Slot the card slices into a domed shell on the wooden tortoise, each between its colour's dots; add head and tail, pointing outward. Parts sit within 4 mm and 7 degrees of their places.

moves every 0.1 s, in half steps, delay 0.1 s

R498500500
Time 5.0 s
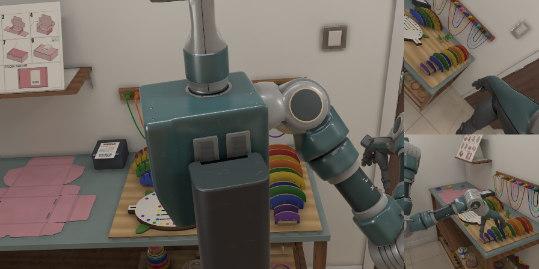C530 R608689515500600501484499599096t515488623i521606624m504606625r487607622l472604602e584663418

hold
Ri501500500r500489501l500498501
Ri502500500m501500500r500458494l502476507
Ri502500500m502500500r502437467l506446496
Rm502500500r503450448l507440468
Rl505462455
Rl501489465
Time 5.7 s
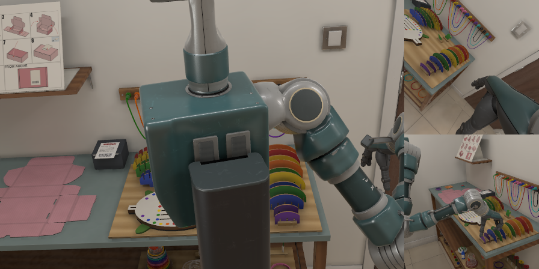C530 R608689515500600501484499599096t515488623i523605624m506606625r489543590l477549597e584663418

Rl500500486
Ri500498501r500501495l500501494
R490498502t500506501i500491501m500494500
R480498504t500511501i500486501m500488500
R480498506t500512501i501488500m500488500
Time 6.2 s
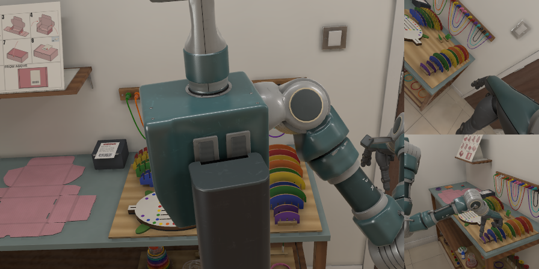C530 R607689515500600501484499599094t515491624i523599626m506603625r490540567l478539560e584663418

Rt500513500i501490500m500488500
R496500500t500512500i500489500m500488500
Rt500513500i500489500m500488500
Rt500513500i500489500m500488500
Rt500511500i500488500m500488500
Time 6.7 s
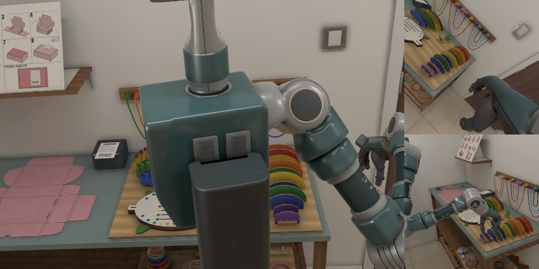C530 R605689516500600501484499599055t515511624i524580626m506583625r490540566l478539560e583663419

Rt500510500i500487500m500488500
R496498500t500509500i500487500m500488500
Rt500510500m500488500
Rt500510500i500493500m500495500
Rt500509500m500494500
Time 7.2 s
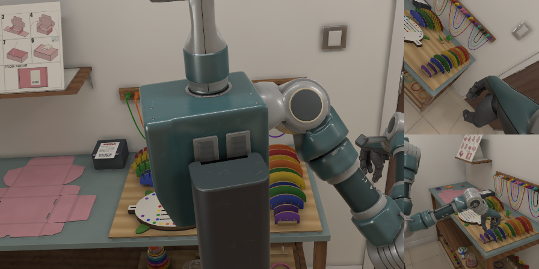C530 R605689516500600501484499599024t515526624i524563626m506565626r490540566l478539560e583663419

Rt500504500
Ri500498499m500498499
Rt501507498i499496498m500496498r500500498l500501498 B501501499
Rt500502500i500500499m500499500r500500499l500501500 B504508494
Ri500502501 B510519486
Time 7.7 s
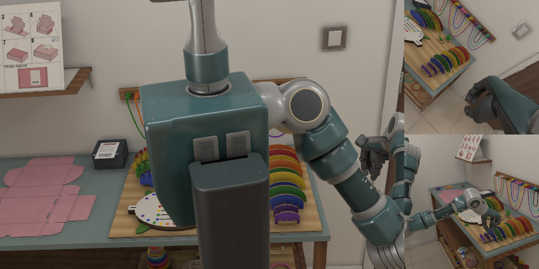C530 R605689516500600501484499599006t516536624i523557624m506558624r490540565l478539559e582663419

Rt499498501r500500501 B517532476
B523543468
B527550463
B528552461
B528551461
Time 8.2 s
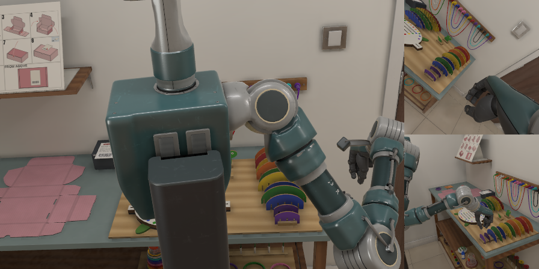C530 R593689512500600501494499600010t515535625i524560626m506559625r490540566l478540560e563663417

B526547464
B522540469
B517531477
B510519485
hold
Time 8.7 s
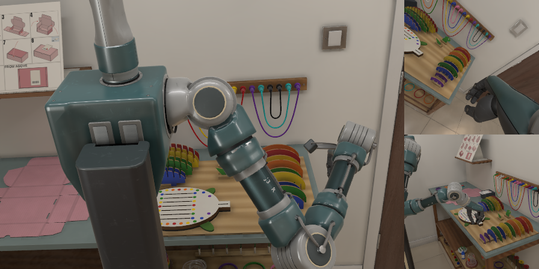C530 R578689510501600500506500600010t515535625i524559626m506559625r490540566l478540560e536663420

hold
hold
hold
hold
hold
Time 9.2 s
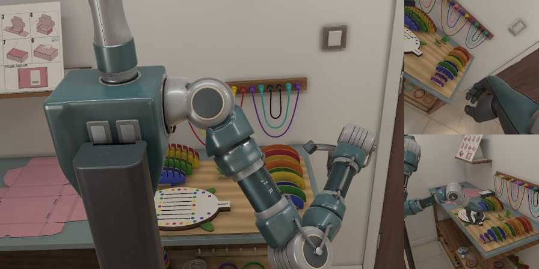C530 R579689509500600501507499600010t515535625i524559626m506559625r490540566l478540560e535663420

hold
hold
hold
hold
hold
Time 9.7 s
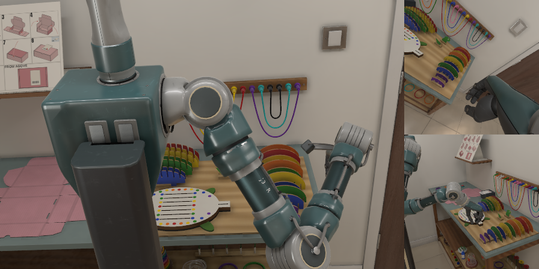C530 R578689509500600501507499600010t515535625i524559626m506559625r490540566l478540560e534663420

R495500503
R488502511501500504500
R478502522503500505500
R471502534504498509500
R461504544505498511500
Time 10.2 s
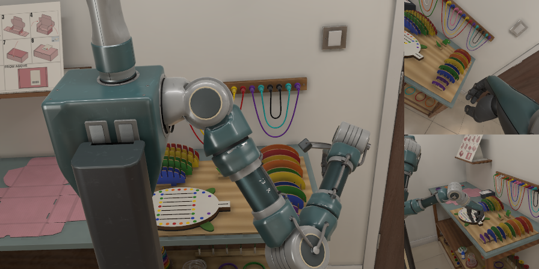C530 R574689514496600502507498600010t515535625i524559626m506559625r490540566l478540560e534665422

R453502554506498515500
R442500565506496517500
R431496574507496519500
R422492580507494521500
R413484584508492523500
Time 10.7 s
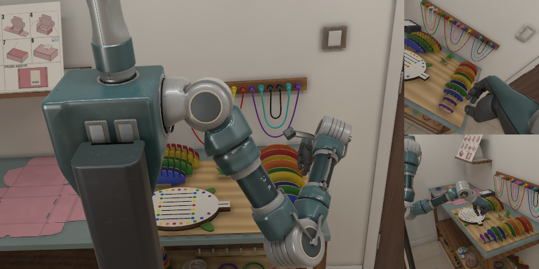C530 R559689530481598507505494600010t515535625i524559626m506559625r490540566l478540560e535668431

R404476589508492523500
R394470591506490523500
R386460593506488525500
R380450590506488523500e496506587
R374442583503486522500e500498588
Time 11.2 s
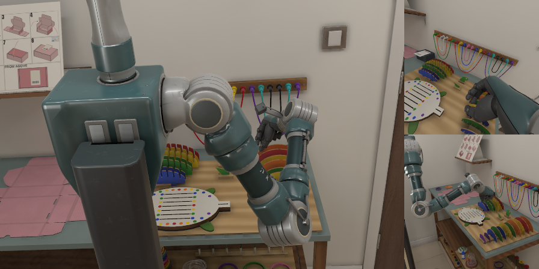C530 R531681556459591509497489599010t515535625i524559626m506559625r490540566l478540560e534673452

R368436577503484520500e500494595
R364430567500482518500e496488597
R362424558499482515500e497480599
R363422547498482511500e497470599
R366422534497482507500e497462599
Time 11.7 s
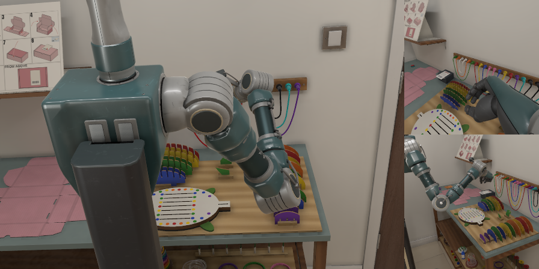C530 R494663575445583501483487598010t515535625i524559626m506559625r490540566l478540560e533671479

R370424523495484503500e496454597
R376430513494484499500e496448596
R382436505494486493500e495440592
R390444497495490489500e496432585
R403454490495492487500e496428577
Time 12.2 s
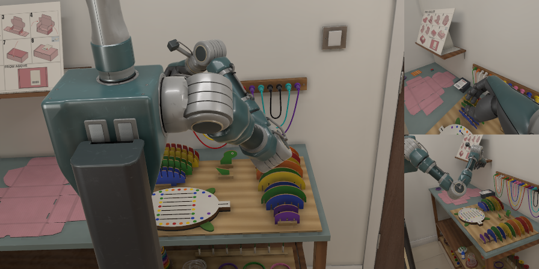C530 R460644580447584488468493595010t515535625i524559626m506559625r490540566l478540560e532657506

R415462487496496484500e496424571
R427470488498500482500e497418564
R442480489497502480500e497414558
R455486492499506478500e497414550
R466490496501510477500e496414542
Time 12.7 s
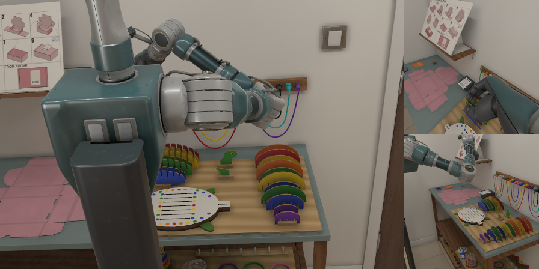C530 R440636578464592484468503595010t515535625i524559626m506559625r490540566l478540560e530631527

R477494497503512477500e498418533
R488498503503514479500e496418528
R497498507505514478500e497416523
R507498511506516480500e496420517
R511498514508518482500e496430511
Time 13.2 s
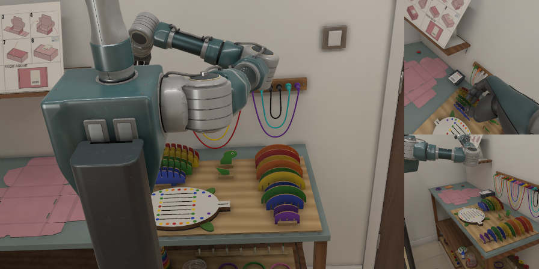C530 R439636580482598491482506598010t515535625i524559626m506559625r490540566l478540560e529608535

R516496515508518484500e496436507
R520494514508516484500e497442505
R522494515507516486500e497446503
R522494515507514488500e500448498
R520492514508512490500e496460499
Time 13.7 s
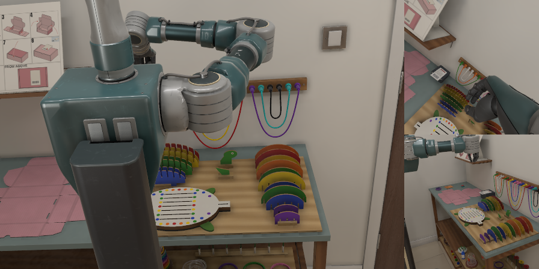C530 R445635585495600500498500600010t515535625i524559626m506559625r490540566l478540560e528592536

R517492510506512492500e496470499
R514492509507510494500e496474499
R510496506505506495500e498482499
R505496503e500486498
R500498500501502498500e498496500
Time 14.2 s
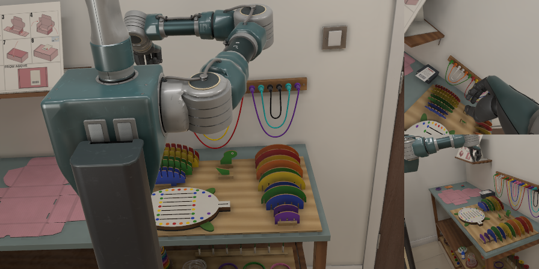C530 R449633588500600505505495600010t515535625i524559626m506559625r490540566l478540560e528586535

hold
R497500497500500500500
hold
hold
hold
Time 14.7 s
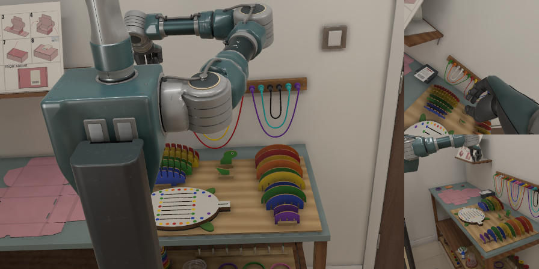C530 R450633588500600505506495600010t515535625i524559626m506559625r490540566l478540560e528585535

hold
R497498495
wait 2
R497500497
R497502497
R497508497e500508500
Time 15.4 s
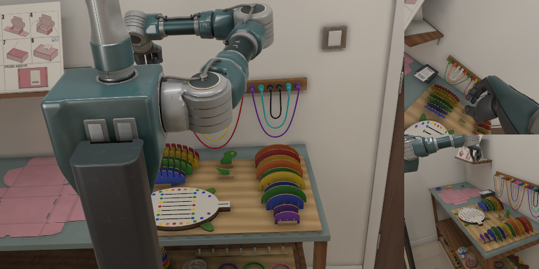C530 R450633587500600505506495600010t515535625i524559626m506559625r490540566l478540560e528585535

R498516499e500516500
R498524499e500526500
R498530499e500534500
R497538497e500540500
R497546497e500544500
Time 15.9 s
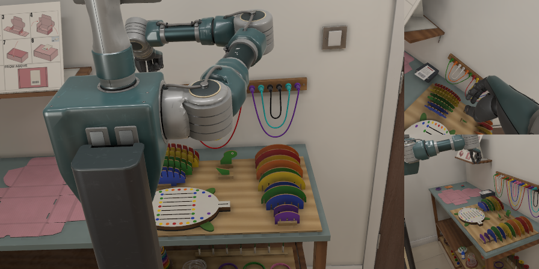C530 R450639587500600505506495600010t515535625i524559626m506559625r490540566l478540560e528590535

R495550497e500548500
R496548499e500550500
R498546499e500548500
R497542497e502546500
R497544497e500546500
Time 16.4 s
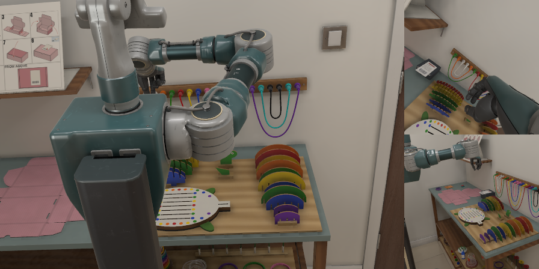C530 R450653587500600505505495600010t515535625i524559626m506559625r490540566l478540560e528605535

R497544497e500546500
R498542499e500546500
R498542499e502546500
R498544499e502546500
R497544497e500548500
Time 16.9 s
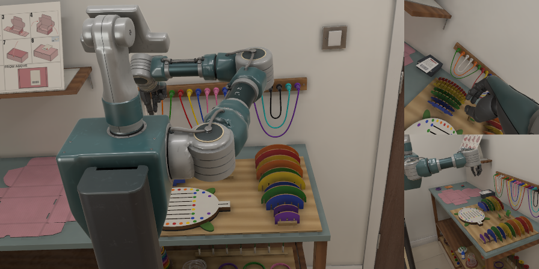C530 R449664587500600505506495600010t515535625i524559626m506559625r490540566l478540560e528615535

R497544497e500548500
R498544499e500546500
R498544499e500546500
R498544499e502546500
R497544497e502546500
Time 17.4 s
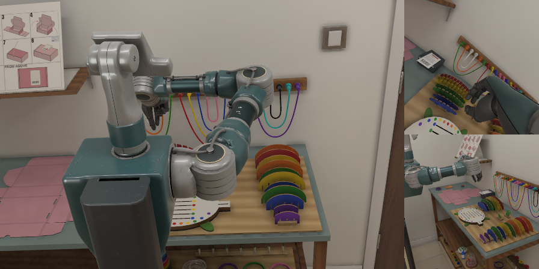C530 R449677587500600505506495600010t515535625i524559626m506559625r490540566l478540560e528628535

R499546496e502548500
R500544498e502546500
R498542499e500546500
R498542499e500546500
R497542497e500546500
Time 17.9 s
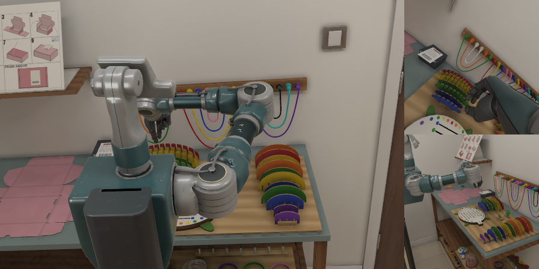C530 R450689587500600505506495600010t515535625i524559626m506559625r490540566l478540560e528640535

R498544499e500546500
R498544499e500546500
R498544499e500546500
R497538497e500544500
R497530497e500538500
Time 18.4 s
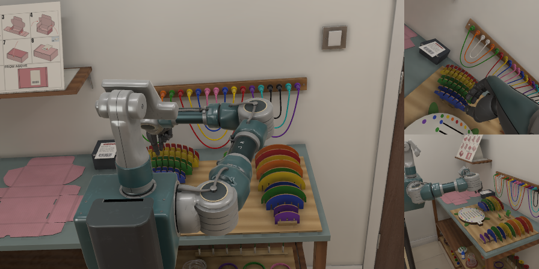C530 R450701587500600505506495600010t515535625i524559626m506559625r490540566l478540560e528653535

R498522499e500528500
R498516499e500518500
hold
hold
hold
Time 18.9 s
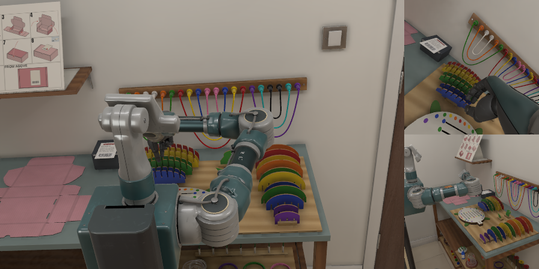C530 R449707587500600505506495600010t515535625i524559626m506559625r490540566l478540560e528659535

hold
R497510507
R494520518
R491534531
R491546541
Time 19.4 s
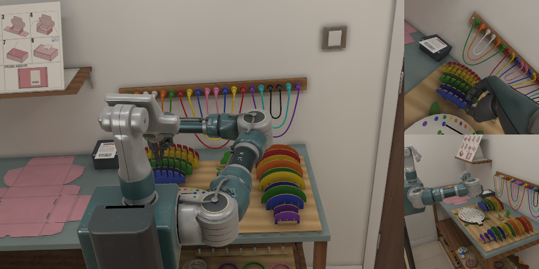C530 R449710590500600505505495600009t515535625i524559626m506559625r490540566l478540560e527660536

R491556539
R493558530
R494546516
R497532505
R498516499
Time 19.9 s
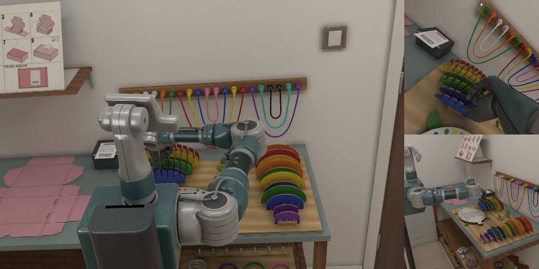C530 R447723599500600505506495600009t515535625i524559626m506559625r490540566l478540560e522668538

hold
R498500499
Re498496500
hold
hold
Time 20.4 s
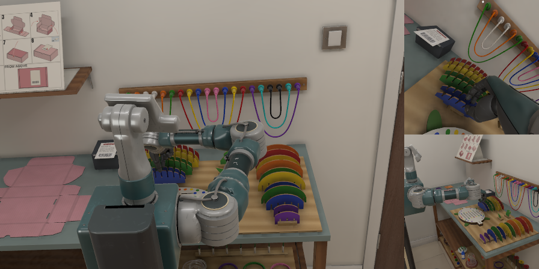C530 R447725599500600505506495600009t515535625i524559626m506559625r490540566l478540560e522669538

R499506496
R499514494502498500500
R499516494
R499514496
R499512494
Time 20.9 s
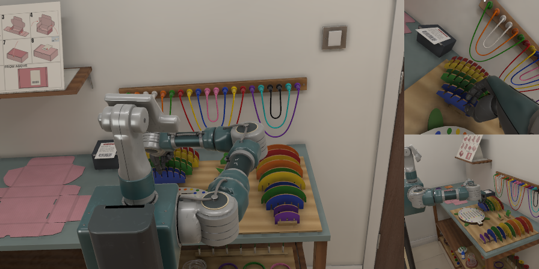C530 R447727598500600506505494600009t515535625i524559626m506559625r490540566l478540560e523670538

R498510492
hold
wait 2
Rt500506500i500494500m500495500
hold
Rt500506500m500499500
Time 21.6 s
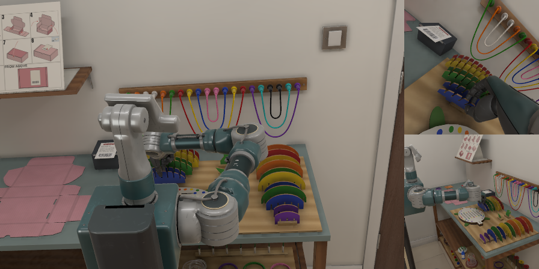C530 R447729597500600506505494600008t515536625i524559626m506558626r490540566l478540560e523672538

Rt500502499i499496499m500498499
R496496499t501505498i499495498m500496498r500500499l501500499
R497490505t501509496i498493497m500494497r500500497l501500497
R498478509t501510496i498493497m500494497
R497464505t501511496i499493498r500500497l501500497
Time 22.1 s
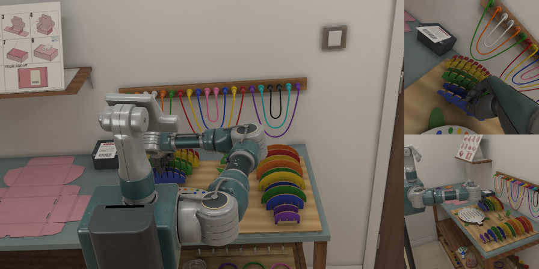C530 R447728598500600506505494600000t515541624i524555626m506555625r490540565l479540559e522671538

R498460500r500500497l500500498e498478500
R498462499r500500497l500500498e500476498
R500474500r500500497l500500498
R500488498
Rr500501497l500501498
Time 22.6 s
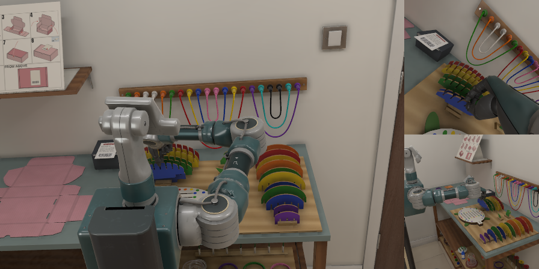C530 R447720599500600506505494600000t515541624i524554626m507555625r490540560l479540555e522666538

hold
Rl500501498
Rr499501499l500501498
hold
R498500499
Rr500501499
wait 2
R500484498
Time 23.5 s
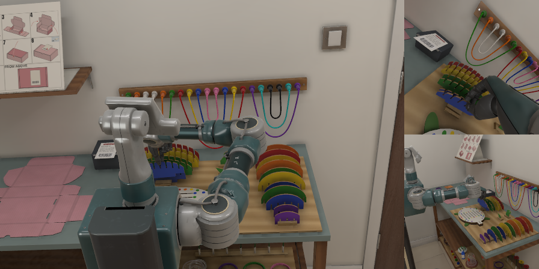C530 R447719599500600506505494600000t515541624i524554626m507555625r490542556l478542551e522666538

R500466498
R500448492
R503444477
R510460448498502500500
R518484422e537482483
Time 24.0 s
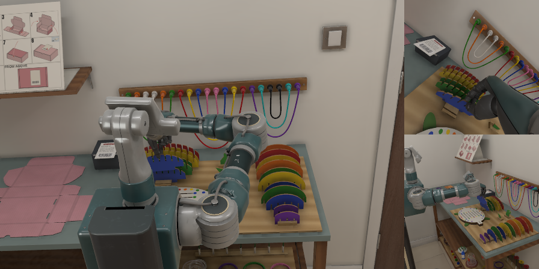C530 R448710597500600506505494600000t515541624i524554626m507555625r490542556l478542551e524662537

R525496406498502500500e544486479
R525500397496504501500e544492479
R524500395e540498480
R524500395496502499500e534494480
R525500397496504499500e533496482
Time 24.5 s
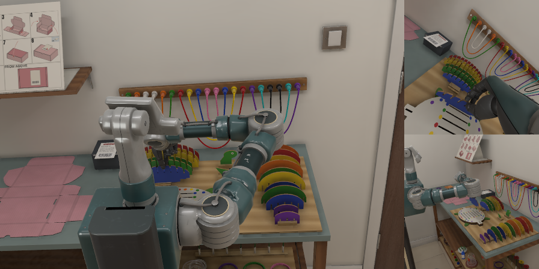C530 R454708572499600504507496600000t515541624i524554626m507555625r490542556l478542551e535659531

R523502400496504501500e529496483
R518512413496502501500
R515526435
R508542463
R501554485
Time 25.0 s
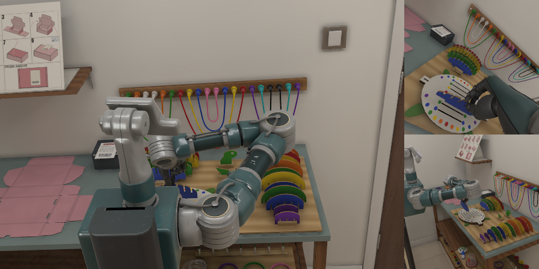C530 R461710548499600502509498600000t515541624i524554626m507555625r490542556l478542551e541659528

R497550497498500499500
R498538499t502510496r500501499
R497522497
hold
hold
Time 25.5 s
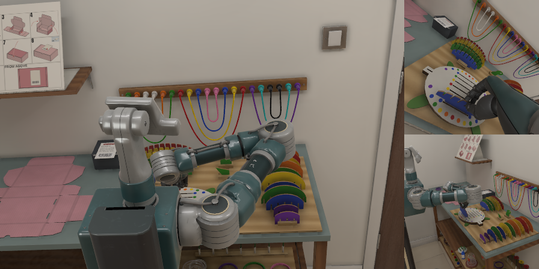C530 R461722547499600501510499600000t515541624i524554626m507555625r490543556l478542551e541666529

hold
R498504499
R498508499502500501500
R498510499e500500498
R498510499
R498510499
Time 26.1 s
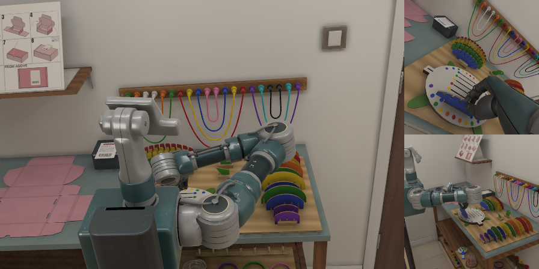C530 R461724547499600502510498600000t515541624i524554626m507555625r490543556l478542551e541666529

R498510499
hold
hold
hold
R498504499t501505499i499497499m500498500
R498510500t500501500i500499500m500499500
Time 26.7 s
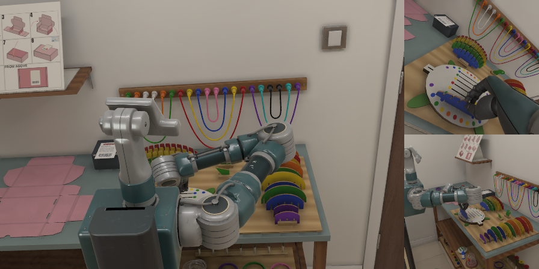C530 R461725547499600502510498600000t515541624i524554626m507555625r490543556l478542551e541667529

R498510500t500499500i500501500m500501500
R500508498t500499500i500502500m500502500
Rt500498499i500503499m500503499
R498498499t500497500i500503500m500503500
R498482499i500503500m500502500r500499501l500500501
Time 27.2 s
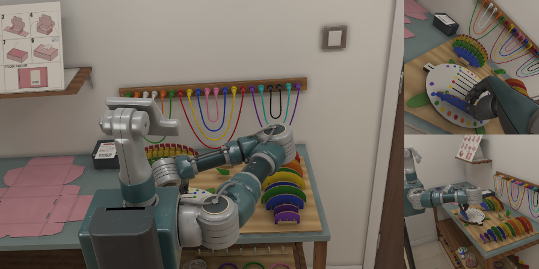C530 R461727547499600502510498600004t515538624i524556626m507558625r490543556l478542551e541669529

R497466503i500503500r500498504l500499504e501474498
R494456520t500498500r500497505l500499503e505470497
R488454544i499500500r500499506l501498505e498470499
R482472572502498500500l500500503e492482502
R478488596r500500502l500500503
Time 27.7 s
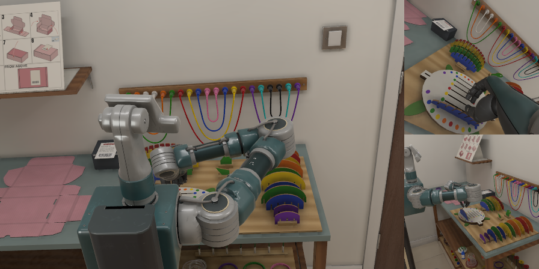C530 R460718554499600502509498600009t515535624i524559626m507559625r490540562l478540556e540662529

R477498604502498500500r500500502l500500502
R477500604504498499500r500500502
R476500605504498499500r500500502e465502519
R476500605504498499500r500500502l501500501
R476500605504498499500
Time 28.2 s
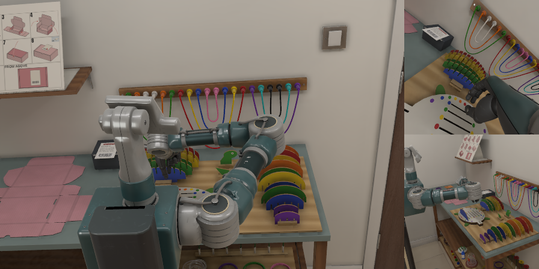C530 R454717580499600503508497600009t515535624i523559626m507559625r490540565l478540558e533663533

R477502604504498499500
R478500598504498499500l500499501e447506521
R481502583
R486512555
R492522527
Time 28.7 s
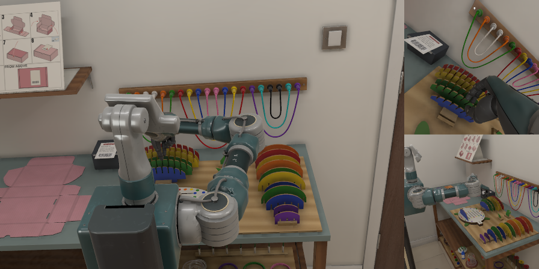C530 R449718609500600505506495600009t515535624i523559626m507559625r490540566l479539560e519665539

R496516509
R496506501502498500500
R498500499
hold
hold
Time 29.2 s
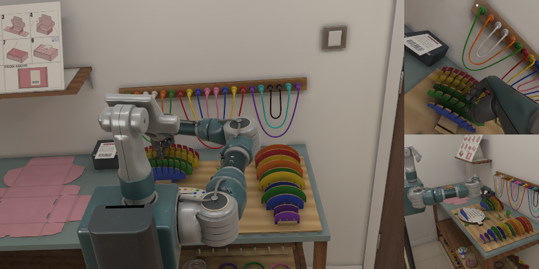C530 R448721611500600506505494600009t515535624i523559626m507559625r490540566l479539560e518667539

R499506494
R498514492
R498518492
R497516495
R497514495
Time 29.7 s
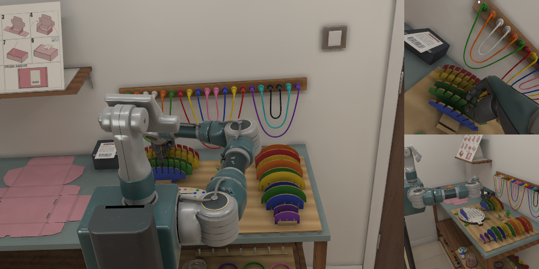C530 R448724610500600506505494600009t515535624i523559626m507559625r490540566l479539560e518669539

R496510493
R499504494
hold
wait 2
Rt500504500i500494499m499495500
hold
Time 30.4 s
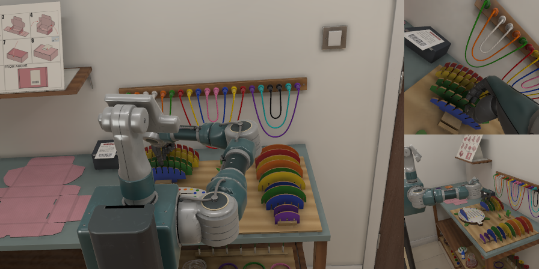C530 R448725610500600506505494600009t515535624i523559626m507559625r490540566l479539560e518670539

Ri500494500m500495500
Rt500503501i500501500m500500499
Rt500503500m500501499
Rt500504500i500501499
Rt500503499i500495499m500497499l500500499
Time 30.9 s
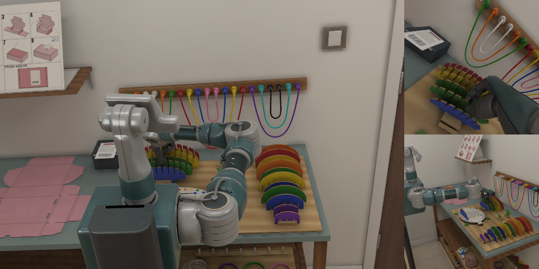C530 R448725610500600506505494600002t515540625i524557626m506557625r490540566l479539560e518670539

Rt501506497i499492498m500494498r500500498l500501498
Rt501510496i498491498m500492498r500500497l501500497
Rm499494498r500500497l501501497
R498494500r500500497
R497486505r500500497l501500498
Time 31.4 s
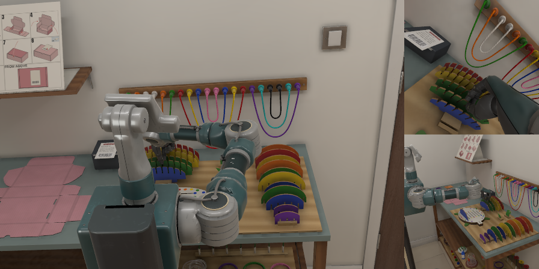C530 R448725610500600506505494600000t515541624i524554626m507555625r490540563l479539557e518670539

R497474507r500500497l500500498
R497460505r500500497l500500498e492478502
R498444500e498466499
R498428499r500501497l500501498
R500430498
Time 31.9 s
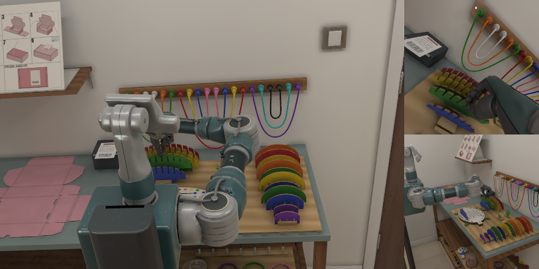C530 R448717611500600506505494600000t515541624i524554626m506554625r490540559l479540554e518665539

R500446498
R498466499r499501499l500501498
R498486499
hold
R498498499r500501499
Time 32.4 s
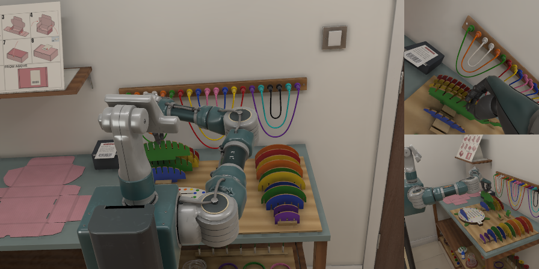C530 R448705611500600506505494600000t515541624i524554626m506554625r490542557l478542551e518659538

hold
hold
R500484492
R502472481
R509476453
R514490423498502499500e541484484
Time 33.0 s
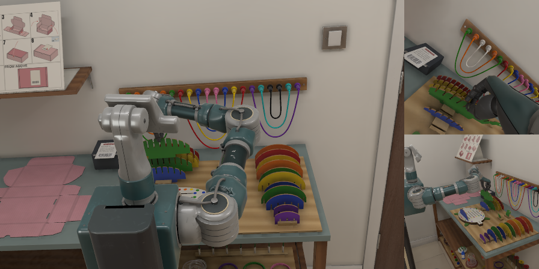C530 R449701606500600506505494600000t515541624i524554626m506554625r490542556l478542551e521657537

R520496403e549486480
R522500392498502500500e554492477
R523500390496502501500e552492475
R523500390e547488474
R521500390496502499500
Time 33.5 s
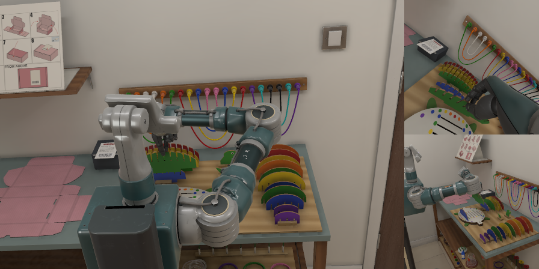C530 R455700581499600505507495600000t515541624i524554626m506554625r490542556l478542551e532654532

R521502390
R521502396496500499500
R519508407496500501500
R511530436e516504490
R504550466e508520500
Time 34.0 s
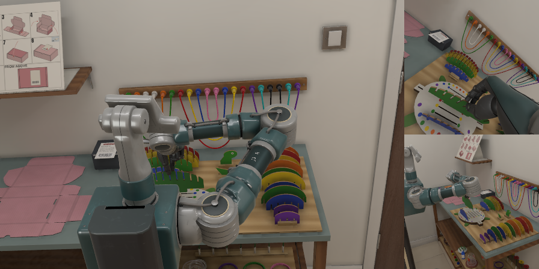C530 R461703554499600503507497600000t514541624i524554626m506554625r490542556l478542551e542653526

R499560488e499532506
R499562496
R497554497
R497542497
R497522497
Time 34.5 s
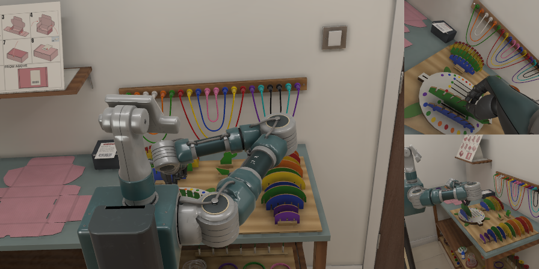C530 R461718552499600502507498600000t514541624i524554626m506554625r490542556l478542551e542662528

hold
hold
R500500498
hold
R498504499
R498508499
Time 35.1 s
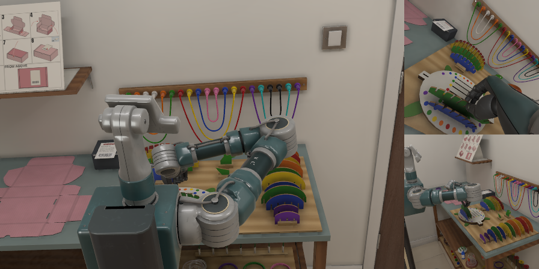C530 R461719552499600502507498600000t514541624i524554626m506554625r490542556l478542551e542662528

R498510499498502500500
R498510499
R498506499500500500500
hold
hold
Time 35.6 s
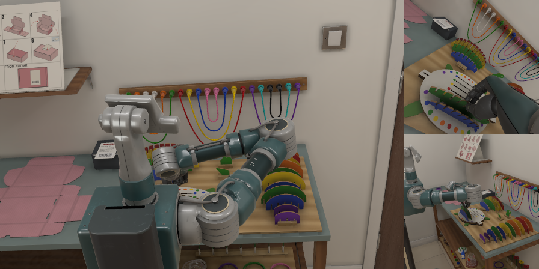C530 R461722552499600501508499600000t514541624i524554626m506554625r490542556l478542551e542664528

R498504499t501507498i499495498m500496498
R498510499t500502499i500498499m500499499
R498510499t500499500i500501500m500501500
R498506499t500499500i500502500m500502500
Rt500499500i500502500m500502500
R498498499t500498500i500503500m500502500
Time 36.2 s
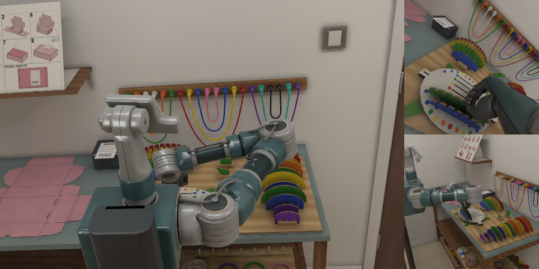C530 R461724552499600501508499600002t514539624i524555626m506556625r490542556l478542551e542665529

R498484499t500497500i500503500m500503500
R499470502i500503500m500502500r500500503l500499503
R496464517t501498500r500499504e499472496
R491464539r500497504l501498506
R485478567r500499505l500499504
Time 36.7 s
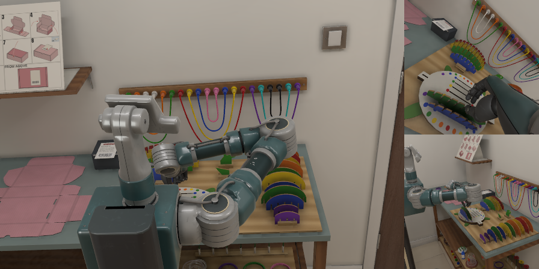C530 R461719554499600501508499600008t514536624i524559626m506559625r490542559l478541553e542662528

R482492589502500500500t500499500l500500503
R480500597r500500504l500500502
R480500599504498499500r500500502e467504518
R480500599r500500502l501500501e465502519
R480500599504498499500l501500501e461506519
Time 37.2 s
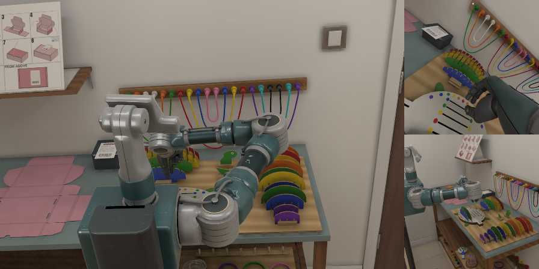C530 R457716578499600502507498600010t515534624i524559626m506559625r490540565l478540558e536661532

R480500599r500500501e458510520
R478500600504500499500l500499501e450512522
R478500600506500499500e445512521
R480500597e439510521
R482500589504498499500e439512519
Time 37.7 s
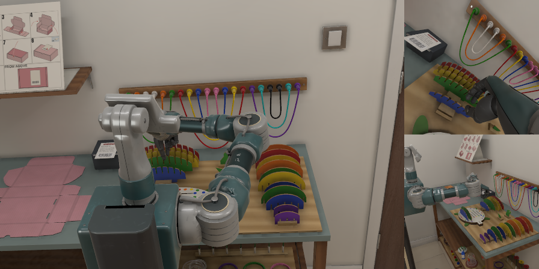C530 R452715606500600504507496600010t515534624i524559626m506559625r490540566l479539559e523663537

R483502576e446514513
R489512550
R493520524
R497516507
hold
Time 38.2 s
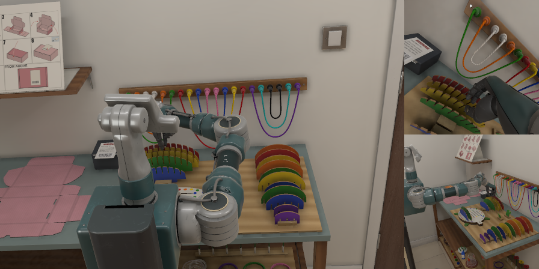C530 R449718623501600505506495600010t515534624i524559626m506559625r490540566l479539560e510667541

R497500497
hold
hold
hold
R497506495
R496514493
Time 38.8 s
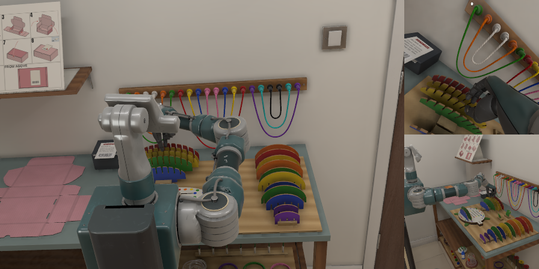C530 R449719623501600505506495600010t515534624i524559626m506559625r490540566l479539560e510667541

R499516494
R499514496
R499512494
R498510492
hold
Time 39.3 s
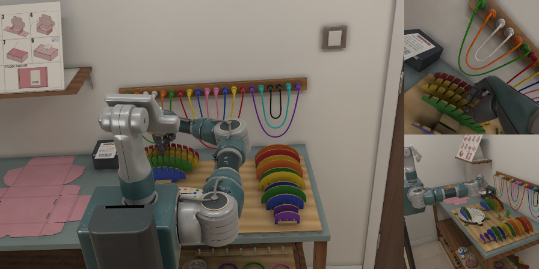C530 R449723622501600505506495600010t515534624i524559626m506559625r490540566l479539560e511669541

hold
R498500499
hold
Rt500502500i500496500m500497500
Rt500505500i500494500m500495500
Ri500493499m500495500
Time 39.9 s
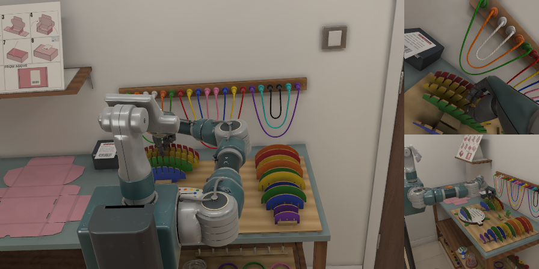C530 R449724622501600505506495600007t515535624i524558626m506558625r490540566l479539560e511669541

Rt500505500i500495499
R498498499t500504500i500499499m500500499
R497492503t500501499i499497499m500498499
R497484507t501505498i498495498m500496498r500500499l500500499
R497472505t501509496i498493498m500494498r500500497l501500497
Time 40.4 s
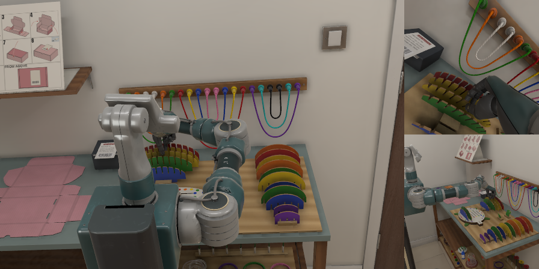C530 R449723623501600505506495600001t515539625i524554626m506555625r490540566l479539560e511669541

R498464500t502512496m500495498
R500448498r500500497l501501497
R500434500r500500497l501501497e497464497
R498428499
R498432499r500500497l500500498
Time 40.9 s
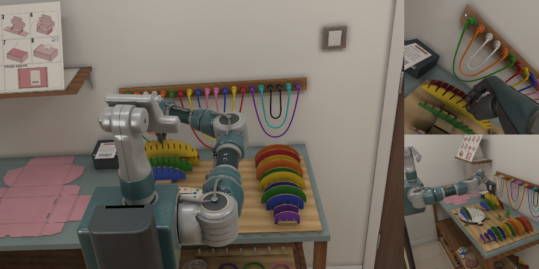C530 R449707623501600506506494600000t515540624i524553626m506554625r490540561l479540555e510661540

R498446499
R497464497t501511496r500501497l500500498
R498480499
hold
Rr499501499l500501499
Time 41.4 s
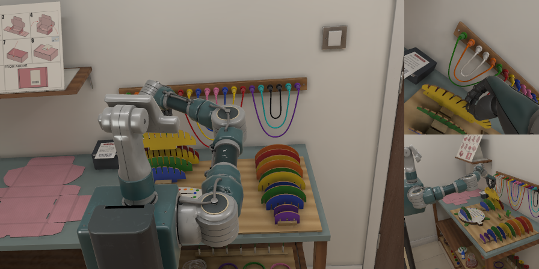C530 R449699623500600505506494600000t515540624i524553626m506554625r490541558l479540552e509657540

hold
hold
Rr500501499l500501499
R499498496
R501492487
R502484475
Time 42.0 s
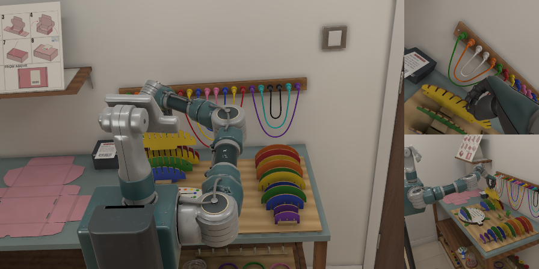C530 R449699623501600505506495600000t515540624i524553626m506554625r490542556l478541551e509657540

R506488449
R513494423e556486485
R519498405e567484478
R518500395498500500500e564488476
R518500393e560492475
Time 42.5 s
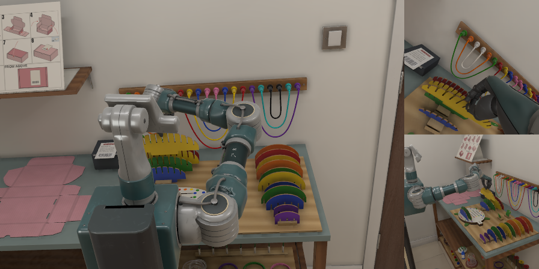C530 R452697608500600506506494600000t515540624i524553626m506554625r490542556l478542551e522654536

R518498393496500501500e554492475
R517500391e551490473
R517498391
R518498393
R518502395496498501500
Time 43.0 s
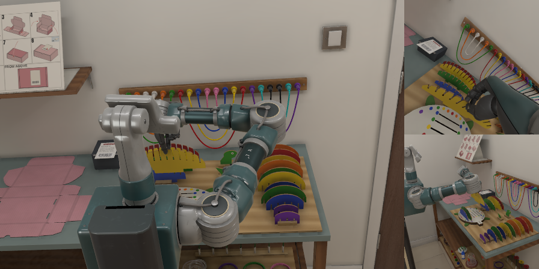C530 R457697579500600505506495600000t515540624i524553626m506554625r490542556l478542551e536651529

R515510408
R510522430e520502487
R504540458498500499500
R500554482
R497562495
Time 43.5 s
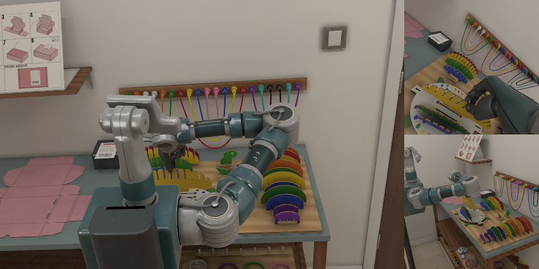C530 R461703558499600504505496600000t515540624i524553626m506554625r490542556l478542551e543654526

R498560499
R498550499
R497538497
R497522497
hold
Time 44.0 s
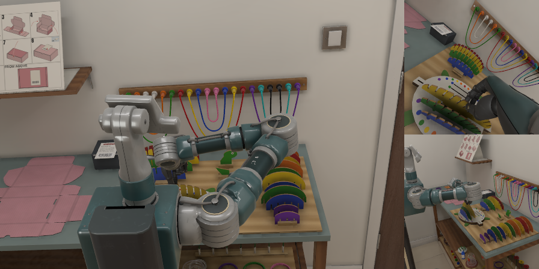C530 R461716558500600503505497600000t515540624i524553626m506554625r490542556l478542551e543661527

hold
hold
hold
R498504499e504496499
R498508499
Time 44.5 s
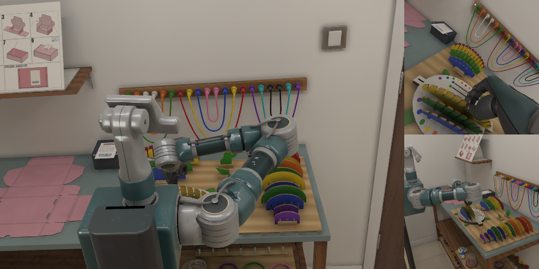C530 R461718558499600503505497600000t515540624i524553626m506554625r490542556l478542551e543661527

R498510499
R498510499
hold
hold
R500500498
hold
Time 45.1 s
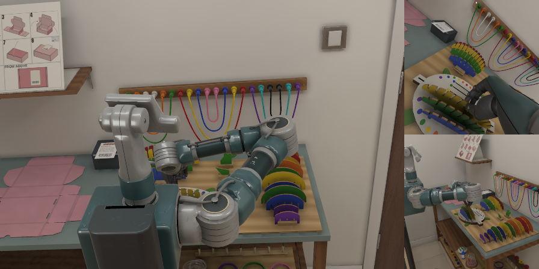C530 R461720558500600503505497600000t515540624i524553626m506554625r490542556l478542551e542662528

Rt501508497i499496498m500497499
R498504499t500503499i500499499m500499499
R498508499t500499500i500501500m500501500
R498510499t500499500i500501500m500501500
R498508499t500498500i500502500m500502500
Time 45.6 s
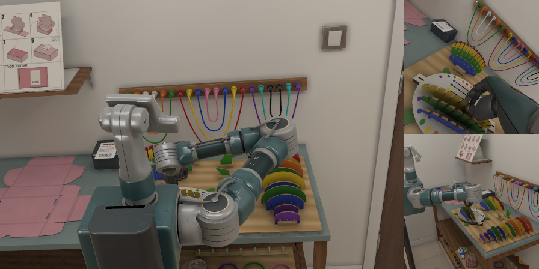C530 R461721558500600503505497600002t515538624i524555626m507555625r490542556l478542551e542663528

Rt500498500i500503500m500503500
R497498497t500497500i500503500m500503500
R498482499t500498500i500503500m500503500r500498503l500499501
R497466503r500498506l501498505
R493462524r500498506l500499504
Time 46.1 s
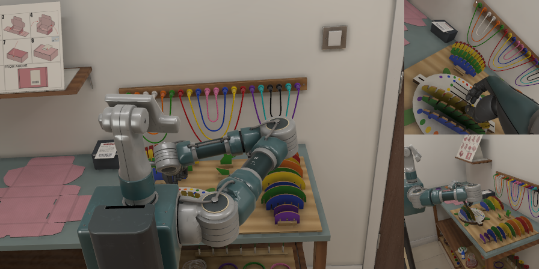C530 R461719558500600503505497600008t514535624i524558625m507559625r490541558l478541552e542663528

R489468550r500500503l500499503
R486480579r500500502l500500502e483488508
R482494599502500500500r500500502e477494514
R482500605r500500502l501500502
R482500605r500500502
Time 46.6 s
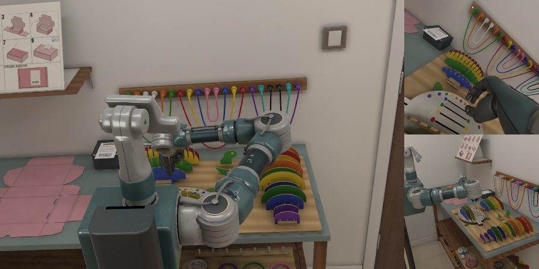C530 R458714580500600503505497600009t514535624i524559625m507559625r490540564l478540557e536660531

R480500607r500500502l500500502
R480500607504500499500l500500502e450508524
R480500607e444506524
R480500607e440514523
R482500607e431516523
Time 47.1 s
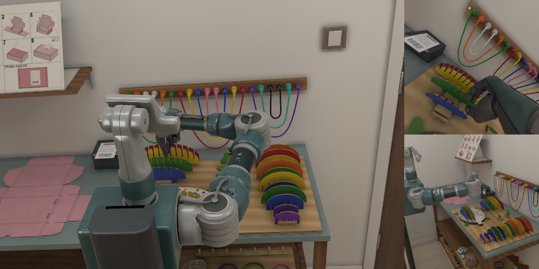C530 R454714607500600504505496600009t514535624i524559625m507559625r490540566l478539559e525661536

R482500605e421516521
R482502597504500499500e414516518
R483506584
R488514554
R493526524
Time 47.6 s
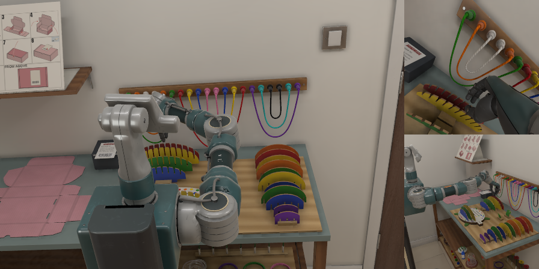C530 R449715634500600505505495600009t514535624i524559625m507559625r490540566l478539559e501666542

R499520506
hold
hold
hold
R497512497
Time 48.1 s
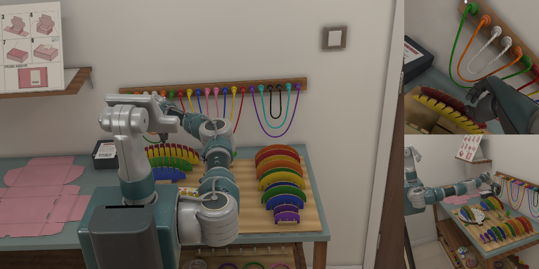C530 R450718635500600505505495600009t514535624i524559625m507559625r490540566l478539559e500668542

R497522497
R497524497
R499518496
R499510496
hold
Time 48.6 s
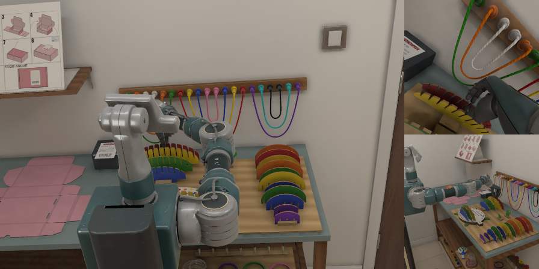C530 R449723635500600505505495600009t514535624i524559625m507559625r490540566l478539559e500671542

hold
Rt501502500i500497500m500497500
Rt501504500i500495500m500495500
Ri500495500m500495500
Rt500504500i500494500m500495500
Rt500499500i500497500m500499500
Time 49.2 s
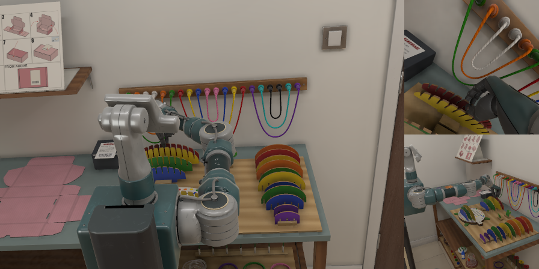C530 R449723635500600505505495600002t515538624i524555626m507555625r490540566l478539559e500671542

R498490499t500504499i499498499m499498499r500500499
R498478500t501510497i498497498m499497498r500500497l501500498
R498464500t501512496i498496498m499496498
R497456497r500500497l501500497
R497442497t501511496i499494497m500494497r500500497
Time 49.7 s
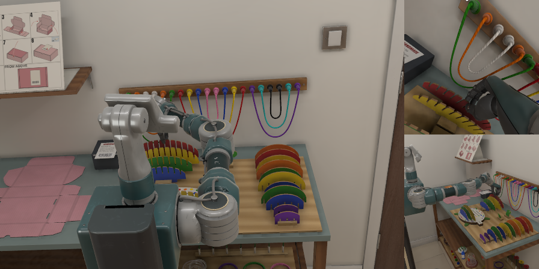C530 R449718636500600505505494600000t515540624i523554626m506554625r490540563l479540557e499669542

R500430498i499493498l500500498
R500426498r500500497l500500498e489462496
R499432496l500501498
R499446496500502500500r500501497l500501498
R498464499
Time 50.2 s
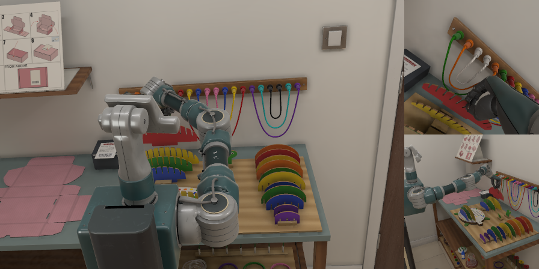C530 R449700635500600506505494600000t515539624i524553626m506553625r490540559l479540554e499660541

R498482499m499495498r500501498l500501498
hold
hold
Rr499501499l500501499
R499498496
R501490487
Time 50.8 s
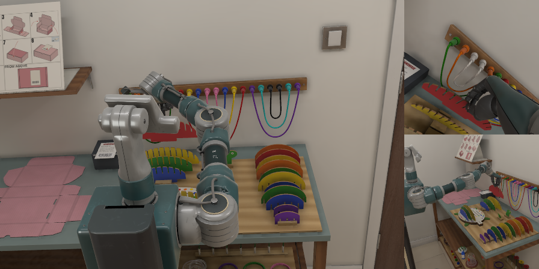C530 R449697636500600505506495600000t515539624i524553626m506553625r490541557l478542552e497658541

R503484477r500502499
R507488451
R511496423
R517498406e588482481
R519498397
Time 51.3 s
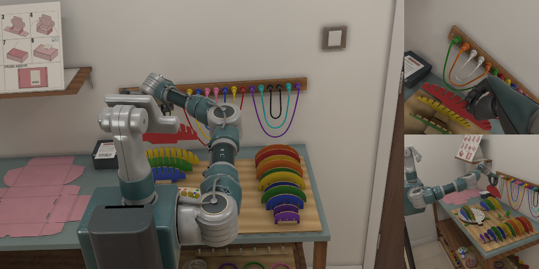C530 R451695626500600506506494600000t515539624i524553626m506553625r490543556l478542551e509656540

R516500393
R515500392500498498500
R515500392e559488474
R516500393e553486473
R516500393e547490474
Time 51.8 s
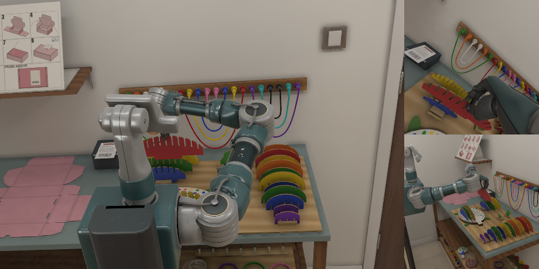C530 R456695597501600507505493600000t515539624i524553626m506553625r490543556l478542551e529652533

R516500393498498499500e547490472
R514500396
R514502402
R511520423
R504538450
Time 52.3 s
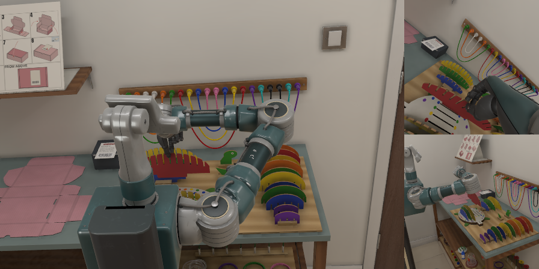C530 R460695570501600507504493600000t515539624i524553626m506553625r490543556l478542551e541649526

R500552475498498500500
R498558492e505524503
R500560498
R497556497
R497550497
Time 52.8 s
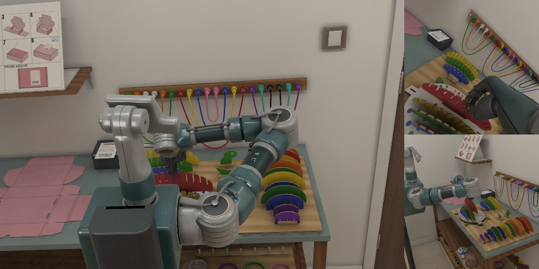C530 R462709563501600506503494600000t515539624i524553626m506553625r490543556l478542551e543655526

R498538499
R498520499
hold
hold
hold
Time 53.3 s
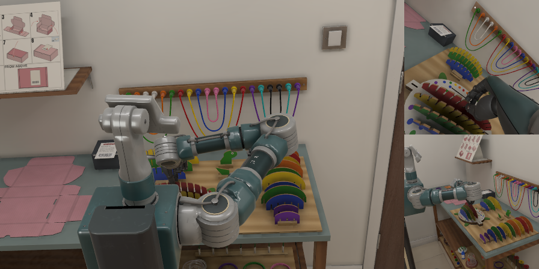C530 R461717563501600506503494600000t515539624i524553626m506553625r490543556l478542551e542660528

hold
R498504499
R498508499
R498512499
R498510499
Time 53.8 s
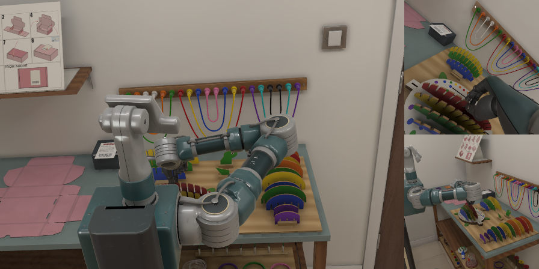C530 R461719563501600506503494600000t515539624i524553626m506553625r490543556l478542551e542662528

hold
hold
R500500498
hold
Rt500508498i499495498m500497499
R497504497t500503499i500498499m500499499
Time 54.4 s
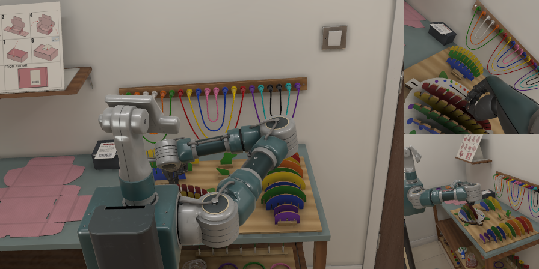C530 R461719563501600506503494600000t515539624i524553626m506553625r490543556l478542551e542662528

R497510497t500499500i500501500m500501500
R498510499i500502500
R498506499t500498500i500502500m500502500
Rt500498500i500503500m500503500
Rt500497500m500503500
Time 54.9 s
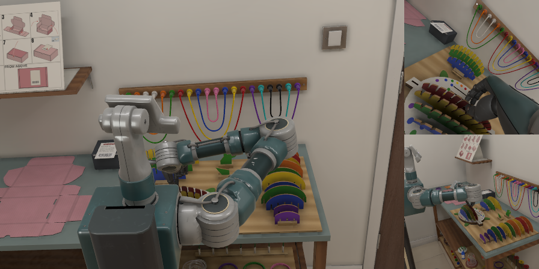C530 R461721563501600506503494600005t514536624i524556626m506556625r490543556l478542551e542663528

R498484499t500499500i500504500m500503500r500498504l501498502
R496470501l500499502
R492464518t501500500i500501500r500498507l500499504e494474499
R485464539500502500500r500500504l500499503
R476476563r500500504l501498504
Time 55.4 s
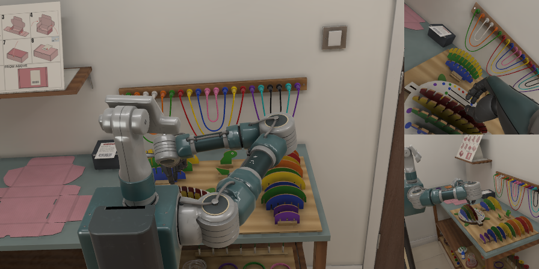C530 R460715566501600506503494600009t515535624i524559626m506559625r490541561l478541554e542660528

R468492584l501499504
R467500594500502500500r500500502l501499503
R467502596r500500502e449506527
R467504594l500500501e446506525
R468508590502502500500r500499501e446512523
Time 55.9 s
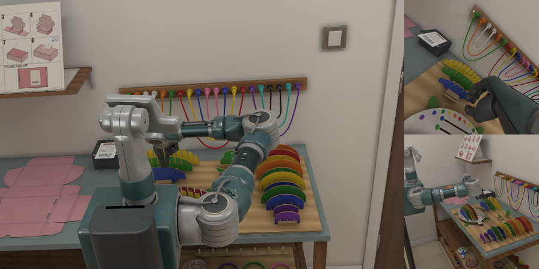C530 R453714590501600505505495600009t515535624i524559626m506559625r490541565l479539559e531660534

R473530570e453522519
R482548547
R491550523
R496538507
R498520500
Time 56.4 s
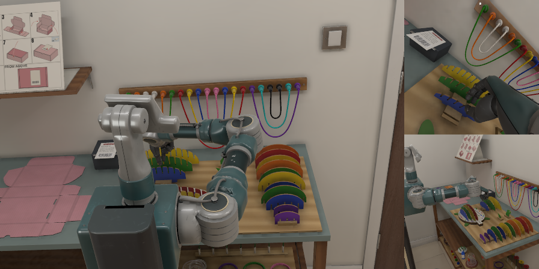C530 R448723604501600505506495600009t515535624i524559626m506559625r490540566l479539559e520665539

hold
hold
hold
hold
hold
R498510499500500502500
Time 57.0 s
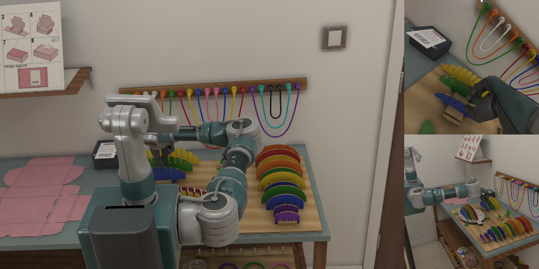C530 R448725605501600506506494600009t515535624i524559626m506559625r490540566l479539559e520667539

R498520499
R498522499
R498518499
hold
hold
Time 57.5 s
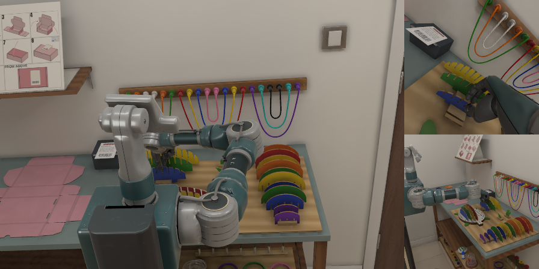C530 R448729605500600506506494600009t515535624i524559626m506559625r490540566l479539559e520670539

hold
hold
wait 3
Rt500505500i500494500m500495500
hold
Ri500493499m500495500
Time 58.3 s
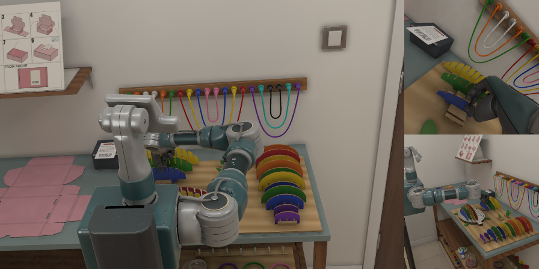C530 R448729605500600506506494600002t515538624i524555626m506555626r490540566l479539559e520670539

Rt500501500i500497499m500499500
Rt500505498i499497499m500498499r500500499
Rt501510496i498496498m500497497r500500497l501500498
Rt501512495i498494497m500496497
Rt501511496r500500497l501500497
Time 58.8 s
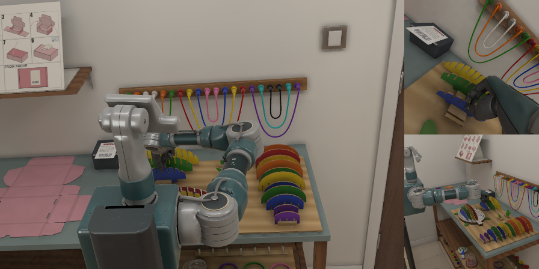C530 R448729605500600506506494600000t515540624i524554625m506554625r490540564l479539558e520670539

R498492499i499494498m500495498r500500497
R498484500r500500497l501500497
R498474500r500500497
R498466499
R498462499r500501497l500500498e501474498
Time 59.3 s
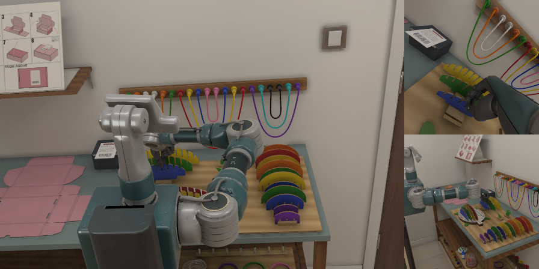C530 R448725605500600506506494600000t515540624i524553626m507554625r490540560l480539554e520669539

R498466499
R498476499
Rt502510497r499501499l500501499
hold
hold
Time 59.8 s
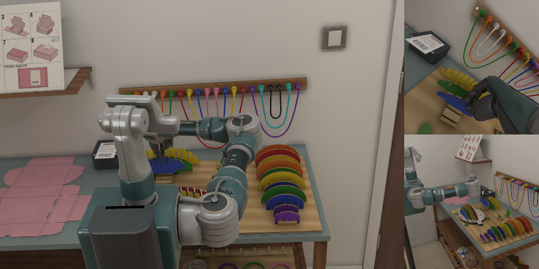C530 R448719605500600506506494600000t515540624i524553626m507554625r490541557l479540552e520664538

Rr500501499l500501499
hold
R497500497
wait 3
R505500486
R512500474
R525498457498500500500
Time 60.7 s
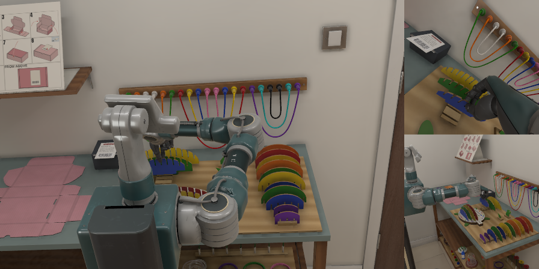C530 R448720603500600506506494600000t515540624i524553626m507554625r490542556l478541551e521664538

R533500441
R541500429496500501500
R544500424e561492471
R539502431496500501500
R530506444
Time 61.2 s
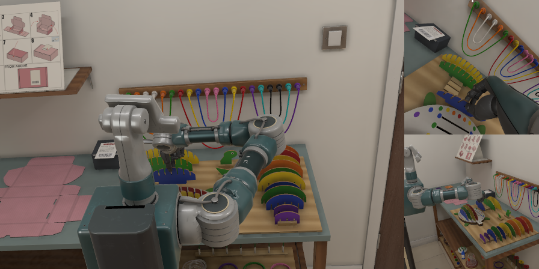C530 R459720586499600504506496600000t515540624i524553626m507554625r490542556l478541551e535663532

R518516463
R506522482
R501514494
hold
hold
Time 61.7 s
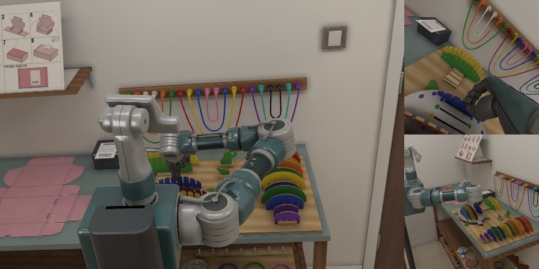C530 R463723580499600503506497600000t515540624i524553626m507554625r490542556l478541551e541665529

R498502499
R498506499500500502500
R498508499
R500508498
R498508499
R498506499
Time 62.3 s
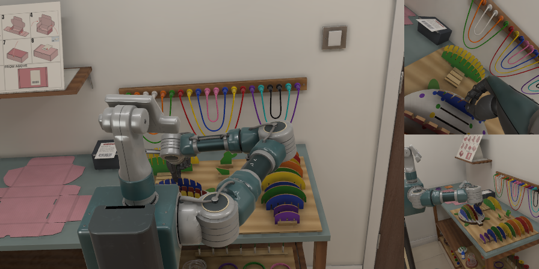C530 R463726580498600503506497600000t515540624i524553626m507554625r490542556l478541551e541666529

hold
hold
hold
R498504499t501506498i499497499m500498499
R498508499t499500500i500499500m500499500
R498510499t500499500i500501500m500501500
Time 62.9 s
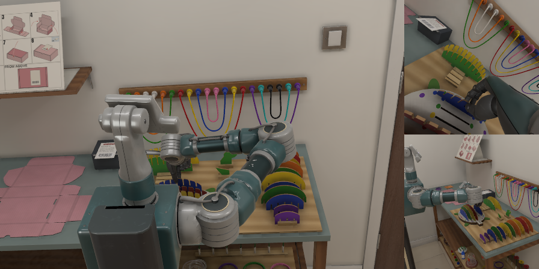C530 R463727580498600503506497600000t515539624i524554626m507554625r490542556l478541551e541667529

R498506499t500498500i500502500m500502500
Rt500498500i500503500m500503500
R498496499t500497500i500503500m500503500
R498484499t500498500i500504500r500499502l500499502
R496468501i500502500m500502500r500499504l500499503e501476498
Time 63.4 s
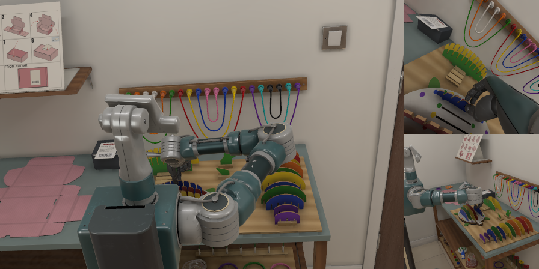C530 R463728580498600503506497600006t515536624i524557626m507557625r490542556l478541551e541668529

R492454516
R483450539r500499506l501499505
R471468567501500498500
R463490587t500499500r500500504l501499504
R459498596501500498500r500500502e434506532
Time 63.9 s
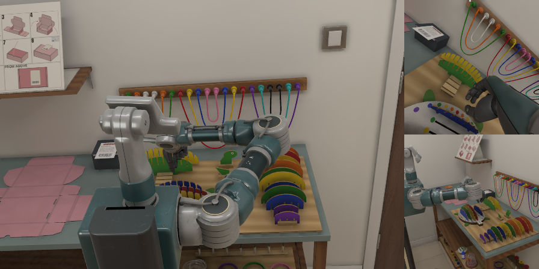C530 R458718591499600503506497600009t515535624i524559626m507559625r490540564l479539558e532663533

R461498596503500497500r500500502e431502529
R464500589
R469504575504500499500
R479512550
R490520525
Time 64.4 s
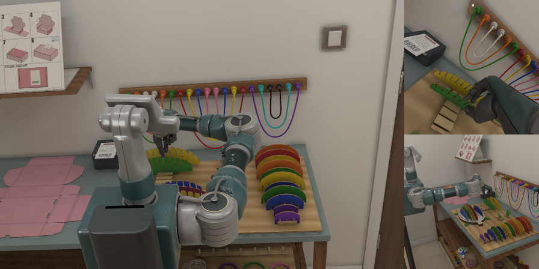C530 R449718615500600504506496600010t515534624i524559626m507559625r490540566l479539559e515665540

R496516507
R498506500502500500500
hold
hold
R497510495
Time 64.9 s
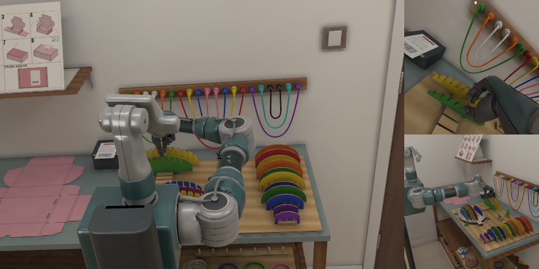C530 R448721617500600505506495600010t515534624i524559626m507559625r490540566l479539559e514667540

R497520495
R499524496
R499518496
R497510497
hold
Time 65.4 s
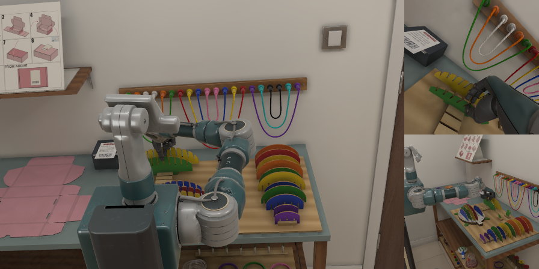C530 R448726616500600505506495600010t515534624i524559626m507559625r490540566l479539559e514669540

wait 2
Rt500504500i499494499m500495500
hold
Rt500504500i500494500m500495500
Rt500504500i500496500m500495500
R498494500t500502499i500499499m499499499
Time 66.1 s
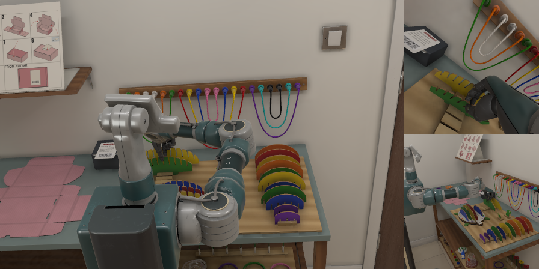C530 R448726617500600505506495600002t515537624i524554626m507554625r490540566l479539559e514669540

R499486502t501506497i499498498m499498498r500500498l500501499
R497476503t501511496i498496498m499497497r500500497l500500497e492486502
R498466500m500496498r500500497l501500497e498476499
R498462499i499495498r500500497l501501497
R500464498r500500497
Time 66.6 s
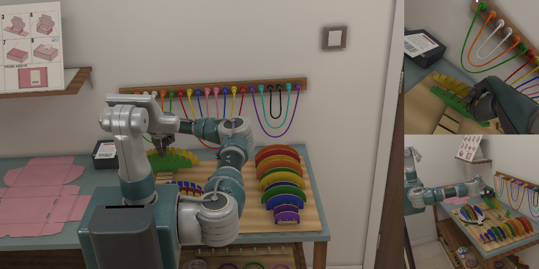C530 R448720617500600505506495600000t515539624i523554625m506554625r490540563l479539556e514665540

R498474499i499494498m500495498r500500497l500500498
Rr500500497l500500498
R498498499
Rm499496498r500501497l500501498
hold
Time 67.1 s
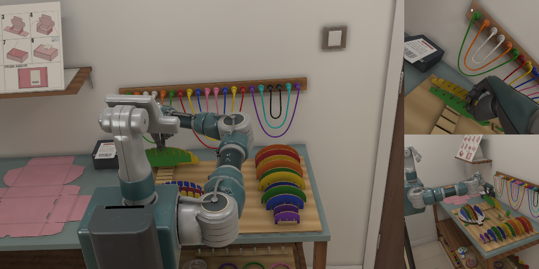C530 R448716617500600505506495600000t515539624i524553625m507553625r490540559l479540553e514664540

R498492499
R498476499r499501499l500501499
R499456494
R500440490
R508446473r500502499
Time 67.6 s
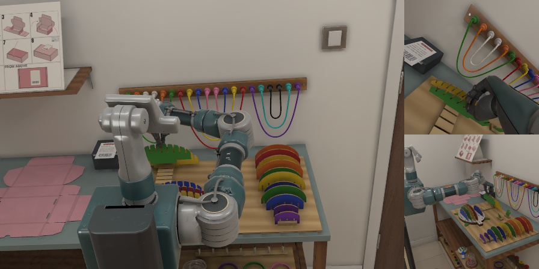C530 R448711617500600505505495600000t515539624i524553625m506553625r490541557l478541551e514661540

R516468447
R525486422e557480480
R530494409498498500500e562484477
R530498402e567490472
R530500400e561494471
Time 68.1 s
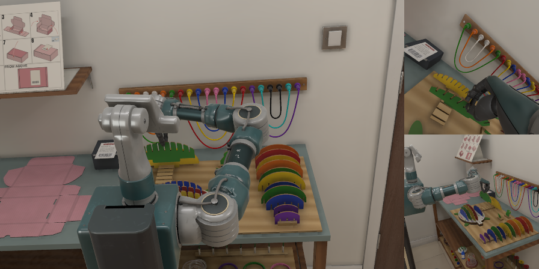C530 R453703602500600505505495600000t515539624i524553625m506553625r490543556l478541551e526655535

R528502401e557494470
R527502405496500501500
R521516425
R512536454
R505552476
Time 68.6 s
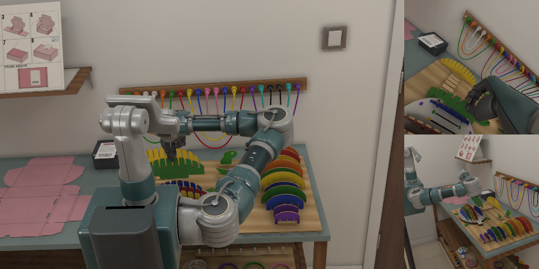C530 R462705576499600505505495600000t515539624i524553625m506553625r490543556l478541551e542656527

R500556490
R499554494e501524504
R497544497
R498528499
hold
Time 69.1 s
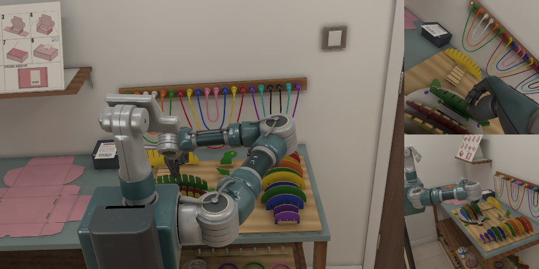C530 R462718574499600504505496600000t515539624i524553625m506553625r490543556l478541551e542661528

R498502499
hold
hold
R498504499
R497508497500498500500
R497510497
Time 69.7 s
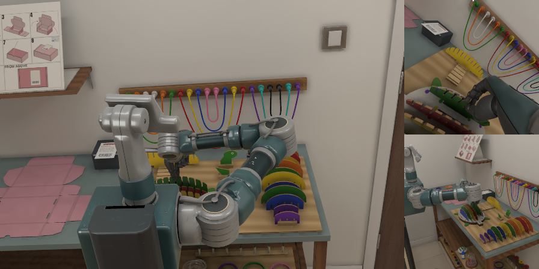C530 R462720574499600504505496600000t515539624i524553625m506553625r490543556l478541551e542663528

R500510498i498494497m500497499
hold
hold
hold
R498504499t501505499i500497499m500498499
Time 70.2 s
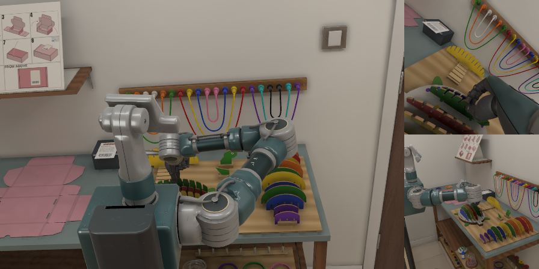C530 R462722574499600504504496600000t515539624i523553625m506553625r490543556l478541551e542664528

R498510499t501500500i501500500m499500500
R500510498t500499500i500501500m500501500
R500506498t500499500i499502500m500502500
Rt500498500i500502500m500503500
R498498499i500502500
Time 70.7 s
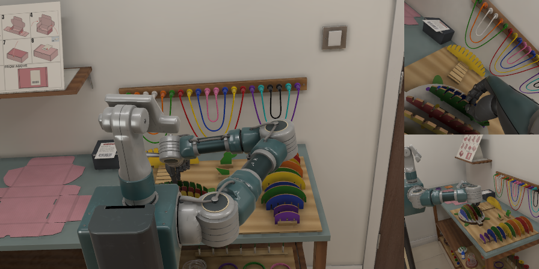C530 R462724574499600504504496600003t515537624i523555625m506555625r490543556l478541551e542665528

R498482499i500502500m500503500r500499502l500499501
R497466503i500502500r500497503
R491460525t500499500r500498506l501498505
R483464551501500498500i501501500m500501500r500499505l501499504e478476511
R478478579e460488522
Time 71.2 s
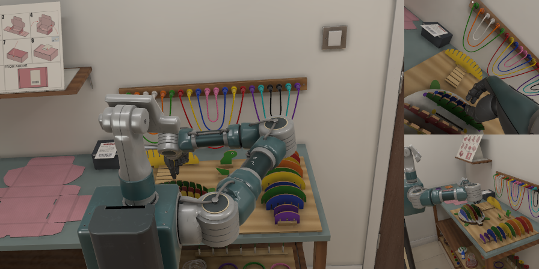C530 R461717578499600504504496600008t515535624i523558625m506558625r490540561l479540554e541663529

R472492599i500501500r500500502l500500502e453500526
R472498607502502500500r500500502e441510530
R472498607r500500502l500500502e437512529
R472500605r500500502e429514529
R472502605504500499500r500500502l500500502e422514527
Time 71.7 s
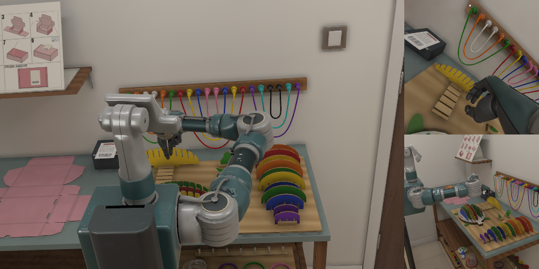C530 R454716609500600504505496600009t515535624i523559625m506559625r490541565l478539558e523662537

R475500601e419514523
R476500588504502499500
R483512558
R490522529l501500500
R498514511
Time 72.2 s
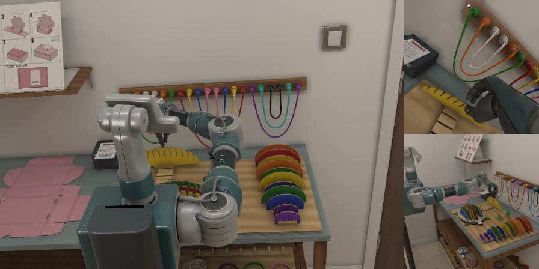C530 R449717628501600505505495600009t515535624i523559625m506559625r490541566l478539559e507666541

R500504500
R497500497
hold
R498502499
R498510499
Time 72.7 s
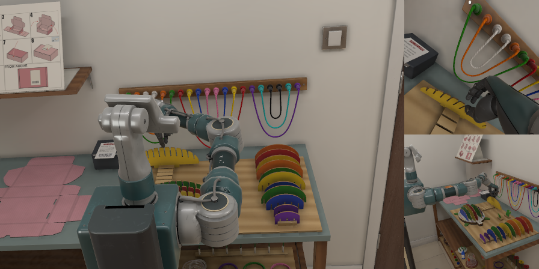C530 R449719629501600506506494600009t515535624i523559625m506559625r490541566l479539559e506667541

R497520497
R497522497
R499520496
R499512496
hold
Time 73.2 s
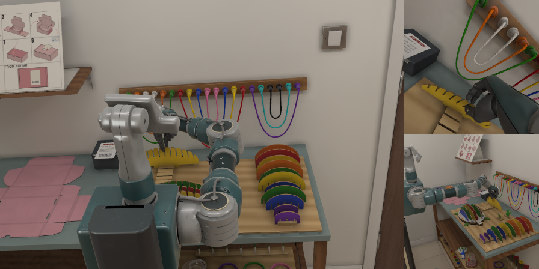C530 R449724629501600506506494600009t515535624i523559625m506559625r490541566l479539559e506670542

hold
Rt500502500i500498500m500498500
Rt500504500i500496500m500495500
Rt500504500
Rt500504500i500496500m500495500
Rt500504500i500496500m500495500
Rt500499500i500496500m500500499
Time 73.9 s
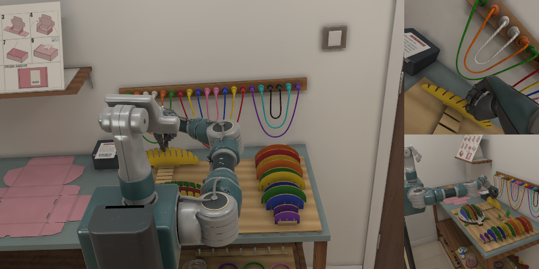C530 R449724629501600506506494600002t515538624i523555625m506555626r490541566l479539559e506670542

Rt501504499i500500499m500498499
Rt501509497i499499499m500497498r500500498l500500499
Rt501514495i499497498m500495497r500500497l500500497
Ri499495498m499494497
R498498499t501511496r500500497l501500497
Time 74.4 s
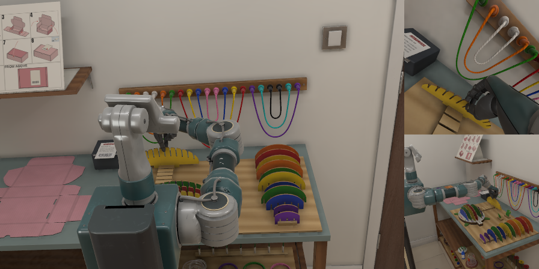C530 R449724629501600506506494600000t515540624i524554625m507554625r490541564l479539557e506670542

R498490499r500500497
R498478500l501501498
R498466500r500500497l500500498
R498462499
R497464497r500501497l500500498
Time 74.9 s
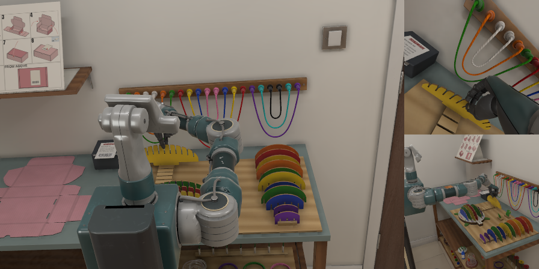C530 R449720630501600506506494600000t515540624i524554625m506554625r490540560l479540554e505668542

R498470499
R500482498e498490499
Rr499501498l500501499e498492499
hold
hold
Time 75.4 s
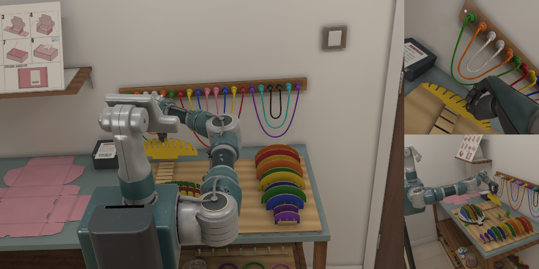C530 R449714630501600506505494600000t515540624i524554625m506554625r490541557l479540552e505665541

R498482499r500501499l500501499
R498464499
R497442497
R499430494
R503428485
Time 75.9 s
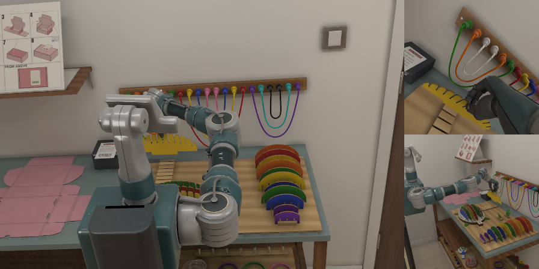C530 R449705629501600506505494600000t515540624i524554625m506554625r490543556l478542551e505660541

R505442470
R511466442500498500500e552472486
R517488416e573476480
R522500400
R520500394498498499500
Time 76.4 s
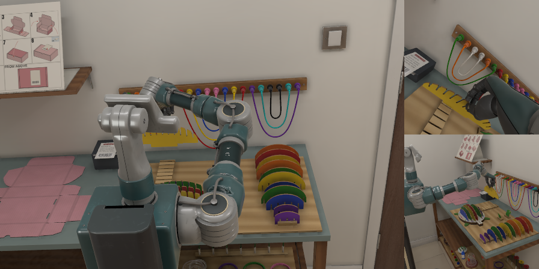C530 R452694615501600506504494600000t515540624i524554625m506554625r490543556l478542551e520653537

R520500394
R518500395e558490474
R518500395496498501500e551490473
R519500397e549490472
R519502399496498499500
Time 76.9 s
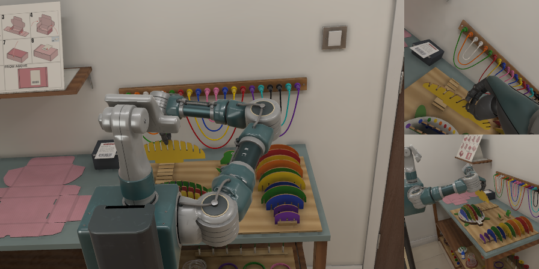C530 R457694590501600506503494600000t515540624i524554625m506553625r490543556l478542551e534650531

R517506408
R510524432
R505542460
R502556481
R498560492e503528505
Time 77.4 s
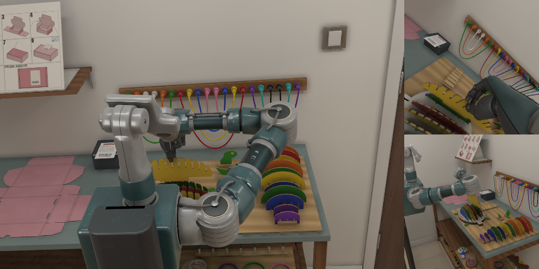C530 R462699569501600504502496600000t515540624i524554625m506553625r490543556l478542551e542652526

R497560497e501528506
R497556497e499530506
R498548499e501524504
R498538499
R498520499
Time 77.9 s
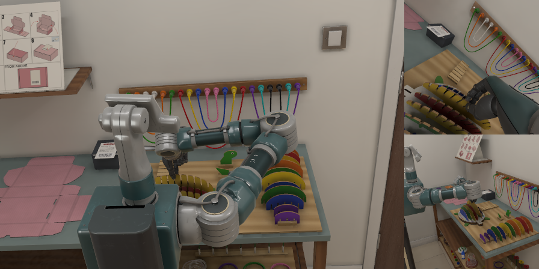C530 R462715569501600504502496600000t515540624i524554625m506553625r490543556l478542551e542659527

hold
hold
R498502499
R498506499498498500500
R498506499
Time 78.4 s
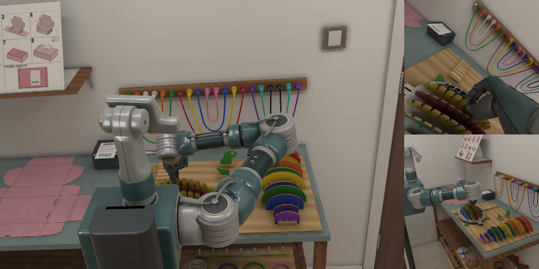C530 R462718569501600504502496600000t515540624i524554625m506553625r490543556l478542551e542660528

R500506498
R497506497
R497506497
R498504499
hold
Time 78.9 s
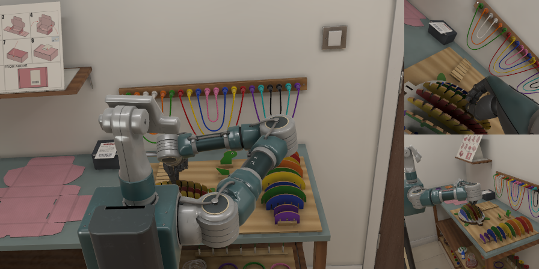C530 R462720569501600503501497600000t515540624i524554625m506553625r490543556l478542551e542662528

hold
hold
R498506499t500505498i499497499m500497498
R498512499t501500500i500500501m500499500
R497514497t500499500i500501500m500501500
R495510497t501499500i500502500m500502500
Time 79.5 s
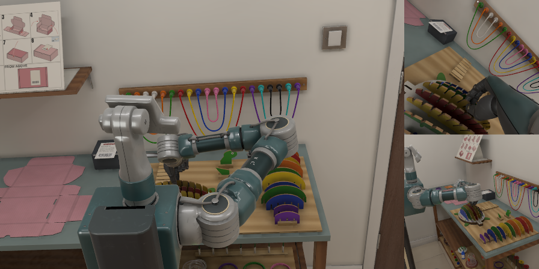C530 R462721569501600503502497600001t514538624i524555626m506554625r490543556l478542551e542663528

R498504499t500499500i500503499m500503500
R500498498t500498500i500503500m500503500
R500484498m500503500
R500468500t501498500r500497503l500499501
R514456509r500498506l501498505
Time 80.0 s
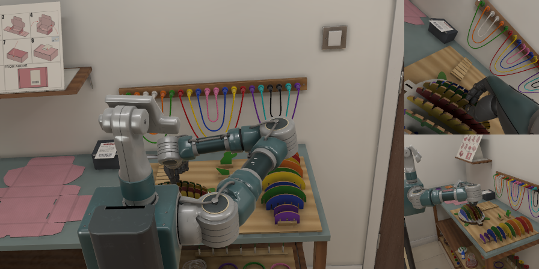C530 R462721569501600503501497600007t514536624i524558625m506557625r490543556l478542551e542663528

R535454518i500501500r500499505l500498504
R562470528r500500503l501498504e547488462
R581490538r500500502l501499505e555498454
R589498545r500500502e560506449
R591500546502502500500r500500502e554512450
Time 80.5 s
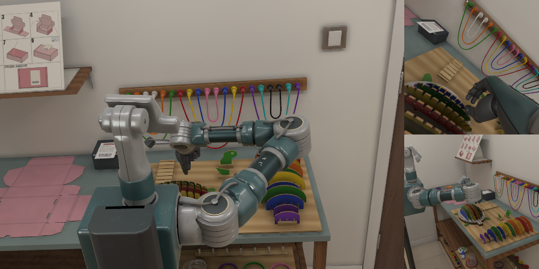C530 R475713575501600503501497600009t515535624i524559625m506558625r490540562l479539557e552659520

R591500544m500501500r500500502e545512454
R589500545r500500502e539512458
R589500545r500500502e530510464
R591498544502502501500e525508467
R591498544
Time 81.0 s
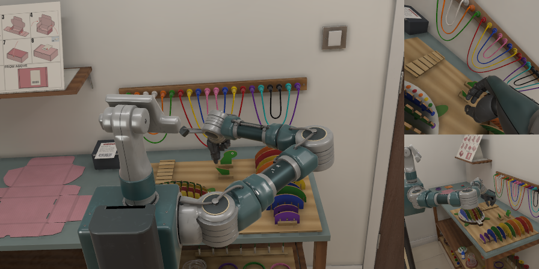C530 R500713588501600503502497600009t515535624i524559625m506559625r490540565l479539560e563662508

R591498546
R589500547
R589500545502502500500
R589498545
R591498544502502500500e500502500
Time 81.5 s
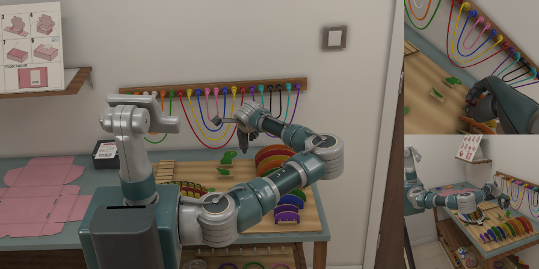C530 R526713601500600504503496600009t515535624i524559625m506559625r490540566l479539560e567664503

R591498544
R586500543
R572516536
R556534528
R530538515502502500500
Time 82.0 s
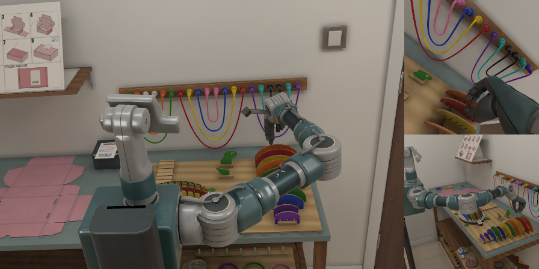C530 R552716614500600505504495600009t515535624i524559625m506559625r490540566l479539560e565668506

R509534504
R499518496
R497504497
hold
hold
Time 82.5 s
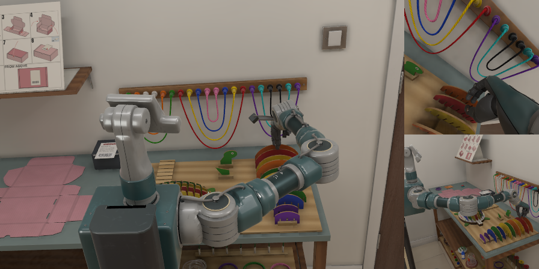C530 R555722615500600506505494600009t515535624i524559625m506559625r490540566l479539560e565670507

hold
R499508496
R501518496
R501520496
R498516499
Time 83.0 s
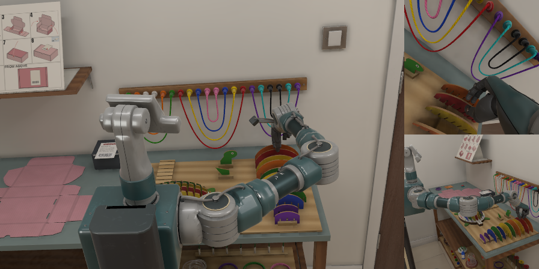C530 R555725615500600506505494600009t515535624i524559625m506559625r490540566l479539560e565671506

hold
R497502497
hold
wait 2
Rt500502500i500498500m500498500
Rt500505500i500496500m500496500
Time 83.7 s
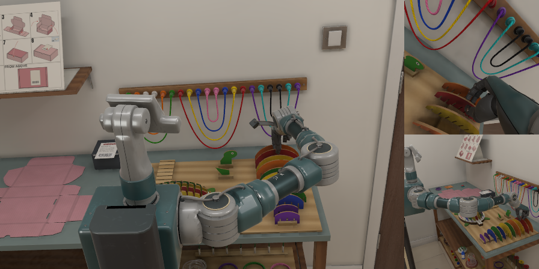C530 R555726615500600506505494600009t515535624i524559625m506559625r490540566l479539560e565672506

Ri500496500m500496500
Rt500504500i500495500m500495500
Rt500501500i500495500m500495500
Ri500499500m500500499
Rt501507498i499499499m500499499r500500499l500500499
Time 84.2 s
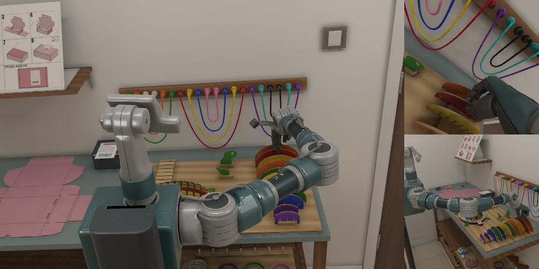C530 R555726615500600506505494600001t515537625i524554626m506554625r490540566l479539560e565672506

Rt501512496i499498498m500498498r500500497l500500498
R498496499t501513495i499495498m500496498l501500497
R496486501t501511496m500495498r500500497e497492507
R496474501i499493498r500500497l501501497e495486505
R498458500r500500497
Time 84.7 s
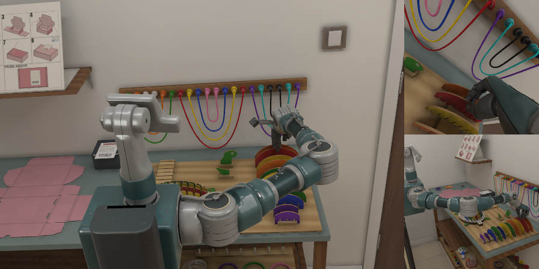C530 R555724616500600506505494600000t515541624i524555626m507555625r490540562l479539556e565670507

R500444498m499494497r500500497l500500498
R498428499r500501497l500500498
R498422499
R498432499
R498452499m500495498r500501498l500501498
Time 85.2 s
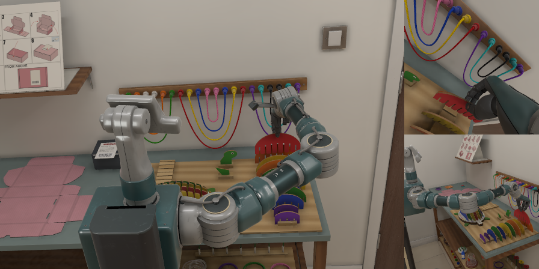C530 R555706616500600506505494600000t515540624i524554626m506555625r490541558l479540553e565664507

R498476499
hold
Rr499501499l500501499
R497498497
R497496497
R497482497
R490470494e498486500
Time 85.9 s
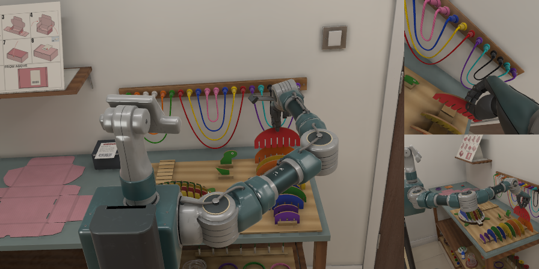C530 R555703616500600506505494600000t515540624i524554626m507555625r490542556l478541551e564663507

R467468481500494500500e503484495
R445474468500486500500e510492483
R433484460500476500500e513500478
R428492457500468500500e513502478
R428498457500464500500
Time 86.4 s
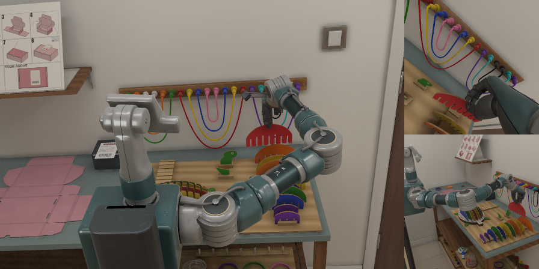C530 R543697609500600506492494599000t515540624i524554626m507555625r490542556l478541551e567660502

R429498459500462500500
R429498459500464502500
R428496457500464502500
R428498457500462500500
R431498459500462500500
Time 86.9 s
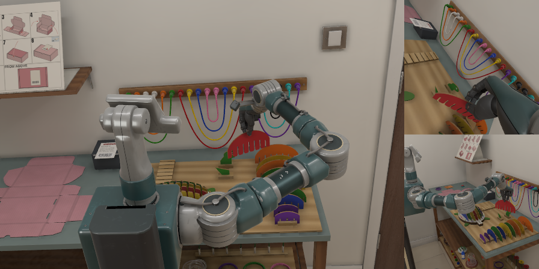C530 R526697599498600506462493592000t515540624i524554625m507555625r490542556l478541551e569662500

R431498459500464502500e499498502
R429496459500464502500
R429496459500464502500
R429498459500464500500
R431496459500462500500
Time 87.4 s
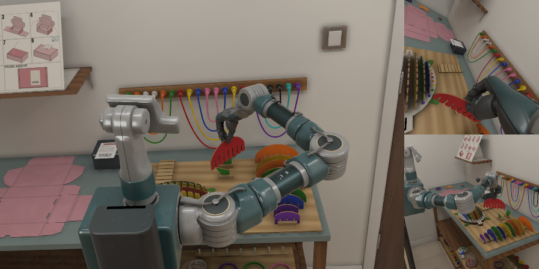C530 R507696588495600506432492573000t515540624i524554625m507555625r490542556l478541551e569662501

R431498459500462500500
R431498459500464502500
R429498459500464502500
R429496459500464500500e483500525
R428498457500464500500e476496530
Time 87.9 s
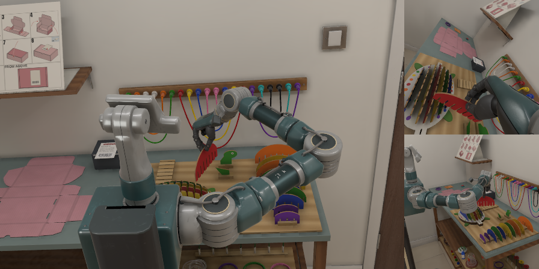C530 R488696578493600505411492545000t515540624i524554625m507555625r490542556l478541551e565664506

R428498457500464500500e476502530
R429498459500464502500t502510496i498494497m499494497r500501500e473504533
R429498459500470502500
R431500459500478500500
R452512470
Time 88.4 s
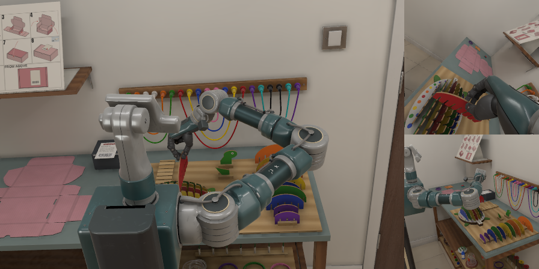C530 R467695566492600503401491512000t516540624i524554625m506554625r490543556l478541551e557663516

R476522485
R492516494
hold
R498500499500498500500
hold
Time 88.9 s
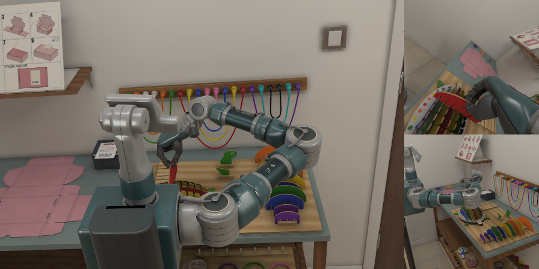C530 R462699563492600503401492509000t516540624i524554625m506554625r490543556l478541551e556665517

R498498499500500500500
R498498499
R496502499502498500500
R496506499504494499500
R496510499
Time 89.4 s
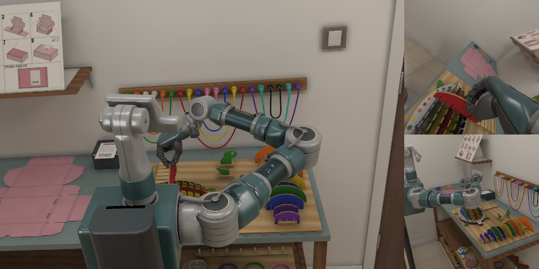C530 R462699563492600504401492507000t516540624i524554625m506554625r490543556l478541551e556665517

R498512499
R498516499
R498518499
R497524497
R499528496e503510497
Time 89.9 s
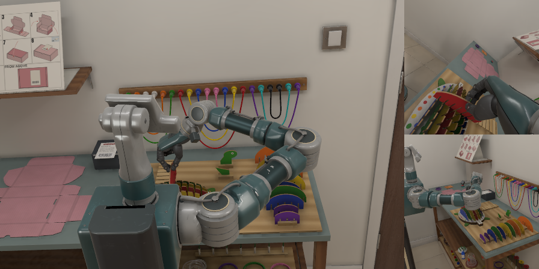C530 R461704563492600504401492506000t516540624i524554625m506554625r490543556l478541551e556668518

R500532498e503510497
R498536499e503512497
R498538499
R498534499
R497530497
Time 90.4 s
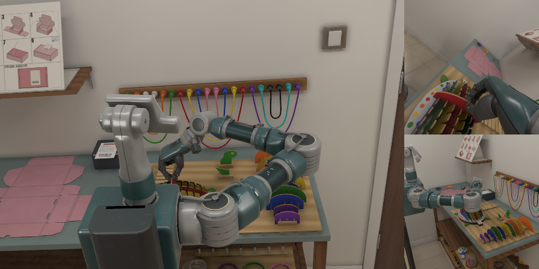C530 R462714563492600504401492506000t516540624i524554625m506554625r490543556l478541551e556671517

R497526497
R500516498
hold
R498500499
hold
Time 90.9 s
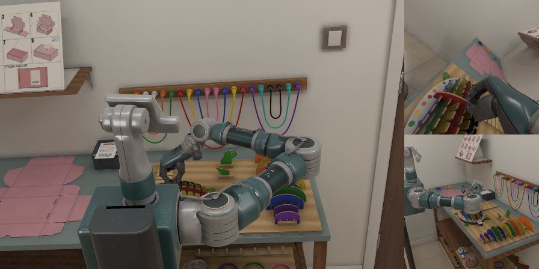C530 R462718563492600504401492506000t516540624i524554625m506554625r490543556l478541551e556673517

Rt501508498i499496499m500496499
Rt500503499i500499499m500499499
Rt500499500i500501500m500501500
Rt500499500i500501500
Rt500498500i500502500m500502500
Ri500502500m500502500
hold
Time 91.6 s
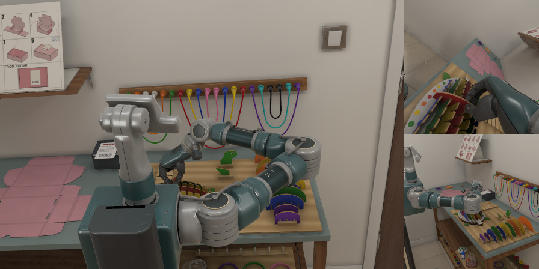C530 R462718563492600504401492506004t515537624i524556625m506556625r490543556l478541551e556673517

Rt500499500i500502500m500502500r500499502l500499501
R498496499t500498500r500497504l500499503
R500482498r500498507l501498506
R504470501500502500500m500501500
R522474507500506500500i500501500r500500504
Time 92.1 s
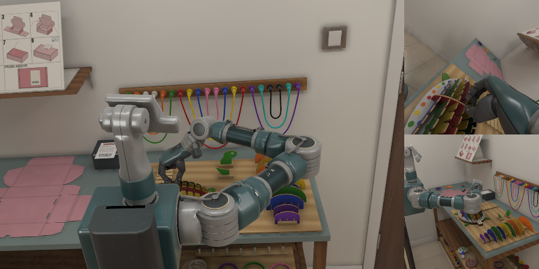C530 R462715563492600504401492507008t515535624i524558625m506558625r490540562l479539555e556672517

R545486516500512500500r500500502l500500502
R561494523500522500500r500500502l500500502e534494463
R570498525500532500500r500500502e538492454
R570498525500538500500l500500502e534492455
R567500523498538500500
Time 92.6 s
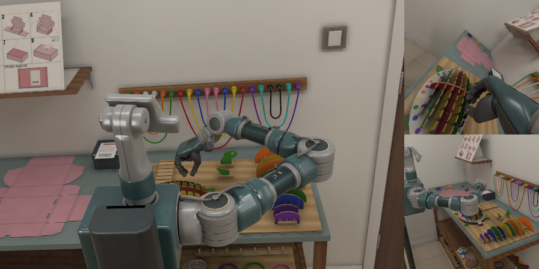C530 R479713570492600505405491530009t515535624i524559625m506559625r490541566l478539559e565670507

R566498525500538500500
R568500525500538498500
R567500523500538498500
R568498525500538498500
R568498525500538500500
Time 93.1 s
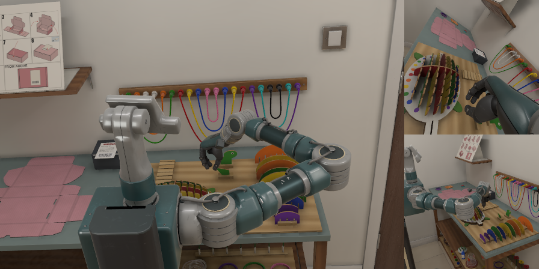C530 R496713576494600506420492559009t515535624i524559625m506559625r490541566l478539560e570670498

R568500525500538500500e514494472
R567500523500538498500e511494477
R565498524500538498500e508496482
R566500525498538500500e506496484
R568498525500538500500
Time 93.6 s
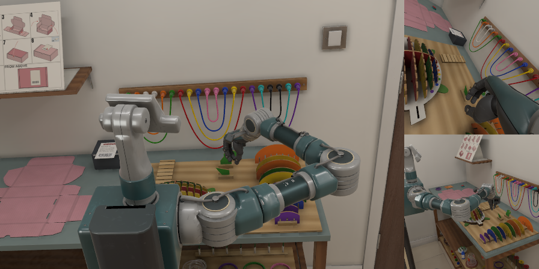C530 R517713584496600507449492586009t515535624i524559625m506559625r490541566l478539560e574668491

R568498525500538498500
R565498524500538498500
R566498525500538498500
R568498525500538498500
R570498525500538500500
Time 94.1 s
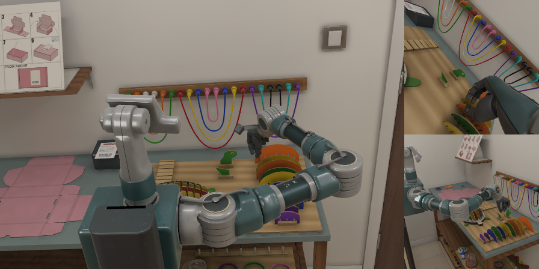C530 R535713591499600506479494598009t515535624i524559625m506559625r490541566l478539560e575668489

R570502525500536500500
R568516525500528498500
R559532523500518498500e496504509
R536540512500510498500e497506507
R513538503e499508502
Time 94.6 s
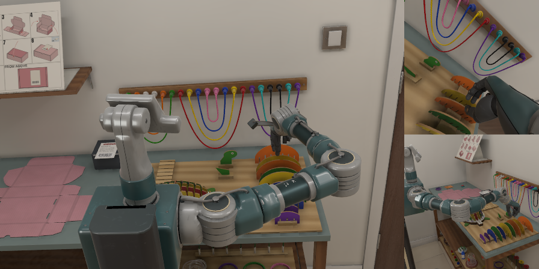C530 R553717597500600505505495600009t515535624i524559625m506559625r490541566l478539560e574669490

R500522498
hold
hold
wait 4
R498496499
hold
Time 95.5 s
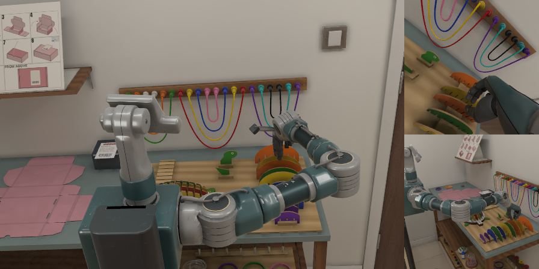C530 R554722598501600505506494600009t515535624i524559625m506559625r490541566l478539560e574670491

hold
hold
R500510498
R500520498
R500522498500500502500
R498518499
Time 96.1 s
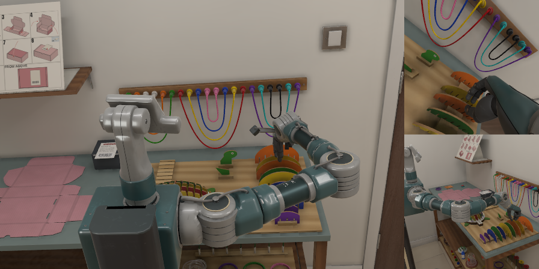C530 R554724598501600505506494600009t515535624i524559625m506559625r490541566l478539560e574670491

R498510499
hold
hold
Rt500502500i500499500m500498500
Rt500504500i500497500m500496500
Rt500504500m500496500
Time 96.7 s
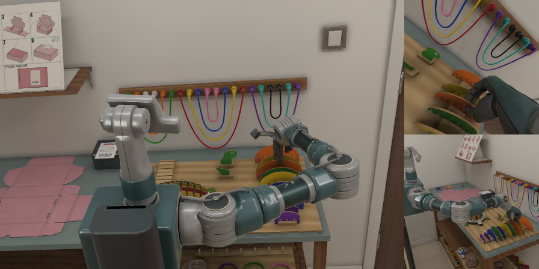C530 R554726598500600506506494600007t515536624i524558625m506558625r490541566l478539560e574671491

Rt500504500i500496500m500496500
Rt500504500i500496500m500495500
Rt500499500i500496500m500501500
Rt500502499i499500500m500499499
Rt501508497i499499499m500497498r500500499l501500499
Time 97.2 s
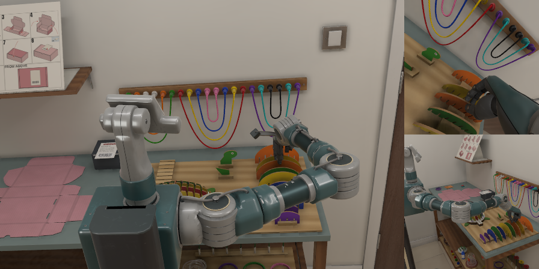C530 R554726598500600506506494600002t515538625i524554625m506555625r490541566l478539560e574671491

Rt501512496i499497499m500495498r500500497l501500497
Rt501512496i499496498m500494498
R497496497i499495498r500500497l501500497
R498486499m499494497r500500497l501501497
R498474500
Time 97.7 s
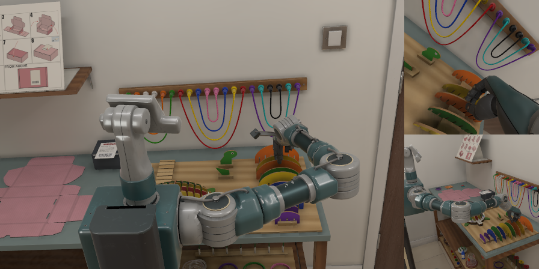C530 R554726598500600506506494600000t515540624i524554625m507554625r490540562l479539556e574671491

R498460500r500500497l500500498
R498448499l500500498
R498434499r500501497l500500498
R498426499
R498440499r500501498l500501498
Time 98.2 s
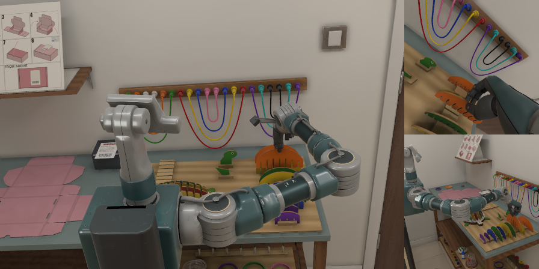C530 R554713598500600506506494600000t515540624i524554625m506554625r490541558l479540553e574668491

R498458499
R498480499e499490502
R498492499r499501499l500501499e499492502
hold
hold
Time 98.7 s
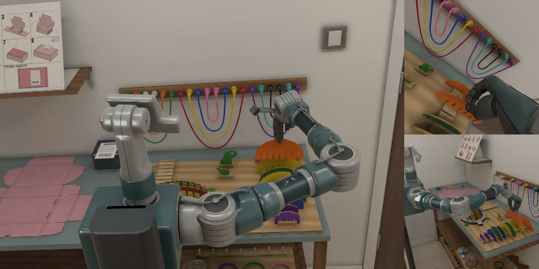C530 R554705598500600506506494600000t515540624i524554625m506554625r490542556l478541551e574665491

R497482497
R493466496
R471460489500494500500
R448464481500488500500
R432478475500476500500
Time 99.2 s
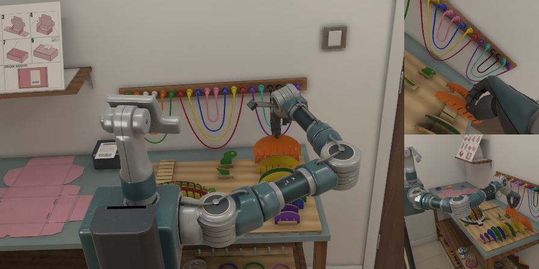C530 R550699597499600506503494600000t515540624i524554625m506554625r490542556l478542551e574664491

R423492471500466500500
R423498471500462500500
R426500472500462500500e500498500
R426498472500462500500
R426498472500462500500
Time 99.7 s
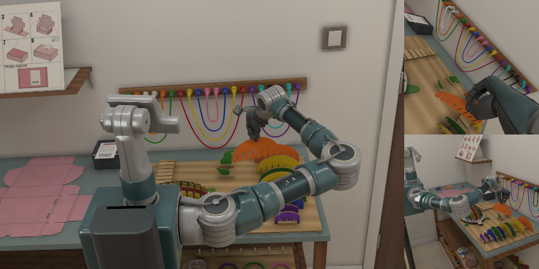C530 R530697590498600506471494596000t515540624i524554625m506554625r490542556l478542551e574664491

R426500472500462502500
R426498472500460502500
R426496472500460500500
R426498472500462500500
R426498472500462500500e489494521
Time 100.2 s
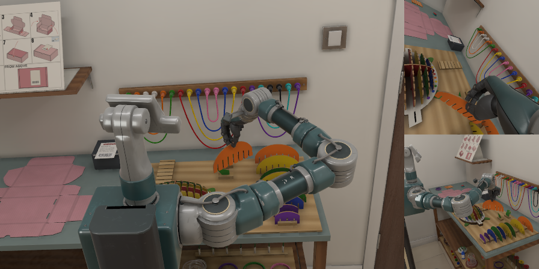C530 R508697582496600505436494576000t515540624i524554625m506554625r490542556l478542551e572664496

R428498472500462500500
R426496472500462502500
R426498472500462502500
R426498474500462500500
R426498472500462500500
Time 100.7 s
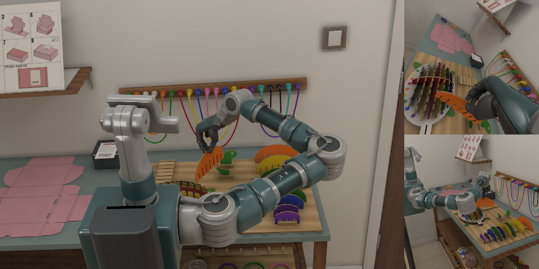C530 R488696575495600504413493548000t515540624i524554625m506554625r490542556l478542551e566664504

R426500472500462500500t500510497r500501499
R426498472500462500500e468498540
R426498472500462500500
R426498472500462500500
R421498471500468500500
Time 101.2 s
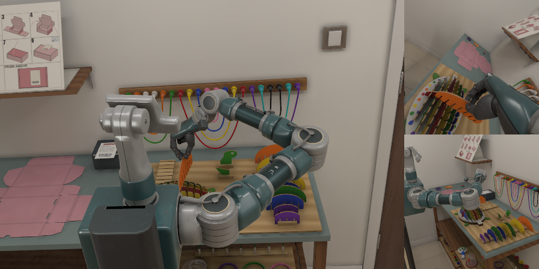C530 R470696569494600503402493517000t515540624i524554625m506554625r490543556l478542550e559664513

R423502471500476500500
R445512478500486500500
R471520489e488506511
R488516495e497500503
R497506497500500502500
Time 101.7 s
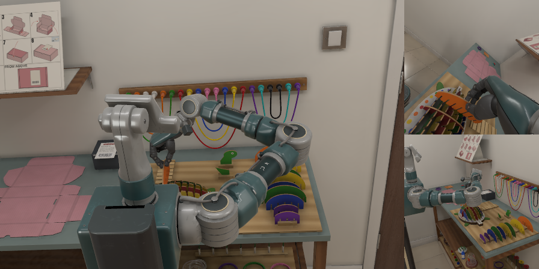C530 R456699564494600501400494502000t515540624i524554625m506554625r490543556l478542550e550665522

hold
hold
R497502497500500498500
R497506497501502496500
R497512497
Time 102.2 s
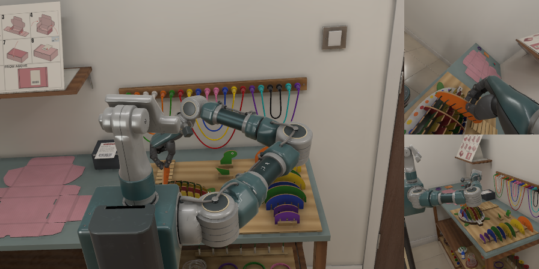C530 R456700564494600501400494502000t515540624i524554625m506554625r490543556l478542550e551665522

R497516497500500498500
R498522499
R498528499
R497534497
R499536496
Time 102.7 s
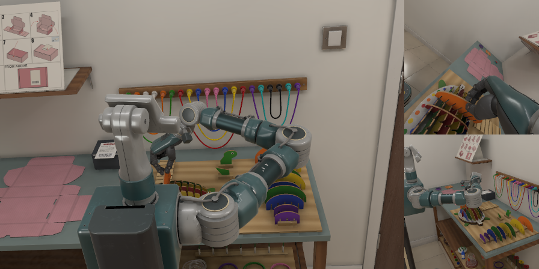C530 R456707563495600501400495502000t515540624i524554625m506554625r490543556l478542550e551668522

R500538498
R498538499
R498536499
R497530497e503512497
R497518497e500502500
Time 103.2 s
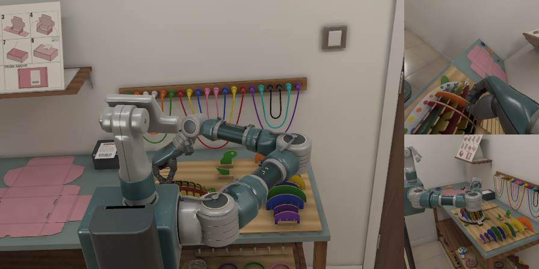C530 R456717563495600501400495502000t515540624i524554625m506554625r490543556l478542550e551673522

hold
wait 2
Rt500508497i499497499m500496498
Rt500503499i500499499m500499499
Rt500499500i500501500m500501500
Rt500499500i500501500m500501500
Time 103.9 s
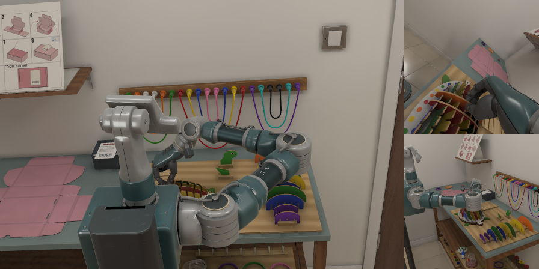C530 R456718563495600501400495502000t515539624i524555625m506554625r490543556l478542550e551673522

Rt500498500i500502500m500502500
Rt500498500i500503500m500502500
Rt500497500m500502500
Ri500501500m500502500r500499504l500499503
R498496499m500502500
R500484498r500498507l501498506
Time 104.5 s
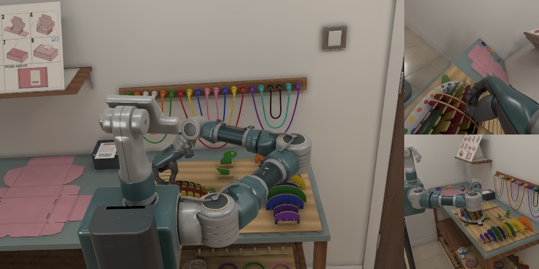C530 R456718563495600501400495502008t515535624i524558625m506558625r490542558l478541552e551673522

R502472501i500501500l501499503
R519474510500504500500r500501503
R538482522500510500500r500500502l500500502
R558492536500520500500r500500502
R570498543500528500500r500499503
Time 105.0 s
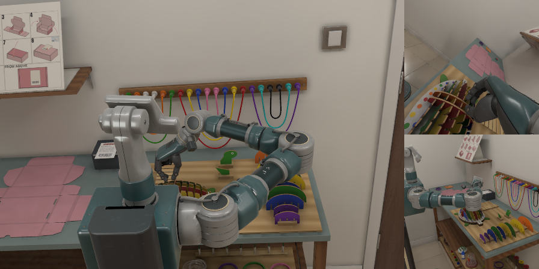C530 R462712567495600502400495508009t515535624i524559625m506559625r490541564l478540557e555671518

R572500543500534500500r500500501l500500502e533494465
R570498543500536500500r500499501
R567498542500536498500l501500501
R567500542501538498500
R567500542502538500500
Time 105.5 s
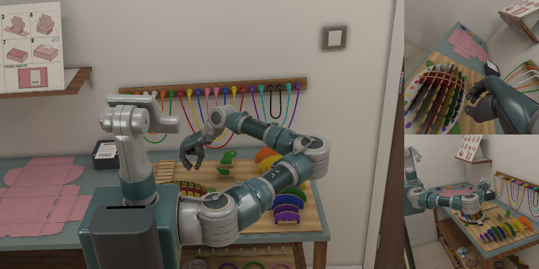C530 R480712578495600502407495536009t515535624i524559625m506559625r490540566l478539559e561670512

R569500541500536500500
R569498541500536500500e514490480
R567498542502536500500
R567498542501538498500
R567500542500538498500
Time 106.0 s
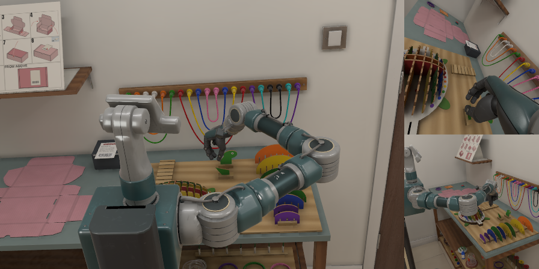C530 R500712590496600504425494566009t515535624i524559625m506559625r490540566l479539559e566669506

R569498541500536500500
R569498541502536500500
R567498542501536498500
R567498542501536498500
R567498542502536500500e494494510
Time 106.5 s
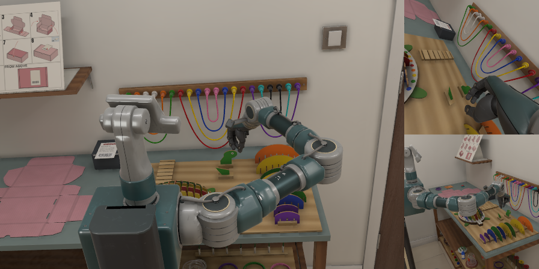C530 R520713602498600505452495588009t515535624i524559625m506559625r490540566l479539559e567668504

R567500542502538500500e492488510
R567498542500538500500
R567498542500536498500
R570498543501536498500
R572502543501534498500
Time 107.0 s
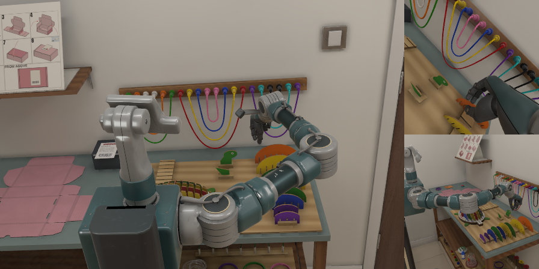C530 R539712614499600505485495599009t515535624i524559625m506559625r490540566l479539559e564666508

R567518540502524500500
R553534533500514500500
R531540517
R509534504501502498500
R500518498
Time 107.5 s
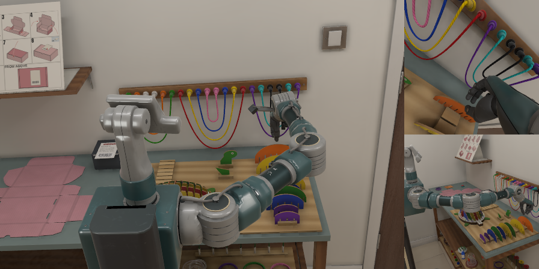C530 R555719624500600505505495600009t515535624i524559625m506559625r490540566l479539559e559670515

hold
hold
hold
hold
R495510497
R495520497500500502500
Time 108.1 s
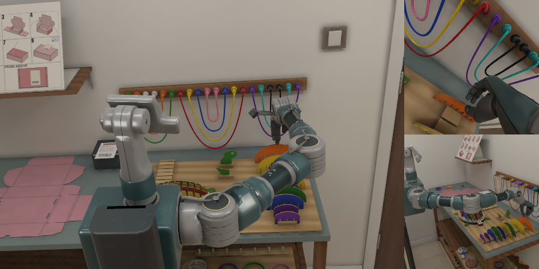C530 R556722624501600505505495600009t515535624i524559625m506559625r490540566l479539559e559671515

R495524497
R497518497
R497508497
R497502497
hold
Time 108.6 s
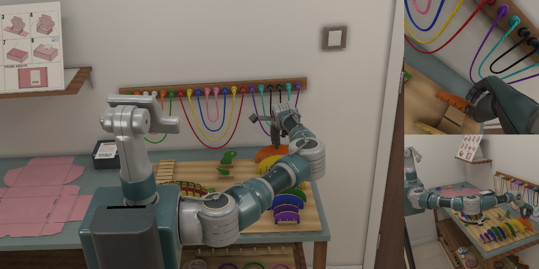C530 R555727624500600505505495600009t515535624i524559625m506559625r490540566l479539559e559673515

hold
Rt500503500i500499500m500497500
Rt500505500i500496500m500495500
Rt500505500m500495500
Rt500505500i500496500m500495500
Rt500500499i500496501m500500499
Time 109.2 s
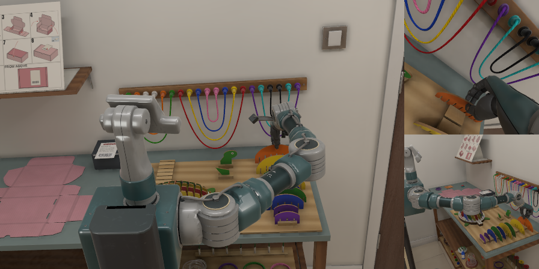C530 R555727624500600505505495600002t515539625i524556625m506555626r490540566l479539559e559673515

Rt500500499i500496500m500500499
Rt500504499i499499499m500498499
Rt501510498i499499498m500495499r500501499l500500499
Rt501514496i499497498m499494498r500500497l500500497
Rt501514495i499495498m499493497
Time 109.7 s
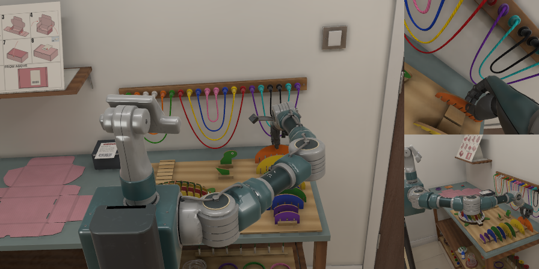C530 R555727624500600505505495600000t515540625i524555625m507554626r490540566l479540559e559673515

R498496499t501513496r500500497l501500497e496494501
R498488499r500500497
R498478500t501512496r500500497l501501498
R498468500r500500497l500500498
R498460499
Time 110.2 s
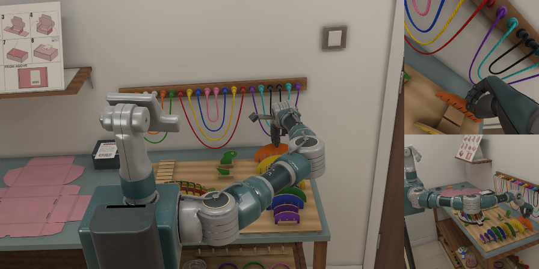C530 R555725624500600505505495600000t515540625i524555625m506554626r490540561l479540555e558671515

R498460499m500492496r500501497l500500498
R497468497
R498480499
Rr500501499l500501499
hold
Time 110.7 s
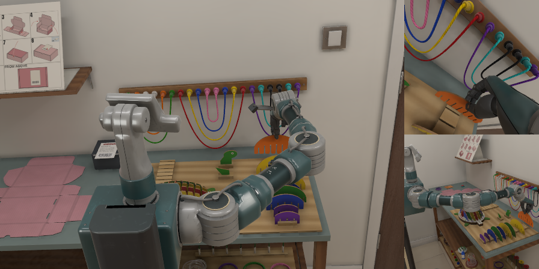C530 R555716624500600505505495600000t515540625i524555625m507554626r490541558l479540552e558668515

hold
R497482497m498492496r499501499l500501499
R497460497
R498434499
R495422495
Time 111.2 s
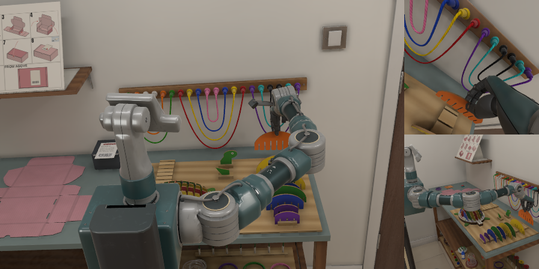C530 R555711624500600505505495600000t515540625i524555625m506554625r490542556l478542551e558667515

R480430484500494500500e501472496
R463448474500486500500e509474486
R446472462500474500500
R433490452500466500500
R430498449500462500500
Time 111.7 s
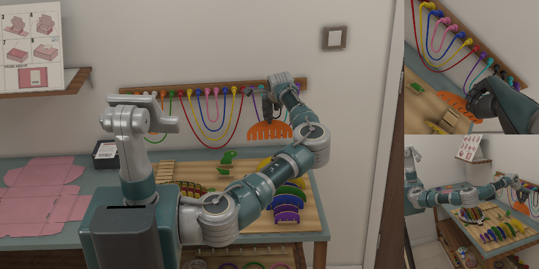C530 R546698618499600506491494599000t515540625i524555625m506554625r490542556l478542551e561661511

R431498451500462500500
R431500451500462500500
R429500451500462500500
R431498451500462500500
R431498451500462500500e505502495
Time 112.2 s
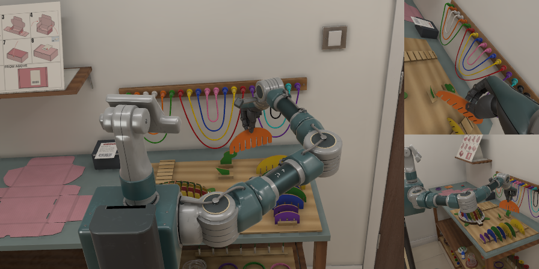C530 R528697605498600506457494590000t515540625i524555625m506554625r490542556l478542551e566663505

R433498450500462500500
R431496451500462500500
R431498451498462500500
R431500453498460500500
R431498453500460500500
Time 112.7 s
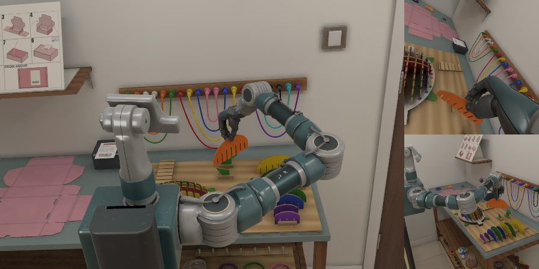C530 R509697592497600505427494568000t515540625i524555625m506554625r490542556l478542551e567664504

R431496451500462500500e494502510
R431498451500464500500e491496513
R431498451500462500500
R431498451500462500500
R431498453500462500500
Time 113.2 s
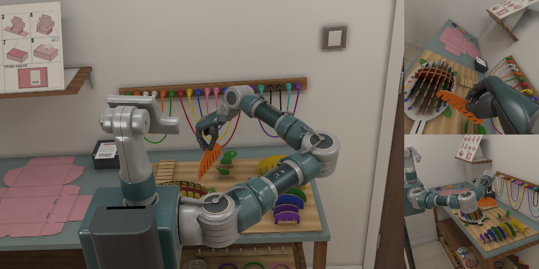C530 R491697579496600505408494538000t515540625i524555625m506554625r490542556l478542551e565665507

R431498453500462500500
R431498451500464500500
R428498449500470500500
R431502451500476500500e479498524
R450512465e489500513
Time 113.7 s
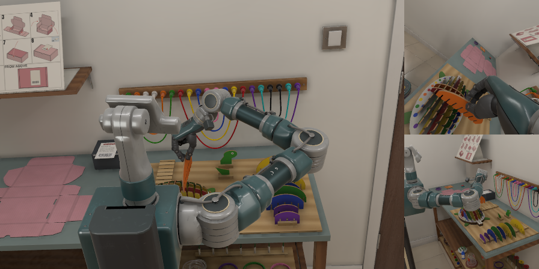C530 R472697566495600504400495506000t515540625i524555625m506554625r490542556l478542551e559666514

R475522481498496500500t500511496m500491495r500501499e495504505
R492516492e502510500
Re500504500
R498500499
hold
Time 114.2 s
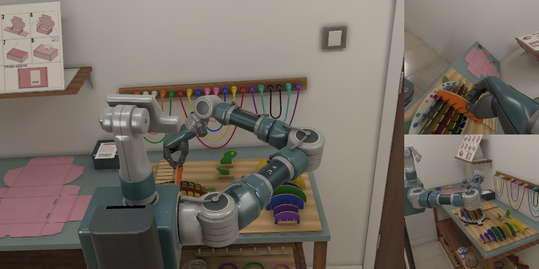C530 R467700563495600503400495503000t515540625i524554625m507553625r490543556l478542551e557666516

hold
R497498497500498498500
R495498497497496497500
R496500499497494495500
R498500499497494495500
hold
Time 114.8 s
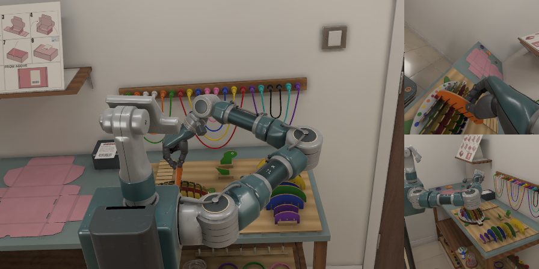C530 R467700563497600501400497500000t515540625i524554625m507553625r490543556l478542551e556665517

hold
hold
R498506499
R496512499
R498514499
R497516497
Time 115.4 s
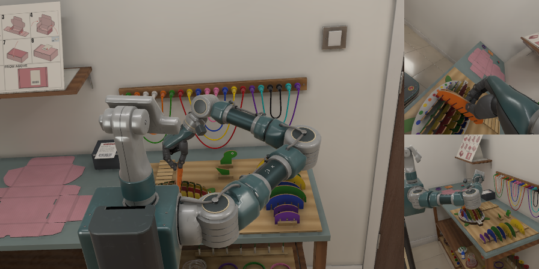C530 R467701563498600500400498499000t515540625i524554625m507553625r490543556l478542551e555666518

R497524497
R498530499498500500500
R500534498
R500536498
R497536497
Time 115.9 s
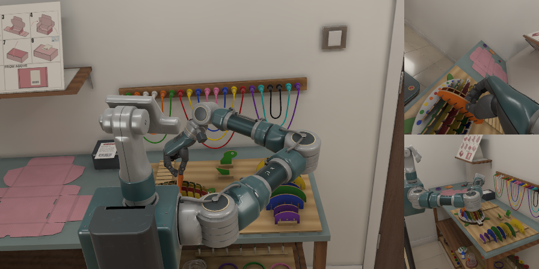C530 R467708563498600499400498499000t515540625i524554625m507553625r490543556l478542551e556670518

R498534499
R498532499
R498528499e503506497
R497516497
hold
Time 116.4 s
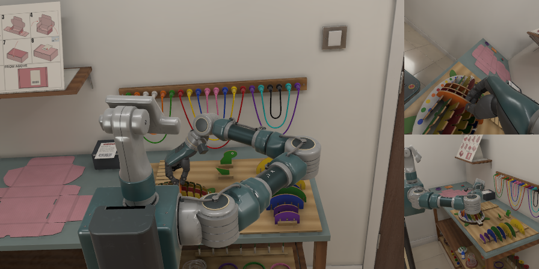C530 R467718563498600499400498499000t515540625i524554625m507553625r490543556l478542551e556673517

Ri499496499
hold
Rt500509497i499497499m499494497
Rt500503499i500499499m500498499
Rt500499500i500501500m500501500
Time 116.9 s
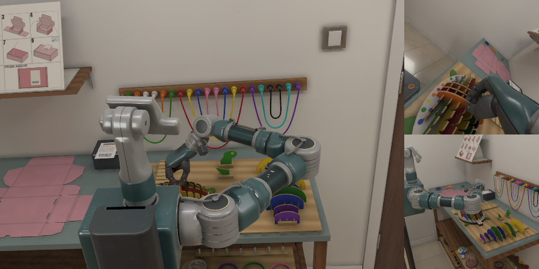C530 R467718563498600499400498499000t515539625i524554625m507553625r490543556l478542551e556673517

Rt500499500
Rt500498500i500502500m500502500
Rt500498500i500503500m500502500
Rt500497500i500504500m500504500
Rt500497500i500502500r500499502l500499501
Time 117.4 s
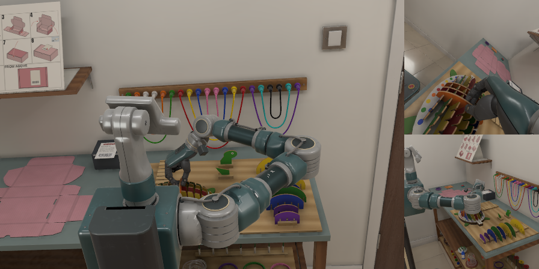C530 R467718563498600499400498499005t515537625i524557625m507555625r490543556l478542551e556673517

Rr500499504l500498504
Rt500500499l501497504
R500498498m499501500r500499506l501499505
R500484498r500500504
R502470500r500500503l500500503
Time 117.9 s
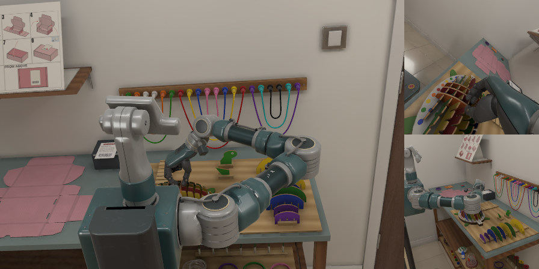C530 R467718563498600499400498499009t515535624i524559625m507559625r490541561l478539555e556673517

R519472504500506500500r500500502
R541482507500514500500r500500502l500500502
R556490509500522500500
R560496510502530500500r500499501l501500501
R558500511502536500500r500499501
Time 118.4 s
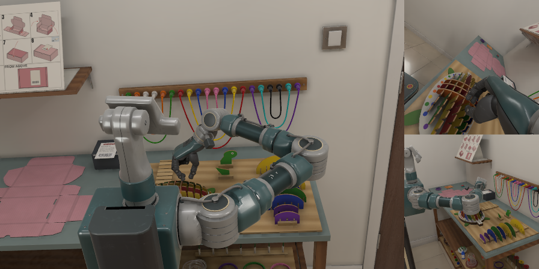C530 R477713565497600499401497512010t515535624i524559625m506559625r490541565l478539559e563671509

R556500509502536500500e534494453
R556500509500536500500e532488451
R558500511500536500500
R558500511502536500500
R558498511502536500500
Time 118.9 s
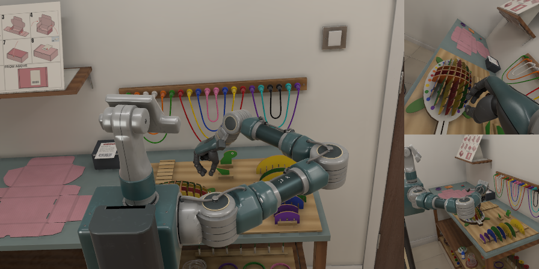C530 R492713568497600501409497541010t515535624i524559625m506559625r490540566l479539559e570670499

R558498509502536500500
R556498511502536500500
R556500511501538498500
R558500511500538498500
R558498509500536500500
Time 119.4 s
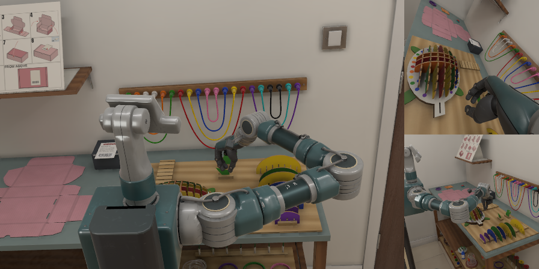C530 R510713571498600503431496573010t515535624i524559625m506559625r490540566l479539559e576670486

R558498509502536500500
R556500511502536500500
R556500511502536500500
R558498511502536500500
R558498509502536500500
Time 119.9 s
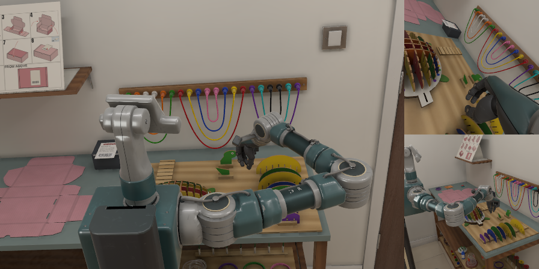C530 R525713574498600504457495590010t515535624i524559625m506559625r490540566l479539559e578670480

R556498509500536498500
R558500511500536498500e501494487
R559500513502538500500
R558502511502536500500
R558520509502526500500
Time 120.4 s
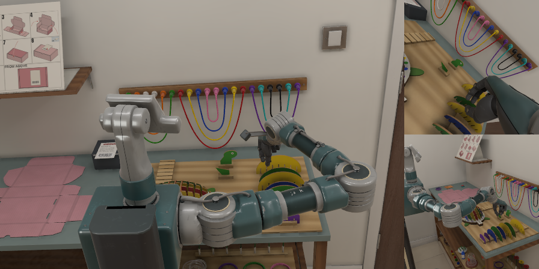C530 R542713578500600505491495599010t515535624i524559625m506559625r490540566l479539559e579669476

R554540510501518498500
R532544505
R508536500500502500500
R500520498
hold
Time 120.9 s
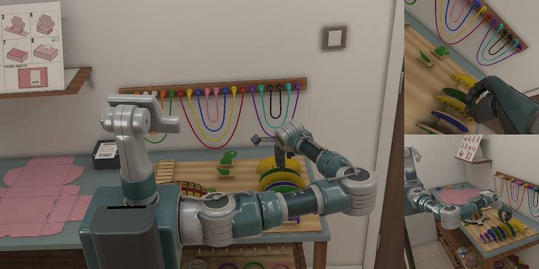C530 R553722580501600505505495600010t515535624i524559625m506559625r490540566l479539559e579671475

hold
hold
R498508499
R498518500
R498522500
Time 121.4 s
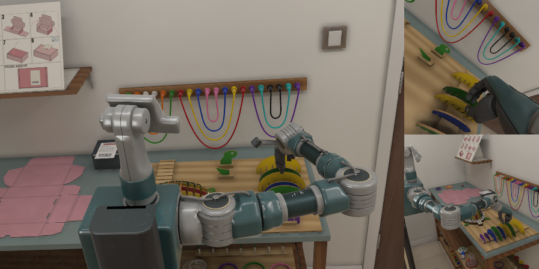C530 R553724580501600506505494600010t515535624i524559625m506559625r490540566l479539559e579672475

R498518499
hold
hold
hold
Rt500504500i500496500m500496500
hold
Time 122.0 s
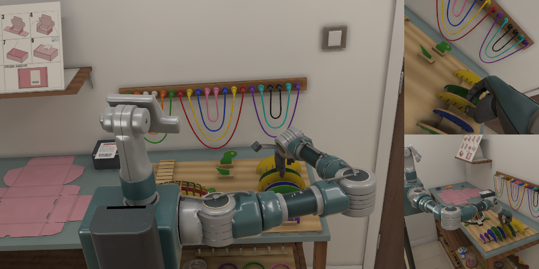C530 R553727580501600506505494600009t515535624i524559625m506559625r490540566l479539559e579673475

R500500498t500504500i500495500m500495500
Rt500504500i500495500m500495500
Rt500499500i500495500m500495500
Rt501503499i499499499m500499499
Rt501509497i499498498m500499498r500500498l500500498
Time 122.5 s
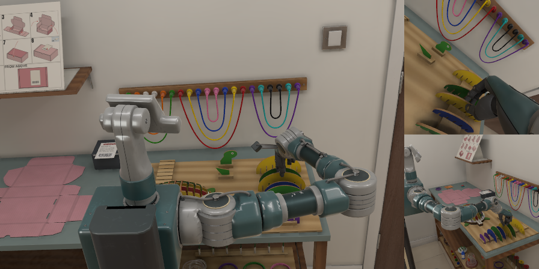C530 R553727580501600506505494600001t515537625i524553626m506553626r490540566l479539559e579673475

Rt501513495i499497497m500497497r500500497
R498492499t501511496i499496498r500500497l501500497
R496482501i499494498m499495498r500500497
R497470503t501509497r500500497l501501498
R498460500r500500497l500500498
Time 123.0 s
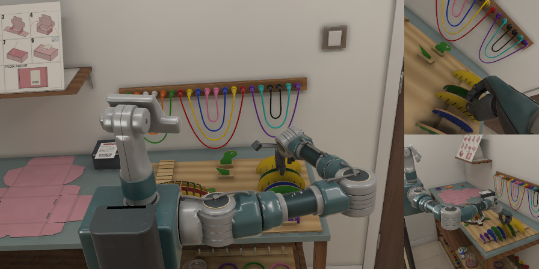C530 R553726580501600506505494600000t515540623i524554625m506554625r490540562l479539556e579672475

R498446500r500500497l500500498
R498434499
R498438499r500501497l500501498
R498454499
R498472499e498490500
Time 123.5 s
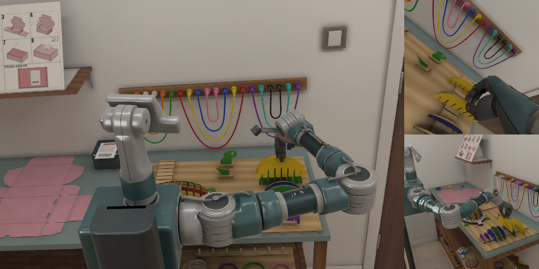C530 R553711581501600506505494600000t515540624i524554625m506554625r490541558l479540553e579670476

R498488499r500501499l500501498e500490498
hold
hold
Rr499501499l500501500
R498488499
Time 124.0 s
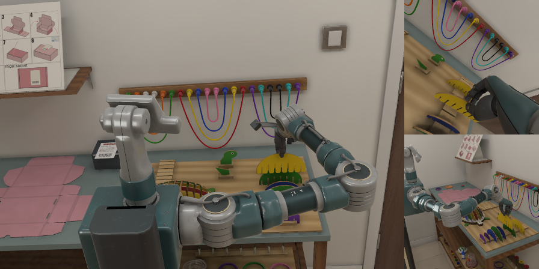C530 R553708581501600506505494600000t515540624i524554625m506554625r490542556l478541551e579668476

R498472499
R489458496
R474450494500496500500
R453458491500488500500
R429478488500476500500
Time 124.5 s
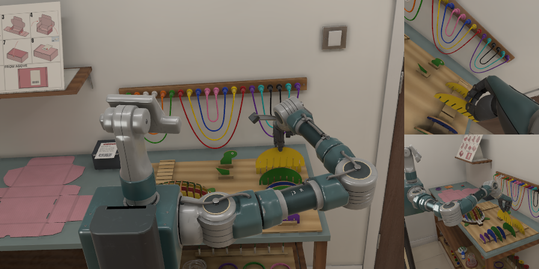C530 R551701580500600506504494600000t515540624i524554625m506554625r490542556l478542551e579667477

R418494485500466500500
R416500485500462500500
R418500485500462500500
R418498485502462500500
R420498484502462500500e492492520
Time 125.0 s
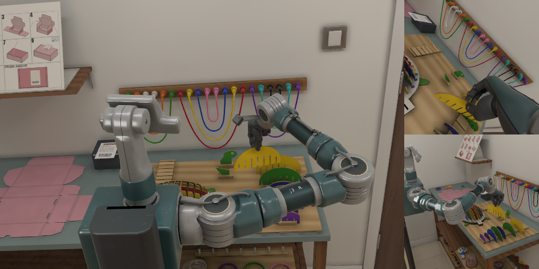C530 R530698577499600506474494596000t515540624i524554625m506554625r489542556l478542551e578667481

R420500484500462500500
R421498486500462502500
R421500486500462502500
R420498484500462500500
R420498484500462500500
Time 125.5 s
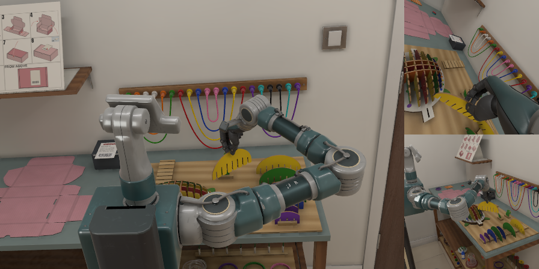C530 R507698573497600506439493579000t515540624i524554625m506554625r489542556l478542551e574665491

R418498485500462500500
R421498486500462502500e476496545
R421498486500462502500
R421498486502462500500
R420500484502462500500
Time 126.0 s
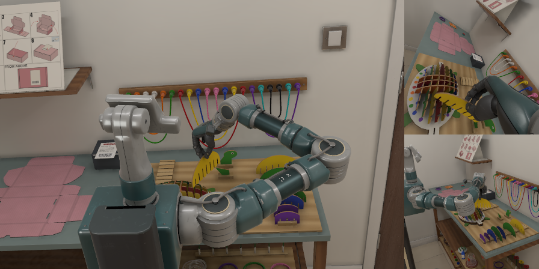C530 R485698570495600505415493552000t515540624i524554625m506554625r489542556l478542551e567665504

R420500484500462500500
R420500484500464500500e461502550
R421498486500464500500e455500552
R418498485500466500500e452502550
R414500485500472502500e448504549
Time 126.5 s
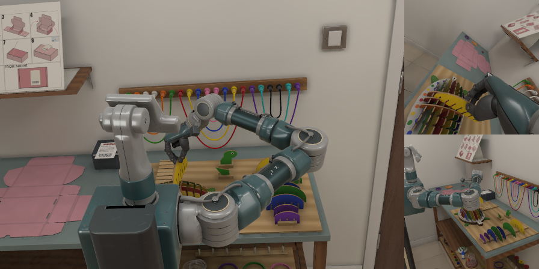C530 R466698566494600504403493522000t515540624i524554625m506554625r489542556l478542551e557665516

R429508486500482502500e454504540
R457518492502492500500
R482520494
R495510495500500500500t500509497i498495498m500494497r500501500
hold
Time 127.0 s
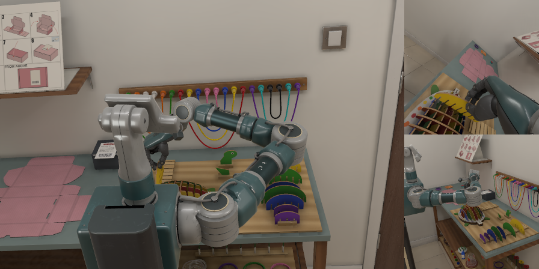C530 R451701564493600504401493507000t515540624i524554625m506554625r489542556l478542551e548666524

R498500499
R498500499
hold
hold
R498502499500498500500
R497506497500496500500
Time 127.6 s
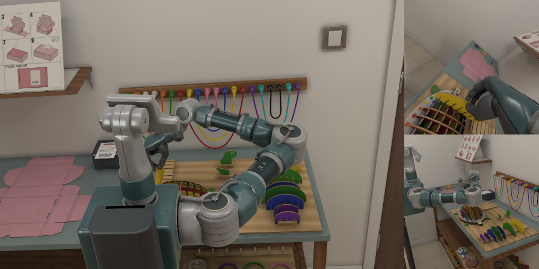C530 R451701564493600503401493507000t515539624i523554625m506554625r490543556l478542551e548667524

R497512497
R499516496
R499520496500500498500
R498524499
R498530499
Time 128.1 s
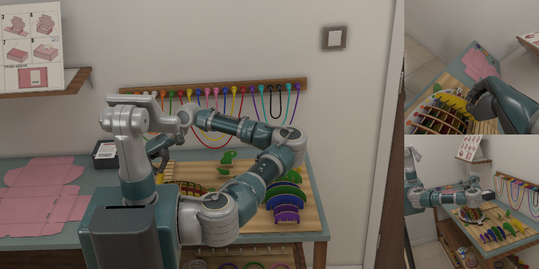C530 R451706564494600503400494506000t515539624i523554625m506554625r490543556l478542551e548669524

R498534499
R497536497
R498536499
R498534499e503514497
R500530498500500500500e503510497
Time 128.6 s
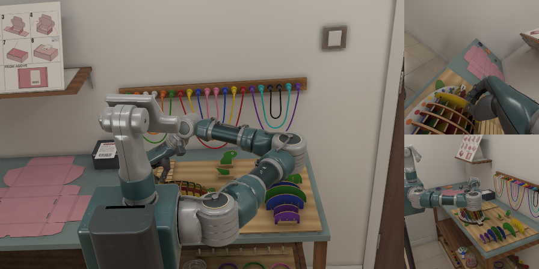C530 R451715564494600503400494506000t515539624i523554625m506554625r490543556l478542551e548673524

R500516498
hold
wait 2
R497500497t500505499i500497499m500498499
Rt500499500i500499500m500499500
Ri500501500m500501500
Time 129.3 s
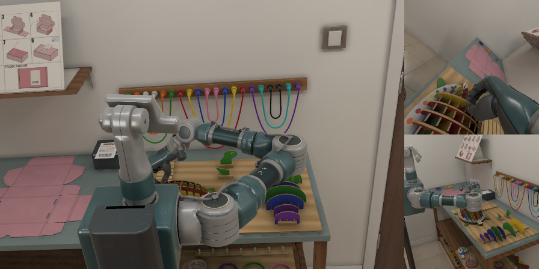C530 R451718564494600503400494506001t514538624i524554625m506554625r490543556l478542551e548675524

Rt500499500i500502500m500502500
Rt500499500i500503500m500503500
Rt500498500
Rt500499500i500502500m500502500r500499501l500499501
Rt500499500i500502500m500502500r500500503l500500503
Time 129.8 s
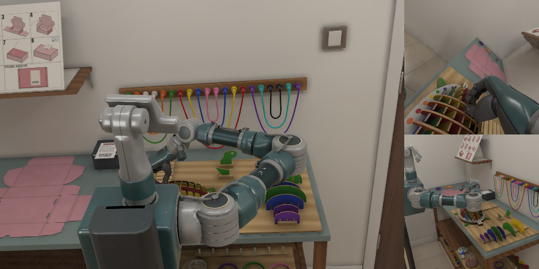C530 R451718564494600503400494506006t514536624i524557625m506557625r490543556l478542551e548675524

R498490500t501499500r500498506l500499504
R500476500r500499503l501498505
R511470504500502500500r500497504
R529474511500504500500t500499500r500499505l501500502
R552484520500512500500l500500502
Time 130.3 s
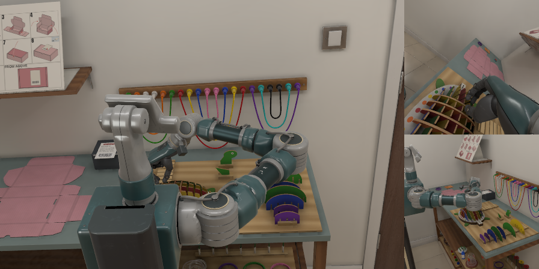C530 R454713565494600503400494507009t515535624i524559625m506559625r490540563l478540557e550673523

R568494527500524500500r500500502
R575500529500532500500r500500501e547490456
R575500529500536500500
R572500528500536500500l501500501
R571500528500536500500
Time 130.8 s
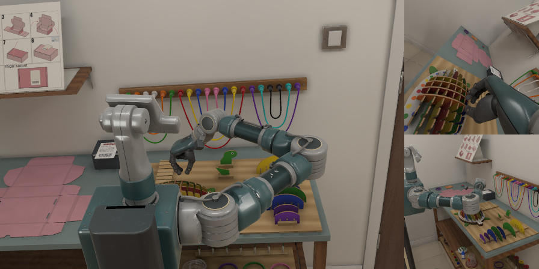C530 R474713573494600504407493535009t515535624i524559625m506559625r490540566l478540559e561671512

R571500528500536498500l501499501
R571498530500536498500
R571498530500536500500
R572498528500536500500
R572500528500536498500e519492469
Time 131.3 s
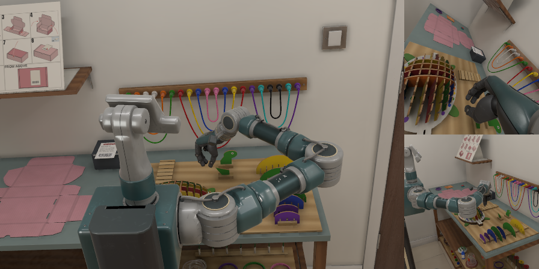C530 R495713582495600505424493565009t515535624i524559625m506559625r490540566l479539560e568671502

R570500528500536498500e515492476
R570500528500536500500e513494476
R573498530500536500500
R573496530501536498500
R570498528501536498500
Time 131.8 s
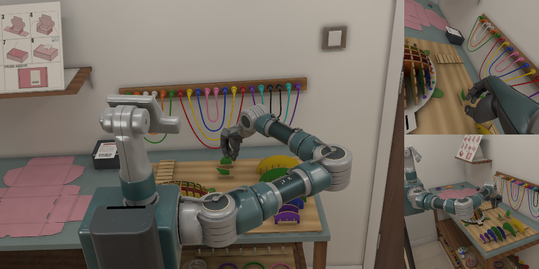C530 R514713589497600505447494585009t515535624i524559625m506559625r490540566l479539560e571669497

R570500528500536500500
R571500528500536500500
R572498528500536498500
R572498528500536498500
R573498530500536500500e497496505
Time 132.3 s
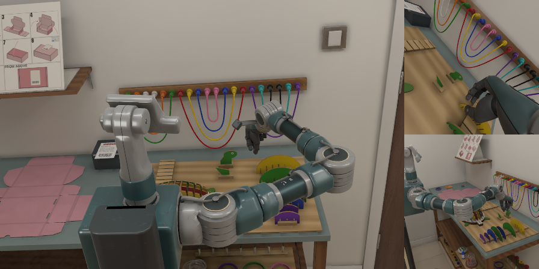C530 R534713598499600505479494598009t515535624i524559625m506559625r490540566l479539560e572669495

R576500533500536500500e494490510
R573510530501530498500e495502512
R559530525501518498500e493512514
R541544515500508498500
R518542506
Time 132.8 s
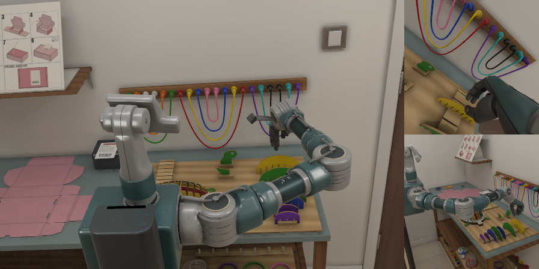C530 R553717606500600505505495600009t515535624i524559625m506559625r490540566l479539560e571669498

R504528499
R498510499502500500500
hold
R497498497
hold
R498504499
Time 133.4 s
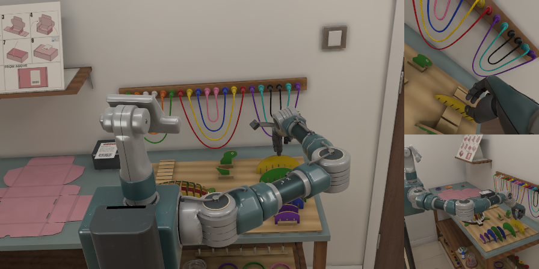C530 R555723606501600506505494600009t515535624i524559625m506559625r490540566l479539560e570672498

R498514499
R497520497
R497518497
R497512497
R498506499
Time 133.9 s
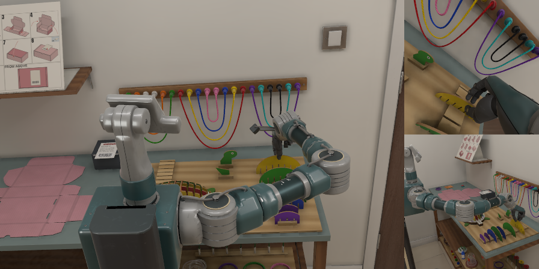C530 R555727606501600506505494600009t515535624i524559625m506559625r490540566l479539560e570673498

R498500499
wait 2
Rt500504500i500496500m500495500
hold
Rt500504500i500495500m500495500
Rt500504500i500495500m500495500
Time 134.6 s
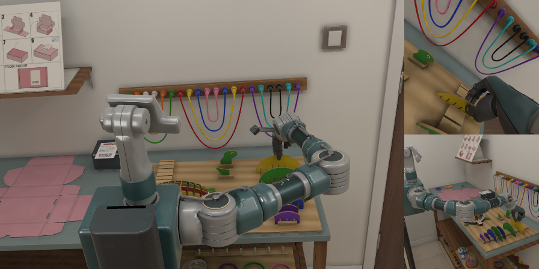C530 R555727606501600506505494600003t515537624i524555625m506555625r490540566l479539560e570673498

Rt500501500i500499500m500499500
Rt501506498i499499499m500498498r500500499l500500499
Rt501510496i499497498m499496497r500500497l500500497
Rt501511496i499496498l501500497
R498492499i499494498m500494497r500500497
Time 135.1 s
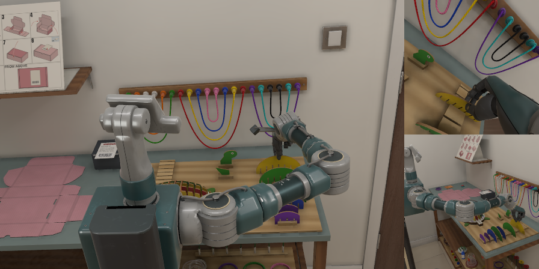C530 R555727606501600506505494600000t515539624i524554625m506554625r490540564l479539558e570673498

R496484501m500494497r500500497l501501497
R496474501
R498464500r500500497l500500498
R498460499r500501497l500500498
R498464499
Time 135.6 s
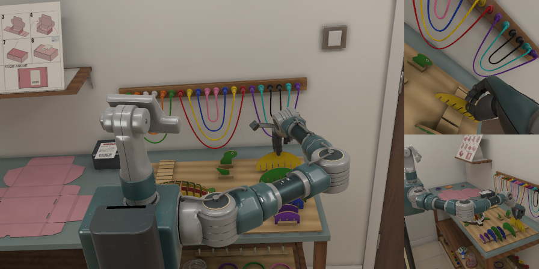C530 R555722607501600506505494600000t515539624i524553625m506553625r490540561l479540554e570672499

R498474499
Rr500501498l500501498
hold
hold
R498482499r500501499l500501499
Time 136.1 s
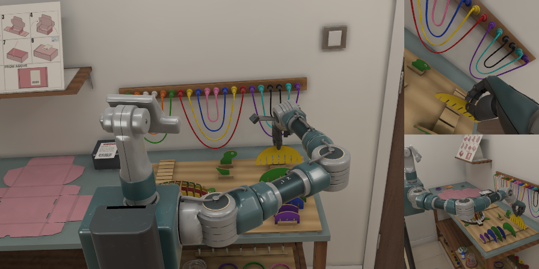C530 R555717607501600506505494600000t515539624i524553625m506553625r490541557l478541552e570670499

R498462499
R497438497e498474500
R495424495r499501499
R483428490500494500500
R467448481498484500500
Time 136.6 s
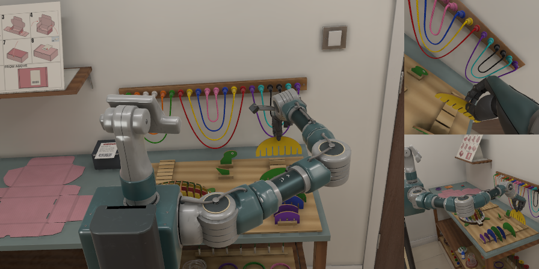C530 R554705607500600506505494600000t515539624i524553625m506553625r490542556l478542551e570666499

R450472473498476500500
R439490467500468500500
R436498464500464500500
R436498464500462500500
R436498464500462502500
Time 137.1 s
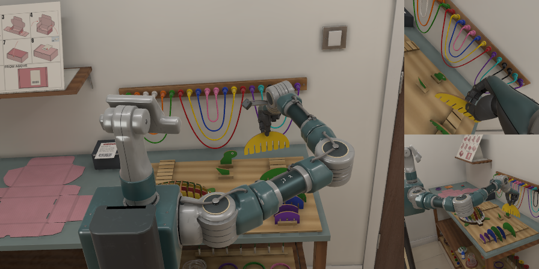C530 R541698600499600505481495598000t515539624i524553625m506553625r490543556l478542551e571665496

R436500464499464502500
R436500464498464500500e500498500
R434498466500462500500
R436496466500462500500
R436498464498464500500
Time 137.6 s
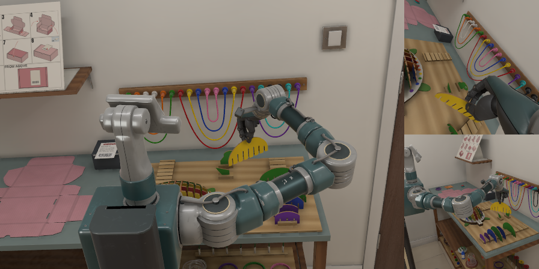C530 R524698591498600505448494585000t515539624i524553625m506553625r490543556l478542551e572665495

R436498464499464502500
R436500466500462502500
R436500464500462500500
R436498464500464500500
R436496466500464500500e487496522
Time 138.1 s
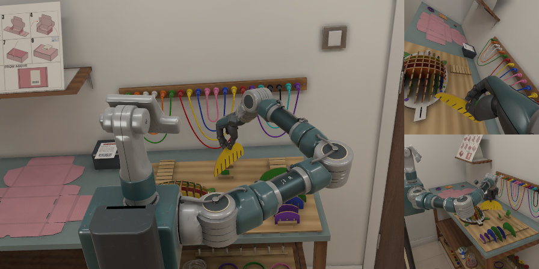C530 R507698581496600504421495562000t515539624i524553625m506553625r490543556l478542551e570667498

R436498466498462500500
R436498464498462500500
R434500464500464500500
R436498464500464500500
R436498464498464500500
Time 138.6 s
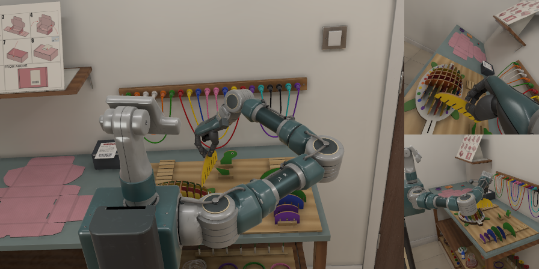C530 R490698572495600502405495531000t515539624i524553625m506553625r490543556l478542551e566667505

R432500463498468500500
R432502465500476502500e478500528
R452512472500488502500e487502515
R475522483500496500500e499506502
R490518494
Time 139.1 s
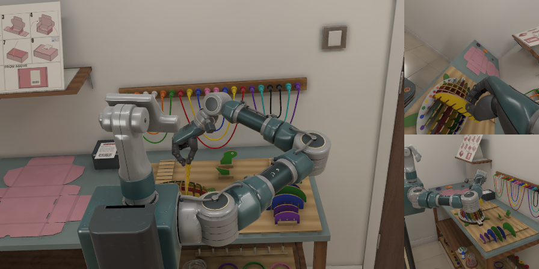C530 R473699563495600500400494506000t515539624i524553625m506553625r490543556l478542551e560668513

hold
hold
hold
R499504496
R501510496
R499514496
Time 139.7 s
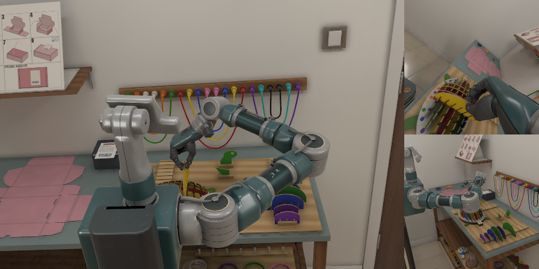C530 R472702563495600500400495506000t515539624i524553625m506553625r490543556l478542551e560668513

R498516499
R498522499
R498528499
R498532499
R498534499
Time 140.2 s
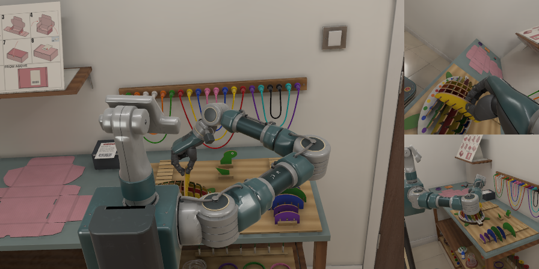C530 R473708563495600500400495506000t515539624i524553625m506553625r490543556l478542551e561671512

R500534498
R499534496
R497530497
R497526497
R498516499
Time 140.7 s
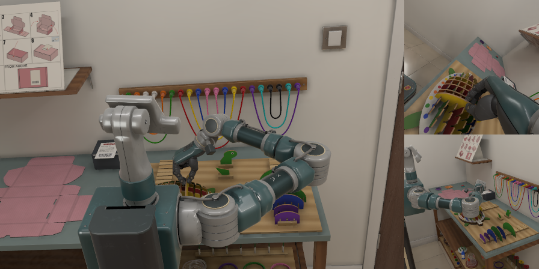C530 R473717563495600500400495506000t515539624i524553625m506553625r490543556l478542551e561676512

hold
hold
hold
Rt500505499i499497499m500497499
Rt500499500i500499500m500499500
Ri500501500m500501500
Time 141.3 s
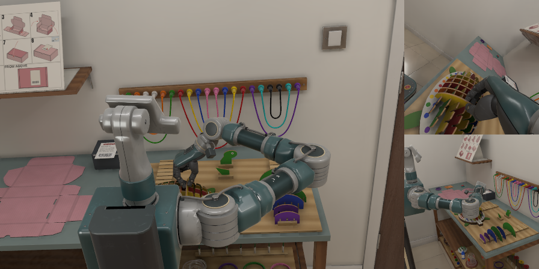C530 R473719563495600500400495506000t515539624i524553625m506554625r490543556l478542551e561677512

Rt500499500i500502500m500502500
Rt500499500i500503500m500503500
Rt500498500i500503500m500503500
Ri500503500m500503500r500499501l500499501
Rr501497503
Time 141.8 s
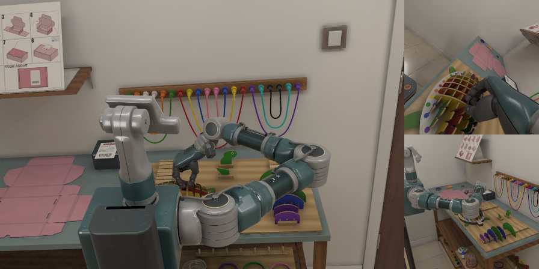C530 R473719563495600500400495506007t515536624i524557625m506558625r490542556l478541551e561676512

Rr500498506l500499504
Ri500501500
R498490499t500499500r500500503l501499506
R500474498r500500502e503486497
R514468497500504500500r500500502l501499504e510480489
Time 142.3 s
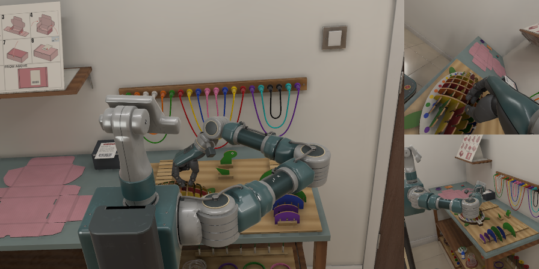C530 R473716563495600500400495506009t515535624i524559625m507559625r490540562l478540557e561675512

R534474498500510500500r500500502
R553482498500520500500r500500502
R559490498500530500500r500500502
R559498498500536500500
R557500499500538500500
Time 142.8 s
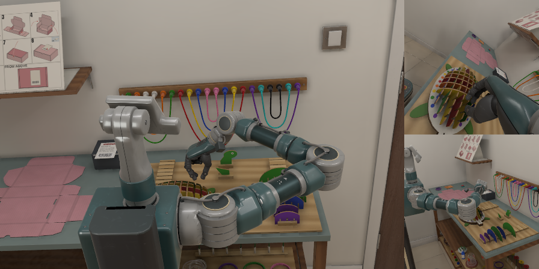C530 R485712563494600501403494524009t515535624i524559625m507559625r490540565l479539559e567673503

R557500497500538498500
R557500499500538498500
R557498499502538500500e524490445
R557498499502538500500
R557498499500538500500
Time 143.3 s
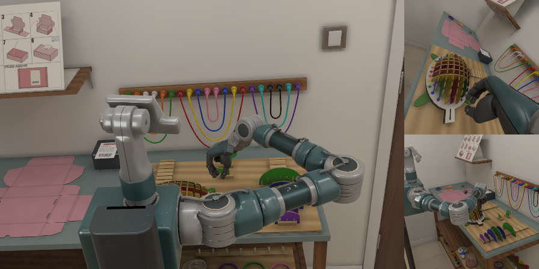C530 R502712563495600503418494557009t515535624i524559625m507559625r490540566l479539559e575672488

R557500497500538498500
R557500499500538498500
R557500499500536500500
R557498499502536500500
R557498499501538498500
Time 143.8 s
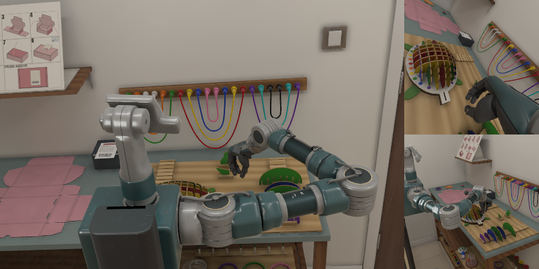C530 R518713563496600504443494582009t515535624i524559625m507559625r490540566l479539559e579671475

R557498499500538498500
R557500499500538500500
R557500499500538500500
R557498497500538498500
R557500499500538498500
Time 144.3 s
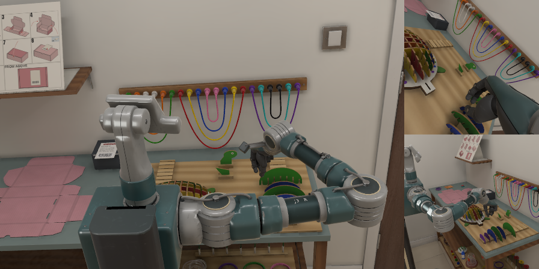C530 R535713562498600505476494597009t515535624i524559625m507559625r490540566l479539559e581671465

R557502499501538498500
R557514499501532498500
R553536500500522500500
R541550499500514500500
R520546497
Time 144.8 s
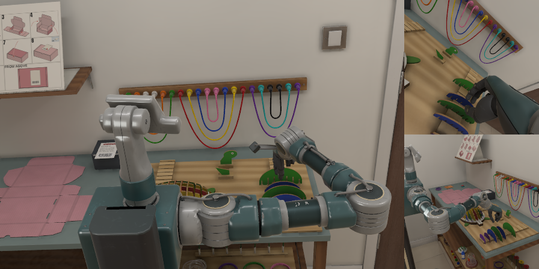C530 R552720563500600506505494600009t515535624i524559625m507559625r490540566l479539559e581671459

R501532498
hold
R498502499
hold
hold
R498508499
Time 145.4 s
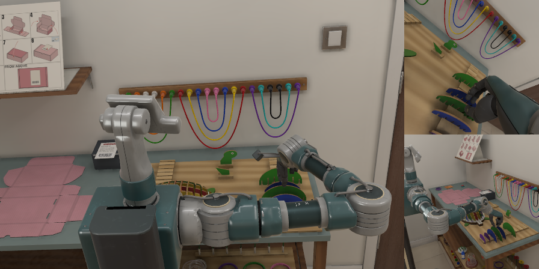C530 R552724562500600506506494600009t515534624i524559625m507559625r490540566l479539559e581672459

R500518498
R500522498
R498518499500498500500
R498510499
R498502499
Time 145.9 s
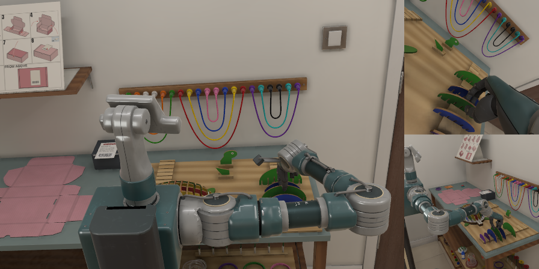C530 R552729563500600505505495600009t515534624i524559625m507559625r490540566l479539559e581672459

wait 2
Rt500505500i500495500m500495500
hold
Rt500505500i500495500m500495500
Rt500505500i500495500m500495500
Rt500503499i499498499m500498499
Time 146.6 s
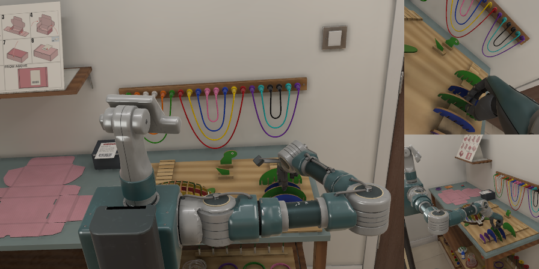C530 R552729563500600506505494600002t515538625i524555626m507555626r490540566l479539559e581672459

Rt501508497i498497498m499496497r500501498l500500498
Rt501512495i498496497m499495496r500500497l501500497
Ri499495498r500500497
R498492499i499494498m500494497r500500497l501501497
R496484501r500500497
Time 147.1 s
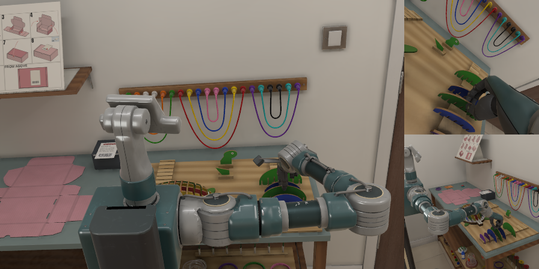C530 R552729563500600506505494600000t515540624i523554625m506554625r490540563l479539557e581672459

R497472503r500500497l500500498
R496460501r500500497l500500498
R498448499
R500436498r500501498l500501498
R498438500
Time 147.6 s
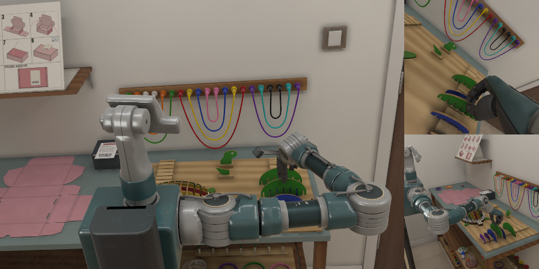C530 R552719563500600506505494600000t515540624i523554625m507554625r490540559l479540553e581671459

R498452500
R498472499r500501498l500501499
R498488499
hold
Ri499495498r499502499
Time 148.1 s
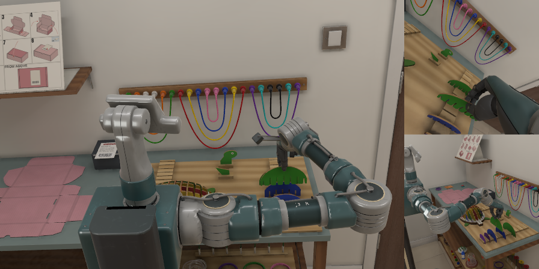C530 R552710563500600506505494600000t515540624i523554625m507554625r490542556l478541551e581671459

hold
R497490497
R497472497
R489458498
R473450500500496500500
R449460500500486500500
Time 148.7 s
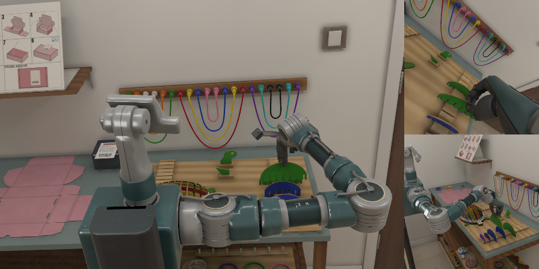C530 R552705563500600506505494600000t515540624i524554625m507554625r490543556l478542551e581670460

R424480500500474500500
R413496498498468499500
R411498499500464500500
R416498500500462500500
R417500497500460500500
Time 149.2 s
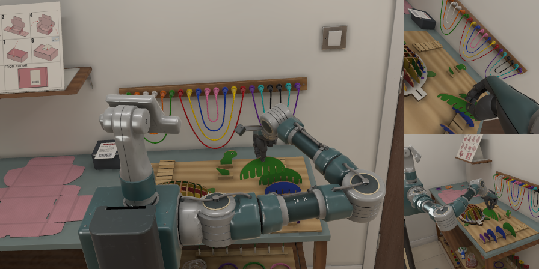C530 R533700563499600505481495598000t515540624i524554625m507554625r490543556l478542551e580670469

R416500500500460500500
R416498500500462502500
R416498500499462502500
R417498497498462500500
R418500499500462500500
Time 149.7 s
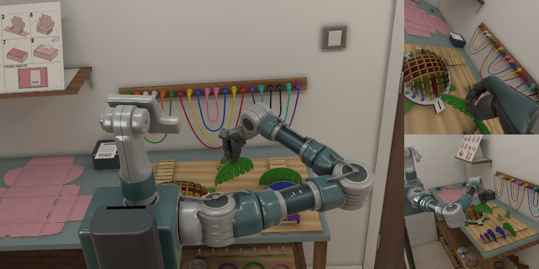C530 R510700564497600504447495584000t515540624i524554625m507554625r490543556l478542551e577671482

R416500500500462500500
R416500500500462500500
R416498500500462500500
R415498498500462502500
R417498497500462502500
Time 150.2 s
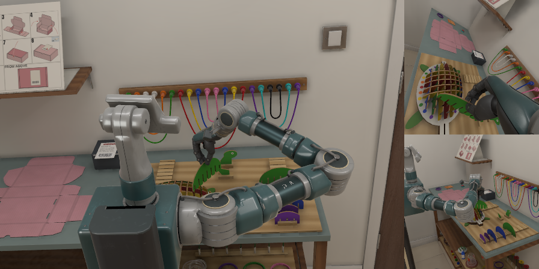C530 R485700564497600503418496557000t515540624i524554625m507554625r490543556l478542551e567673503

R417500497500462500500
R416500500500462500500
R416500500500462500500
R416500500500462500500
R415500498500466500500
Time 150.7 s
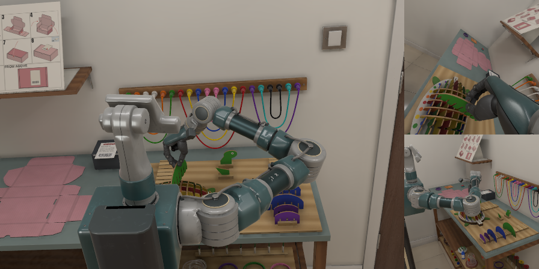C530 R465700564496600501404496527000t515540624i524554625m507554625r490543556l478542551e556675517

R413502498500474500500
R428510499500484500500
R458524498
R483524498
R496510499502500501500
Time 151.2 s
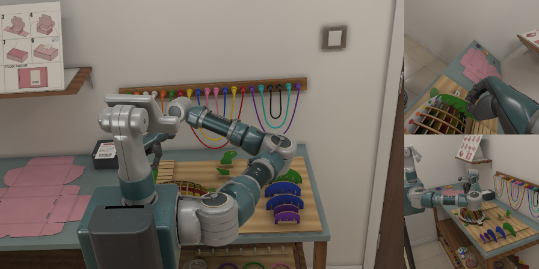C530 R445703564496600500400496507000t515540624i524554625m507554625r490543556l478542551e541678529

R498502499
hold
hold
hold
R499506496
R499512496
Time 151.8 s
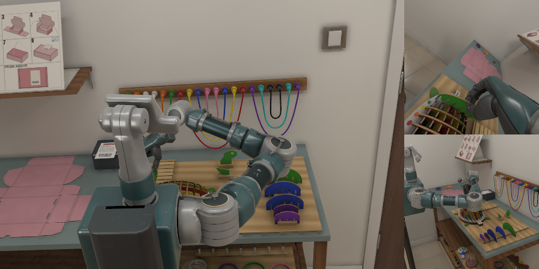C530 R445705564495600501400495507000t515540624i524554625m507554625r490543556l478542551e541679529

R499516496
R498518499
R498526499
R498534499t502511497i499496499
R499538496
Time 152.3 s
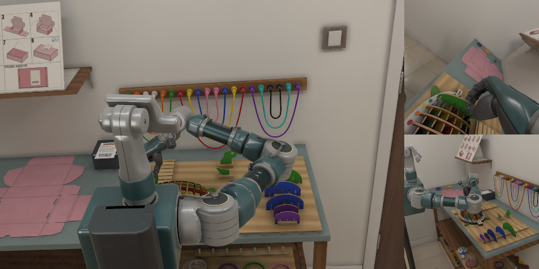C530 R445710564495600501400495507000t515540624i524554625m507554625r490543556l478542551e541681528

R500536498
R498534499
R498530499
R498518499
hold
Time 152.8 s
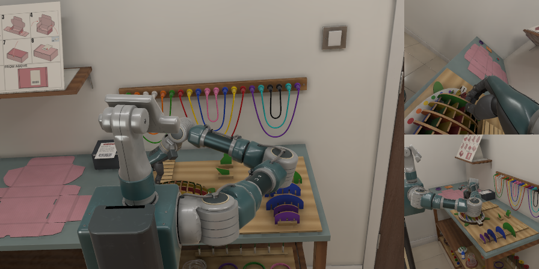C530 R445719564495600501400495507000t515540624i524554626m507554625r490543556l478542551e542687527

hold
Rt501508497i499496499m499495498
Rt500503499i500499499m500498499
Rt500499500i500501500m500501500
Rt500499500i500502500
Rt500498500i500502500m500502500
Rt500498500i500502500m500502500
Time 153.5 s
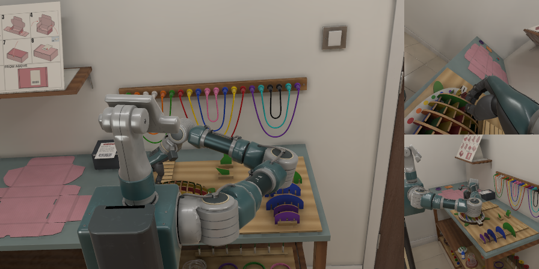C530 R445720564495600501400495507003t515538625i524556626m507555626r490543556l478542551e542687527

Rt500497500i500503500m500503500
Rm500503500r500498504l500499502
Rr500499503l501498505
Rm499501500r500498507l500499504
R497498497r500500504
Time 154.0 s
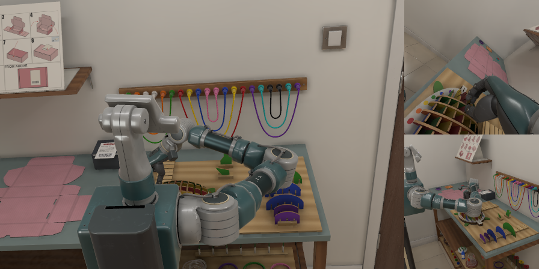C530 R445720564495600501400495507009t515535625i524559626m507559625r490542558l478540554e542687527

R500484498r500500504l500500502
R504470499r500500502
R522466505500502500500r500500502l501500502
R541472509500508500500r500500502e531482482
R563484514500520500500l501500502
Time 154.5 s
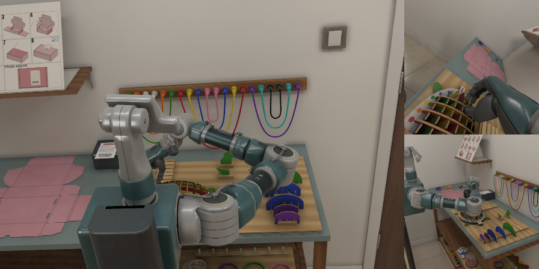C530 R447715565495600501400495507009t515535624i524559626m506559625r490541564l478540557e543685527

R578494516500528498500r500499501
R582500516500534498500l500499501
R578500516500536500500
R576500517500536500500
R576500517500536500500
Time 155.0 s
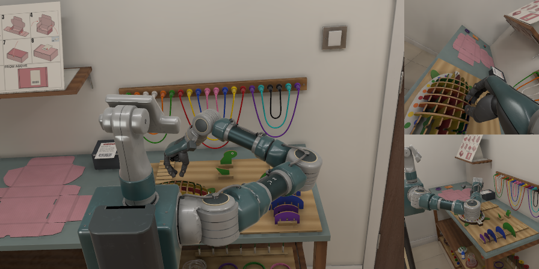C530 R470713570496600502407495536009t515535624i524559626m506559625r490540566l478539559e559682513

R576500515500536500500e540488451
R576500515500536500500e536488452
R576498517502536500500e532492453
R576498517501536498500e529492456
R576500515500536498500e525490459
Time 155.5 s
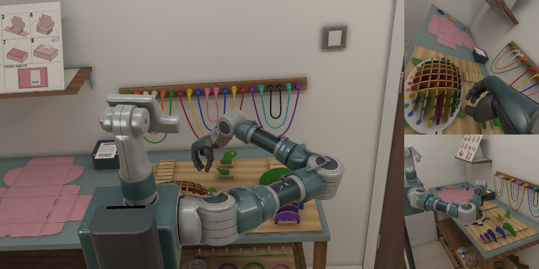C530 R490713574496600503423495563009t515535624i524559626m506559625r490540566l478539559e568680502

R574500515500536500500
R576498517502536500500
R576498517502536500500
R576498517500536500500
R576500517500536498500
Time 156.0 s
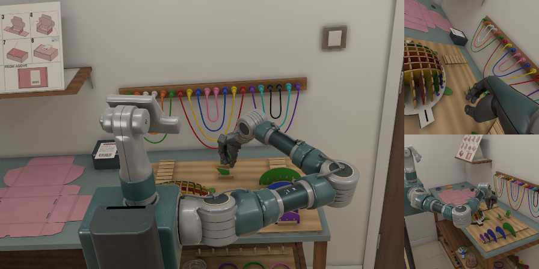C530 R514713580497600505451495587009t515535624i524559626m506559625r490540566l478539559e574678490

R576500515500536498500
R576500515502536500500
R576498515502538500500
R576498517500536498500
R578500518500534498500e504490491
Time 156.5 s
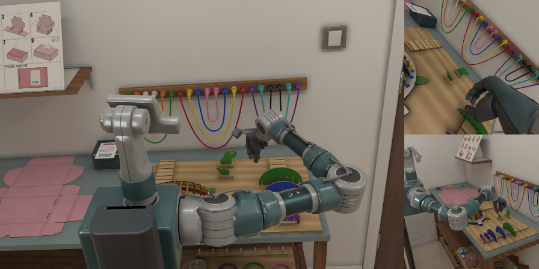C530 R535713584499600505484495599009t515535624i524559626m506559625r490540566l478539559e576677485

R580508518502532500500
R567528513502522500500
R549548509500512498500
R526548504
R506536501
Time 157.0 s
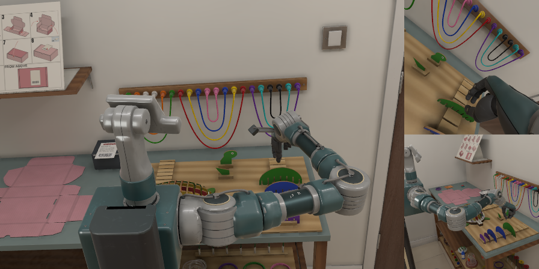C530 R553719588500600505505495600009t515535624i524559626m506559625r490540566l478539559e577677483

R498520499
hold
hold
hold
R498508499
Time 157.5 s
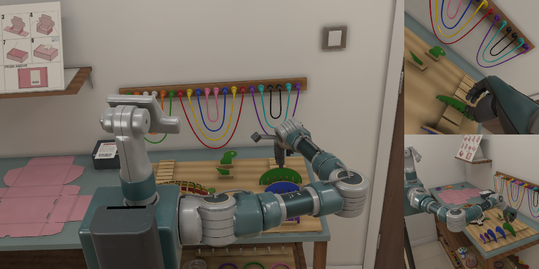C530 R554724589501600505505495600009t515535624i524559626m506559625r490540566l478539559e577679483

R498518499500500502500
R498522499
R498518499
hold
R497502497
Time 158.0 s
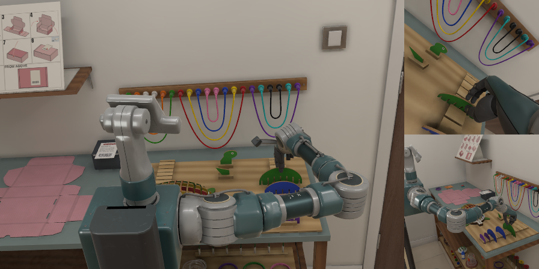C530 R554729589500600505505495600009t515535624i524559626m506559625r490540566l478539559e577680483

hold
hold
Rt500503500i500496500m500497500
Rt500505500i500494500m500495500
Rt500505500i500494500m500495500
Rt500505500i500494500m500494500
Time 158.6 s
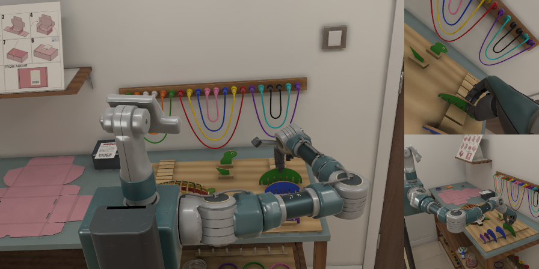C530 R554729589500600505505495600003t515538625i524555626m506556626r490540566l478539559e577680483

Rt500503499i499497499m500499499
Rt501507497i499496498m500498498r500500499l501500499
Rt501512495i498495497m500496497r500500497l501500497
Ri498494497
R498496499t501511496i498493497m499495498r500500497l501501497
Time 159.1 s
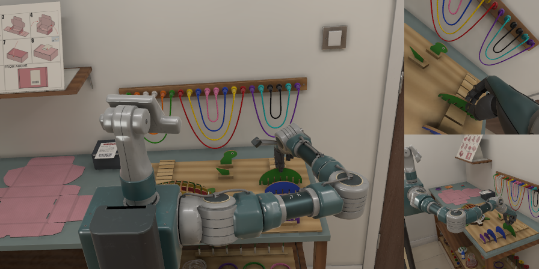C530 R554729589500600505505495600000t515540624i524554626m507554625r490540563l479539557e577680483

R498488500r500500497l501501498
R499478502l501501498
R498468500r500500497l500500498
R498462500
R498462500r500501497l500500498
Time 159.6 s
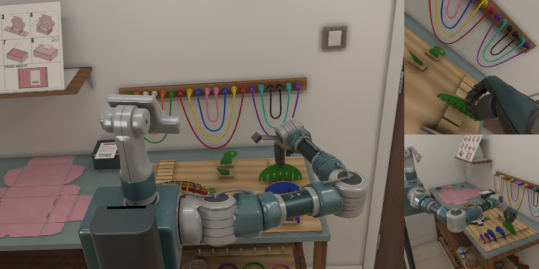C530 R554724589500600505505495600000t515540624i523554625m506554625r490540560l479540554e577679483

R498470499
R497482497
R498492499r500501498l500501499
hold
hold
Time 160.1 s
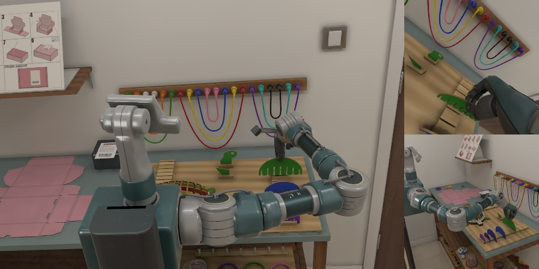C530 R554719589500600505505495600000t515540624i523554625m506554625r490542556l478541552e577678483

R498482499r499502499l500501499
R498464499
R498440499
R495426497500498500500
R482434492500492500500
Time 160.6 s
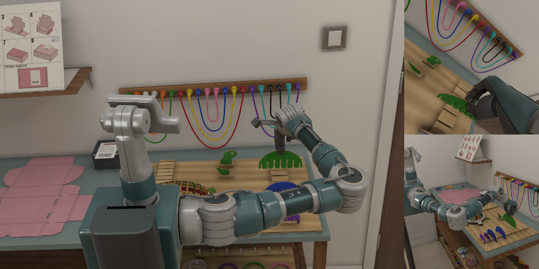C530 R554709589500600506505494600000t515540624i523554625m506554625r489543556l478542551e576677484

R466452487500484500500
R453474482500474500500e501490498
R445490478502466500500
R443498477502464500500
R441500477500464500500
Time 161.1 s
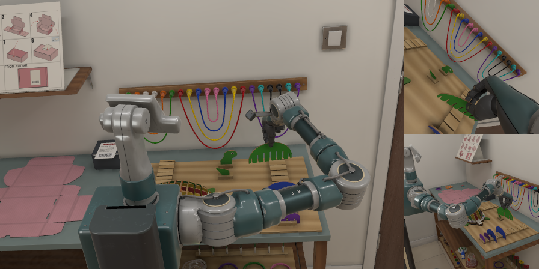C530 R543701585499600506483494598000t515540624i523554625m506554625r489543556l478542551e577674484

R440498479500464500500
R442498479500464500500
R441500477500464500500
R441500477500464500500
R441498477500462500500
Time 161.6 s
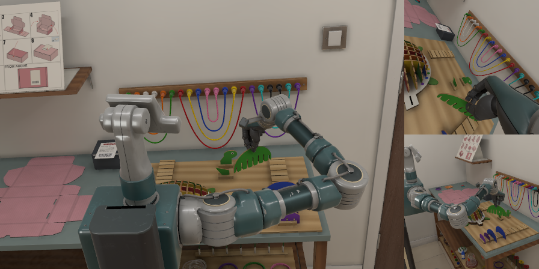C530 R526701579497600506448494585000t515540624i523554625m506554625r489543556l478542551e576675486

R441498477500462500500
R441498477500464500500
R441500477500464500500e494500516
R441500477500464500500
R442498479500464500500
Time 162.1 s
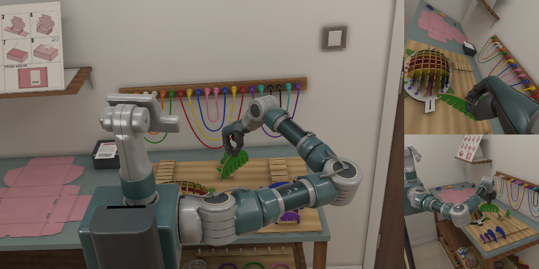C530 R510701574496600505422494562000t515540624i523554625m506554625r489543556l478542551e573676492

R442498479500464500500
R443498478500464500500
R441498477500464500500
R441498477500464500500
R441498477502464500500
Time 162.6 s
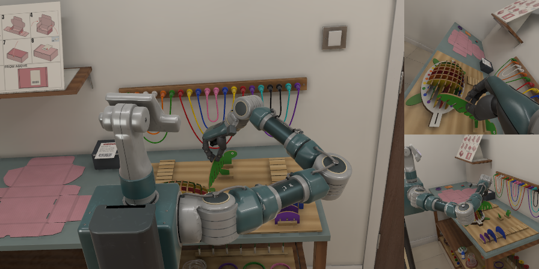C530 R496701569495600504406494535000t515540624i523554625m506554625r489543556l478542551e570677499

R441500477502464500500e479500534
R437500476500468500500
R437502478500476500500
R453514482500486502500
R475524490
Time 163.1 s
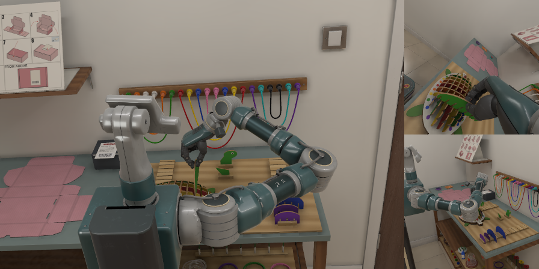C530 R480701563494600503400494507000t515540624i523554625m506554625r489543556l478542551e563678509

R492516494
R497504497
hold
hold
R498506499
R499512496
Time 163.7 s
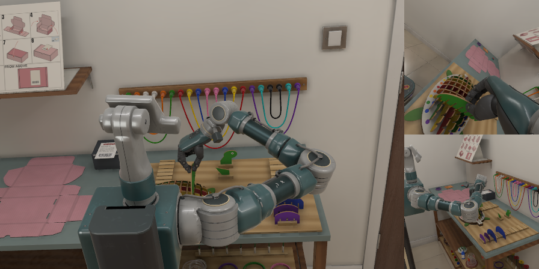C530 R478704562493600503400493506000t515540624i523554625m506554625r489543556l478542551e562680510

R499518496
R500520498
R498526499
R498534499
R498538499
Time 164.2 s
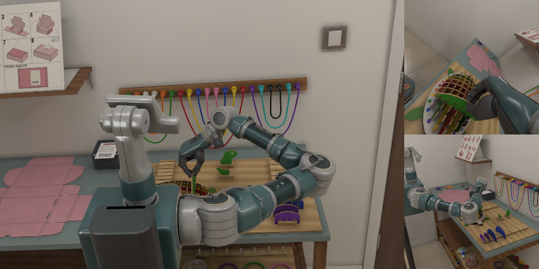C530 R478710562493600503400493506000t515540624i523554625m506554625r489543556l478542551e563682509

R498536499
R499534496
R499528496
R498516499
hold
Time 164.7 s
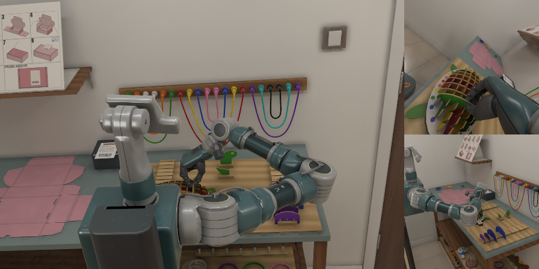C530 R478720562493600503400493506000t515540624i523554625m506554625r489543556l478542551e563687507

R498500499
hold
hold
Rt500508498i499495499m500496498
Rt500503499i500498499m500499499
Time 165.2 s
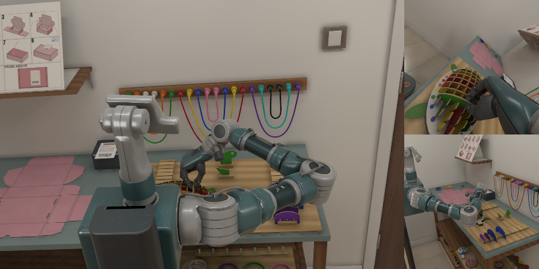C530 R478720562493600503400493506000t515540624i523554625m506554625r489543556l478542551e563687507

Rt500499500i500501500m500501500
Ri500502500
Rt500498500i500502500m500502500
Rt500498500i500502500m500503500
Rt500498500i500502500
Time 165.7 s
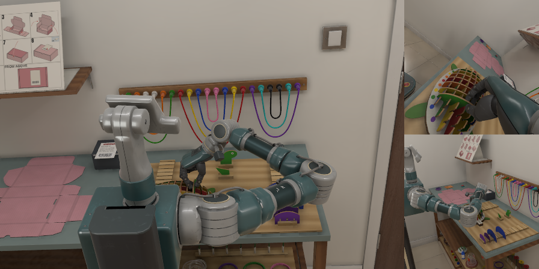C530 R478720562493600503400493507004t514537624i524556626m506556625r489543556l478542551e563687507

Ri500503500m500502500r500498504l500499503
Rt501499500r500499503
Rt501499500r500498507l501498506
R498496499r500500504l501499503
R498482499t500499500r500500504l500500503
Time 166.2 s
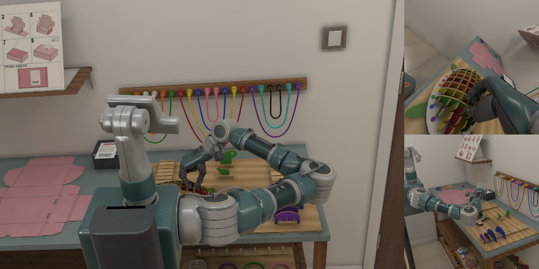C530 R478720562494600503400493507009t515535624i524559626m506559625r490541561l478540556e563687507

R502468500500502500500r500500502l500500502
R522466497500508500500r500500502e515480484
R544472494500514500500r500500502e529478464
R555484491500524500500l501500501
R555494491500534500500r500499501
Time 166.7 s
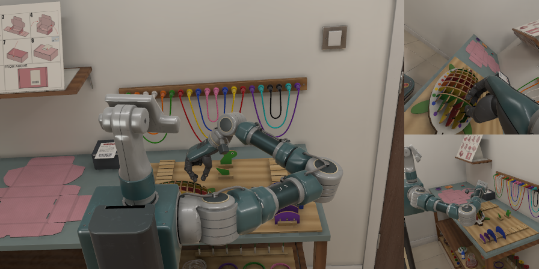C530 R487713561494600504402493518009t515535624i524559626m506559625r490541565l478540558e568682501

R555498491500538500500
R553500491498538500500r500499501l500499501
R553500491498538500500
R554500493500538498500
R553498491500538498500
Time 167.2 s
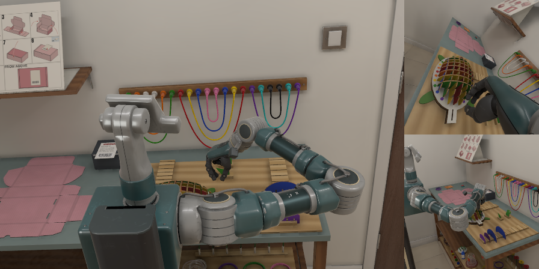C530 R501713560495600505413493548009t515535624i524559626m506559625r490540566l478539560e575680487

R553498491500538500500
R553500491500538500500
R553500491500538500500
R554498493500538500500
R554498493498538500500
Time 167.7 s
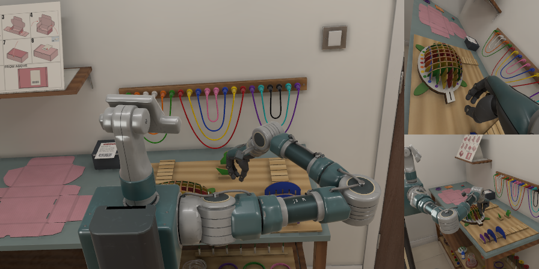C530 R517713558496600506436493576009t515535624i524559626m506559625r490540566l478539560e580676472

R553500491498538500500
R553500491500538498500
R553498491500536498500
R553498491500536500500
R556500493500538500500
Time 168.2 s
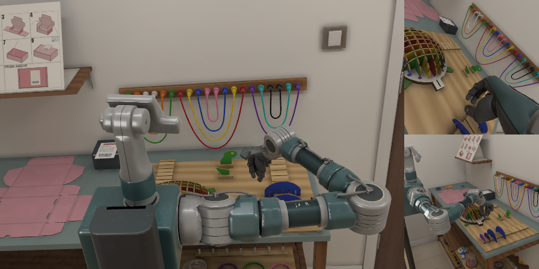C530 R534713556498600506470494595009t515535624i524559626m506559625r490540566l478539560e581671458

R556500493500538498500
R556504493498538499500
R553512491498536500500
R546534493500526500500
R535554494500516498500
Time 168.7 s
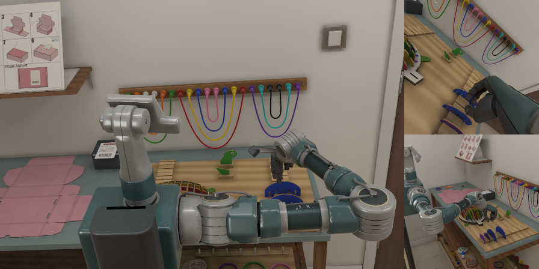C530 R548715554499600505501495600009t515535624i524559626m506559625r490540566l478539560e581669452

R519556495
R503542497
R498522499502500500500
hold
hold
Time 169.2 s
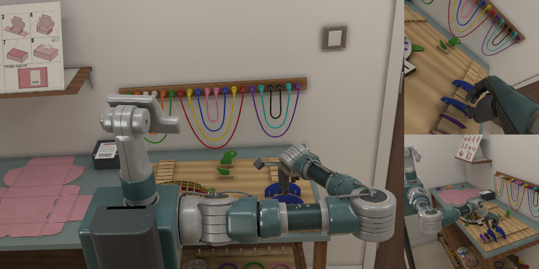C530 R552726554500600505505495600009t515535624i524559626m506559625r490540566l478539560e581669451

hold
R498508499
R498518499
R498522499
R498518499
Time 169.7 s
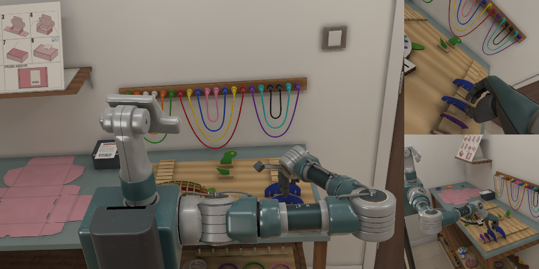C530 R552730554500600505505495600009t515535624i524559626m506559625r490540566l478539560e581669451

R498510499
hold
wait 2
Rt500505500i500494500m501495500
hold
Rt500505500i500494500m500495500
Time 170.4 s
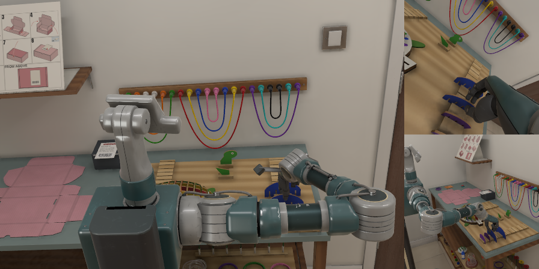C530 R552731554500600505505495600008t515535624i524558626m506558625r490540566l478539560e581670451

Ri500495499m500495500
Rt500504499i499497499m499498499r500500499
Rt501509497i499496498m499497498r500500497l501501498
Rt501513495i498495497m499496496
Rt501511495r500500497l501501497
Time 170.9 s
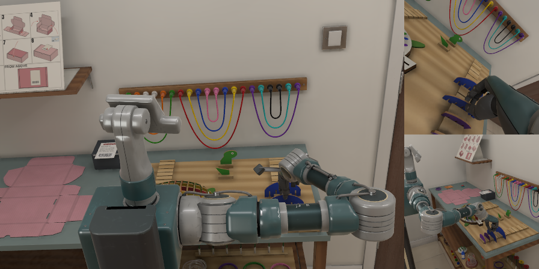C530 R552731554500600505505495600000t515539624i524554626m506554625r490540564l479540558e581670451

R498492499t501512496i498493498m500494498r500500497
R496478501m500494498l501500498
R497460503t501511497r500500497l500500498
R498444500
R498442499r500501497l500500498
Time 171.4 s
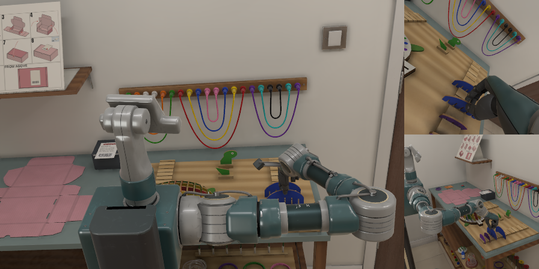C530 R552723554500600506505494600000t515539624i523553626m506553625r490540560l479540555e581669451

R498448499
R498464499r500501497l500501498
hold
R498496499
Rr500501499l500501498
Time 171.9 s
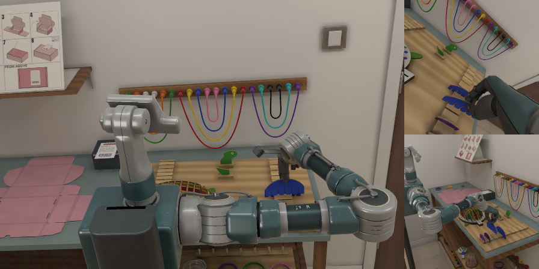C530 R552715554500600505505495600000t515539624i523553626m506553625r490541557l478541552e581668450

hold
R498490499
R498474499
R496454499
R492436500500498500500
R474440502500492500500
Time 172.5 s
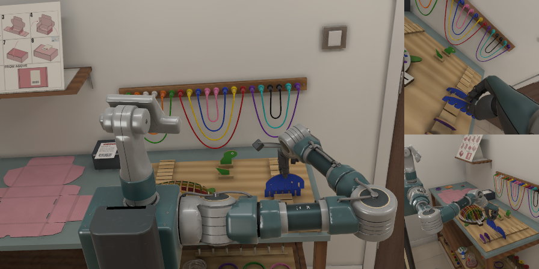C530 R551706554500600506505494600000t515539624i523553626m506553625r490542556l478542551e581668451

R443462503500484500500
R423484506500476500500
R415494506500470500500
R413496506500464500500
R413498504500462500500e497508550
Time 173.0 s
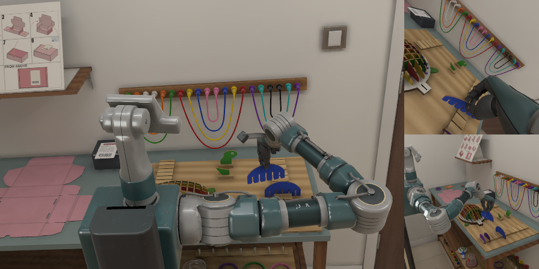C530 R534701556499600505485495599000t515539624i523553626m506553625r490542556l478542551e581671460

R413500504498462500500e496506552
R413500506500464500500e493508555
R413500506500464502500e491512556
R413498506500462502500
R415498506500462500500
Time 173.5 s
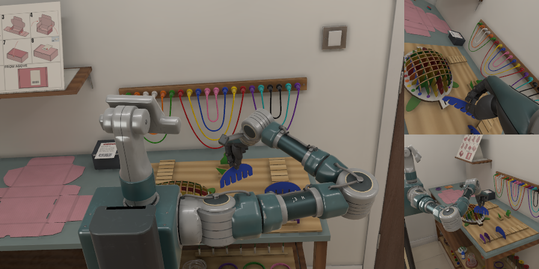C530 R511701558497600504451495587000t515539624i523553626m506553625r490542556l478542551e579674475

R415498506500464500500
R413498506499464502500
R413498506499464502500
R413500506500464500500
R415500506500462500500
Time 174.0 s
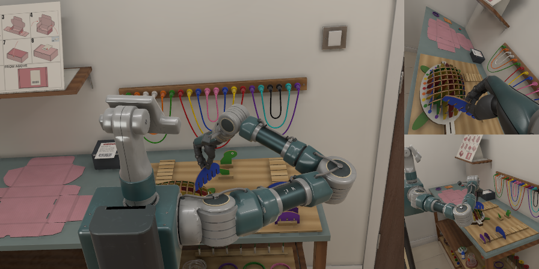C530 R488701561496600502424495565000t515539624i523553626m506553625r490542556l478542551e572678495

R415500504500462500500e456504566
R415498504500464502500
R413498506500464502500
R413500506500464500500
R413500506500464500500
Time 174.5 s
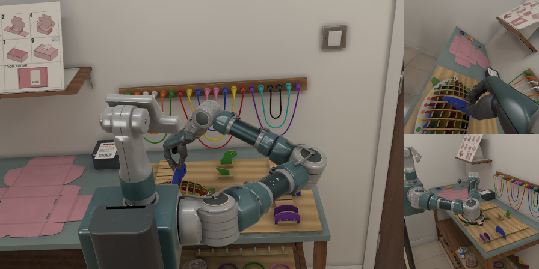C530 R464701563495600500406495534000t515539624i523553626m506553625r490542556l478542551e558680515

R409498507500464502500
R413504504500470502500
R421512504502480500500e437504540
R441522504502490500500e457506525
R469530501e481512509
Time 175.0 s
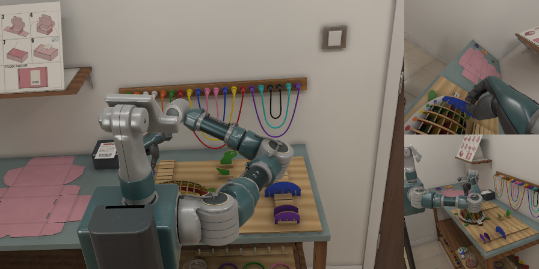C530 R442703565495600499400495508000t515539624i523553626m506553625r490542556l478542551e538682530

R491528498
hold
hold
R497500497
hold
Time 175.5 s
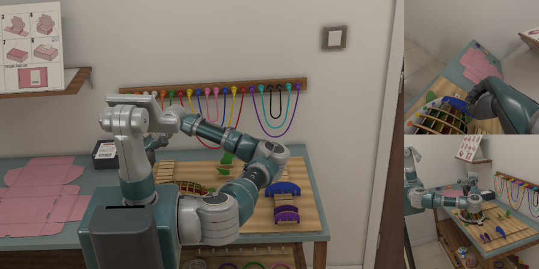C530 R440708565495600499400495508000t515539624i523553626m506553625r490542556l478542551e536683531

R498504499498498500500
R497508497
R497512495
R497514497
R498518499
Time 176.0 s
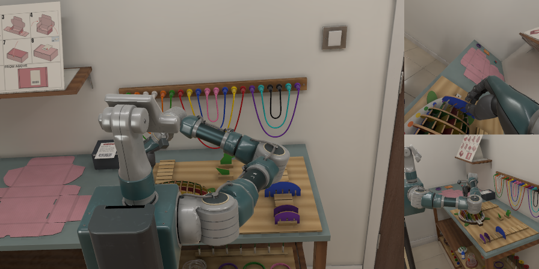C530 R440710564494600498400495507000t515539624i523553626m506553625r490542556l478542551e536685531

R498522499
R499528496
R499534496
R498536499
R498534499
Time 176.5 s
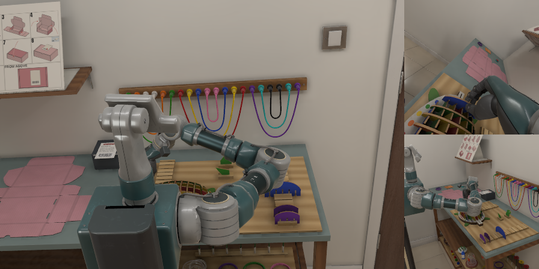C530 R440717564494600498400495507000t515539624i523553626m506553625r490542556l478542551e536688530

R498522499
hold
hold
R498500499
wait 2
Rt501509497i499495498m500496498r500501500
Rt500503499i500498499m500499499
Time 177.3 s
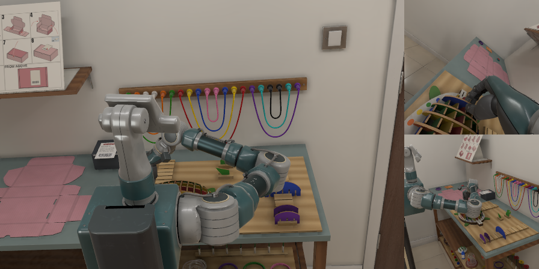C530 R440722565494600498400495507000t515538625i524553626m507554625r490543556l478542550e536691529

Rt500499500i500501500m500501500r500499500
Rt500499500i500501500m500501500r500499500
Rt500498500i500502500m500502500
Rt500498500i500503500m500503500
Rt500496500i499504500m500504500
Rt500498500i500504500r500499502l500500502
Rr500498503l500499503
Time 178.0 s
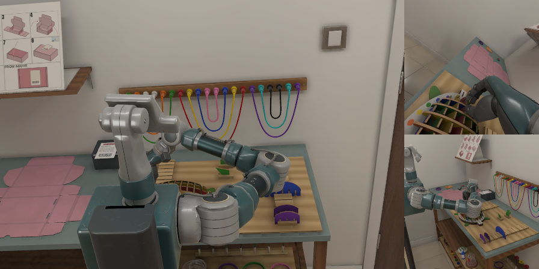C530 R439722565494600498400495507009t514535625i523558626m506559625r490541557l478542551e536691529

hold
R500498498r500500502
R500484498l501500501
R501468498r500500502l501500502
R518460500500502500500
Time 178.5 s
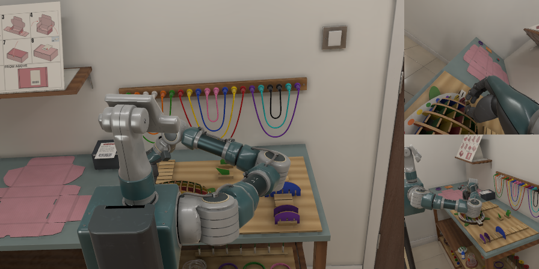C530 R440719565494600498400495507010t514534625i524559626m507559625r490540560l478541554e537691529

R543460500500506500500r500500502
R568474502500518500500r500500502l500500502e556482468
R585490502500530500500r500500502e571486452
R587500504500534498500r500500502e570492446
R583500503500536498500r500500502l500500502e565494443
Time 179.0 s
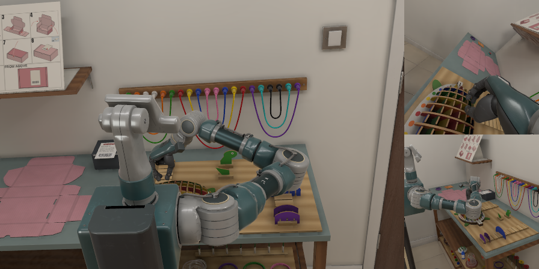C530 R457713565494600499403494524010t514534625i524559626m507559625r490540563l478541557e548686523

R581500503500536500500t501500500r500500502e562490440
R581500503500536500500r500500502e555492439
R581500503500538498500l501498502
R581500505501538498500
R581498505501536498500l500499501
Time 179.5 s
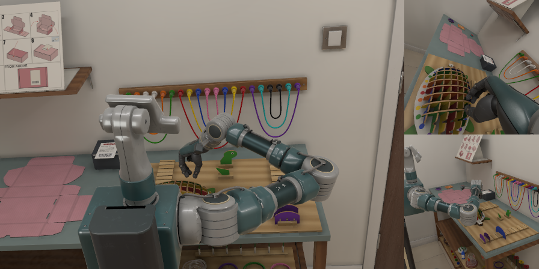C530 R480713567495600501417495556010t515534625i524559626m507559625r490540566l479539559e564684507

R581498503500536500500
R581500503500536500500
R583500503501536498500
R581498503501536498500
R581498503500538498500
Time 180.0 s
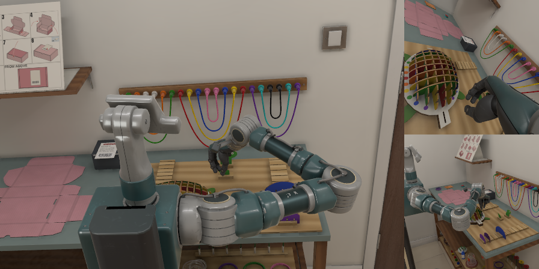C530 R505713568496600504444495582010t515534625i524559626m507559625r490540566l478539560e575680487

R581500503500538498500
R581500505500536500500
R581498505502536500500
R581498503501536498500
R581500503500538498500
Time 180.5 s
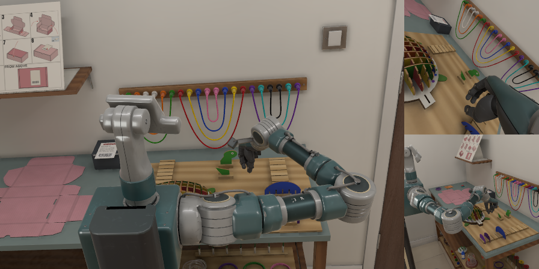C530 R526713570498600505472494596010t515534625i524559626m507559625r490540566l478539560e578678477

R581502503500538498500
R583506505501534498500
R583516503501528498500
R562538502500518500500
R537556501500508500500
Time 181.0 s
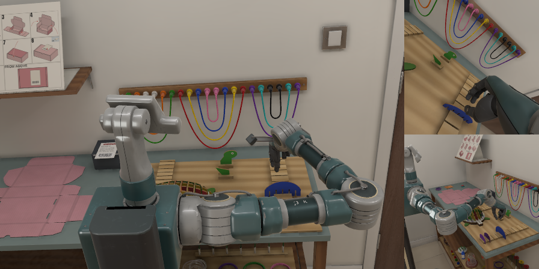C530 R549716571500600506503494600010t515534625i524559626m507559625r490540566l478539560e580676468

R514554499
R501540498
R497520497e500494502
hold
R498496499
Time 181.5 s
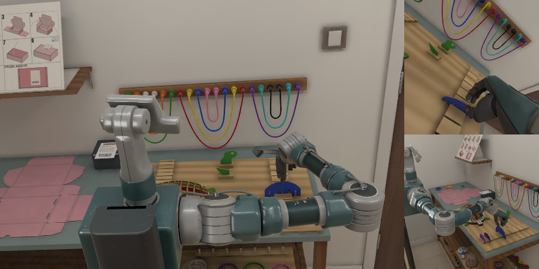C530 R553726571500600505505495600010t515534625i524559626m507559625r490540566l478539560e580676467

hold
R498500499
R498508499
R498518499500502498500
R498520499
R498516499
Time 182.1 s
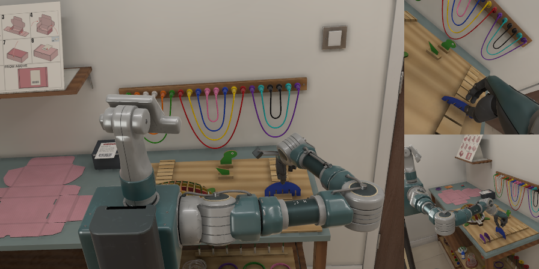C530 R553729571500600505505495600010t515534625i524559626m507559625r490540566l478539560e580676467

R498510499
hold
hold
hold
Rt500506500i500494500m500495500
hold
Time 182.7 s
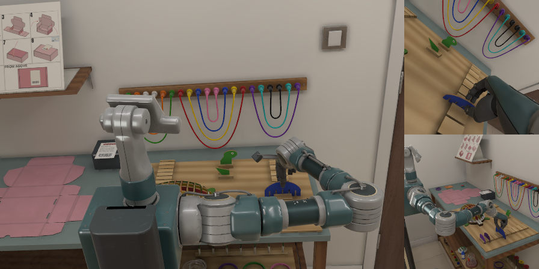C530 R553731571501600505505495600010t515535625i524559626m507559625r490540566l478539560e580677467

Rt500506500i500493500m500494500
Ri500497499m500499499
R498494500t500506498i499496498m500498498r500500499l501500499
R499486502t501510495i498495497m499496497r500500497l501500497
R499474502t501512495i498494497m499495498
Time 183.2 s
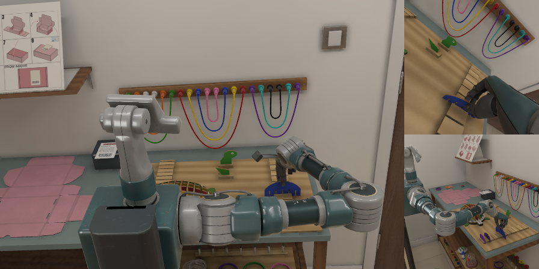C530 R553730572501600505505495600000t515539625i524554626m507555625r490540565l479539559e580677467

R498464500r500500497l501500497
R498460499i499494498r500500497l501500497
R497464497m500495498
R498474499r500500497l500500498
R498486499
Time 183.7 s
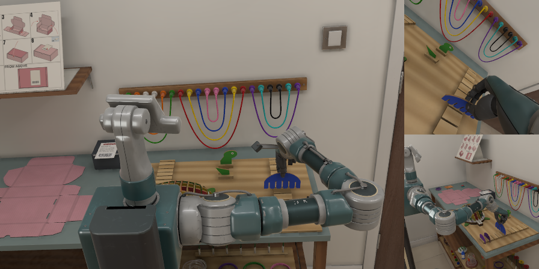C530 R553722572501600505505495600000t515540624i524554625m506554625r491540561l480539555e580676467

R498496499r499501497l500500498
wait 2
Rr500501499l500501499
R498496499
R498482499
R498462499r500501499l500501499
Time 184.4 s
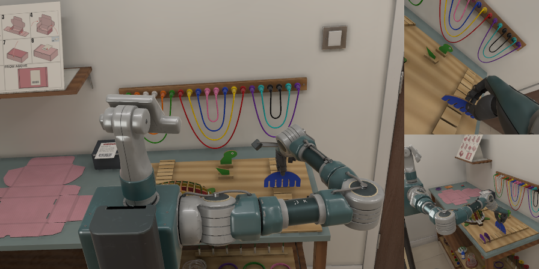C530 R553720572501600505505495600000t515540624i524554625m506554625r490541557l479540552e580676468

R496438499500498500500
R491424498500496500500
R476440495502486500500r499502499l500501499
R459464493502476500500
R449484492500468500500
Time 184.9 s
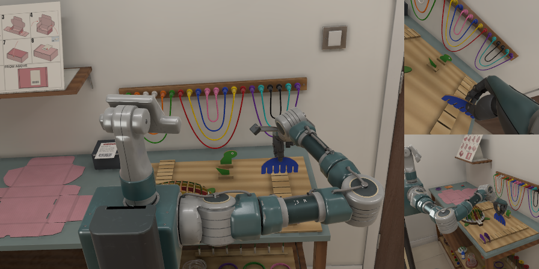C530 R548705571500600506495494600000t515540624i524554625m506554625r490543556l478542551e580674469

R444494491500464500500
R442498489502462500500
R442500489502462500500
R442500489502462500500
R444498489500462500500
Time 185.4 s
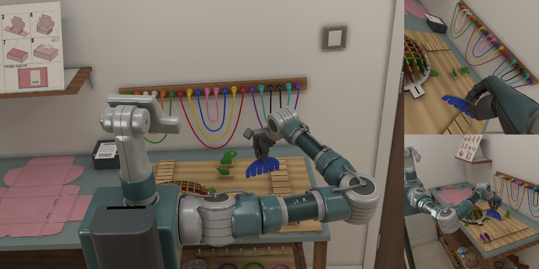C530 R533704569499600507461493592000t515540624i524554625m506554625r490543555l478542550e580675473

R444498491500462502500
R442498491502460501500
R444500489502462500500
R444500489500462500500e494500526
R444498491500462500500e492502529
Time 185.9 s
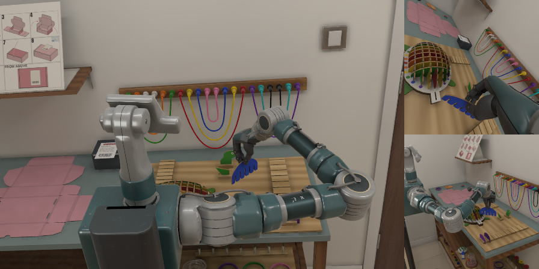C530 R519705567497600507433492574000t515540624i524554625m506554625r490543555l478542550e578677478

R442496491502462500500
R442500489502462501500
R444500489500462502500
R444498491500462500500
R444498491502462500500
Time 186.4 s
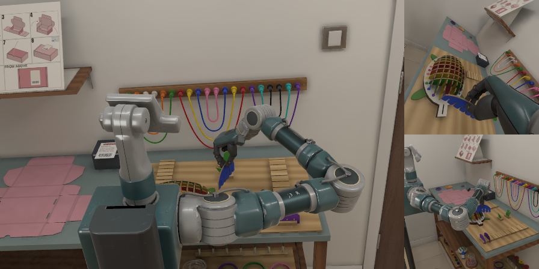C530 R504704565494600506411491545000t515540624i524554625m506554625r490543555l478542550e575679488

R442498491502462500500
R442500489502464500500
R438502490502466500500
R438506488500472500500e473506543
R455516490500484500500
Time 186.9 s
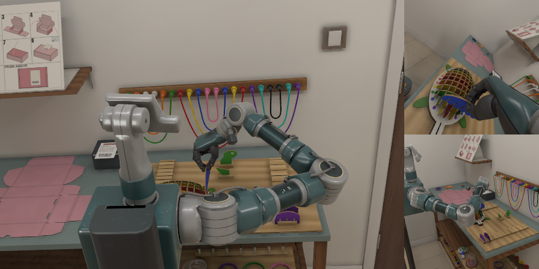C530 R487705562492600505401491510000t515540624i524554625m506554625r490543555l478542550e566682503

R476524493
R491518496
hold
hold
R498500499
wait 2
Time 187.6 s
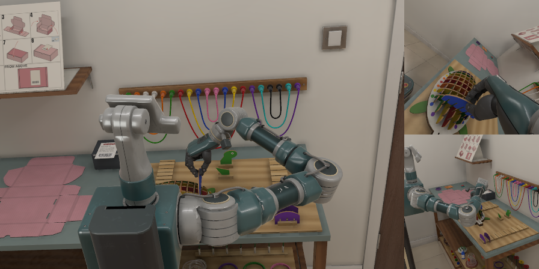C530 R484709562492600505401491508000t515540624i524554625m506554625r490543555l478542550e566684504

R500504498t503511497m499494497
R501510496502498500500
R499514496
R498514499
R498520499
R498526499
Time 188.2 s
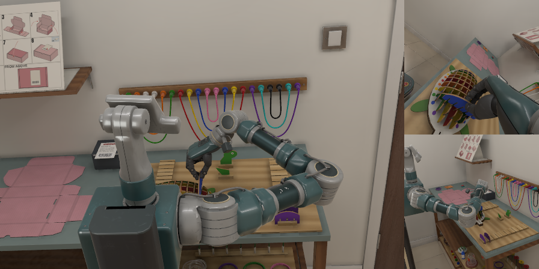C530 R484712562492599506401491507000t516540625i524554626m506554625r490543555l478542550e566685503

R497532497
R498534499
R500532498
R500526498t501511496i498493498m500495498
R497514497
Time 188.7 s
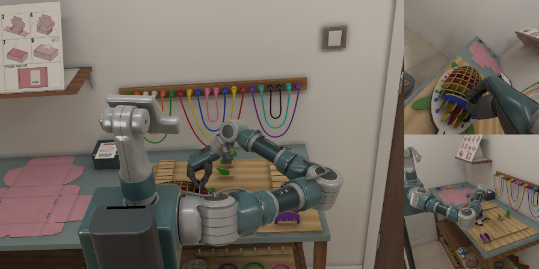C530 R484720562492599506401491507000t516540625i524554626m506554625r490543555l478542550e566689502

R498504499
hold
hold
Rt501509497i499495498m500496498
Rt500503499i500498499m500499499
Rt500499500i500501500m500501500
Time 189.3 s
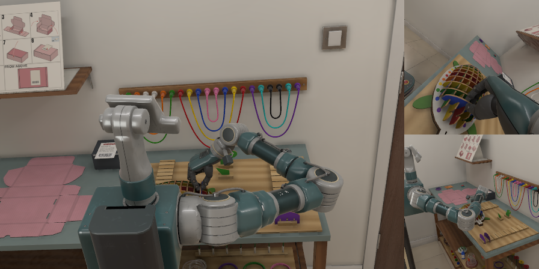C530 R484722562492599506401491507000t515540624i523553626m506554625r490543555l478542550e566689502

Rt500499500i500501500m500501500
Rt500498500i499502500m500502500
Rt500498500i500503500m500503500
Rt500497500i500504500m500504500
Ri500504500m500502500r500498504l501499503
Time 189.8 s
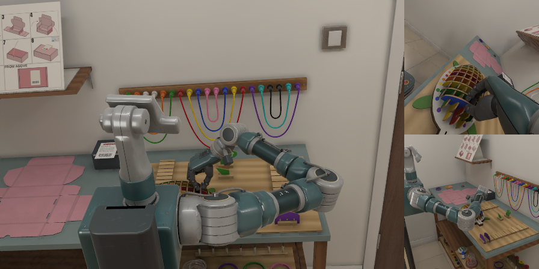C530 R484722562492599506401491507006t515536625i523557626m506557625r490543555l478542550e566689502

Ri500502500m500501500l500499503
Rr500498507l501498506
R498496499r500500504l500499503
R500482498r500500504
R503466497l500500502
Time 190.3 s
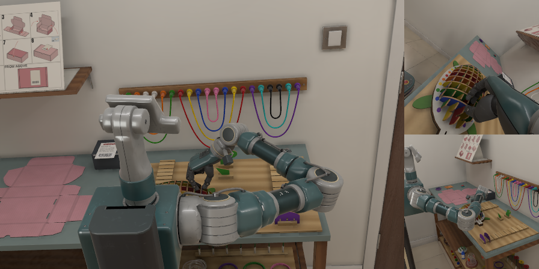C530 R484722562492599506401491507010t515535625i523559626m506559625r490541562l478540556e566689502

R520462489500506500500r500500502
R541466482500516500500r500500502
R552478477498526500500l501500501e537474440
R552492477498534500500r500499501l501500501
R550500478498538500500
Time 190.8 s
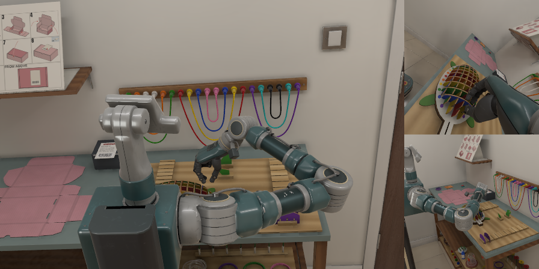C530 R494714558492599507403491522010t515535625i523559626m506559625r490541565l478540558e573683490

R550500478498538500500l500499501
R550498478498538500500
R550498478498538500500
R550500478500538500500
R550500478500538498500
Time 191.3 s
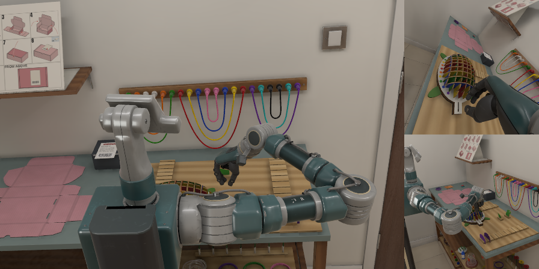C530 R507714553494600507415491552010t515535625i523559626m506559625r490540566l478539559e579678474

R550500478498538499500
R550500478498538500500
R550500478498540500500
R550498478498540500500
R551498480498538500500
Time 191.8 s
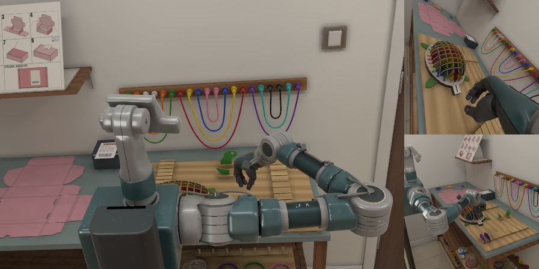C530 R522714547497600508440492580010t515535625i523559626m506559625r490540566l478539559e581671456

R551500480498538500500
R548500478498538500500
R550498478498538499500e491484453
R551498480498538499500
R551502480500538500500
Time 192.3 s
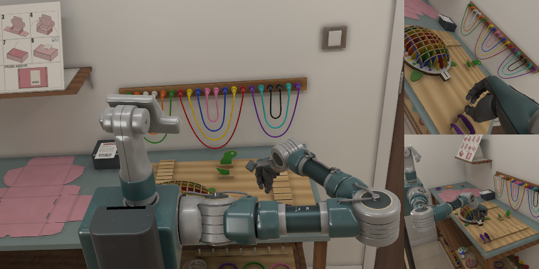C530 R538714541499600506476493597010t515535625i523559626m506559625r490540566l478539559e579664439

R552514477500538500500
R548526478498534499500
R534546486498522499500
R519560491500510500500
R507558494
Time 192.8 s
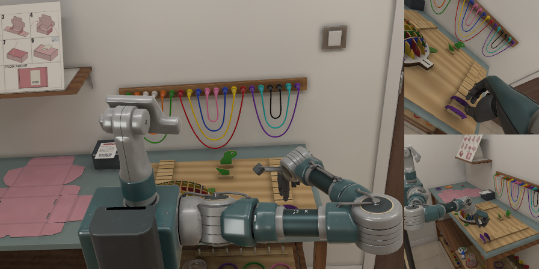C530 R550720537500600506503494600010t515535625i523559626m506559625r490540566l478539559e577660433

R500544498
R498524499
hold
hold
hold
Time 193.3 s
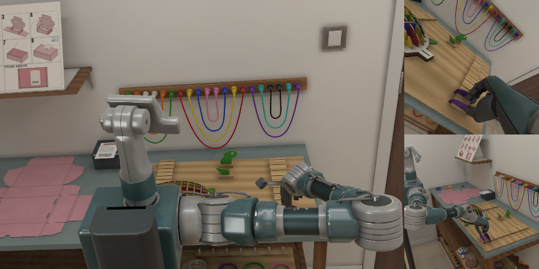C530 R551730536500600506505494600010t515535625i523559626m506559625r490540566l478539559e577660434

R496508501
R497518503500502498500
R499522502
R498518500
R498510499
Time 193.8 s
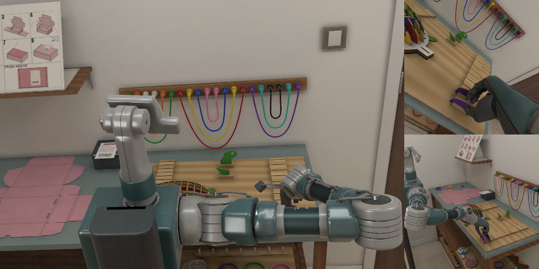C530 R551734537501600506505494600010t515535625i523559626m506559625r490540566l478539559e578661436

hold
hold
Rt500504500i501496500m500497500
Rt500506500i501494500m500495500
Rt500506500i500493500m500495500
Rt500506500i500494499m500495500
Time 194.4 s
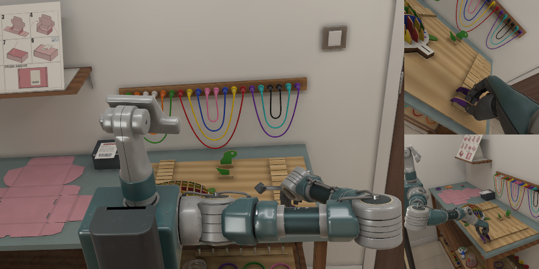C530 R551734537501600506505494600002t515538625i524555626m506556625r490540566l478539559e578661437

R498500499t500504498i499497498m500499499
Rt501509497i499496498m500497498r500500499l501501499
Rt501513495i498494497m499496497r500500497l501501497
Rm499495497
R498498499i498493498r500500497l501500497
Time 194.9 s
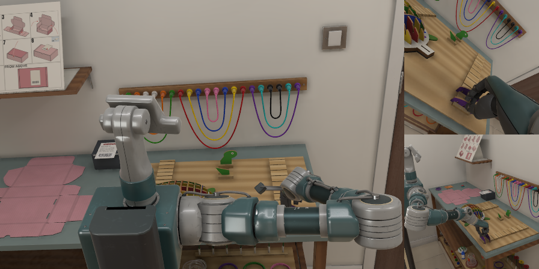C530 R551735537501600506505494600000t515540625i524554626m506554625r490540564l479540557e578661437

R498488500m500495498r500500497
R497478503l500500498
R497470503r500500497l500500498
R498464500
R500464498r500501497l500501498
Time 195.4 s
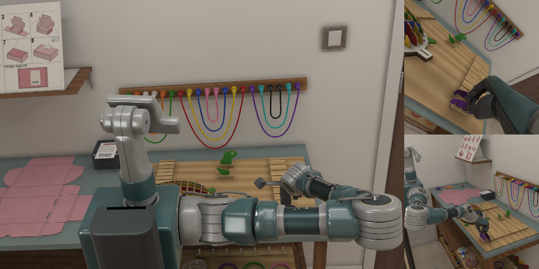C530 R551730537501600506505494600000t515540624i524554626m506555625r490540560l479540554e578661436

R498470499
R498482499
Rr500501498l500501499
hold
hold
Rt502512496r500502499
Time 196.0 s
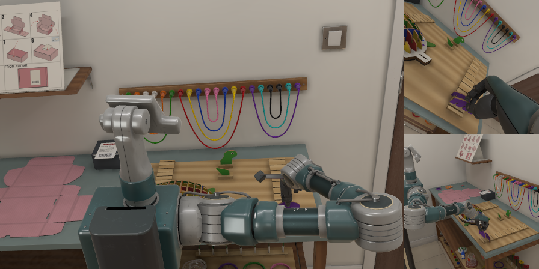C530 R551724537501600506505494600000t515540625i524554626m506555625r490543556l478542551e577660434

R498500500
hold
R498500500
R498500500
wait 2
R498484500
R498464500e498502490
R498442500e497506488
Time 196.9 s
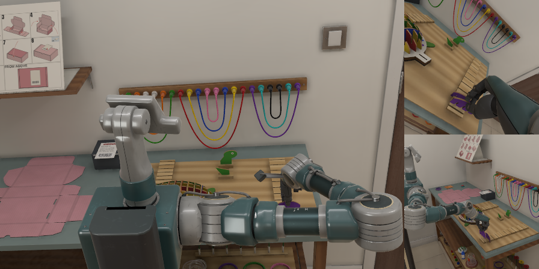C530 R551722537501600506505494600000t515540625i524554626m506555625r490543556l478542551e577660434

R496426499
R484428502500496500500
R467442508498490500500
R440468514498480500500
R418490519500472500500
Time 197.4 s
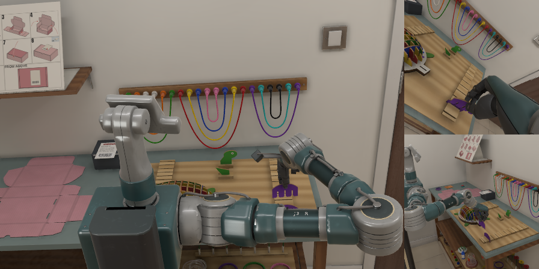C530 R546706538500600505500495600000t515540625i524554626m506555625r490543556l478542551e578662437

R409498522500468500500
R407498522500464500500
R408500520500462500500
R408500520500464502500
R408500520500464502500
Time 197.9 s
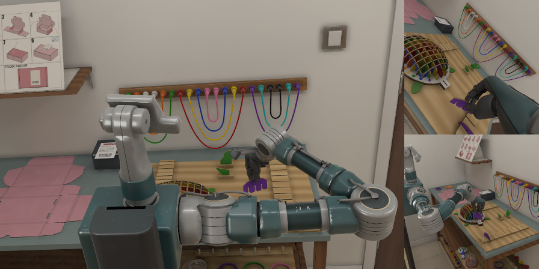C530 R524705544499600505471495596000t515540625i524554626m506555625r490543556l478542551e581669453

R408498520500464500500
R408498520500464500500
R408500520500462502500
R410500519500462502500e472524589
R410498519500464502500e469518586
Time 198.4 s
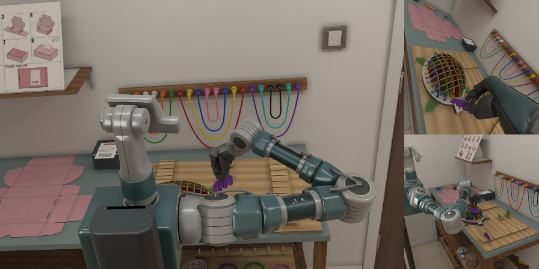C530 R500705550497600504440495580000t515540625i524554626m506555625r490543556l478542551e578679479

R408498518502464500500
R408500518500464500500
R408500520500464500500
R410500519500464502500
R410498519500464502500
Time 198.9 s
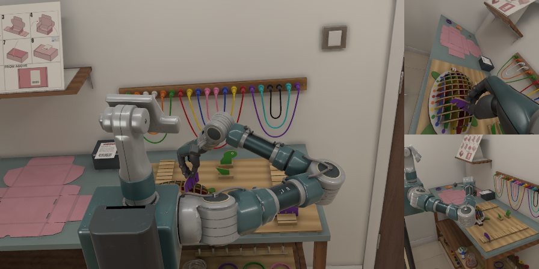C530 R475705556495600502417495555000t515540625i524554626m506555625r490543556l478542551e565685505

R408498520502464501500
R408498520502464500500
R408500518500464500500
R408500518500468500500e419498558
R410504519500474502500e421496550
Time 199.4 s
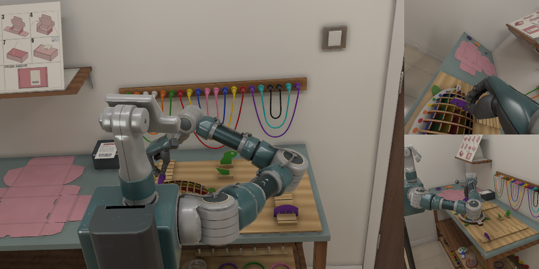C530 R447705562494600500402494520000t515540625i524554626m506555625r490543556l478542551e540687528

R431520514500484502500
R457538508502492500500
R482542500
R493536497
R498522499
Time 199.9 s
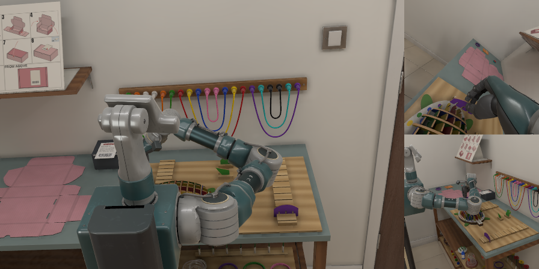C530 R435713565495600500401495509000t515540625i524554626m506555625r490543556l478542551e531691532

hold
hold
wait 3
R499500496
hold
hold
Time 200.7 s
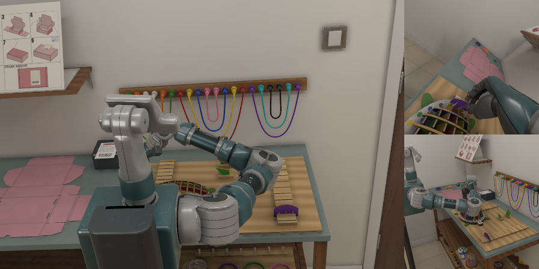C530 R435715565494600500401494509000t515540625i524554626m506555625r490543556l478542551e531691532

hold
R497504497
R497508495
R497514495
R497516497
R498520499
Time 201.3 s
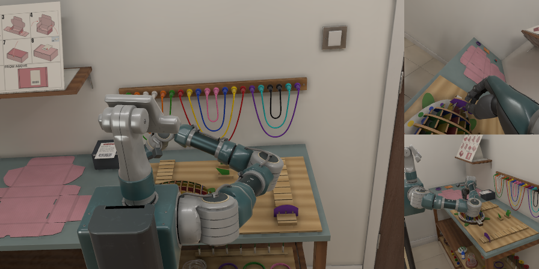C530 R434717565494600500401494509000t515540625i524554626m506555625r490543556l478542551e532692531

R500524498
R500528498
R498526499
R498516499
hold
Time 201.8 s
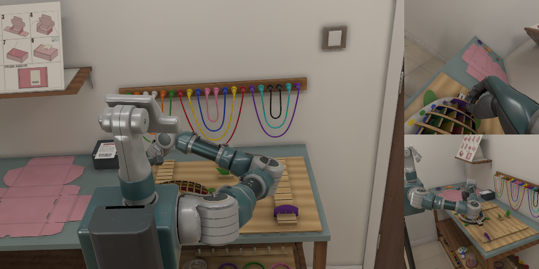C530 R435724565494600500401494509000t515540625i524554626m506555625r490543556l478542551e532696530

hold
hold
Rt501506498i499497499m500497499
Rt500499500i500499500m500499500
Ri500501500m500501500
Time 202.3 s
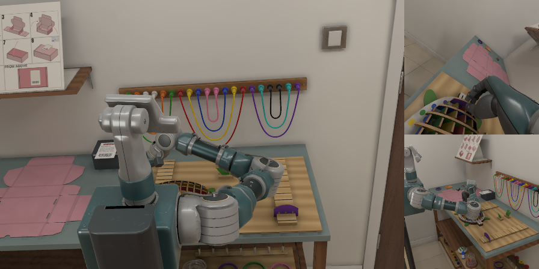C530 R435724565494600500401494509000t515539625i524554626m506555626r490543556l478542551e532696530

Rt500499500i500502500m500502500
Rt500499500i500503500m500503500
Rt500498500i500503500m500503500
Rt500496500i500504500m500503500r500499501l500499501
Rm500501500r500499502l500499504
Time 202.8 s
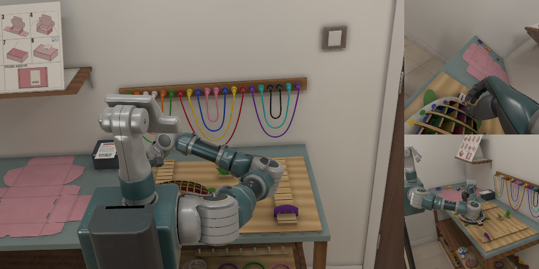C530 R435724565494600500401494509006t514537625i524557626m506558626r490543556l478542551e532696530

Rt501498500r500498506l500499503
hold
R498492499r500499504l501500502
R500474498
R509456496i500499500r500500502
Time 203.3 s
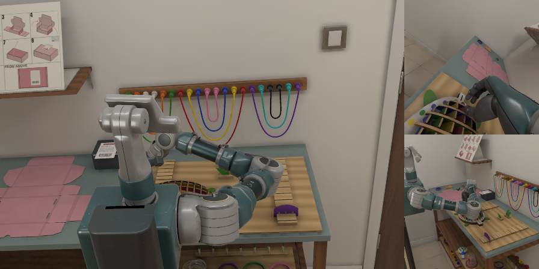C530 R435722565494600500401494509010t515534625i524560626m506559626r490541562l478540556e532695530

R529444493500502500500i500499500r500500502l500500502
R557452489500512500500i500499499r500500502
R583474484500524500500r500500502e576484457
R594492482500532500500l500500501e587488442
R592498482500536498500
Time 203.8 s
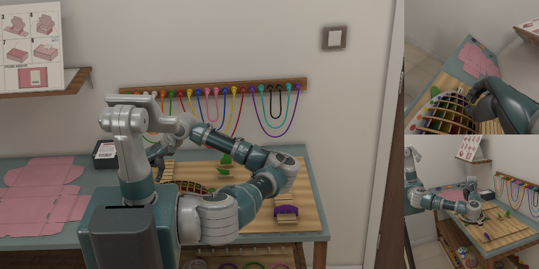C530 R452712562494600501403494525010t515534625i524559625m506559626r490541565l478540558e548690522

R588500483500536498500l500499501
R587500483500538500500
R588500483500538500500
R590500483500538498500l501500501
R588500483500538498500
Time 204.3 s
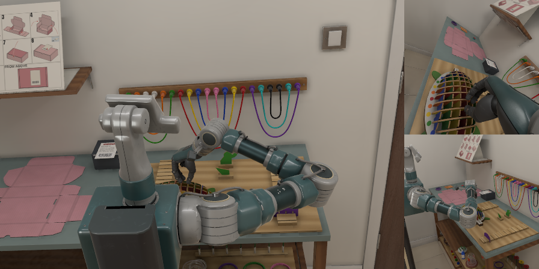C530 R475712558495600503416494554010t515534625i524559625m506559626r490541566l478539559e563688506

R588500483500538500500
R588500483500538500500
R588498483500536500500
R588498483500536498500
R588500483500538498500
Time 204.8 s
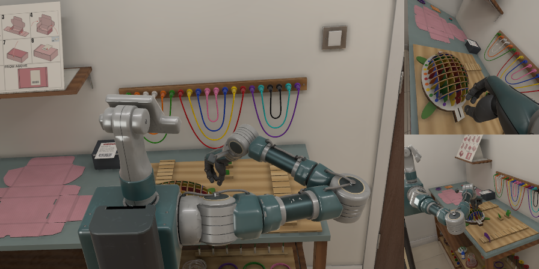C530 R503712553497600505444494582010t515534625i524559625m506559626r490541566l479539560e578681477

R589500485500538500500
R589500485500538500500
R588500483500538498500
R588500483500538498500
R588498483500538500500
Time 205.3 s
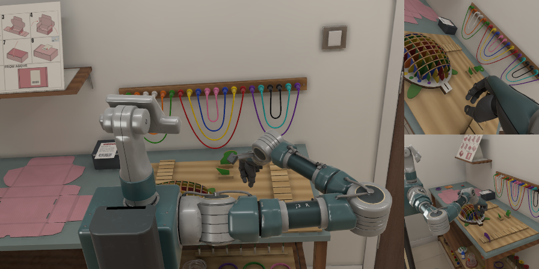C530 R525712549498600506473494596010t515534625i524559625m506559626r490541566l479539560e581672459

R590498483500538500500
R587510484500534498500e493474444
R577530486500526498500
R557548489500516500500
R529562493500508500500
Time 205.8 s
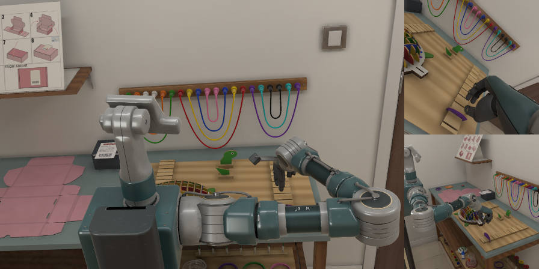C530 R549717545500600506503494600010t515534625i524559625m506559626r490541566l479539560e580664443

R507560496
R498550499
R496532499
R498512499
R498502499
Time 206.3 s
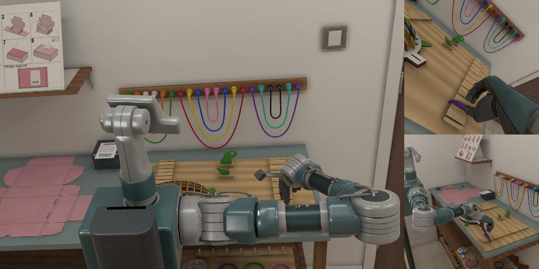C530 R551730545500600506505494600010t515534625i524559625m506559626r490541566l479539560e580664443

hold
hold
R498508499
R498518500
R498520500500500498500
R498518499
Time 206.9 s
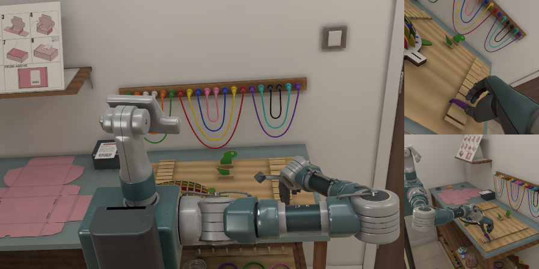C530 R551732545500600506505494600010t515534625i524559625m506559626r490541566l479539560e580664444

hold
hold
hold
Rt500506500i500495500m500494500
R498500499
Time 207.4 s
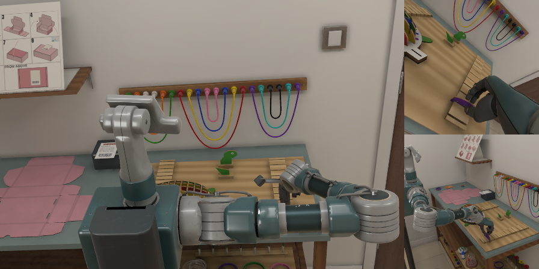C530 R551734545501600505505494600008t515535625i524558625m506558626r490541566l479539560e580665445

Rt500506500i500495500m500494500
Rt500504499i500496500m500498499
R498494499t500506498i499498499m500497498l500500499
R496486501t501510496i498496498m499495497r500500497l500500497
R497474503t501513495i498495497m499493496
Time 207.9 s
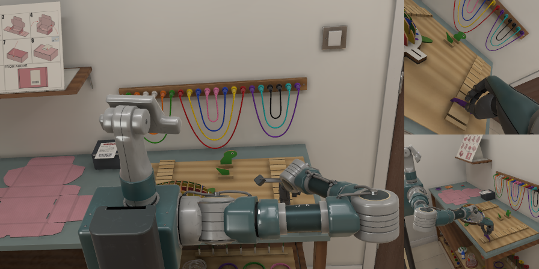C530 R551734545501600505505495600000t515539625i524555626m507554626r490541565l479540559e580665445

R498464500m499494497r500500497l501500497
R498460499i499494498r500500497l501501498
R498466499l501501498
R498476499r500500497l500500498
hold
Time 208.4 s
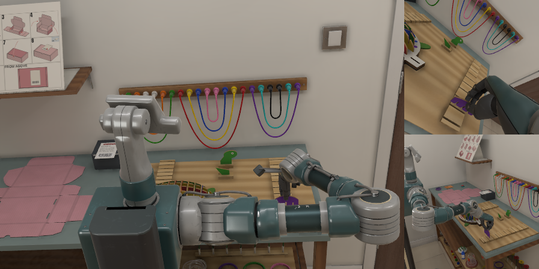C530 R551725546501600506505494600000t515540624i524555625m506554625r491541561l479540555e580664443

R498496499r499500497l500500498
hold
hold
R498484499r500501498l500501498
R498466499
R496444499500498500500
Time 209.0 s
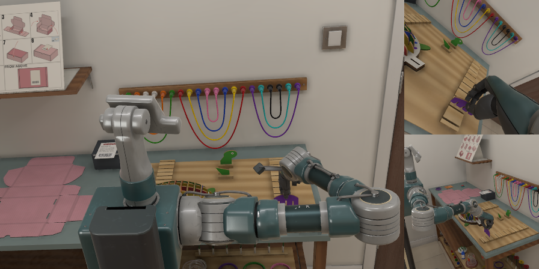C530 R551723546501600506505494600000t515540624i524555625m506554625r490541557l479541552e579663443

R490432502500494500500r500502499
R477446506500484500500
R461470509500476500500
R453488511500468500500
R453496511500464500500
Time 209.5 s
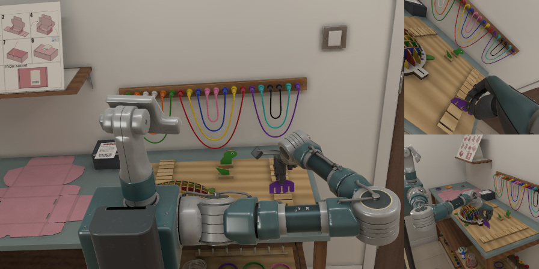C530 R546710547500600506494494600000t515540624i524555625m506554625r490543556l478541551e580664444

R453500511500464500500
R453500509500464502500
R453498509500464502500
R453498511500464500500
R453498511500464500500
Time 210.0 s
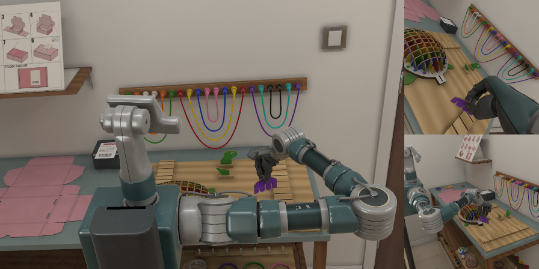C530 R533710550498600505458494590000t515540624i524555625m506554625r490543556l478541551e581670455

R453500509500464502500
R453500509500464502500
R453498509500464500500
R453498511500464500500t500511496e497516546
R453498509500464500500
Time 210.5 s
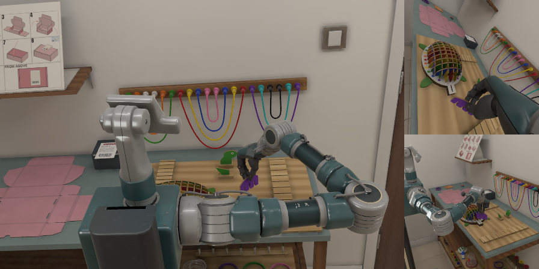C530 R522710553496600504432494573000t515540624i524555625m506554625r490543556l478541551e581676465

R453498509500464500500
R453500509500464500500
R453500511500464502500
R453498511500464502500
R453498509500464500500
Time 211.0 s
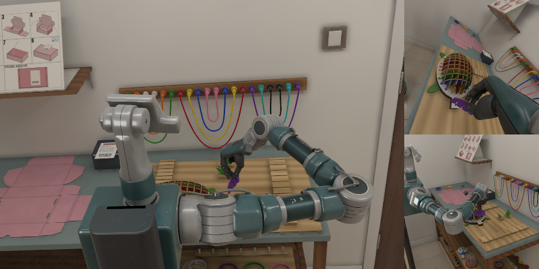C530 R509710557494600503411494546000t515540624i524554625m506554625r490543556l478541551e577681480

R453498509500464500500
R453500509500464500500
R453500511500466500500
R449506512500470500500
R447514511500478500500
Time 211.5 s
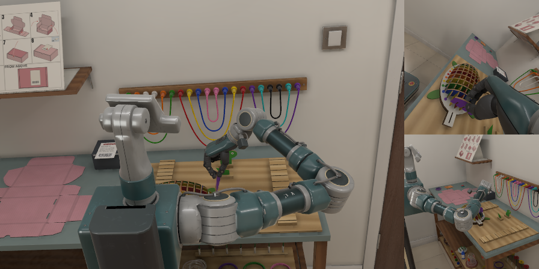C530 R497710560494600500401494513000t515540624i524554625m506554625r490543556l478541551e570686497

R463524507500488500500e482508527
R484528502
R496518499
hold
hold
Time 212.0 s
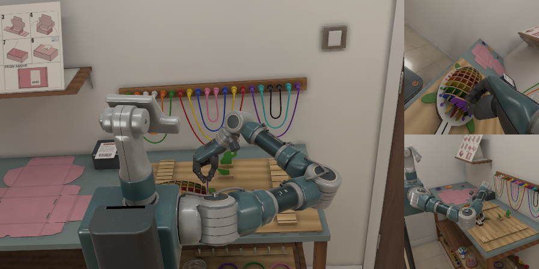C530 R489715562493600500400493502000t515540624i524554625m506554625r490543556l478541551e565688504

hold
R499502496502502500500
R499506496
R499510496
R498516499
R498522499i498493497m500495498
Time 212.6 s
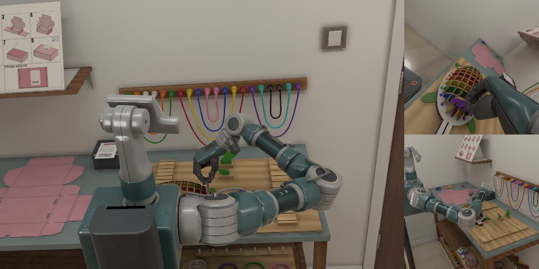C530 R490717562494600500400493503000t515540624i524554625m506554625r490543556l478541551e566689503

R498528499
R499530496
R497526497
R498516499
hold
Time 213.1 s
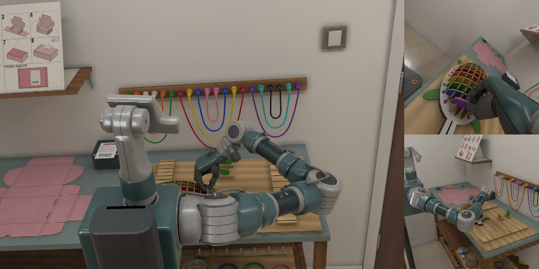C530 R490724562493600500400493503000t514540624i523554625m506554626r490543556l478541551e566692501

hold
hold
Rt501506498i500497499m500497499
Rt501500500i500499500m500499500
Rt500499500i500501500m500501500
Rt500499500i499502500m500502500
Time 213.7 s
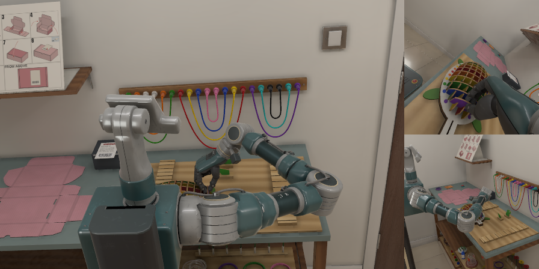C530 R490725562494600500400494503001t515539625i523554625m506555626r490543556l478541551e566692501

Rt500498500i500503500m500503500
Rt500498500i500503500m500503500
Rt500497500m500503500r500499501l500499501
Rr500499502l501498502
hold
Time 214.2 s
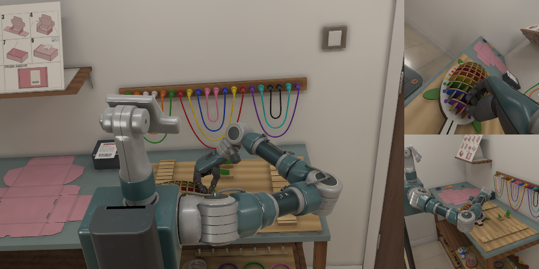C530 R490725562494600500400494503008t514536625i523558625m506558626r490542556l478541551e566692501

Rm500501500r500499502l500500502
R498490499l500500501
R498474499r500500502l500500501
R502462510500504500500r500500503l500500502
R508458527500510500500r500499504l500500503
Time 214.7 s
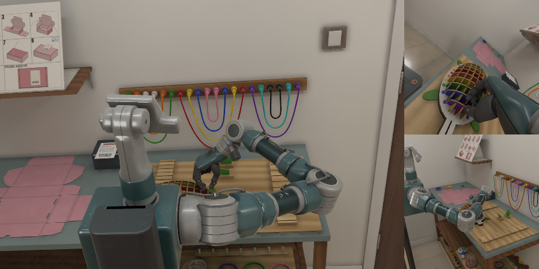C530 R490721562494600500400494504009t515535624i523558625m506559626r490541559l478540554e566691502

R512466540500520500500i501501500r500499505l500500503
R513484546500530498500l500500503
R515496546501536498500
R515500544502538500500r500500502
R514500542500538500500l501500501
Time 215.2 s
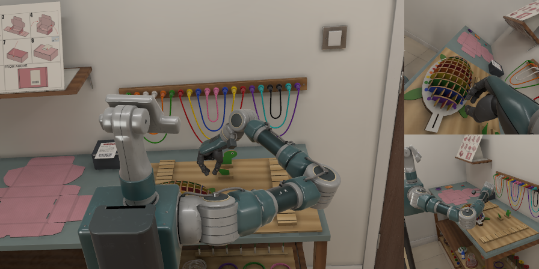C530 R494716574494600502404494528010t515535624i524559625m506559626r490540565l478540558e565689504

R514498542500536500500e500490502
R513498544502536500500
R515498544501538498500
R512500542501538498500
R512498542502538500500
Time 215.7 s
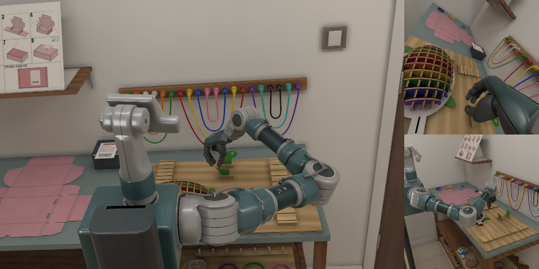C530 R498716586496600503420495560010t515535624i524559625m506559626r490540566l479539559e564687505

R513498544502538500500
R515500544500538500500
R514500542500538500500
R512498542501538498500
R513498544501538498500
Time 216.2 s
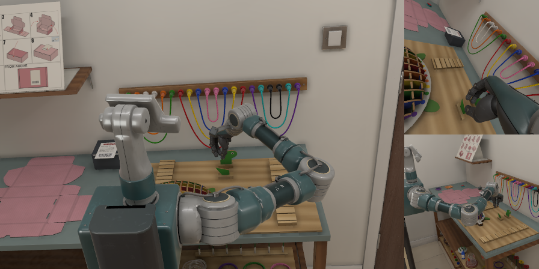C530 R503716599497600504446494584010t515535625i524559625m506559626r490540566l479539559e562686509

R515498544502538500500
R514498542502538500500e483490523
R512498542500536498500
R513498544500536498500
R513500544501538498500
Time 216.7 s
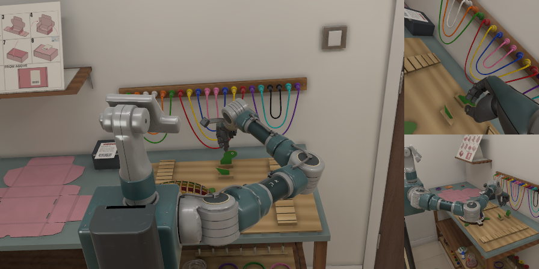C530 R508716612499600505483495598010t515535625i524559625m506559626r490540566l479539559e555684517

R515506544501536498500
R515522546502528500500
R513534536502518500500
R507538519
R499528504500502500500
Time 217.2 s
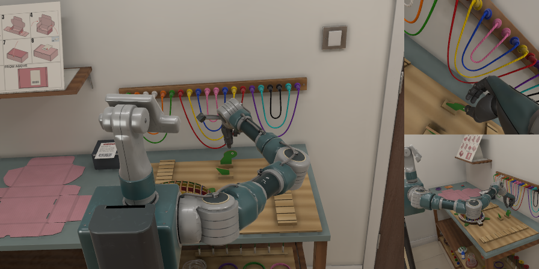C530 R511722623500600505505495600010t515535625i524559625m506559626r490540566l479539559e549685522

R500512498
hold
hold
hold
R495510497
R495520495502500500500
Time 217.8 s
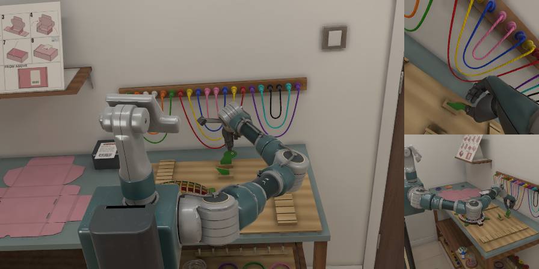C530 R512725623500600505505495600010t515535625i524559625m506559626r490540566l479539559e548687522

R497522495
R499518496
R498512499
R498504499
hold
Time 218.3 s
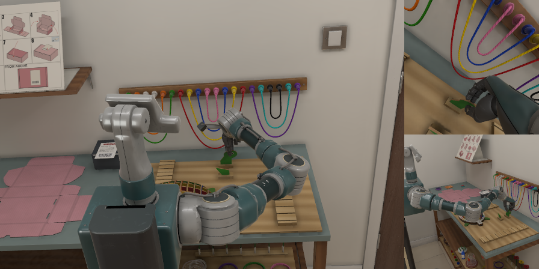C530 R511730623500600506505494600010t515535625i524559625m506559626r490540566l479539559e548690522

hold
Rt500506500i500495500m500494500
hold
Ri500495500m500494499
Rt500501500i500495500
Rt501506498i499498499
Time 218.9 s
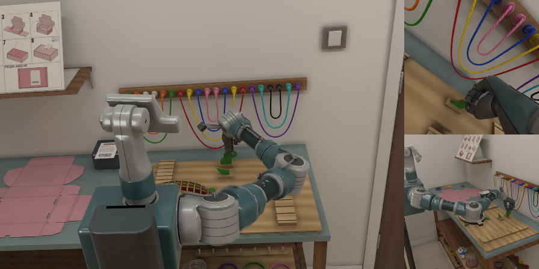C530 R511730623500600506505494600001t514538625i524554626m506554626r490540566l479539559e548690522

Rt501511496i499497498m500496498r500500498l500500499
Rt502515495i498496498m499494497r500500497l500500497
Rt502513496
R498492499t501512496i498494498r500500497l501500498
R498484499r500500497l501501498
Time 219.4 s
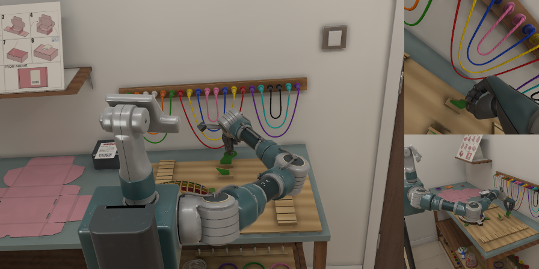C530 R511730623500600506505494600000t515540624i523555626m506554626r490540563l479540556e548690522

R498472499l501501498
R498464499r500500497l500500498e499480506
R498462499l500500498
R498464499r499500497l500500498
R498476499
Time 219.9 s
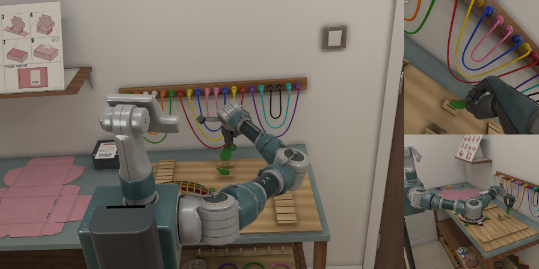C530 R511722623500600506505494600000t514540624i523555626m506554626r491540559l479540553e548686522

R498488499
Rr500501499l500501499
hold
hold
R498482499t501511496m500494497r500501499l500501499
R497464497
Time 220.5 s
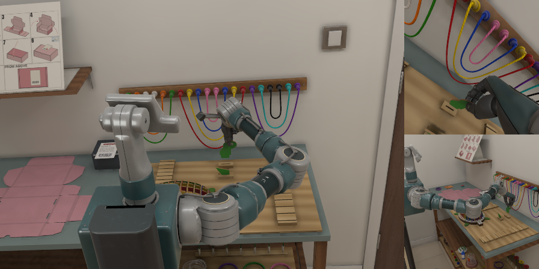C530 R511718623500600506505494600000t514540624i523555626m506554626r490541557l478542551e548684523

R498448490
R497442478r500502499
R494458450
R492480422e546492460
R491494403
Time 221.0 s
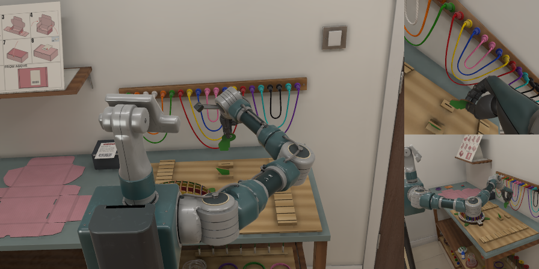C530 R510708613501600506505494600000t514540624i523555626m506554626r490543556l478542551e554680518

R490498396500498500500
R489500392
R489500392
R489500392499498502500
R489502392
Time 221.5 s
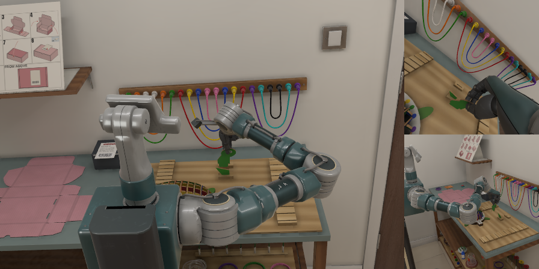C530 R508707584500600507504493600000t514540624i523555626m506554626r490543556l478542551e567681503

R489500394e534490443
R489502400e530484446
R489518420498498500500e523494451
R493534444e519508458
R495550470
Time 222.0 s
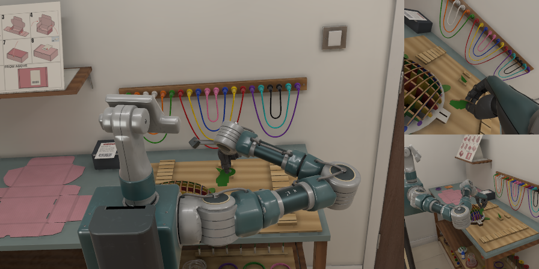C530 R506711561500600507503493600000t514540624i523555626m506554626r490543556l478542551e574680489

R498556490
R498550499
R498538499
R497520497
hold
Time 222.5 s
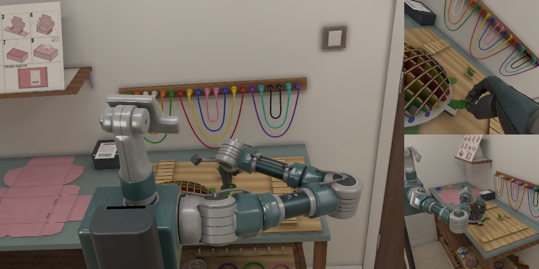C530 R506723560500600506503494600000t514540624i523555626m506554626r490543556l478542551e575684487

hold
hold
R498502500
R496508501502500501500
R496510499
R498510499
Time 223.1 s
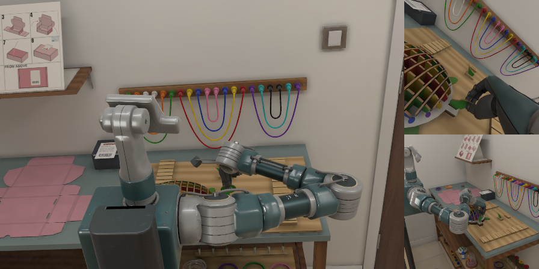C530 R506724561499600507503493600000t514540624i523555626m506554626r490543556l478542551e575684487

R498510499
R498510499
hold
hold
hold
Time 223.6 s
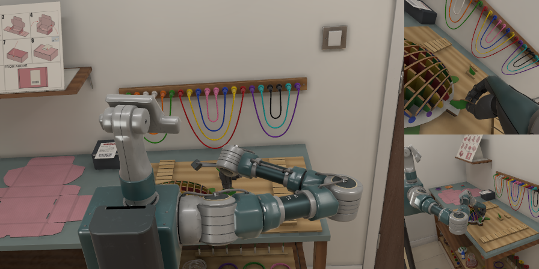C530 R506726561499600507503493600000t514540624i523555626m506554626r490543556l478542551e575685486

R498504499t500506498i500497499m500497499
R498510499t500501500i500499500m500499500
R498510499t500499500i500501500m500501500
R498508499t500499500i499502500m500502500
Rt500498500i500503500m500503500
R498498499t500497500i500503500m500503500
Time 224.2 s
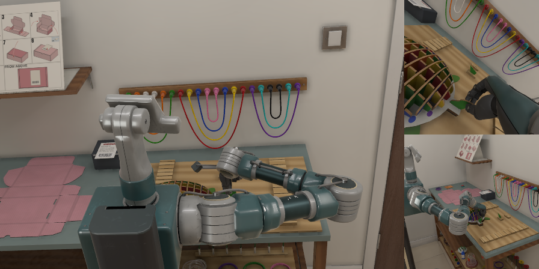C530 R506728561499600507503493600003t514538625i523556626m506556626r490543556l478542551e574686486

R498482499t500496500m500503500r500499501l500499501
R499464502r500499502
R497456523t501499500r500498506l501498505
R496458550r500499504l500499503
R494474579500502498500l501499506e476496555
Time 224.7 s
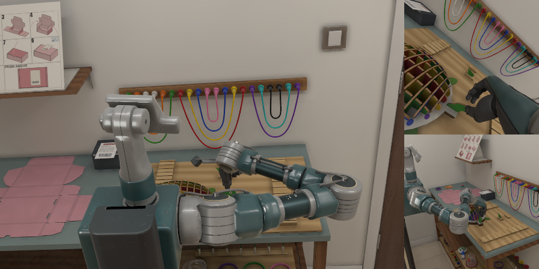C530 R506722563499600507503493600010t514534625i523559626m506559626r490542558l478541553e574685488

R493490600r500498503
R493498609500502498500r500498504l501499504
R495500608l500500502
R494506604500502500500l500500501
R494516596r500501501e454506556
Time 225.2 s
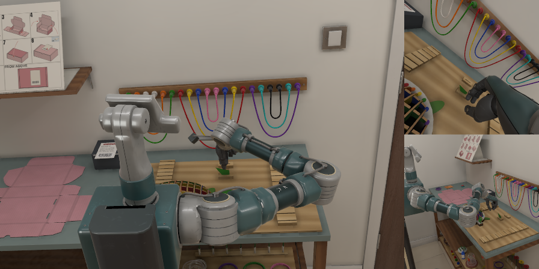C530 R504719592500600506504494600010t515535625i523559626m506559626r490539565l479539559e561686510

R495540567501502498500e466512537
R499558537r500501501e481520515
R499558513e490526502
R498544500
R498524499
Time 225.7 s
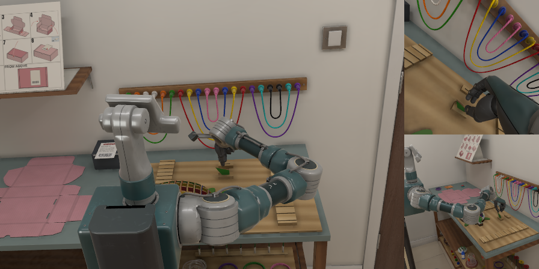C530 R504730606501600505505495600010t515535625i523559626m506559626r491540566l479539559e556690515

R498506499
hold
hold
R500510498
R499520496
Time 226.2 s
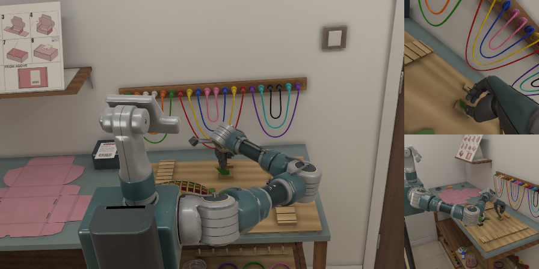C530 R504734606501600506505494600010t515535625i523559626m506559626r490540566l479539559e556692514

R497522497
R498516499
R498508499
hold
hold
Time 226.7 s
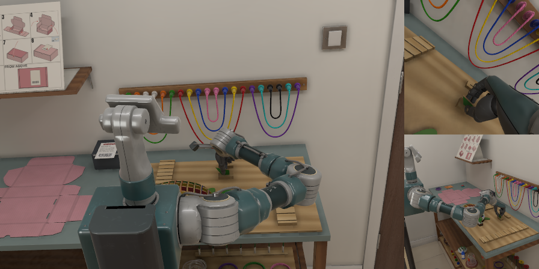C530 R504738606501600506505494600010t515535625i523559626m506559626r490540566l479539559e555693514

Rt500504500i501496500m500496500
Rt500506500i501494500m500494500
Rt500506499i500494499m500493499
Rm500498499
Rt501506498i499497499m500497498
Rt501510496i499495498m499496497r500500497l500500497
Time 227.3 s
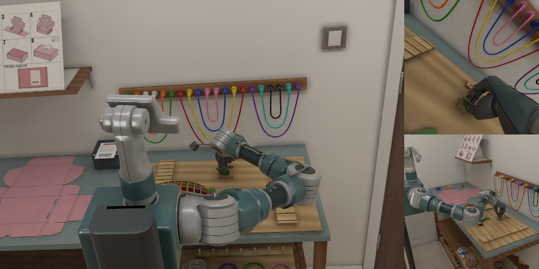C530 R504738606501600506505494600001t515539625i524554626m506555626r490540566l479539559e555693514

Rt501512496i498494498m499494497
R498490500r500500497l501500497
R498478500r500500497l501501498
R498466500l501501498
R500462498r499500497l500500498
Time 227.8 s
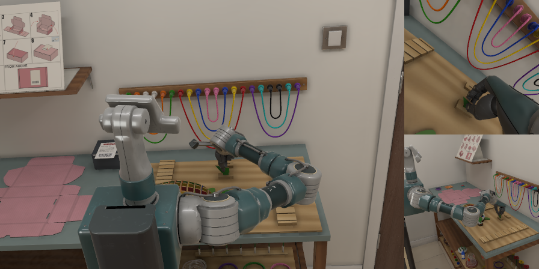C530 R504735606501600506505494600000t515540624i523554626m506554625r491540561l479540556e555693514

R498464499r499500497l500500498
R498472499
R498482499r500501498l500501498
hold
hold
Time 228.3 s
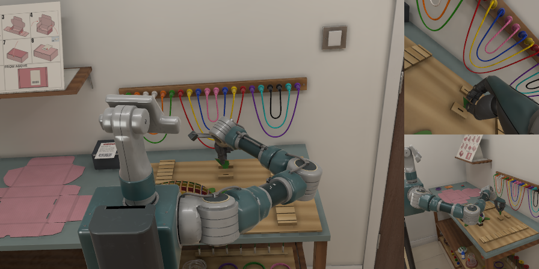C530 R504728606501600506505494600000t515540624i523554626m506554625r490540558l478541553e556690515

Rr500501499l500501499
R498496499
R498484499
R498466499m500495498r500501499l500500499
R498442499e501472506
R495426497e500466508
R483432490e498470509
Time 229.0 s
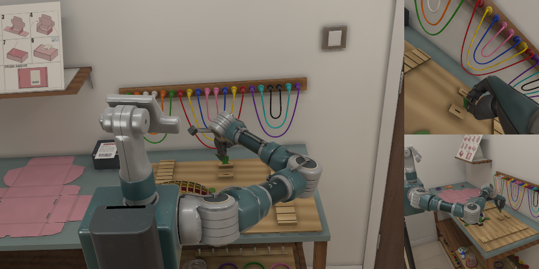C530 R504721606500600506505494600000t515540624i523554626m506554625r490542556l478542551e556686516

R464450480
R437470470
R416488458
R406498452500500502500
R404500451
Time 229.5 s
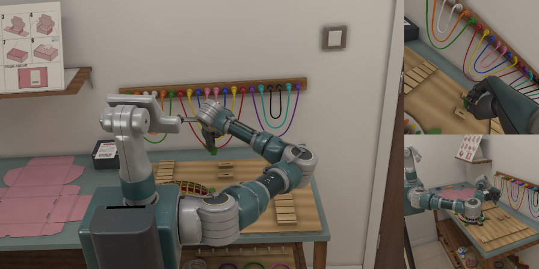C530 R492710600500600506505494600000t515540624i523554626m506554625r490542556l478542551e552682520

R404500451e458500533
R404500451498500500500e455500533
R404498451e449502535
R404500451499500502500e442504534
R404500451e436502534
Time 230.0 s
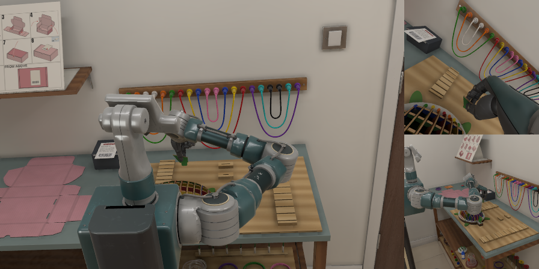C530 R466710587499600506505494600000t515540624i523554626m506554625r490542556l478542551e540683529

R404498451e430502533
R404498451e425498532
R404498451
R404498451499498502500e422484525
R409502454e429454521
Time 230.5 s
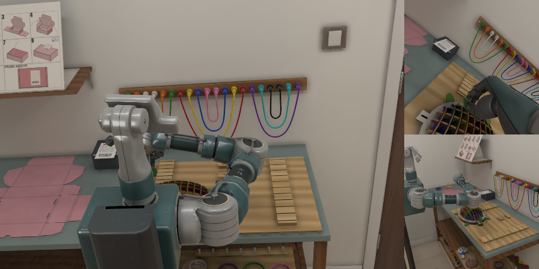C530 R440710574498600505505495600000t515540624i523554626m506554625r490542556l478542551e520683538

R427516462e446456515
R448530473
R474544486
R492556494
R500560498t500510496r499501500
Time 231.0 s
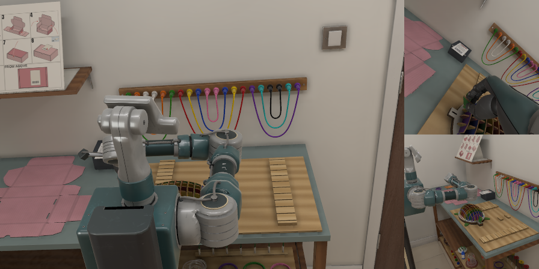C530 R423716565497600504505496600000t515540624i523554626m506554625r490542556l478542551e505678541

R499558496
R499548496e501522496
R500538498e503512497
R500522500
hold
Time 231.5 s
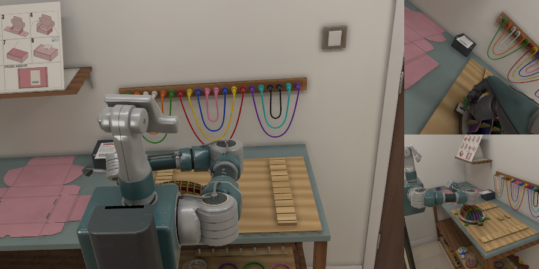C530 R423731565497600504505496600000t514540624i523554626m506554625r489543556l478542551e506685540

hold
hold
R497500497504502499500
R495502497506502499500
R495504497505502497500
R495504497505504497500
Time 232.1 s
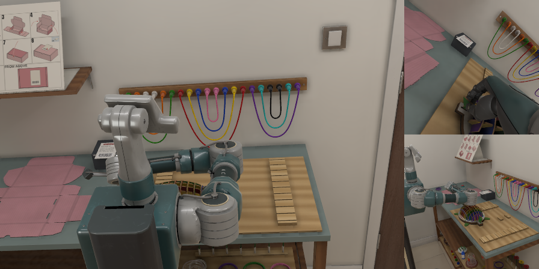C530 R422731565497600507505494600000t514540624i523554626m506554625r489543556l478542551e505686540

hold
hold
hold
hold
R500504500
R500506500
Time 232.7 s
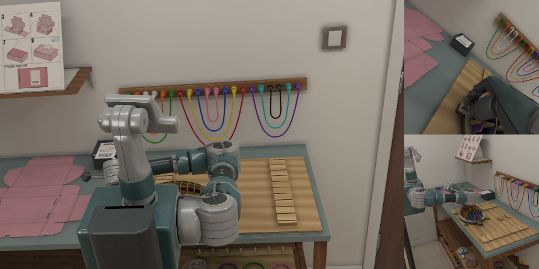C530 R422732565499600509507491599000t514540624i523554626m506554625r489543556l478542551e504686540

R500508498500498500500
R500508498
R500508498
R500508498
hold
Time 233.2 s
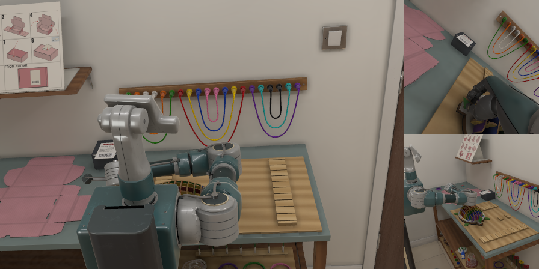C530 R422734565499600509506491599000t514540624i523554626m506554625r489543556l478542551e504687540

hold
hold
R498504499t501505499i500497499m500497499
R500510498t500501500i500499500m500499500
R500510498t500499500i500501500m500501500
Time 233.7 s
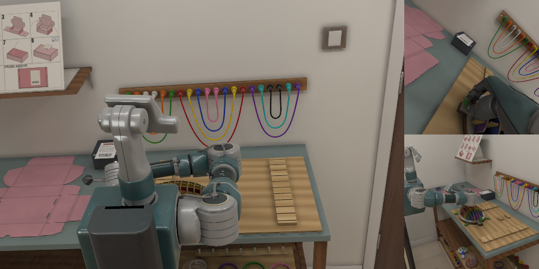C530 R422735565499600509506491599000t514539624i524554626m506554626r489543556l478542551e504687540

R500506498t500499500i499502500m500502500
Rt500498500i500503500m500503500
R498498499t500497500i500503500m500503500
R498484499i500503500m500503500r500499501l500499501
R500466498r500500503
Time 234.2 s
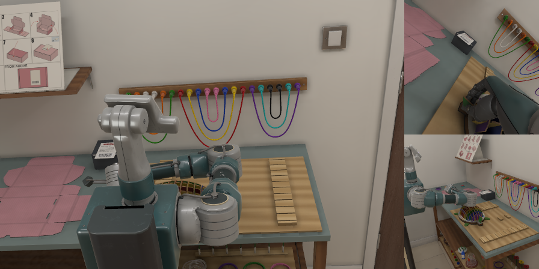C530 R422736565499600509506491599007t514536624i523557626m506558626r489543556l478542551e504688540

R500444498t501499500r500499504l501498505
R498430500r501497505l501499504e499460506
R497422507i501500500r500498506l501499506e499454506
R500424516m500500499r500499505e499458504
R502434534l501499503e505460503
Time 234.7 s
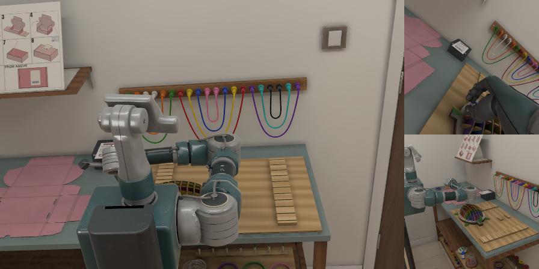C530 R422717567499600509506491599009t515535624i524559626m506559626r490540564l478539558e504678541

R501444549r500500502e502470501
R501460547l500500501e498482500
R500478535e498488500
R500490518
hold
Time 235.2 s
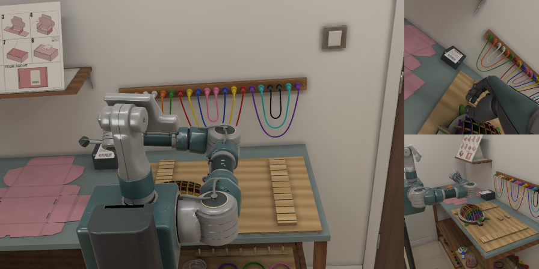C530 R423708578499600509506492599009t515535624i524559626m506559625r490540566l478539560e505672542

hold
hold
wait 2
Rt500494500i500506499m500505500
R498500499t500489500i500511499m500511500
Rt500484500i500516500m500515500
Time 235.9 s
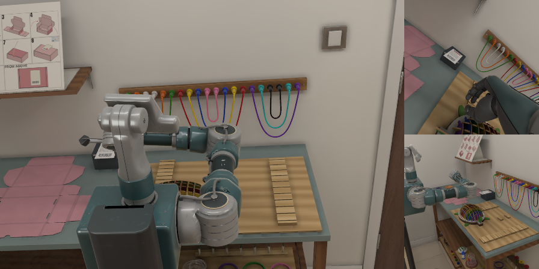C530 R423708578499600509506491599012t515534624i524560626m506560625r490540566l478539560e505672542

Rt500484500i500516500m500516500
hold
Rt500494500
hold
hold
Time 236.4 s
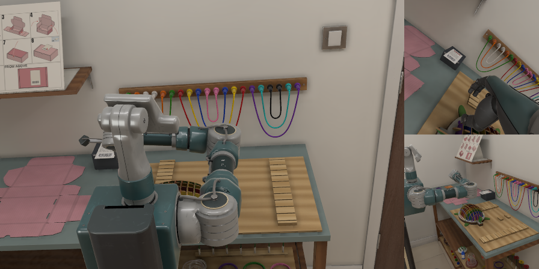C530 R423708578499600509506491599051t515514624i524580625m506580625r490540566l478539560e504672542

hold
hold
hold
hold
hold
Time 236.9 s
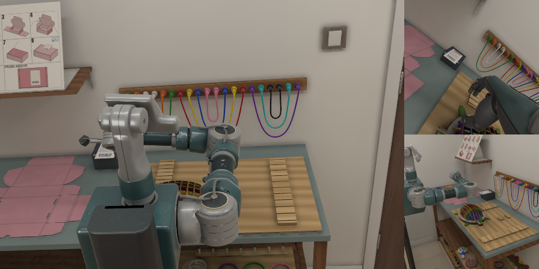C530 R423708578499600509506491599052t515514624i524580625m506580625r490540566l478539560e504672542

hold
hold
hold
hold
hold
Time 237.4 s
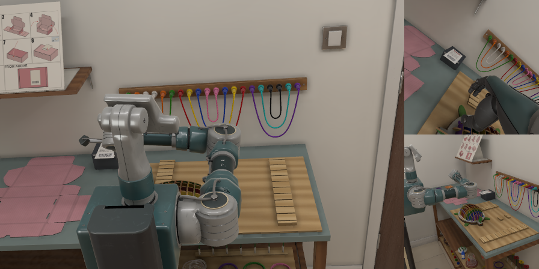C530 R423708578499600509506491599052t515514624i524580625m506580625r490540566l478539560e504672542

done
